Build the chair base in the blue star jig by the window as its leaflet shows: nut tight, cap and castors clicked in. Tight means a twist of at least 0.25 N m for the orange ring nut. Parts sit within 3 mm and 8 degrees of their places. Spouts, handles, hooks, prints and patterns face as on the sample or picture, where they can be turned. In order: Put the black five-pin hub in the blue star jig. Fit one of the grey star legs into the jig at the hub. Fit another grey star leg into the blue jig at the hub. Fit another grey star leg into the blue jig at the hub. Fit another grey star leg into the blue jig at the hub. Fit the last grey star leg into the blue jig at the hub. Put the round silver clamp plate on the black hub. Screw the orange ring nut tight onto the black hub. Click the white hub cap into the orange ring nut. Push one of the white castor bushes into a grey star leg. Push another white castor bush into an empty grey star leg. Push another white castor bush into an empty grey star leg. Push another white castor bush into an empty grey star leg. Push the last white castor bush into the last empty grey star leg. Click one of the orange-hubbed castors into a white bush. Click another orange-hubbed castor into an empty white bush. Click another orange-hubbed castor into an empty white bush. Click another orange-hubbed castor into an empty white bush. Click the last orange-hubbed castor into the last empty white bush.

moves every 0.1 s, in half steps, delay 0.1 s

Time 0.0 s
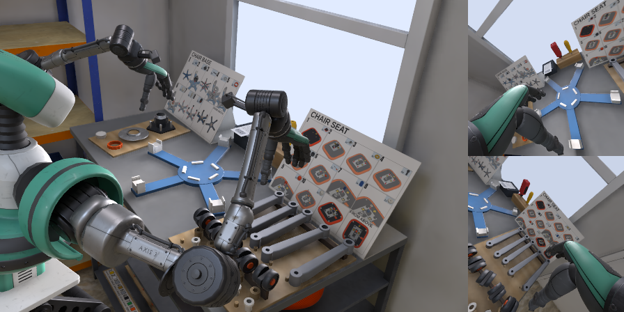C528 R530623459500600500559500581096t515488623i521606624m504606625r487607622l472604602e494632382 L447621548500600500441500420096t515512623i521394624m504394625r487393622l472396602e355604551

hold
B502503498
B507509493
B514518486
R497498508 L497502508 B521528478
B527537472
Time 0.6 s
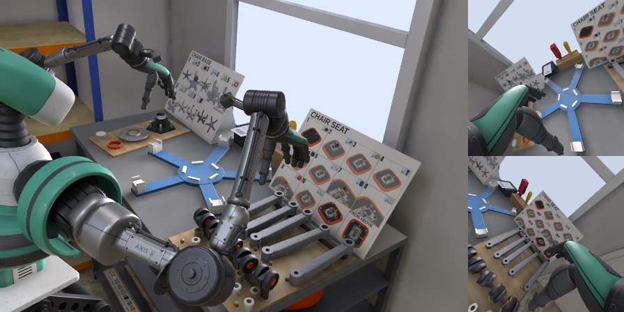C528 R529623460500600501561499579096t515488623i521606624m504606625r487607622l472604602e492632384 L448621551500600501438501421096t515512623i521394624m504394625r487393622l472396602e356603555

B532544466
B537548462
B540552459
B542554458
B542554457
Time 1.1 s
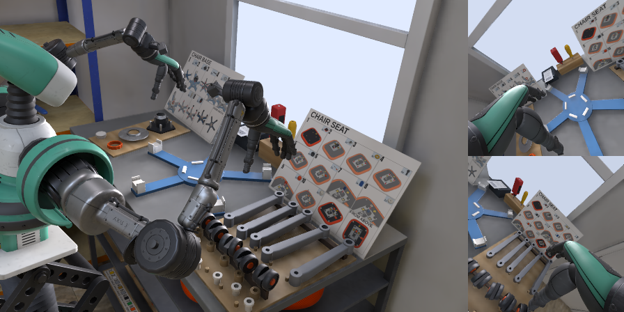C528 R522623470500600501571499570096t515488623i521606624m504606625r487607622l472604602e476632398 L454621571500600500429500430096t515512623i521394624m504394625r487393622l472396602e362603585

B541553458
B538550460
B535546464
B530540468
B525533474
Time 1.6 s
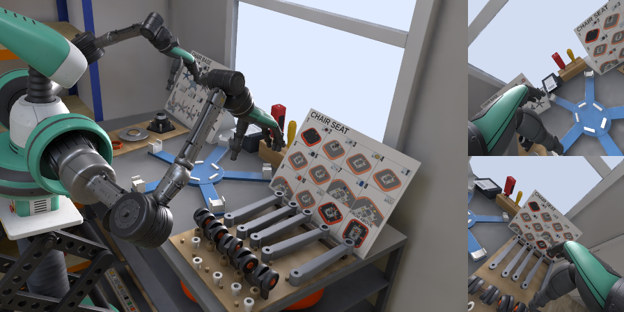C528 R516623483500600500581500559096t515488623i521606624m504606625r487607622l472604602e460632417 L463621592500600500419500441096t515512623i521394624m504394625r487393622l472396602e375603619

B518524481
B511515488
hold
hold
hold
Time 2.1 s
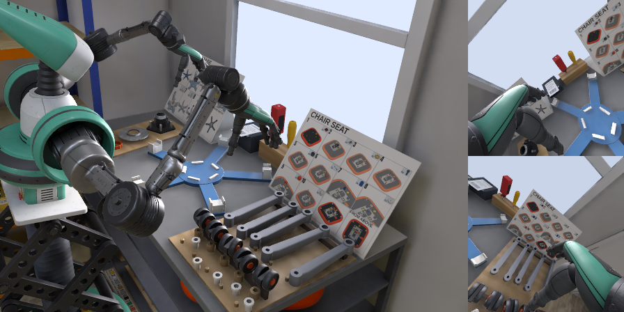C528 R515623486500600500583500555096t515488623i521606624m504606625r487607622l472604602e455632425 L468622599500600500416500445096t515512623i521394624m504394625r487393622l472396602e382604632

hold
hold
hold
hold
R500500500
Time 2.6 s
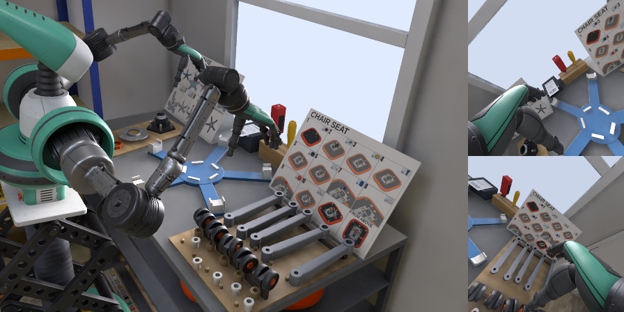C528 R515623486500600500583500555096t515488623i521606624m504606625r487607622l472604602e455632425 L467621598500600500416500445096t515512623i521394624m504394625r487393622l472396602e382604632

R499500504498496499500
R500502511496494499500
R500502517497492497500e505496504
R500504519497492497500e505498504
R500506519495490496500e502492501
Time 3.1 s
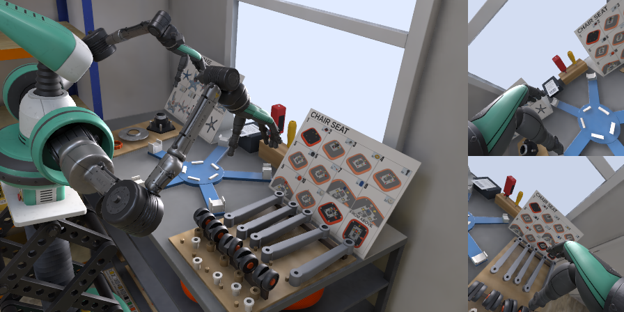C528 R515624488502600498581500559096t515488623i521606624m504606625r487607622l472604602e455630425 L467621598500600500416500445096t515512623i521394624m504394625r487393622l472396602e382604632

R502508518494490498500e501482498
R500512517494490498500e499486497
R501512515495490496500e495482496
R502518513492488497500e489486494
R503518510494490498500e492482493
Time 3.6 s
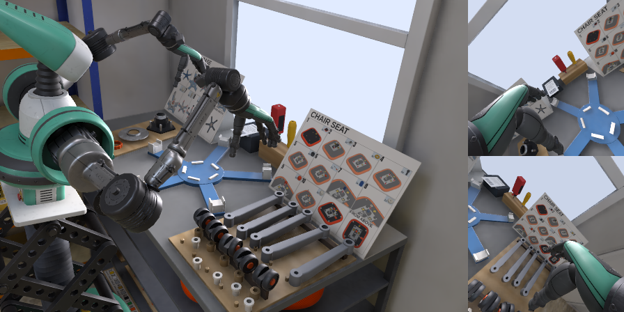C528 R515627492505600493575501566096t515488623i521606624m504606625r487607622l472604602e454627425 L467621598500600500416500445096t515512623i521394624m504394625r487393622l472396602e382603632

R503520503496490499500e483474488
R503528499496492499500e484490490 Le504506501
R505524493498494499500e485496488
R503530491499494502500e484496486
R503534486501496503500e477498481
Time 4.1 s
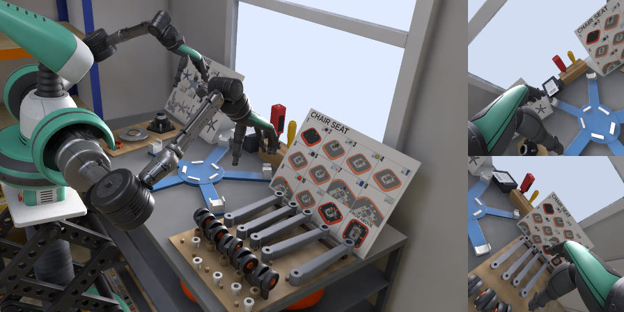C528 R516633492506599489570503572096t515488623i521606624m504606625r487607622l472604602e451623422 L467621598500600500416500445096t515512623i521394624m504394625r487393622l472396602e382604632

R501534485504496501500e478502484
R501538485505496504500e481506487
R501536485505498504500e481508487
R500536487505498504500e481510487
R498534487507498505500e484510490
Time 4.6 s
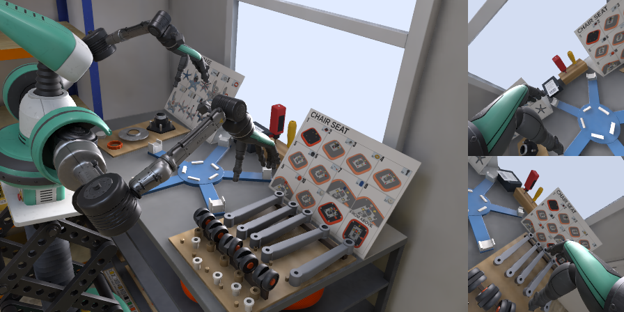C528 R517642489504600493567503574096t515488623i521606624m504606625r487607622l472604602e445624419 L467621598500600500416500445096t515512623i521394624m504394625r487393622l472396602e382603632

R497532490507498505500e484512490
R498528493507500505500e488516491
R498524495506500502500e491514495
R499518497506500502500e491510495
R496514499
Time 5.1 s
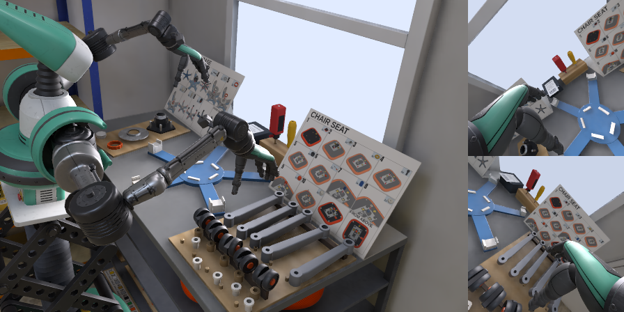C528 R516650487501600499566500575096t515488623i521606624m504606625r487607622l472604602e441627416 L467621598500600500416500445096t515512623i521394624m504394625r487393622l472396602e382603632

R498508499502498501500
hold
hold
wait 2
R498500499
hold
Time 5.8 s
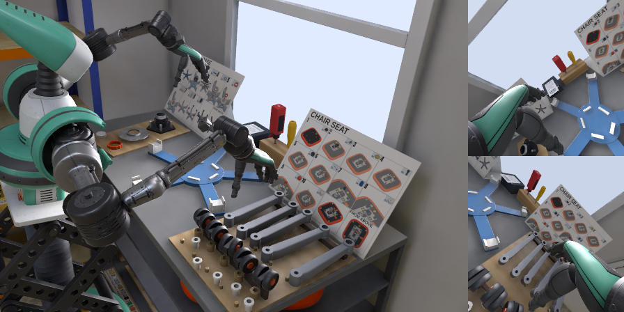C528 R516651487500600500566500575096t515488623i521606624m504606625r487607622l472604602e440628416 L467621598500600500416500445096t515512623i521394624m504394625r487393622l472396602e382603632

R499498497
hold
hold
hold
L479504516500502500500
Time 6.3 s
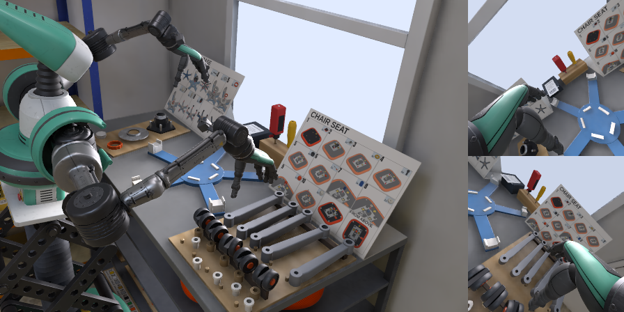C528 R516651487500600500566500575096t515488623i521606624m504606625r487607622l472604602e440628416 L467621598500600500416500445096t515512623i521394624m504394625r487393622l472396602e382603632

L457510536500504500500
L432518558500508500500
L416524574500510500500
L407528581500510500500e381538546
L405530580500510500500
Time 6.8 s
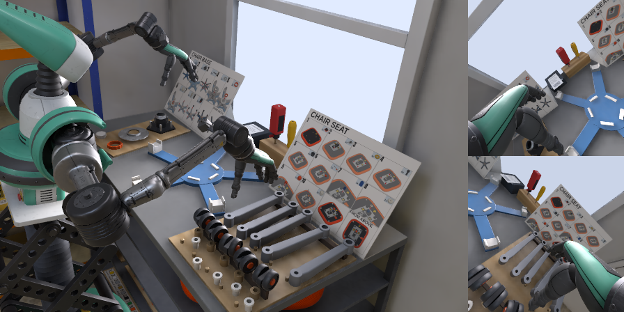C528 R516651487500600500566500575096t515488623i521606624m504606625r487607622l472604602e440628416 L453626611501600501413501450096t515512623i521394624m504394625r487393622l472396602e368609640

R500500500 L406532579499508502500
L408536577499508502500
L408540577499510502500
L408542577500510500500
L408544577500510500500
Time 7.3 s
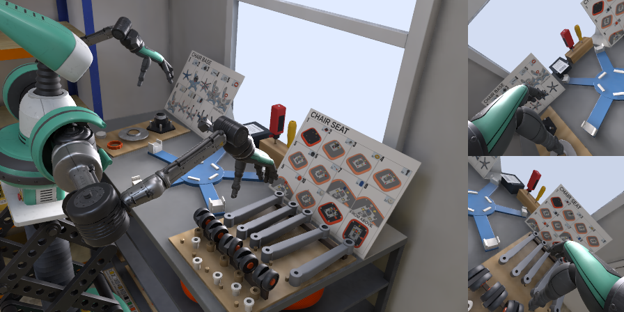C528 R516651487500600500566500575096t515488623i521606624m504606625r487607622l472604602e440628416 L429635631501600500409501458096t515512623i521394624m504394625r487393622l472396602e335620645

L411546576500508500500
L417546570501508503500
L426544564501508503500
L440536555500506500500
L453528542500504500500e455510471
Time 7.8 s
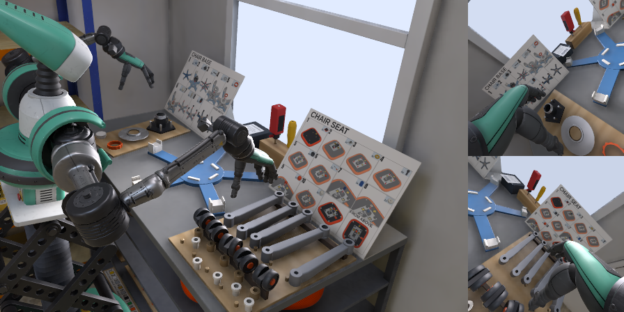C528 R516651487500600500566500575096t515488623i521606624m504606625r487607622l472604602e440628416 L408647650501600501406501465096t515512623i521394624m504394625r487393622l472396602e306626635

L466520528e473510480
L478514520500502500500
L488508510
hold
hold
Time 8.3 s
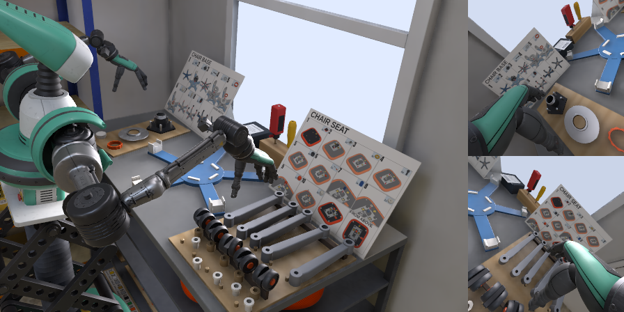C528 R516651487500600500566500575096t515488623i521606624m504606625r487607622l472604602e440628416 L401651656501600501406501467096t515512623i521394624m504394625r487393622l472396602e299628630

hold
hold
hold
L501498498
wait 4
Ri501500500r500492501l500499501
Ri502500500m501500500r500462496l502480507
Rm502500500r502437471l505448498
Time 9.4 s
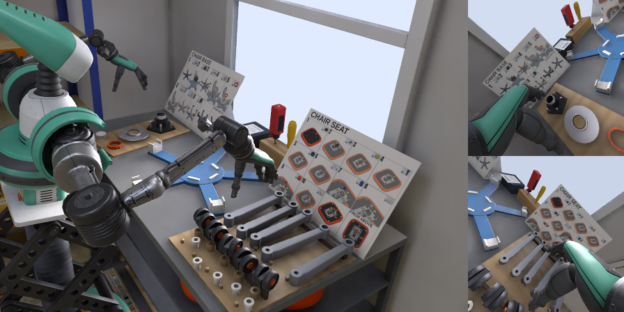C528 R516651487500600500566500575096t515488623i521606624m504606625r487605622l472604602e440628416 L401651655501600501406501467096t515512623i521394624m504394625r487393622l472396602e299628630

Ri502500500m502500500r502447450l507438471
Rr502474452l505459452
Rr501496473l502486462
Rl500500483
hold
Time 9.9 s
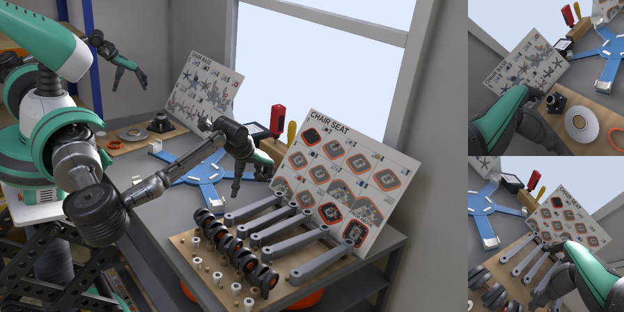C528 R516651487500600500566500575096t515488623i524605624m506606625r490540569l478538565e440628416 L401651655501600501406501467096t515512623i521394624m504394625r487393622l472396602e299628630

Rr500500499l500501498
Rr500500499l501501499 Li501500500r500508501l500501501
Rl501501499 Li502500500m501500500r500538496l502520507
Li502500500m502500500r502563471l505552498
Lr502553450l507562471
Lr502526452l505541452
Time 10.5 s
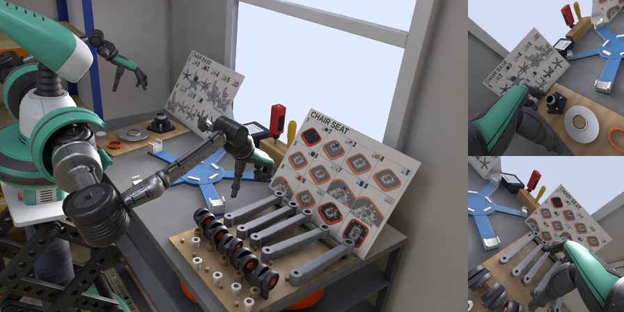C528 R516651487500600500566500575096t515488623i524605624m506606625r490540566l479539560e440628416 L401651655501600501406501467096t515512623i523395624m505394625r487434616l474420609e299628630

Lr501505473l502513464
Ll500500483
hold
L510508508500502500500t500495501i501509501m500506500r500499498l501500497
L529522521500504500500t500489501i501514501m500511500r500499499
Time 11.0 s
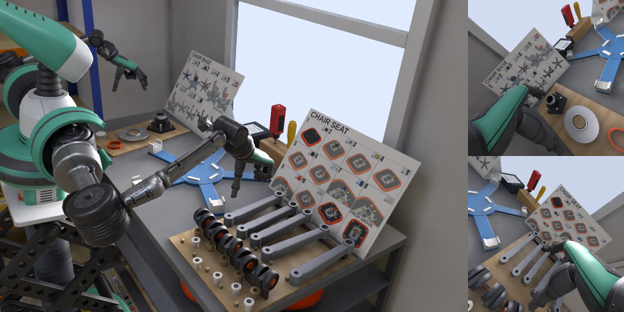C528 R516651487500600500566500575096t515488623i524605624m506606625r490540566l479539560e440628416 L401651655501600501406501467096t515512623i523394624m506394625r490461567l478462562e299628630

L551542535500508500500t500488501i500514500m500512500
L570562549500510500500t500489500i500504500m500511500
L576572555500512500500t500495500i500502500m500505500
L573574552502512501500t500496500i500503500m500501500l500500499
L563568544503510499500t500489500i500508500m500504499r500500498l500500498
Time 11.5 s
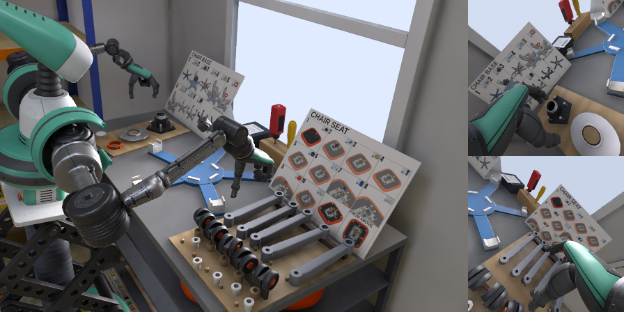C528 R516651487500600500566500575096t515488623i524605624m506606625r490540566l479539560e440628416 L415663665500600500404500474073t515497624i524409625m506409625r490460566l479461560e311628638

L551558535503508499500t500499500i500501500m500502500r500501500l500500499
L535544527501506498500i500498500r500500501
L523528519r500500501l500500501
L513516511e513496505
L507506505
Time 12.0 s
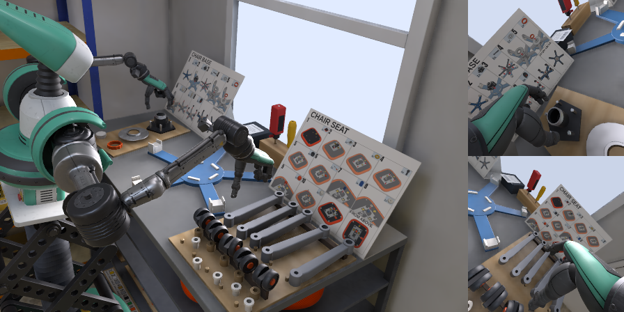C528 R516651487500600500566500575096t515488623i524605624m506606625r490540566l479539560e440628416 L427676673501600500402501480069t515495624i524411625m506411625r490460566l479461559e323631643

hold
hold
L498500499
hold
hold
hold
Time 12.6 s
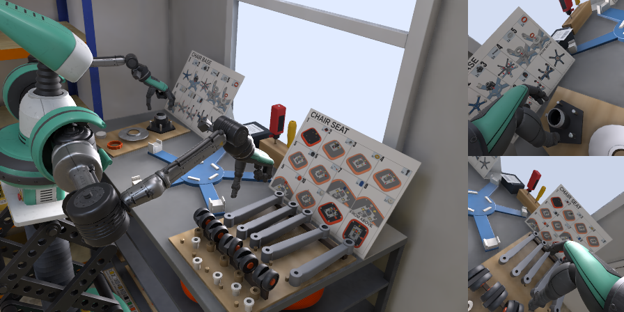C528 R516651487500600500566500575096t515488623i524605624m506606625r490540566l479539560e440628416 L428677674501600500402501480070t515496624i524411625m506411625r490460566l479461560e324630643

L500516500500502500500t500494500i500505500m500505500
L500532500
L501540498i500505500m500505500
L500536500t500495500i500505500m501505500
L500528500t500495500i500505500m501505500
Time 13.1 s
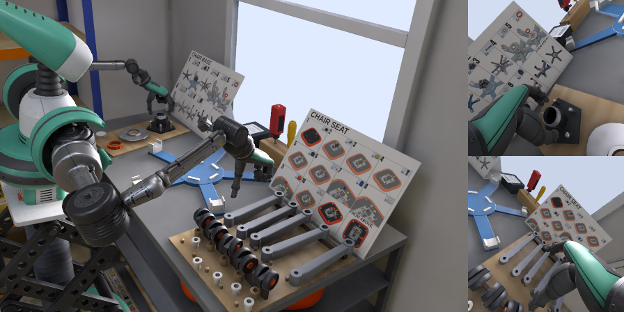C528 R516651487500600500566500575096t515488623i524605624m506606625r490540566l479539560e440628416 L428683674501600500402501481059t515490624i524416625m506416625r490460566l479461560e324631643

L500516500i500505500m500505500
L500508500t500496500i500505500m500505500
Lt500496500i500505500m500505500
Lt500496500i500505500m500505500
Lt500496500i500505500m500505500
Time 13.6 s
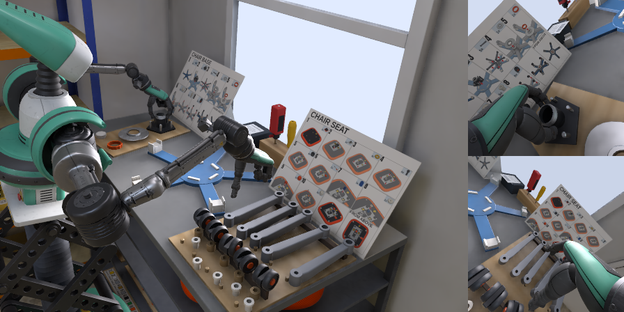C528 R516651487500600500566500575096t515488623i524605624m506606625r490540566l479539560e440628416 L428687674501600500402501481045t515484624i524424625m506424625r490460566l479461560e324632643

Lt500496500i500505500m500505500
Lt499500500i500501500m500501500
Lt501487498i499505499m500506498r500500498l500499499
Lt502473493i499512497m499512496r500500497l501500497
Lt503464489i498517496m499516494r500500497l501500497
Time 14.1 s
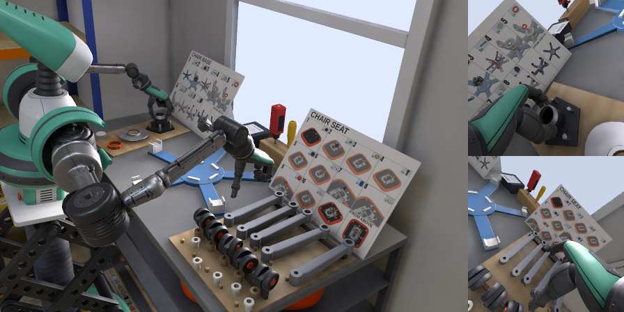C528 R516651487500600500566500575096t515488623i524605624m506606625r490540566l479539560e440628416 L428687674501600500402501481039t515481624i524427625m506427625r490460565l478461559e324632643

Lt503466489m499516494r500500497l501499497
Lt503468490m500517494r500500497l501499497
Lt502475494i499513497m500513496r500500497
L500494500r500500497l500500498
L501472498r500500497l500500498
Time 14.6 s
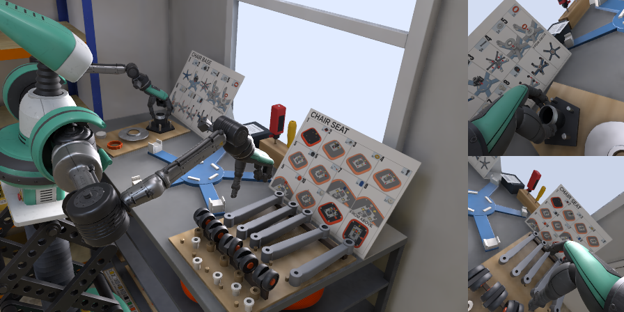C528 R516651487500600500566500575096t515488623i524605624m506606625r490540566l479539560e440628416 L428687674501600500402501481037t515480624i524428625m506427625r490460560l479460555e324632643

L505448493t502475493l500500498
L519434466t502471491i498515496m500515495r500499498l500499498
L534436436500498500500t503468490i498516496m500517495
L550450410500496500500t503465488i497518495m499518494l500499499
L558466400500494500500r499499499l500499499
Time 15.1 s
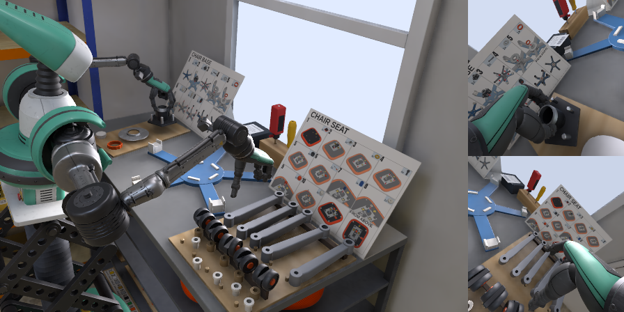C528 R516651487500600500566500575096t515488623i524605624m506606625r490540566l479539560e440628416 L432674665501600500402501480037t515480624i524428625m507428626r490459557l479459552e325630643

L560476392500494500500e549492511
L560480392500494500500m500518493r500499499e555488512
L558482391500494500500
L558488391498494499500
L560496392r499498499
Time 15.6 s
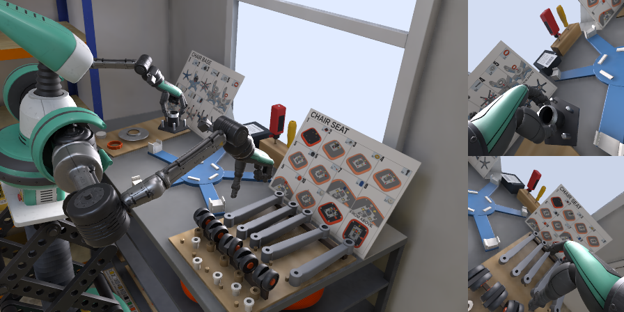C528 R516651487500600500566500575096t515488623i524605624m506606625r490540566l479539560e440628416 L448669637501600501403501475036t515479624i523428625m505428625r490458556l478458551e338628646

L560508392498496499500
L558516391500494500500e592498493
L558522393500494500500e599498485
L560522394501494498500e602502477
L557528395500494500500e603510469
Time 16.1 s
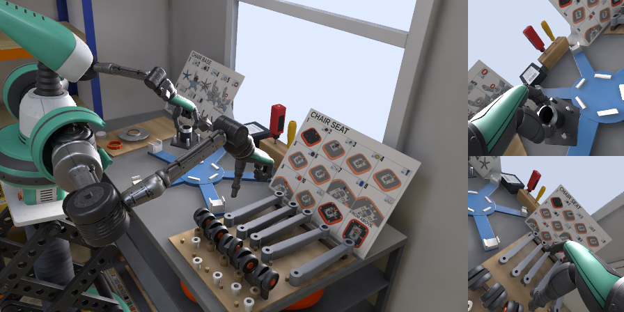C528 R516651487500600500566500575096t515488623i524605624m506606625r490540566l479539560e440628416 L463673609501600500405501470036t515479624i523428625m505428625r490457556l478458551e361628645

L554524403e597508461
L547524413498496499500e583508460
L539520429499496497500
L529518444501496498500
L520514463
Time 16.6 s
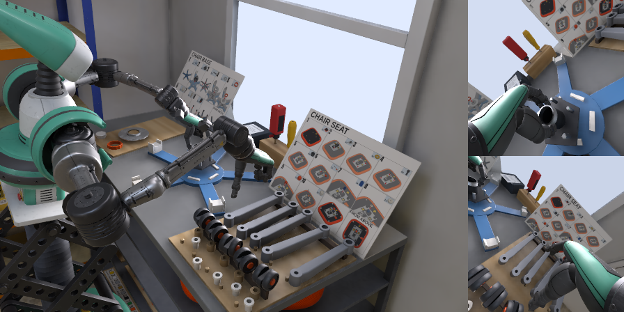C528 R516651487500600500566500575096t515488623i524605624m506606625r490540566l479539560e440628416 L475679586501600499406501466036t515479624i523428625m505428625r490457556l478458551e384630636

L512510479
L505504491
L501500496
L498498499
hold
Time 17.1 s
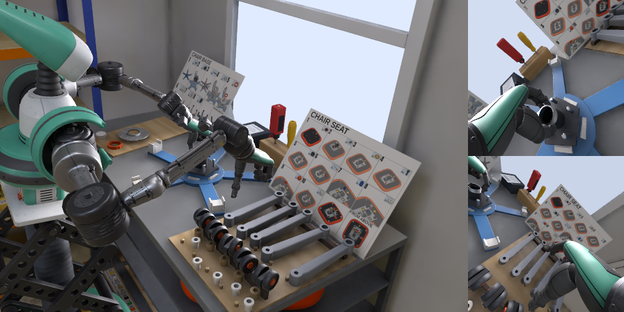C528 R516651487500600500566500575096t515488623i524605624m506606625r490540566l479539560e440628416 L478681582501600500406501466036t515479624i523428625m505428625r490457556l478458551e390632632

hold
hold
hold
L501502498502500501500
L501506498
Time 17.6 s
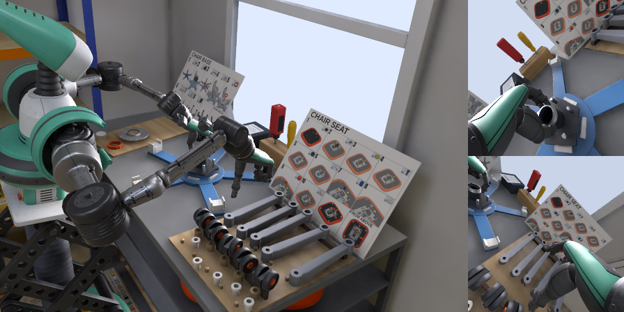C528 R516651487500600500566500575096t515488623i524605624m506606625r490540566l479539560e440628416 L478681582502600500406501466036t515479624i523428625m505428625r490457556l478458551e389632632

L501508498502500501500
L500508500
L500508500
L498510499
L498508499
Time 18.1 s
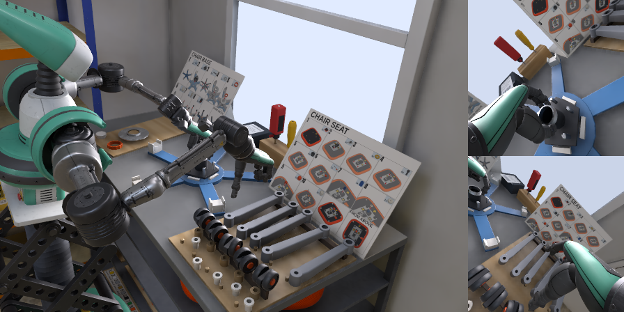C528 R516651487500600500566500575096t515488623i524605624m506606625r490540566l479539560e440628416 L478684582501600501406501466036t515479624i523428625m505428625r490457556l478458551e390633631

L500508500
hold
hold
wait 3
R500508511500488500500t500505501i500491501m500494500 Lt500482496i499509498m500509497
R504518525500474500500t500511501i500486501m500489500 L500498500t500501500i500501500m500501500
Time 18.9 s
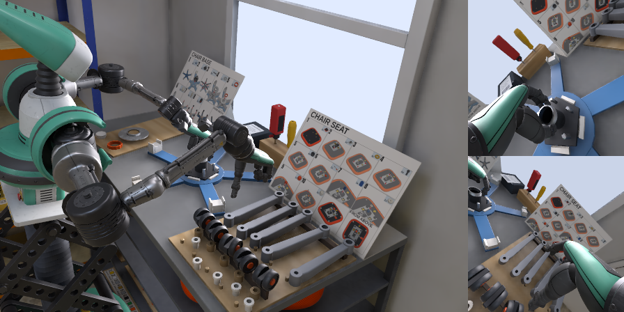C528 R516651487500600500566500575096t515488623i524605624m506606625r490540566l479539560e440628416 L478685582501600501406501466036t515479624i523428625m505428625r490457556l478458551e390634631

R507530539500458500500t500512501i500486500m500488500 L500496500i500499500m500499500
R508536548500448500500t500513500i500489500m500488500 Lt500501500i500499500m500499500
R508542554500442500500t500512500i500495500m500488500 L500494500t500501500i500498500m500498500
R508544554500440500500t500506500i500494500m500489500 L497488501t500502500i500497500m500498500
R508546554502440501500t500506500i500495500m500495500 L494468506t500508500i500492500m500492500r500502504l500501503e494480506
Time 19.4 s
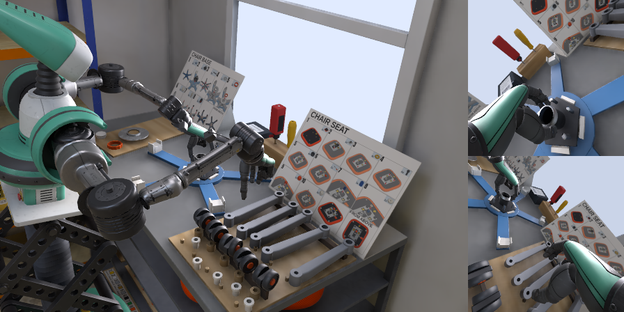C528 R518659497500600499533501594068t515505624i524587625m506589625r490540566l479539560e449627421 L478685582501600501406501466042t515483625i524426625m505425626r490457556l478458551e390634631

R508548554503440499500t500505500i500498500 L488448515500502500500e484470514
R507550556501440498500t501519499i499493500m500493499r500500498l500500498 L465440543500504500500t500504500m501495500r500502507l501502506e452472534
R506554553499440497500t500501500i500499500m500499500r500500499l500500499 L441446570500508500500r500500504l500501503e418480549
R506550553501442498500t500497500r500500501 L423452589500508500500r500500504l500500503e394484553
R506546549500448500500m500502500r500500501l500500501 L418458596499510502500l500500502e380488548
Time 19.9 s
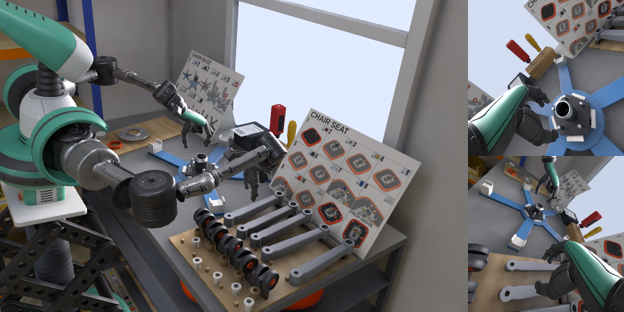C528 R520672511500600500479500598045t516519624i523580625m506580625r490540565l479539559e465630435 L471673590502600501405502468056t515489625i524418625m506418626r490459562l478460556e381628638

R505538538500458500500 L418460598499510502500r500500502e376492538
R504534529500466500500e527506550 L418464596499510502500r500500502e376494525
R503522520501476498500 L417466595499508502500l501500501e378496513
R502512513501484498500 L417468595499508502500r500501501e380500503
L416474597499510502500e383504494
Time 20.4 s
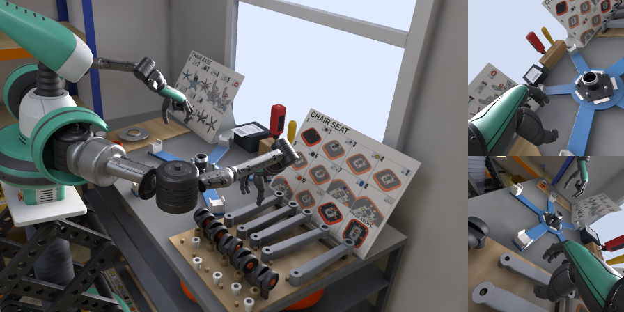C528 R522682521500600500446500584055t515512624i524582625m506582625r490540566l479539560e474632450 L450664615501600501403502477056t515489625i524418625m506418626r490459565l478460558e349626646

R499502502500498500500 L418476598499510502500l500501501e388500485
L417478600500510500500
L418480598500510500500
L422486593499510502500
L429488585499508502500
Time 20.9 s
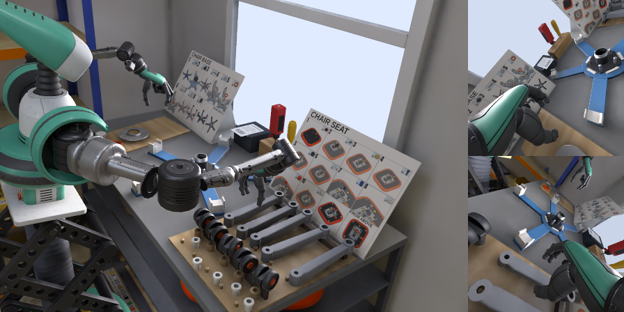C528 R521683522500600500443500582055t515512624i524582625m506582625r490540566l479539560e474632452 L429657641502600501401502485056t515489625i524418625m506418626r490460566l478461560e321627642

L440490572500506500500
L452494557500506500500
L467496539
L478496524501502503500
L490498511
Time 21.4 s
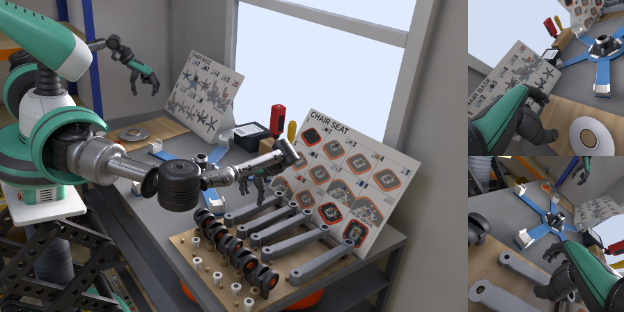C528 R521683522500600500443500582055t515512624i524582625m506582625r490540566l479539560e474632452 L415655658502600500400502491056t515489625i524418625m506418626r490460566l478461560e310627637

hold
L500500500500500500500
hold
R500502500t500504500i500497500m500498500
R501518498t500506500i500495500m500495500
R501534498i500495500
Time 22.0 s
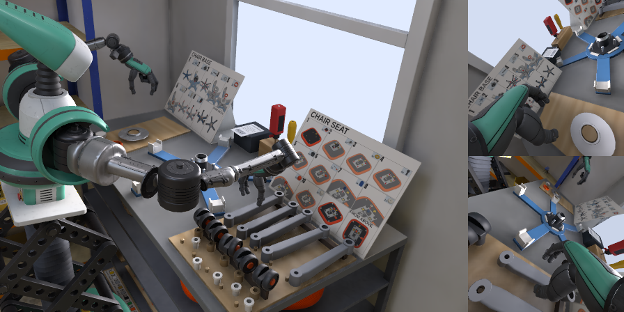C528 R521684522500600500443500582052t515513624i524580625m506581625r490540566l479539560e474632452 L413655660501600501400501491056t515489625i524418625m506418626r490460566l478461560e310627637

R501542498t500505500i500495500m500496500
R500540500t500504500i500495500m500496500
R500530500t500504500i500495500m500496500
R500520500t500504500i500495500m500496500
Rt500504500i500495500m500496500
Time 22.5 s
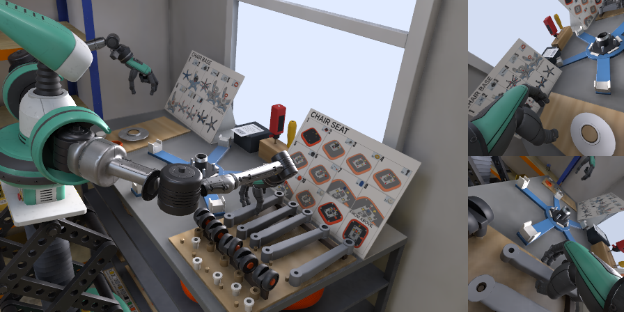C528 R522693522500600500443500582038t515520624i524572625m506573625r490540566l479539560e474635452 L413655660501600501400501491056t515489625i524418625m506418626r490460566l478461560e310627637

Rt500504500i500495500m500496500
Rt500504500i500495500m500496500
Rt499504500i500495500m500496500
Rt499504500i500495500m500496500
R500500500t499500500i500499500m500496500
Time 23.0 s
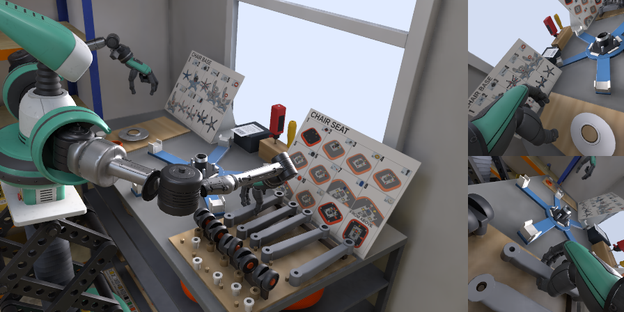C528 R522694522500600500443500582026t515525625i524565626m506567625r490540566l479539560e474635452 L413655660501600501400501491056t515489625i524418625m506418626r490460566l478461560e310627637

Rm500496501
Rm500496500
Rt500503500i500498500m501500500
Rt501512497i499494498m500497498r500500499l500500499
Rt502520495i499491497m500494497r500500497l500500497
Rt502523493i498489496m499491496l501500497
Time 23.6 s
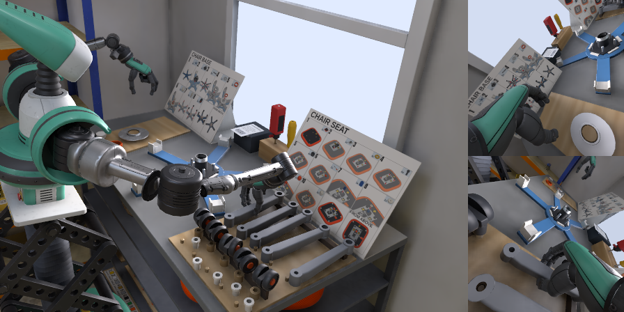C528 R522694522500600500443500582023t515526625i524564626m506564625r490540566l479539560e474635453 L413655660501600501400501491056t515489625i524418625m506418626r490460566l478461560e310627637

R500494500r500500497
R500472500i498488496m500490496r500500497l501501498
R498446506m500490496l501500498
R493428531500508500500r500500497l500500498
R488424564500518500500r500500497l500500498
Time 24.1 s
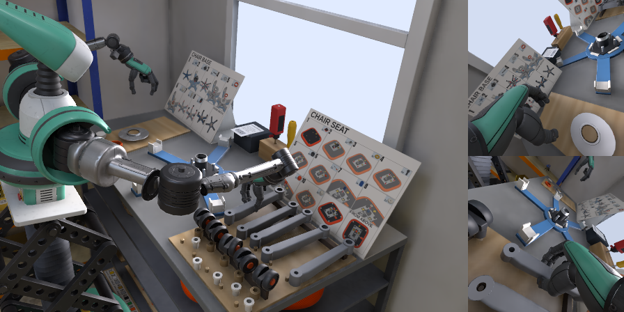C528 R522689522500600500443500582021t515527624i524564625m507564625r490540561l479540555e474634452 L413655660501600501400501491056t515489625i524418625m506418626r490460566l478461560e310627637

R481438593500528500500e511478523
R479456611500534500500r500501497l500501498e514480533
R475470621500536500500e515486542
R475478623500536500500e513488547
R475484623503538499500i499489497r500501499l500501499e514486554
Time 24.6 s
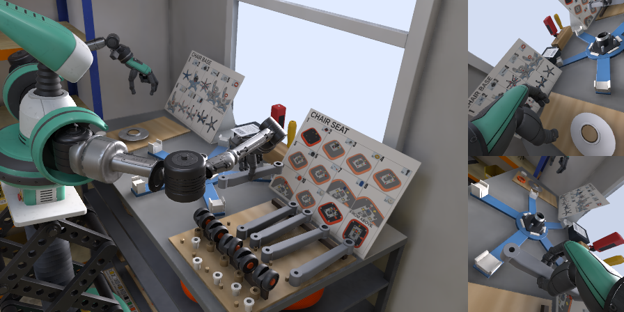C528 R517675545500600499464501593021t515527624i524563625m506563625r490541557l479541552e477630459 L413655660501600501400501491056t515489625i524418625m506418626r490460566l478461560e310627637

R475488621503538499500
R476494613501534498500
R480498603501530498500r499501499l500500499
R484516579503524499500
R489528553503518499500
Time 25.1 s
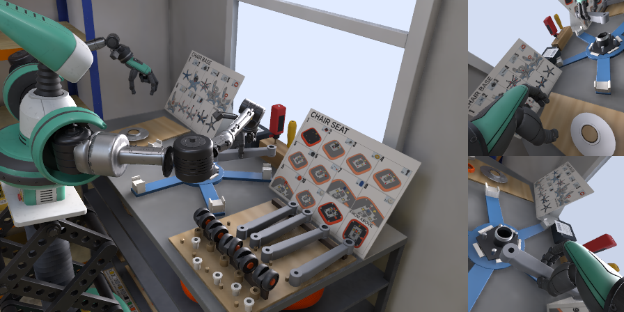C528 R511673575501600500495500600021t515527624i524563625m506564625r490542556l478542551e481626475 L413655660501600501400501491056t515489625i524418625m506418626r490460566l478461560e310627637

R495532526e501502522
R499526508500504500500
R502514501
hold
hold
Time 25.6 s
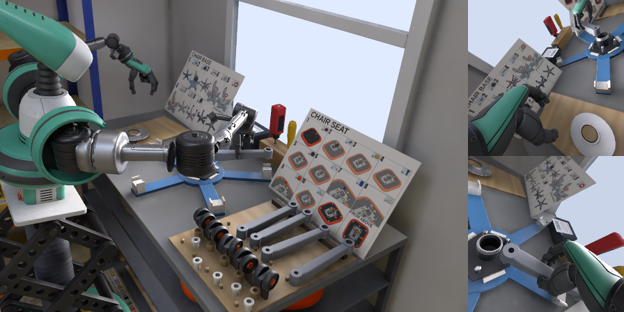C528 R510679583500600500503500600021t515527624i524563625m506564625r490542556l478542551e481627481 L413655660501600501400501491056t515489625i524418625m506418626r490460566l478461560e310627637

hold
hold
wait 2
R501506498502502501500
R503512497502506501500
R501514496
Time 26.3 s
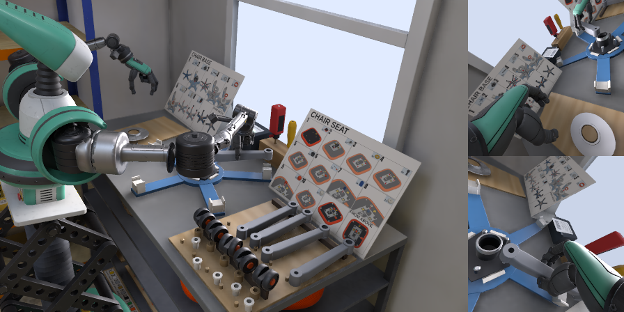C528 R510680583500600501504499600021t515527624i524563625m506564625r490542556l478542551e481628480 L413655660501600501400501491056t515489625i524418625m506418626r490460566l478461560e310627637

R501510498502502501500
R500512500
R500514500t503522493r500501500
R498518499
R500520500
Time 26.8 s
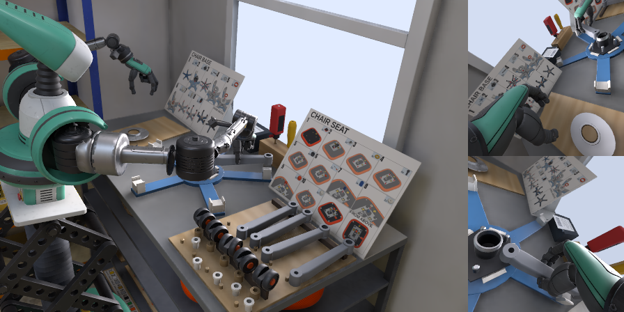C528 R511684583500600502506498600021t515527624i524563625m506564625r490543556l478542551e481630480 L413655660501600501400501491056t515489625i524418625m506418626r490460566l478461560e310627637

R500522500
R500522500
R498520499
R500516500
hold
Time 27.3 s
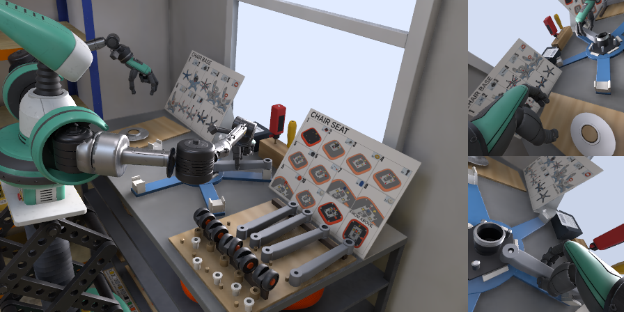C528 R511690583500600502506498600021t515527624i524563625m506564625r490543556l478542551e481632480 L413655660501600501400501491056t515489625i524418625m506418626r490460566l478461560e310627637

hold
R498500499
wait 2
Rt503516495i498491497m499493497
R500498500t501506499i499497499m500497499
R500496500t500499500i500501500m500501500
R500494500t500499500m500501500
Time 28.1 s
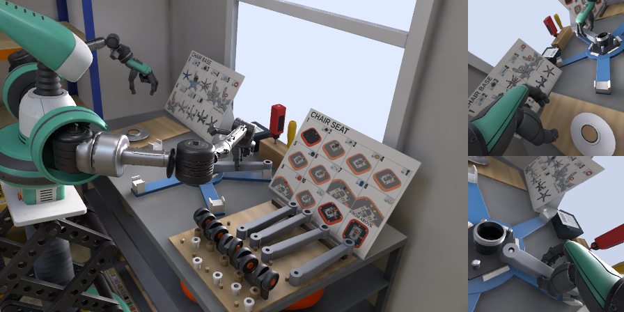C528 R511690583500600502506498600022t515527624i524564625m506564625r490543556l478542551e481633480 L413655660501600501400501491056t515489625i524418625m506418626r490460566l478461560e310627637

R500494500t500499500i500502500m500502500
R501488498t500498500i500502500m500502500
R501468496500502500500t500495500i500507500m500505500r500499501l500499501
R504448489500508500500t500490500i500511500m500511500r500500503
R514450462498528499500t500487500i500514500m500514500r500499504l501498505e498460459
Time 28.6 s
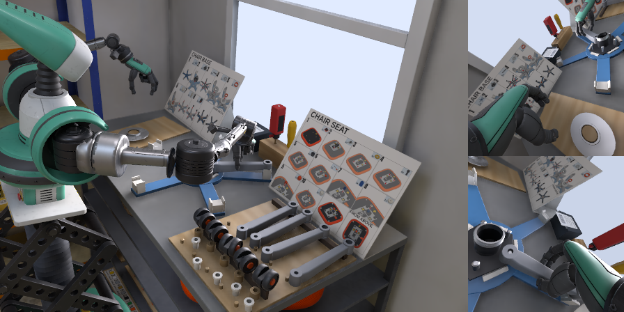C528 R511687583500600502506498600029t515523624i524568626m506568625r490543556l478541551e481632480 L413655660501600501400501491056t515489625i524418625m506418626r490460566l478461560e310627637

R523464436498548499500t500491500m500511500r500498507l501499504
R531478420500558500500
R532486418500560500500i499502500r500499504l501499503
R532492418500562500500r500500502
R531492420500562500500r500500502l501499503
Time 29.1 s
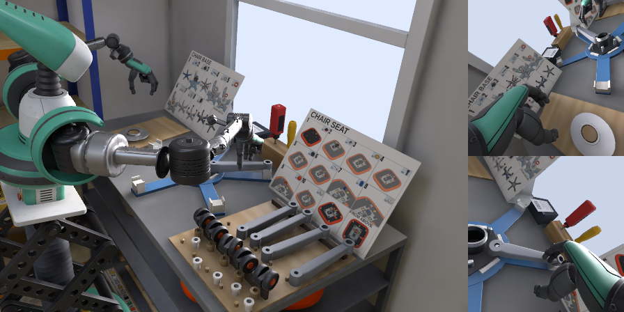C528 R517679567501600502545498589055t515512625i524582626m506582625r490540564l479539556e479624464 L413655660501600501400501491056t515489625i524418625m506418626r490460566l478461560e310627637

R532494418499562502500l500500502
R534494419499562502500
R534498419497562501500e485492465
R532498418497562501500
R531498420498562499500
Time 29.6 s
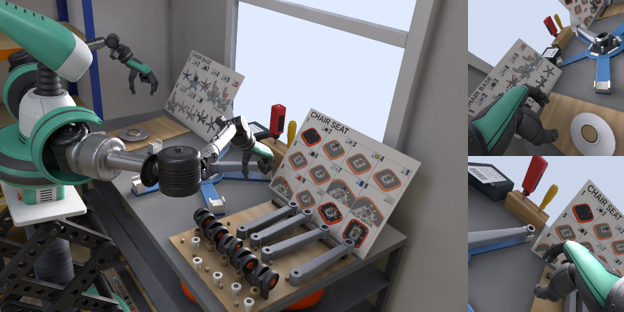C528 R525677546502600501585498552056t515511625i523582626m506582625r490540566l479539559e474623452 L413655660501600501400501491056t515489625i524418625m506418626r490460566l478461560e310627637

R532502418500562500500
R532502418499560502500
R532504418499560502500
R534506419497562501500
R533508421497562501500e499496497
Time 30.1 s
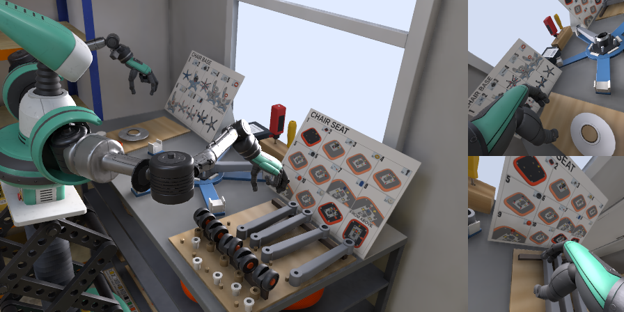C528 R534677524502600501600498499056t515511625i523582626m506582625r490540566l479539559e471624446 L413655660501600501400501491056t515489625i524418625m506418626r490460566l478461560e310627637

R531508420497562501500
R531508420499562502500
R532510418499560502500
R531510420500560500500
R530510424498556499500
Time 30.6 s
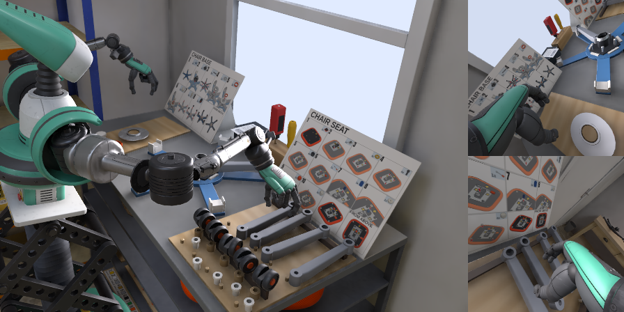C528 R542680503501600501584499446056t515511625i523582626m506582625r490540566l479539559e471624445 L413655660501600501400501491056t515489625i524418625m506418626r490460566l478461560e310627637

R527510431497552501500
R522508444499544502500
R518506456500536500500e506496513
R512506468498524499500
R507502479498516499500
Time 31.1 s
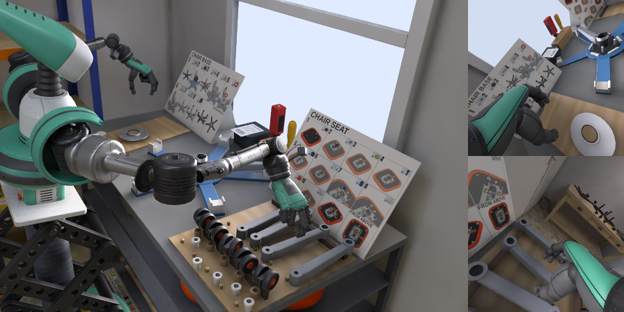C528 R548682486501600500554500416056t515511625i523582626m506582625r490540566l479539559e473625448 L413655660501600501400501491056t515489625i524418625m506418626r490460566l478461560e310627637

R504502489
hold
hold
hold
hold
R499518496t500505500i500496500m500495500
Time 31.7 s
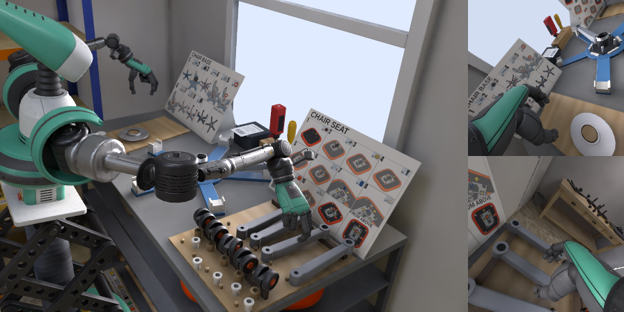C528 R550683483501600499548499412056t515511625i523582626m506582625r490540566l479539559e473625449 L413655660501600501400501491056t515489625i524418625m506418626r490460566l478461560e310627637

R500536494
R501544496t500505500i500495500m500495500
R503540499t500504500i500495500m500495500
R500530500t500504500i500494500m500495500
R497520501t500504500i500494500m500495500
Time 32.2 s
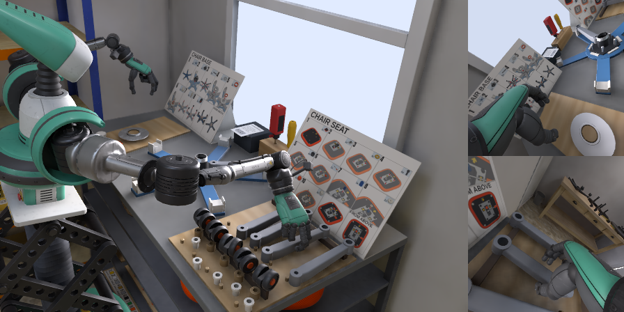C528 R550692482501600499548499412043t515517625i523576626m506575625r490540566l479539559e473627450 L413655660501600501400501491056t515489625i524418625m506418626r490460566l478461560e310627637

Rt500504500i500494500m500495500
R500502500t500504500i500494500m500495500
Rt500505500i500494500m500495500
R500500500t500505500i500494500m500495500
Rt500505500i500494500m500495500
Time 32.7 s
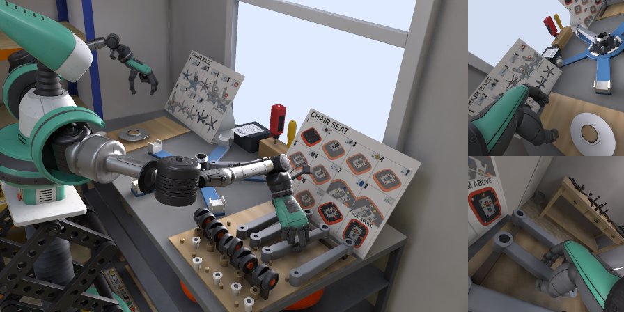C528 R550693483501600499548499412028t515524625i523566626m506567625r490540566l479539559e474628450 L413655660501600501400501491056t515489625i524418625m506418626r490460566l478461560e310627637

Rt500505500i500493500m500495500
Rt500502499i500498499m500499499
Rt501510497i499495498m500497498r500500499
Rt502519495i499492497m500494497r500500497l501501498
Rt502524493i498489496m499491496
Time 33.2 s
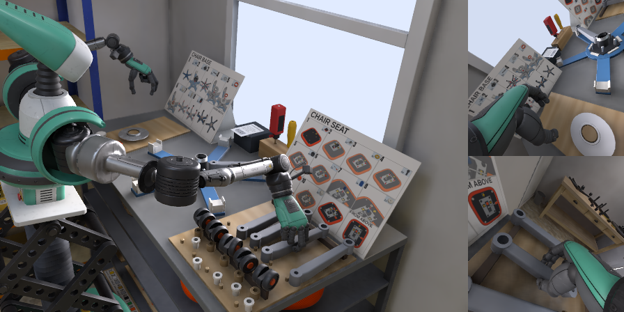C528 R550694483501600499548499412023t515526624i524563626m506564625r490540565l479539559e474628450 L413655660501600501400501491056t515489625i524418625m506418626r490460566l478461560e310627637

Rt502522493r500500497l501501497
Rt502522493i498488496m499490496r500500497
R500494500l500500498
R500472500r500500497l500500498
R496448505500496500500
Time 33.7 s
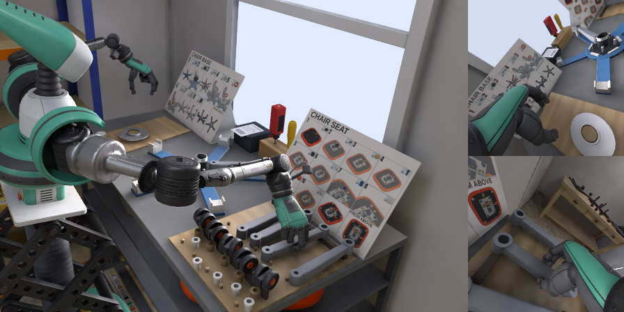C528 R550693483501600499548499412021t515527624i523563626m506564625r490540561l479540555e474628450 L413655660501600501400501491056t515489625i524418625m506418626r490460566l478461560e310627637

R475436529502486501500r500501497l500501498
R452438557500474500500e490478481
R435452581500464500500r500501498l500501498e492480487
R426468592500458500500e495488492
R423478595500456500500r500501498l500501498e497492497
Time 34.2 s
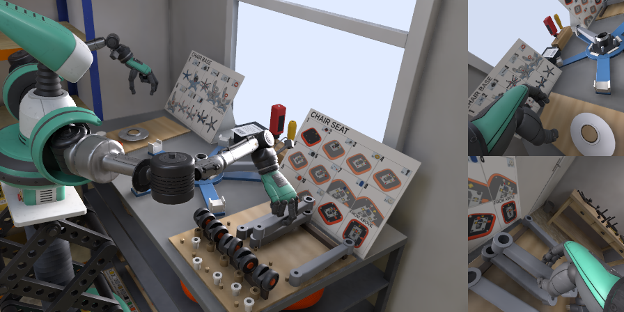C528 R540679495501600500565499424021t515527624i523563626m506564625r490541558l478541552e472624446 L413655660501600501400501491056t515489625i524418625m506418626r490460566l478461560e310627637

R421480595500454500500e502494505
R420482597501454503500e506490513
R420486597501454503500e510492520
R423480600500454500500e512486526
R420486597500454500500e515490535
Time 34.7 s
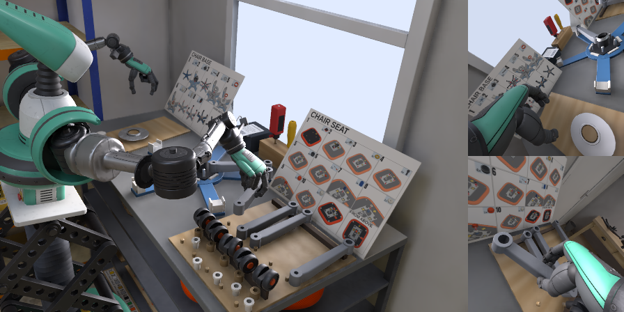C528 R519675521502600500590499456021t515527624i523563626m506564625r490542556l478542551e472622448 L413655660501600501400501491056t515489625i524418625m506418626r490460566l478461560e310627637

R420486597502456501500e516486544
R422486597501456503500
R422488597499454502500
R420492597500454500500
R420494597502454501500e512486566
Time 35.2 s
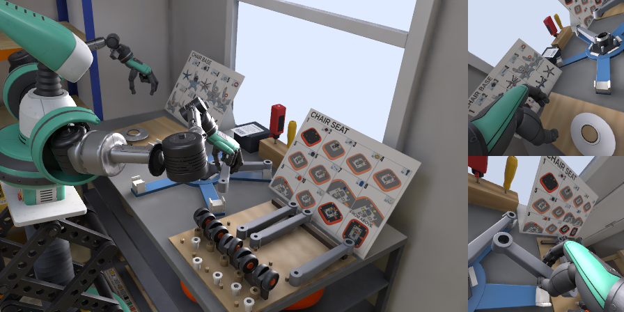C528 R499672546501600500600499496021t515527624i523563626m506564625r490542556l478542551e477618460 L413655660501600501400501491056t515489625i524418625m506418626r490460566l478461560e310627637

R420494597502454501500e510486565
R422494597502454501500e507488575
R422496597500454500500e504490576
R422498597500456500500e500494581
R422498597502456501500e495492579
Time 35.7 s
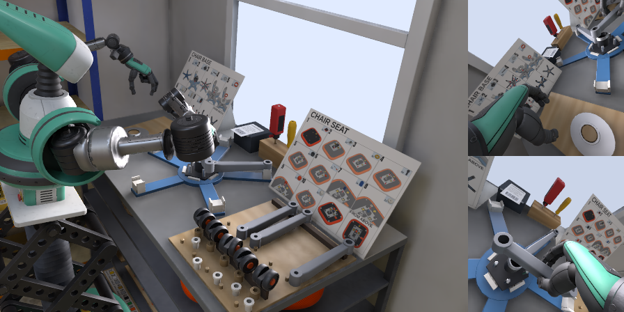C528 R478671572502600500593498536021t515527624i523563626m506564625r490542556l478542551e479615479 L413655660501600501400501491056t515489625i524418625m506418626r490460566l478461560e310628637

R420502597501454503500 Le500500500
R423502595502454501500
R427510589500458500500e485506576
R438506582502464501500e482502566
R452520561502472501500e486510550
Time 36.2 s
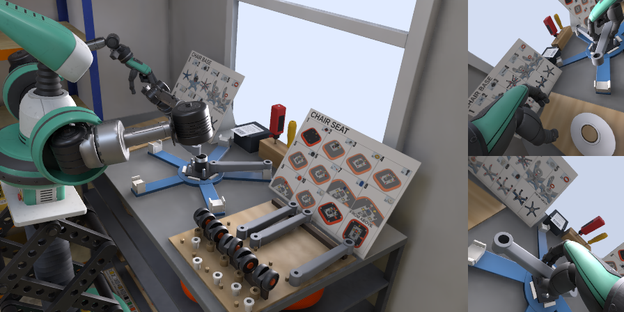C528 R458672597501600500572499569021t515527624i523563626m506564625r490542556l478542551e477615500 L413655660501600501400501491056t515489625i524418625m506418626r490460566l478461560e310627637

R466530541502480501500
R484530520
R497524508502496501500
R500516500
hold
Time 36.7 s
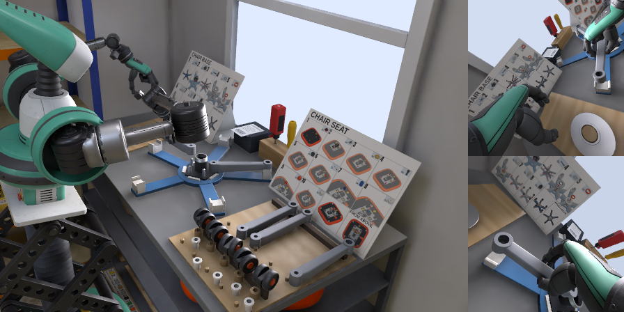C528 R452679604501600500563499578021t515527624i523563626m506564625r490542556l478542551e475619508 L413655660501600501400501491056t515489625i524418625m506418626r490460566l478461560e310627637

hold
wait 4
R501504498503500499500
R501512496505498498500
R501514496
R501512498
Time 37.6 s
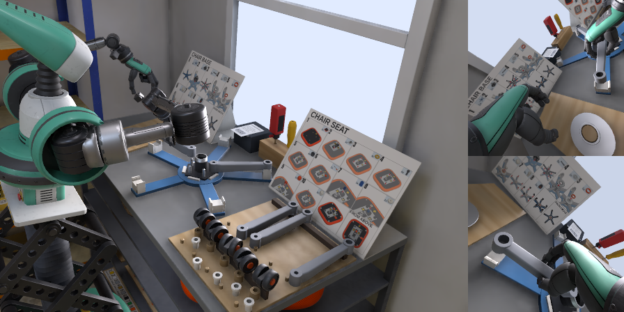C528 R452680604502600502562497578021t515527624i523563626m506564625r490542556l478542551e475620507 L413655660501600501400501491056t515489625i524418625m506418626r490460566l478461560e310627637

R500512500
R500514500
R500518500
R500522500
R498522499
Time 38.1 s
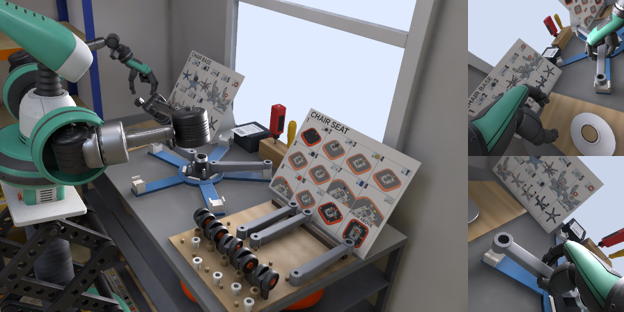C528 R453685604502600503562497578021t515527624i523563626m506564625r490542556l478542551e476622508 L413655660501600501400501491056t515489625i524418625m506418626r490460566l478461560e310627637

R498520499e499504504
R500518500
R500516500
hold
R500502500
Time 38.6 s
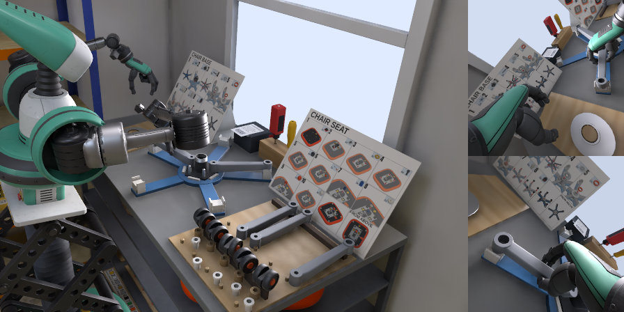C528 R452690604502600503562497578021t515527624i523563626m506564625r490542556l478542551e475625508 L413655660501600501400501491056t515489625i524418625m506418626r490460566l478461560e310627637

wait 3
Rt501511497i499493498m500495498
R501498498t499500500i500499500m500499500
R500496500t500499500i500501500m500501500
R500496500t500499500i500502500m500502500
R500494500t500499500i500503500m500502500
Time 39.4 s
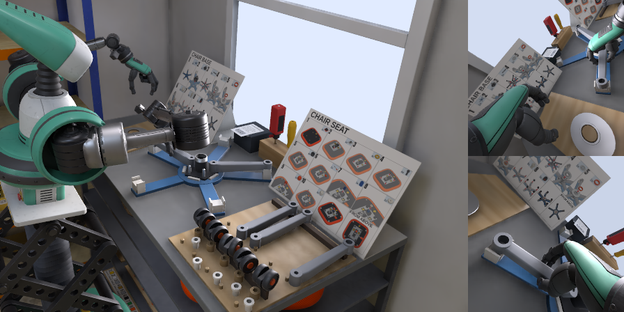C528 R453690604502600503562497578024t514525624i523564626m506565625r490542556l478542551e475625508 L413655660501600501400501491056t515489625i524418625m506418626r490460566l478461560e310627637

R501488498t500498500i500503500m500503500
R503468497500502500500t500493500i500509500m500508500r500500503l500499503
R509448488500504500500t501488500i500514500m500513500r500499503
R531442460500514500500t501489500i500513500m500513500r500498507l501498506e511466459
R558450429500526500500r500499505l500499504e516466433
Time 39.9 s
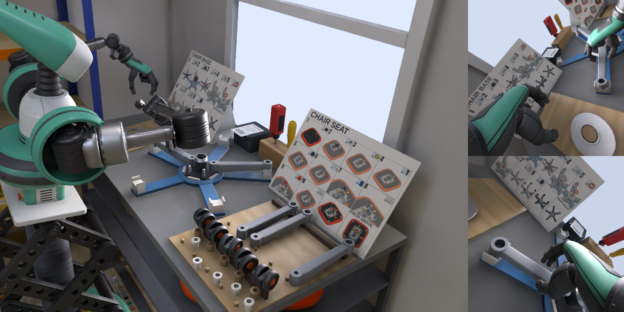C528 R453684603502600503563497578040t515519624i523574626m506574625r490542558l478541553e476622507 L413655660501600501400501491056t515489625i524418625m506418626r490460566l478461560e310627637

R573462410500534500500t500497500l500500503
R578470403500538500500r500500502l500500502
R580480401497538501500r500500502
R582486402497538501500e504496412
R582492402497538501500r500500502l500500501e499494410
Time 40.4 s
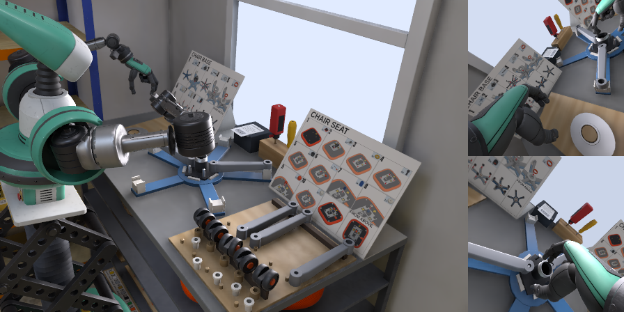C528 R471674581502600503582496557055t515511624i523581626m506582625r490540564l478540558e480617486 L413655660501600501400501491056t515489625i524418625m506418626r490460566l478461560e310627637

R581496400498540499500
R581496400498540499500
R579502399497538501500l501499501
R583502400500538500500e481512423
R583502400500538500500e478508432
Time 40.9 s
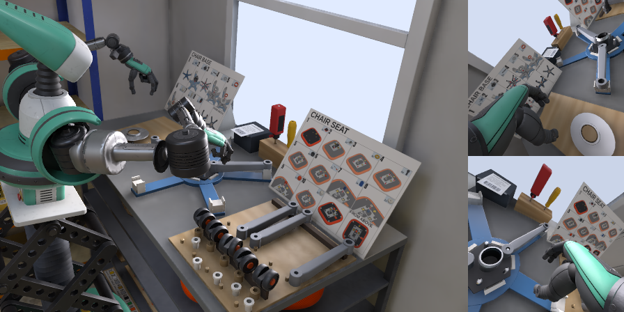C528 R492673555502600501597498525056t515511624i523581626m506582625r490540566l478539559e478619463 L413655660501600501400501491056t515489625i524418625m506418626r490460566l478461560e310627637

R580504401498538499500e478510439
R580504401497538501500e477512445
R580506401497538501500e478512454
R580506401500538500500e478510460
R580508401500538500500
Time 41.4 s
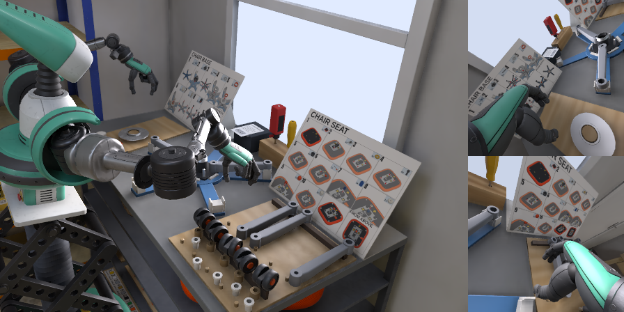C528 R513674529502600500600499491056t515511624i523581626m506582625r490540566l479539560e472622447 L413655660501600501400501491056t515489625i524418625m506418626r490460566l478461560e310627637

R580510401498538499500
R580510403498538499500
R580512403498538499500
R580512401500538500500
R580512403500538500500
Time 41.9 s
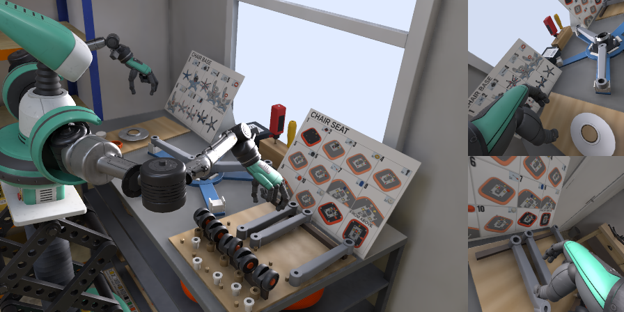C528 R534677503501600500591499458056t515511624i523581626m506582625r490540566l479539560e468625440 L413655660501600501400501491056t515489625i524418625m506418626r490460566l478461560e310627637

R578514403500538500500e507498509
R577514405499538497500e510496514
R575512410499536497500e515500523
R567512420498532499500e516502527
R556510433500526500500e517498530
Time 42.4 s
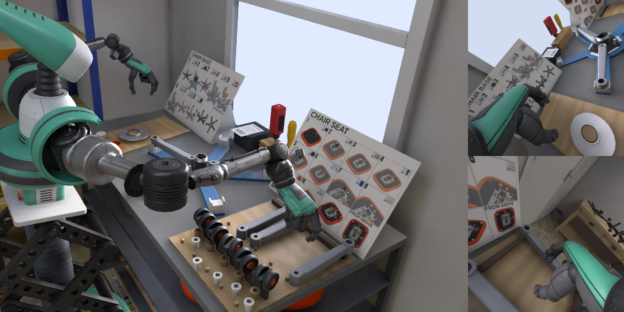C528 R554681478500600500571500430056t515511624i523582626m506582625r490540566l479539560e469625442 L413655660501600501400501491056t515489625i524418625m506418626r490460566l478461560e310627637

R545508446501520498500e516498527
R532504465499514497500e510504520
R521502478499510497500e509504516
hold
hold
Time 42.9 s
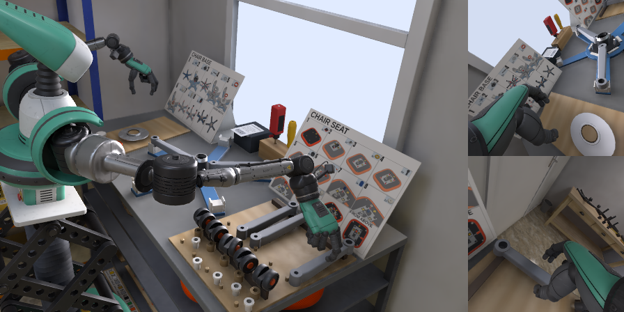C528 R565683465500600500558500419055t515511624i523582626m506582625r490540566l479539560e473626448 L413655660501600501400501491056t515489625i524418625m506418626r490460566l478461560e310627637

R500500500
hold
hold
hold
R501518498t500505500i500495500m500495500
R499536496
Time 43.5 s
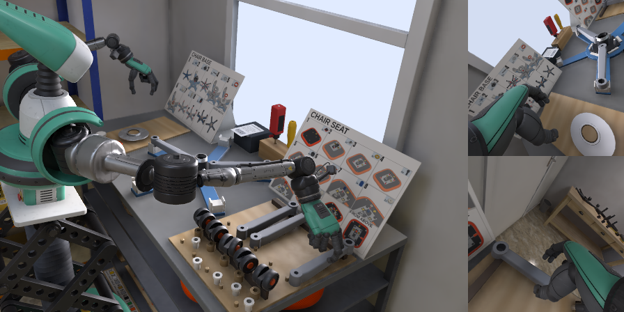C528 R565683465501600500558500418056t515511624i523582626m506582625r490540566l479539560e473626448 L413655660501600501400501491056t515489625i524418625m506418626r490460566l478461560e310627637

R499544496t500505500i500495500m500495500
R501538498t500504500i500494500m500495500
R500528500t500504500i500494500m500495500
R498520499t500504500i500493500m500495500
Rt500504500i500493500m500495500
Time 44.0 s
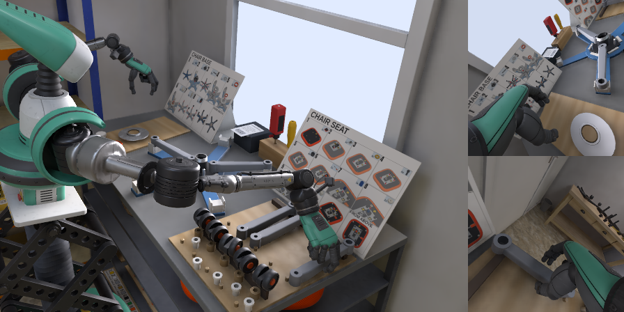C528 R565693464500600500558500418040t515518625i523573626m506574625r490540566l479539560e473629449 L413655660501600501400501491056t515489625i524418625m506418626r490460566l478461560e310627637

R500502500t500504500i500493500m500495500
Rt500505500i500493499m500495500
Rt500505500i500493499m500495500
Rt500505500i500498500m500495500
Rt499500500m500495500
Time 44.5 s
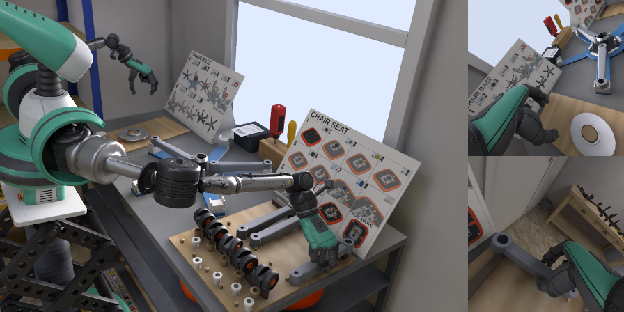C528 R565694464501600500558500418026t515524625i524563625m506566625r490540566l479539560e473629449 L413655660501600501400501491056t515489625i524418625m506418626r490460566l478461560e310627637

Rm500495500
Rt500507499i500496499m500498499
Rt501517496i499492498m500496498r500500497l500501498
Rt502524493i499489496m500493496l501500497
Rt502524493i498489496m500491496l501500497
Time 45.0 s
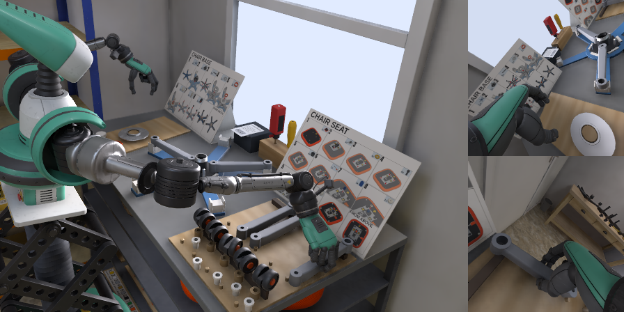C528 R565694464501600500558500418023t515525625i524562626m506563625r490540566l479539559e473629449 L413655660501600501400501491056t515489625i524418625m506418626r490460566l478461560e310627637

Ri498487496m499489496r500500497l501500497
R498494499t503523493
R498472499r500500497l500500498
R494448504500496500500i498488496r499500497l500500498
R474436525500478500500
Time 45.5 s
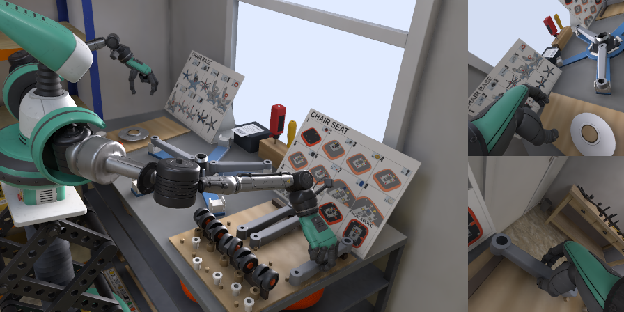C528 R565692464500600500558500418021t515526625i524562626m506563625r491540561l479539555e473628449 L413655660501600501400501491056t515489625i524418625m506418626r490460566l478461560e310627637

R450442544500460500500r500501497l500501498
R432456558500448500500
R423472566499442502500
R422482569499440502500r499501499l500501499
R422484569502438501500
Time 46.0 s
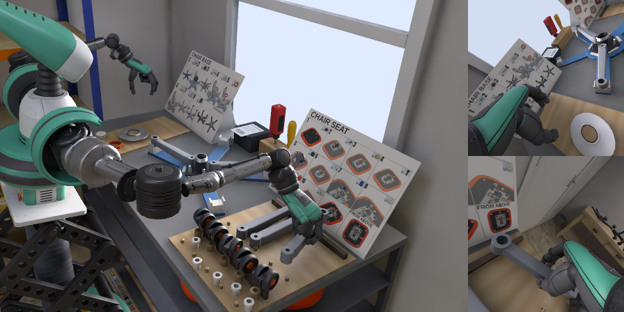C528 R552679475501600499582499443021t515526625i524562626m506563625r491541557l479540552e465627435 L413655660501600501400501491056t515489625i524418625m506418626r490460566l478461560e310627637

R422484569502438501500
R419484571501438503500r500501499l500501499
R419486571501438503500
R419486571502438501500
R422488569502438501500
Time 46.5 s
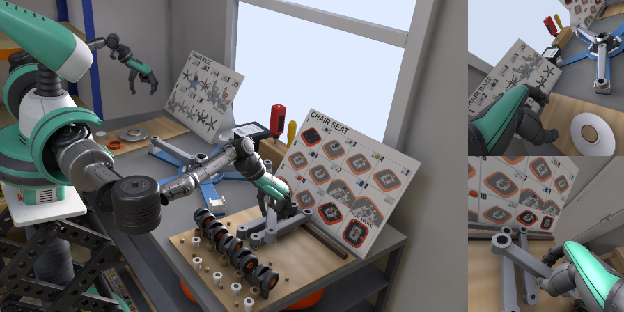C528 R532676493501600499600499494021t515526625i524562626m506563625r490542556l478542551e455629426 L413655660501600501400501491056t515489625i524418625m506418626r490460566l478461560e310627637

R422490569501438503500
R422490569499438502500
R421490571500438500500
R421492571502438501500
R419494571501438503500
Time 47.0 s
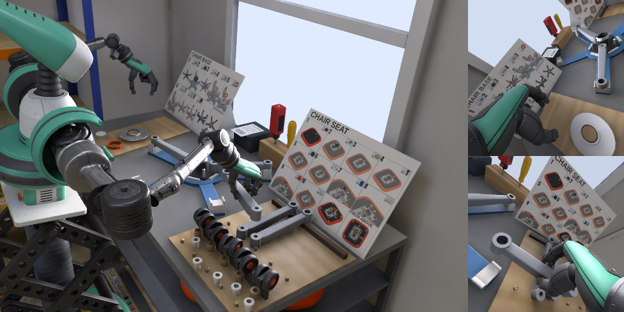C528 R512673511502600499588499547021t515526625i524562626m506563625r490542556l478542551e452629423 L413655660501600501400501491056t515489625i524418625m506418626r490460566l478461560e310627637

R419494571501440503500
R422496569501440503500
R422496569501438503500
R421496571502438501500e533482531 Le500498500
R421498571502438501500
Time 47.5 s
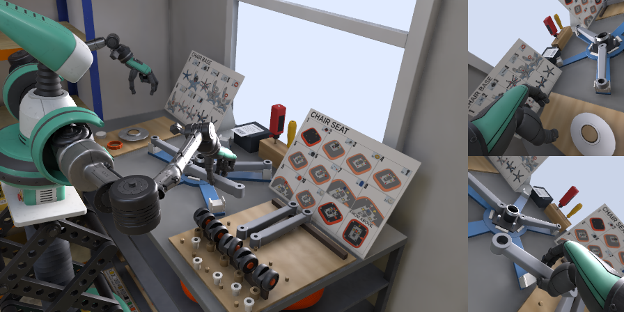C528 R492672529501600499551500586021t515526625i524562626m506563625r490542556l478542551e456628427 L413655660501600501400501491056t515489625i524418625m506418626r490460566l478461560e310627637

R422496569502440501500
R420502569499440502500
R421502571499438502500
R421502571501438503500
R424502570502440501500e545484582
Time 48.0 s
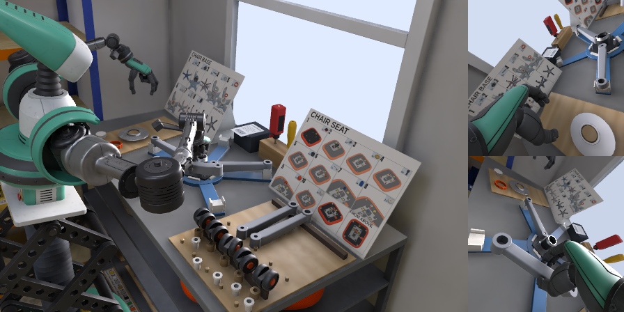C528 R471672548501600499498501600021t515526625i524562626m506563625r490542556l478542551e468623440 L413655660501600501400501491056t515489625i524418625m506418626r490460566l478461560e310627637

R427502565502444501500e539482586
R433506556502450501500
R448516545502460501500
R462528533500472500500
R479530518500484500500
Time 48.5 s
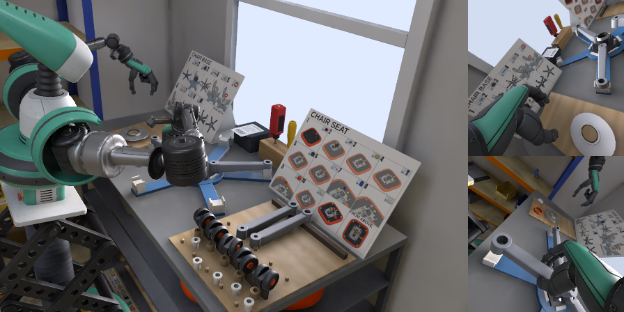C528 R453674564501600500452501588021t515526625i524562626m506563625r490542556l478542551e477621461 L413655660501600501400501491056t515489625i524418625m506418626r490460566l478461560e310627637

R492526505
R500514500
hold
hold
hold
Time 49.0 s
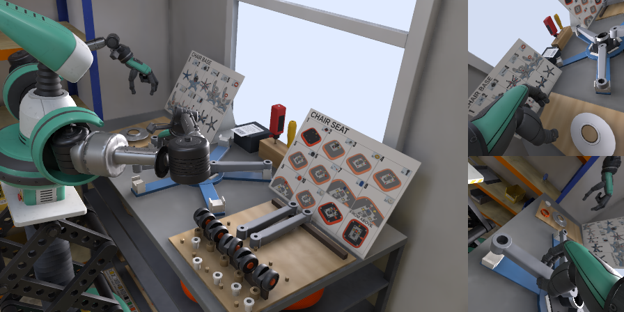C528 R451680566501600500446501584021t515526625i524562626m506563625r490542556l478542551e479623465 L413655660501600501400501491056t515489625i524418625m506418626r490460566l478461560e310627637

hold
hold
Rt504523493i498487495m500490495r500501500
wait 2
R500506500
R501514498502500501500
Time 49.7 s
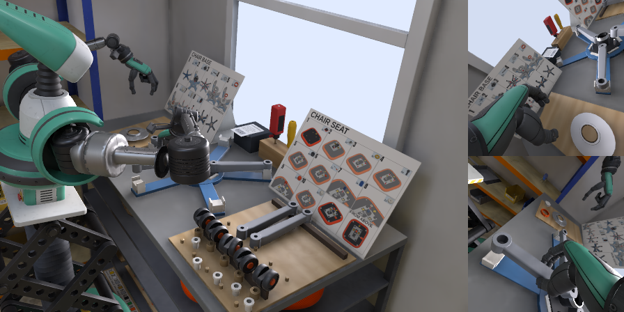C528 R451680566501600500446501584021t516526625i524561625m506562625r490543556l478542551e479623465 L413655660501600501400501491056t515489625i524418625m506418626r490460566l478461560e310627637

R501516498
R501514498
R500512500
R498514499
R498518499e501500504
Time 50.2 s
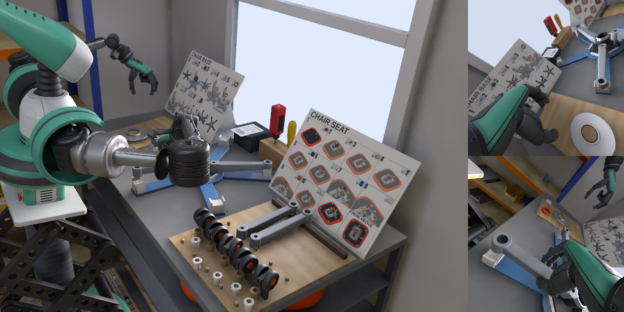C528 R451684566501600501446500584021t516526625i524561625m506562625r490543556l478542551e479625465 L413655660501600501400501491056t515489625i524418625m506418626r490460566l478461560e310627637

R500522500
R502522501
R500522500
R500520500
R498516499
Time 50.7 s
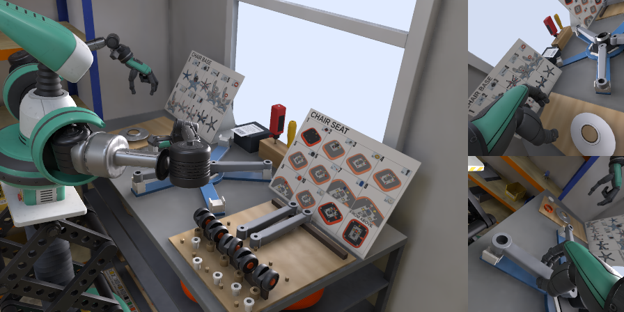C528 R451690566501600501446500584021t516526625i524561625m506562625r490543556l478542551e479626465 L413655660501600501400501491056t515489625i524418625m506418626r490460566l478461560e310627637

R498508499
hold
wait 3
Rt501512497i499494498m500495498
R501500498t500499500i500499500m500499500
R501498498i500501500m500501500
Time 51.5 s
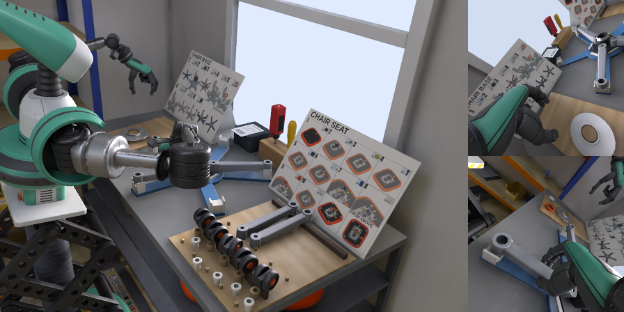C528 R451691566501600501446500584022t516525625i524562625m507563625r490543556l478542551e479627466 L413655660501600501400501491056t515489625i524418625m506418626r490460566l478461560e310627637

R501496498t500499500i500502500m500502500
R500494500t500499500i500502500m500502500
R500488500t500498500i500503500m500503500
R505468498t500493500i500510500m500508500r500499502l500499503
R514448490t500496500r500498506
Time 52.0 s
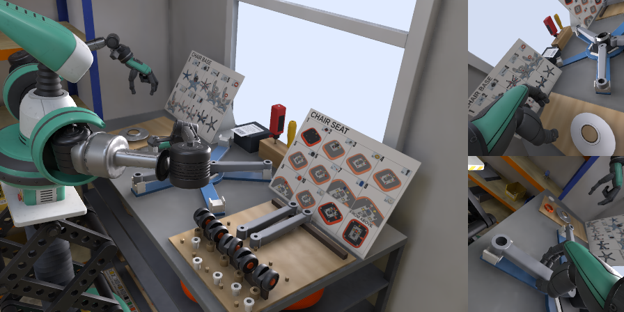C528 R451689566501600501446500584029t515522625i524565626m507566625r490543556l478542551e479627465 L413655660501600501400501491056t515489625i524418625m506418626r490460566l478461560e310627637

R545450470t500498500i499506500r500499505l501498506e488488462
R579464448499498502500t500501499m500502500r500499503l500499503e483496443
R602476435r500500502l500500503e478502437
R606486430t500501500r500500502l500500502
R608490431500498500500r500500502
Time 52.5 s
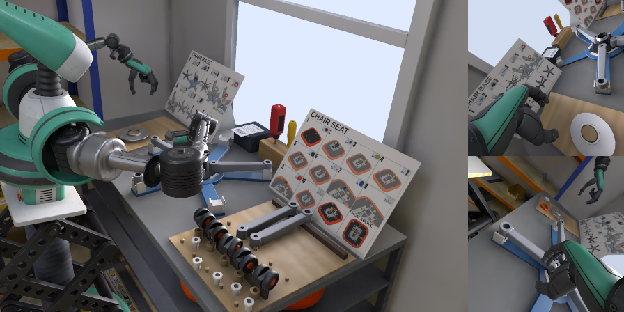C528 R468679555500600501445499584038t515520624i524573626m507573625r490541562l478540557e475625454 L413655660501600501400501491056t515489625i524418625m506418626r490460566l478461560e310627637

R608494431498498499500r500500502
R608496431r500500502l500500501
R609500429498498499500e494500487
R609504429r500499501e498498495
R608504431r500499501l501499501e501502503
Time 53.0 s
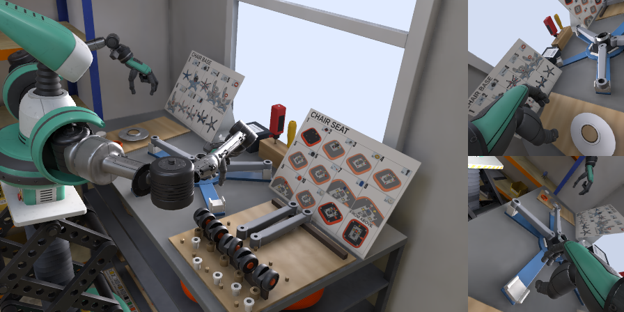C528 R496678536500600501444499583038t515520625i524573626m507573625r490541565l478540559e471627446 L413655660501600501400501491056t515489625i524418625m506418626r490460566l478461560e310627637

R608506431498498499500e506504513
R606512432e514502526
R600514436
R591514444499498497500
R575512451
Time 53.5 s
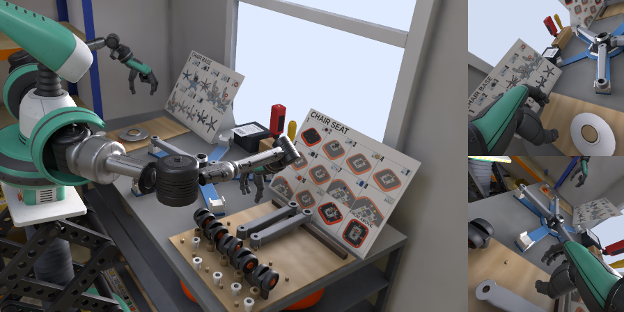C528 R523680518499600501443499582038t515520625i524573626m507573625r490540566l479539560e474628450 L413655660501600501400501491056t515489625i524418625m506418626r490460566l478461560e310627637

R560510462
R542508473
R527504484
R513502492
hold
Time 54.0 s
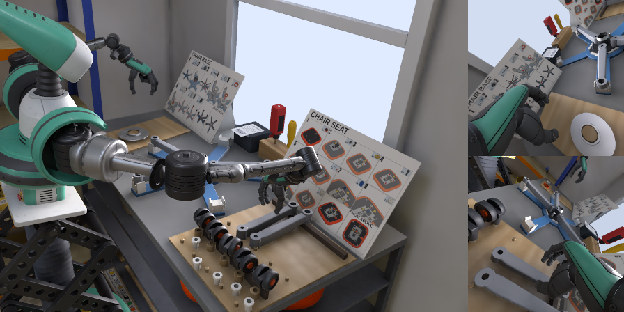C528 R535682510500600501442500582038t515520625i524573626m507573625r490540566l479539560e477629459 L413655660501600501400501491056t515489625i524418625m506418626r490460566l478461560e310627637

hold
hold
hold
R499520502
R501538504
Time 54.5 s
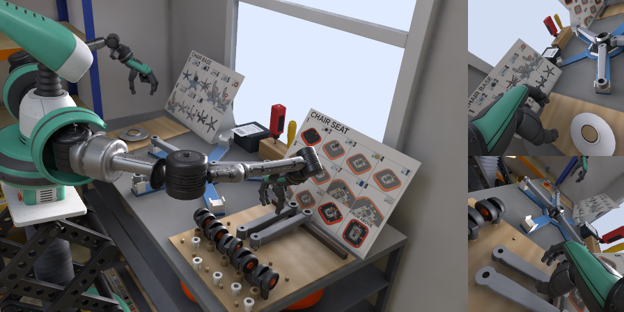C528 R536683510500600500442500582038t515520625i524573626m507573625r490540566l479539560e477630459 L413655660501600501400501491056t515489625i524418625m506418626r490460566l478461560e310627637

R501546504
R501542503e503508510
R500532500
R498520499
hold
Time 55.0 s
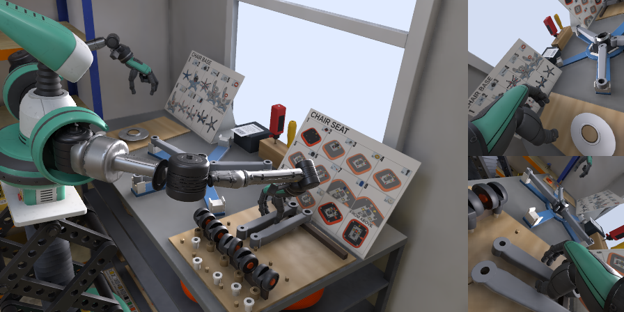C528 R536693511500600500442500582038t515520625i524573626m507573625r490540566l479539560e478632461 L413655660501600501400501491056t515489625i524418625m506418626r490460566l478461560e310627637

R500502500
hold
hold
Rt500503500i500496500m500498500
Rt500506500i500494500m500495500
Ri500494500
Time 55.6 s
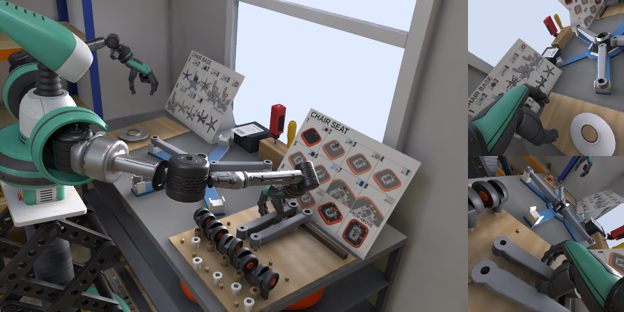C528 R536694511500600500442500582037t515521625i524572626m507573625r490540566l479539560e478633461 L413655660501600501400501491056t515489625i524418625m506418626r490460566l478461560e310627637

Rt499505500i500494500m500495500
Rt499505500i500494500m500495500
Rt500505500i500494500m500495500
Rt500500499i500499499m500495500
Rt500502499i500497499m499500500
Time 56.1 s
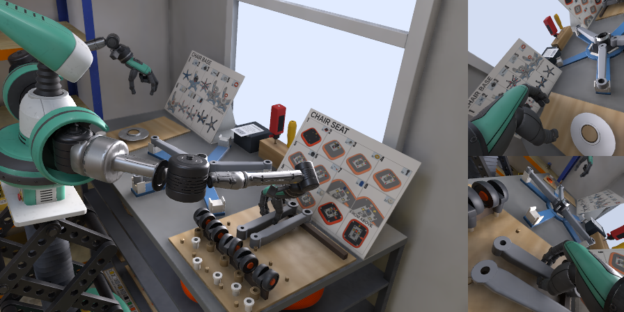C528 R536694511500600500442500582023t515527625i524564626m507565625r490540566l479539560e478633461 L413655660501600501400501491056t515489625i524418625m506418626r490460566l478461560e310627637

Rt501511497i499493498m499497498r500500499l500500499
Rt502520495i499490497m499494497r500500497l500500497
Rt502525492i498487496m500491496l501500497
Rt502523493r500500497
Rr500500497l501501497
hold
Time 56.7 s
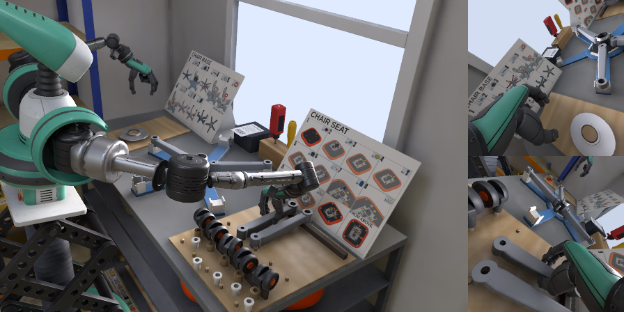C528 R536694511500600500442500582020t515528624i524563626m506564625r490540563l479539557e478633461 L413655660501600501400501491056t515489625i524418625m506418626r490460566l478461560e310627637

Rr500500497l500500498
R500494500r500500497l500500498
R500472500
R497450503500504500500
R483436513500518500500r500501498l500501498
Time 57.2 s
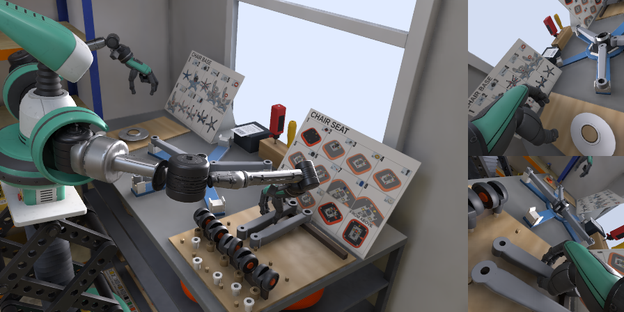C528 R536692511500600500442500582020t515529624i524564626m506564625r491540559l479540553e478632461 L413655660501600501400501491056t515489625i524418625m506418626r490460566l478461560e310627637

R470436523500536500500
R457452531500548500500
R451468535502556501500r499501499l500501499
R448478539502558501500
R450482539502558501500
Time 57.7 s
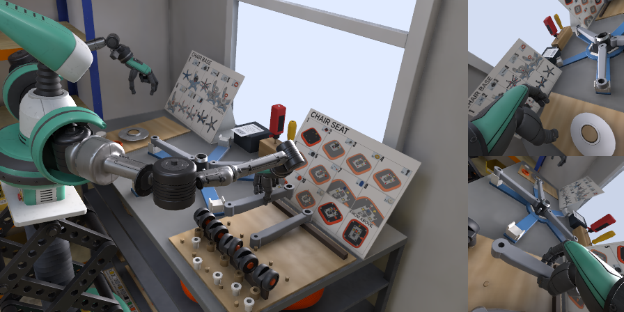C528 R528679517501600500471501596020t515528624i524563626m506564624r490541557l479541551e471628445 L413655660501600501400501491056t515489625i524418625m506418626r490460566l478461560e310627637

R448484539502558501500r500502500
R448484539502560501500
R448484539502560501500
R448488539501560503500
R449490541501558503500
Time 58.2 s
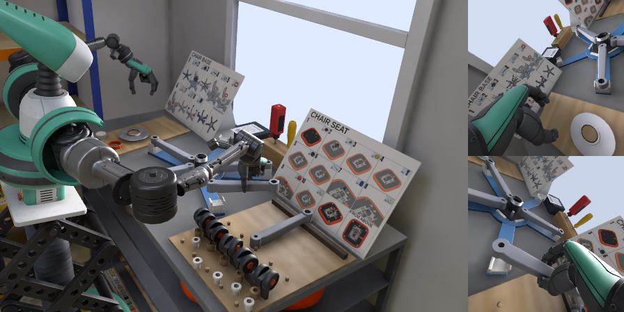C528 R515675527502600500524499597020t515528624i524563626m506564624r490543556l478542551e463627434 L413655660501600501400501491056t515489625i524418625m506418626r490460566l478461560e310627637

R449490541502558501500e506488506
R450492539500560500500
R450492537500560500500
R450494539500560500500
R450494539502558501500
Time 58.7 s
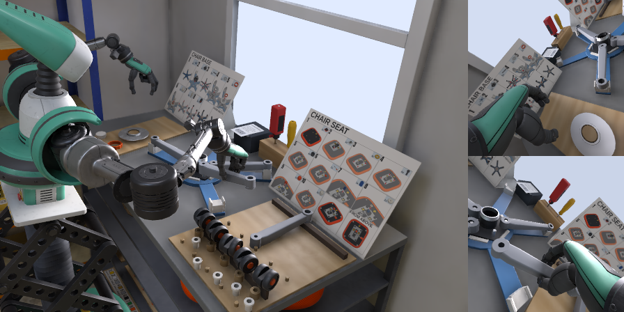C528 R502673537502600500570498572020t515528624i524563626m506564624r490543556l478542551e465625436 L413655660501600501400501491056t515489625i524418625m506418626r490460566l478461560e310627637

R453496536502556501500
R459502532500550500500e537482567
R467514526500538500500e530484564
R476526519500528500500
R488528510500516500500
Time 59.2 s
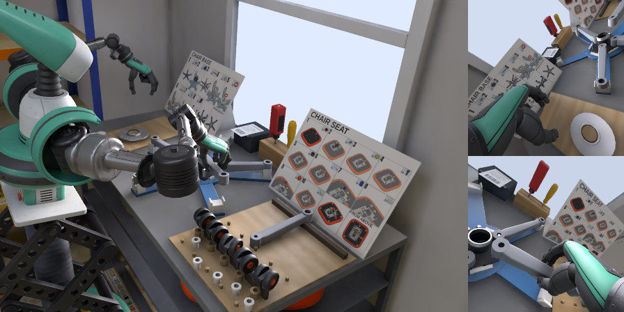C528 R490674546503600501594497534020t515528624i524563626m506564624r490543556l478542551e474621451 L413655660501600501400501491056t515489625i524418625m506418626r490460566l478461560e310627637

R495524502499506502500
R499514497
hold
hold
hold
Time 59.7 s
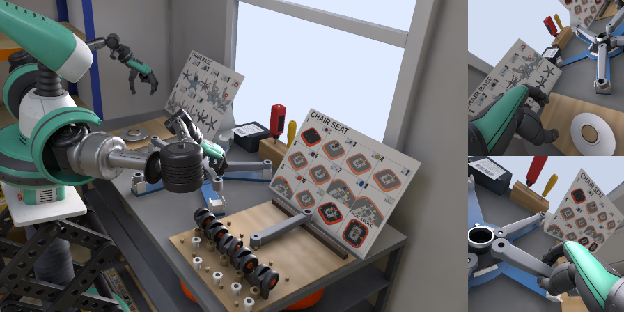C528 R489679547502600501596498527020t515528624i524563626m506564624r490543556l478542551e476622455 L413655660501600501400501491056t515489625i524418625m506418626r490460566l478461560e310627637

hold
R500498500
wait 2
R503506499506504502500
R503514497511506504500
R501516496
R501512498
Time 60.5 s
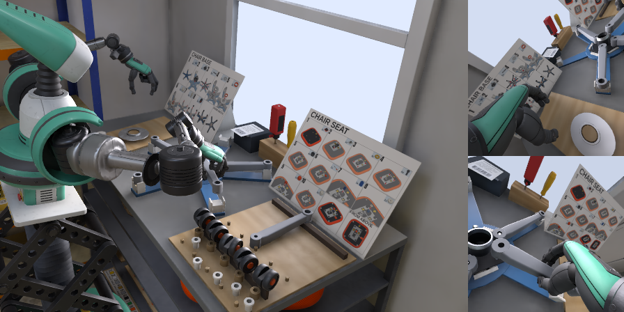C528 R489681547501600505597498525020t515528624i524563626m506564624r490543556l478542551e475623454 L413655660501600501400501491056t515489625i524418625m506418626r490460566l478461560e310627637

R500512500
R499514502
R498518499
R498520499
R500522500
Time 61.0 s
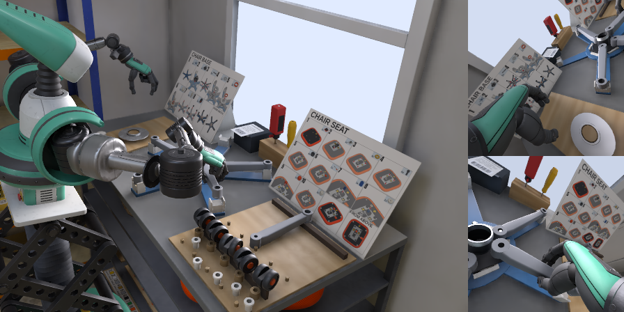C528 R489685547501600505597498525020t515528624i524563626m506564624r490543556l478542551e475625454 L413655660501600501400501491056t515489625i524418625m506418626r490460566l478461560e310627637

R500522500
R500520500
R500516500
hold
hold
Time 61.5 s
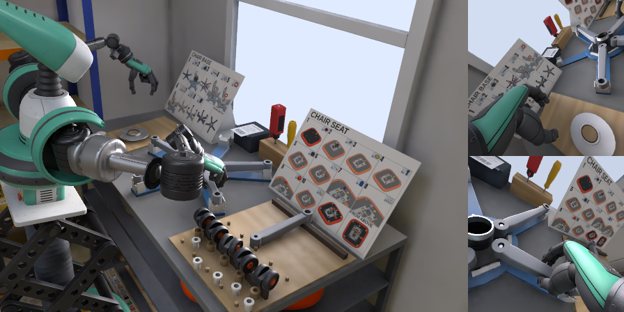C528 R489691547501600506597498525020t515529624i524563626m506564624r490543556l478542551e476627454 L413655660501600501400501491056t515489625i524418625m506418626r490460566l478461560e310627637

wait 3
Rt502511497i499493498m500496499
R500498500t501500500i500499500m500499500
R500496500t500499500i500501500m500501500
R500496500t500499500i500502500m500502500
R500494500t500499500i500502500m500502500
R500488500t500498500i500503500m500503500
R501468496500502500500t500493500i500509500m500508500r500499502l500499503e497484497
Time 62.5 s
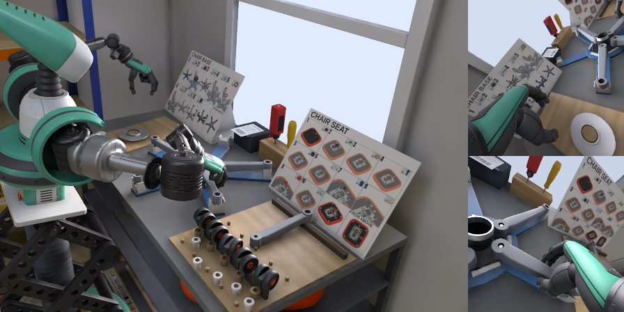C528 R489690547501600505597498525025t515526625i524566626m507566625r490543556l478542551e476627454 L413655660501600501400501491056t515489625i524418625m506418626r490460566l478461560e310627637

R510448491500508500500t500488499i500514499m500514500r500497504e495476490
R538442467500526500500t500488499i500513499m500513500r500498506l501498506e490480480
R565452438498544499500t500492500r500499503l500499503e487488472
R584466422497556501500r500500502
R589478418497560501500r500500502l500500502
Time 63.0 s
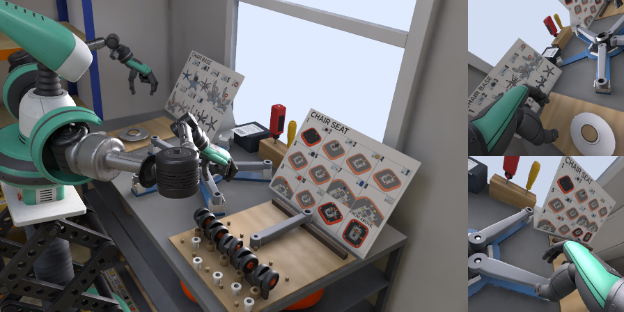C528 R496679541502600505600498508053t514513624i524581625m507581625r490540562l479540556e474623450 L413655660501600501400501491056t515489625i524418625m506418626r490460566l478461560e310627637

R590492416496560501500
R589504418496560501500r500500502
R591512418496562501500r500500502l500500502e502500505
R589518418497562501500r500500502e505496510
R586518423497558501500l501500501e507504511
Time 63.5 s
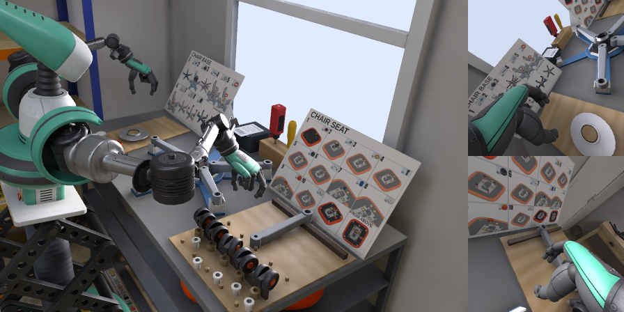C528 R520677519502600502589499455055t514512625i524582625m507582625r490540564l478539558e472624447 L413655660501600501400501491056t515489625i524418625m506418626r490460566l478461560e310627637

R577520428497552501500l501500501e510510519
R564520440496544501500e508506518
R551514454498534499500
R533512467498524499500
R523506478498516499500
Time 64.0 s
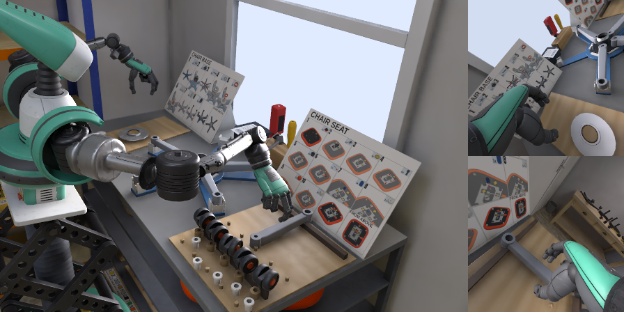C528 R538682501500600500562500421055t515512625i524582625m507582625r490540566l479539560e474625451 L413655660501600501400501491056t515489625i524418625m506418626r490460566l478461560e310627637

R512502490
R505500498501502498500
hold
hold
hold
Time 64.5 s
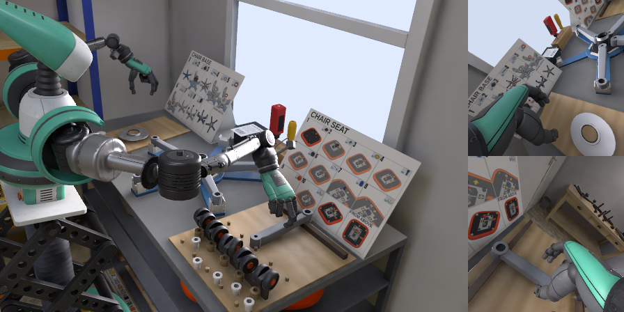C528 R541683499501600500556500417055t515512625i524582625m507582625r490540566l479539560e474625452 L413655660501600501400501491056t515489625i524418625m506418626r490460566l478461560e310627637

hold
R500518500t500505500i499495500m500495500
R501536498499498502500
R501544498i500495500m500495500
R500540500t500504500i500495500m500495500
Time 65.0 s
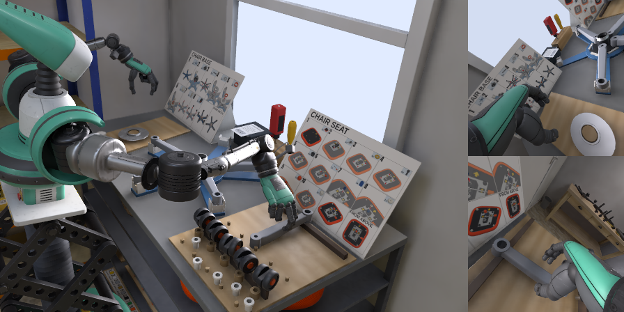C528 R541688498500600500557500417047t515515625i523577625m507577625r490540566l479539560e475626452 L413655660501600501400501491056t515489625i524418625m506418626r490460566l478461560e310627637

R500530500t500504500m500495500
R500520500t500504500i500496500m500495500
Rt500505500i500496500m500496500
Rt500505500i500496500m500496500
Rt500505500i500496500m500496500
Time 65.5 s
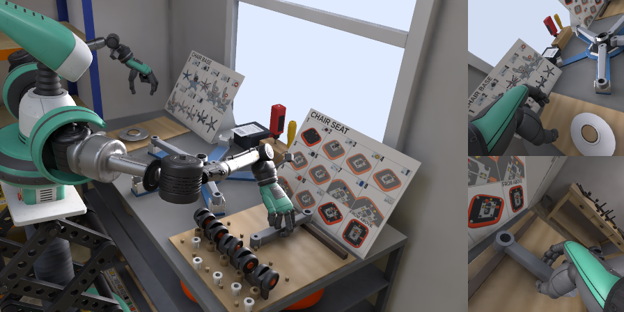C528 R541694499500600500557500418035t515521625i524571625m507570625r490540566l479539560e475629453 L413655660501600501400501491056t515489625i524418625m506418626r490460566l478461560e310627637

Rt500505500i500496500m500496500
R500500500t500505500i500496500m500496500
Rt500505500i500496500m500495500
Rt500501500i500496500m500501500
Rt500504499i500499500m500498499
Rt501513497i499496499m499495498r500500498l500500498
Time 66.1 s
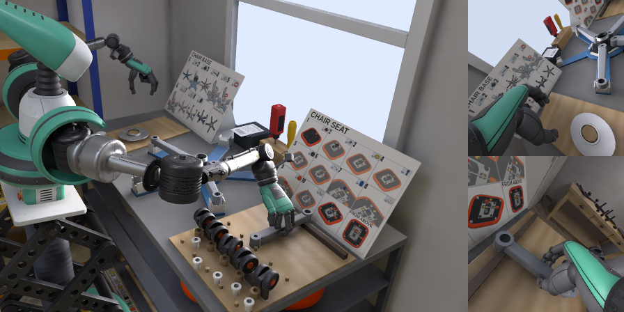C528 R541693499500600500557500418025t515526625i524565625m507566625r490540566l479539560e475629453 L413655660501600501400501491056t515489625i524418625m506418626r490460566l478461560e310627637

Rt502521494i499492498m499490497r500500497
Rt502522493i499491497m499490496l501500497
Rt502522493i499489497m500489496r500500497
R499496497r500500497l501500498
R498474499m500489496l500500498
R498448506r500500497l500500498
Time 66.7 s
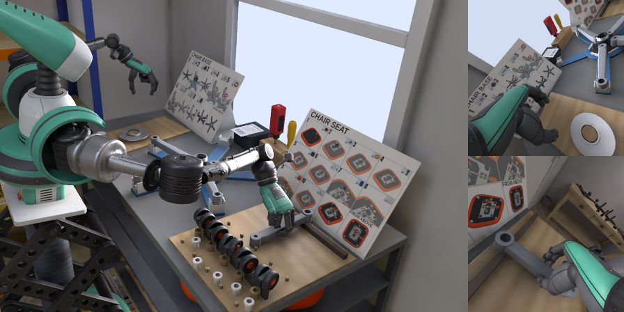C528 R541694499500600500557500418021t515529624i524565625m507565625r490540562l479539556e475629453 L413655660501600501400501491056t515489625i524418625m506418626r490460566l478461560e310627637

R487432531501496498500e504476508
R471430562500490500500r500501497l500501498e507472522
R458442591500486500500e514478539
R453456606500484500500e516482550
R450470609499482502500r499501498l500501498e517488559
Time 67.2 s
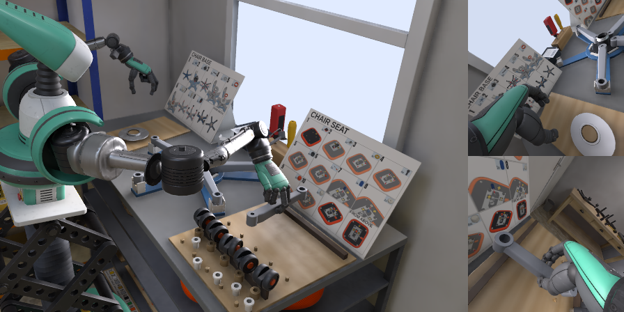C528 R536678510501600500561500421021t515529625i524565625m507565625r490541558l479540553e476623457 L413655660501600501400501491056t515489625i524418625m506418626r490460566l478461560e310627637

R451468612499482502500e514484567
R450470609500482500500e512484572
R447474611502482501500r500502499e508484573
R447478611502482501500e505486580
R448482613500482500500e500490587
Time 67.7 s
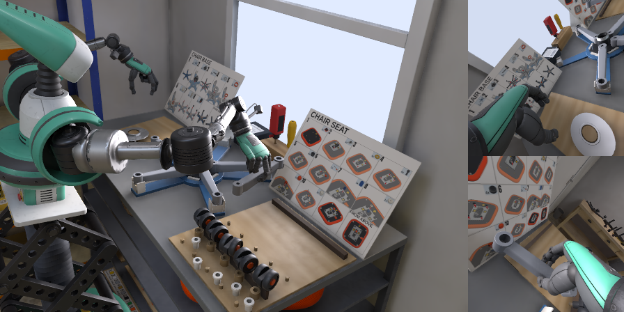C528 R523671539500600500573500432021t515529625i524565625m507565625r490542556l478541551e480620474 L413655660501600501400501491056t515489625i524418625m506418626r490460566l478461560e310627637

R448490613500482500500e496496588
R448494613502482501500e489496588
R449498611502482501500e484498592
R449498611500482500500e476500596
R446504612500482500500e469504597
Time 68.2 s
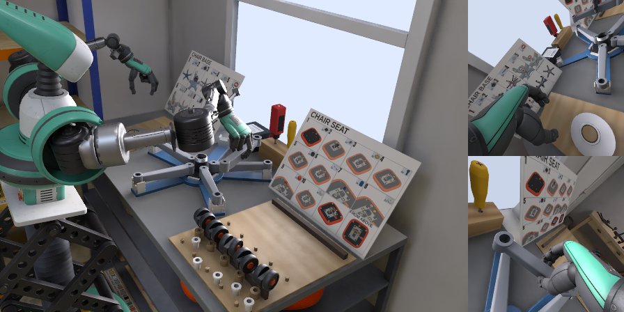C528 R510669568500600500583500444021t515529625i524565625m507565625r490543556l478541551e478618498 L413655660501600501400501491056t515489625i524418625m506418626r490460566l478461560e310627637

R446504612502482501500e462504593
R446508612502482501500e453508594
R450508609502482501500e445510593
R452510602502484501500e439512586
R458512591501486498500
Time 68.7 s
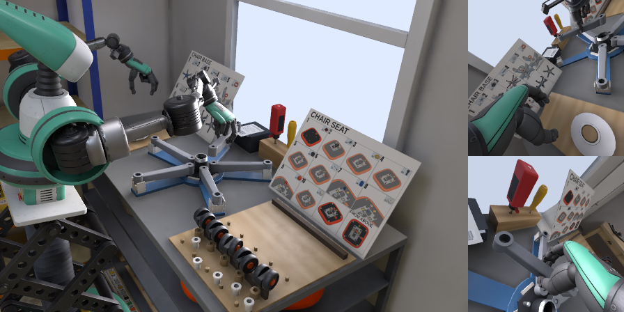C528 R496671598499600499591501459021t515529625i524565625m507565625r490543556l478541551e467620523 L413655660501600501400501491056t515489625i524418625m506418626r490460566l478461560e310627637

R468522571501488498500
R479530548501492498500e460536541
R492532523503496499500e482532519
R497526508e496518505
R502512501
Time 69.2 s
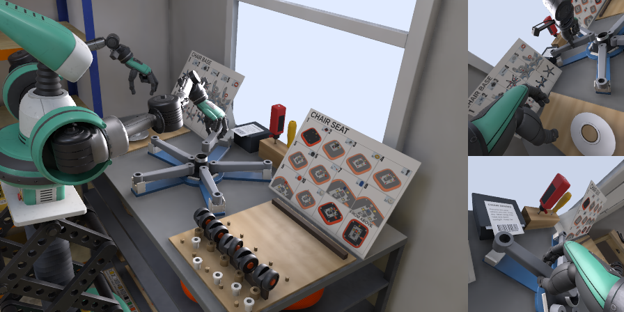C528 R488677614499600499594501467021t515529625i524565625m507565625r490543556l478541551e454626538 L413655660501600501400501491056t515489625i524418625m506418626r490460566l478461560e310627637

Rt503522493m499489496
R501498498
hold
hold
hold
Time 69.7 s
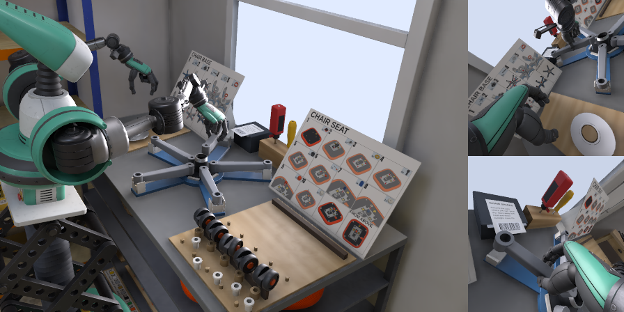C528 R489679614499600500594501467021t515529625i524565625m507565625r490543556l478541551e455627537 L413655660501600501400501491056t515489625i524418625m506418626r490460566l478461560e310627637

hold
R500506500499500497500
R501512498498500495500
R499514497
R498510499
R500510500
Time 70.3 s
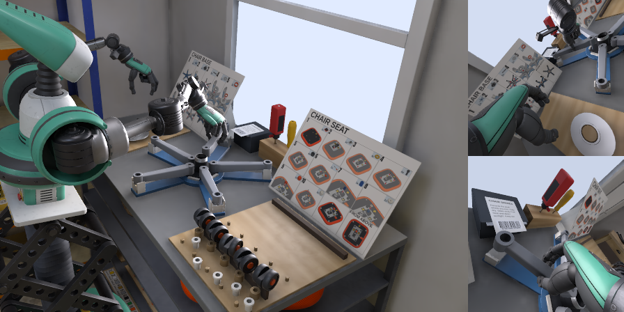C528 R489682614502600499594498467021t515529625i524565625m507565625r490543556l478541551e454628538 L413655660501600501400501491056t515489625i524418625m506418626r490460566l478461560e310627637

R500514500
R500518500
R498522499
R500522500
R500522500e497522501
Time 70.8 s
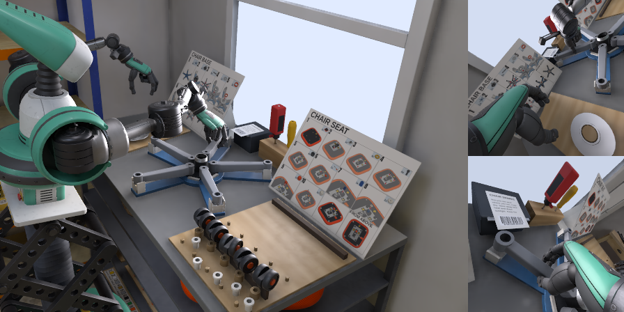C528 R489687614502600499594498467021t515529625i524565625m507565625r490543556l478541551e454631538 L413655660501600501400501491056t515489625i524418625m506418626r490460566l478461560e310627637

R500518500
R499516497
hold
hold
R500500500
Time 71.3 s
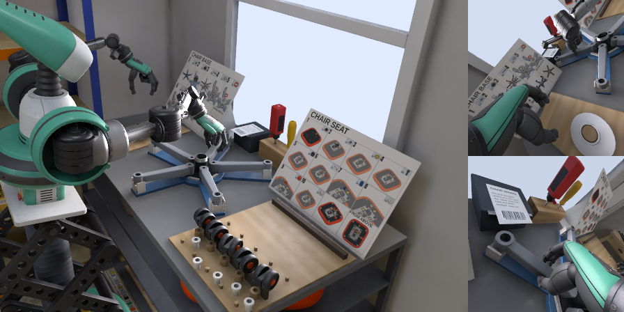C528 R489690614502600499594498467021t515529625i524565625m507565625r490543556l478541551e454634538 L413655660501600501400501491056t515489625i524418625m506418626r490460566l478461560e310627637

hold
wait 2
Lt500502500i499496500m500505498
Lt500509501i497488501m499519489
Lt500517500i494481500m499532471
Lt501520498i494482498m500531458
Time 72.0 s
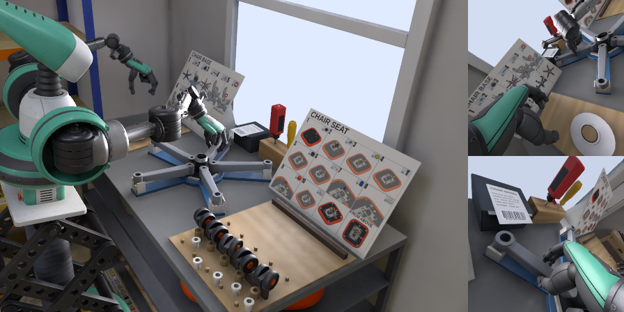C528 R489690614502600499594498467021t515529625i524565625m507565625r490543556l478541551e453634538 L413655660501600501400501491059t515495625i522409626m505431619r490460566l478461560e310627637

Li495489497m502516464
Lm501506479
Lt500503499m500501492
Lm500501496
hold
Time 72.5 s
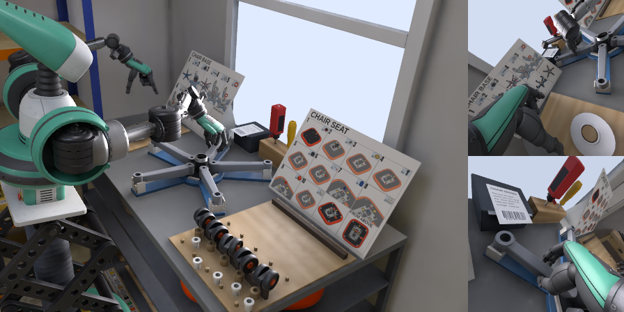C528 R489690614502600499594498467021t515529625i524565625m507565625r490543556l478541551e453634538 L413655660501600501400501491070t515512623i516398625m506456575r490460566l478461560e310627637

hold
Ri498489496
Rt502520494i498490497m499490497 Lt499496501i499501500
Rt501509498i499495499m500496499 L494514494500498500500t499487502i499507501
R500498500t500499500i501500500m500501500 L486536484500494500500t500484501i500511501
R500496500i500501500 L477564475500490500500t500486496i500507499
Rt500499500i500502500m500502500 L471586468500488500500t500489490
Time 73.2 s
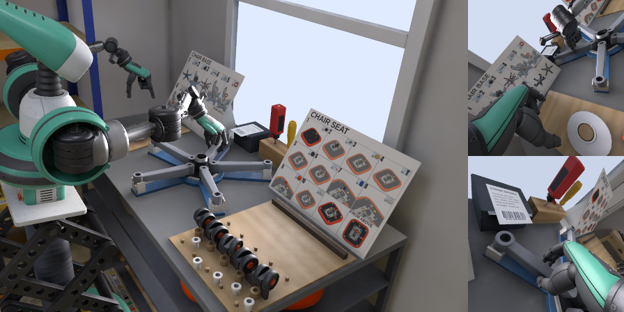C528 R489690614502600499594498467024t515527625i524566626m507566626r490543556l478541551e453634538 L412660658501600501401501488051t515498624i515408627m506456574r490460566l478461560e308628636

R500494500t500499500i500502500m500502500 L468594465500488500500t500495493i500505490
R501492498t500497500i500504500m500504500 L471590468500488500500t500498495i500504493
R500474494t500491500i500509500m500509500r500498504l500500503 L477578475500490500500t500499497i500504492e475504480
R502452490500496500500t500488500i500511500m500511500r500499503l500499503 L483564481498494499500t500496497i500502501
R510444467500486500500r500498507l501498506 L490544488498496499500t500499498i500499500
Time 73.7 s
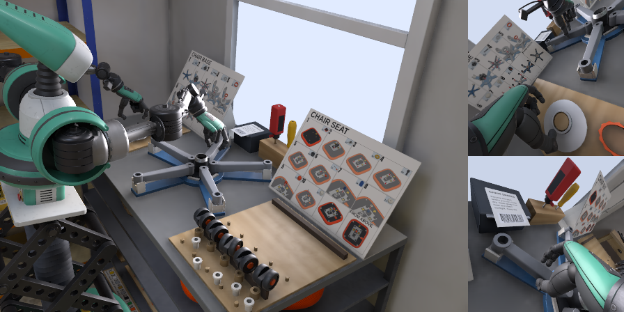C528 R489687614502600499594498467037t515521625i524573626m507574626r490542558l478541553e454633538 L404683650500600501402501479039t515490615i515416617m506456574r490460566l478461560e298628629

R521448437500476500500r500499504 L495530492500498500500i500501497
R528454410500468500500r500500504l500500503e591468384 L498518495
R531456392499462502500r500500502l500500502e584468362
R532458382499458502500r500500502l500500502e570472347
R534460378499456502500e552480338
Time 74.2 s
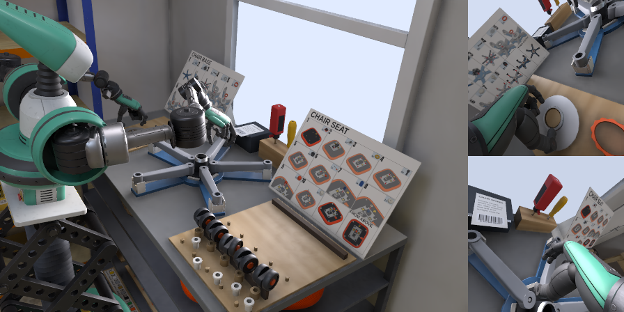C528 R495674594503600500600497492051t515514625i524579626m507580626r490541564l478540558e473625514 L403689649501600500403501477038t515489613i515417615m506456574r490460566l478461560e297628628

R534460376499454502500r500500502e533484333
R534462376499454502500r500499501
R534466376499454502500r500499501
R536470377499454502500
R537472375499454502500
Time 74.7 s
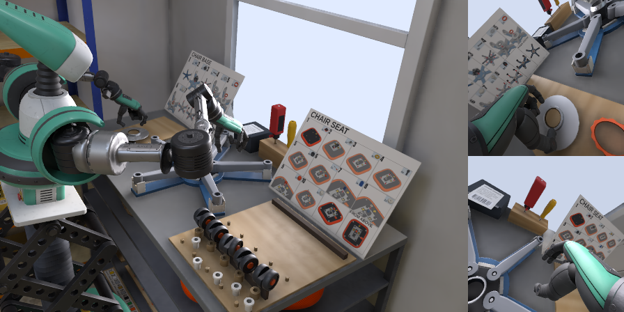C528 R504664562502600501594497533051t515514625i524579626m507580626r490540566l478539559e480622472 L403689649501600500403501477038t515489613i515417615m506456574r490460566l478461560e297628628

R535474374499454502500 L500500500
R535476374499454502500
R537480373497454501500
R537482375497454501500
R534484383500456500500
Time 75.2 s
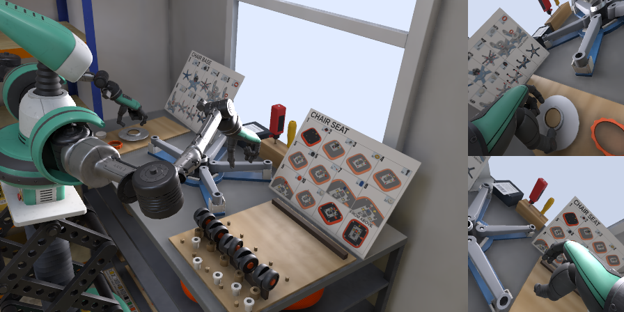C528 R513658529501600500573499568051t515514625i524579626m507580626r490540566l478539559e466626437 L403689649501600500403501477038t515489613i515417615m506456574r490460566l478461560e297628628

R532486395500460500500
R526490411500466500500
R520492433497472501500
R513496454497482501500
R508498471500488500500
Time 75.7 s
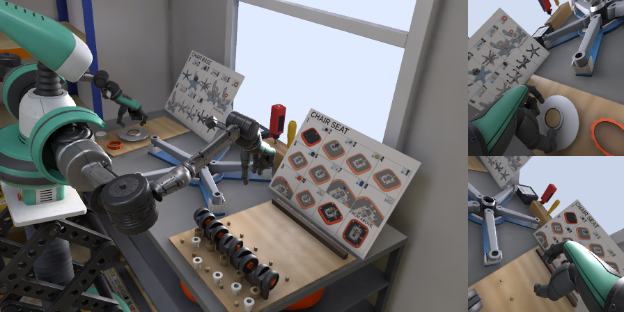C528 R519655506501600500549500587051t515514625i524579626m507580626r490540566l478539559e454627424 L403689649501600500403501477038t515489613i515417615m506456574r490460566l478461560e297628628

hold
R501498496
hold
hold
L500516500
L500530500
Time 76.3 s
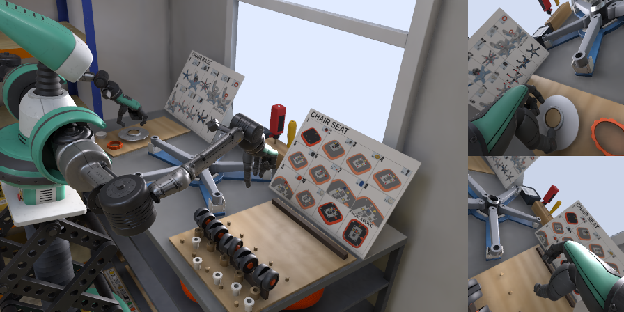C528 R520655503501600500546499589051t515514625i524579626m507580626r490540566l478539559e453627424 L403689649501600500403501477038t515489613i515417615m506456574r490460566l478461560e297628628

L500538500
L500534500
L500526500
L500516500
L499508502
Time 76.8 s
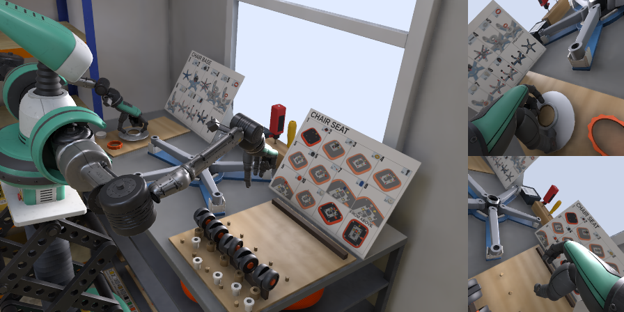C528 R520655503501600500546499589051t515514625i524579626m507580626r490540566l478539559e453627424 L404697649501600500403501477038t515489613i515417615m506456574r490460566l478461560e299628629

hold
hold
hold
L498504499t501494494i501506493
L498502499t502489493i502512493
L500498500t500495501i500506501l501500499
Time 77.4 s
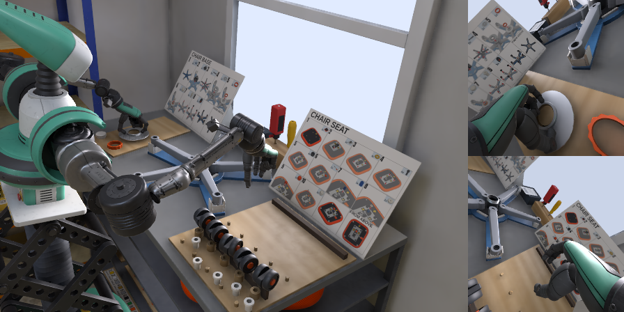C528 R520655503501600500546499589051t515514625i524579626m507580626r490540566l478539559e453627424 L404698649501600500403501477036t515488612i515417613m506456574r490460566l478461560e299628630

Lt499492503i500509503m500500498r500499498l501499498
Lt499493503i500507503m500500497r500500497l501500497
L497502501t500496498i501504498m500500497l500500498
Lt500497497i501503497r500500498l500500499
hold
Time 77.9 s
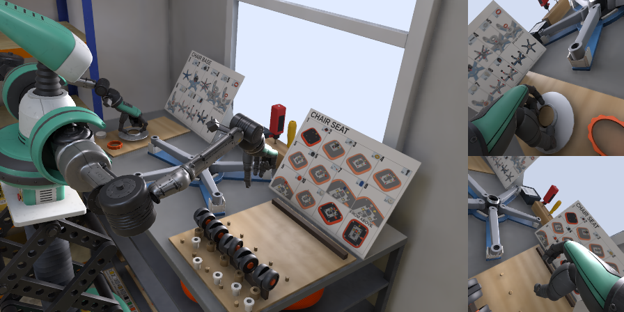C528 R520655503501600500546499589051t515514625i524579626m507580626r490540566l478539559e453627424 L404697649501600500403501477030t515484612i515421613m506456571r490460563l479461557e299628630

Li500503499r500499500
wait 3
Lt500495499i501505499r500500499
Li501506499m500500499l500500499
Lt500494499
Lt500493499i501507498
Lt500492499i501508498m500500499r500500499l501499499
Li501509498
Lt500491499i501510498m500500499
hold
Lt500489498i501511497m500500499r500499499
hold
Lt501488498i502513497m500500499l500500499
hold
Lt501486497i502514496m500500499r500500499
hold
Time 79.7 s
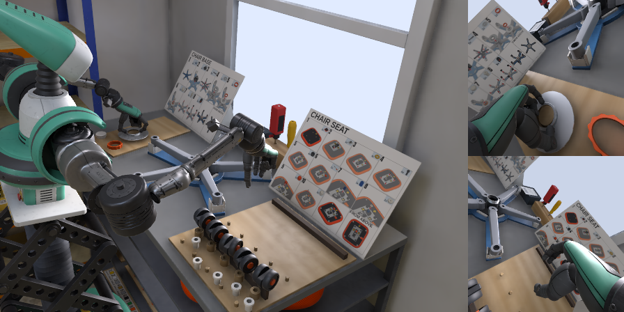C528 R520655503501600500546499589051t515514625i524579626m507580626r490540566l478539559e453627424 L403697649501600500403501477031t516485610i516421611m506456567r490459560l479460554e299628630

Lt501485496i502516495m500500499r500500499l500500499
hold
Lt501483496i502517495m500500499r500499499
hold
L500496500t501482496i502518494
L501476498
L506450496t501481495i503520493m500500499r500500499l500499499
L525430477500498500500t501480494
L548424456500496500500
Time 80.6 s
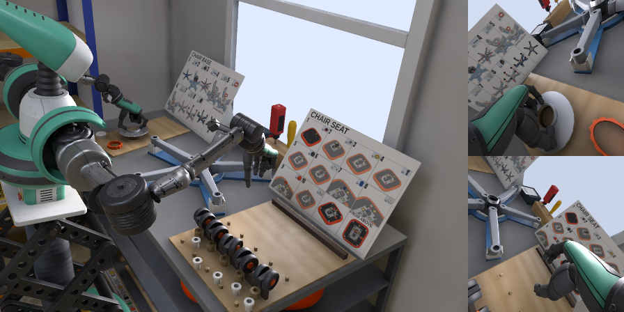C528 R520655504501600500546499589051t515514625i524579626m507580626r490540566l478539559e453627424 L404691649501600500403501477031t516485611i516421611m506456566r490458558l478459553e298628629

L569434438500494500500t501478494i503521492m500499499r499500499
L583448428500494500500
L590462422500494500500t501477493i503523491l501500499
L589470419500494500500
L589476419500494500500t501475492i504524491m500500499r500499499e618502545
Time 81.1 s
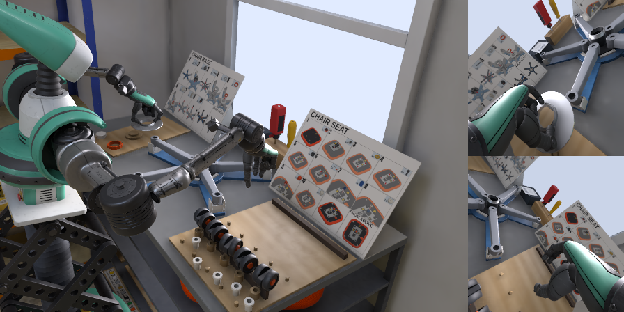C528 R520655503501600500546499589051t515514625i524579626m507580626r490540566l478539559e453627424 L423677631500600500404500472031t516484611i515421611m506455564r490458557l478459552e313629639

L591480420500494500500e625496537
L591486418500494500500t502474492i505525490m500500499r500499499l500499499e633496525
L589494418500494500500e636500511
L591496418501494498500e637500497
L591500418501494498500e636500483
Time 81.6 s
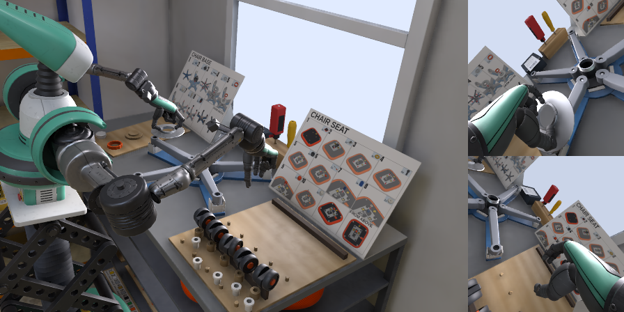C528 R520655503501600500546499589051t515514625i524579626m507580626r490540566l478539559e453627424 L447674610500600500406500467031t516484611i518421612m506455563r490457556l478458551e346629647

L589502418500494500500e634500470
L587504419500494500500e625500460
L582506426501494498500e610502455
L575506434501496498500e594502451
L560510445500496500500e573504456
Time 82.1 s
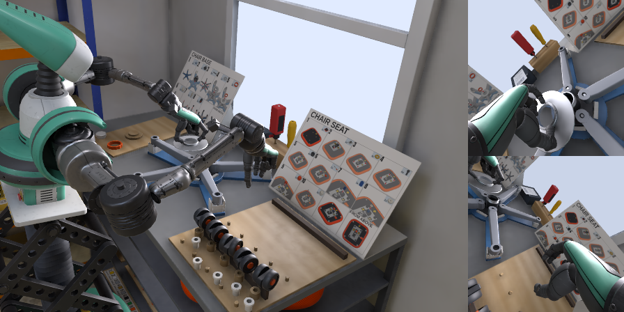C528 R520655503501600500546499589051t515514625i524579626m507580626r490540566l478539559e453627424 L469676590500600500408500461031t516484611i518421612m506455563r490457556l478458551e379630638

L545510457e553504464
L527516473
L513514488
L503508497
L500500500
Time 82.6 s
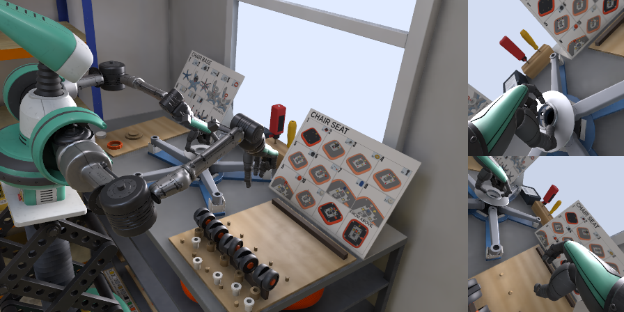C528 R520655503501600500546499589051t515514625i524579626m507580626r490540566l478539559e453627424 L478680581499600500408499460031t516484611i518421612m506455563r490457556l478458551e392631630

hold
hold
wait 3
L498502499501498498500
L498508499503498499500t503475491m500500499r500500499
L497510501
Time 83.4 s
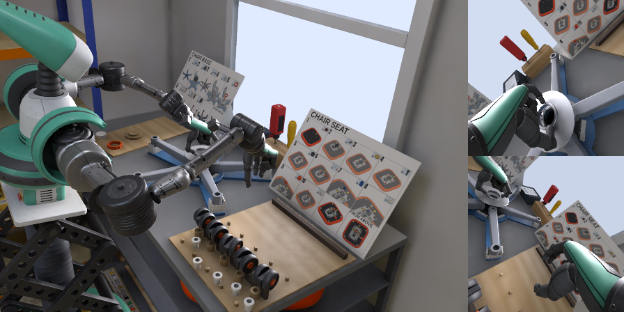C528 R520655503501600500546499589051t515514625i524579626m507580626r490540566l478539559e453627424 L478680581500600500409500459031t516484611i518421612m506455563r490457556l478458551e392632630

L498508499
L498508499
L500508500
L500510500
L500512500
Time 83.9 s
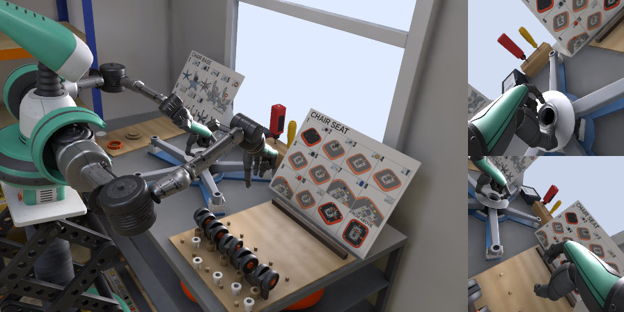C528 R520655503501600500546499589051t515514625i524579626m507580626r490540566l478539559e453627424 L478683582500600501409500459031t518484611i518421612m506455562r490457556l478458551e392633630

L498516499
L498514499
L500514500
L500510500
L498506499
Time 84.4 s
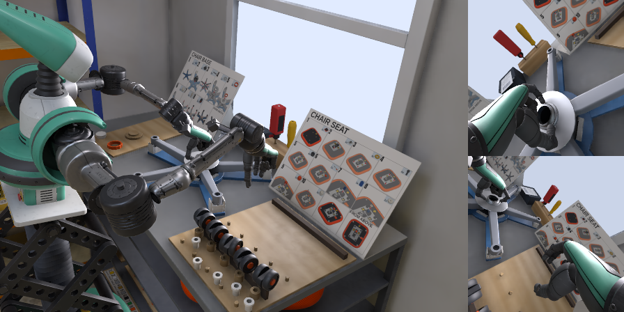C528 R520655503501600500546499589051t515514625i524579626m507580626r490540566l478539559e453627424 L478687582500600501409500459031t518484611i518421612m506455562r490457556l478458551e392635630

hold
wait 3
Lt500487497i500514496
L500498500t499500500i500501500
L500492500t500501502i500499502
L499488502t500501502i501498503
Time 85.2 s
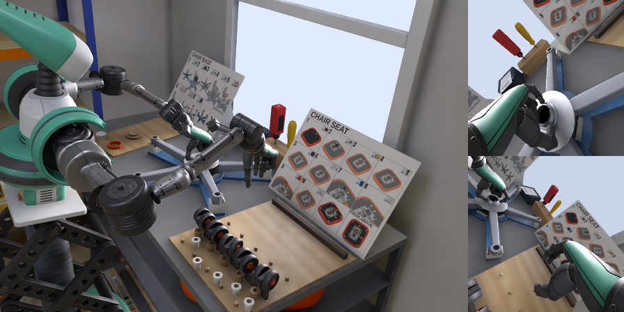C528 R520655503501600500546499589051t515514625i524579626m507580626r490540566l478539559e453627424 L478687581500600501409500459031t517484611i517421612m506455562r490457556l478458551e392635630

L500484500t500502504i500497505
L500482500t500507509i499492511m500501505r500502504l500502504
L500468500t499513512i498488511m500501506r500501504l500501503e500480500
L500458500t500512508m500500506r500502507l501502506e499474502
L500460500i499495501m500500506l500500503
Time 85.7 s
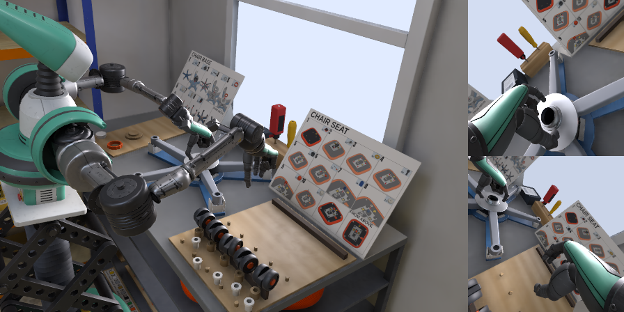C528 R520655503501600500546499589051t515514625i524579626m507580626r490540566l478539559e453627424 L478682582500600501409500459048t517495623i516408625m506456567r490459559l478459554e392633630

L498476499t500504500m500500505r500500504l500500503
L500486500t498503500m500501504r500500502l500500502
Lm500500502r500500502
hold
Lm500500501r500500501l501500501
Lr500500501
Lt500501500i501498500m500500504
Lt500505500i503494501m499496522
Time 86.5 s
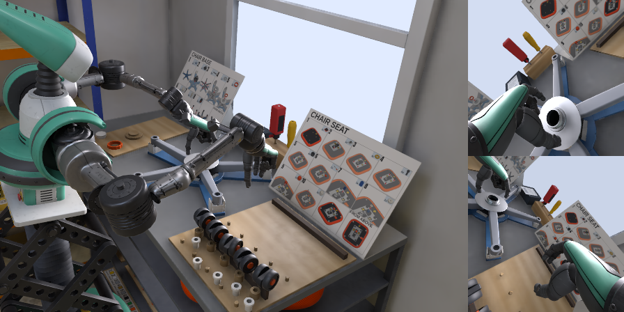C528 R520655503501600500546499589051t515514625i524579626m507580626r490540566l478539559e453627424 L478677582500600501409500459055t515501624i515405625m506457574r490459566l479460559e392630630

Lt500508499i506492500m498475542l500501500
Lt500509499i507492499m499451544
Lm500443527l500501501
Lt500504499m502464508
Lm502481500
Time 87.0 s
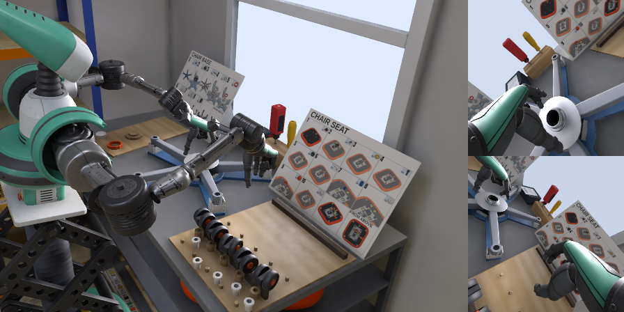C528 R520655503501600500546499589051t515514625i524579626m507580626r490540566l478539559e453627424 L478677582500600501409500459092t515511623i523396625m505412625r490460566l479461559e392630630

hold
hold
Lm500499500
Lt500497501i500501500m500501500
L485496507500506500500t500491502i500505501m500505500
L463492519500512500500i500506501
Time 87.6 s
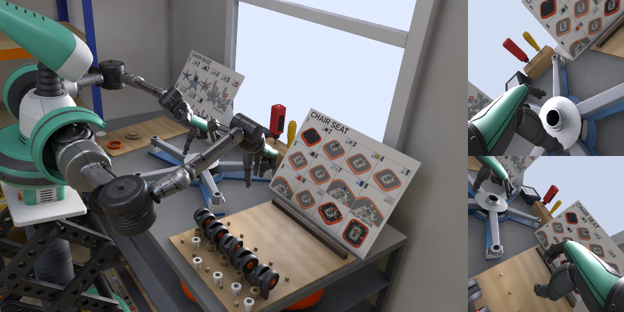C528 R520655503501600500546499589051t515514625i524579626m507580626r490540566l478539559e453627424 L478677582500600501409500459096t515512623i523395625m507394625r490460566l478461560e392630630

L435488532500522500500i500502500m500505500
L410488542500530500500i501498499m500505500
L395488549499536502500i501496498e375496557
L389490553499538502500i501496498e360494547
L388492555498538499500i500496498e348496532
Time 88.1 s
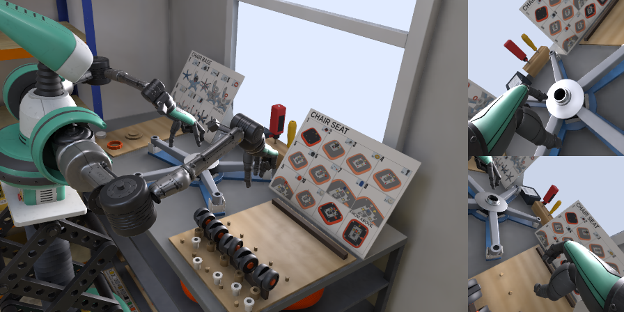C528 R520655503501600500546499589051t515514625i524579626m507580626r490540566l478539559e453627424 L460675590500600501402501479085t515504625i523405627m507402625r490460566l478461560e372630642

L389496553497538501500i500492498m500501500
L389500553499538502500t500491501i500496499m500505500r500500499l500500499
L388502555499540502500t500500499i500495498m500501500r500501500l501500500
L387506555499540502500t500502499i500501499m500499500
L388512555498538499500i500502499
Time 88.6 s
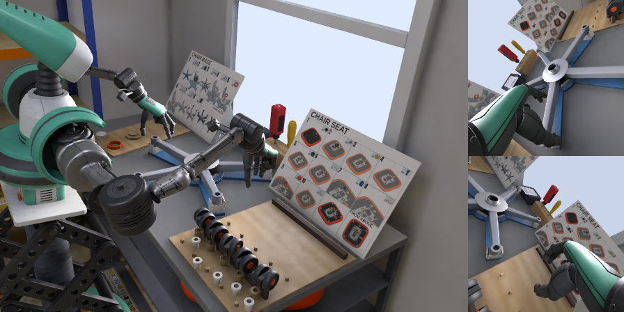C528 R520655503501600500546499589051t515514625i524579626m507580626r490540566l478539559e453627424 L432674604501600501401501513081t515499625i523401626m507405625r490460566l479461559e331630645

L391520554500538500500t500502500
L394530553499538502500r500499500
L399536549499534502500
L409536546497530501500e434498446
R500500500 L424534540499526502500e457504459
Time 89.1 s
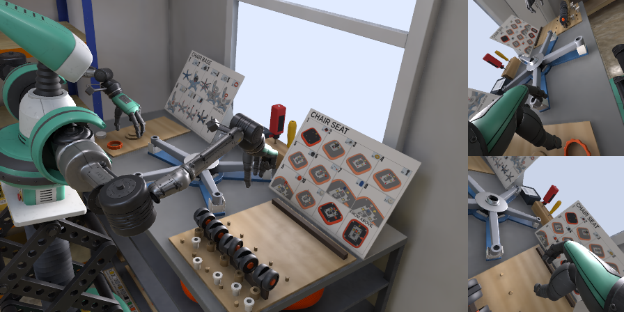C528 R520655503501600500546499589051t515514625i524579626m507580626r490540566l478539559e453627424 L404680618502600501411501545086t515504624i523403625m507403625r490460566l479461560e300627630

L440532531499522502500
L458530521499516502500
L478522513
L490516505499504502500
hold
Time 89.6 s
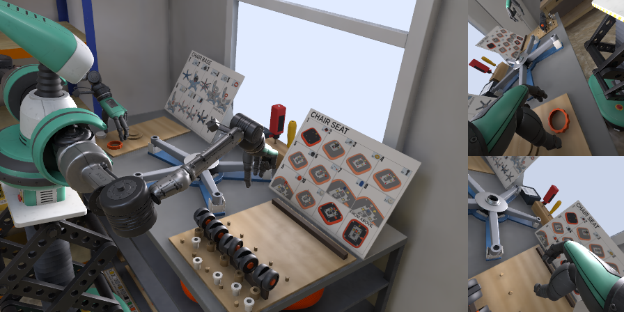C528 R520655503501600500546499589051t515514625i524579626m507580626r490540566l478539559e453628424 L391688625501600500419501559086t515504624i523403625m507403625r490460566l479461560e292628623

hold
hold
hold
L500514500t500497500i500504500m500503500
L502530501t500495500i500506500m500505500
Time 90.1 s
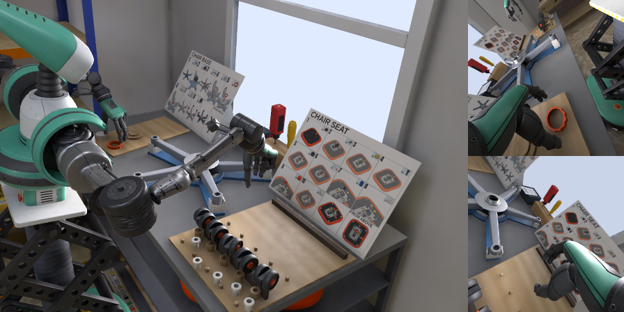C528 R520655503501600500546499589051t515514625i524579626m507580626r490540566l478539559e453628424 L390689625501600500420501560085t515503624i523403625m507403625r490460566l479461560e292628623

L502538501m500505500
L500534500t500496500i500505500m500505500
L498526499t500496500i500506500m500505500
L500516500t500496500i500506500m500505500
Lt500496500i500506500m500505500
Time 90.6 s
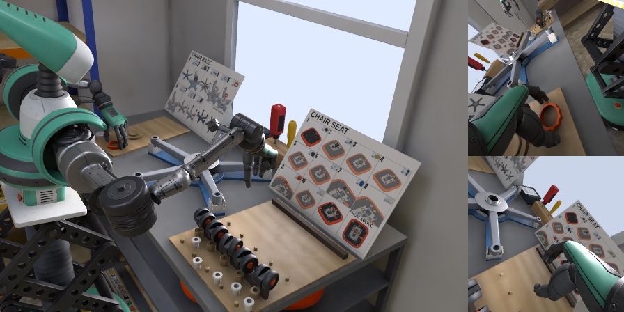C528 R520655503501600500546499589051t515514625i524579626m507580626r490540566l478539559e453628424 L390697625501600500420501560070t515496624i523412625m506411625r490460566l479461560e294628625

L500502500t500496500i500505500m500505500
Lt500496500i500505500m500505500
Lt500496500i500505500m500505500
Lt500496500i500505500m500505500
Lt500496500i500505500m500505500
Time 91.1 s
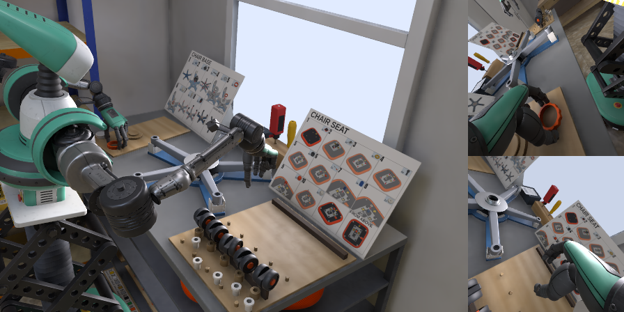C528 R520655503501600500546499589051t515514625i524579626m507580626r490540566l478539559e453628424 L390698625501600500420501560057t515491624i523420625m506418625r490460566l479461560e294628625

Lt500501500i500499500m500505500
Li500499500m500505500
Lt500494500i500503500m500502500
Lt501482498i500509499m500505498r500500497l500500498
Lt502472496i499513498m500509497l500500497
Lt502472496m499511497r500500497
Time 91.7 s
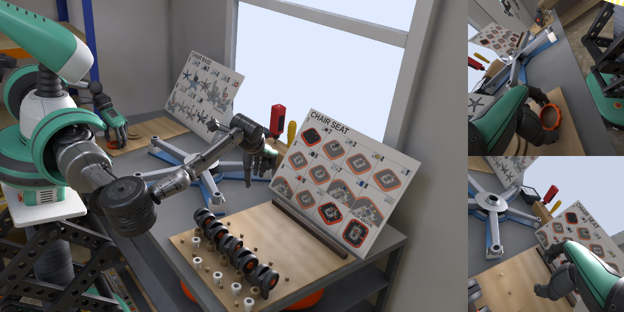C528 R520655503501600500546499589051t515514625i524579626m507580626r490540566l478539559e453628424 L390698625501600500420501560053t515490624i524422625m506422625r490460566l479461559e294628625

L500494500t502472496i499515498m499514497r500500497l501500497
L500470500r500500497
L508444496500498500500t502473495r500500497l501499498
L534430483500492500500t502472495r500500497l500500498
L567428467500484500500
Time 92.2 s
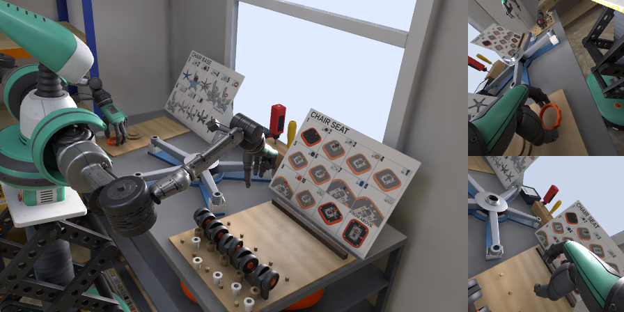C528 R520655503501600500546499589051t515514625i524579626m507580626r490540566l478539559e453628424 L391692625501600500419500559051t515489625i524423626m506423625r490460561l479461555e293627624

L593438455500478500500i498514497r500499497l500500498
L608448450500476500500
L613460445500474500500
L615466446501474498500r499499499l500499499e617506564
L616476444501472498500e630498553
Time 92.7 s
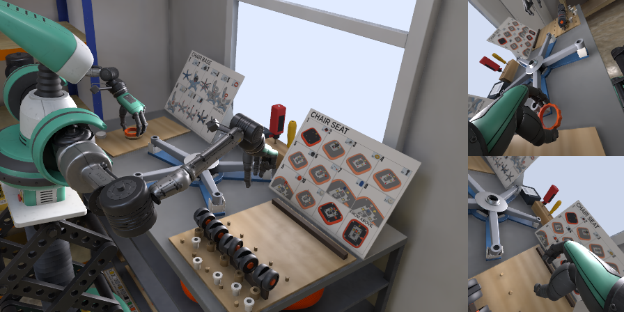C528 R520655503501600500546499589051t515514625i524579626m507580626r490540566l478539559e453628424 L414677614500600500410500544051t515489625i524423625m506423625r490459557l479461552e310630637

L619484443501472498500
L619496443501472498500r500499499l500499499
L620500444501472498500
L620504444501472498500e647498498
L618506445501472498500e645496480
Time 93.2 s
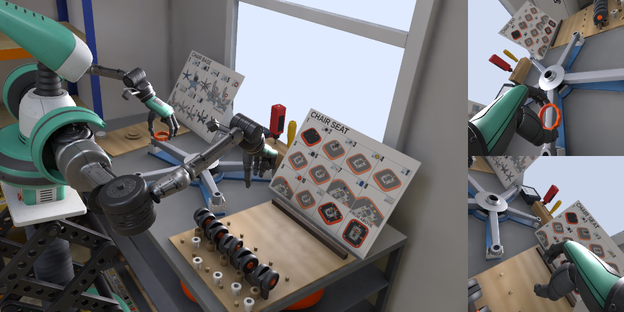C528 R520655503501600500546499589051t515514625i524579626m507580626r490540566l478539559e453627424 L444674599500600500402500521051t515489625i524423625m506423625r490458556l478459551e346630647

L610508448501474498500e630498470
L601510451501476498500
L585514460501478498500
L568514470500482500500
L545514480500488500500
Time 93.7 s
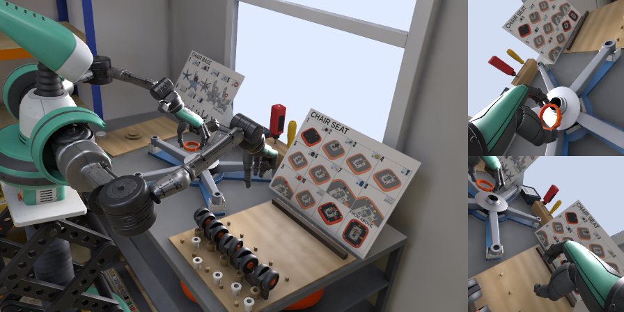C528 R520655503501600500546499589051t515514625i524579626m507580626r490540566l478539559e453627424 L471675585501600500400501499051t515489625i524423625m506423625r490458556l478459551e379630639

L527514491
L511508498503498499500
hold
hold
hold
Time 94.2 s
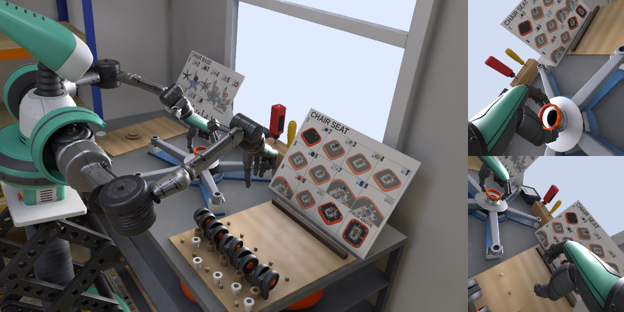C528 R520655503501600500546499589051t515514625i524579626m507580626r490540566l478539559e453627424 L478678582500600501400500493051t515489625i524423625m506423625r490458556l478459551e386631634

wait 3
L498504499
L497510497t501472495m501513497r500499500l500499500
L497512497
L498510499
L500508500
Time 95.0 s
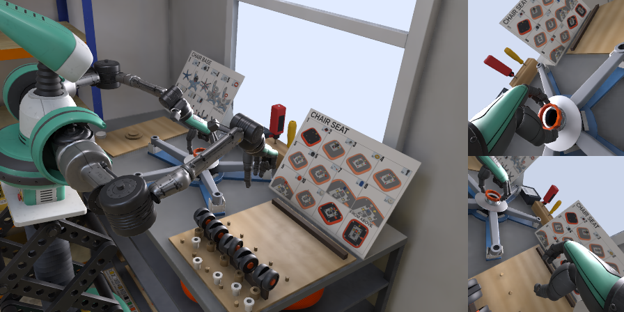C528 R520655503501600500546499589051t515514625i524579626m507580626r490540566l478539559e453627424 L478679582501600501400501493051t514489624i524423625m507422625r490457556l478458551e386632634

L500508500
L500508500
L500508500
hold
hold
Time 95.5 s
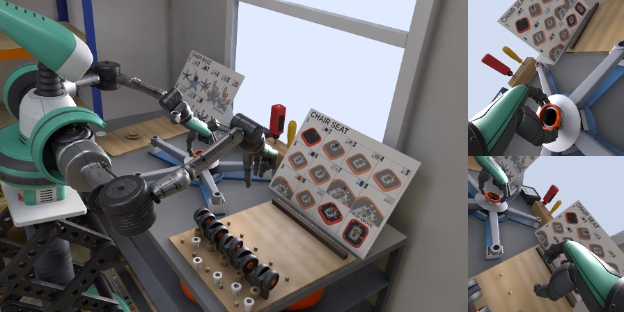C528 R520655503501600500546499589051t515514625i524579626m507580626r490540566l478539559e453627424 L478682582501600501400501493051t514489624i524423625m507422626r490457556l478458551e386633634

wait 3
Lt504472495m499514496
hold
L497500501
hold
hold
L496502499500538500500t503470494i498516497m500515496e487496508
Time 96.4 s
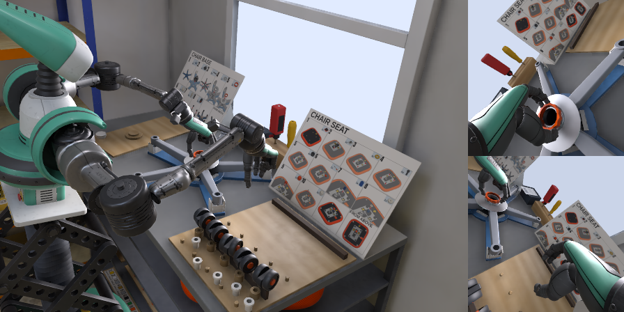C528 R520655503501600500546499589051t515514625i524579626m507580626r490540566l478539559e453627424 L478682582501600501400501493051t515488624i524423625m507422625r490457556l478458551e386633634

L496502499500576500500t503467493i498517497m500516495e478490513
L496502499500594500500
L496502499500594500500
L496502499500586500500
L496500499498554499500
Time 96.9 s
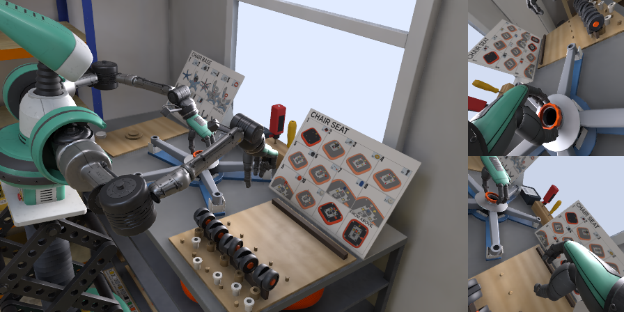C528 R520655503501600500546499589051t515514625i524579626m507580626r490540566l478539559e453627424 L478682582501600501417500556050t515488624i524423625m507422625r490457556l478458551e383633636

hold
hold
Lt503469494
L497500501t502485498i499508499m500508498
L497500503499500502500t501500500i500499500m500500501
L499500502t500501500m500499500
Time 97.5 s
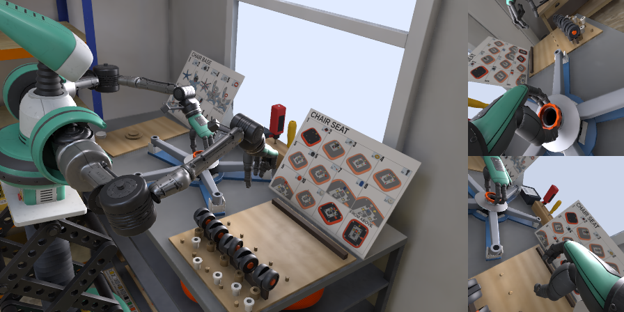C528 R520655503501600500546499589051t515514625i524579626m507580626r490540566l478539559e453627424 L478682582502600500427501569051t515488624i524423625m507422625r490457556l478458551e385635635

L503500499t500502500i500499500m500499500
L504500495t500502500i500499500m500499499
L506500494t500503500i500497500m500497500
L510500491t500507500i500491500m500492500r500500503l500500502
L513500492t501510500i500488500m500488500r500500504l501502505
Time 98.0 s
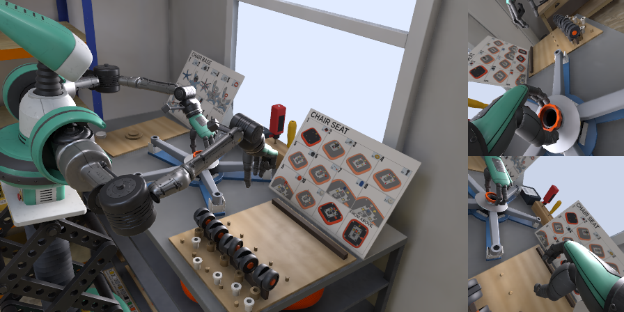C528 R520655503501600500546499589051t515514625i524579626m507580626r490540566l478539559e453627424 L478682582501600500427501569059t515493624i524419625m507419625r490457556l478458551e386636634

L530500500t501508500r500501504l501504505e523494485
L546500508r500502506l501502505
L552498502t499500500r500503504l500500503
L552500487t499496500r500502503l500500503
L542498466t500492501r500500502
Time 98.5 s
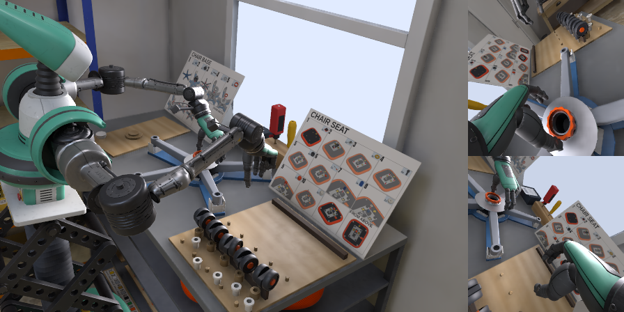C528 R520655503501600500546499589051t515514625i524579626m507580626r490540566l478539559e453627424 L487682582501600500427500569085t515508623i524408625m507407625r490459563l478461558e392635630

L528498451t502490501r500500502
L506498443t506491501
L484500443t509493501
L463500455t512497501e489490513
L449502471t512503501
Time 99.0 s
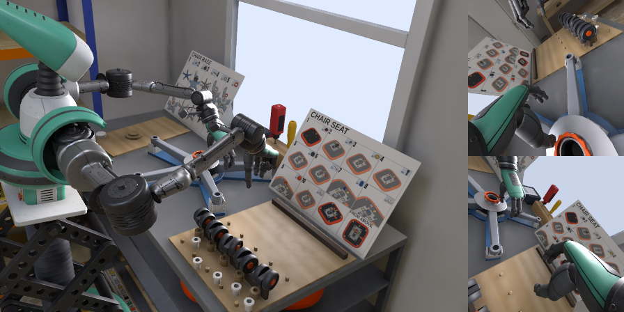C528 R520655503501600500546499589051t515514625i524579626m507580626r490540566l478539559e453627424 L493682571501600500428501569071t508493624i524408625m507407625r490460566l478461559e399635623

L444500497t508506500
L445502516t504508500
L455502535t500510500
L470502547t497510500
L491500554t494508499
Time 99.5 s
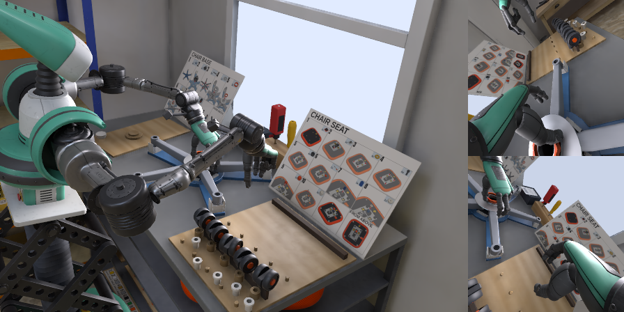C528 R520655503501600500546499589051t515514625i524579626m507580626r490540566l478539559e453627424 L480682570501600500427501569073t523495625i524408625m507407625r490460566l478461559e391634631

L511500553t493505499
L531500543t491502499
L545500529t491499500e528496480
L550498508t493496500
L552498487t495494500
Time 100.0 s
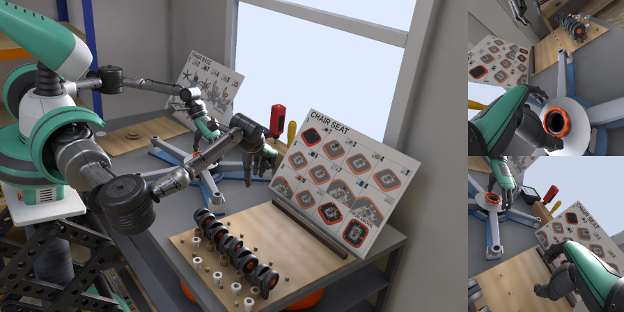C528 R520655504501600500546499589051t515514625i524579626m507580626r490540566l478539559e453627424 L484683581501600500427501568084t516506623i524408625m507407625r490460566l478461559e390635631

L542500466t498493501
L528498453t501494501
L505498446t504494501
L486500446t507495501
L465500455t510498501
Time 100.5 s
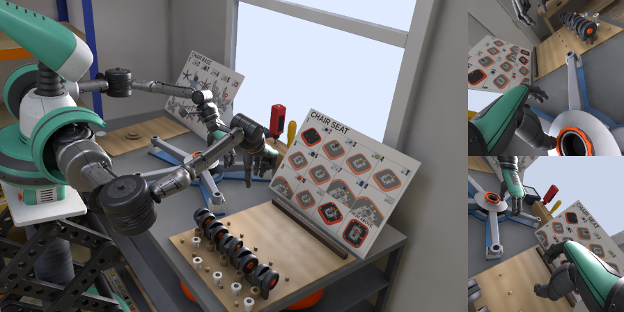C528 R520655503501600500546499589051t515514625i524579626m507580626r490540566l478539559e453627424 L493682574501600500428501569076t506498624i524408625m507407625r490460566l478461559e399635623

L451500472t511503501e477490523
L443500494t509507500
L443502516t506510500
L455504537t502512499
L468502546t498511499
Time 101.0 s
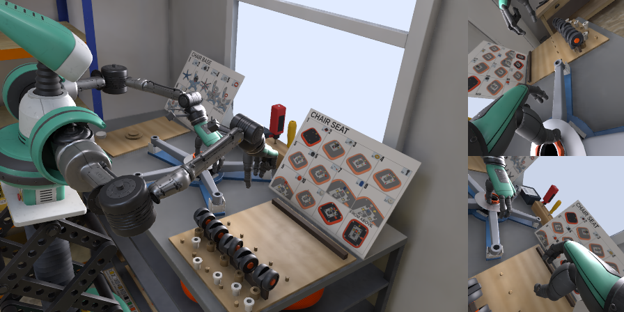C528 R520655503501600500546499589051t515514625i524579626m507580626r490540566l478539559e453627424 L482682568501600500427501569070t521492625i524408625m507407625r490460566l478461559e393634629

L484500532t494509499
L495500515t493506499
Lt493502499
Lt495500500
L499500502t495498500
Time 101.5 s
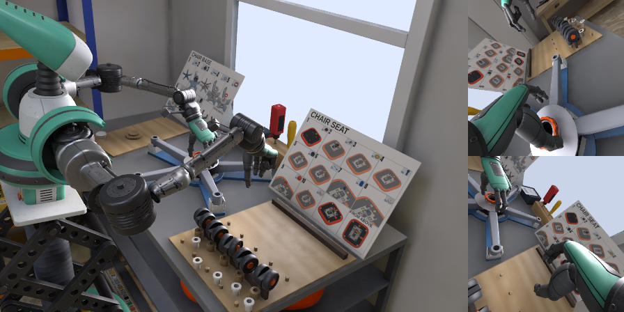C528 R520655503501600500546499589051t515514625i524579626m507580626r490540566l478539559e453627424 L479683574501600500427501569082t517505624i524408625m507407625r490460566l478461559e388634633

L507500522t496497500
L517500540t496496500
L532498541t495495501
L545498527t495494501
L553500506t497493501e541496470
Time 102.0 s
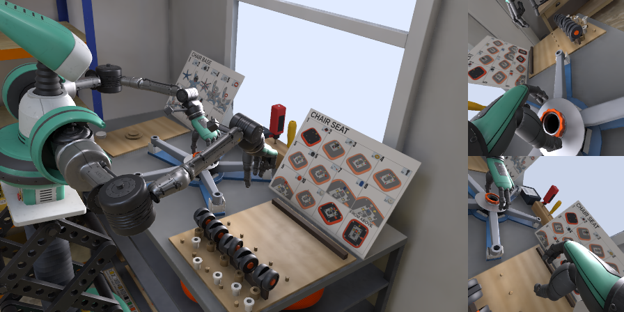C528 R520655503501600500546499589051t515514625i524579626m507580626r490540566l478539559e453627424 L482683580501600500427501568082t515505624i524408625m507407625r490460566l478461559e389635632

L552500485t499492501
L542500466t501492501
L526498452t503492501
L505498446t505494501
L486500446t507496501
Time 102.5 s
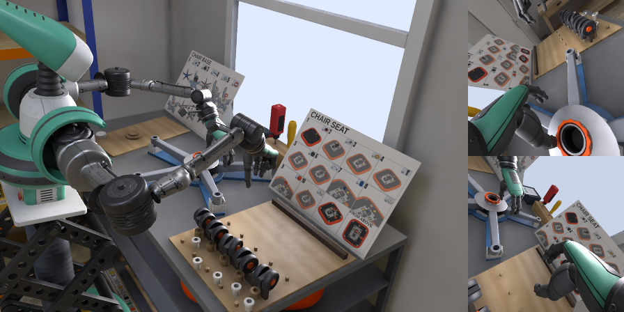C528 R520655503501600500546499589051t515514625i524579626m507580626r490540566l478539559e453627424 L493683577501600500427501569076t508498624i524408625m507407625r490460566l478461559e398635624

L465502455t509500500
L451500470t509505500e479490522
L445500493t508508500e467490533
L446502514t504510499e462494535
L457502536t501512499
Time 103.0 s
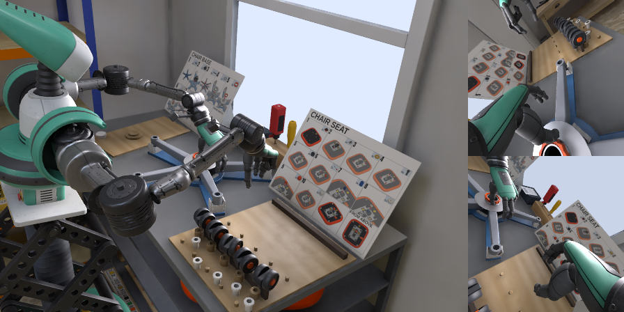C528 R520655503501600500546499589051t515514625i524579626m507580626r490540566l478539559e453627424 L485682567501600500428501569067t518490625i524408625m507407625r490460566l478461559e395633627

L472500547t497511499
L493500555t494510499
L511500553t493506499
L531500543t492503499
L544500526t492499500
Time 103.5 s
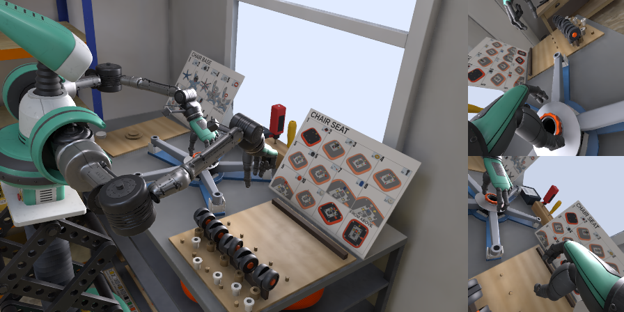C528 R520655503501600500546499589051t515514625i524579626m507580626r490540566l478539559e453627424 L480683578501600500427501568083t520505624i524408625m507407625r490460566l478461559e388634633

L551500506t494497500
L550500486t496495501
L542500466t498494501e540494466
L528500453t501493501
L506498447t504492501
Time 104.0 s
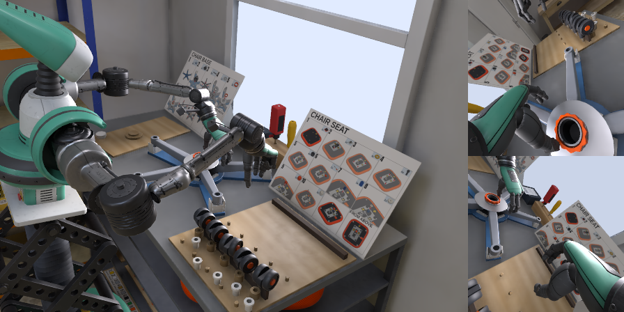C528 R520655504501600500546499589051t515514625i524579626m507580626r490540566l478539559e453627424 L492683579501600500427501569083t509505623i524408625m507407625r490460566l478461559e397635626

L486500446500500500500t507493501
L463500455t510497501
L450500469t512502501
L443500492t511507501
L444502514t507511500e459492536
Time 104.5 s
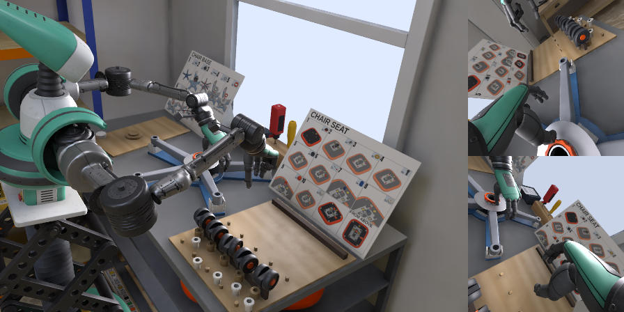C528 R520655503501600500546499589051t515514625i524579626m507580626r490540566l478539559e453628424 L488683567501600500428501569066t513489624i524408625m507407625r490460566l478461559e397634625

L455502535t502512500e457492536
L470500549t497511499
L492502552t495508499
L506502553t493507499
L502500541t491502499
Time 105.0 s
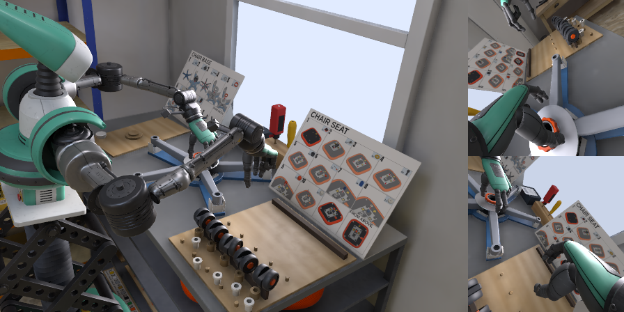C528 R520655503501600500546499589051t515514625i524579626m507580626r490540566l478539559e453627424 L479683575501600500427501569079t523502624i524408625m507407625r490460566l478461559e388633633

L490500526t492499500
L484500515t497496500
L486500510t500495501
hold
L497500501
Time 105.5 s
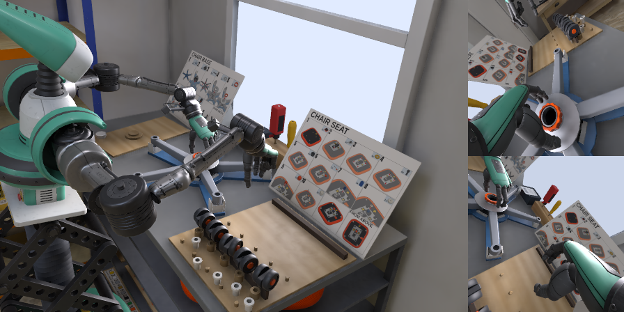C528 R520655503501600500546499589051t515514625i524579626m507580626r490540566l478539559e453627424 L478683582501600500427501569079t514501624i524408625m507407625r490460566l478461559e385634635

hold
hold
L500500500500502500500t500497500i499505500m500505500
L501502498500506500500
L501502498500508500500t500497500i500505500m500505500
L501500498500506500500t500497500i500505500m500505500
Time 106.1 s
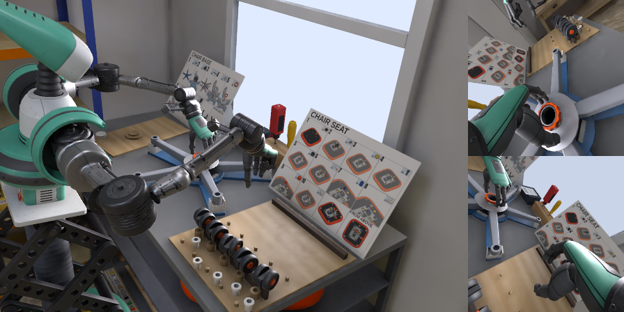C528 R520655503501600500546499589051t515514625i524579626m507580626r490540566l478539559e453627424 L478684582501600500429501571070t515497625i523412625m507411625r490460566l478461559e385635635

L500498500500506500500t500497500i500505500m500505500
L500498500500508500500t500497500i500505500m500505500
L500498500500508500500t500497500i500505500m500505500
L500500500500506500500t500497500i500505500m500505500
L500500500500506500500t500497500i500505500m500505500
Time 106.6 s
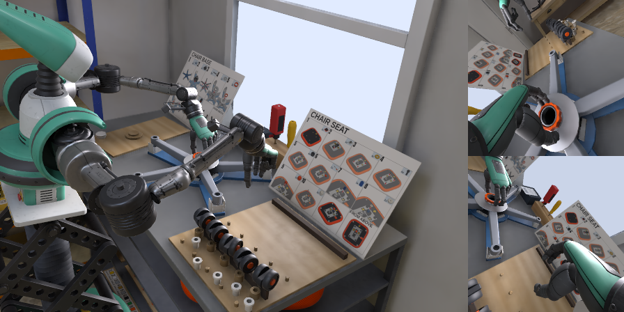C528 R520655503501600500546499589051t515514625i524579626m507580626r490540566l478539559e453627424 L478683582501600500434501575059t515493625i524419625m507419625r490460566l478461559e386635634

L498500499500510500500t500496500i500499500m499500500
L497500501500532500500t500496500i500499500m500499500
L497500501500556500500t500500499i500501500m500501500e532510476
L500500500500568500500t500490499i499508499m500508498r500500499l501500499
L500498500500570500500t501478497i499514498m500515497r500500497l501500497
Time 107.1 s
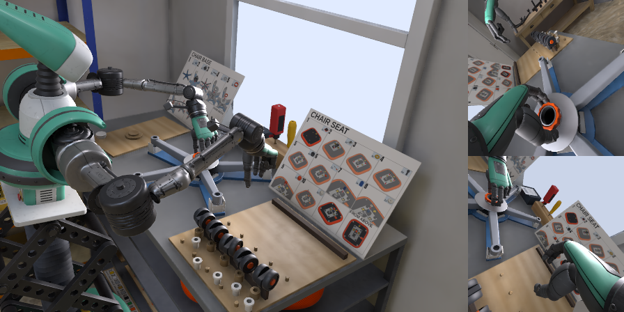C528 R520655503501600500546499589051t515514625i524579626m507580626r490540566l478539559e453627424 L477684582501600500458500591055t515490624i524419626m506419626r490460566l478461559e389637632

L498500499500572500500t502469494i499518497m500517495
L497500501500572500500m500515496r500500497l501500497
L496500501502572501500t499468493i499519497m500516496r500500497l501499497
L496500501502570501500t497469493e554482434
L498498499500500500500t494469493r500500497l500500498
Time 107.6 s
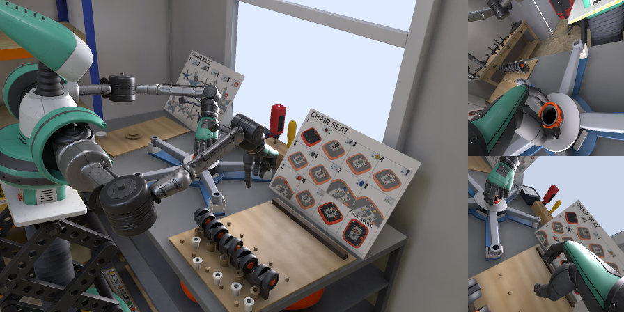C528 R520655503501600500546499589051t515514625i524579626m507580626r490540566l478539559e453627424 L478684582501600500519500598050t521487624i523421625m505424625r490460561l479460555e403638618

Lt491468493r500500497l500500498
hold
L499500502
Lr499499498l500499499
hold
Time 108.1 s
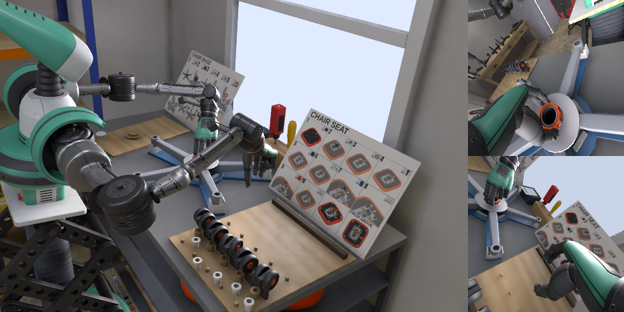C528 R520655503501600500546499589051t515514625i524579626m507580626r490540566l478539559e453627424 L478684582501600499512500599050t516488624i523422626m505423626r491460558l479460553e403638619

L499500502500508500500
L499498502500518500500r500498499l500499499
L499498502500520500500
Lt494468492
hold
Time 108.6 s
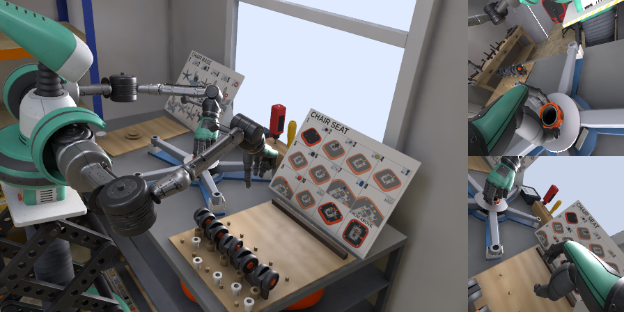C528 R520655503501600500546499589051t515514625i524579626m507580626r490540566l478539559e453627424 L478684582501600499520500598050t520488625i523421626m505424625r490458556l478459551e404637617

Lt491468492r500499499
Lt493470494i500518497m501514496
Lt495485498i500509499m501507498
Lt500501500i500501500m500501500r500501500
L497496501t500501500i500499500m500499500
L497496501500504500500t499501500i500499500m500498500
L497496501t499501500i500498500m500498500
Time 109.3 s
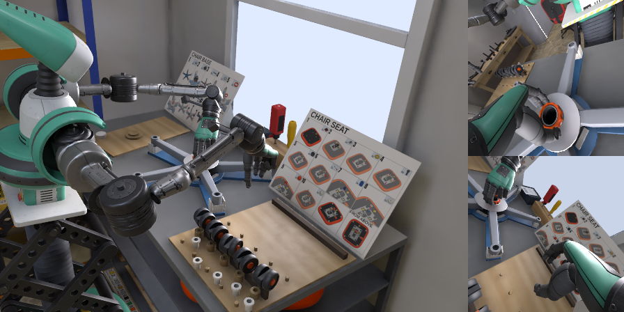C528 R520655503501600500546499589051t515514625i524579626m507580626r490540566l478539559e453627424 L478683582501600499521500598053t520490625i523420626m504422626r490458556l478458551e405637616

L497494501t500503500i500497500m500497500
L494480504500500500500t498507500i500491500m501490500r500500503l500501501
L484462509500498500500t497506500i501492500m502488499r500501503l501502505
L460458524500492500500t496504500i501496500m502493500r500501507l500501504
L427468542500484500500t497501500m501498500l500501503
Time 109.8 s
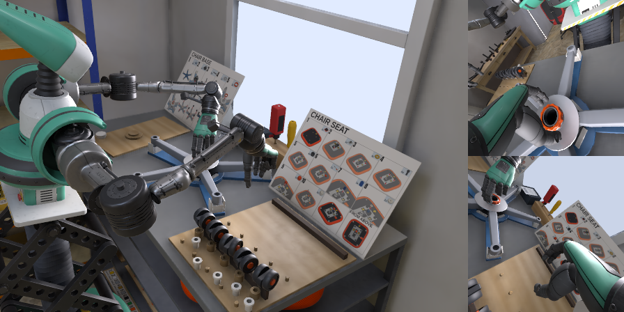C528 R520655503501600500546499589051t515514625i524579626m507580626r490540566l478539559e453627424 L477679583501600500521500598069t518495625i523411626m505412626r490459558l478460553e404636618

L403482556500478500500t498500500m500501500l500500502
L390488562498478499500t499499500r500500502e379506586
L390492562497478501500r500500502l500500502e374502571
L391494560499476502500r500500502e371500557
L391498560499476502500r500500502l500500502e369500544
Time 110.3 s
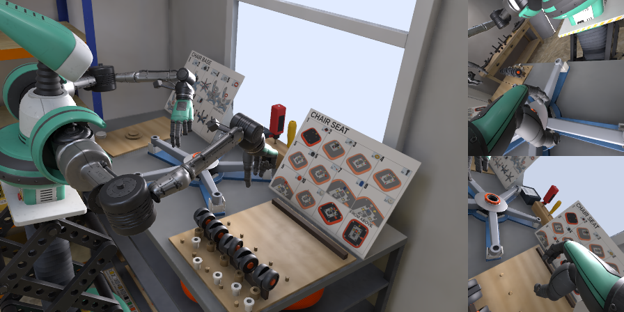C528 R520655504501600500546499589051t515514625i524579626m507580626r490540566l478539559e453627424 L453674597502600500504500600070t515496625i524411626m506410625r490459564l478460557e377636639

L392500563499476502500e368496531
L390504564499476502500l501500501e364496517
L390508562499478502500l501500501e365492504
L390512562499478502500e371484492
L393516561499478502500e373480480
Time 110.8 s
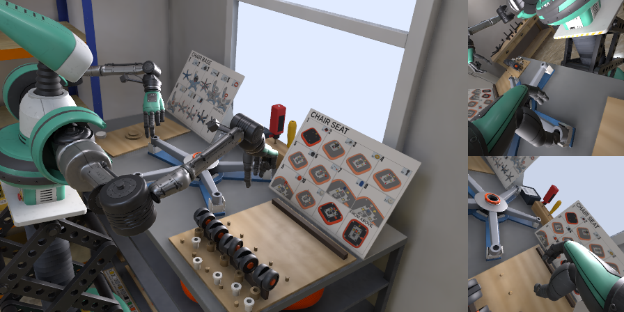C528 R520655503501600500546499589051t515514625i524579626m507580626r490540566l478539559e453627424 L425675613502600501483500599070t515496625i524411626m506410625r490459566l479460559e342635646

L395520562499476502500
L395520562499476502500
L395524562499478502500
L395524562499478502500
L400526558499478502500
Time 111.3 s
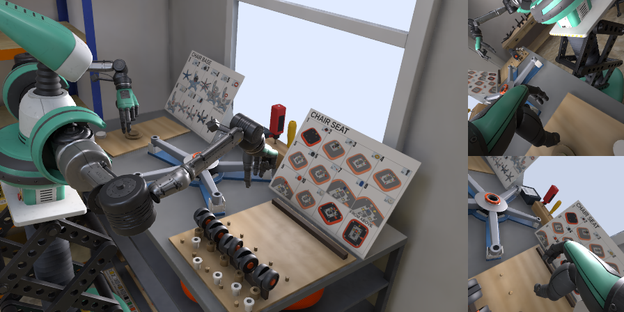C528 R520655503501600500546499589051t515514625i524579626m507580626r490540566l478539559e453627424 L398680629501600500463500593070t515496625i524411626m506410625r490459566l479460559e310629637

L409524552499480502500e439478452
L422520544501484503500
L438518537502488501500
L454518526500492500500
L472514518500494500500
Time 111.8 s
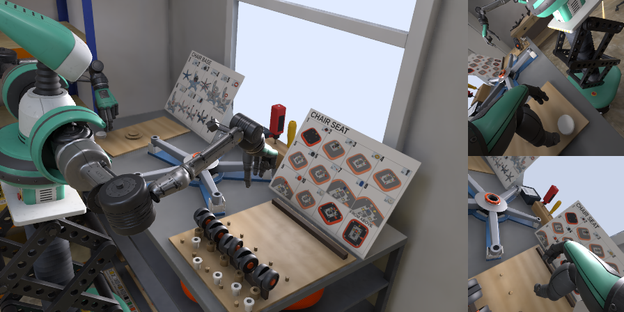C528 R520655503501600500546499589051t515514625i524579626m507580626r490540566l478539559e453627424 L376686642501600500448500586070t515496625i524411626m506410625r490459566l479460559e295623626

L487508508
L495504502
hold
hold
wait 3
L502498501
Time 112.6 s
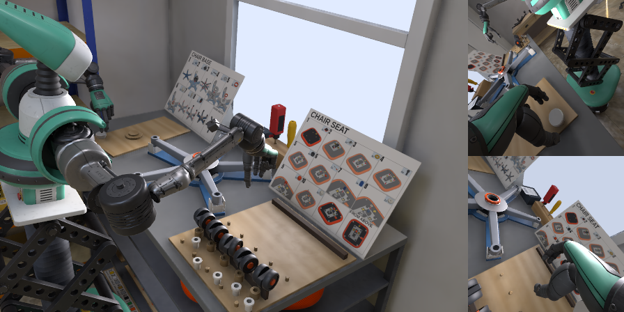C528 R520655503501600500546499589051t515514625i524579626m507580626r490540566l478539559e453627424 L372688645501600500446500584070t515496625i524411626m506410625r490459566l479460559e293622624

hold
hold
L502502501i500498500
L501516498t500496500i500503500m500505500
L501530496500498500500i500503500
L499536496t500496500m500505500
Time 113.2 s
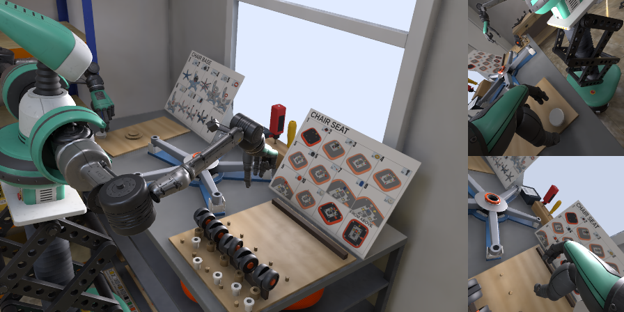C528 R520655503501600500546499589051t515514625i524579626m507580626r490540566l478539559e453627424 L372689645501600500446500584069t515495625i524410626m506411625r490459566l479460559e294622624

L501534498t500496500i500503500m500505500
L500524500500500500500t500496500m500505500
L500516500t500496500i500503500m500505500
Lt500496500i500503500m500505500
Lt500496500i500503500m501505500
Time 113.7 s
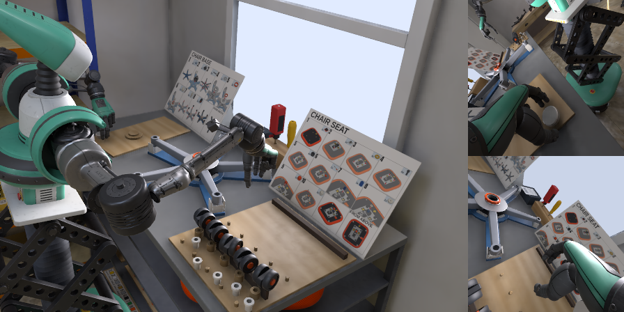C528 R520655503501600500546499589051t515514625i524579626m507580626r490540566l478539559e453627424 L372696644501600500445500584056t515489625i524416626m506420625r490459566l479460559e295623626

Lt500496500i500503500m501505500
Lt500496500i500504500m500505500
Lt500496500i500505500m500505500
Lt500496500i500505500m500505500
Lt500496500i500506500m500505500
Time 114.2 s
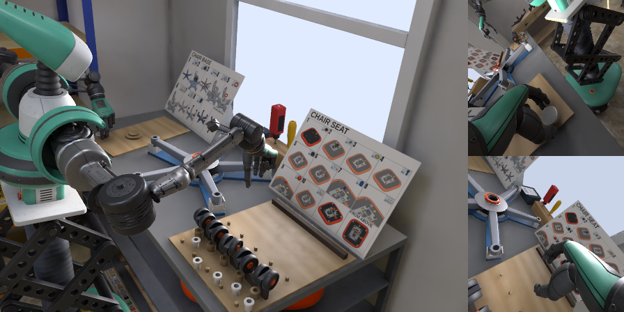C528 R520655503501600500546499589051t515514625i524579626m507580626r490540566l478539559e453627424 L372697644501600500445500584043t515483625i524421626m506428625r490459566l479460559e295623626

Lt500501500i500507500m500503500
Li500507500m500500499
Li500507499
Lt500497499i500502499m500501499
Lt500489498i499504499m500505499r500500499l500500499
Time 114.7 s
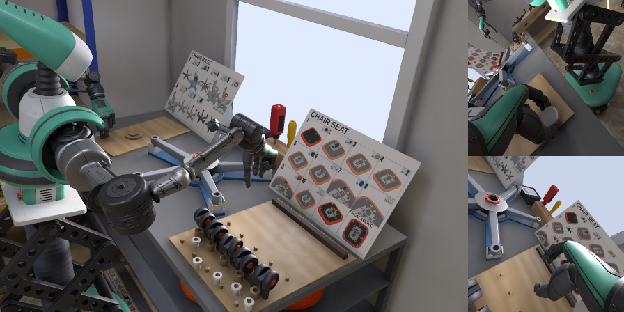C528 R520655503501600500546499589051t515514625i524579626m507580626r490540566l478539559e453627424 L372697644501600500445500584039t515484625i524430626m506430625r490459566l479460559e295623626

Lt501481497i499507498m500508498r500500497l500500497
Lt502479496i499511498m499510498
Lt502484497i499509498m499507498r500500497
Lr500500497l501499498
Ll501499498
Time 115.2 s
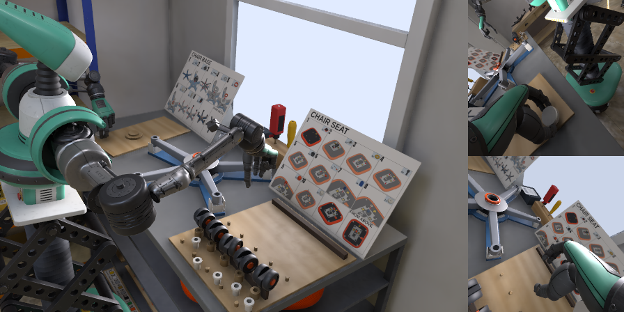C528 R520655503501600500546499589051t515514625i524579626m507580626r490540566l478539559e453627424 L372697644501600500445500584035t515481624i524430626m506432625r490459563l479460556e295623626

Lr500500497l500499498
hold
L500496500t501485497r500500497l500500498
L500472500
L506446496r499499498l500499498
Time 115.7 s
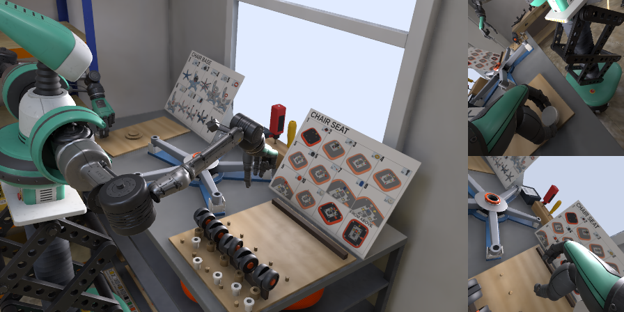C528 R520655503501600500546499589051t515514625i524579626m507580626r490540566l478539559e453627424 L372696644501600500445500584035t515481624i524430626m506432625r491459559l479459553e295623626

L533434480
L565434462
L591446450r500499499l500500499
L604460442
L610468438t501482497i499509498m500508497r500499499
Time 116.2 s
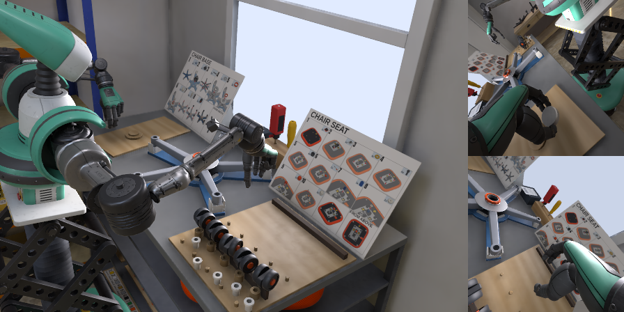C528 R520655503501600500546499589051t515514625i524579626m507580626r490540566l478539559e453627424 L387681636500600501445500584035t515482624i524430626m506432625r490458557l478458551e298623628

L610470438t501483497r500499499
L610472438t501481497i499510498
L610474438501498498500t501479495i499511497m500509496
L610480438t501478495m500510496
L610484436e612522532
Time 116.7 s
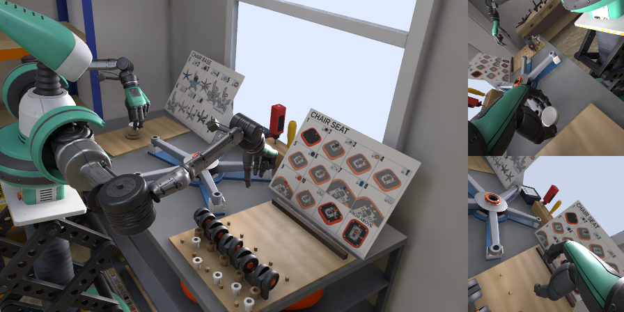C528 R520655503501600500546499589051t515514625i524579626m507580626r490540566l478539559e453627424 L415673619500600501445500583035t515481624i524431625m506432625r490457556l478458551e319631641

L610490436i498511497e617516523
L612496436e623514513
L612500436e623514502
L612502436e620508490
L612506438e618506481
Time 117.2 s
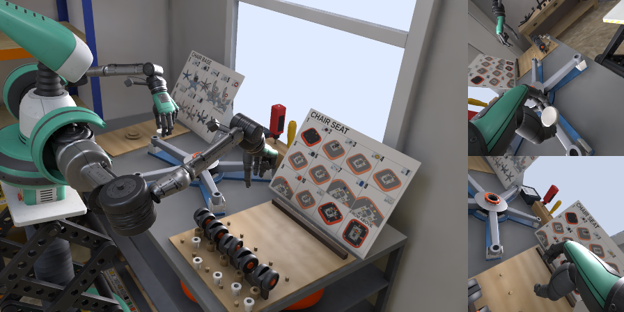C528 R520655503501600500546499589051t515514625i524579626m507580626r490540566l478539559e453627424 L444672602500600500445500583035t515481624i524431625m506433625r490457556l478458551e350636646

L610508438501500496500e615504471
L604512442e605504463
L596510447
L579512458501498498500
L561516467
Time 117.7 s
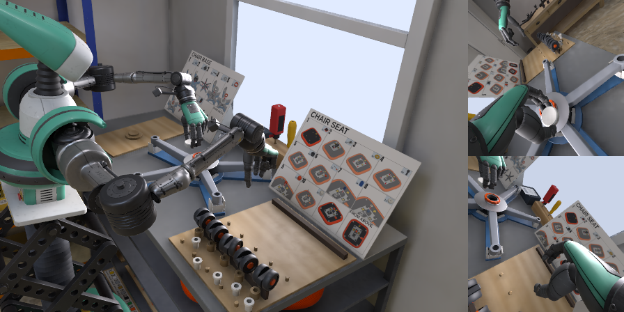C528 R520655503501600500546499589051t515514625i524579626m507580626r490540566l478539559e453627424 L471673587501600500445500583035t515481624i524431625m506433625r490457556l478458551e379637638

L541514481
L523514489
L510510497t502481496i499509498m500508497
Lt502484497i499508498m500507498
hold
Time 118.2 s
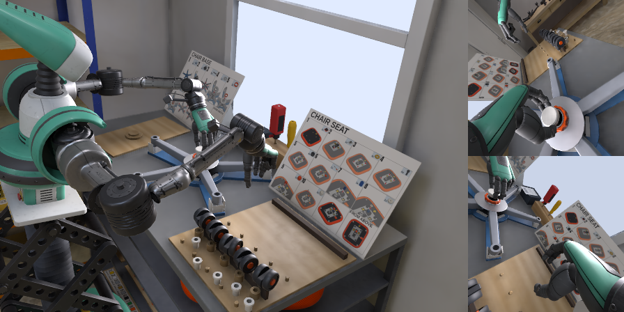C528 R520655503501600500546499589051t515514625i524579626m507580626r490540566l478539559e453627424 L479676582501600501444500583035t515481624i524431625m506432625r490457556l478458551e389638632

hold
hold
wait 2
L500502500501500496500
L500508500
L498510499501500496500
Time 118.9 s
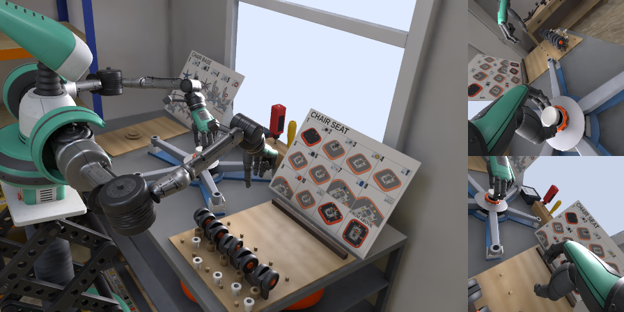C528 R520655503501600500546499589051t515514625i524579626m507580626r490540566l478539559e453627424 L479677582503600501444501583035t515481624i524430625m506432625r490457556l478458551e388638632

L498510499
L500508500
L500508500
L500508500
L500508500
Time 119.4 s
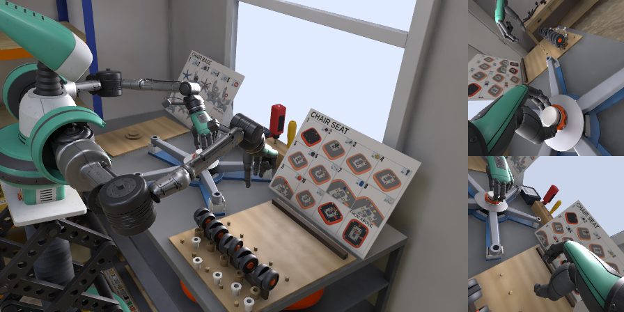C528 R520655503501600500546499589051t515514625i524579626m507580626r490540566l478539559e453627424 L479679582504600501444501583035t515481624i524430625m506432625r490457556l478458551e388639632

hold
L500504500t500482496i498509498m500508497
Lt500480496i498510498m500509497
Lt501477495i498511497m500510496
hold
hold
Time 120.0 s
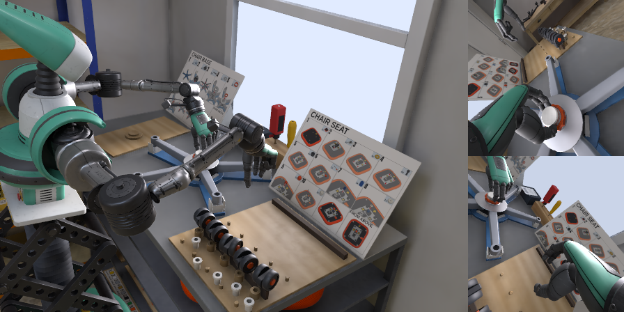C528 R520655503501600500546499589051t515514625i524579626m507580626r490540566l478539559e453627424 L478680582504600501444501583035t516482624i523431625m507433624r490457556l478458551e388640632

L499500502t500488498i499505499m500505498
L499498502t500499500i500500501m500500501
L502496501t500501500i500499500m500499500
L502496501t500502500i500499500m500499500
L500494500t500502500i500498500m500498500
L500490500t500502500i500497500m500497500
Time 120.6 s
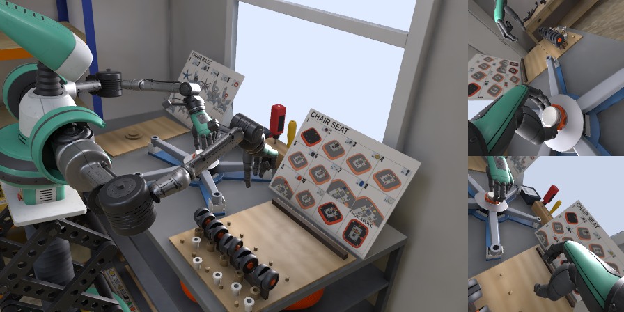C528 R520655503501600500546499589051t515514625i524579626m507580626r490540566l478539559e453627424 L479680582504600501444501583039t516484624i524429626m507431625r490457556l478458551e388640632

L497482501t500505500i500492500m500491500r500500503l500501503
L494478504499500502500t500503500m500491500r500501504
L488480517t499500500r500502507l501502506e492482510
L480486527499500504500e482488515
L476494530498500506500r500499503l500500503
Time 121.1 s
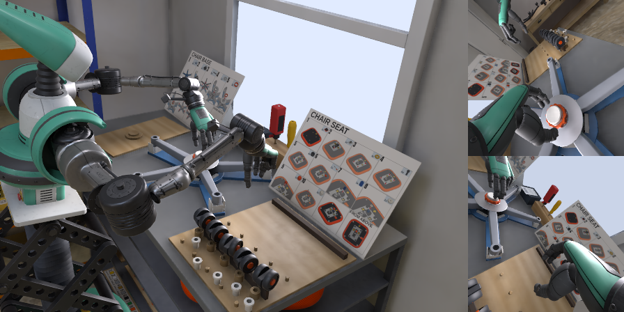C528 R520655503501600500546499589051t515514625i524579626m507580626r490540566l478539559e453627424 L477675585503600501444501583051t515487625i524421626m507421625r490459562l478460556e387637633

L480500527r500500502l500500502
L488510515r500500502l500500502
L494518504
L498522499r500501501
L500522500r500501501
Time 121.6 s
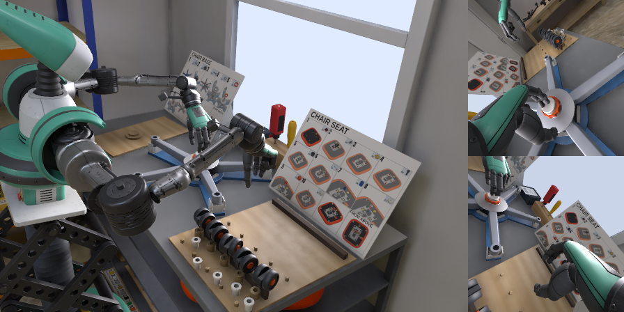C528 R520655503501600500546499589051t515514625i524579626m507580626r490540566l478539559e453627424 L473677589501600500444500583050t515486625i524421626m507421625r490459565l478461559e383638636

L499526502
L499534502i500499500
hold
Lm500499501
L499530504i501497501
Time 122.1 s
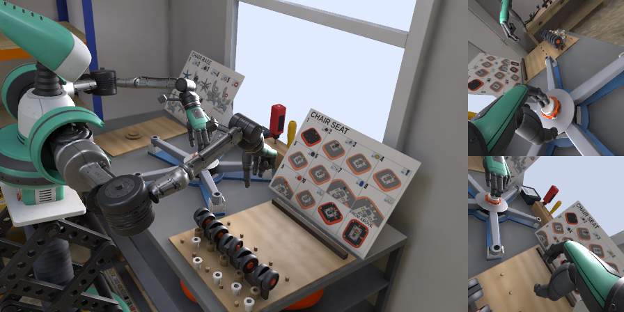C528 R519655503501600500546499589051t515514625i524579626m507580626r490540566l478539559e453627424 L474678589503600498444503583049t515486625i523422625m507421624r490460566l478461559e382640636

hold
Lm499498502
hold
Li501496502
Lm499497502
Li501495502
L499522502i501495501
L499512502
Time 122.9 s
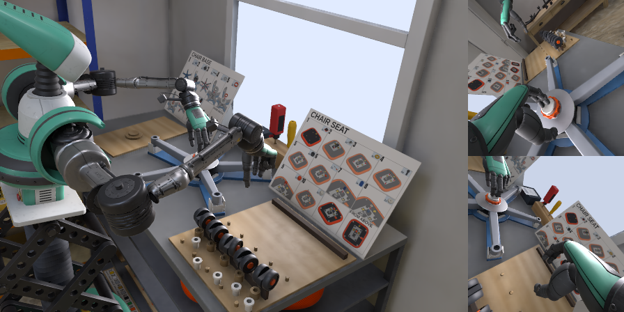C528 R519655503501600500546499589051t515514625i524579626m507580626r490540566l478539559e453627424 L473678589503600498444504583050t515486625i523422626m506420626r490460566l478461559e382640636

L502494501i501495500
L500478500
L500470500i500499500
L498472499i500503500m501501499
L500484500m501502499
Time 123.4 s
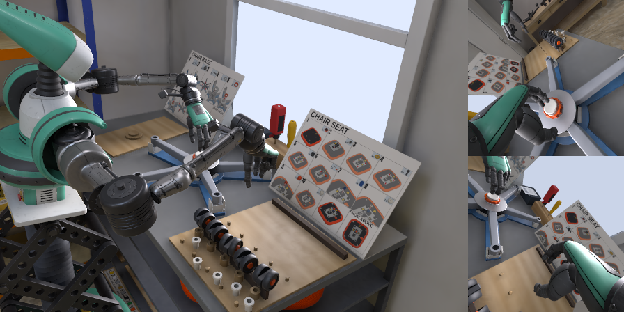C528 R520655503501600500546499589051t515514625i524579626m507580626r490540566l478539559e453627424 L473674589501600500444500583053t515486625i524417626m506418627r490460566l478461559e383638636

Li500502499
L500500500
hold
B500501500
B500509500
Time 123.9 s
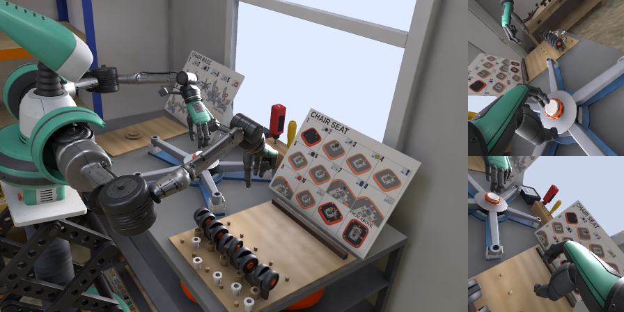C528 R520655503501600500546499589051t515514625i524579626m507580626r490540566l478539559e453627424 L473673589501600500444500583051t515486625i524420625m507420626r490460566l478461559e383637636

B501523501
B501538502
B501547503
B501548503
B501540502
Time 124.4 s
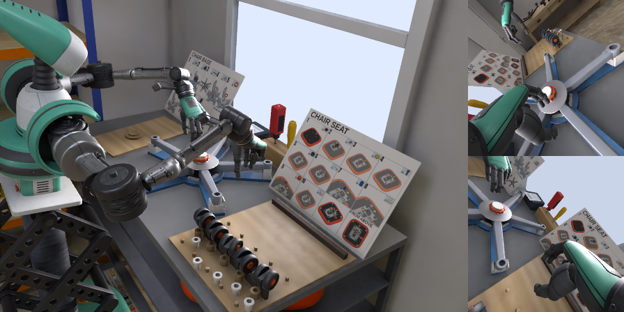C528 R511655518501600500545499589051t515514625i524579626m507580626r490540566l478539559e446627435 L464673604501600501444500583051t515486625i524420625m507420626r490460566l478461559e376637647

B501525501
hold
hold
hold
hold
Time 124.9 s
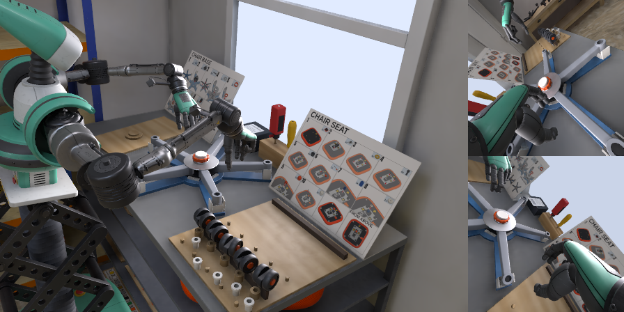C528 R507655525501600500545499589051t515514625i524579626m507580626r490540566l478539559e440627446 L460673611501600500444500583051t515486625i524420625m507420626r490460566l478461559e369637657

hold
hold
hold
hold
hold
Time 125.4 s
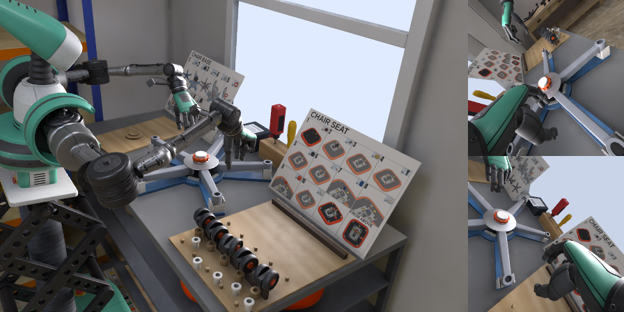C528 R507655526501600500545499589051t515514625i524579626m507580626r490540566l478539559e440627446 L459673611501600500443500582051t515486625i524420625m507420626r490460566l478461559e369637657

hold
R496502482500512500500t500499500i500501500m500501500 L491490524500498500500
R493506459500528500500 L483480551500494500500
R490508433500544500500 L474470578500492500500
R489510417500554500500 L468464595500490500500
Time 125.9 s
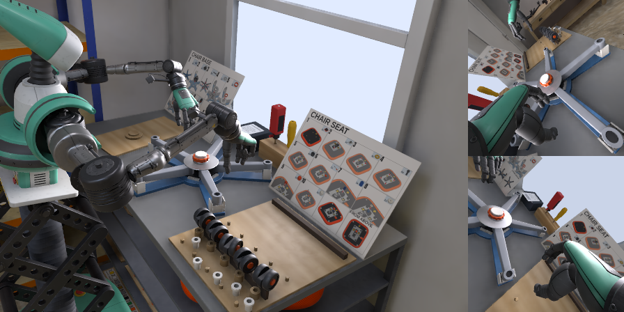C528 R506656520501600500556499583052t515513625i524580626m507580626r490540566l478539559e437628443 L458670618501600500441500581051t515486625i524420625m507420626r490460566l478461559e366637658

R488514409500558500500 L464462606500488500500e451482523
R489518407498560499500 L464464612500488500500e452480521
R489520407498560499500 L463468614500488500500
R489522407499560502500 L463470614499488502500
R491522407499560502500e442498483 L463472614499488502500
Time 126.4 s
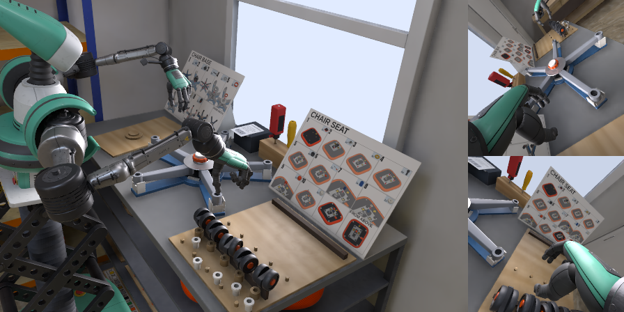C528 R503661496501600500591499543052t515513625i524580626m507580626r490540566l478539559e418628433 L448661646501600500433501574051t515486625i524420625m507420626r490460566l478461559e354633664

R491524407499562502500e449498488 L464478612500488500500
R489528407498562499500e452496491 L466482607500490500500
R489532407498560499500e456496493 L469486597502490501500
R490534405500560500500e463496495 L475490580502492501500
R491536407499560502500e474496497 L481492563502492501500
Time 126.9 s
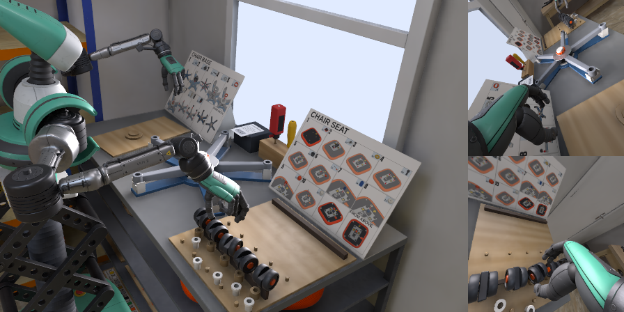C528 R501668472501600500599499489052t515513625i524580626m507580626r490540566l478539559e404627430 L440656674501600500426501567051t515486625i524420625m507420626r490460566l478461559e349630665

R492540412499558502500e482496498 L487494542
R492546423500552500500e487498500 L492496529
R492552440498540499500 L495496513500498500500
R495554456497528501500
R498540471499518502500 L500498500500500500500
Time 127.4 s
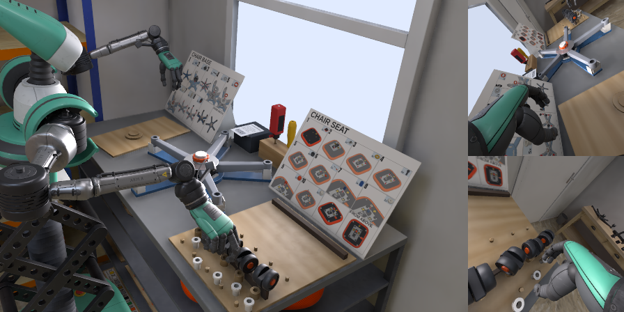C528 R498680452501600499585499447052t515513625i524580626m507580626r490540566l478539559e399626430 L437655682501600500424501565051t515486625i524420625m507420626r490460566l478461559e349629665

R498528482500512500500
R498514493
hold
hold
hold
hold
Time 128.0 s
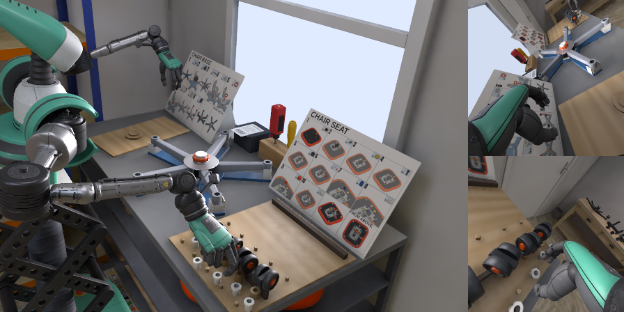C528 R498685449500600499581499441052t515513625i524580626m507580626r490540566l478539559e399626430 L437655682501600500424501565051t515486625i524420625m507420626r490460566l478461559e349629665

hold
hold
R502500501
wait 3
R501514503t500505500i500495500m500494500
R501530503
R502536501t500505500i500495500m500494500
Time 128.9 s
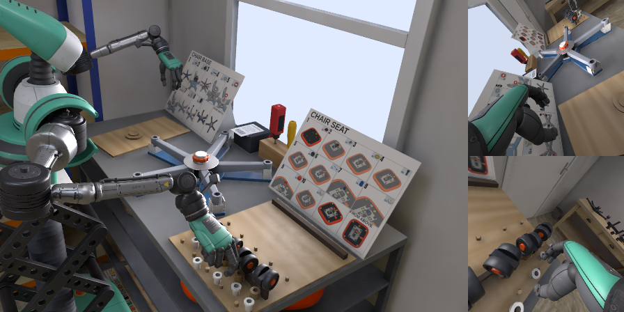C528 R499686449500600499581499441051t515514625i524579626m507579626r490540566l478539559e400626430 L437655682501600500424501565051t515486625i524420625m507420626r490460566l478461559e349629665

R500532500t500505500i500494500m500494500
R500524500t500505500i500494500m500494500
R498516499t500505500i500494500m500494500
Rt500505500i499494500m500494500
R500502500t500506500i500494500m500494500
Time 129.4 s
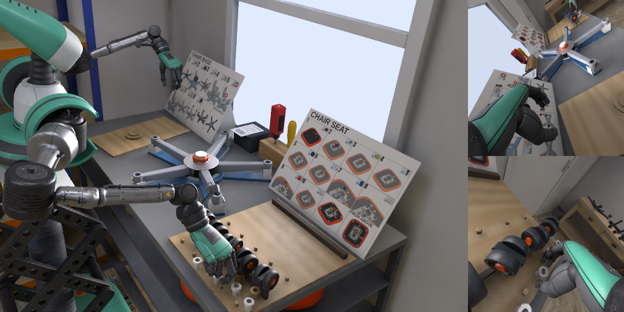C528 R499693449500600499581499441033t515522625i524570626m507569626r490540566l478539559e402626430 L437655682501600500424501565051t515486625i524420625m507420626r490460566l478461559e349629665

Rt500506500i500494500m500494500
Rt500506500i500494500m500494500
Rt500506500i500494500m500494500
Rt500501499m500499499
Rt500509498i499497499m499496498r500500499
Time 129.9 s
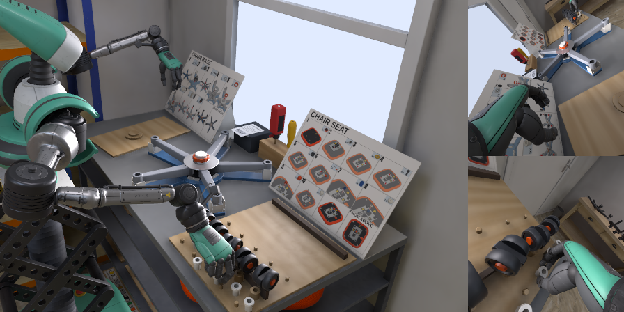C528 R499694449501600499581499441019t515528625i524561626m507561626r490540566l478539559e402626430 L437655682501600500424501565051t515486625i524420625m507420626r490460566l478461559e349629665

Rt501517495i498494497m499494496r500500497l501500498
Rt501519494i498493497m499492497
Rt501514496i499494498m500494498r500500497l501500497
Ri499493498m500494498r500500497
Rm500493497r500500497l500500498
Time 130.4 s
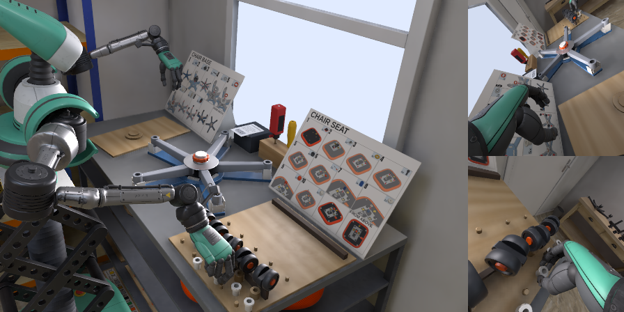C528 R499694449500600499581499441016t515530624i524561626m506561626r490540563l479539557e402626430 L437655682501600500424501565051t515486625i524420625m507420626r490460566l478461559e349629665

R500494500r500500497l500500498
R500472500e494506500
R500444506r500501497l500501498e490504498
R499420532500496500500e498502499
R500408559500490500500l500501498
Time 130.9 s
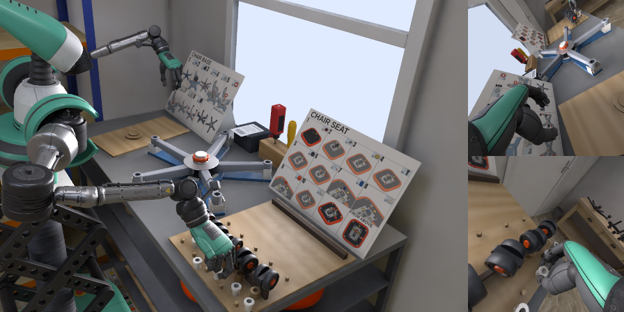C528 R499688450501600499581499441016t515530624i524561626m506561626r490540559l479540554e401627430 L437655682501600500424500565051t515486625i524420625m507420626r490460566l478461559e349629665

R498416587499486502500i498492497r499501498l500501498
R500432604499484502500t501515496i498491497m500492497
R501456620500482500500t501517495i498490497r500501499
R499474625500482500500t501518494m500491496r500502499
R498486629502482501500e581508523
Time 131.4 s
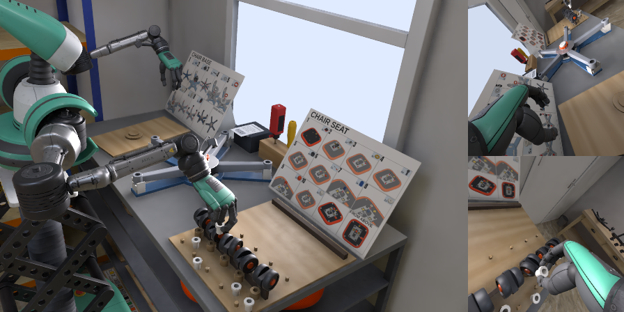C528 R499669472501600499587499451016t515530625i524561626m506561625r490541556l478541551e409626431 L437655682501600500424500565051t515486625i524420625m507420626r490460566l478461559e349629665

R499492632502480501500e588510532
R499494632500480500500
R499498632500480500500
R500496630502480501500
R498498629502480501500
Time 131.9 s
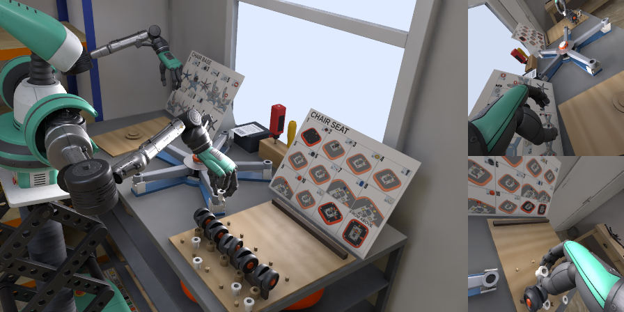C528 R499667506501600499594499467016t515530624i524561626m507561625r490543556l478541551e433627440 L437655682501600500424500565051t515486625i524420625m507420626r490460566l478461559e349629665

R498500629500480500500
R500502630500480500500
R499502632500480500500e573502592
R497502631501480498500e564498600
R497502631503480499500
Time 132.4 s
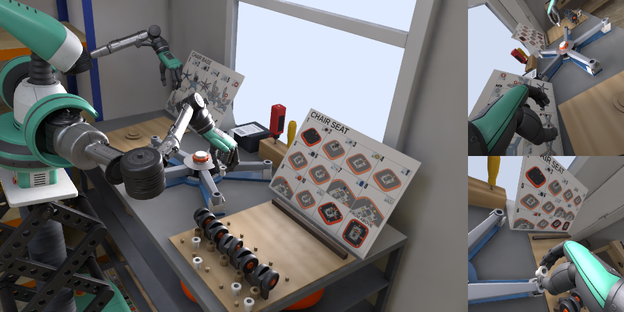C528 R499667541500600499599500484016t515530624i524561626m507561625r490543556l478541551e455630461 L437655682501600500424500565051t515486625i524420625m507420626r490460566l478461559e349629665

R498506629502480501500
R500506630503482499500
R500508630501482498500e528502606
R498510629501480498500e519500607
R498508629503480499500e510500608
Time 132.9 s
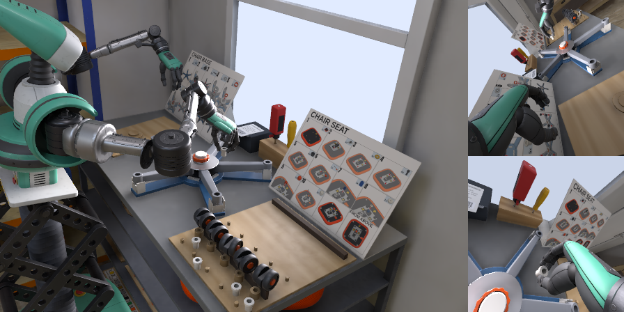C528 R498669575500600499600500501016t515530624i524561626m507561625r490543556l478541551e467630489 L437655682501600500424500565051t515486625i524420625m507420626r490460566l478461559e349629665

R498508629503480499500e500502604
R500510630503480499500e492502610
R500512630503480499500e483502611
R500514628503480499500e474502608
R501510620503482499500
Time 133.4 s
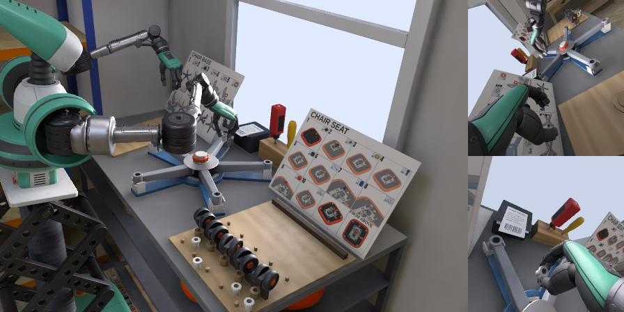C528 R498671609500600500598500519016t515530624i524561626m507561625r490543556l478541551e466631519 L437655682501600500424500565051t515486625i524420625m507420626r490460566l478461559e349629665

R501510609501484498500
R501510592501486498500
R501508573503488499500
R503504550503492499500
R504504531503496499500
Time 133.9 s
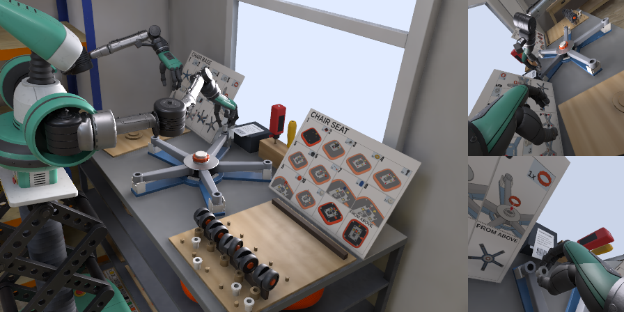C528 R497674635500600499595500532016t515530624i524561626m507561625r490543556l478541551e455631544 L437655682501600500424501565051t515486625i524420625m507420626r490460566l478461559e349629665

R503502514
hold
hold
hold
hold
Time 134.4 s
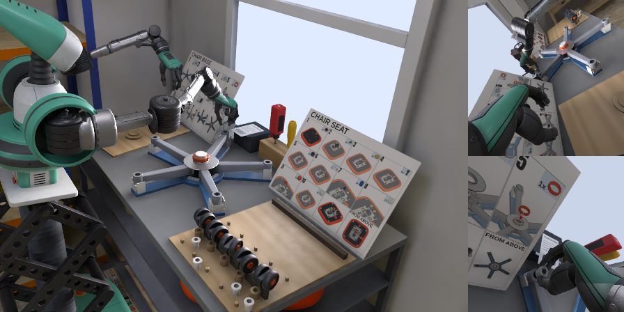C528 R498675640500600500594500534016t515530624i524561626m507561625r490543556l478541551e452631548 L437655682501600500424501565051t515486625i524420625m507420626r490460566l478461559e349629665

hold
hold
R499504497503498499500
R499510496504498499500
R501514496
R501512498
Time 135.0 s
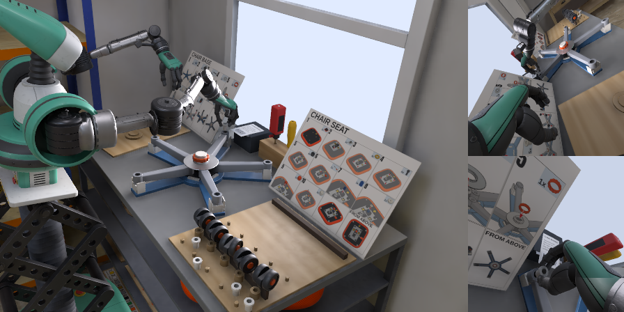C528 R498676639501600502594499535016t515530624i524561626m507561625r490543556l478541551e453632546 L437655682501600500424501565051t515486625i524420625m507420626r490460566l478461559e349629665

R497508501
R497506501
R498504499
R499502496
R501502496
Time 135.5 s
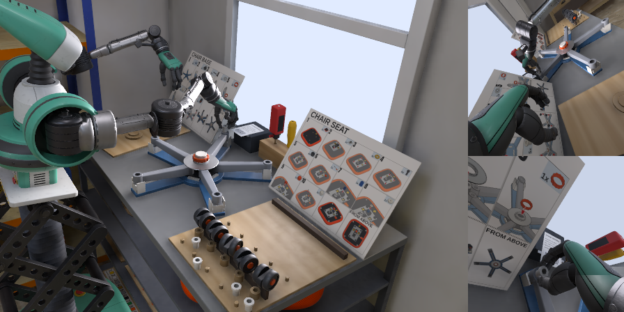C528 R498678639501600502594499535016t515530624i524561626m507561625r490543556l478541551e453633546 L437655682501600500424501565051t515486625i524420625m507420626r490460566l478461559e349629665

R504502499t499512497i499492497m499494498
R504502501t499514496
R501502503t500516495i499491496m500493497
R499502502t501518494i498490496m500492496
R498502499i498491497
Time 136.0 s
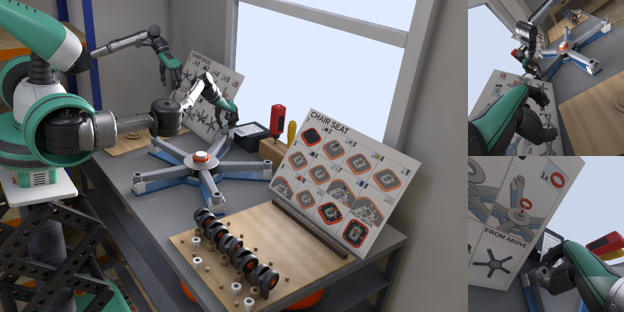C528 R498678640500600502594499535016t514530624i524560625m506561626r490543556l478541551e453633546 L437655682501600500424501565051t515486625i524420625m507420626r490460566l478461559e349629665

hold
hold
hold
R500504500
R500506500
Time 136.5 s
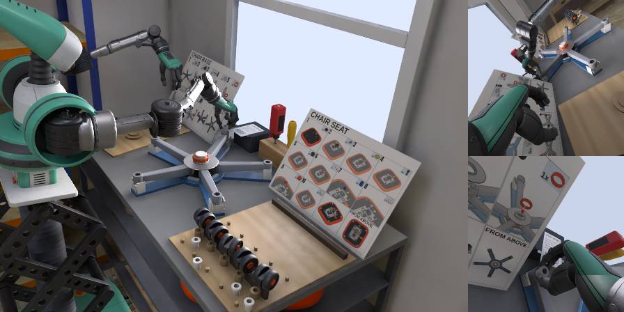C528 R498678639501600502594499535016t514530624i524561625m506561625r490543556l478541551e453633546 L437655682501600500424501565051t515486625i524420625m507420626r490460566l478461559e349629665

hold
R500506500
hold
hold
R498498499t502517495m500491496
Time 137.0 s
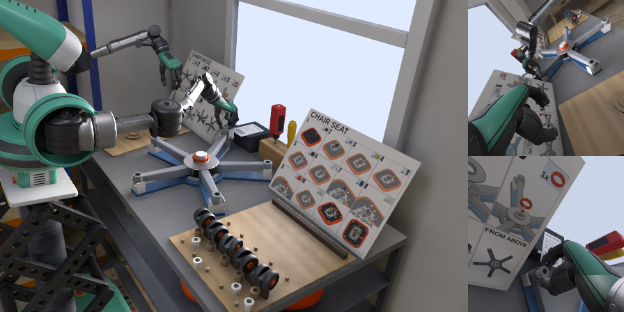C528 R498679639501600502594499535015t514530624i524561625m506561625r490543556l478541551e453633546 L437655682501600500424501565051t515486625i524420625m507420626r490460566l478461559e349629665

R498488499
R500482500
R500476500501500498500t501511498i498492498m500493498
Rm500494498
R500492500t502512497
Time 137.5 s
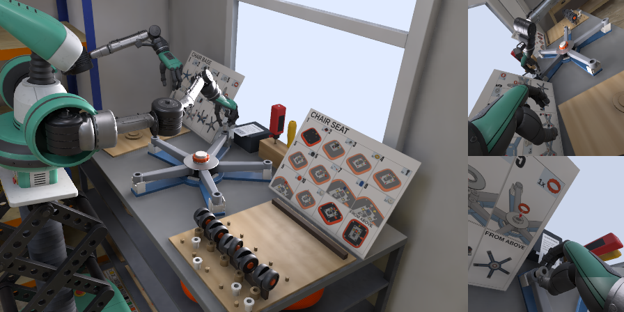C528 R498675639501600502594498535017t514529625i524560625m506561625r490543556l478541551e454632546 L437655682501600500424501565051t515486625i524420625m507420626r490460566l478461559e349629665

Rt502514496i499493497
hold
L500500500
hold
hold
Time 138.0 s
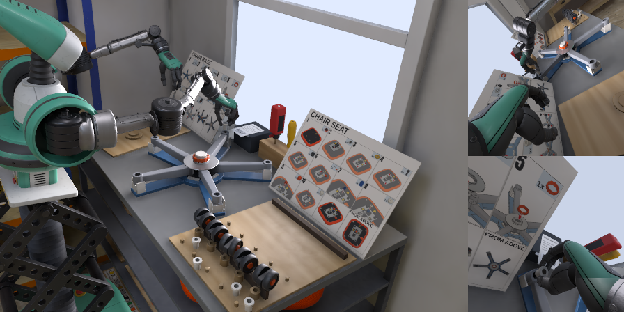C528 R498675639501600502594498535016t515529625i524560625m507561625r490543556l478541551e454632546 L437655682501600500424501565051t515486625i524420625m507420626r490460566l478461559e349629665

R500506500497500501500
R500512500495500502500
R500514500
R500510500498500499500
R503508499
R501506496
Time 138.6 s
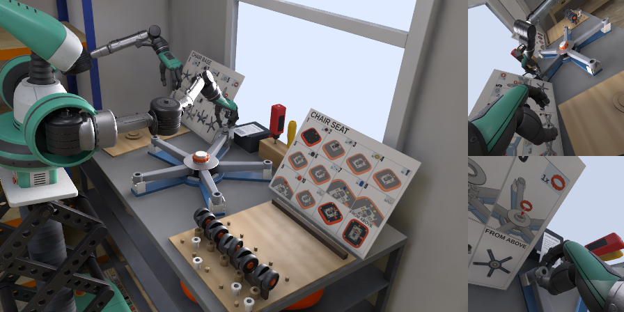C528 R498678640500600500594500535016t515529625i524560625m507561625r490543556l478541551e452633548 L437655682501600500424501565051t515486625i524420625m507420626r490460566l478461559e349629665

R503504499
R501500503
R499500504
R497500503
R496502501
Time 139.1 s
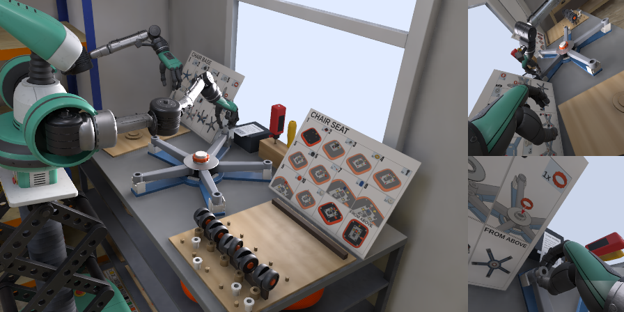C528 R498678640501600500594500535016t515529625i524560625m507560625r490543556l478541551e452633548 L437655682501600500424501565051t515486625i524420625m507420626r490460566l478461559e349629665

R496502499
R499502497
R501502496t501515496i498492498m499493498
Rt501517495i498491497m499493497
Rt502518495i498490497m500492497
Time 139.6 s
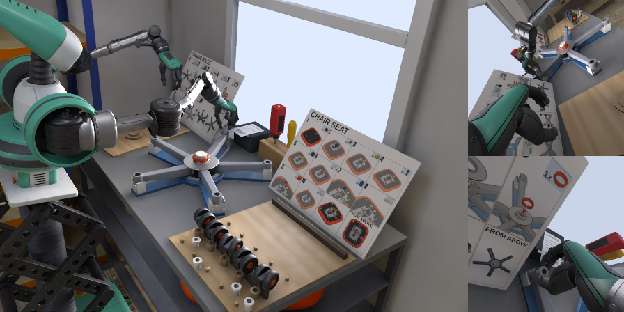C528 R498679639501600500594499535016t515529625i524560625m506561625r490543556l478541551e452633547 L437655682501600500424501565051t515486625i524420625m507420626r490460566l478461559e349629665

Rt502518494m500492496
Rt501516495i498491497m500493497
Rt501518494i498490496m500492496
Rt501515496i498491497m500493497
Rt500512497i498493498m500494498
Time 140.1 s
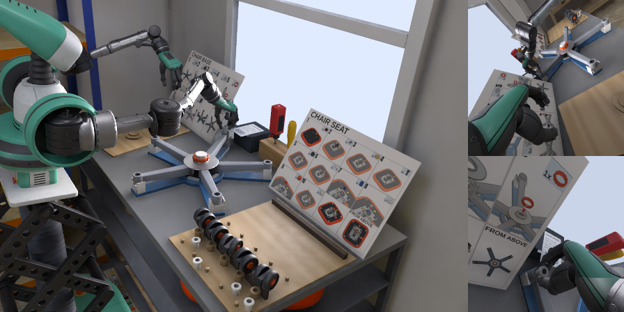C528 R498679639501600500594499535015t516530624i524560625m506560625r490543556l478541551e452633547 L437655682501600500424501565051t515486625i524420625m507420626r490460566l478461559e349629665

R500504500
R500506500t501515496i498492498
Rt501517495i498491497m500493497e501494503
Rt501518494i498490496m500492496
hold
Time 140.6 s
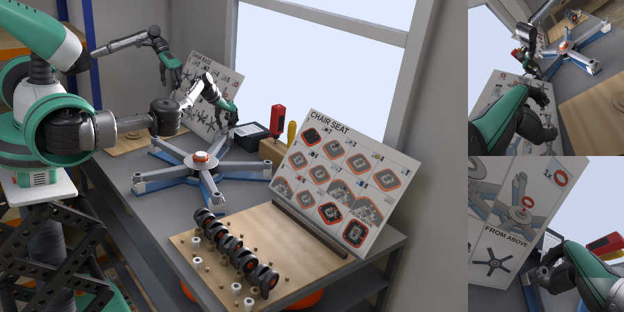C528 R498679639501600500594499535016t515530625i523561626m506560625r490543556l478541551e452633547 L437655682501600500424501565051t515486625i524420625m507420626r490460566l478461559e349629665

Rm500492497
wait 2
Rt500509498i499495499m500496499
R500500500t500499500i500499500m500499500
R500498500i500501500m500501500
R500496500t500499500i500501500m500502500
R498494499t500499500i500502500
R498490499t500498500i500503500m500503500
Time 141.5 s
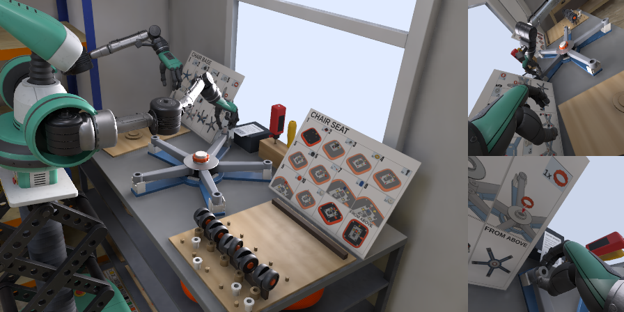C528 R498679639501600500594500535020t516527625i524562625m506562626r490543556l478541551e452632547 L437655682501600500424501565051t515486625i524420625m507420626r490460566l478461559e349629665

R498482499t500495499i500507499m500508499r500498504l500499502
R496478499t500497500i500506500r500499504l501498505
R488480493i500504500m500504500r500498507l500499504
R478486490
R476494491r500500503l500500502
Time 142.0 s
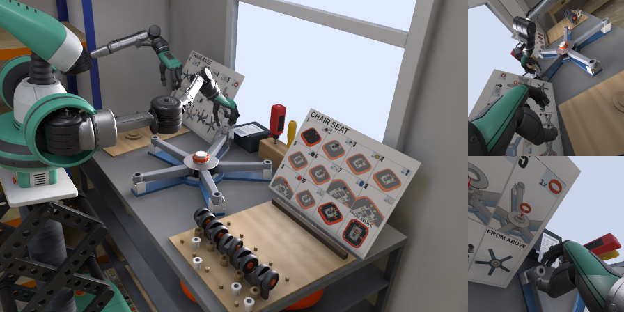C528 R496675639501600500594499535031t515524625i524569625m507570625r490541562l478540556e453631546 L437655682501600500424501565051t515486625i524420625m507420626r490460566l478461559e349629665

R479500493r500500502
R487510495r500500502
R494520498r500500502l500500502
R500524500r500500502
R500526500
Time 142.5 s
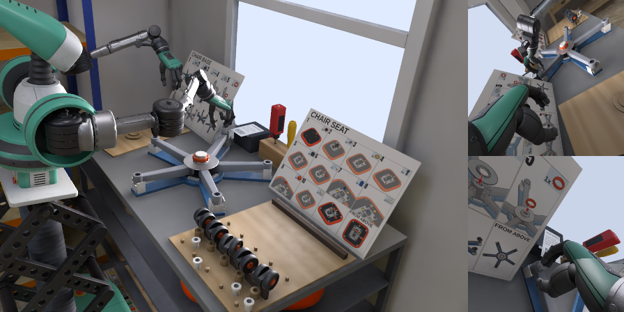C528 R493676637501600500594499535030t515524625i524569625m506569625r490541565l478540558e455632544 L437655682501600500424501565051t515486625i524420625m507420626r490460566l478461559e349629665

R498534499l501500501
R501540498i500501501
R501544498m500502501l501499501
R501544498
R499536497i500502501m500503502
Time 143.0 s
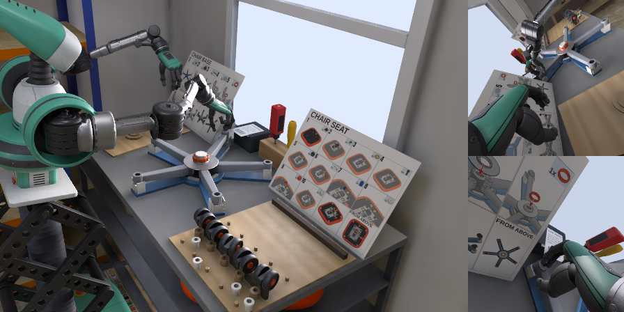C528 R493680638503600501594497535029t515524625i523568625m506568624r490541566l479539560e455634543 L437655682501600500424501565051t515486625i524420625m507420626r490460566l478461559e349629665

R499534497i501503501
Rm500503502
Ri501503501m500503502
hold
Ri501504502m500504503
Rm500505503
hold
Ri501505502
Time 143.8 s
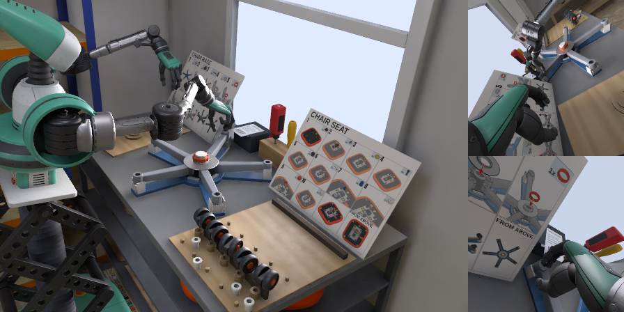C528 R493680638503600502594496535030t515524625i523568625m506568625r490541566l479539560e455635543 L437655682501600500424501565051t515486625i524420625m507420626r490460566l478461559e349629665

R500534500m500505502e494526504
Rm500506502e489546507
Re485556507
R500534500i502506501e480558510
Re476556513
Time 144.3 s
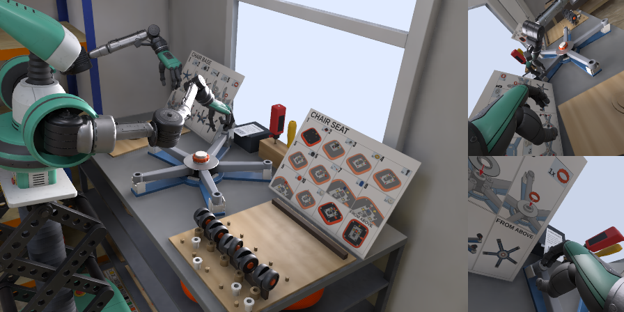C528 R493680637503600502594496535030t515524625i523568626m506569625r490541566l479539560e454640544 L437655682501600500424501565051t515486625i524420625m507420626r490460566l478461559e349629665

Re474554514
Re470550517
R501532503i502506501e466548517
Re463544519
Re461540520
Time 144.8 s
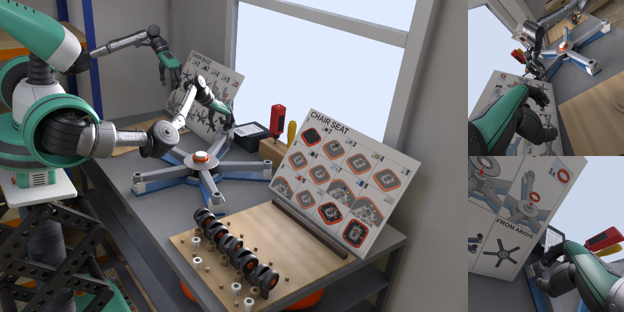C528 R493681638503600502594497535031t515524625i524569625m506570625r490541566l479539560e448652547 L437655682501600500424501565051t515486625i524420625m507420626r490460566l478461559e349629665

R500526500t500495500i502512501m501511502e466530517
R500516500t500490500i502519500m501518501e478514513
R503500492496502505500t500490500i501521500m501520501e492504505
R505478481499504504500i500517499m500517501
R505462451499514502500i499499500m500510500
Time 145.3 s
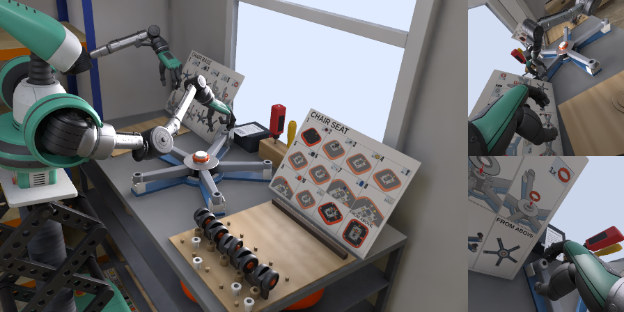C528 R492680637501600500594499534058t515514625i525588626m507586626r490541566l479539560e442658550 L437655682501600500424501565051t515486625i524420625m507420626r490460566l478461559e349629665

R503462410499524502500i499492500m500495499
R501472379499532502500i499491500m500491499
R503480369499536502500m500491500
R504486384497532501500
R502490411497526501500
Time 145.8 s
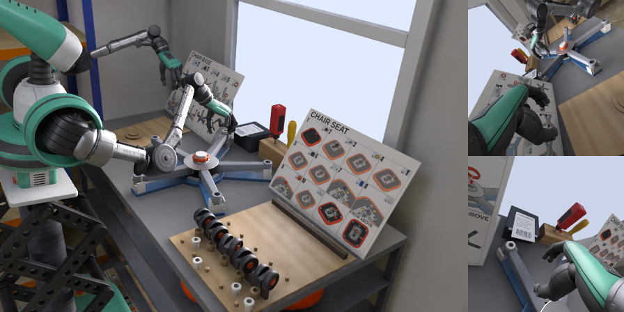C528 R493672611501600501600499510054t515513625i524581625m507582625r490541566l479539560e447666538 L437655682501600500424501565051t515486625i524420625m507420626r490460566l478461559e349629665

R500490434498520499500
R500488442500516500500e460540511
R500490436500518500500e412560549
R499494408497526501500e388560562
R499494379497534501500e400544547
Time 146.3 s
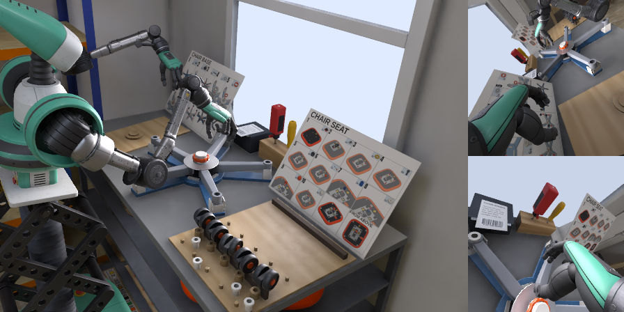C528 R494669593501600502600499492053t515513625i524581625m507581626r490541566l479539560e440676536 L437655682501600500424501565051t515486625i524420625m507420626r490460566l478461559e349629665

R503500499498500499500
hold
hold
hold
hold
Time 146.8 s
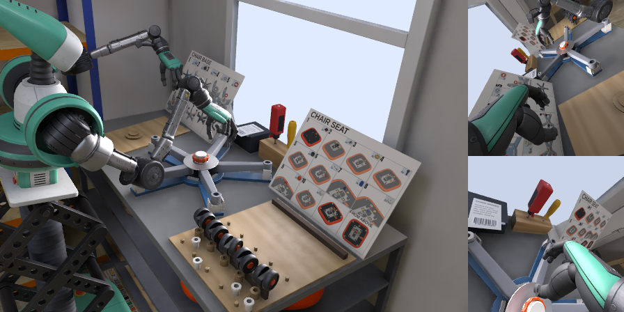C528 R494669592501600502600499491053t515513625i524581625m507581626r490541566l479539560e437678538 L437655682501600500424501565051t515486625i524420625m507420626r490460566l478461559e349629665

R518492492500500494500
R538484482498500487500
R557476472499502480500
R562472469499502478500
R554472473499500480500
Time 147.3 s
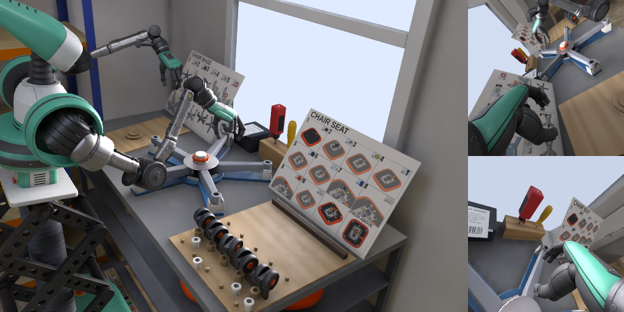C528 R503665587512599501599488490053t515513625i524581625m507581626r490541566l479539560e440677535 L437655682501600500424501565051t515486625i524420625m507420626r490460566l478461559e349629665

R542478479500500483500
R524488487500500489500
hold
hold
hold
hold
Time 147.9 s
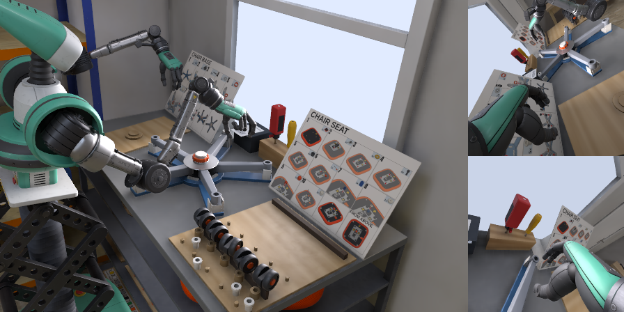C528 R511661584521598500597479491053t515513625i524581625m507581626r490541566l479539560e443676532 L437655682501600500424501565051t515486625i524420625m507420626r490460566l478461559e349629665

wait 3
Re514494486
Re536482460
Re553468443
Re556460439
R499502497e553454443
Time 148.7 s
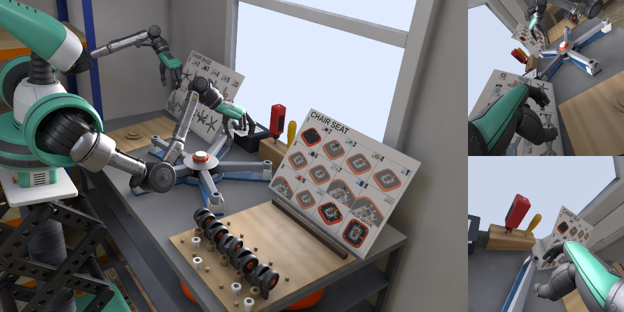C528 R511661584522598500597478491053t515513625i524581625m507581626r490541566l479539560e449673525 L437655682501600500424501565051t515486625i524420625m507420626r490460566l478461559e349629665

Re548446445
Re544440450
Re538436454
Re534434459
R501500498501500503500e529430466
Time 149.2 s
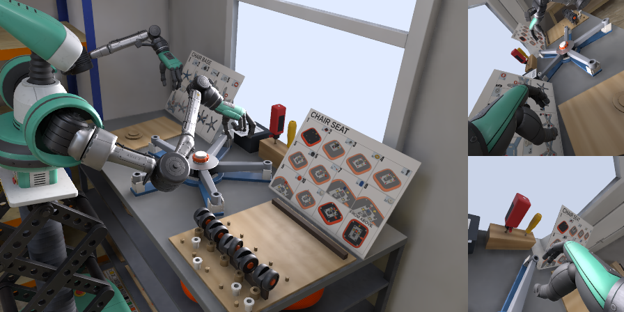C528 R511661584522598500597478491053t515513625i524581625m507581626r490541566l479539560e461659511 L437655682501600500424501565051t515486625i524420625m507420626r490460566l478461559e349629665

Re524430468
Re519428471
R498498499e515426476
Re511426481
Re507426488
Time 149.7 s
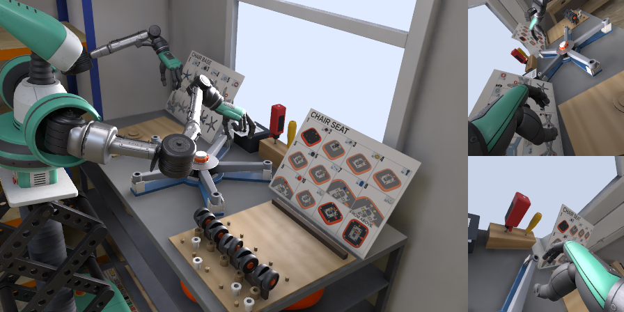C528 R511662584522598500597479490053t515513625i524581625m507581626r490541566l479539560e467640503 L437655682501600500424501565051t515486625i524420625m507420626r490460566l478461559e349629665

R501500498499500502500e502430488
Re500454494
hold
hold
hold
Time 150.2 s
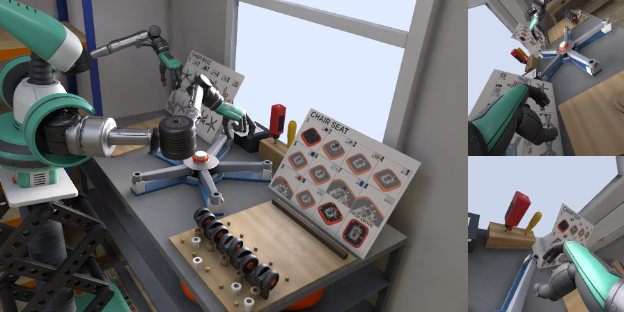C528 R511662584521598500597479491053t515513625i524581625m507581626r490541566l479539560e468627500 L437655682501600500424501565051t515486625i524420625m507420626r490460566l478461559e349629665

R491498471t500503500i500495501m500495500
R483498441501502503500t500509500i500495501m500494500
R475500406500504506500t500504500i500495500m500494500
R469500385499506508500t500504500i500495500m500495500
R467502373499508508500i500497499m500498499e469498387
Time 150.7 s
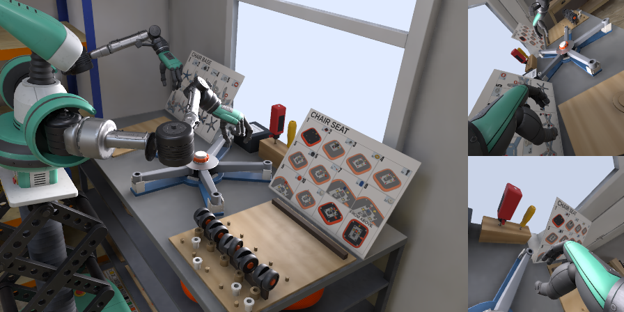C528 R508662573519598500598481489042t515519625i524576626m507575626r490541566l479539560e467627490 L437655682501600500424501565051t515486625i524420625m507420626r490460566l478461559e349629665

R466504371501512509500t500508499i499494499m500496499r500500498l500500499e458498387
R466508371501518509500t499500500i500499500m500499500r500499500l500501500e450500392
R466510371499522508500t500507499i500496500m500496500r500500499l500500499
R466512371499528508500t500499500i500501500m500501500r500500501l500500501
R464516370499534508500t500499500i500501500
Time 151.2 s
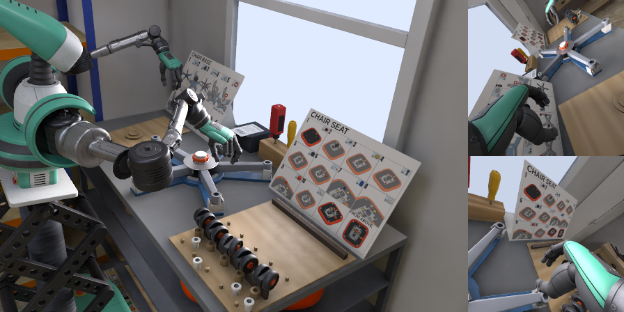C528 R499663540513599499596487477034t515522624i524571625m507571625r490540566l479539559e455628461 L437655682501600500424501565051t515486625i524420625m507420626r490460566l478461559e349629665

R465520373501540509500
R465524373501544509500
R467526373502550507500
R467530373502552507500
R469534380504552508500l500500499
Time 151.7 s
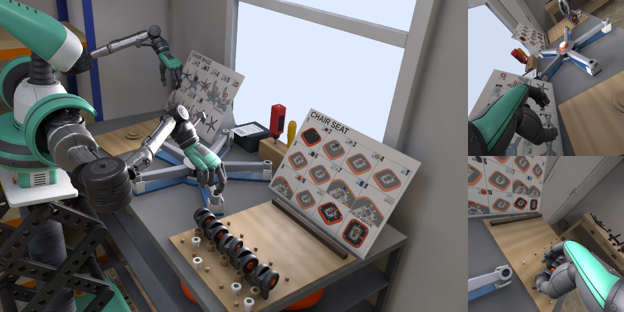C528 R489669507506600498583494444035t515522624i523572625m507572625r490540566l479539560e435628442 L437655682501600500424501565051t515486625i524420625m507420626r490460566l478461559e349629665

R472540394504548506500e431502468
R479548422501538503500
R488552451499524502500
R494546475499512502500
R497532490
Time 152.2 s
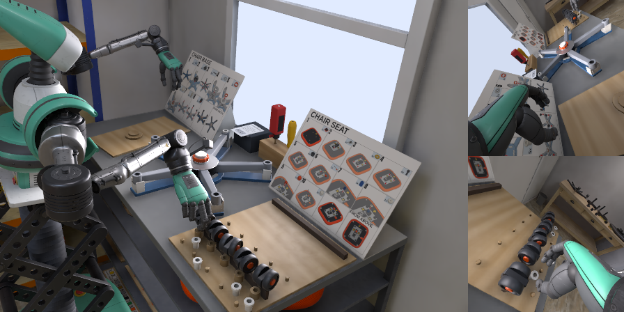C528 R483680483501600500557499418035t515522624i524572625m507572625r490540566l478539559e419628434 L437655682501600500424501565051t515486625i524420625m507420626r490460566l478461559e349629665

R499516497
hold
hold
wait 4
R502498501
hold
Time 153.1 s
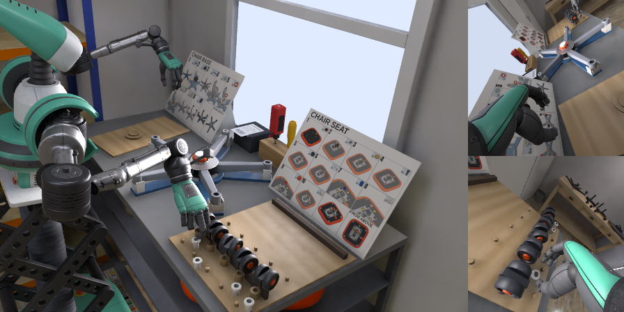C528 R483685482501600499556499417036t515522624i524572625m507572625r490540566l478539559e419627434 L437655682501600500424501565051t515486625i524420625m507420626r490460566l478461559e349629665

hold
hold
R497516501
R498530499
R498536499
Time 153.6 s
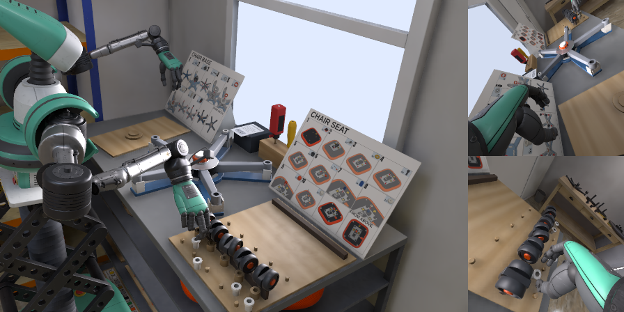C528 R483687482501600499556499417036t515522624i524572625m507572625r490540566l478539559e419627434 L437655682501600500424501565051t515486625i524420625m507420626r490460566l478461559e349629665

R498534499
R500526500
R500516500
R500506500
hold
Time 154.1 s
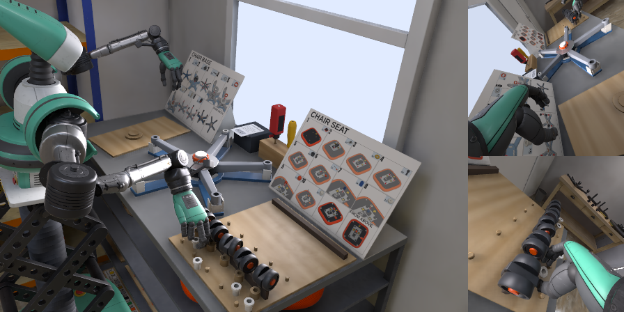C528 R483693482501600499556499417036t515522624i524572625m507572625r490540566l478539559e421627434 L437655682501600500424501565051t515486625i524420625m507420626r490460566l478461559e349629665

hold
Rt500503500i500497500m500498500
Rt500505500i500495500m500496500
Ri500495500m500496500
Rt500504500i500495500m500496500
Rt500504500i500495500m500496500
Rt500504500i500495500m500496500
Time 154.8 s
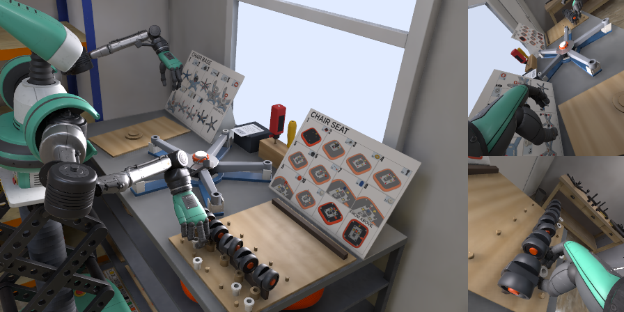C528 R483694482501600499556499417026t515526624i524566625m507568625r490540566l478539559e421627434 L437655682501600500424501565051t515486625i524420625m507420626r490460566l478461559e349629665

Rt500504500i500495500m500496500
Rt500501500i500497500m500496500
Rt500499500i500500499m500495500
Rt500505499i500497499m500499500r500500499
Rt501513496i499494498m499497498r500500497l501500498
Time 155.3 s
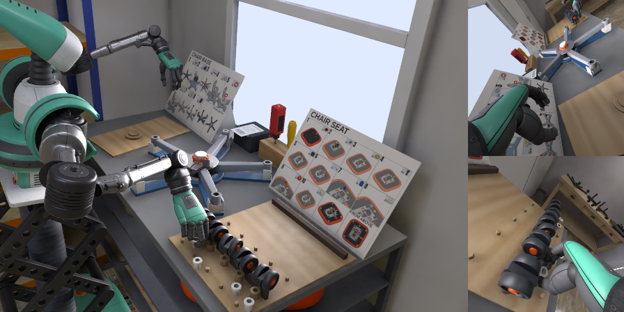C528 R483694482501600499556499417019t515528625i524562626m507563625r490540566l478539559e421627434 L437655682501600500424501565051t515486625i524420625m507420626r490460566l478461559e349629665

Rt501516496
Rt501513496i499494498m500495497r500500497l501501497
Ri499493498r500500497
Rm500494498r500500497l501500498
Rr500500497l500500498
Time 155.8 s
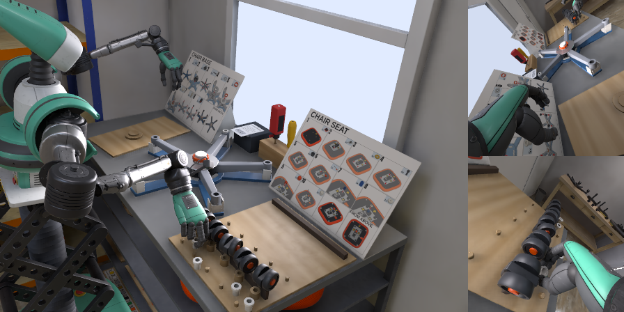C528 R483694482501600499556499417016t515531624i524561625m506563625r490540562l479540556e421627434 L437655682501600500424501565051t515486625i524420625m507420626r490460566l478461559e349629665

hold
R500494500r500500497l500500498
R500472500
R501444504500498500500r500501498l500501498
R508418526498488499500e504508499
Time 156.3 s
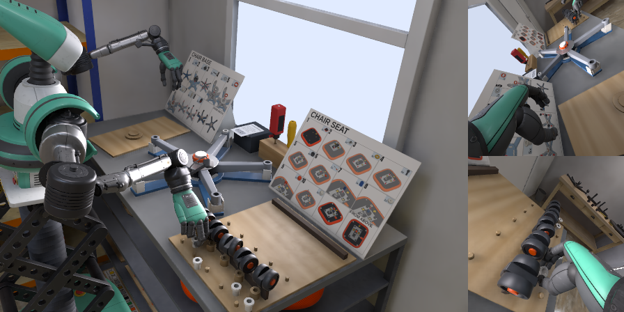C528 R483691482501600499556499417016t515531624i524561625m506563625r491540559l479540553e420627434 L437655682501600500424501565051t515486625i524420625m507420626r490460566l478461559e349629665

R516406550497474497500
R525414577495458496500t502514496i498492497m500493497r499501499l500501499
R532430594493446495500t502516495i498491497
R534456606494440494500t502517495i498490497m500492497
R533476610495440490500r500501499
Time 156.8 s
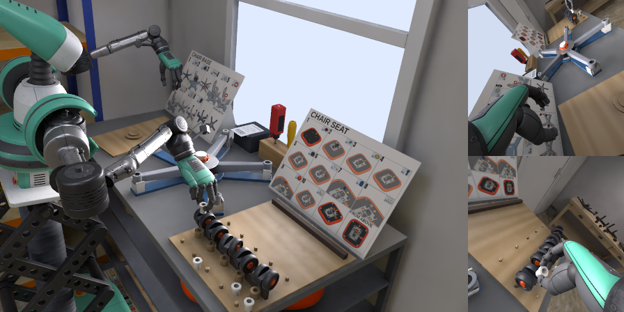C528 R487670496504600497576495435016t515531624i524560625m506563625r490542557l478541552e428628438 L437655682501600500424500565051t515486625i524420625m507420626r490460566l478461559e349629665

R530488611497440490500
R527492614497438490500r500501499
R523492619500438489500
R520492622502440490500
R512494626501440492500e549498547
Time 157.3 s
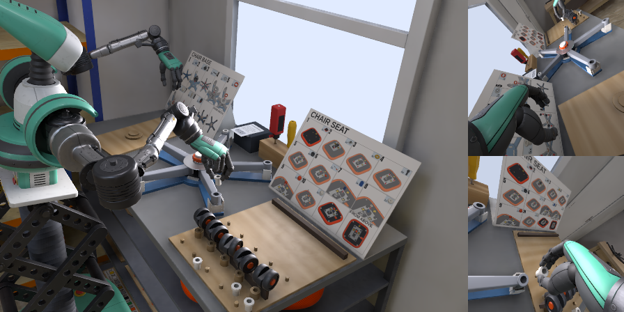C528 R495666526514599497598486485016t515531624i524560625m507563625r490542556l478542551e443629448 L437655682501600500424500565051t515486625i524420625m507420626r490460566l478461559e349629665

R503496627503442492500
R492494629505448493500
R478498626504454495500
R464500623503460499500
R451502618502466501500e543498581
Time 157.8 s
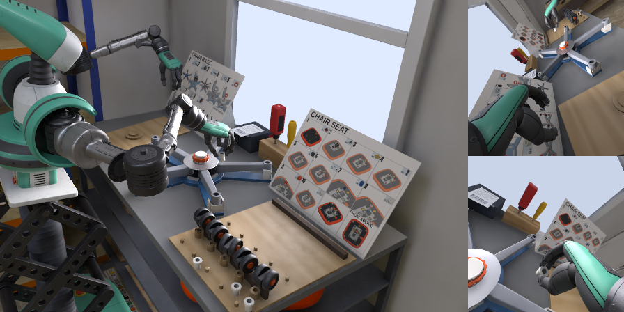C528 R495664559519598506593480532016t515531624i524560625m507563625r490543556l478542551e456629463 L437655682501600500424500565051t515486625i524420625m507420626r490460566l478461559e349629665

R436502613499476502500e541496592
R426504605499484504500e537498598
R416508597498490506500e530500606
R410512591497496508500e522500610
R404514584497502508500e513500617
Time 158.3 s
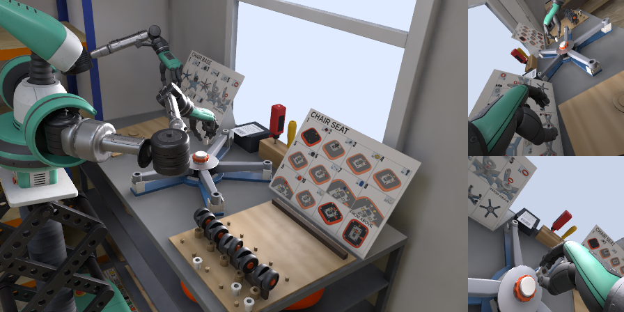C528 R478665588515599508585483550016t515531624i524560625m507563625r490543556l478542551e466629487 L437655682501600500424500565051t515486625i524420625m507420626r490460566l478461559e349629665

R399518578497506508500e503502622
R395520573495508509500e493506625
R394520570495510509500e483508624
R398520563497512509500e473510616
R406516555497514509500e464510606
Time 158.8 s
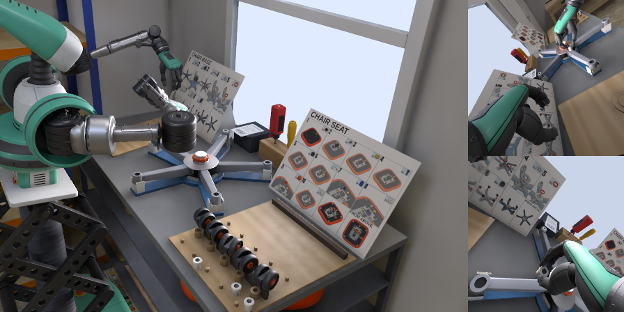C528 R452670608508600504588492546016t515531624i524560625m507563625r490543556l478542551e466630519 L437656682501600500424500565051t515486625i524420625m507420626r490460566l478461559e349629665

R420514545497512509500e465500585
R436510536497508508500e468482565
R458508523499506504500e479482541
R473504516499504502500
R487504506
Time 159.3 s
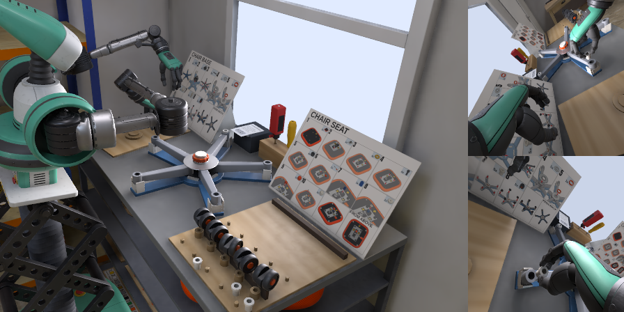C528 R433674620501600501593499538016t515531624i524560625m507563625r490543556l478542551e458628539 L437655682501600500424501565051t515486625i524420625m507420626r490460566l478461559e349629665

hold
hold
hold
hold
hold
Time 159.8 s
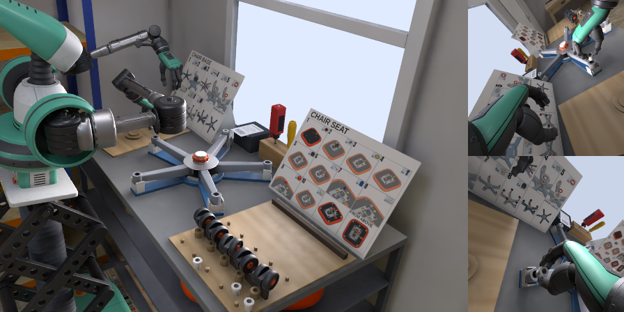C528 R431674621501600501593499537016t515531624i524560625m507563625r490543556l478542551e457628541 L437655682501600500424501565051t515486625i524420625m507420626r490460566l478461559e349629665

hold
R500508500504500501500
R500514500506500500500
R500516500
R500512500
R499508502t503516495i498490496
R497506501
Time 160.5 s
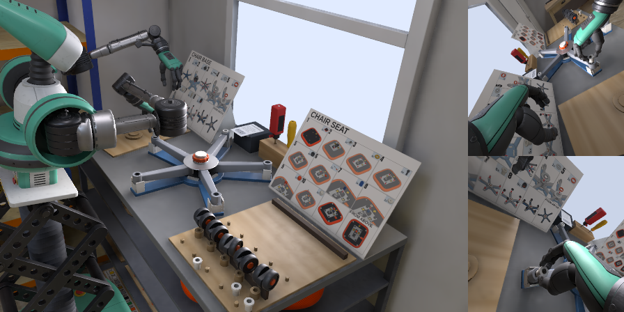C528 R431677621501600504593498537016t515531624i524560625m507563625r490543556l478542551e458630540 L437655682501600500424501565051t515486625i524420625m507420626r490460566l478461559e349629665

R498504499
R499502496
R501502496
R504502499
R504502501
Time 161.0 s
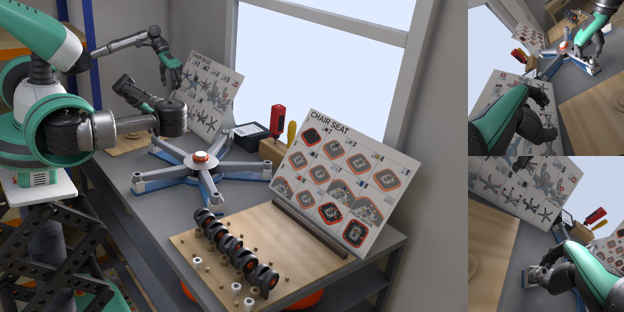C528 R431678621501600504593498537016t516531624i524560625m507562625r490543556l478542551e458631540 L437655682501600500424501565051t515486625i524420625m507420626r490460566l478461559e349629665

R501502503
R499504502
R497504501
R498504499
hold
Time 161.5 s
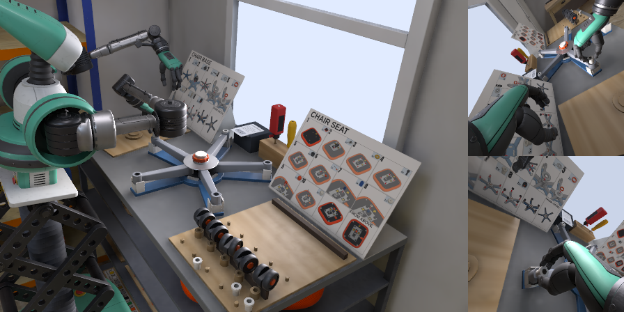C528 R431678621501600504593498537016t516530624i524560625m507562625r490543556l478542551e457631540 L437655682501600500424501565051t515486625i524420625m507420626r490460566l478461559e349629665

hold
hold
R498506499
hold
Rt501517495m499494498
R500506500
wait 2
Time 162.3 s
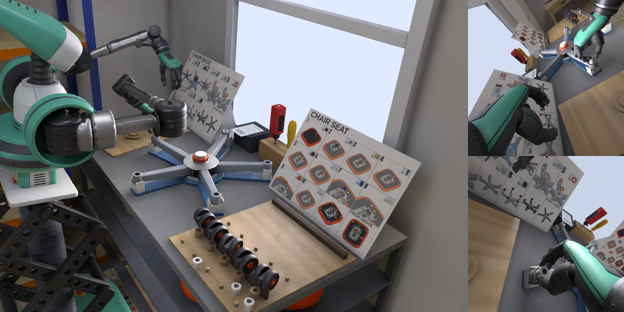C528 R431678621501600504593498537016t515530624i523560625m506562625r490543556l478542551e457631540 L437655682501600500424501565051t515486625i524420625m507420626r490460566l478461559e349629665

R500498500
R500490500
R500482500
R498478499
R498484499
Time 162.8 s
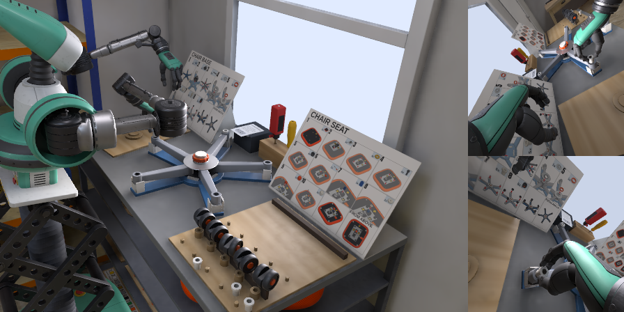C528 R431677621501600504593498537016t515530624i523560625m506562625r490543556l478542551e457630540 L437655682501600500424501565051t515486625i524420625m507420626r490460566l478461559e349629665

hold
hold
hold
hold
R501506498498500499500
R503510499496500499500
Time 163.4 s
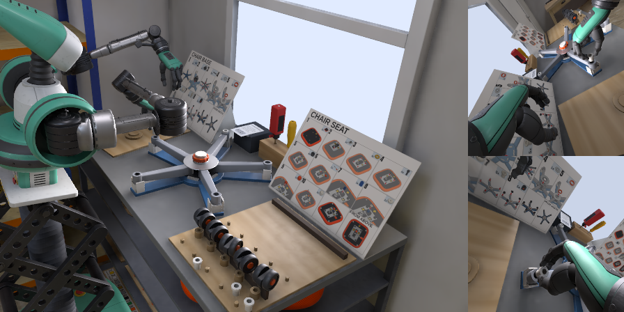C528 R431675621501600503593498537016t515530624i523560625m506562625r490543556l478542551e457629540 L437655682501600500424501565051t515486625i524420625m507420626r490460566l478461559e349629665

R502514501
R500512500
R501510498e501498498
R501506496
R503502499
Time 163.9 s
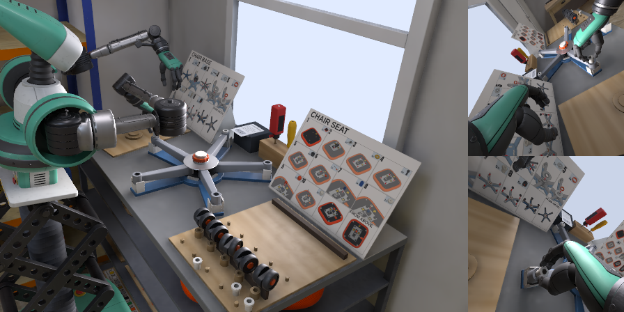C528 R431678621501600502593498537016t515530624i523560625m506562625r490543556l478542551e457630541 L437655682501600500424501565051t515486625i524420625m507420626r490460566l478461559e349629665

R501502503
R499502504
R495502502
R496502499
R497502497
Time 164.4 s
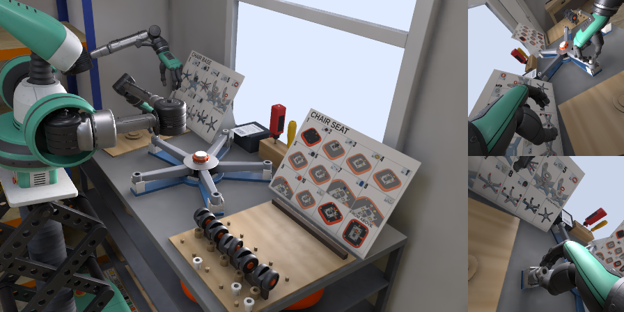C528 R431678621501600502593498537016t515530624i523560625m506562625r490543556l478542551e457630541 L437655682501600500424501565051t515486625i524420625m507420626r490460566l478461559e349629665

hold
R501502498
R503502499
hold
hold
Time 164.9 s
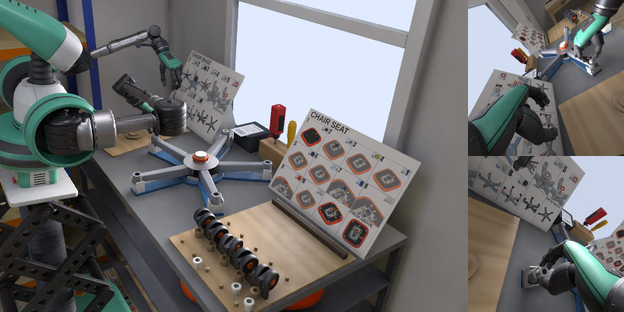C528 R431678621501600502593498537016t515530624i523560625m506562625r490543556l478542551e457630541 L437655682501600500424501565051t515486625i524420625m507420626r490460566l478461559e349629665

R500504500
R500506500t501516495
hold
hold
R501504498
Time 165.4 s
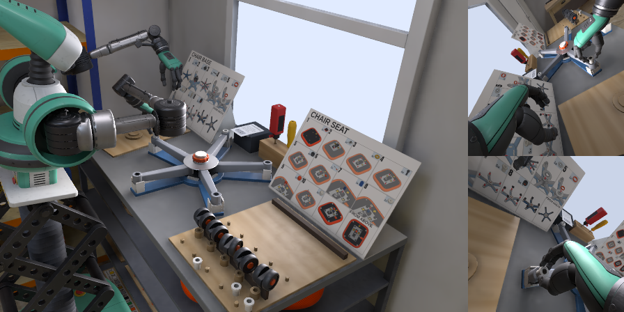C528 R431679621501600502593498537016t514530624i523560625m506562625r490543556l478542551e457630541 L437655682501600500424501565051t515486625i524420625m507420626r490460566l478461559e349629665

hold
hold
hold
R500502500t501508498i499495499m500496499
R500500500t499500500i500499500m500499500
R500498500t500499500i500501500m500501500
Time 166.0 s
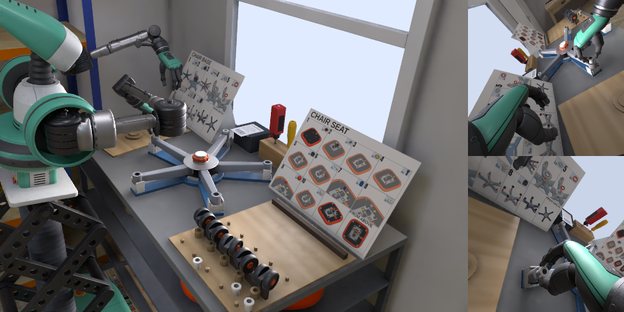C528 R431679621501600502593498537016t514530624i524560625m506563625r490543556l478542551e457631541 L437655682501600500424501565051t515486625i524420625m507420626r490460566l478461559e349629665

R499496497t500499500i500502500m500502500
R499494497t500499500i500502500m500503500
R500490500t500498500i500503500m500503500
R500486500t501496500i500506500m500504500r500500503l500499501
R496482499i500506500r500499504l501498505
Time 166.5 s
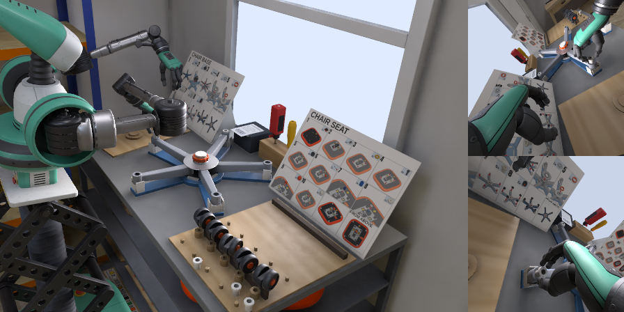C528 R431677621501600502593498537023t514527624i524563625m506566625r490543556l478542551e457630541 L437655682501600500424501565051t515486625i524420625m507420626r490460566l478461559e349629665

R487482495r500498507l500499504
R480486491497500501500i500502500m501501500l500499503e495478507
R476494489r500501503l500500502e495472507
R480500491r500500502e496478505
R489510494r500500502l501500502e496494505
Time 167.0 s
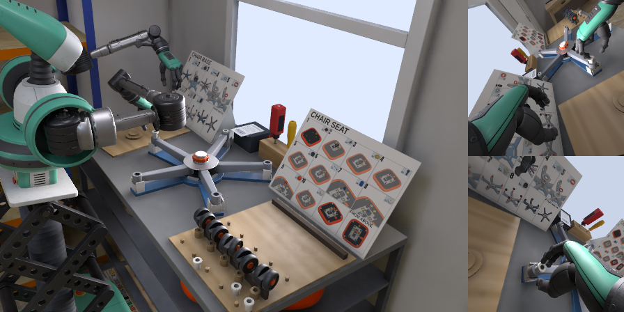C528 R427674619501600501593499537030t515524624i524569625m507569625r490541563l478540556e457626542 L437655682501600500424501565051t515486625i524420625m507420626r490460566l478461559e349629665

R497518497e500504500
R500522500r500500502l500500502
R500524500r500499501
R501530498m500502501
R501536498i500503501
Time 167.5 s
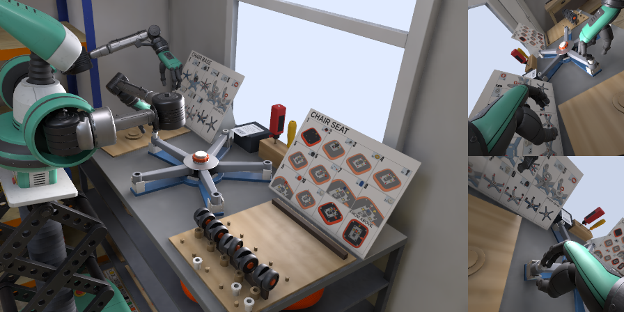C528 R426677619502600502593498537028t515524624i524567624m506567624r490540566l478540559e456626542 L437655682501600500424501565051t515486625i524420625m507420626r490460566l478461559e349629665

R501540498m500503502l501499501
R499542497i500504502m500504502
R499534497
Ri501505502m500505503
Ri501506502m500505503
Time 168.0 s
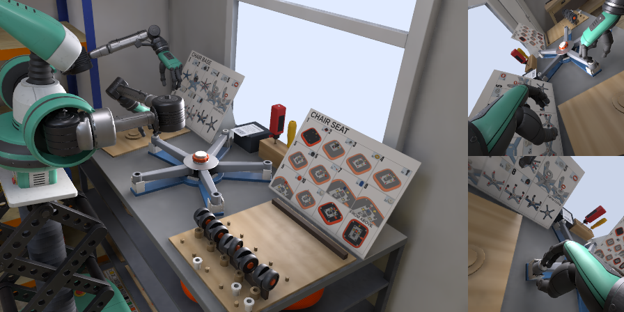C528 R426681619503600503593496537028t515524624i523567625m506567624r490540566l479539560e456628542 L437655682501600500424501565051t515486625i524420625m507420626r490460566l478461559e349629665

Rm500505503
Ri501506502m500506503
hold
Ri501507502
Rm500506503
R503526499t500497500i501510502m500509503
R503520499t500492500i502517501m500516502
R505510498t500489500i502522500m500521501
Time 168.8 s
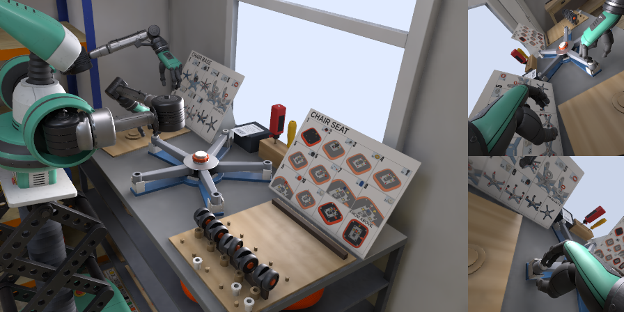C528 R426680619503600503593496537031t515523624i523569625m506569625r490540566l479539560e456628542 L437655682501600500424501565051t515486625i524420625m507420626r490460566l478461559e349629665

R515490493i502523500m500522501
R531472484497504501500i501516499m500516500
R560464462501510496500i499497500m500501500e527476450
R585472441503512492500i499490500m500491499e535476426
R600480430503514491500i499490500m500490500e536482411
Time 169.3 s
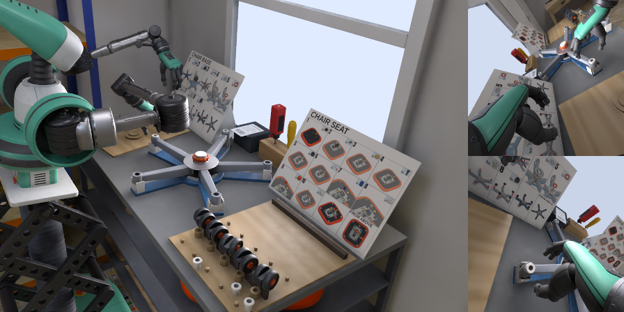C528 R435675613504600502594496533062t515513624i525589625m506590626r490540566l479539560e459625537 L437655683501600500424501565051t515486625i524420625m507420626r490460566l478461559e349629665

R605484427502514490500i499495500m500493500
R603484427502512490500m500497500
R601484426502510490500i500499500
R597484420501506492500e511490387
R595486415501504492500e502490382
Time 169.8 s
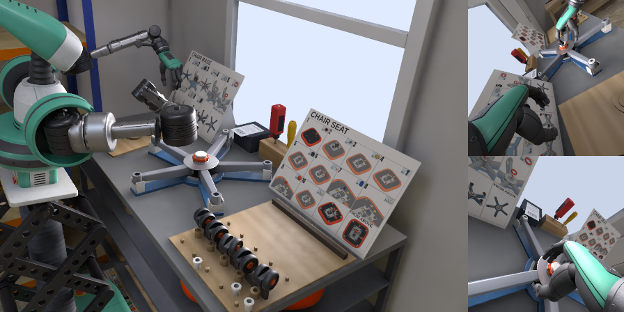C528 R462671594513599503596487523053t515513624i524581625m506581625r490540566l479539560e467623511 L437655682501600500424501565051t515486625i524420625m507420626r490460566l478461559e349629665

R590486411503500492500
R587490408503496492500
R580492401500492494500
R574496395499486496500
R564498387501478496500
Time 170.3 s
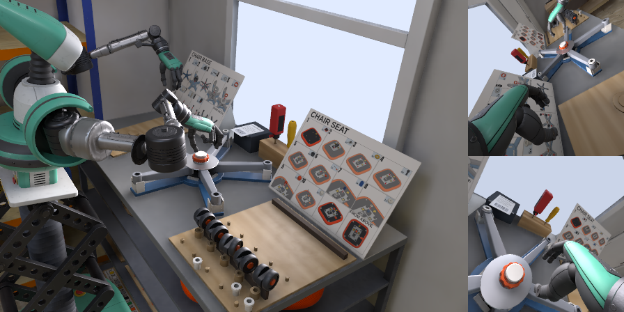C528 R485668570518598505595481526053t515513624i524581625m506581625r490540566l479539560e463624479 L437655682501600500424501565051t515486625i524420625m507420626r490460566l478461559e349629665

R556498382501472498500
R544500378500464500500
R535502374499458502500
R525504373499454504500e378524407
R515502376497450503500e390526433
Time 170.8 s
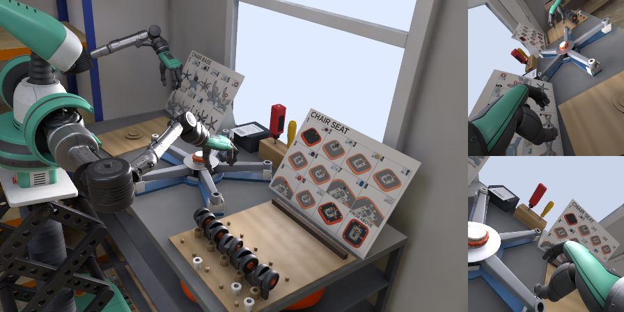C528 R497669538516598510582482554053t515513624i524581625m506581625r490540566l479539560e439629444 L437655682501600500424501565051t515486625i524420625m507420626r490460566l478461559e349629665

R507504381497446503500e407522458
R501502386497444503500e429518472
R493508385494442504500e452520485
R488508387492440504500
R482510391492438504500
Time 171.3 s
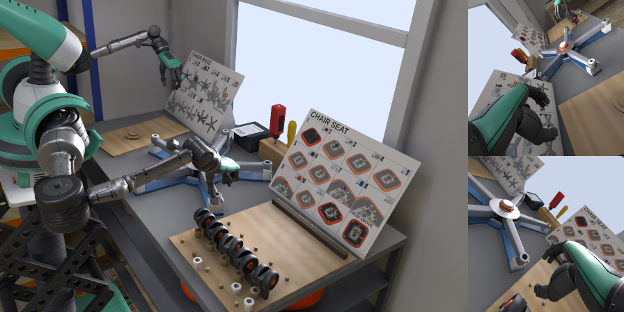C528 R497670508508599511548486587053t515513624i524581625m506581625r490540566l479539560e416635433 L437655682501600500424501565051t515486625i524420625m507420626r490460566l478461559e349629665

R479510393490436503500
R477514394490436503500
R474518397489438502500
R473530403489440502500
R475544410489444502500e514502507
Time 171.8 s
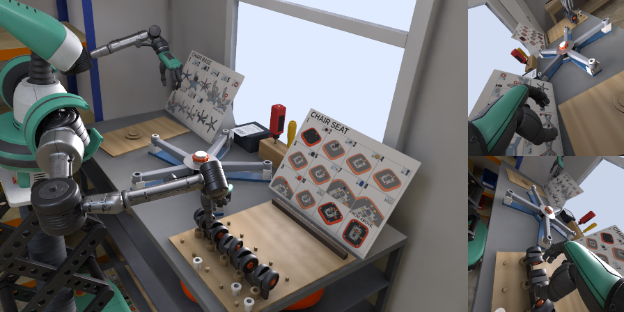C528 R491674480502600507497493600053t515513624i524581625m506581625r490540566l479539560e414636432 L437655682501600500424501565051t515486625i524420625m507420626r490460566l478461559e349629665

R477548423489452500500
R480544437491460501500
R485532454491470501500
R492520469494480500500
R495512483496488501500
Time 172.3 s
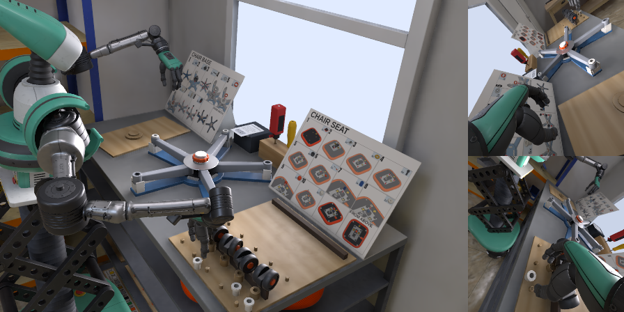C528 R486684463501600501462500593053t515513624i524581625m506581625r490540566l479539560e416636433 L437655682501600500424501565051t515486625i524420625m507420626r490460566l478461559e349629665

hold
hold
hold
hold
R497514501t500504500i500496500m500496500
R496530501t500505500i500495500m500495500
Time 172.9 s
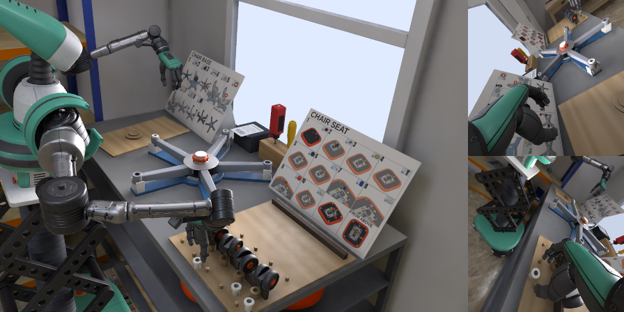C528 R486685461500600499459501591053t515513624i524581625m506581625r490540566l479539560e417636433 L437655682501600500424501565051t515486625i524420625m507420626r490460566l478461559e349629665

R496536499i500495500m500495500
R498532499t500504500i500495500m500495500
R500524500t500504500i500495500m500495500
R500516500t500504500i500495500m500495500
R500508500t500504500i500495500m500495500
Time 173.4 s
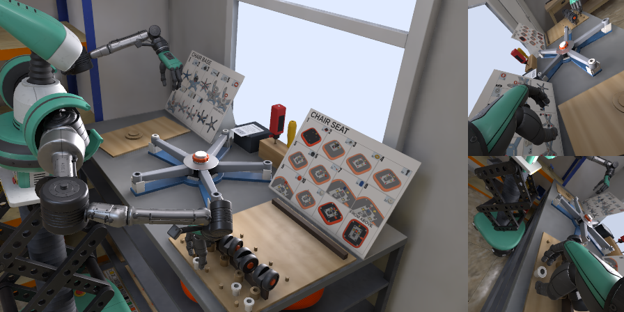C528 R485693462500600499459501591039t515519624i524573625m506573625r490540566l479539560e417636433 L437655682501600500424501565051t515486625i524420625m507420626r490460566l478461559e349629665

Rt500504500i500495500m500495500
Rt500504500i500495500m500495500
Rt500504500i500495500m500495500
Rt500504500i500495500m500495500
Rt500505500i500495500m500495500
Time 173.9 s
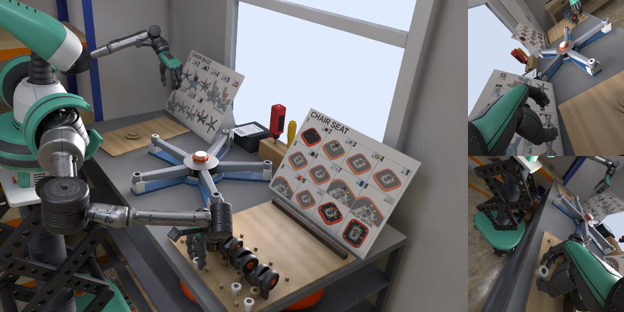C528 R485694462500600499459501591026t515525624i524565625m506565625r490540566l479539560e417636433 L437655682501600500424501565051t515486625i524420625m507420626r490460566l478461559e349629665

Rt500505500i500494500m500495500
Rt500502500i500496500m500495500
Ri499498500m500499500
Rt501509498i499496498m500497498r500500499l500500499
Rt501516496i499493498m500495497r500500497l500500497
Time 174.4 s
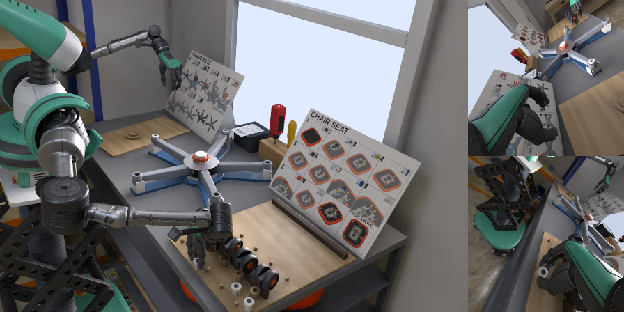C528 R485694462500600499459501591019t515527625i524561626m506560626r490540566l479539560e417636433 L437655682501600500424501565051t515486625i524420625m507420626r490460566l478461559e349629665

Rt502521494i498491497m500492496l501500497
R500494500t502519494r500500497
R499474502t502519494i498489496m499491496r500500497l501501497
R495450507
R481436529500492500500r500500497l500500498
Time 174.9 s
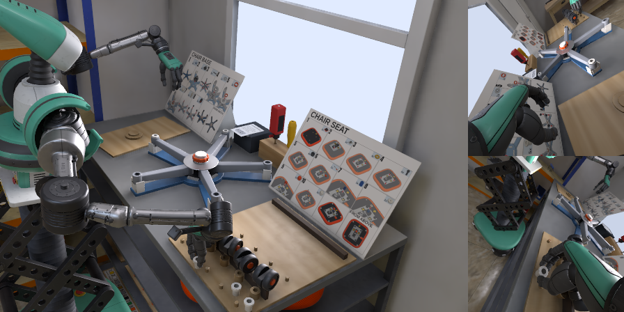C528 R485692462500600499459501591016t515530624i524561626m506559625r490540562l479539556e417636433 L437655682501600500424501565051t515486625i524420625m507420626r490460566l478461559e349629665

R462438557500484500500r500500497l500500498e484508496
R447452583500476500500
R437466596500472500500
R433476603501470503500t501518494r500501498l500501498
R433480603501472503500
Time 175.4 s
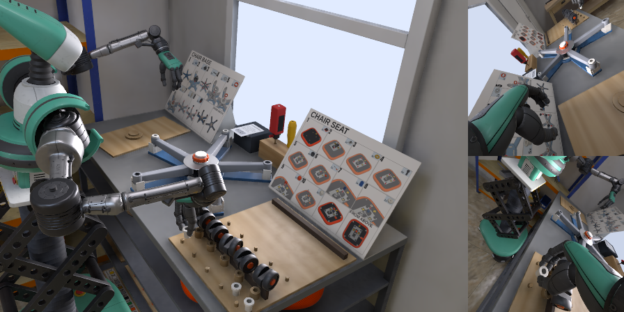C528 R475679477501600499446502584015t515530624i524560626m505559625r490539559l479540553e414637432 L437655682501600500424501565051t515486625i524420625m507420626r490460566l478461559e349629665

R433482603502472501500e519498507
R432484605502470501500r499501499l500501499e530500511
R434488606502470501500e542494513
R434488606502470501500e555486520
R432494605502470501500r500502500e564484528
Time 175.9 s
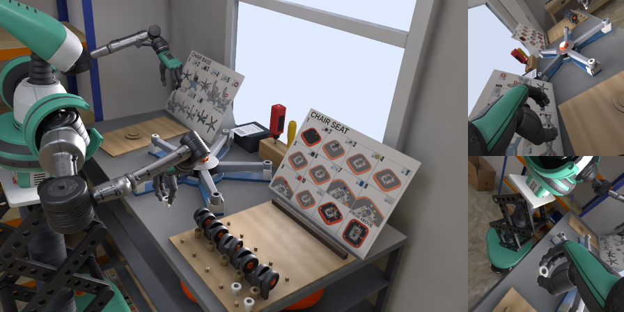C528 R458674504502600499426502567015t515530624i524560626m505559625r490541556l478541551e419635434 L437655682501600500424501565051t515486625i524420625m507420626r490460566l478461559e349629665

R432496605502470501500
R431498607502472501500
R432500605502472501500
R437502598502472501500
R445504588502476501500
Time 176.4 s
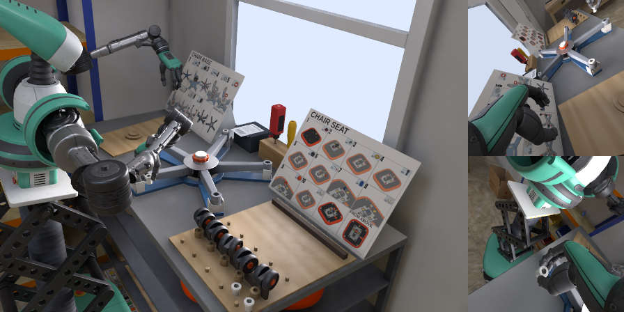C528 R441673531502600499411503545015t515530624i524560626m505559625r490543556l478541551e440629445 L437655682501600500424500565051t515486625i524420625m507420626r490460566l478461559e349629665

R454506573502480501500
R462506558504484501500e549478565
R474504542504490501500
R484504526502494501500
R491504512
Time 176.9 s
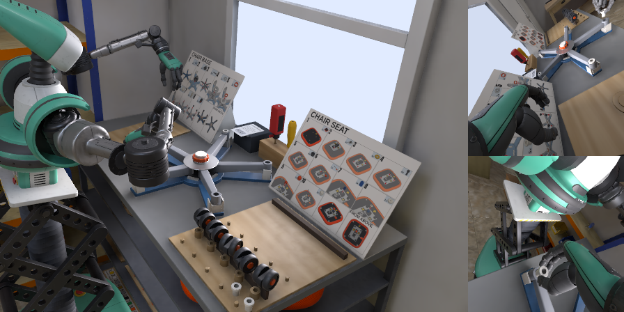C528 R429675549502600500404502529015t515530624i524560626m505559625r490543556l478541551e456623463 L437655682501600500424500565051t515486625i524420625m507420626r490460566l478461559e349629665

hold
hold
R500498500
hold
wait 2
R501506498499500502500
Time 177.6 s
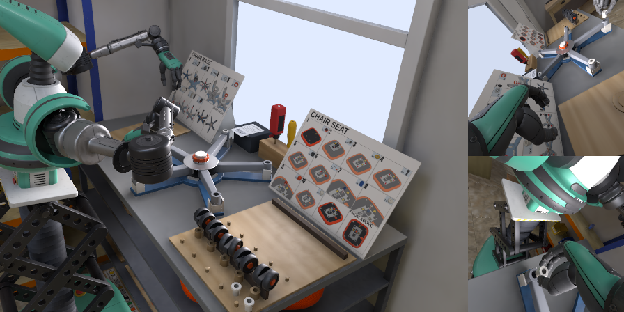C528 R428675551502600500404502528015t515530624i524560626m505559625r490543556l478541551e457623465 L437655682501600500424501565051t515486625i524420625m507420626r490460566l478461559e349629665

R501512496499500504500
R501514496499500504500
R501512498
R501508498
R501506498
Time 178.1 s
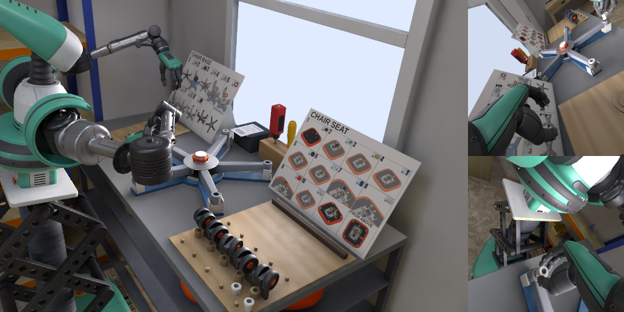C528 R429678550500600500404500528015t515530624i524560626m505559625r490543556l478541551e457624464 L437655682501600500424501565051t515486625i524420625m507420626r490460566l478461559e349629665

R500504500
R501502503i497488496m501492497r500501499
R499500504
R497500503
R496500501
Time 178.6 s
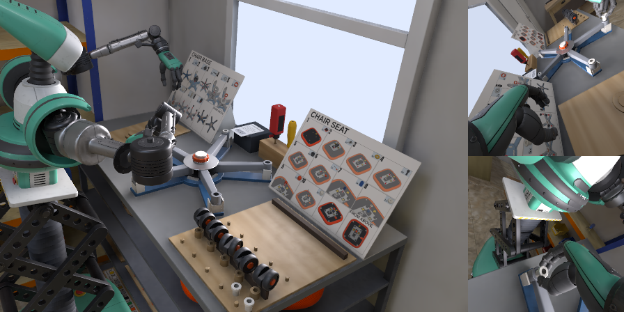C528 R429679551500600500404500528015t515530624i524560626m507560625r490543556l478541551e457625465 L437655682501600500424501565051t515486625i524420625m507420626r490460566l478461559e349629665

R497500497
R499500496
hold
R503500499
hold
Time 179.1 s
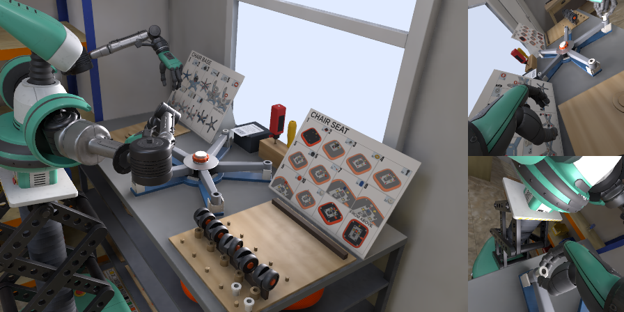C528 R428679550500600500404500528016t515529624i524560626m507560625r490543556l478541551e457625464 L437655682501600500424501565051t515486625i524420625m507420626r490460566l478461559e349629665

hold
hold
R500504500
R500506500
hold
hold
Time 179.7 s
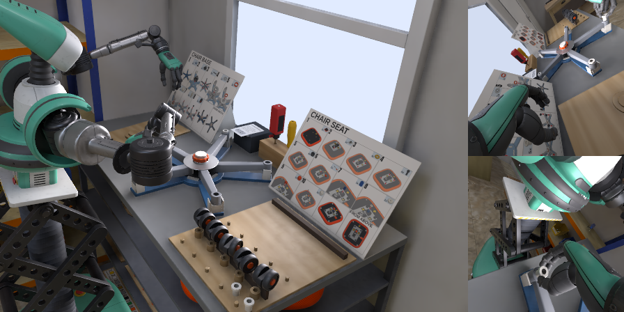C528 R428679550500600500404500528016t515529624i524560626m507560625r490543556l478541551e457625465 L437655682501600500424501565051t515486625i524420625m507420626r490460566l478461559e349629665

hold
Rt501510498i499494498m499496498
R501498498t500499500i500499500m500499500
Ri500501500m500501500
R500496500t500499500i500502500m501502500
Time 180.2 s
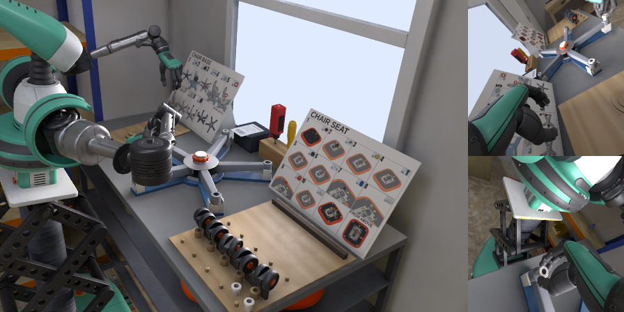C528 R428679550500600500404500528017t514528625i524561626m506560625r490543556l478541551e457625464 L437655682501600500424501565051t515486625i524420625m507420626r490460566l478461559e349629665

R500494500t500499500i500502500m500503500
R500492500t500498500i500503500m500503500
R500486500t500494500i499508500m500508500r500498503l500500502
R503480499t500496500i499506500r500499503l500499503
R512480496t501499500m500505500r500498506l501498506
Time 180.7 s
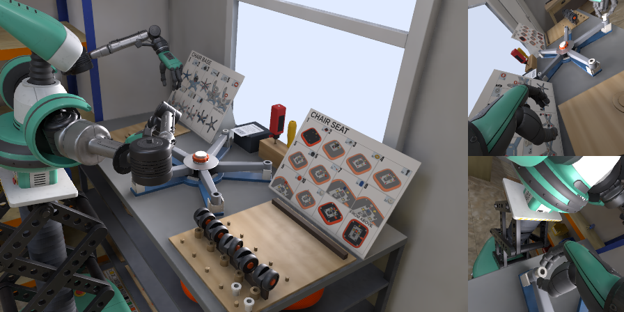C528 R429678550500600500404500528025t514525625i524566626m507565626r490543556l478541551e457624464 L437655682501600500424501565051t515486625i524420625m507420626r490460566l478461559e349629665

R521486495501500498500r500499504l500499504
R523494496
R518502496t500501500r500500502l500500502
R511510498r500500502
R503516499
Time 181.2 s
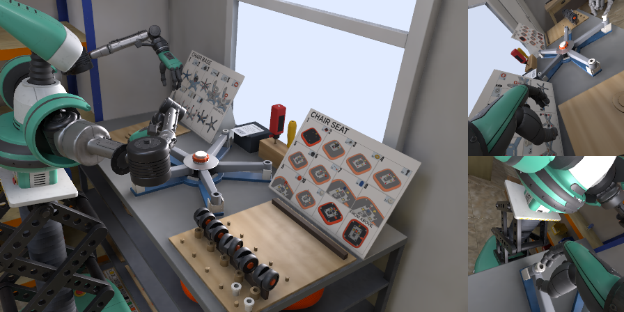C528 R433675549501600500404501528031t515524625i523569626m507570626r490541562l478540557e456624463 L437655682501600500424501565051t515486625i524420625m507420626r490460566l478461559e349629665

R500520500r500500502l501500502
R501522498i500500499
R501526498m499500500
R503530499r500499501
R504532499i501500500
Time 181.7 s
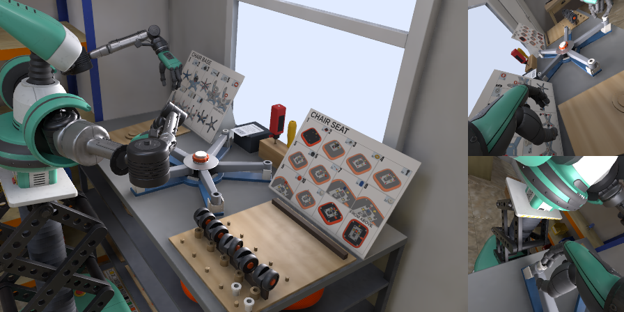C528 R433678549500600500404500528030t515524625i523569625m507568624r490541565l479539559e456625463 L437655682501600500424501565051t515486625i524420625m507420626r490460566l478461559e349629665

R504532499m500502502
R503526499
Ri501501501
Rm500504503
Ri500502502m500505503
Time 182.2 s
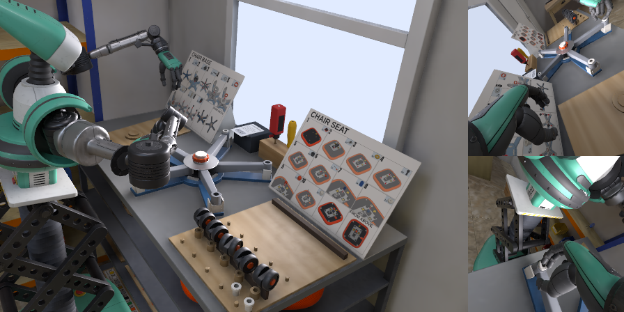C528 R433681549499600501404499528028t515524625i524568624m506567624r490540566l479540559e456626463 L437655682501600500424501565051t515486625i524420625m507420626r490460566l478461559e349629665

Ri500503502m500506503
Ri500503502
Rm501507503
Ri501504502
Rt500498500i501506502m501510503
R503514497t500492500i500513502m501517502
R504506495499500496500t500489500i500519501m501522501
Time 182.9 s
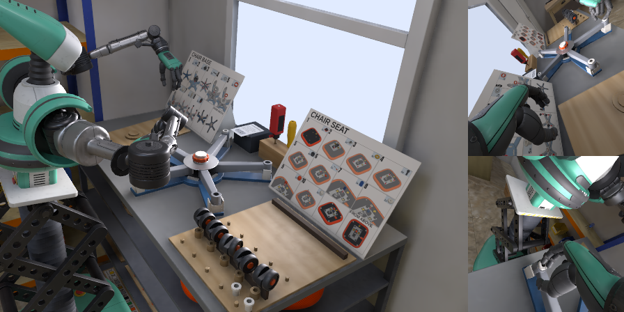C528 R433681549499600500404499528031t515523625i524568625m506569625r490540566l479540559e456626463 L437655682501600500424501565051t515486625i524420625m507420626r490460566l478461559e349629665

R507488488499506496500i500520501m500521501
R513470477499518496500i500518499m500515500
R529466455499536497500i500502499m499498500
R545476435500550500500i500494499m500491499
R553484424500558500500i500492500m500490499
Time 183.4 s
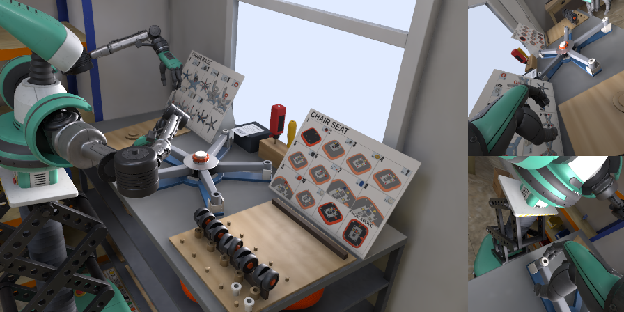C528 R438676542501600500411501545061t515513625i524588625m506589626r490540566l479540559e450627455 L437655683501600500424501565051t515486625i524420625m507420626r490460566l478461559e349629665

R554488422500562500500
R553488424498562499500i500497500e398532435 Le500498500
R553488424498560499500m500499500
R555488424498560499500
R556492422498562499500
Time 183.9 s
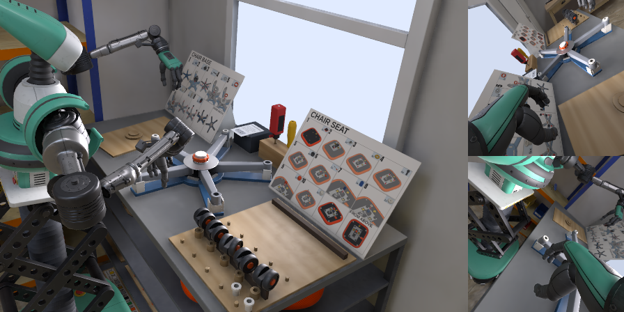C528 R452672522501600500447500585053t515513625i524581625m507581625r490540566l479540559e424634436 L437655682501600500424501565051t515486625i524420625m507420626r490460566l478461559e349629665

R555492424498562499500
R553492424500560500500e431516486
R553492424500560500500e440516489
R553492424498562499500e447514494
R555492424498562499500e455506496
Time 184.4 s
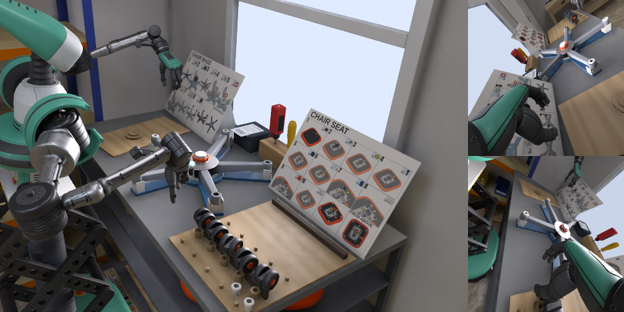C528 R466670502500600500501500600053t515513625i524580625m507581625r490540566l479540559e404639431 L437655682501600500424501565051t515486625i524420625m507420626r490460566l478461559e349629665

R556496422498560499500e461504496
R554498422498560499500
R553500424498560499500
R553502424500562500500
R555502424501562498500e487492500
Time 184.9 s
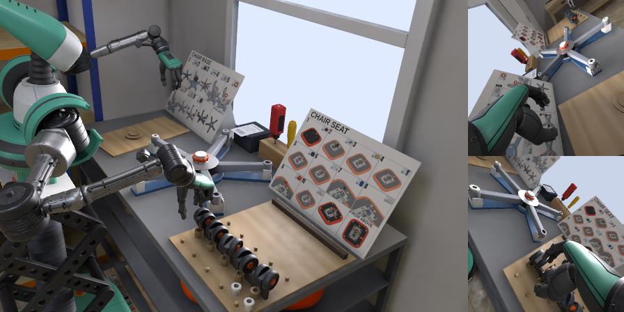C528 R480670481500600500554500584053t515513625i524580625m507581625r490540566l479540559e394639430 L437655682501600500424501565051t515486625i524420625m507420626r490460566l478461559e349629665

R555502424499560497500e492494499 Le500502500
R555504424498560499500e496492499
R553508424498562499500
R556504427498562499500
R555506424498560499500
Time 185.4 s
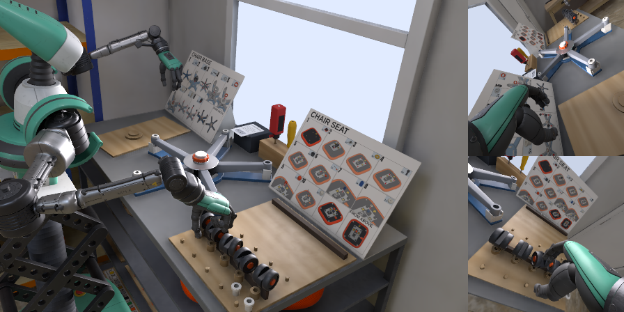C528 R494671461500600500590500543053t515513625i524580625m507581625r490540566l479540559e393637430 L437655682501600500424500565051t515486625i524420625m507420626r490460566l478461559e349630665

R555510424498560499500e526486499
R555512424498562499500e528492499
R554516426498562499500
R552530432498558499500
R548540437498552499500
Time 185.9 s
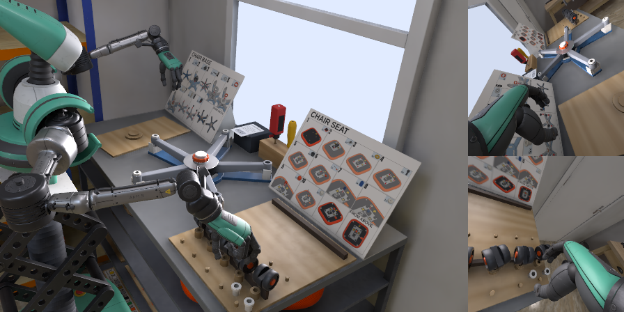C528 R508674441500600500599500489053t515513625i524580625m507581625r490540566l479540559e399633430 L437655682501600500424501565051t515486625i524420625m507420626r490460566l478461559e349629665

R541546447498544499500
R532546458498536499500
R521538471498524499500
R514524484498514499500
R507510492498508499500
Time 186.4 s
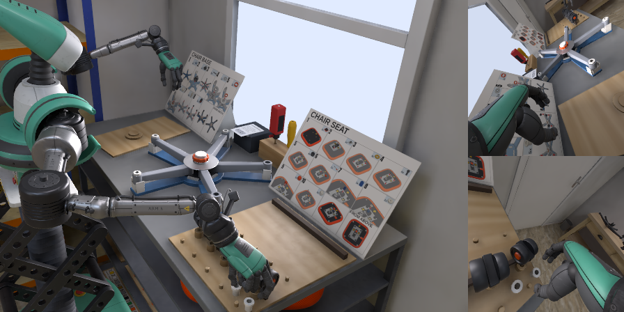C528 R517684429500600500591500458053t515513625i524580625m507581625r490540566l479540559e409631431 L437655682501600500424501565051t515486625i524420625m507420626r490460566l478461559e349629665

hold
hold
hold
hold
R500516500t500504500i500495500m500495500
R499530502e502510501
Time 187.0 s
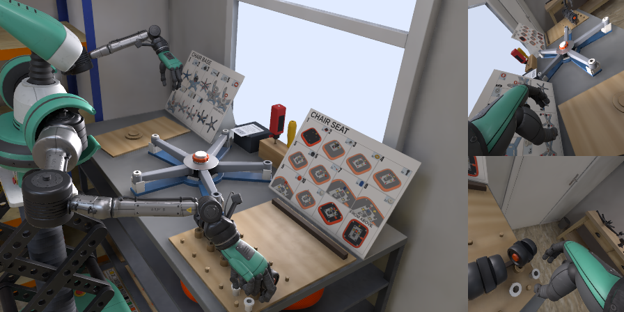C528 R517685428500600499590499456053t515513625i524580625m507581625r490540566l479540559e410631431 L437655682501600500424501565051t515486625i524420625m507420626r490460566l478461559e349629665

R500536500t500504500i500495500m500495500
R500532500t500504500i500495500m500495500
R500524500t500504500i500495500m500495500
R499516502t500504500i500495500m500495500
Rt500505500i500495500m500495500
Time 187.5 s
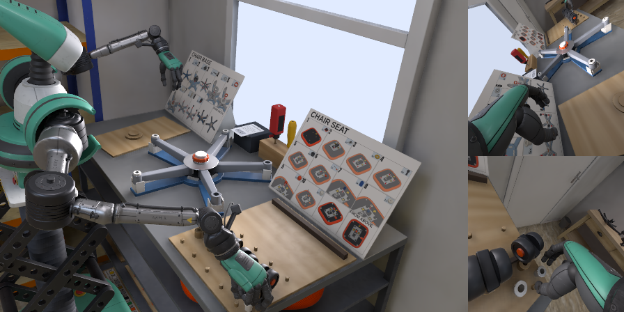C528 R518693428500600499590499456039t515519625i524572625m507573625r490540566l479540559e411632431 L437655682501600500424501565051t515486625i524420625m507420626r490460566l478461559e349629665

Rt500505500i500495500m500495500
Rt500505500i500495500m500495500
Rt500505500i500495500m500495500
Rt500505500i500495500m500495500
Rt500505500i500495500m500495500
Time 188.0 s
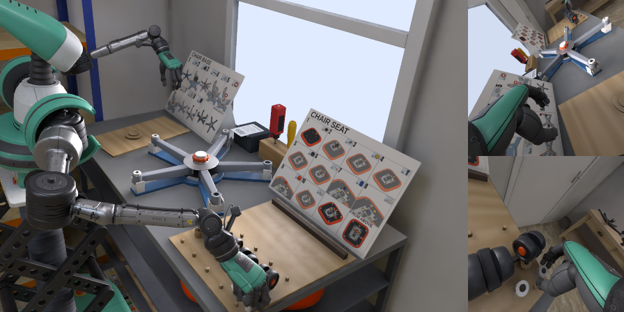C528 R517694429500600499590499456024t515526625i524565625m507565625r490540566l479540559e411632431 L437655682501600500424501565051t515486625i524420625m507420626r490460566l478461559e349629665

Rt500505500i500495500m500495500
Rt500502500i500499500m500499500
Rt500509497i499497498m500497498r500500499l500500499
Rt501516495i499494498m499494497r500500497l500500497
Rt502519494i498491497m499492496
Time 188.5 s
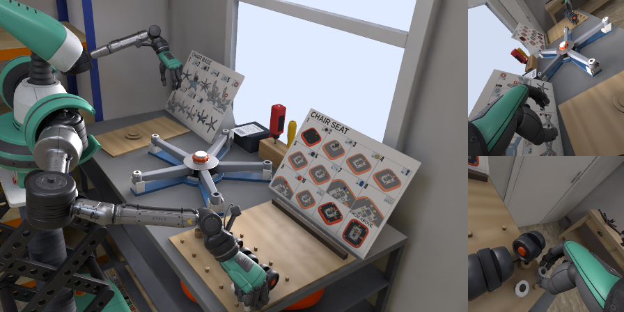C528 R517694429500600499590499456018t515528625i524561626m507562626r490540566l479540559e411632431 L437655682501600500424501565051t515486625i524420625m507420626r490460566l478461559e349629665

Rr500500497
R500494500i498490497m500491496r500500497l501501498
R500470500l501501498
R501442504r500500497l501501498
R502414529502496501500i499491497r500500497l500500498
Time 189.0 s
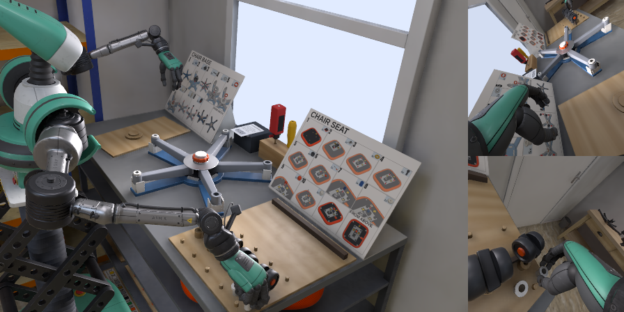C528 R518691429500600499590499456016t515530624i523561625m506562625r490540561l479540555e411632431 L437655682501600500424500565051t515486625i524420625m507420626r490460566l478461559e349629665

R507402556502492501500
R512410585500488500500r500501498l500500498e519498505
R513430605499484502500e535502509
R516458621499482502500
R517478630500480500500r499501499l500501499
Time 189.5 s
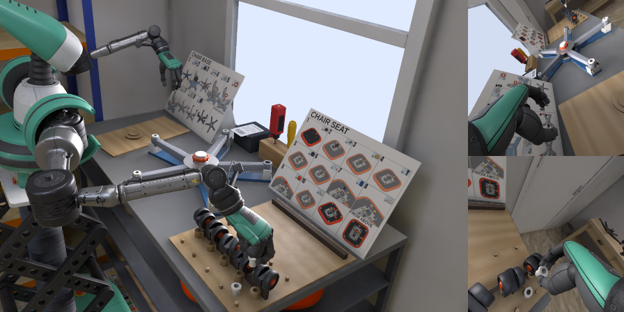C528 R519670445500600500593500463016t515530624i524560625m506561625r491541558l479541552e414631432 L437656682501600500424500565051t515486625i524420625m507420626r490460566l478461559e349629665

R516496633500480500500
R517494634502480501500
R517496634502482501500r500501499e565500532
R517498634502482501500
R516500633500480500500
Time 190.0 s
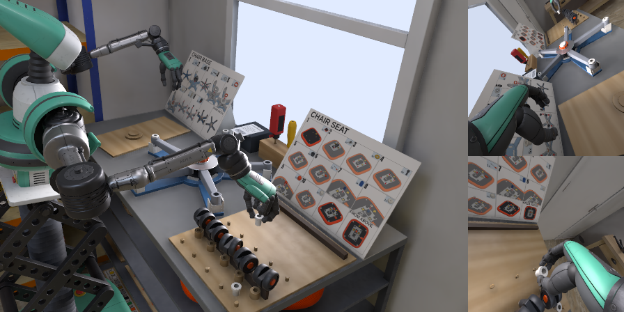C528 R524667479500600500598500480016t515530624i524560625m506561625r490542557l478542552e428629438 L437655682501600500424501565051t515486625i524420625m507420626r490460566l478461559e349628665

R516498631500480500500
R516502631500480500500
R516506631502480501500
R517508634502482501500
R517508634501482498500
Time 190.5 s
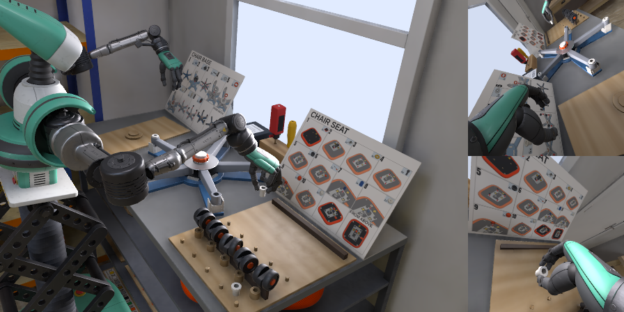C528 R529667514499600500600501497016t515530624i524560625m506561625r490542556l478542551e447628451 L437655682501600500424500565051t515486625i524420625m507420626r490460566l478461559e349629665

R516510631501480498500e559496583
R514512631500480500500e552494587
R516512631501480498500
R516514631501482498500
R514516624503482499500
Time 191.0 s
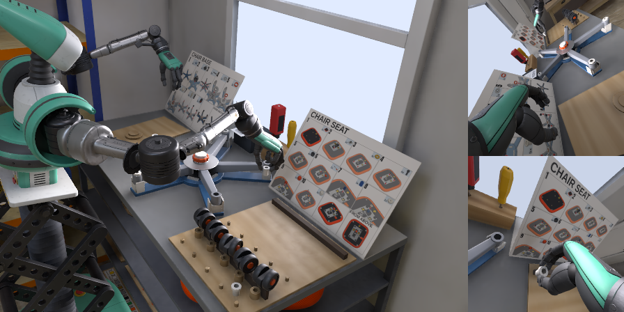C528 R533670549499600499599501515016t515530624i524560625m506561625r490542556l478542551e462627474 L437655682501600500424500565051t515486625i524420625m507420626r490460566l478461559e349629665

R513514615502484501500
R512512596501486498500
R511510576501488498500e509498569
R507508551501492498500
R506504532501496498500
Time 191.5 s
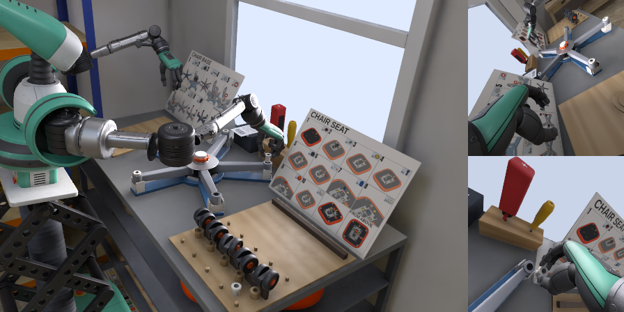C528 R537674577499600499596501528016t515530624i524560625m506561625r490542556l478542551e468629497 L437655682501600500424500565051t515486625i524420625m507420626r490460566l478461559e349629665

R502500513
R501500503
hold
hold
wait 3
R498504499
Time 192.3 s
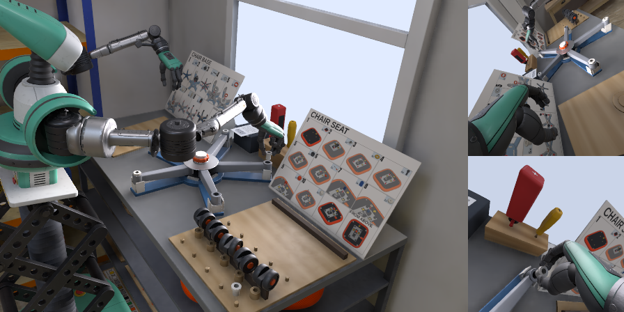C528 R537675581500600500595500530016t515530624i524560625m506561625r490542556l478542551e468629501 L437655682501600500424501565051t515486625i524420625m507420626r490460566l478461559e349629665

R496510499503500499500
R498514499
R498512499
R498510499
R498506499
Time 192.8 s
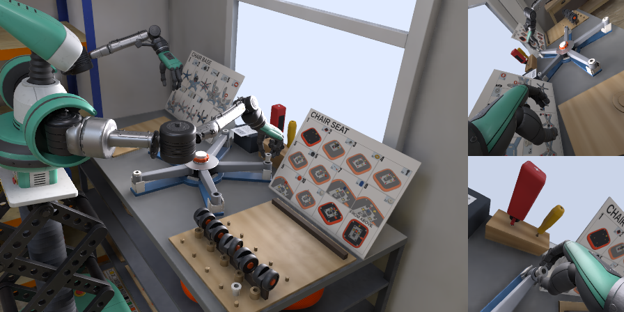C528 R537677581500600501595499530016t515530624i524560625m506561625r490542556l478542551e468630500 L437655682501600500424501565051t515486625i524420625m507420626r490460566l478461559e349629665

hold
R499502496
R501502496
R504502499
R503502503
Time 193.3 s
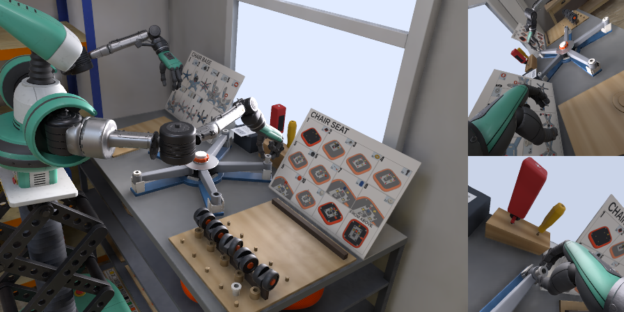C528 R537678581500600501595499530016t515530624i524560625m506561625r490542556l478542551e468630500 L437655682501600500424501565051t515486625i524420625m507420626r490460566l478461559e349629665

R501502503
R499502502
R497502501
hold
hold
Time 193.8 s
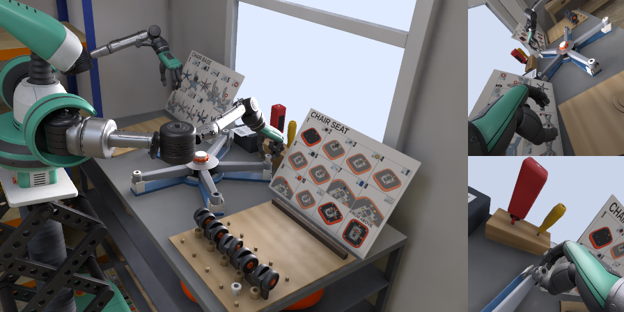C528 R537678581500600501595500530016t516530624i524560625m506561625r490542556l478542551e468630501 L437655682501600500424501565051t515486625i524420625m507420626r490460566l478461559e349629665

hold
R500504500
R500508500
hold
hold
hold
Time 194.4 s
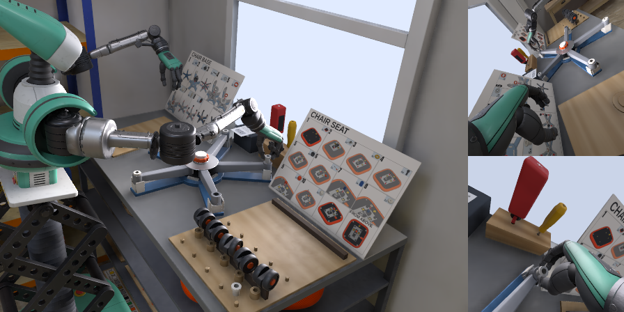C528 R537679581501600501595499530016t515530624i524560625m506561625r490542556l478542551e468631500 L437655682501600500424501565051t515486625i524420625m507420626r490460566l478461559e349629665

R498502499t500509498i499495499m500496499
R501500498t500501500i500501500m500499500
R500498500t500499500m500501500
R500496500t500499500i500502500m500501500
R498494499t500498500i500502500m500502500
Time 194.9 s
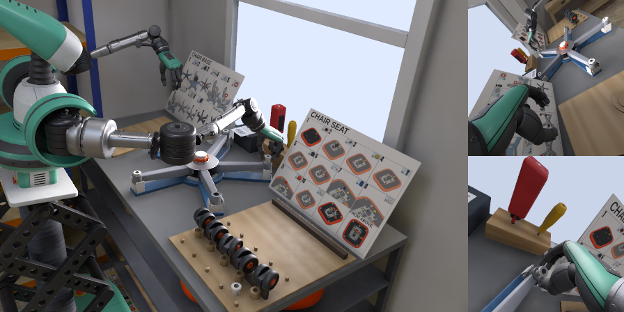C528 R537679581500600501595499530019t515528625i524561626m506562625r490542556l478542551e468631500 L437655682501600500424501565051t515486625i524420625m507420626r490460566l478461559e349629665

R500490500t500498500i500503500m500503500
R498484499t500495500i500507500m500506500r500500503l500499502
R496480499t500497500r500499504l501497503
R487482495r500497504l500498505
R479486493r500499505l500499503
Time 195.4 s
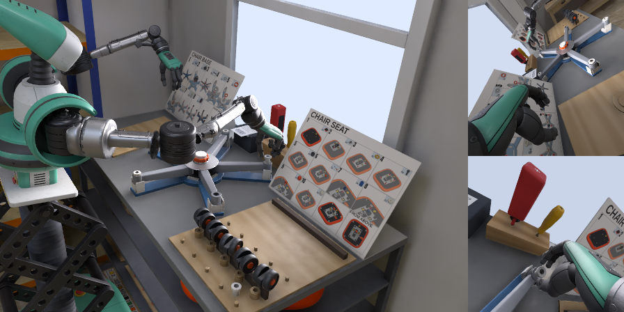C528 R537676581500600501595499530029t515524625i524568626m506568625r490542559l478540553e468630500 L437655682501600500424501565051t515486625i524420625m507420626r490460566l478461559e349629665

R478494490498500499500r500499504l500500502
R479500493r500501503l501500502
R487512495r500500502
R494520498r500500502l500500502
R500526500l500500502
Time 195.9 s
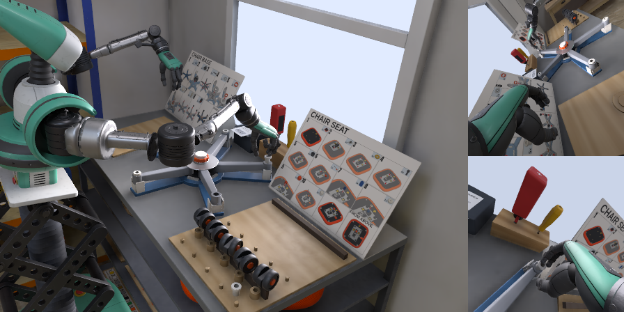C528 R532675579501600500595499530031t515524625i524570626m506569625r490540564l479539558e467630496 L437655682501600500424501565051t515486625i524420625m507420626r490460566l478461559e349629665

R500530500
R500536500
R501544498i500501500
R499550497m500502502e500508500
R499552497i500502501m500503503
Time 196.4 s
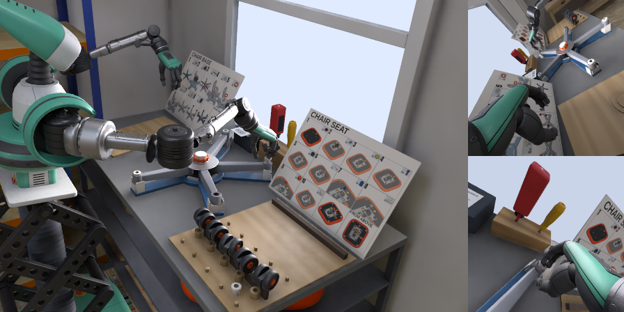C528 R532678580503600501595497530029t515524625i524568625m506567624r490540566l479539559e467631496 L437655682501600500424501565051t515486625i524420625m507420626r490460566l478461559e349629665

R501542498m500504502
Rm500505503
Ri500504502m500506503
Ri500505502m500506503
Rm501507503
Ri501506502
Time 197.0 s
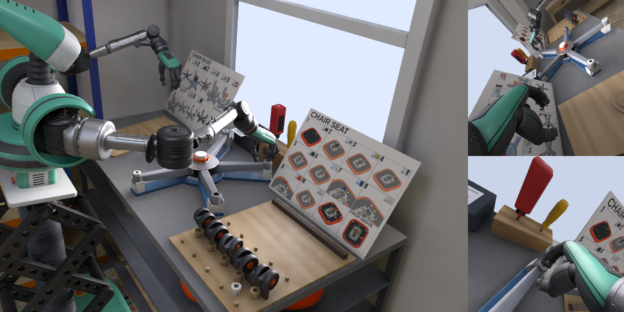C528 R532680580504600502595496530028t515524625i523567625m506567624r490540566l479539559e467631496 L436655682501600500424501565051t515486625i524420625m507420626r490460566l478461559e349629665

Rm501508503
Ri501506502m501508503
R501536496t500498500i501509502m501511503
R501526496t500493499i501516501m501518502
R502514494t500490500i501522501m500523502
R503494486495502507500i501522500m500522501
R500474470498508506500t500495500i501516499m500516500
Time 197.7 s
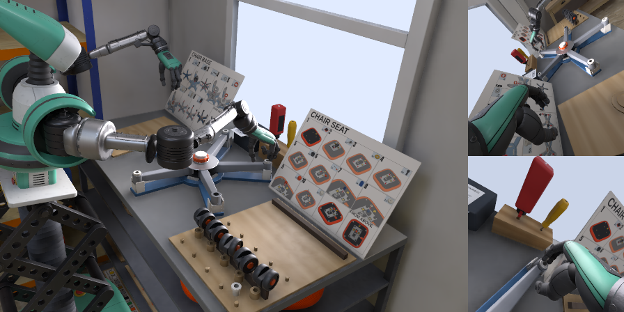C528 R531680579502600501595497530051t515516624i524583626m507582626r490540566l479539559e467631495 L437655682501600500424501565051t515486625i524420625m507420626r490460566l478461559e349629665

R492464433499520502500i500498500m500502500
R482466396499530502500i499491500m500491500
R479476375499536502500i499490500m500489500
R479482371499540502500m500492499e471488411
R481488372500540500500e464490412
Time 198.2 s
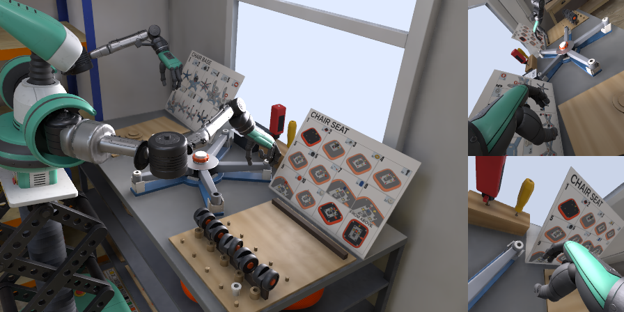C528 R528673557501600500600499507054t515513624i524582625m507583626r490540566l479539559e464629480 L437655682501600500424501565051t515486625i524420625m507420626r490460566l478461559e349629665

R481488372499540502500
R481488372499538502500
R479492369497540501500
R481492370497540501500
R481494372499540502500
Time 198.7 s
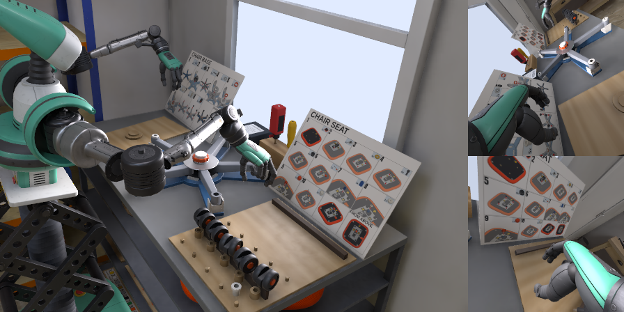C528 R523670523501600500596499472053t515513624i523581625m507581625r490540566l479539559e453628459 L437655682501600500424501565051t515486625i524420625m507420626r490460566l478461559e349629665

R479498371499538502500
R479500369499538502500
R481500370500540500500
R481502372498540499500e444506456
R481506372497540501500e446508461
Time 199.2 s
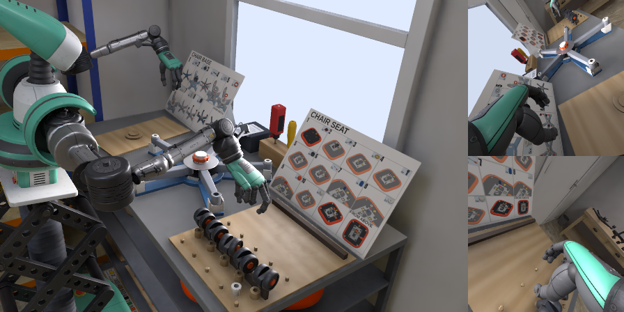C528 R518670490501600501580499441053t515513624i523581625m507581625r490540566l479539559e438628444 L437655682501600500424501565051t515486625i524420625m507420626r490460566l478461559e349629665

R481508372499538502500e448508468
R482506372500538500500e447506470
R479514375500538500500
R481528389499534502500
R484544403497530501500
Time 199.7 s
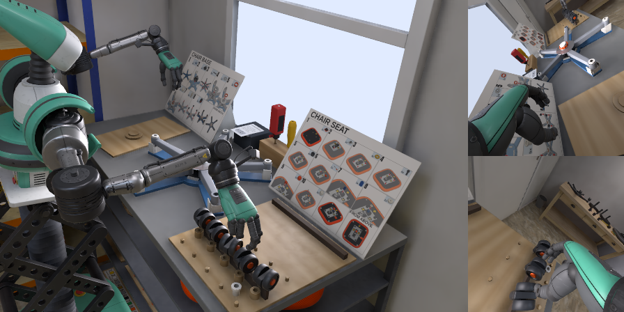C528 R513673457501600501555500417053t515513624i523581625m507581625r490540566l479539559e424630436 L437655682501600500424501565051t515486625i524420625m507420626r490460566l478461559e349629665

R489550426498524499500
R492548446498516499500
R495536466500510500500
R496524477500508500500
R498512489
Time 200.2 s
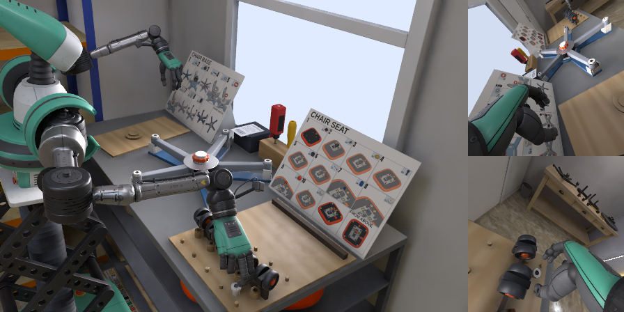C528 R510684441500600500541500409053t515513624i523581625m507581625r490540566l479539559e419630434 L437655682501600500424501565051t515486625i524420625m507420626r490460566l478461559e349629665

hold
hold
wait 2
R500514500t500504500i500495500m500495500
R500528500
R500536500t500504500i500495500m500495500
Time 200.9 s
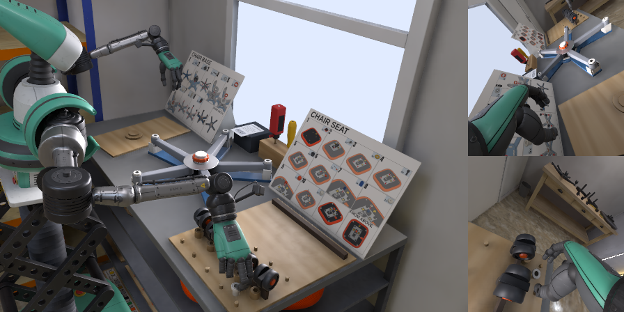C528 R510686440500600500540500408051t515514624i523580625m507580625r490540566l479539559e419630434 L437655682501600500424501565051t515486625i524420625m507420626r490460566l478461559e349629665

R500532500t500504500i500495500m500495500
R500524500t500504500i500495500m500495500
R500516500t500504500i500495500m500495500
Rt500504500i500495500m500495500
Rt500504500i500495500m500495500
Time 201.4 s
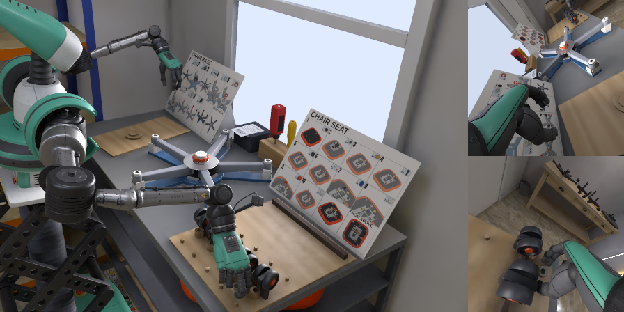C528 R510693440500600500540500408037t515520624i523571625m507571625r490540566l479539559e420629434 L437655682501600500424501565051t515486625i524420625m507420626r490460566l478461559e349629665

Rt500504500i500495500m500495500
Rt500504500i500495500m500495500
Rt500504500i500495500m500495500
Rt500504500i500495500m500495500
Rt500505500i500495500m500495500
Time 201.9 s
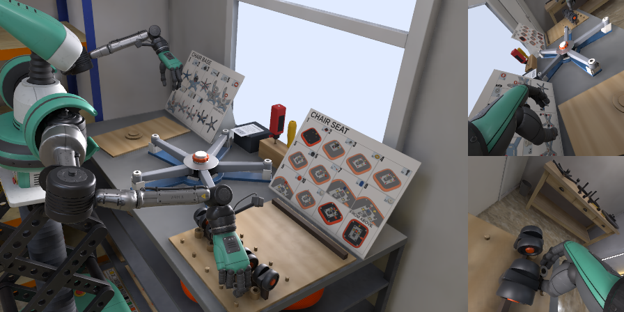C528 R510694440500600500540500408023t515526624i523564626m507564625r490540566l479539559e420629434 L437655682501600500424501565051t515486625i524420625m507420626r490460566l478461559e349629665

Rt499500500i500494500m500495500
Rt500504499i500498499m500499499
Rt501511497i499496498m499496498r500500498l500500498
Rt502519495i499495498m499494497r500500497l501500497
Rt502519494i499492497m499492496
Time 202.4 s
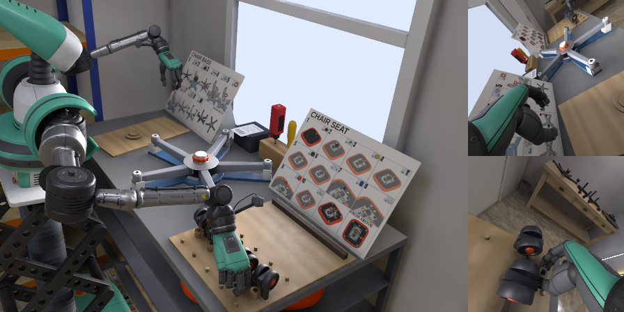C528 R510694440500600500540500408018t515527624i524560625m506560625r490540565l479539559e420629434 L437655682501600500424501565051t515486625i524420625m507420626r490460566l478461559e349629665

R500496500i499491497m500491496r500500497l501501497
R499474502t501517495i498490496r500500497
R499446504l500500498
R496416518500496500500r500500497l500500498e491504497
R493400536500490500500e494506498
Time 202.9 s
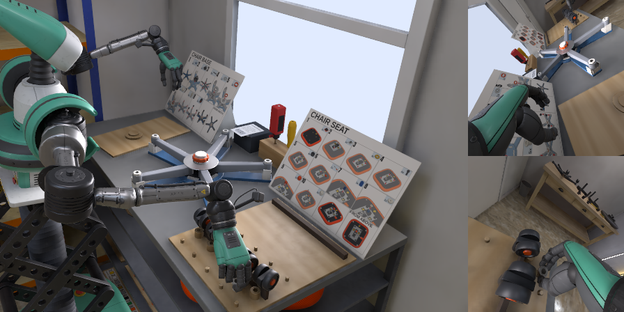C528 R510688440501600500540500408016t515529624i524560625m506560625r490540561l479540555e419629434 L437655682501600500424500565051t515486625i524420625m507420626r490460566l478461559e349629665

R488408564500484500500i498491497r500501497l500501498
R482428589500478500500
R479456610499472502500
R480476620499470502500t503518495r499501499l500501499
R478490626499470502500
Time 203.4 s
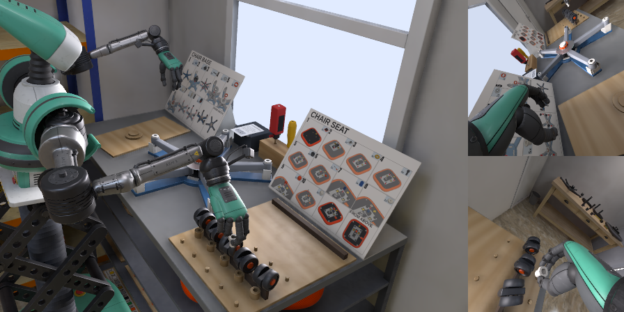C528 R507668458501600500554499416016t515529624i524560625m506560625r490541557l479541552e420629434 L437655682501600500424501565051t515486625i524420625m507420626r490460566l478461559e349629665

R478496624502470501500
R477502623502470501500r500501499
R477506623502470501500
R477514623502468501500
R478520620502470501500
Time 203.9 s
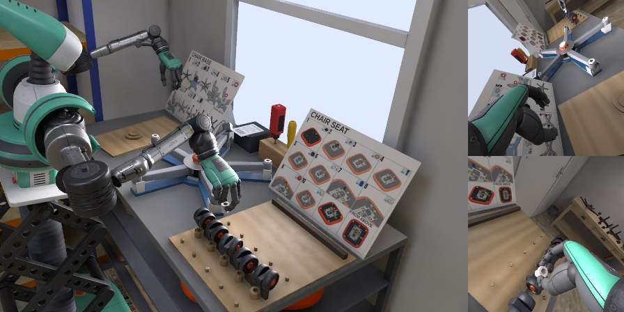C528 R501667491501600499575499433016t515529624i524560625m506560625r490542556l478542551e431628439 L437655682501600500424500565051t515486625i524420625m507420626r490460566l478461559e349629665

R479522611500472500500
R481522599500474500500
R485520584502480501500
R487516565502484501500
R492510546502488501500
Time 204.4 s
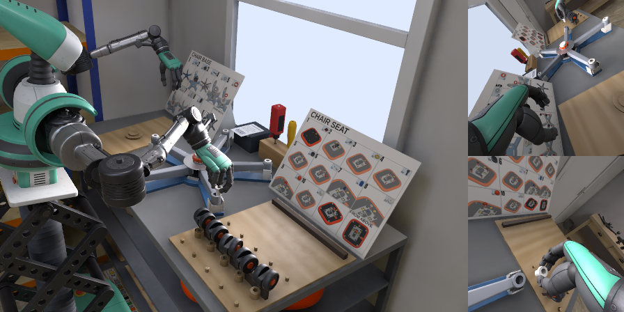C528 R496673519501600500588499453016t515529624i524560625m506560625r490542556l478541551e445629450 L437655682501600500424500565051t515486625i524420625m507420626r490460566l478461559e349629665

R494506530500492500500
R497502514
R499502504
R501500498502500501500
hold
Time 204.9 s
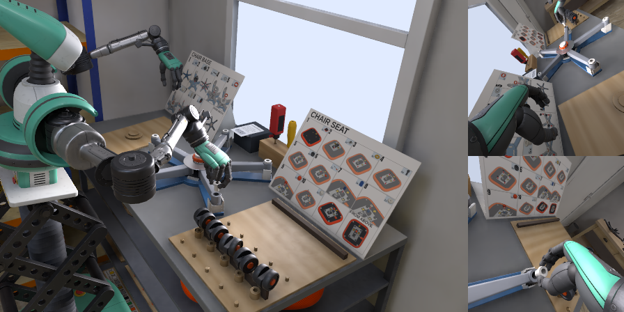C528 R495675526501600500591499459016t515529624i524560625m506560625r490542556l478541551e449629454 L437655682501600500424501565051t515486625i524420625m507420626r490460566l478461559e349629665

hold
hold
hold
R497506501
R496512501
R497514501
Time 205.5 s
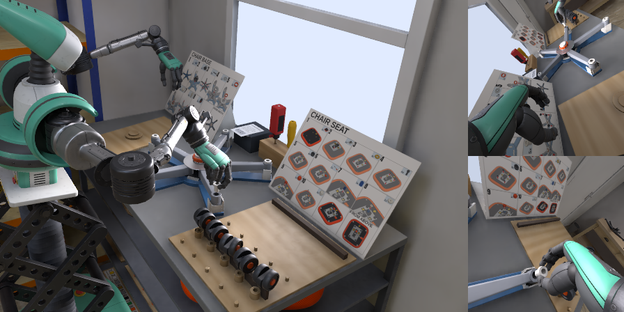C528 R495675526500600500591500459016t515529624i524560625m506560625r490542556l478541551e449629453 L437655682501600500424501565051t515486625i524420625m507420626r490460566l478461559e349629665

R498512499
R499508502
R499506502
R498504499
R497502497
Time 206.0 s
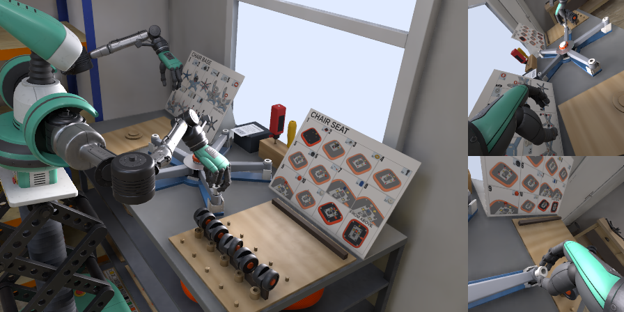C528 R494678526500600500591500459016t515529624i524560625m506560625r490542556l478541551e449630453 L437655682501600500424501565051t515486625i524420625m507420626r490460566l478461559e349629665

R499500496
R503500497
R504502499
hold
R499502502
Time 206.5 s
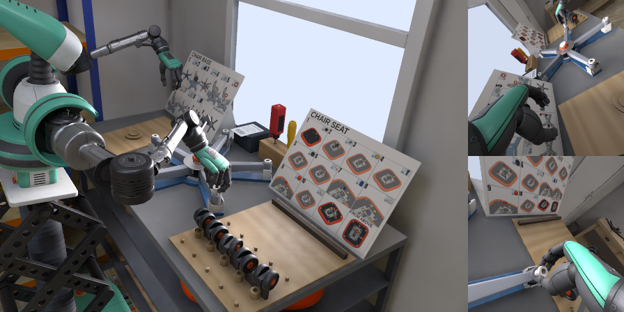C528 R495678526500600501591500459016t516529624i524560625m506560625r490542556l478541551e448630453 L437655682501600500424501565051t515486625i524420625m507420626r490460566l478461559e349629665

hold
R497502501
hold
hold
hold
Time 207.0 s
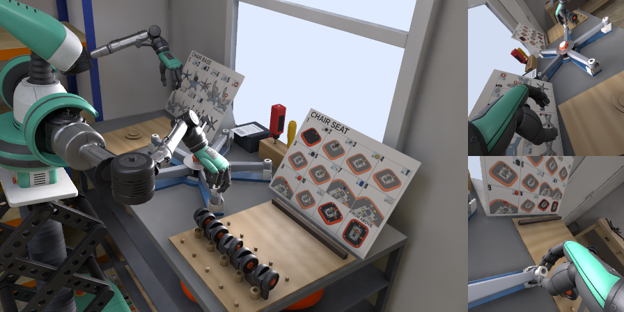C528 R494678526500600500591500459016t516529624i524560625m506560625r490542556l478541551e449630453 L437655682501600500424501565051t515486625i524420625m507420626r490460566l478461559e349629665

R500502500
R500506500
hold
hold
hold
R500500500t501509498i499495499m500496499
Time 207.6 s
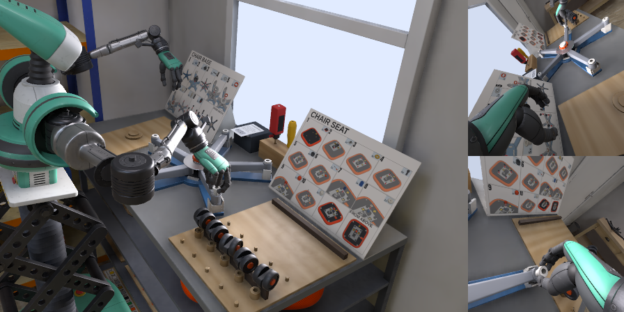C528 R494679526501600501591500459016t516529624i524560625m506560625r490542556l478541551e449630453 L437655682501600500424501565051t515486625i524420625m507420626r490460566l478461559e349629665

Rt500501500i500500501m500499500
R500498500t500499500i500501500m500501500
R500496500t500499500i500501500m500501500
R500494500t500498499i500502499m500502499
R500490500t500498499i500503499m500503499
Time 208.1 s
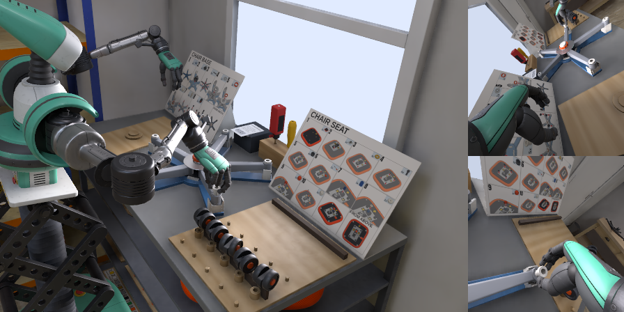C528 R494679526500600500591500459020t515527625i524562626m506562625r490542556l478541551e449630453 L437655682501600500424501565051t515486625i524420625m507420626r490460566l478461559e349629665

R497484501t500495500i500507500m500508500r500500503l500499502
R495482502t500497500m500506500r500499504l501497503
R487484506t500499500r500497505l501498505
R480488508498500499500t500501500m500501500r500499505
R478494509i499501500r500500504l500499503
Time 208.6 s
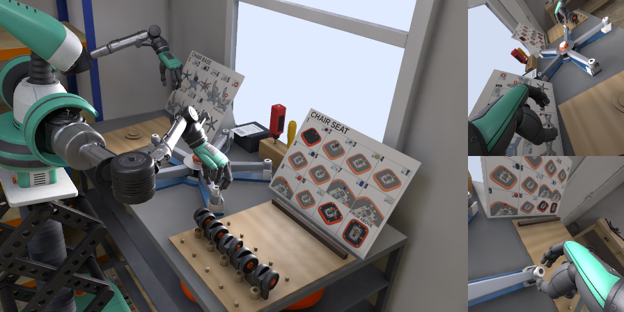C528 R493675527500600500591500459031t515523624i524569626m506569625r490541560l479539555e449630454 L437655682501600500424501565051t515486625i524420625m507420626r490460566l478461559e349629665

R480500508r500501503l500500502e505494504
R487510506r500500502l500500502e503492499
R495516502r500500502e501498503
R498522499l500500502
R498524499
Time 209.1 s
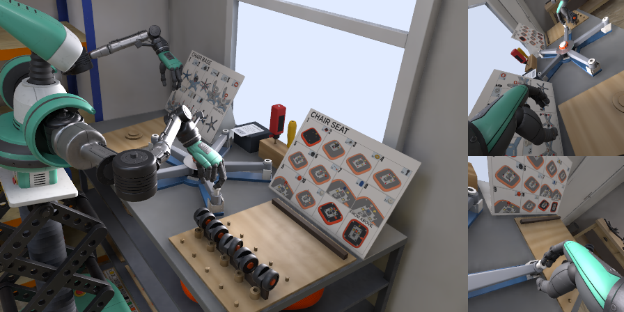C528 R489676528501600500591499459030t515524624i523569625m506569625r490541565l478539559e450629455 L437655682501600500424501565051t515486625i524420625m507420626r490460566l478461559e349629665

R498530499m500501501
R498536499i501500500
R501538498
R501538498
Rm500503502
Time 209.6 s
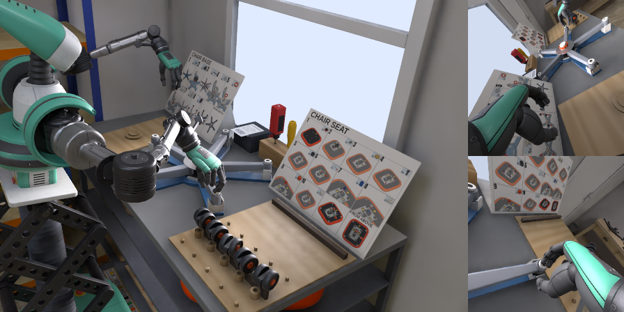C528 R489680528503600500591497459029t515524624i524568625m506568624r490541566l478539560e450630455 L437655682501600500424501565051t515486625i524420625m507420626r490460566l478461559e349629665

hold
R498526499i501503502m500505502
Ri501504502m500505503
hold
Ri501505502m500506503
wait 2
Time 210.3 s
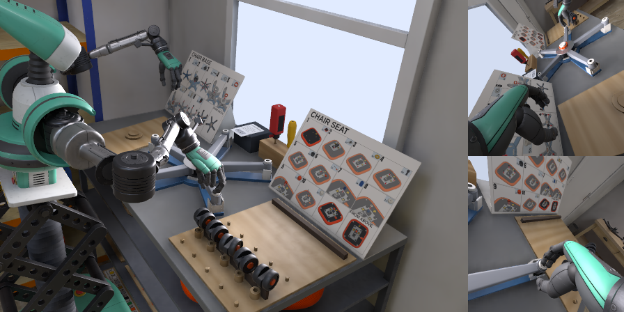C528 R489680529504600500591496458029t515524624i524568625m506568625r490541566l478539560e450630455 L437655682501600500424501565051t515486625i524420625m507420626r490460566l478461559e349629665

R500520500t500494501i501512502m501513503
R501510498500498506500t500488500i501520501m501521502
R508490490501492504500t500484500i500528500m500529501
R519472477499484502500t500482500i500533497m500533498
R528464457501468498500t500485500i499515498m500519497
R532470441499452496500i499500500m500501499
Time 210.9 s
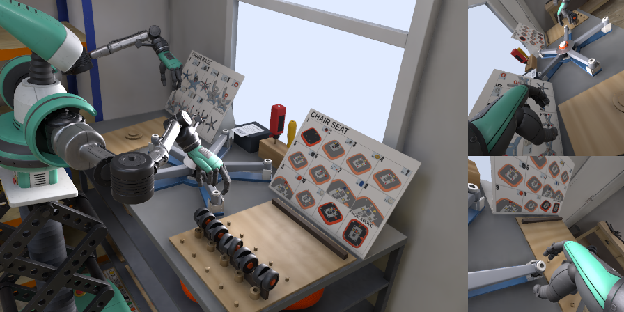C528 R491678527503600499593497464073t515508625i524596625m506597626r490541566l478539560e447629452 L437656682501600500424501565051t515486625i524420625m507420626r490460566l478461559e349629665

R528476429499442491500i500493502m500492501
R518482428500440489500i500494501m500492501
R500488430500440489500e373506439
R485492435502442490500m500498500e372510454
R469498440503444491500e375508470
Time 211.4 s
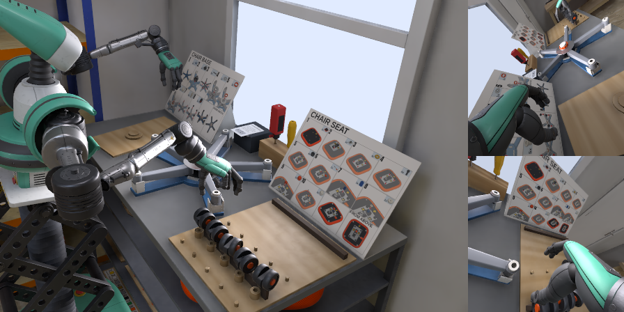C528 R496672510509600500599491512082t515499624i523595625m507596625r490541566l478539560e421629434 L437655682501600500424501565051t515486625i524420625m507420626r490460566l478461559e349629665

R460502445503450492500e382504479
R461502456503458492500
R466506464502466494500
R475506474501476496500
R485504484503484499500
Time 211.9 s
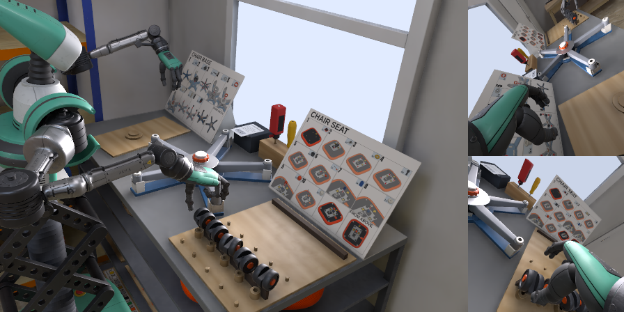C528 R487673497514599507585484550081t515499624i523595625m507595625r490541566l478539560e393630429 L437655682501600500424501565051t515486625i524420625m507420626r490460566l478461559e349629665

R492502493
hold
hold
hold
hold
R501522503500498500500t500505500i500495500m500495500
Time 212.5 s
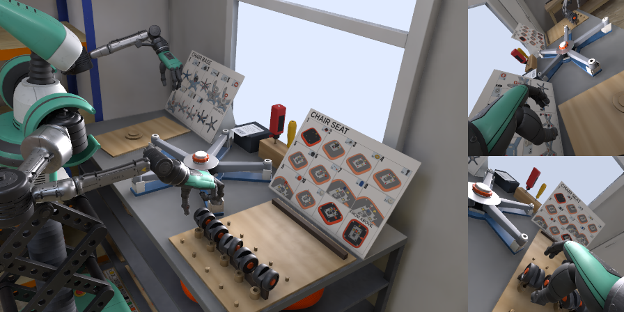C528 R485673495514599509581483556081t515499624i523595625m507595625r490541566l478539560e389631430 L437655682501600500424501565051t515486625i524420625m507420626r490460566l478461559e349629665

R505542504
R507550505500498500500t500505500i500495500m500495500
R507546505t500504500i500495500m500495500e515502499
R505534504t500505500i500495500m500495500e513506500
R503520503500500500500i500495500m500495500e510506502
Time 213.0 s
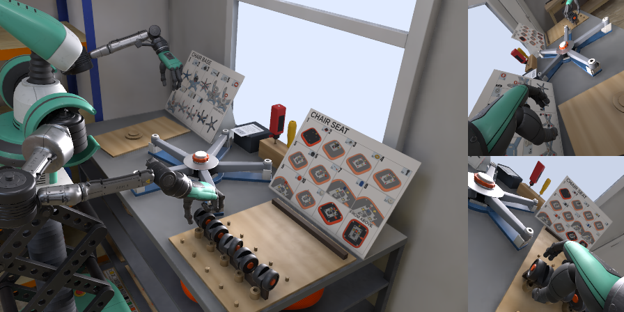C528 R487684496514599509580483557068t515505624i523587625m506588625r490541566l478539560e392630429 L437655682501600500424501565051t515486625i524420625m507420626r490460566l478461559e349629665

R500510500t500504500i500495500m500495500
Rt500504500i500495500m500495500
Rt500504500i500495500m500495500
Rt500504500i500495500m500495500
R500500500t500504500i500495500m500495500
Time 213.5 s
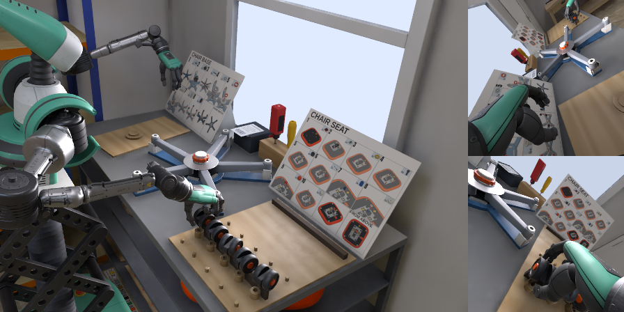C528 R487686496514599509580483557054t515511624i523580625m506580625r490541566l478539560e393631429 L437655682501600500424501565051t515486625i524420625m507420626r490460566l478461559e349629665

Rt500499500i501500500m500498500
Rt500510499i500496499m500496499r500500499l501500499
Rt501522497i499491499m500491498r500500497l501500497
Rt502530494i498486498m499487496
Rr500500497l501500497
Rt502529493i499484497m500484495r500500497l501501497
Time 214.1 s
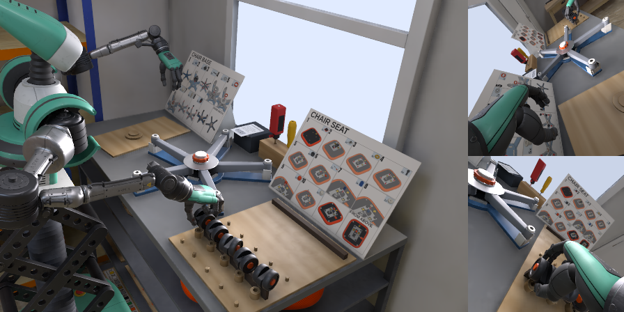C528 R487686496514599509580483557049t515514624i524577625m506578625r490541563l479539558e393631429 L437655682501600500424501565051t515486625i524420625m507420626r490460566l478461559e349629665

Rm500484496
R500494500r500500497l500500498
R499472502m500484496l500500498
R499444508r500501497l500500498
R502424537500496500500
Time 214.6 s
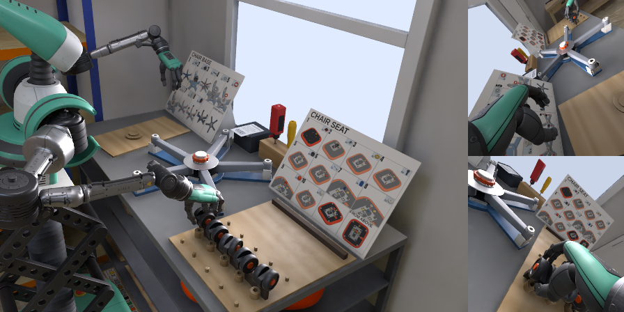C528 R487684496514599509580483557048t516514624i524576625m506578625r490540559l479539554e392631429 L437655682501600500424500565051t515486625i524420625m507420626r490460566l478461559e349629665

R505418570500490500500r500501498l500501498e557502501
R509426599500486500500e589502507
R510438612500486500500r499501498e609498516
R509458622500484500500
R509470627500484500500r499501499l500501500
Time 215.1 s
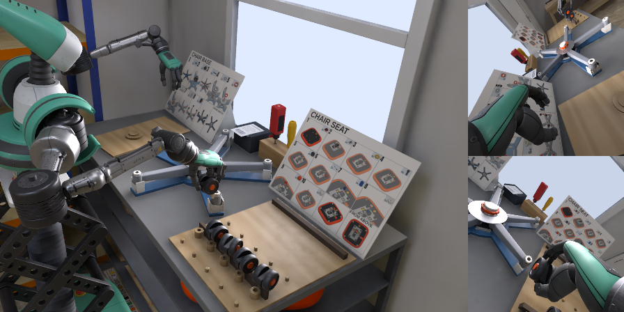C528 R488665515513599510575484564048t516514624i525576625m506578625r490542557l479540551e409630431 L437655682501600500424500565051t515486625i524420625m507420626r490460566l478461559e349629665

R509482629500482500500
R509488629500482500500
R508492631502484501500
R508494631502484501500
R508496631501482498500
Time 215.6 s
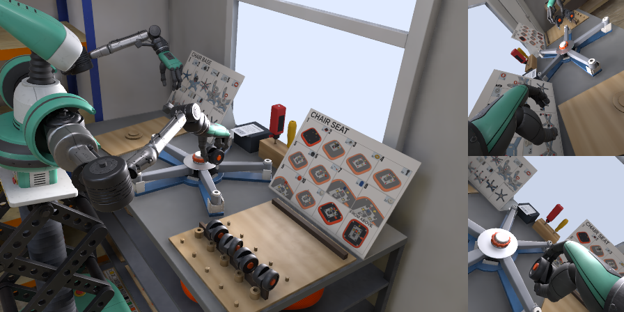C528 R491660549510599512565484574048t516514624i525576625m506578625r490542556l478541551e441628446 L437655682501600500424500565051t515486625i524420625m507420626r490460566l478461559e349629665

R508500631501482498500
R508502631501484498500e570494606
R511502629503484499500e558488610
R511504629503482499500
R511508629501482498500
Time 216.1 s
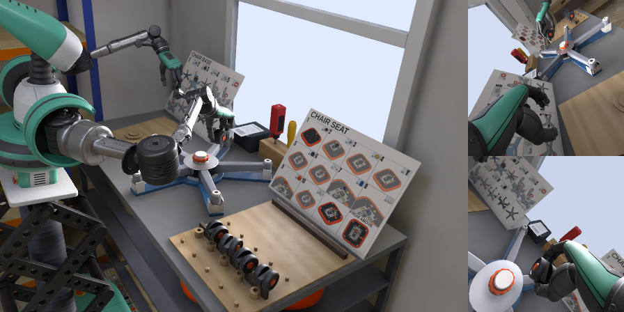C528 R493660583508599513553484583048t516514624i525576625m506578625r490542556l478541551e461626473 L437655682501600500424500565051t515486625i524420625m507420626r490460566l478461559e349629665

R511510627501484498500
R511510627503484499500
R510510620503484499500
R509512610501486498500
R509508593501488498500e489500594
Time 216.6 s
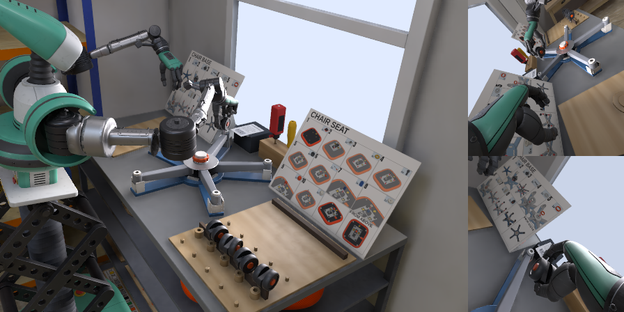C528 R495663617505599514539485591048t516514624i525576625m506578625r490542556l478541551e468628505 L437655682501600500424500565051t515486625i524420625m507420626r490460566l478461559e349629665

R508506573503490499500
R508504550503494499500
R506504530503496499500
R504500512
R503498503501500498500
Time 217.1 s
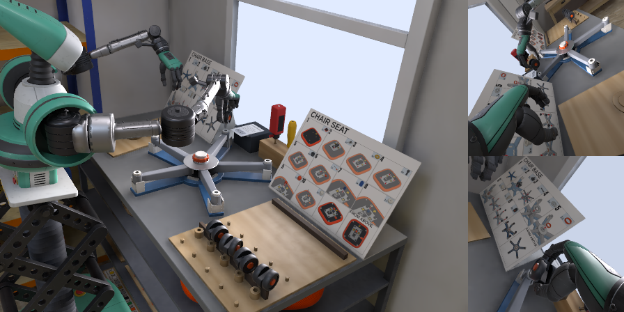C528 R496665635504599515532485594048t516514624i525576625m506578625r490542556l478541551e465629523 L437655682501600500424501565051t515486625i524420625m507420626r490460566l478461559e349629665

hold
hold
hold
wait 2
R497506497503498497500
R495512496506498496500
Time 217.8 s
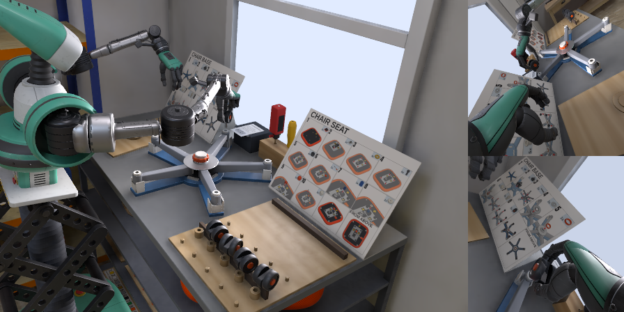C528 R497665635505599515532484594048t516514624i525576625m506578625r490542556l478541551e465629524 L437655682501600500424501565051t515486625i524420625m507420626r490460566l478461559e349629665

R495514496505498498500
R499510497i497485497r500501500
R502508501
R503508503
R501510503
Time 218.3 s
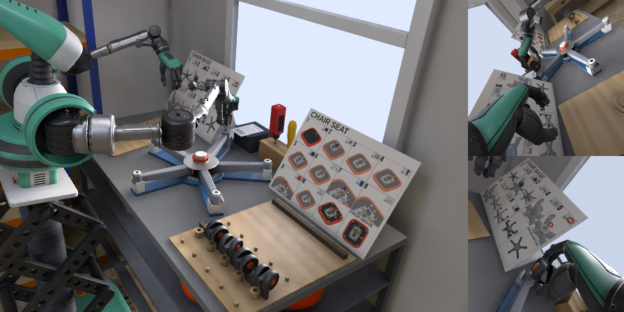C528 R496668635506598518530481593048t516514624i524576625m506578625r490543556l478541551e465631522 L437655682501600500424501565051t515486625i524420625m507420626r490460566l478461559e349629665

R500510500
hold
R500504500
hold
hold
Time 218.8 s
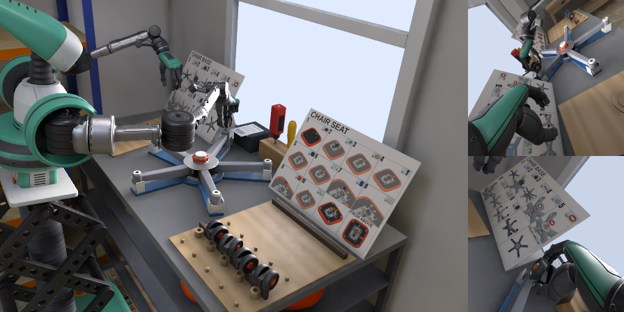C528 R497670635506598518530481593048t516514624i523576625m506577625r490543556l478541551e465632522 L437655682501600500424501565051t515486625i524420625m507420626r490460566l478461559e349629665

hold
R498508499503500499500t502539489i498481496m500481494
R498516499501498498500t502541487i498479495m500480493
R501524503496498501500t503542487m500479493
R502524505490500503500
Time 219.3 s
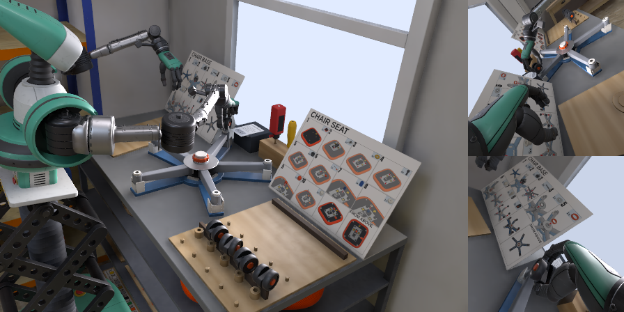C528 R496672635507598518529481594047t515514624i524576625m506577625r490543556l478541551e465633521 L437655682501600500424501565051t515486625i524420625m507420626r490460566l478461559e349629665

R501526509485500505500
R503536510481500506500
R505544508480500508500
R507548509481500506500
R506548506485500505500i498483496m500482496
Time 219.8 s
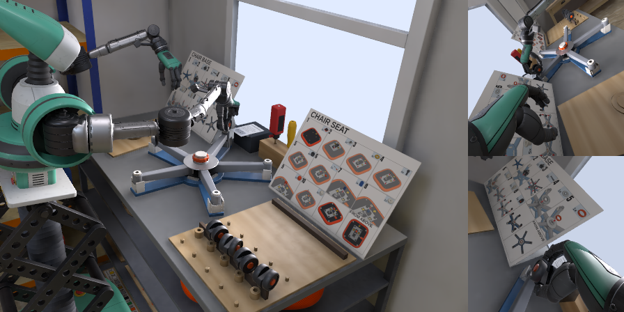C528 R497674636502600508530492595047t515512624i524573624m506574623r490543556l478541551e462632530 L436655681501600500424501565051t515486625i524420625m507420626r490460566l478461559e349629665

hold
hold
hold
R504532501t502524497i499492499m500492499
R504520501t500501500i500500501m500499500
R503510503t500499500i500501500m500501500
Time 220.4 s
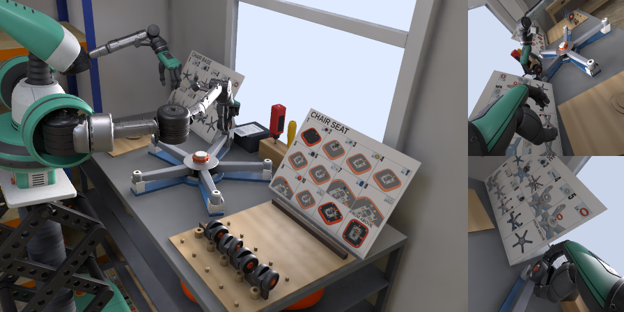C528 R497674636502600505530495595047t515510624i523571624m506573622r490543556l478541551e461632533 L436655681501600500424501565051t515486625i524420625m507420626r490460566l478461559e349629665

R502502501t500499500i500502500e499488504
R500490500t500499500i500503500m500502500
R499488497i500503500m500503500
R498488499t500497500i500510501m500510502r500498503l500499502
R500486500t500493500i500516501m500516503r500499503l501498505
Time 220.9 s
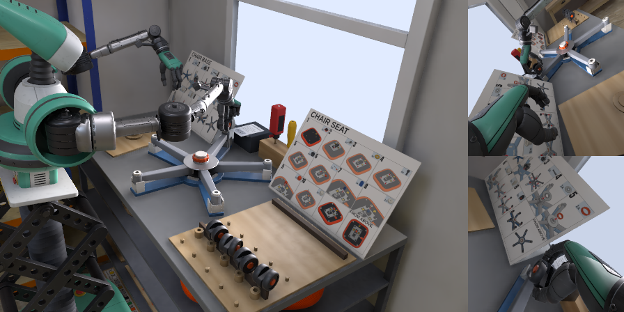C528 R497674637501600502530498595054t515506624i524574624m506575622r490543556l478541551e461630533 L437655682501600500424501565051t515486625i524420625m507420626r490460566l478461559e349629665

R501466498t500492500i500517501m500517503r500498507l500499504
R502446490t500495500i500511500m500510501
R504442453500506500500i500505500r500500503l500500502
R507454411503510499500t500501500i500502500m500501500r500500502
R512472379503514499500r500500502l501500502
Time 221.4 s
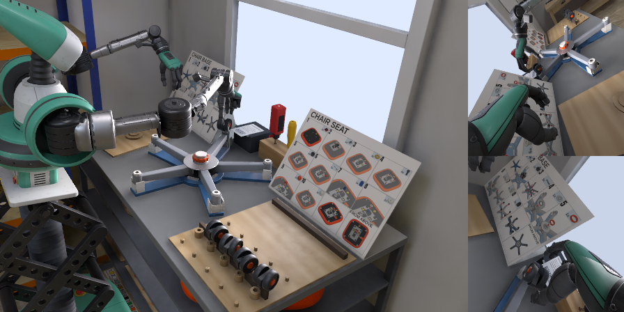C528 R497665633501600502531498595081t515498624i524594625m506594625r490541563l478540556e463626530 L437655683501600500424501565051t515486625i524420625m507420626r490460566l478461559e349629665

R512486368503514499500e523494361
R512498366502514501500l500500502e509496363
R512500368502514501500r500499501l500500501
R512502368502516501500
R510500367502516501500l501499501
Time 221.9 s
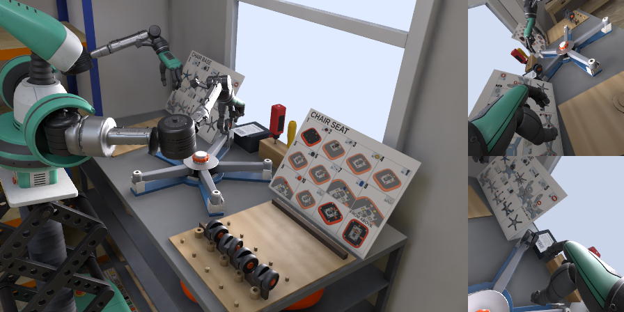C528 R501661601503600505543494590081t515499624i524595626m506594625r490541565l478540559e467625495 L437655682501600500424501565051t515486625i524420625m507420626r490460566l478461559e349629665

R510502366502516501500
R512504366503514499500
R512506366501514498500
R512506366500514500500
R510508367502516501500
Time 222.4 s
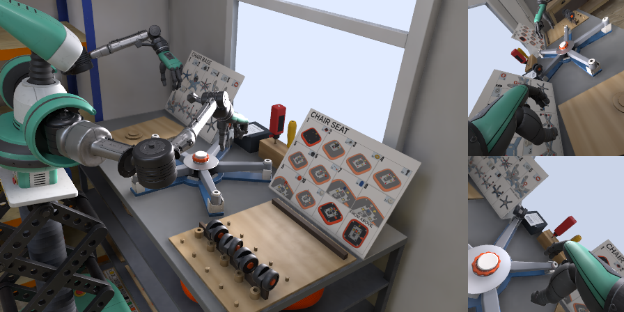C528 R504661567506600508555490583081t515499624i524595626m506594625r490540566l479539560e457628464 L437655682501600500424501565051t515486625i524420625m507420626r490460566l478461559e349629665

R510508367503516499500
R512508368501514498500
R512510368501514498500
R511512370503514499500e417504440
R511514370503514499500e416508450
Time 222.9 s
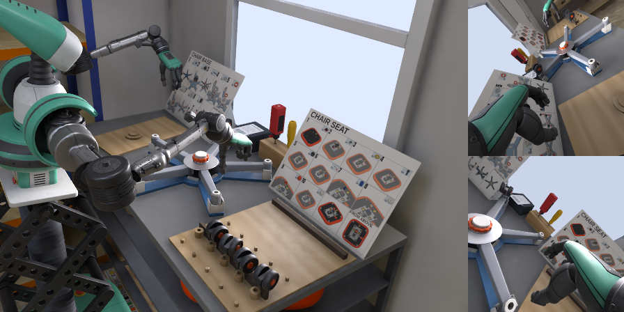C528 R507663532509599509565488575081t515499624i524595626m506594625r490540566l479539560e436628443 L437655682501600500424501565051t515486625i524420625m507420626r490460566l478461559e349629665

R513512371503516499500e423508461
R511516370500516500500e428504470
R513514371501514498500e432506475
R511518370501514498500e440508483
R513516371501516496500e445510487
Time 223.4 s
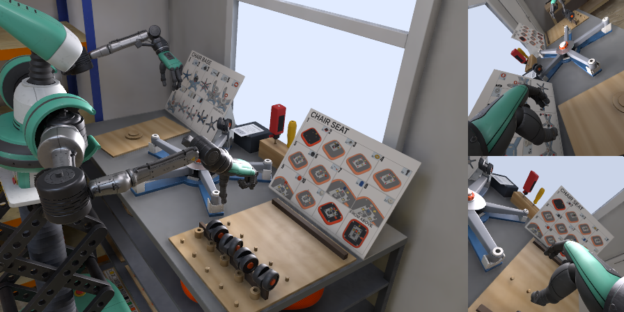C528 R510667498511599509574485565081t515499624i524595626m506594625r490540566l479539560e416630433 L437655682501600500424501565051t515486625i524420625m507420626r490460566l478461559e349629665

R510518372501516498500
R509514380501514498500
R509516388501512498500
R508514407501510498500
R508512426501508498500
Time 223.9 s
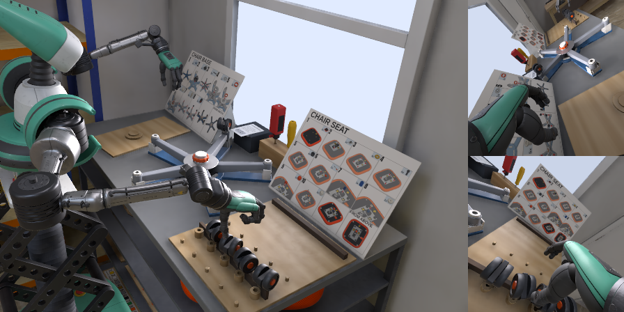C528 R512671466515598509582483555081t515499624i524595626m506594625r490540566l479539560e405632430 L437655682501600500424501565051t515486625i524420625m507420626r490460566l478461559e349629666

R506508449501506498500
R503504467500504500500
R501502485
R499500496
hold
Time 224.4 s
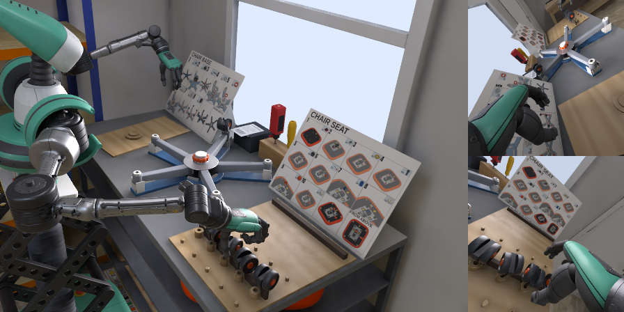C528 R513673454516598509584482551081t515499624i524595626m506594625r490540566l479539560e403633430 L437655682501600500424501565051t515486625i524420625m507420626r490460566l478461559e349629666

R500498500
hold
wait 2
R503520503498502499500t500506500i500496500m500495500
R507542505
R509550505t500506500i500496500m500495500
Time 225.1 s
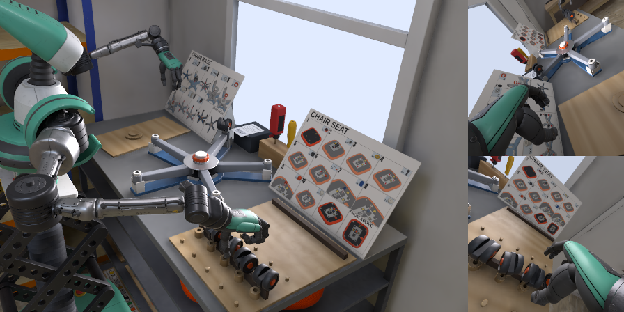C528 R514675454516598509584482551079t515500624i524594626m506593625r490540566l479539560e403633430 L437655682501600500424501565051t515486625i524420625m507420626r490460566l478461559e349629666

R509544503501500498500t500506500i500496500m500495500
R507532505t500506500i500496500m500495500
R503522503t500505500i500496500m500495500
Rt500505500i500496500m500495500
Rt500505500i500496500m500495500
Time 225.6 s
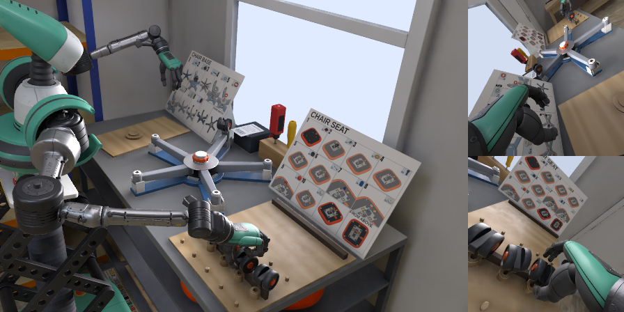C528 R516685455517598509584481551061t515510624i524587626m506585625r490540566l479539560e405634430 L437655682501600500424501565051t515486625i524420625m507420626r490460566l478461559e349629666

Ri500496500m500495500
Rt500504500i500495500m500495500
Rt500499500i500495500m500499500
Ri500495500
Ri500500499m500499500
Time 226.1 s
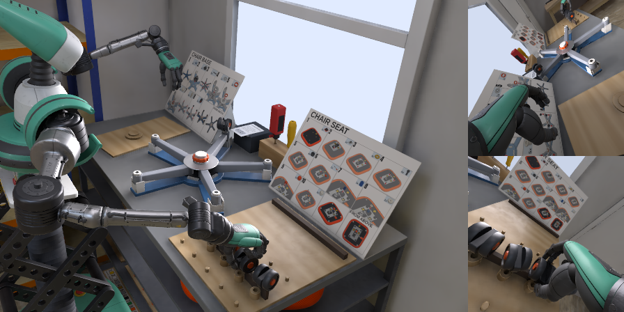C528 R516685455517598508584481550052t515513624i524580626m506580626r490540566l479539560e405634430 L437655682501600500424501565051t515486625i524420625m507420626r490460566l478461559e349629666

Rt501512499i500496500m500494499r500501499l500500499
Rt501524496i499492499m500489497r500500497l500500497
R500500500t502531493i499487498m500486496l501500497
Rt502529494i499486498m500485496r500500497l501501497
R500500500t502529494i498484498m500484496r500500497l501501497
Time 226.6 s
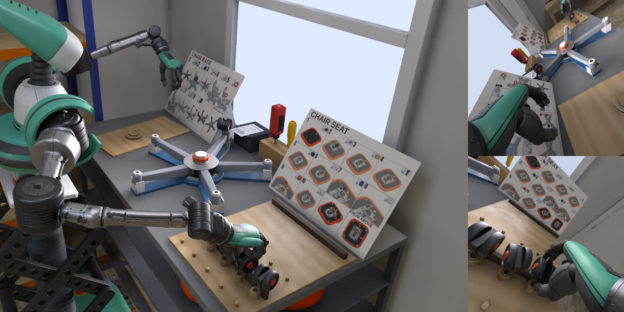C528 R516685455517598508584481550049t515515624i524579625m506579625r490540564l479539557e405634430 L437655682501600500424501565051t515486625i524420625m507420626r490460566l478461559e349629666

R500494500r500500497
R500472500t502530493r500500497l500500498e498502499
R501444504e498498499
R504422531500504500500i498486497r500501497l500500498e504484499
R507420564499508502500e515474501
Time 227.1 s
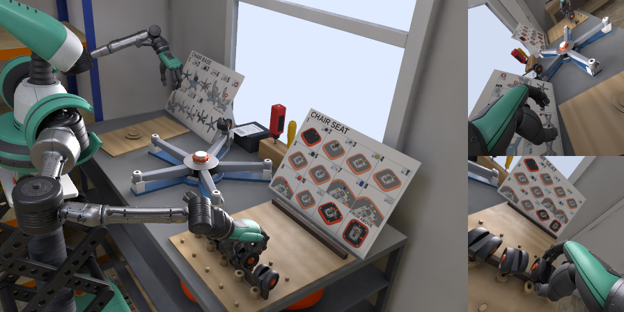C528 R516680455517598509584481550048t515515624i524578626m506578625r490540560l479540554e405634430 L437655682501600500424501565051t515486625i524420625m507420626r490460566l478461559e349629665

R513434598500512500500e526474503
R516460621500516500500r500501498l500501499e538476507
R516476631500516500500e553480513
R516484631499516502500e567486520
R518480632502518501500t503530493r499502499l500501499e576494525
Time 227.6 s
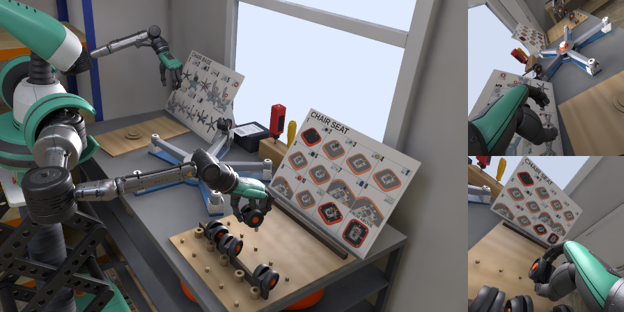C528 R519666480517598506590482541048t515515624i524578625m506578625r490541557l478541552e413628432 L437656682501600500424500565051t515486625i524420625m507420626r490460566l478461559e349629665

R516484633502518501500
R516484631501518498500
R516490631500518500500
R516494633500516500500
R518494632500516500500
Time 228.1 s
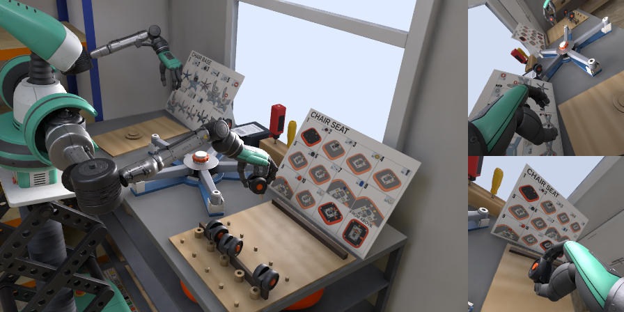C528 R524662514518598504595482526048t515515624i524578625m506578625r490543556l478542551e436628442 L437655682501600500424500565051t515486625i524420625m507420626r490460566l478461559e349629665

R516498631502518501500
R516500631502518501500
R516502633500516500500e575500616
R516504631500516500500e565496626
R514504624500516500500
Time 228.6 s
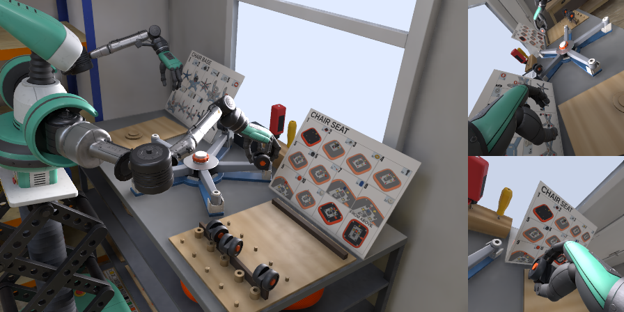C528 R528662549517599502598483511048t515515624i524578625m506578625r490543556l478542551e459629468 L437655682501600500424500565051t515486625i524420625m507420626r490460566l478461559e349629665

R513508615500514500500
R511504598501512498500
R509506576501510498500
R505504551500506500500
R503502533500504500500
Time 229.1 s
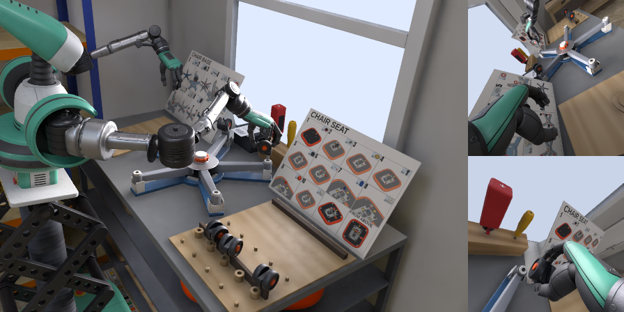C528 R532664576517599500599483499048t515515624i524578625m506578625r490543556l478542551e468630497 L437655682501600500424500565051t515486625i524420625m507420626r490460566l478461559e349629665

R501500515
R501500504
hold
hold
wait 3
R497504501
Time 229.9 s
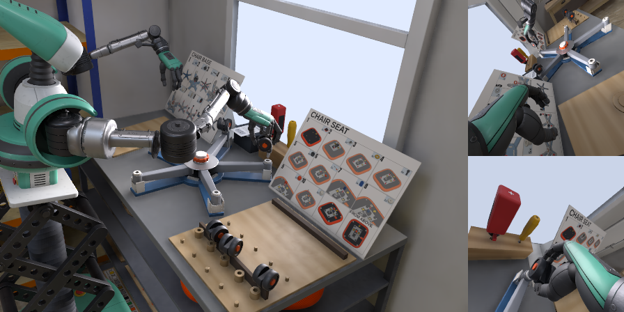C528 R533664581517599499599483497048t515515624i524578625m506578625r490543556l478542551e468630502 L437655682501600500424501565051t515486625i524420625m507420626r490460566l478461559e349629665

R494510504501502498500
R494514504
R497512501
R503508497
R504506495
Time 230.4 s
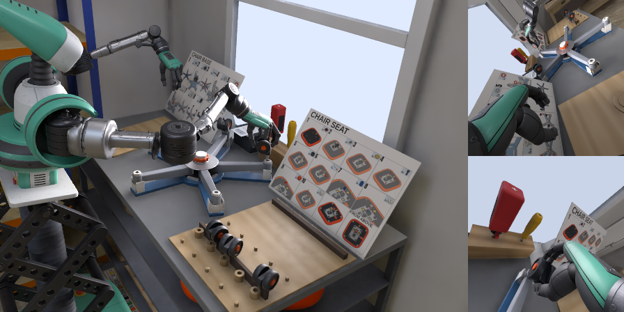C528 R532667582517598500598483496048t515515624i524578625m506578625r490543556l478542551e468631502 L437655682501600500424501565051t515486625i524420625m507420626r490460566l478461559e349629665

R503508497
R500510500
R500508500
hold
hold
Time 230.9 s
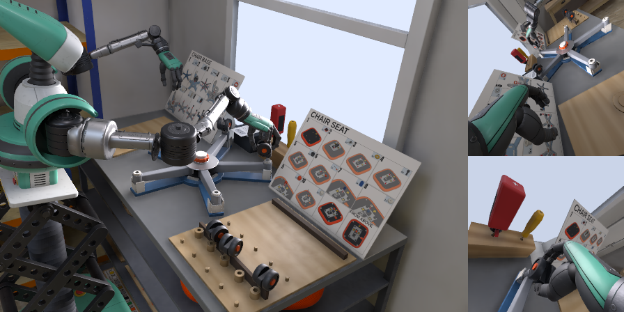C528 R533670581517598500598483496048t515515624i524578625m506578625r490543556l478542551e468632502 L437655682501600500424501565051t515486625i524420625m507420626r490460566l478461559e349629665

R498498499
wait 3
R500506500t503539488i498481496m500481494
R500516500t503541487i498480496m500480494e499500502
R503524499501500504500t503542486m500479493e499502502
R504524499500500511500i497479495
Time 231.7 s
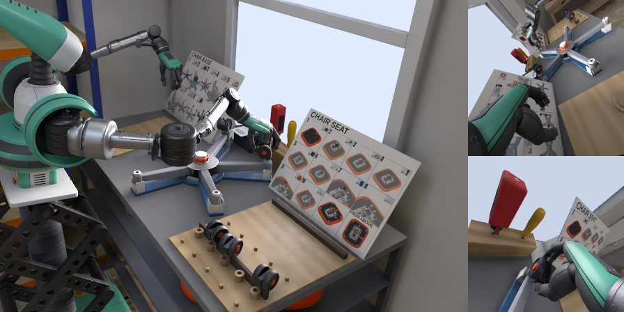C528 R533672581517599499598483496047t515515624i524578625m506578625r490543556l478542551e468632502 L437655682501600500424501565051t515486625i524420625m507420626r490460566l478461559e349629665

R507526498500500517500
R509534499500500519500
R511542500500500519500
R509546499500500519500
R507546498
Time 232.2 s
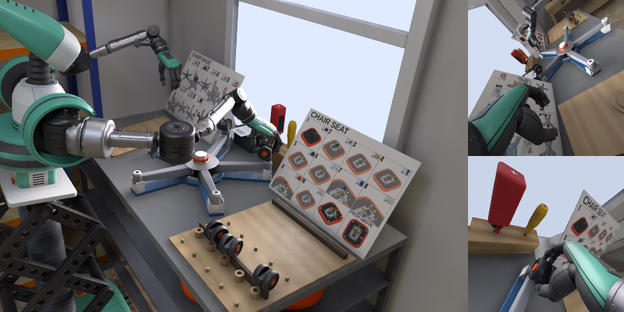C528 R533674581506600501600494496047t514513624i524576624m506575623r490543556l478542551e468632505 L436655682501600500424501565051t515486625i524420625m507420626r490460566l478461559e349629665

hold
Ri498482497m500484497
hold
R504540499497498509500t503535492i498487498m500488498
R504530499t501512499i499495500m501496500
R504518499t500499500i499500500m501500500
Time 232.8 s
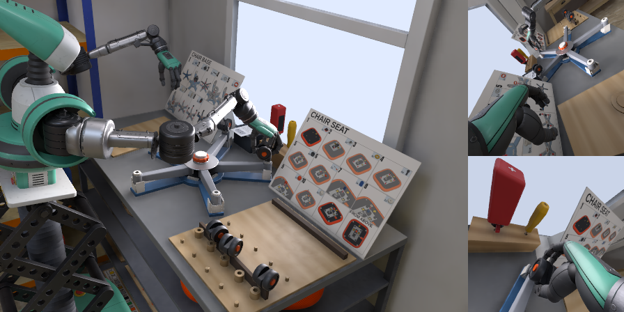C528 R534674581503600502600497496047t514512624i524575624m505574622r490543556l478542551e468633506 L436655682501600500424501565051t515486625i524420625m507420626r490460566l478461559e349629665

R504508499t500499500i499501500m501501500
R504492501t500499500i500503500m500502500
R500484500t500500499i500504500m500503500
R498486499t501497499i500506500m500507501r500499501l500499501
R500488500t501494500i500512501m501513502r500499502
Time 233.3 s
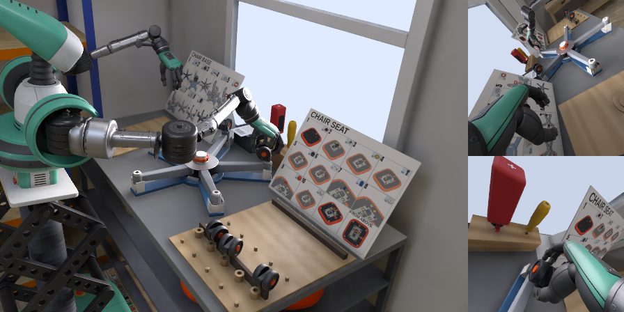C528 R534674581500600500600500496056t514507624i524578624m505576622r490543556l478542551e468632506 L437655682501600500424501565051t515486625i524420625m507420626r490460566l478461559e349629665

R500486500t501492500i500512501m501514502r500498506l501498505
R501468498t501496501r500499504l501499504
R500450487500502500500t500500501m500504501l501498504
R498448448500508500500r501498503l501499503e502476460
R495458409500514500500t500502500r501498504e499480427
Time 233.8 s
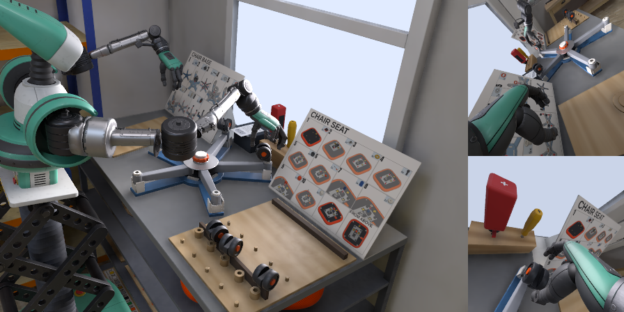C528 R534666579500600501600500495076t515501625i524591625m506591625r490541561l478539556e468630506 L437655682501600500424501565051t515486625i524420625m507420626r490460566l478461559e349629665

R496476382500518500500r500499503
R495488373500518500500l500500502
R496500371497518501500r500501501
R495500373499520502500r500501501
R495502373499520502500r500501501
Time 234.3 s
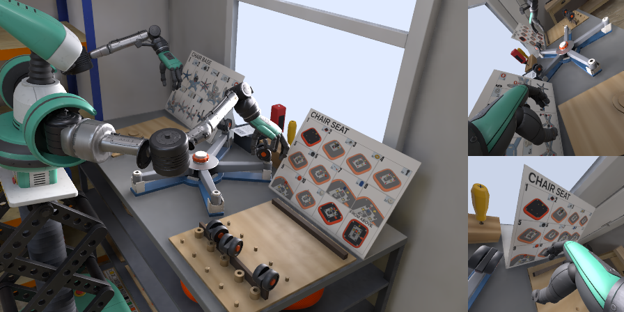C528 R533661548501600500598499480074t515502624i524591625m506591625r490540565l479538559e465628483 L437655682501600500424501565051t515486625i524420625m507420626r490460566l478461559e349629665

R494502370499518502500
R496504371499518502500
R496506371500520500500
R495508373498520499500
R494510375497518501500
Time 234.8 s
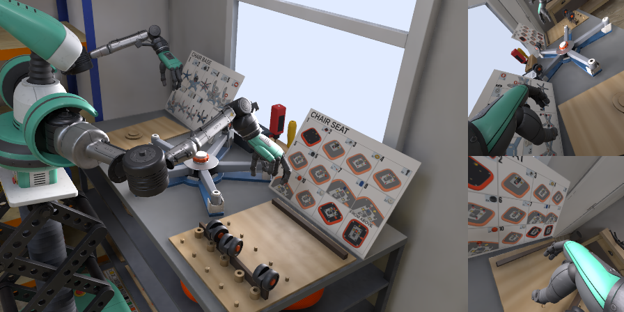C528 R532662515501600501593499463074t515502624i524591625m506591625r490540566l479539559e455629461 L437655682501600500424501565051t515486625i524420625m507420626r490460566l478461559e349629665

R494512375499518502500
R495514373500520500500
R495516373500520500500
R496516375500518500500
R496518375500518500500e453498464
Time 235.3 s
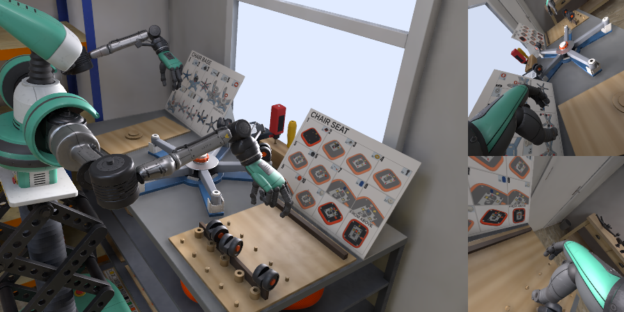C528 R530666482500600500585500448074t515502624i524591625m506591625r490540566l479539559e440628446 L437655682501600500424501565051t515486625i524420625m507420626r490460566l478461559e349629665

R496520375498518499500e458502470
R495520383498518499500e462504476
R496516394500516500500
R495516413500514500500
R495514430500510500500
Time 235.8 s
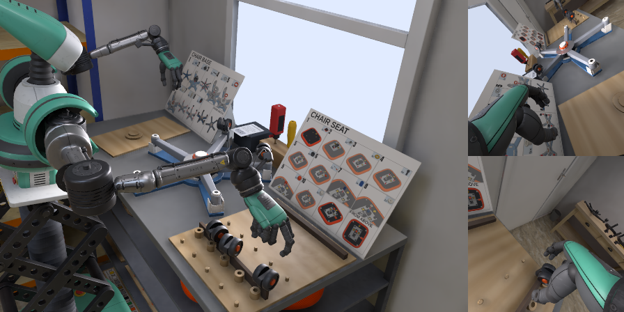C528 R529671452500600500576500435074t515502624i524591625m506591625r490540566l479539559e430627438 L437655682501600500424501565051t515486625i524420625m507420626r490460566l478461559e349629665

R498508452498508499500
R499504468
R499502485
hold
hold
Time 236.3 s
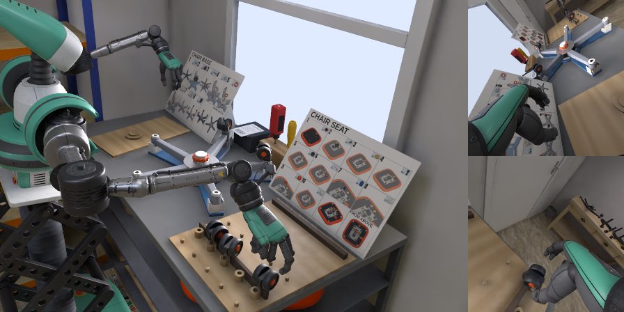C528 R529673442501600500573499432074t515502624i524591625m506591625r490540566l479539559e427627437 L437655682501600500424501565051t515486625i524420625m507420626r490460566l478461559e349629665

hold
hold
R500520500t500505500i500494500m500495500
R500542500500502500500
R500552500t500505500i500494500m500495500
R500546500t500505500i500495500m500495500
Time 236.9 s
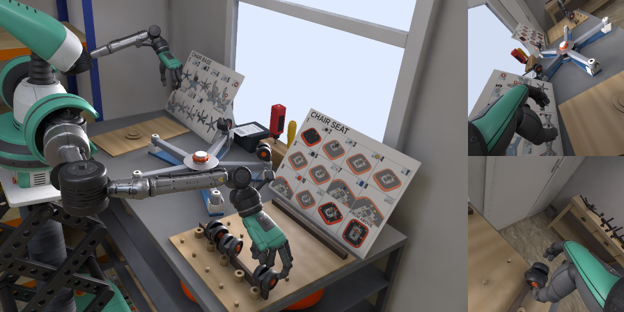C528 R529678442500600499573499431065t515506624i524586625m506587625r490540566l479539559e427627437 L437655682501600500424501565051t515486625i524420625m507420626r490460566l478461559e349629665

R500534500i500495500m500495500
R500522500t500504500i500495500m500495500
Rt500504500i500495500m500495500
Rt500504500i500495500m500495500
Rt500504500i500495500m500495500
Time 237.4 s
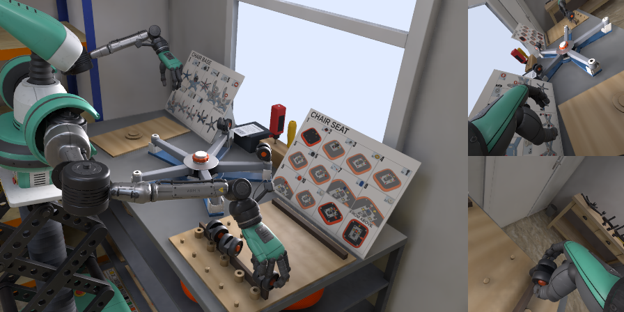C528 R529685442501600499573499431052t515512624i524578625m506580625r490540566l479539559e428627437 L437655682501600500424501565051t515486625i524420625m507420626r490460566l478461559e349629665

Rt500504500i500495500m500495500
Rt500504500i500495500m500495500
R498500499t500499500i500499500m500495500
Rt500506499i500498499m500498499
Rt501518497i499493499m500494498r500500498l500501498
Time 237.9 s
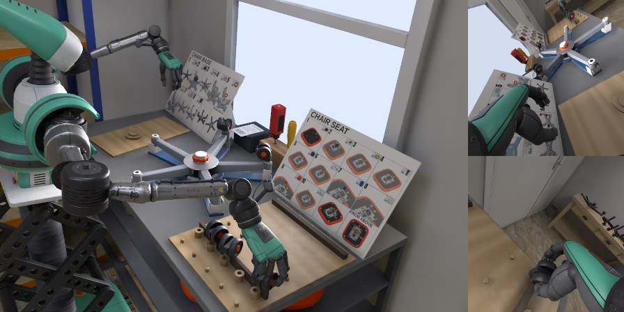C528 R529685442501600499573499431045t515514625i524573625m506574626r490540566l479539559e427627437 L437655682501600500424501565051t515486625i524420625m507420626r490460566l478461559e349629665

Rt502529494i499488498m500490496r500500497l501500497
Rt502529493i499487497m500487496l501501497
Rt502529493i498484496m500485495r500500497l501501497
Rr500500497
R500494500l500500498
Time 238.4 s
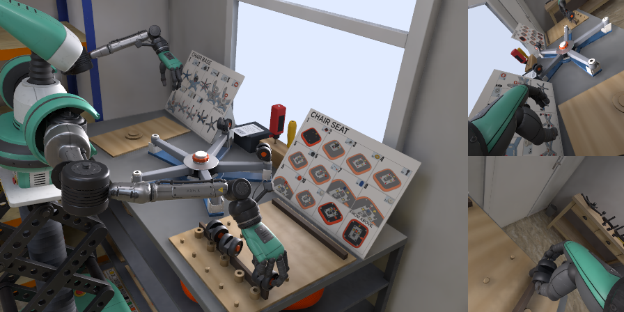C528 R529685442501600499573499431041t515517624i524573625m507574625r490540562l479540555e427627437 L437655682501600500424501565051t515486625i524420625m507420626r490460566l478461559e349629665

R499472502r500500497l500500498
R498446506500496500500
R486428527500480500500r500501497l500501498
R473422550502464501500e468504484
R463430567500450500500e461502484
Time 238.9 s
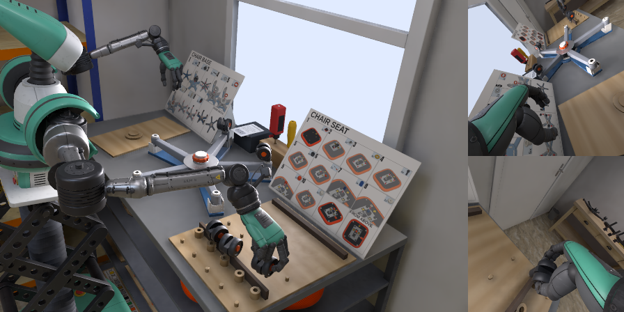C528 R527674446501600499579499438041t515517624i523572625m507573625r490541558l479540552e425626436 L437655682501600500424500565051t515486625i524420625m507420626r490460566l478461559e349629665

R458442576500442500500i499485497r499501499l500501499e461498486
R454460581499438502500e464504487
R456462586502438501500
R454470585502438501500t503530492r500501499
R450480586502440501500
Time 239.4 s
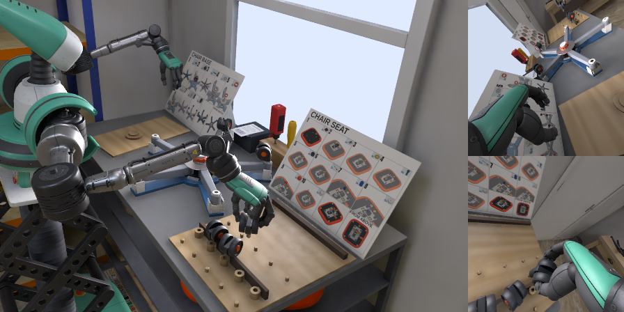C528 R516661466501600499599499485041t515517624i524572625m507573625r490542557l478542551e416627433 L437655682501600500424501565051t515486625i524420625m507420626r490460566l478461559e349629665

R450484590502440501500
R451490595502438501500e492512497
R447494598502438501500
R445496604502438501500
R442496609501440503500
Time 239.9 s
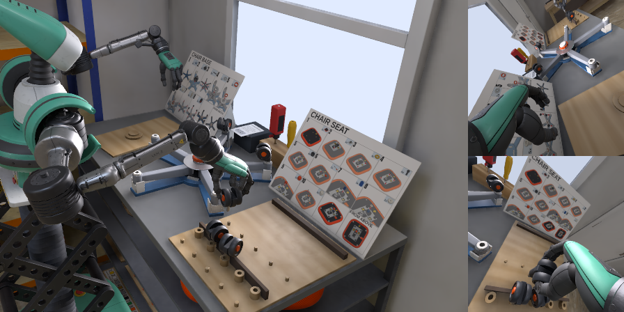C528 R503658490501600499592499538041t515517624i524572625m507573625r490542556l478542551e413629432 L437655682501600500424500565051t515486625i524420625m507420626r490460566l478461559e349629665

R440496612502442501500
R438498614502446501500e535506510
R438500614501450503500
R439500614501456503500
R439500614502462501500
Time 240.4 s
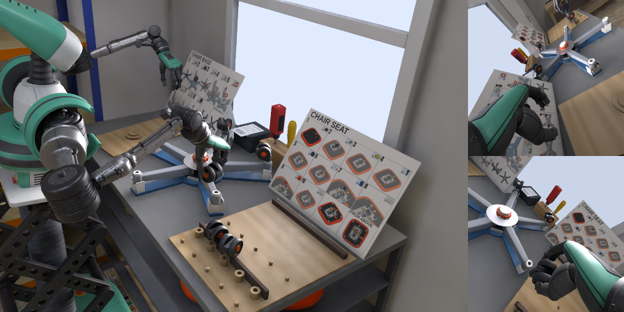C528 R487658519501600500563500577041t515517624i524572625m507573625r490542556l478542551e421629434 L437655682501600500424500565051t515486625i524420625m507420626r490460566l478461559e349629665

R438500614502470501500
R438502612502476501500
R438504612502480501500
R438504612502486501500
R438504612502492501500
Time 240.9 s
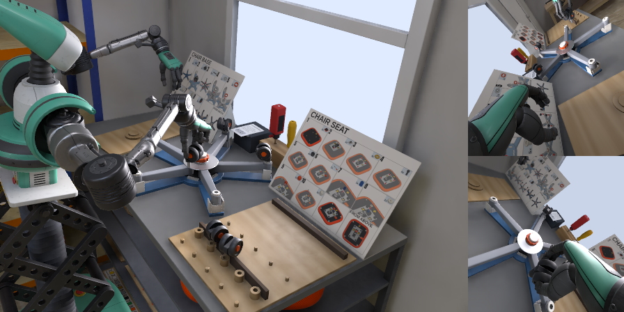C528 R472659549500600500543499590041t515517624i524572625m507573625r490542556l478542551e439627444 L437655682501600500424500565051t515486625i524420625m507420626r490460566l478461559e349629665

R438506612e581492589
R438506612
R439506610500506500500
R438508612502510501500
R438508612502514501500e550488639
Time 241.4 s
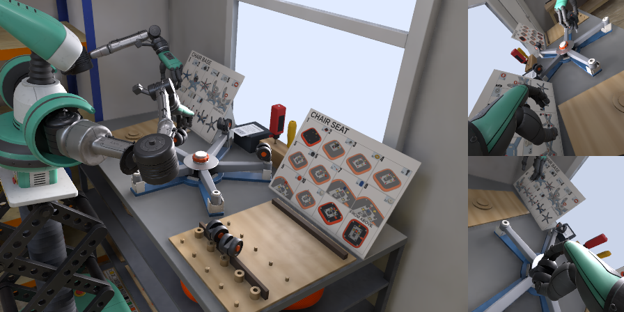C528 R456660578500600501543500590041t515517624i524572625m507573625r490542556l478542551e459626469 L437655682501600500424500565051t515486625i524420625m507420626r490460566l478461559e349629665

R438508612503518499500e535482645
R439508610501520498500e521484648
R441508604503520499500e504488642
R447510594502520501500e492492629
R457506578502518501500e483490606
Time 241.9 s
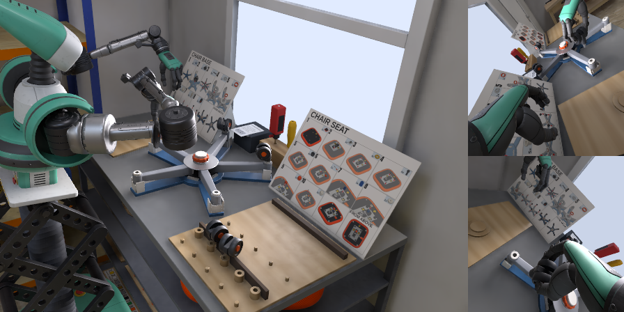C528 R440663606500600502557498582041t515517624i524572626m507573625r490542556l478542551e467622506 L437655682501600500424500565051t515486625i524420625m507420626r490460566l478461559e349629665

R466506560500514500500t504530492i498485496m499486496r500501500
R476502542503510499500
R484502526
R491500512500502500500
hold
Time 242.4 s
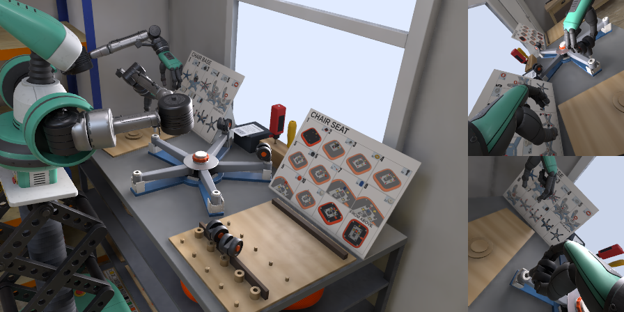C528 R433664619500600503565498576041t516517624i524573625m506573625r490543556l478542551e464621526 L437655682501600500424501565051t515486625i524420625m507420626r490460566l478461559e349629665

hold
hold
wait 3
R500506500500498500500
R498512499502496501500
R498512499502496501500t501530492
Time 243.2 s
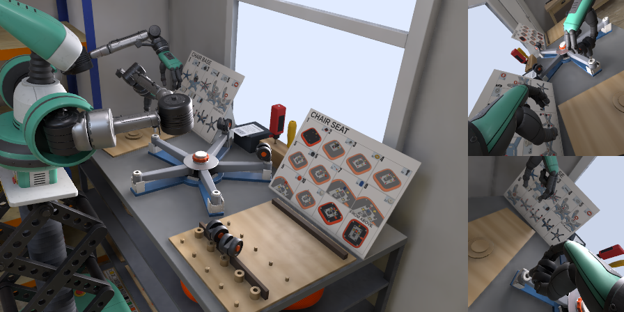C528 R433665619500600502564498576041t516517624i524573625m506573625r490543556l478542551e463621526 L437655682501600500424501565051t515486625i524420625m507420626r490460566l478461559e349629665

R500510500
R503508499
R503508499
R500510500
R500512500
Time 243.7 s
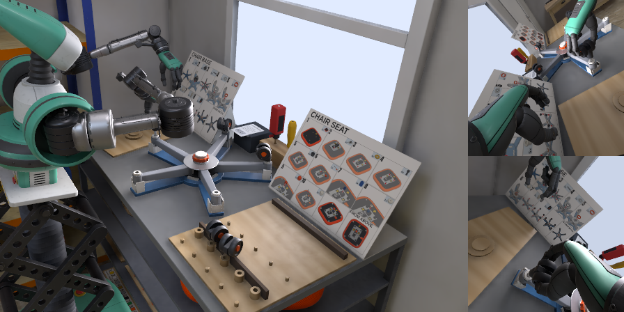C528 R434668619500600503563498577041t515517624i524572625m506573625r490543556l478542551e464623525 L437655682501600500424501565051t515486625i524420625m507420626r490460566l478461559e349629665

hold
hold
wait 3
R498506499499502497500t504542485i498478494m499480493
R498514499t505547481i498475492m499477491
R497522501499502497500t505549479i497473491m499475490
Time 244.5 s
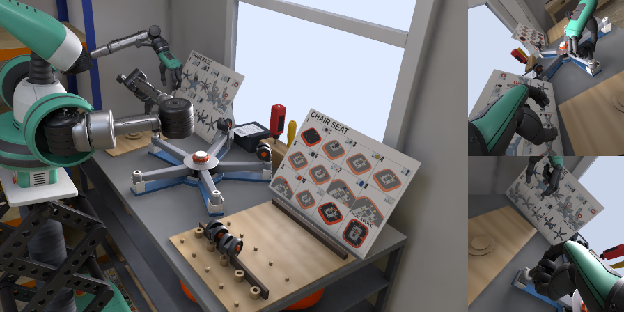C528 R434670619500600503564498577040t515517624i524572625m506573625r490543556l478542551e464624526 L437655682501600500424501565051t515486625i524420625m507420626r490460566l478461559e349629665

R497524501t505549479
R497524501499500497500
R496528501497500497500
R495534502
R494538504496500499500e495508513
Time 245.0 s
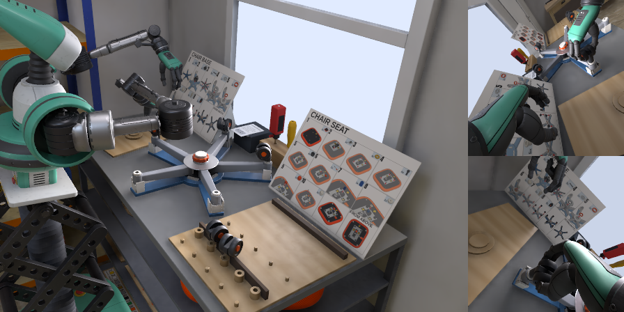C528 R433673620503600503564496576040t513518624i523572625m505573625r490543556l478542551e463626527 L437655682501600500424500565051t515486625i524420625m507420626r490460566l478461559e349629665

R497538503
R497538503496498501500
hold
hold
R496528501t506539488i499480495m501481494
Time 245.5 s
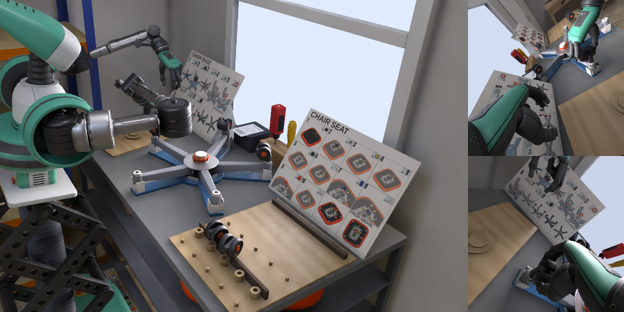C528 R433674620504600502565496576040t512517624i523571625m505573625r490543556l478542551e463625529 L437655681501600500424500565051t515486625i524420625m507420626r490460566l478461559e349629665

R496516501t502514498i500493499m500493498
R495508502t500499500i500501500m499500500
R495502502t500499500m499501500
R496498501t500499500i500502500m500502500
R496494499t501499500i500502500m500502500
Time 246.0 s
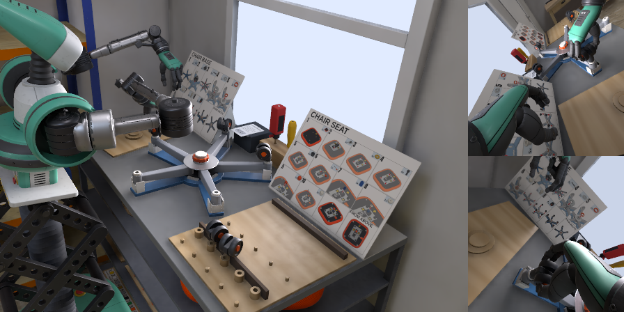C528 R433674620503600500564498576045t512514624i523573625m504574625r490543556l478542551e463625529 L437655682501600500424501565051t515486625i524420625m507420626r490460566l478461559e349629665

R498492499t501495500i500506500m501505500r500499501l500499501
R500486500t502492500i500512500m501510500r500500503l500498504
R503464499t502489500i500515500m501515500r500499504l500499503
R510444491500502500500t502488500i500516500m501516500r500499503l501499505
R538444465503510497500i500509500m501510500r500497504l501499504e511470459
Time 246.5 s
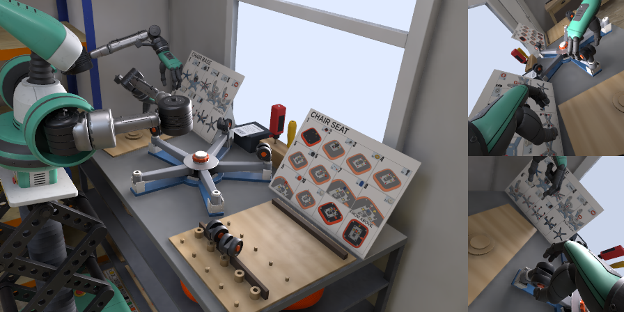C528 R433668620504600501564497577068t514505624i523588625m505588625r490542560l478540554e463623529 L437655682501600500424501565051t515486625i524420625m507420626r490460566l478461559e349629665

R568460435506518494500m501504500r500498504l501499504
R590478416509522493500r500498503l500500502
R597490410509522493500r500500502l500500502
R598498406507522492500r500500502l500500501e509508382
R594500406505520491500t500501501e499506380
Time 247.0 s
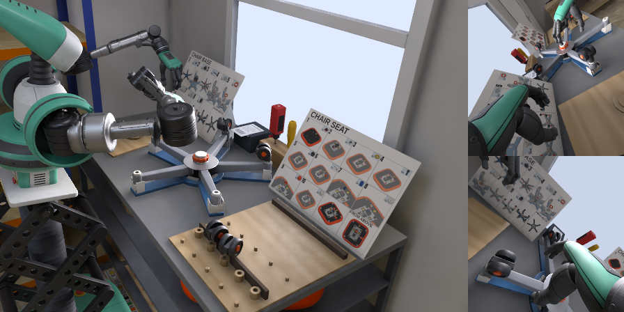C528 R453661602510599506576489565081t515498624i523594625m506595625r490540564l479539559e467621508 L437655682501600500424501565051t515486625i524420625m507420626r490460566l478461559e349629665

R590500405505518491500e488510381
R587500400505516493500e476512379
R585504395504514495500
R581504393504512495500
R576504391501508496500
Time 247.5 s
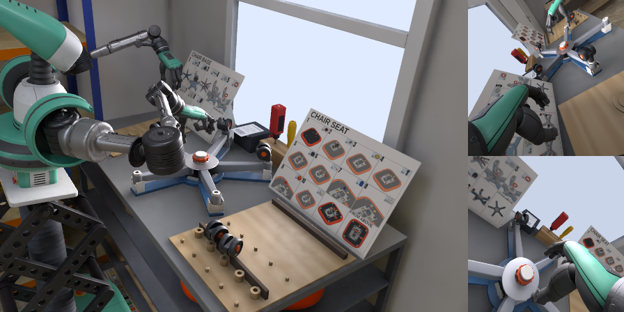C528 R476661576517598509583481552080t515499625i523594625m506595625r490540566l479539560e463624476 L437655682501600500424501565051t515486625i524420625m507420626r490460566l478461559e349629665

R571506387501506496500
R564506383501502498500
R557508378500498500500
R551510376497494501500
R548512375497490503500e404510429
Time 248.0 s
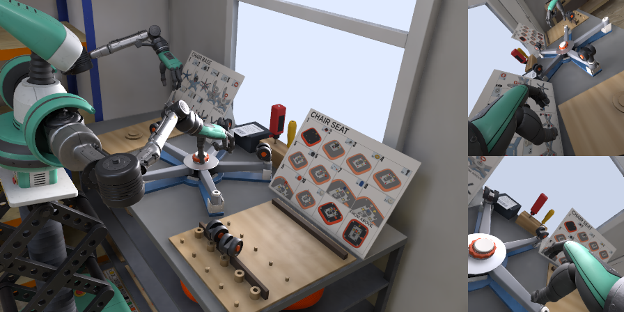C528 R493663545519598510584479550080t515499625i523594625m506595625r490540566l479539560e443628448 L437655682501600500424501565051t515486625i524420625m507420626r490460566l478461559e349629665

R542514373496486505500e409514446
R536514372497484508500e414514456
R528516370495482507500e424508468
R524516368493480508500e442510479
R520516369493476508500
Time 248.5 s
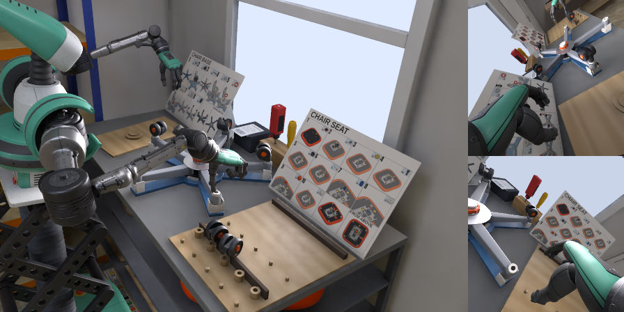C528 R502667511512599508577486562080t515499625i523594625m506595625r490540566l479539560e420631434 L437655682501600500424501565051t515486625i524420625m507420626r490460566l478461559e349629665

R517516372493474508500
R513518377491474507500
R511516387491474507500
R509514405491478507500e504508501
R506512425492482505500
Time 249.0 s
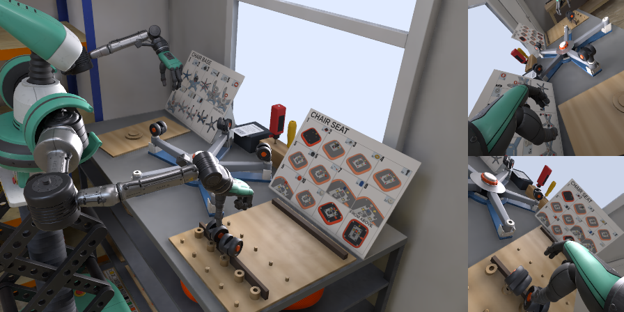C528 R506671479503600503562495578080t515499625i523594625m506595625r490540566l479539560e412633432 L437655682501600500424501565051t515486625i524420625m507420626r490460566l478461559e349629665

R504508448494488504500
R502504465495492502500
R502502484
hold
hold
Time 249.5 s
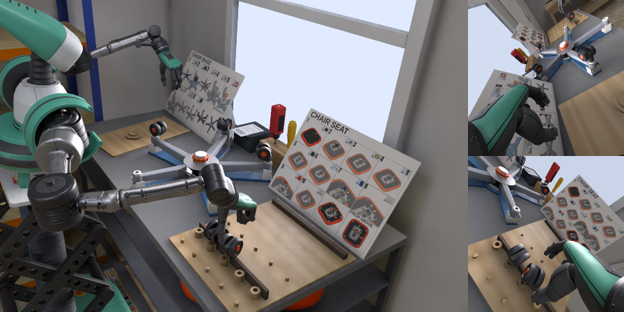C528 R506673469500600500556500583080t515499625i523594625m506595625r490540566l479539560e413633432 L437655682501600500424501565051t515486625i524420625m507420626r490460566l478461559e349629665

hold
hold
R498520499t500503500i500495500m500495500
R498542499500498500500
R500550500i500495500m500495500
R500546500t500502500i500495500m500495500
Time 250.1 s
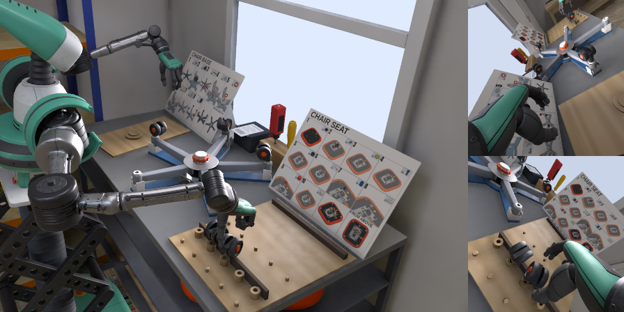C528 R506679469500600499555500583073t515502625i523590625m506590625r490540566l479539560e413633432 L437655682501600500424501565051t515486625i524420625m507420626r490460566l478461559e349629665

R500536500t500503500i500495500m500495500
R498524499i500495500m500495500
R500510500i500495500m500495500
Rt500503500i500495500m500495500
Ri500495500m500495500
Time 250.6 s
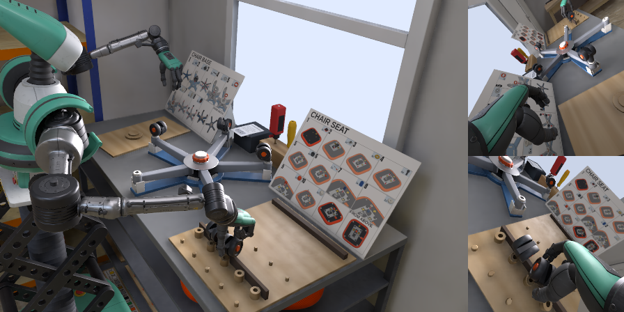C528 R506685469500600499555500584063t515505625i523582625m506583625r490540566l479539560e413634432 L437655682501600500424501565051t515486625i524420625m507420626r490460566l478461559e349629665

Ri501495500m500495500
Rt500503500i500495500m500495500
Ri500501500m500495500
Rt500503500m500495500
Rt500503500m500499500
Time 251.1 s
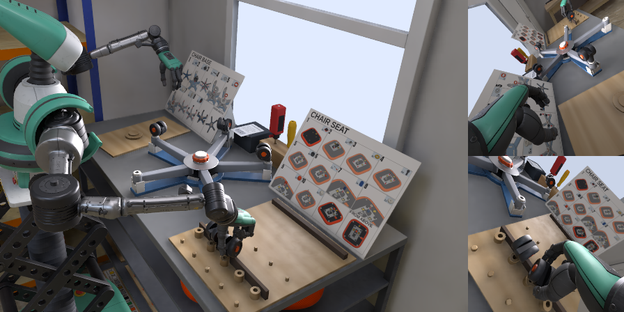C528 R506685469500600499555500584054t515508625i523578625m506576626r490540566l479539560e413634432 L437655682501600500424501565051t515486625i524420625m507420626r490460566l478461559e349629665

Rt500504500i500496500m500497499
Rt501515499i500490499m500492498r500501498l500500498
Rt501525496i499486498m500487496r500500497l501500497
Rt501528495i499487497m500485495r500500497
R500494500t501530494i498485497m499482495r500500497l501501497
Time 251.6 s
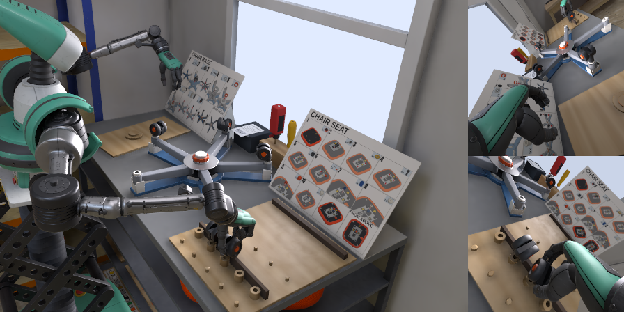C528 R506685469500600499555500584049t516511625i524575625m506575625r490540563l479539557e413634432 L437655682501600500424501565051t515486625i524420625m507420626r490460566l478461559e349629665

R500470500r500500497
R497440503500498500500r500500497l500500498
R486410514500486500500t501530494r500500497l500500498e504504501
R472394530500472500500
R458408546500456500500r500501498l500501498
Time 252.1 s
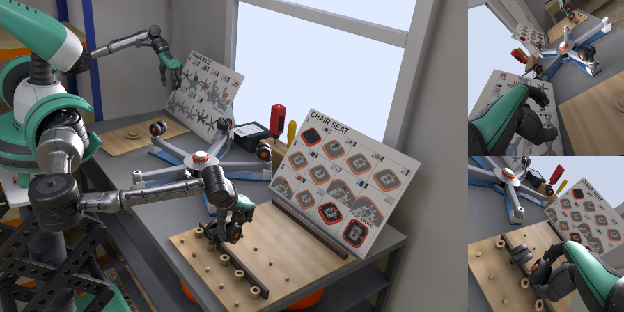C528 R504672471501600499550500587048t516511625i523574625m505574626r490540559l479540554e414633432 L437655682501600500424500565051t515486625i524420625m507420626r490460566l478461559e349629665

R447434559499442502500
R442464566499436502500
R439480567501436503500t500531494r499501499l500501499
R439490567501436503500
R439492567501434503500
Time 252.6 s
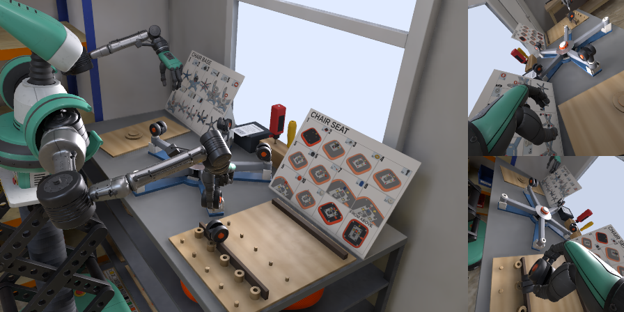C528 R490659486500600499501501600048t516511625i523574625m505574626r490541557l478541552e418633433 L437655682501600500424500565051t515486625i524420625m507420626r490460566l478461559e349629665

R439496567499434502500r500501499l500501499
R439496567499436502500
R439496567501436503500
R440498566501436503500
R440500566499436502500
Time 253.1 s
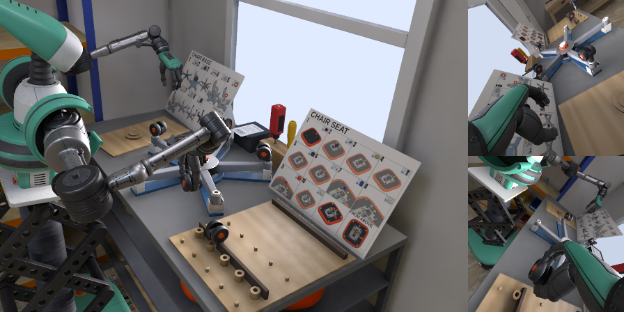C528 R475658504500600499446501584048t515511625i523574625m505574626r490542556l478542551e427631437 L437655682501600500424500565051t515486625i524420625m507420626r490460566l478461559e349629665

R438502567500436500500
R438502567500438500500
R440504566501438503500
R441506564499438502500
R440506566499438502500e562484557
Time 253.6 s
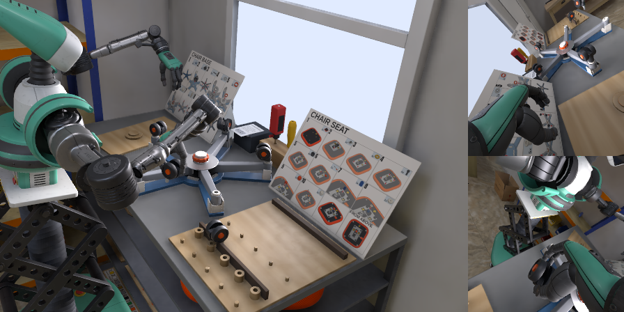C528 R459659521501600498409502541048t515511625i523574625m505574626r490542556l478542551e440628445 L437655682501600500424500565051t515486625i524420625m507420626r490460566l478461559e349629665

R440506566500438500500t499530493m501483494r500501500e563482566
R440508566500438500500e562478576
R438512565500438500500
R440510566500438500500
R444510561499440502500t502531494
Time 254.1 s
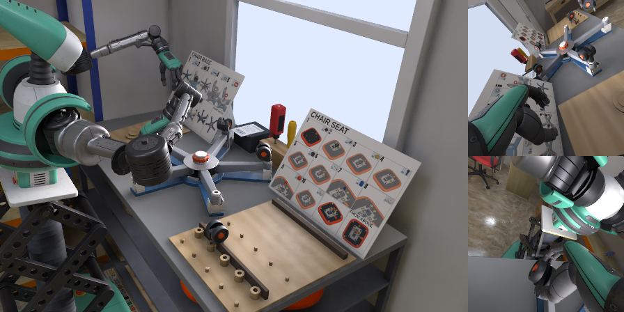C528 R444662538503600498401502485048t513511624i524573625m506574626r490543556l478542551e456623463 L437655682501600500424500565051t515486625i524420625m507420626r490460566l478461559e349629665

R448510556499446502500
R455508548502454501500e527486584
R465506538502464501500
R476504525500474500500
R484504515500484500500
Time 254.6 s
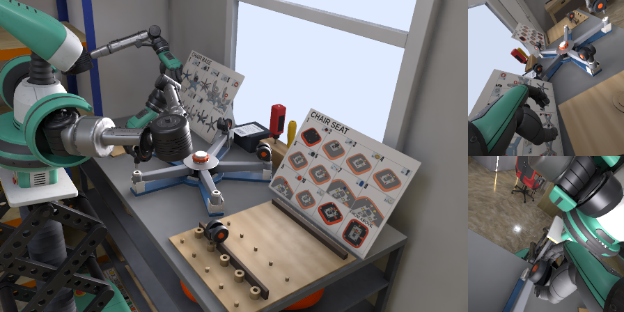C528 R432664551503600498416501445048t513511624i524573625m506574626r490543556l478542551e466620487 L437655682501600500424500565051t515486625i524420625m507420626r490460566l478461559e349629665

R493500508t503531494
R497498501502498501500
hold
hold
R500500500
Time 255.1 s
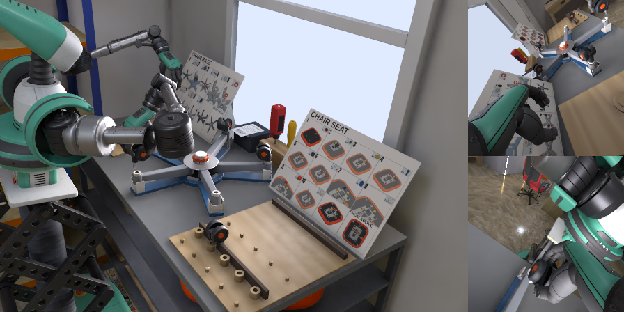C528 R431665553503600499419502441048t514511624i524573625m506574625r490543556l478542551e466621491 L437655682501600500424501565051t515486625i524420625m507420626r490460566l478461559e349629665

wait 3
R503506499501498498500
R505514498503498497500
R503516497503498497500
R501512498t503531494
R496508499
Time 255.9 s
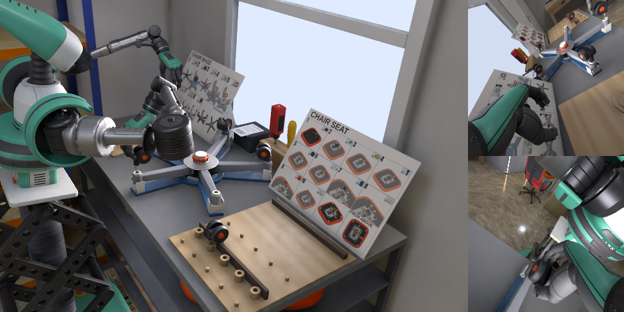C528 R432668552505600500420504440048t514511624i524573625m506574625r490543556l478542551e466622491 L437655682501600500424501565051t515486625i524420625m507420626r490460566l478461559e349629665

R496508499
R498510499
R500512500
hold
hold
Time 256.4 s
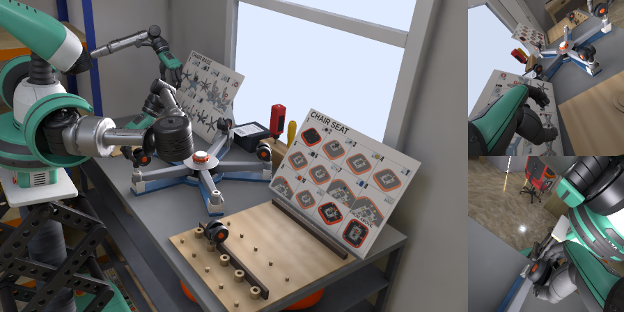C528 R431669552505600500420504440048t516510624i524573625m506573625r490543556l478542551e466623491 L437655682501600500424501565051t515486625i524420625m507420626r490460566l478461559e349629665

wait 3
R498496499
R498486499
R500480500
R500480500
R500488500
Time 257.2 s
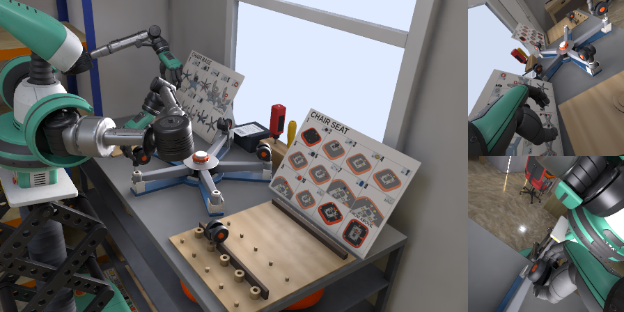C528 R431667552505600500420504440048t516510624i524573625m506573625r490543556l478542551e466622491 L437655682501600500424501565051t515486625i524420625m507420626r490460566l478461559e349629665

hold
R500498500
Rt500531494i499488498
hold
hold
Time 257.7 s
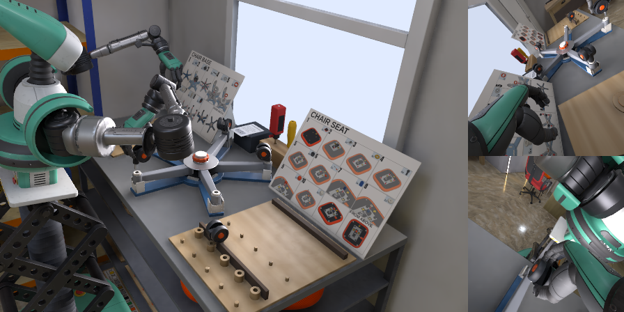C528 R431666552505600500420504440048t516510624i524573625m506573625r490543556l478542551e466621491 L437655682501600500424501565051t515486625i524420625m507420626r490460566l478461559e349629665

hold
R498502499499496496500
R498506499501494492500
R500510500
R500510500501498498500e500498500
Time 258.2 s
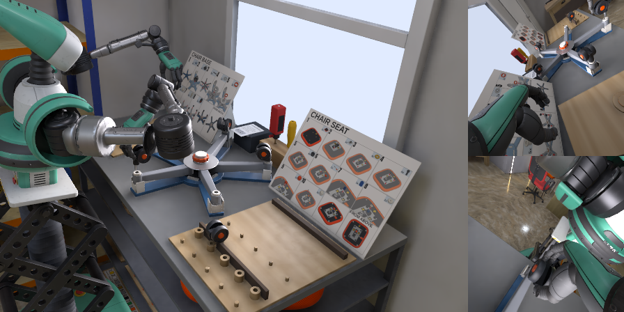C528 R431667552508600501422507438048t515510624i524573625m507574625r490543556l478542551e466621491 L437655682501600500424501565051t515486625i524420625m507420626r490460566l478461559e349629665

R498510499e500498500
R496508499e500498500
R496510499
R498510499
hold
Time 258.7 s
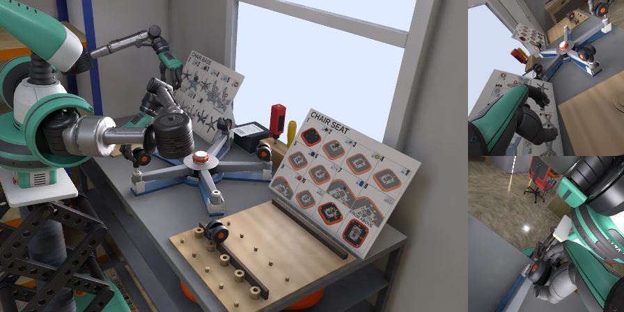C528 R431669552508600501422507437048t515510624i524572625m507573625r490543556l478542551e466621492 L437655682501600500424501565051t515486625i524420625m507420626r490460566l478461559e349629665

hold
hold
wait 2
R498498499
R499486497
R501480498
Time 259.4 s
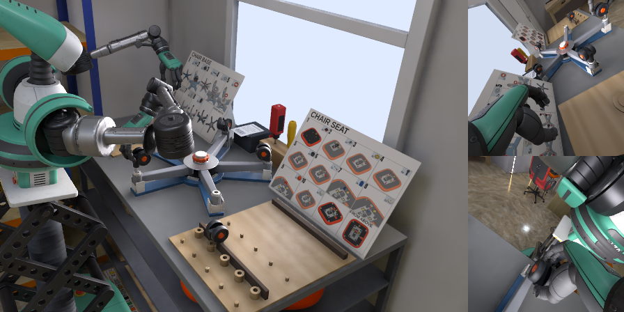C528 R431669552508600501422507437048t515510624i524573625m507573625r490543556l478542551e467621492 L437655682501600500424501565051t515486625i524420625m507420626r490460566l478461559e349629665

R500480500
R499488502
hold
hold
hold
Rt502532494i497488497m499484495
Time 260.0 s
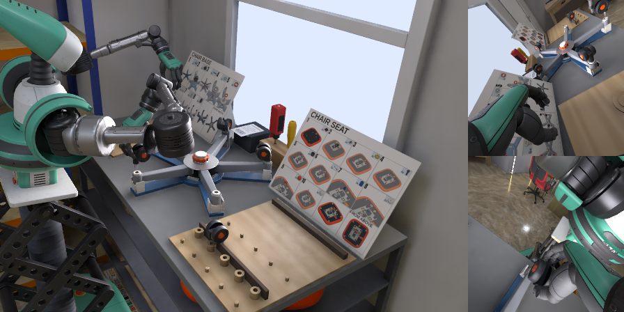C528 R431666552508600501422507437048t515510624i524573625m507573625r490543556l478542551e466620492 L437655682501600500424501565051t515486625i524420625m507420626r490460566l478461559e349629665

hold
hold
R504504501500502500500
R506508502499506497500
R504510501
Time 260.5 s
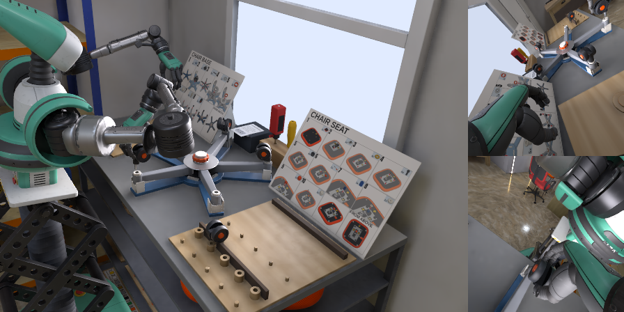C528 R431666553508600501422507438048t515510624i523573625m506573625r490543556l478542551e466620492 L437655682501600500424501565051t515486625i524420625m507420626r490460566l478461559e349629665

R502508501
R497508501
R496508501
R496510499
R500512500
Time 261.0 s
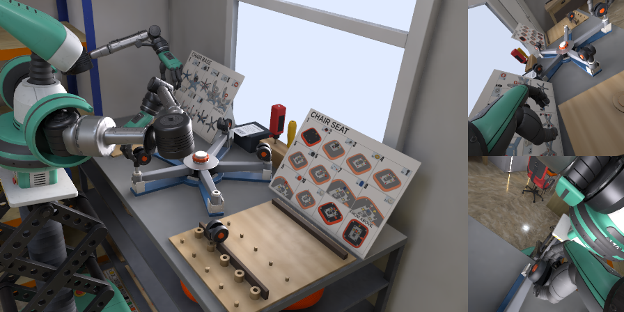C528 R431669553509600500421508440048t515510624i523573625m506573625r490543556l478542551e467621492 L437655682501600500424501565051t515486625i524420625m507420626r490460566l478461559e349629665

R500508500
hold
hold
Rt500532494
hold
hold
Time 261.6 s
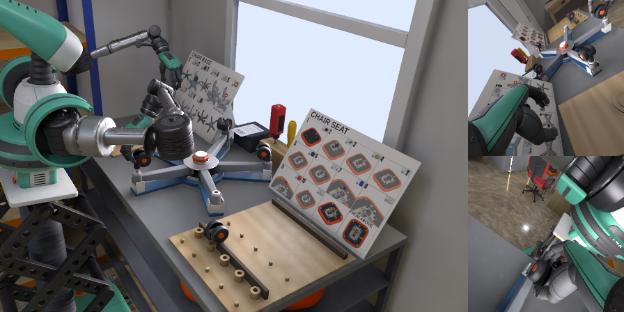C528 R431671553509600500421508439048t515510624i523573625m506573625r490543556l478542551e467622492 L437655682501600500424501565051t515486625i524420625m507420626r490460566l478461559e349629665

R500506500501498503500t502541490i499483496m500480493
R500512500501496503500t503543488i498482495m500479492
R500516500i498481495m500478492
R498518499501498496500
R497520497505500493500
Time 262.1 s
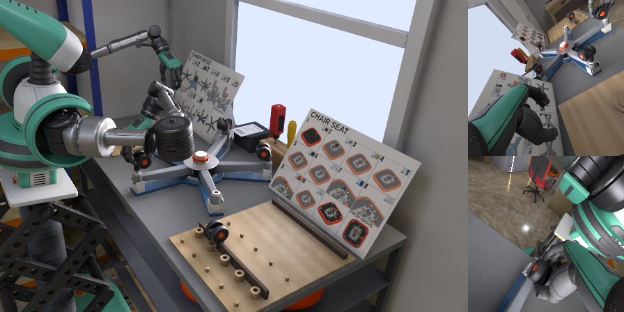C528 R431673553508600501422507438047t515511624i523573625m506574625r490543556l478542551e467623492 L437655682501600500424501565051t515486625i524420625m507420626r490460566l478461559e349629665

R495518496508500490500e498494489
R495522496508500490500
R494524498508500490500
R498524499
hold
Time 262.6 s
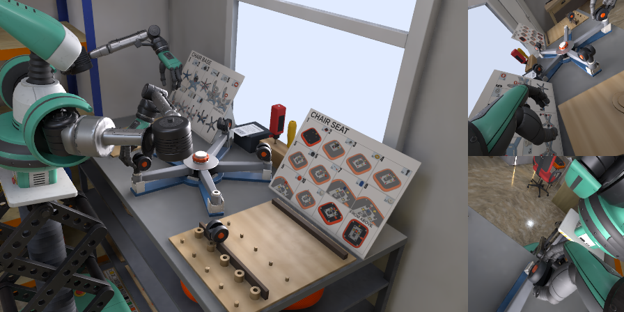C528 R431675552516599506423516438048t515508624i524570624m506571624r490543556l478542551e466622490 L437655682501600500424501565051t515486625i524420625m507420626r490460566l478461559e349629665

R501522503
hold
Rt502536493i498488497m500486496
R501516503t501512499i499496499m500495499
R501510503t500499500i500501500m500501500
R501504503t500499500
R501498503t500499500i500502500m500502500
R501494503t500499500i500502500m500502500
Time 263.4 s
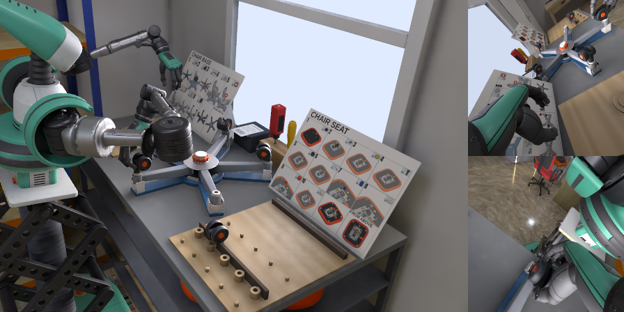C528 R431675552517598507423517438051t515505624i524571624m506572623r490543556l478542551e466623490 L437655682501600500424501565051t515486625i524420625m507420626r490460566l478461559e349629665

R499494502t500497500i500507501m500507501r500499501l500499501
R500492500t500495500i499516501m500515501r500498504l501498504
R500486500t500494500i499520500m500517501l500499503
R501466498500502500500t500499500i500512500m500511501r500499507l501498505
R505446493500506500500i500504500l500500503
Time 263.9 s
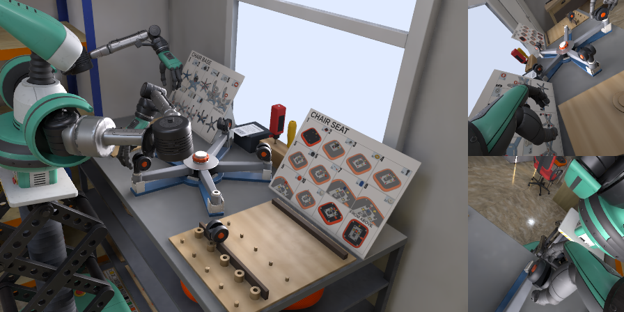C528 R431673552517598507423517439072t515501624i524588625m506587625r490541559l478541554e466622490 L437655682501600500424501565051t515486625i524420625m507420626r490460566l478461559e349629665

R523442477499524502500r500500504l500500503
R543454458499542504500r500500502l500500502
R556472446499556504500r500500502e469502404
R562488440499560504500t500501501
R563498438499560504500l501500501
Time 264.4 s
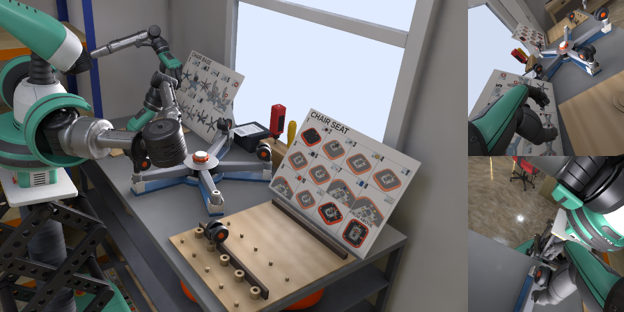C528 R438661545516599502409516461075t515501624i524592625m506592625r490541565l478540558e462620476 L437655682501600500424501565051t515486625i524420625m507420626r490460566l478461559e349629665

R564502436499560504500
R566504435501560504500l500499501
R571506432501560504500
R575510427501560504500
R579512422503560503500
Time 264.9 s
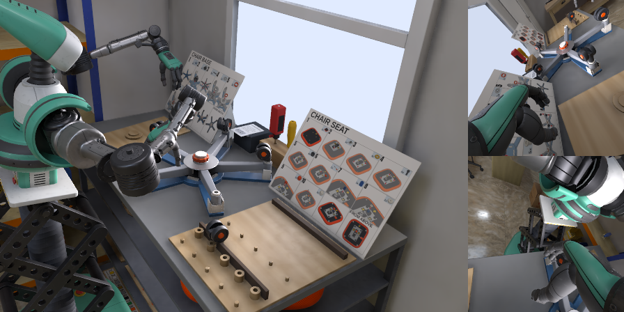C528 R455662527510599495402511515074t515502625i524592625m506592625r490541566l478539560e448626453 L437655682501600500424501565051t515486625i524420625m507420626r490460566l478461559e349629665

R583514417503560503500
R587518412503558503500
R590522411503552503500
R590526411504546501500
R585526418504540501500
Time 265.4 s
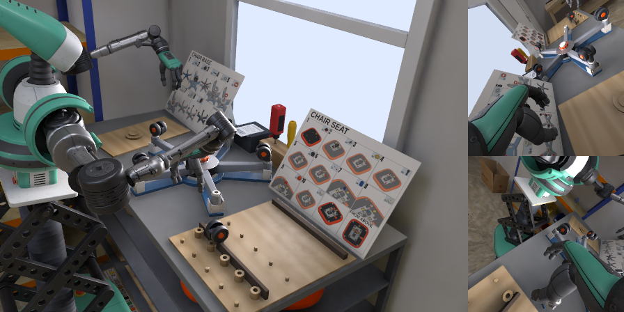C528 R477666505503600495422505563074t515502625i524592625m506591625r490541566l478539560e435629442 L437655682501600500424501565051t515486625i524420625m507420626r490460566l478461559e349629665

R576524425504534501500
R563520438504528499500
R550518450503520499500
R535512468503514499500
R522508480501508498500
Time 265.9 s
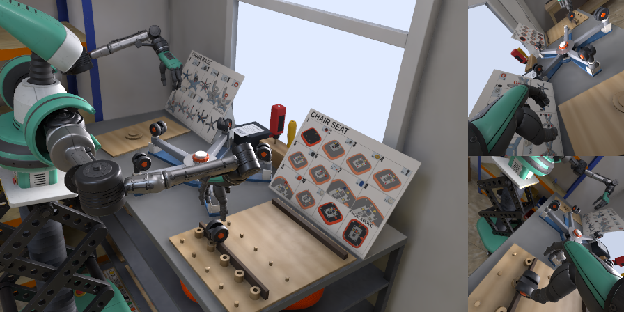C528 R495672486500600499444501583074t515502625i524592625m506591625r490541566l478539560e434629441 L437655682501600500424501565051t515486625i524420625m507420626r490460566l478461559e349629665

R512504491
hold
R500498500500500500500
hold
hold
hold
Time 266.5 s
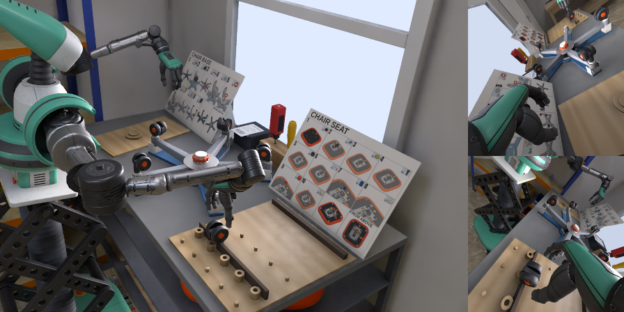C528 R498673484501600500447501585074t515502625i524592625m506591625r490541566l478539560e435629442 L437655682501600500424501565051t515486625i524420625m507420626r490460566l478461559e349629665

R499520502t500503500i500495500m500495500
R499542502
R498550499i500495500m500495500
R500546500t500503500i500495500m500495500
R500534500i500495500m500495500
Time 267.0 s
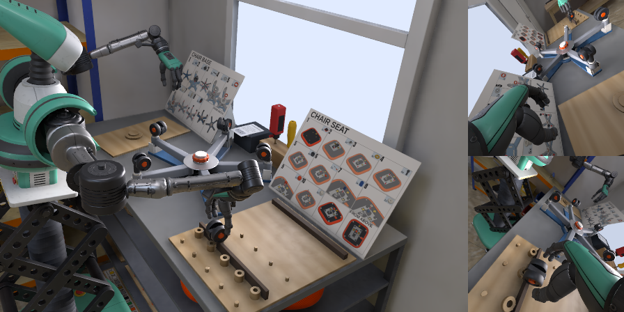C528 R498681484501600500447501585066t515505625i524586625m506586625r490541566l478539560e435629442 L437655682501600500424501565051t515486625i524420625m507420626r490460566l478461559e349629665

R500522500t500503500i500495500m500495500
R498510499t500503500i500495500m500495500
Ri500495500m500495500
Rt500503500i500495500m500495500
Rt500503500i500495500m500495500
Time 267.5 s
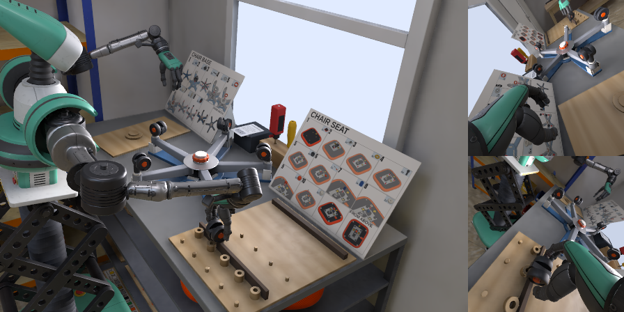C528 R498685484501600500447501585054t515509625i524578625m506578626r490541566l478539560e435629442 L437655682501600500424501565051t515486625i524420625m507420626r490460566l478461559e349629665

Rt500504500i500495500m500495500
Rt500504500i500495500m500495500
Rt500504500i500495500m500495500
Rt500500499i500495500m500495500
Rt500506499i500498499m500498499
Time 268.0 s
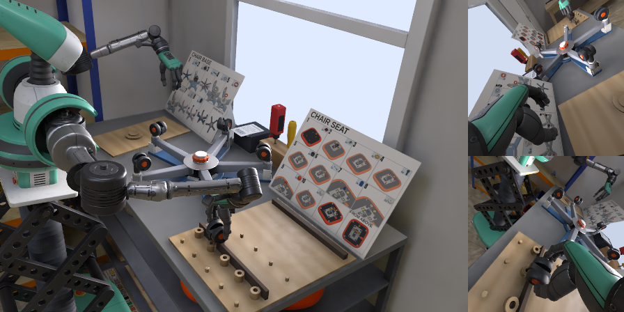C528 R498685484501600500447501585044t515512625i524572626m506571626r490541566l478539560e435629442 L437655682501600500424501565051t515486625i524420625m507420626r490460566l478461559e349629665

Rt501518497i499494498m500494497r500500497l501501498
Rt502529494i499490497m500490495
Rt502530494i499487497m500487495r500500497l501501497
R500494500t502530493i499485496m500485495r500500497
R500472500r500500497l500500498
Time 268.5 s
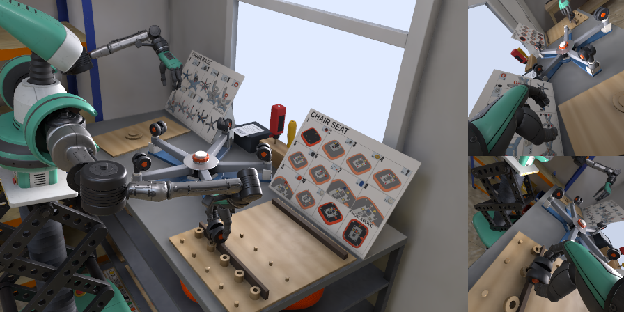C528 R498685484501600500447501585041t515515624i524571625m506571625r490541563l479540557e435629442 L437655682501600500424501565051t515486625i524420625m507420626r490460566l478461559e349629665

R501448504500504500500r500500497l500500498
R498438518500522500500r500500497l500500498
R497440533500540500500
R494454545500552500500r500501497l500501498
R495470549500558500500
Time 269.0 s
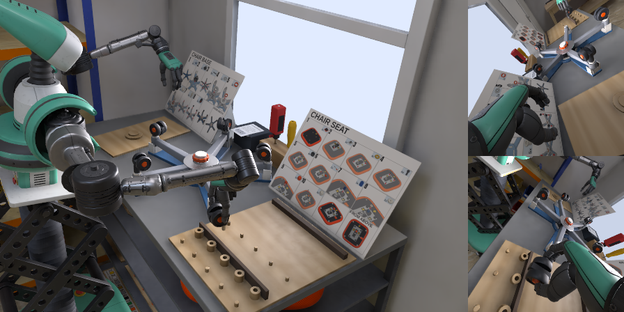C528 R498673488501600499465501594041t515515624i524571625m507571625r490541559l479540554e433629440 L437655682501600500424501565051t515486625i524420625m507420626r490460566l478461559e349629665

R494480551500560500500
R496482552502560501500r499501498l500501498e469502485
R496482552502560501500e471506485
R496482552500562500500
R494482551501562498500
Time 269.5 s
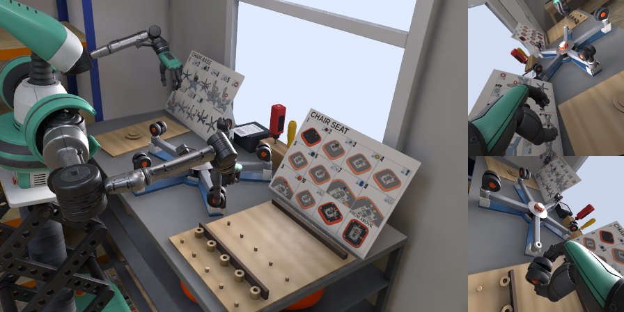C528 R497668502501600499518501598041t515515624i524571625m507571625r490542556l478542551e425629436 L437655682501600500424500565051t515486625i524420625m507420626r490460566l478461559e349629665

R492488552500560500500
R494486553500560500500
R495488554502560501500
R496490552503562499500t503530493r500501500
R495492549500562500500
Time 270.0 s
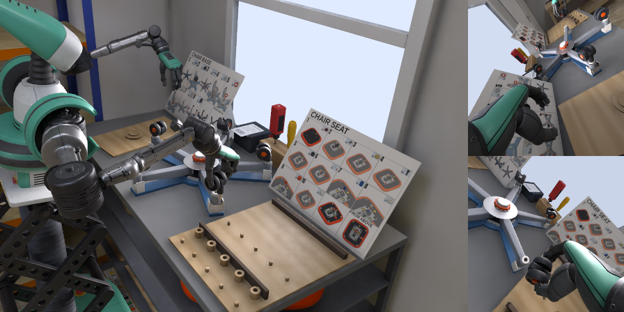C528 R496664515501600499566500575041t515515624i524571625m507571625r490542556l478542551e423627435 L437655682501600500424500565051t515486625i524420625m507420626r490460566l478461559e349629665

R496496547500558500500
R497498544500552500500
R497502537500544500500
R498502529500534500500
R497502520500524500500
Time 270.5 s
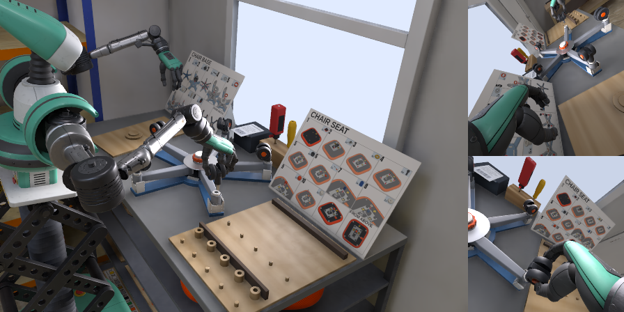C528 R495664527501600499593500538041t516515624i524571625m507571625r490543556l478542551e433627440 L437655682501600500424500565051t515486625i524420625m507420626r490460566l478461559e349629665

R497500514500516500500
hold
R499500502500502500500
hold
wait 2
Rt504530493
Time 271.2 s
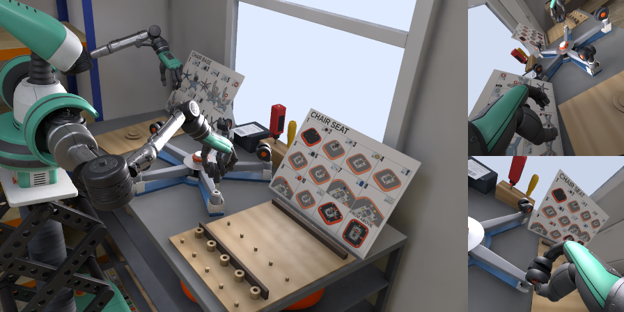C528 R495664529501600499596499528041t516515624i524571625m507571625r490543556l478542551e438627444 L437655682501600500424501565051t515486625i524420625m507420626r490460566l478461559e349629665

hold
hold
R498506499498500499500
R496512501494500498500
R497514501
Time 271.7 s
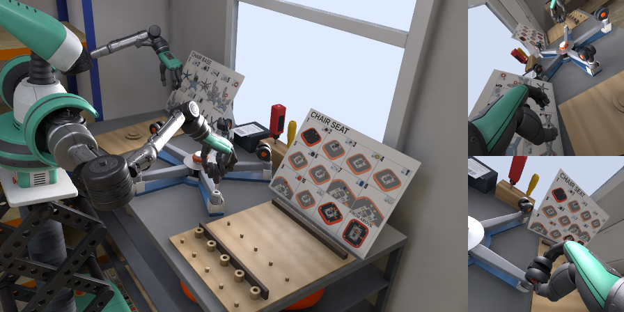C528 R494665529501600498596499528041t517515624i524571625m507570625r490543556l478542551e438627444 L437655682501600500424501565051t515486625i524420625m507420626r490460566l478461559e349629665

R499512502
R501510498
R501508498
R501508498
R500510500
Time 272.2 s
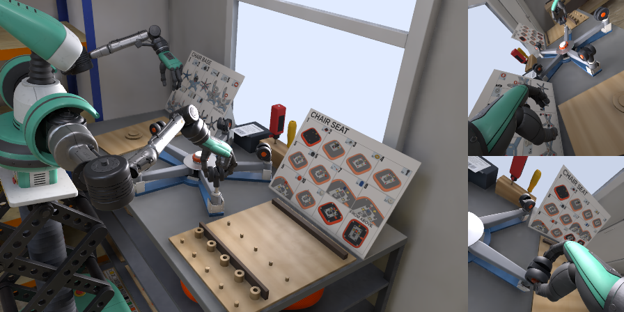C528 R495668529502600497596499528041t517515624i524571625m507570625r490543556l478542551e438627444 L437655682501600500424501565051t515486625i524420625m507420626r490460566l478461559e349629665

Rt501530493
R501508498
hold
hold
hold
hold
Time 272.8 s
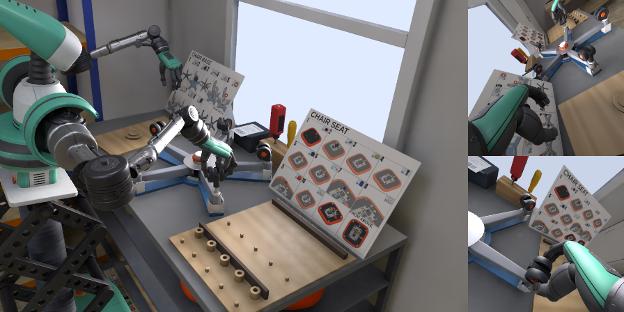C528 R494669529502600497596499529041t518515624i524571625m507570625r490543556l478542551e438627444 L437655682501600500424501565051t515486625i524420625m507420626r490460566l478461559e349629665

R501496496
R501486496t499530493i498485497m499487496
R501480498
R498480499
R497486501
hold
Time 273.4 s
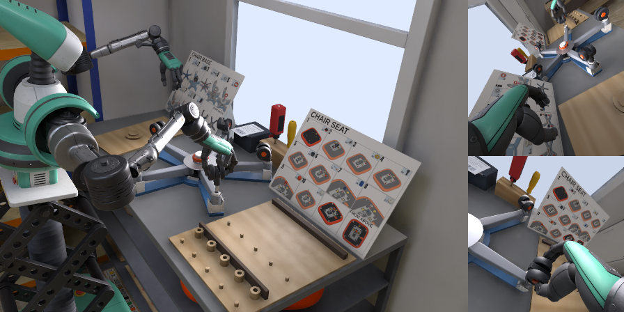C528 R495666529502600497596499528041t515515624i524571625m507571625r490543556l478542551e438627444 L437655682501600500424500565051t515486625i524420625m507420626r490460566l478461559e349629665

hold
hold
Rt503530493m499485495
hold
hold
R497502501501502498500
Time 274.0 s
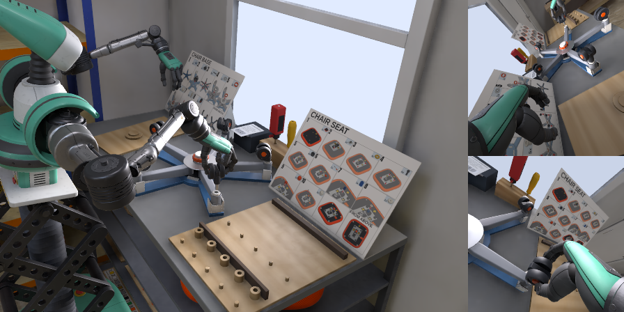C528 R495665529502600497596499528041t515515624i524571626m507571625r490543556l478542551e438627444 L437655682501600500424501565051t515486625i524420625m507420626r490460566l478461559e349629665

R497508501
R497510501501502498500
R498510499
R501508498
R503508497
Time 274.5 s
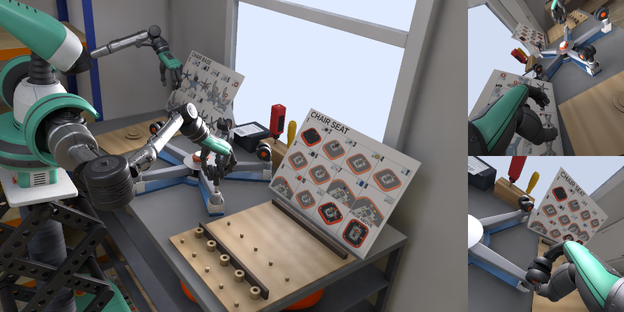C528 R494667529503600497596498527041t515515624i524571626m507571625r490543556l478542551e438627444 L437655682501600500424501565051t515486625i524420625m507420626r490460566l478461559e349629665

R503510499
R500512500
hold
hold
hold
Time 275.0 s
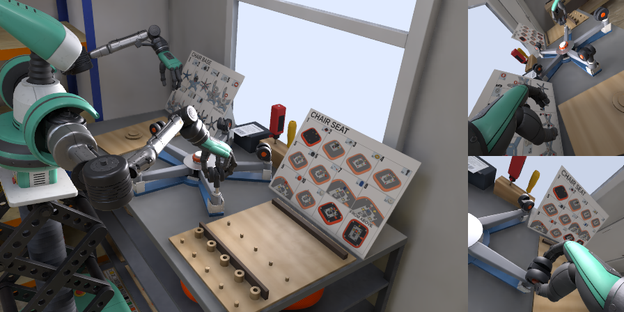C528 R494668529503600497596497527041t516515624i524570625m507570625r490543556l478542551e438627444 L437655682501600500424501565051t515486625i524420625m507420626r490460566l478461559e349629665

hold
hold
R501496498
R501486498
R501480498
R498480499
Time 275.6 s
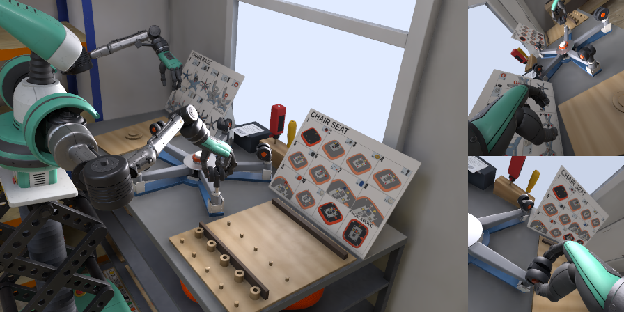C528 R495668529503600497596498527041t516515624i524571626m507570625r490543556l478542551e438627444 L437655682501600500424501565051t515486625i524420625m507420626r490460566l478461559e349629665

R498486499
hold
Rt503530493i498485496m499486495
hold
hold
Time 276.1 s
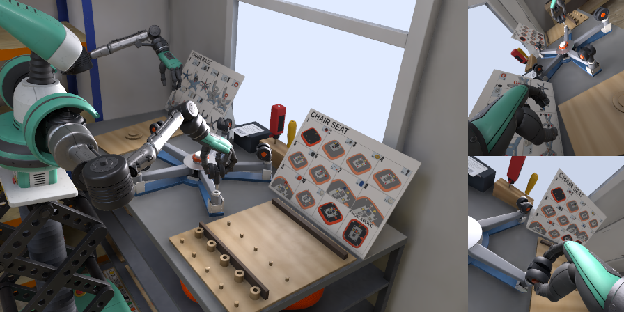C528 R495665529503600497596498527041t516515624i524571626m507570625r490543556l478542551e438627444 L437655682501600500424501565051t515486625i524420625m507420626r490460566l478461559e349629665

hold
hold
R499504504500498500500
R495508507500496500500
R496510505500496500500
R499508502
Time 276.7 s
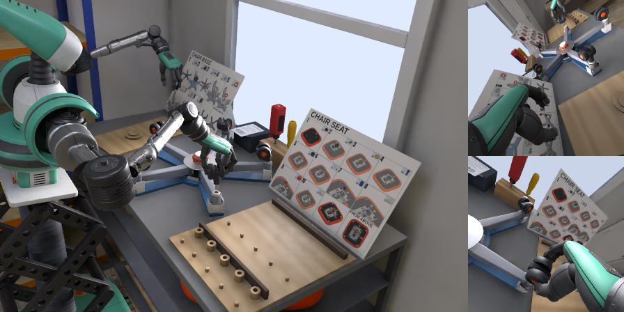C528 R494666530503600497596498528041t516515624i524571626m506570625r490543556l478542551e438627444 L437655682501600500424501565051t515486625i524420625m507420626r490460566l478461559e349629665

R503508499
R503508499
R501510498
R501512498
hold
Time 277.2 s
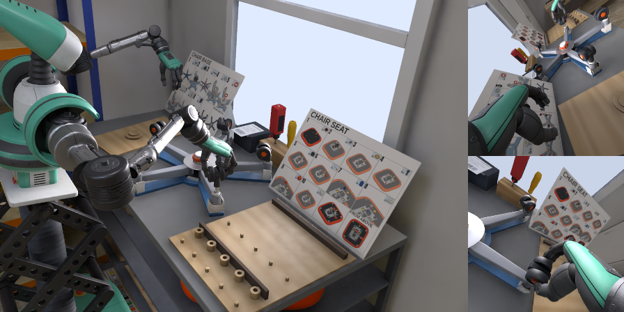C528 R495668530503600497596498529041t516515624i524571625m506570625r490543556l478542551e438627444 L437655682501600500424501565051t515486625i524420625m507420626r490460566l478461559e349629665

hold
hold
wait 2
R500506500t503542486i497478493m499480492
R498514499500498500500t504548482i497475491m499477490
R498522499t504551480i496473490m499475489
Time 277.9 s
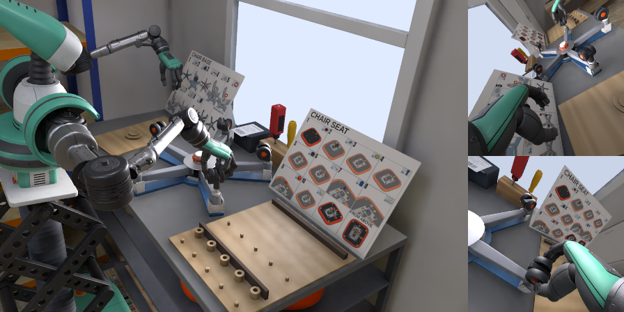C528 R495670530503600497596498529040t517515624i524570625m506570625r490543556l478542551e438627444 L437655682501600500424501565051t515486625i524420625m507420626r490460566l478461559e349629665

R501524498
R501524496503500499500i497473490
R501526492
R503532492501500503500
R503536491501500503500
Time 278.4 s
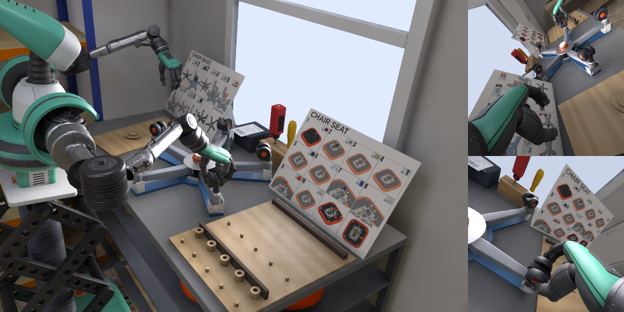C528 R494674529504600499595496530040t517515624i524570625m506569625r490543556l478542551e437627443 L436655682501600500424501565051t515486625i524420625m507420626r490460566l478461559e349629665

R503536492
hold
R502536494499500504500
hold
hold
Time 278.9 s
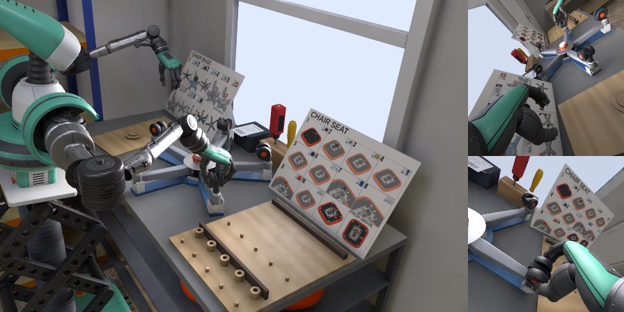C528 R495674529503600501595497530040t517515624i525570625m506569625r490543556l478542551e436627442 L436655682501600500424501565051t515486625i524420625m507420626r490460566l478461559e349629665

R502526494t502540488i497480494m499481493
R502516494t500514498i499493499m500493498
R502510494t500499500i500501500m500500501
R502502494t500499500m500501500
R499500496t500499500i500502500m500502500
R499496497t500499500i500502500m500502499
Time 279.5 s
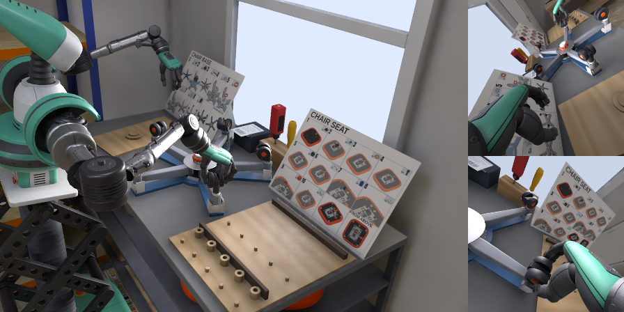C528 R495674529502600500595498530044t518512624i525571625m506570626r490543556l478542551e436627442 L437655682501600500424501565051t515486625i524420625m507420626r490460566l478461559e349629665

R498492499t499497500i500506500m500507500r500499501l500499501
R500486500t498495500i500512500m500513500r500497503l500500503
R501466498t498498500i499509500m500510500r500498506l500499503
R501448492t498500500r500499504l501498506e498502495
R500444466t499502500m500501500r500500503l501499503e476504483
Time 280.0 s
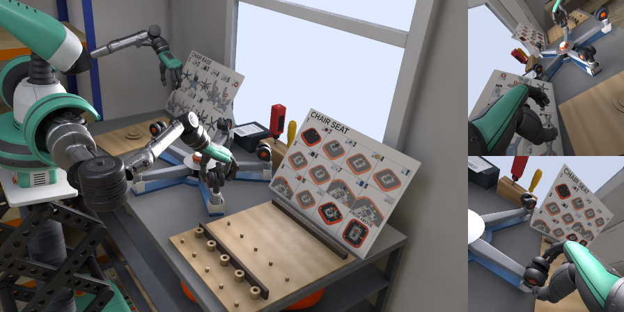C528 R495670528502600500595498530059t516508624i524582625m506582625r490540559l478541553e436627442 L437655682501600500424501565051t515486625i524420625m507420626r490460566l478461559e349629665

R499454438r500500502l500500503
R501472428r500500502l500500502
R501490432r500500502
R501498451t500501500r500500502
R501500468r500500502l501500501
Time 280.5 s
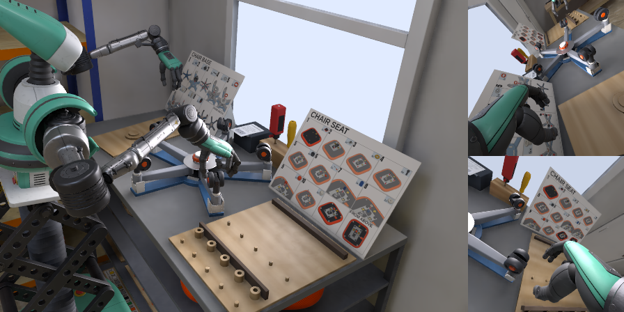C528 R495661514503600500595498530058t515510624i524583625m506583625r490540563l478540558e425627436 L437655682501600500424501565051t515486625i524420625m507420626r490460566l478461559e349629665

R501502485r500500502
Rl501499501
hold
hold
hold
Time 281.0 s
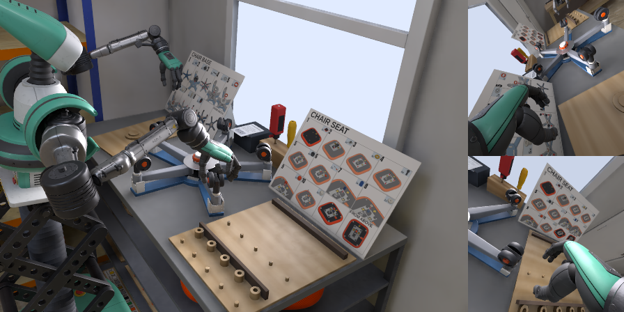C528 R495661510502600500595498530058t515510624i524583625m506583625r490540566l479539560e421627434 L437655682501600500424501565051t515486625i524420625m507420626r490460566l478461559e349629665

hold
hold
hold
hold
hold
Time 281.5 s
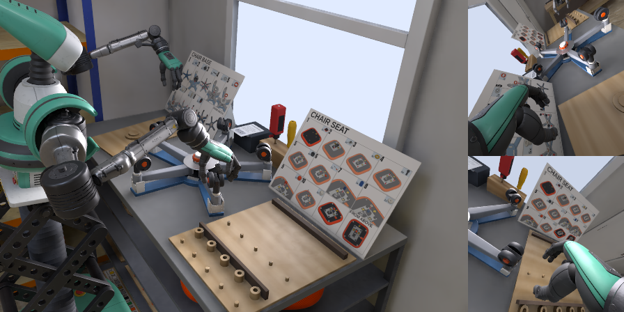C528 R495661510502600500595498530058t515510624i524583625m506583625r490540566l479539560e421627434 L437655682501600500424501565051t515486625i524420625m507420626r490460566l478461559e349629665

done
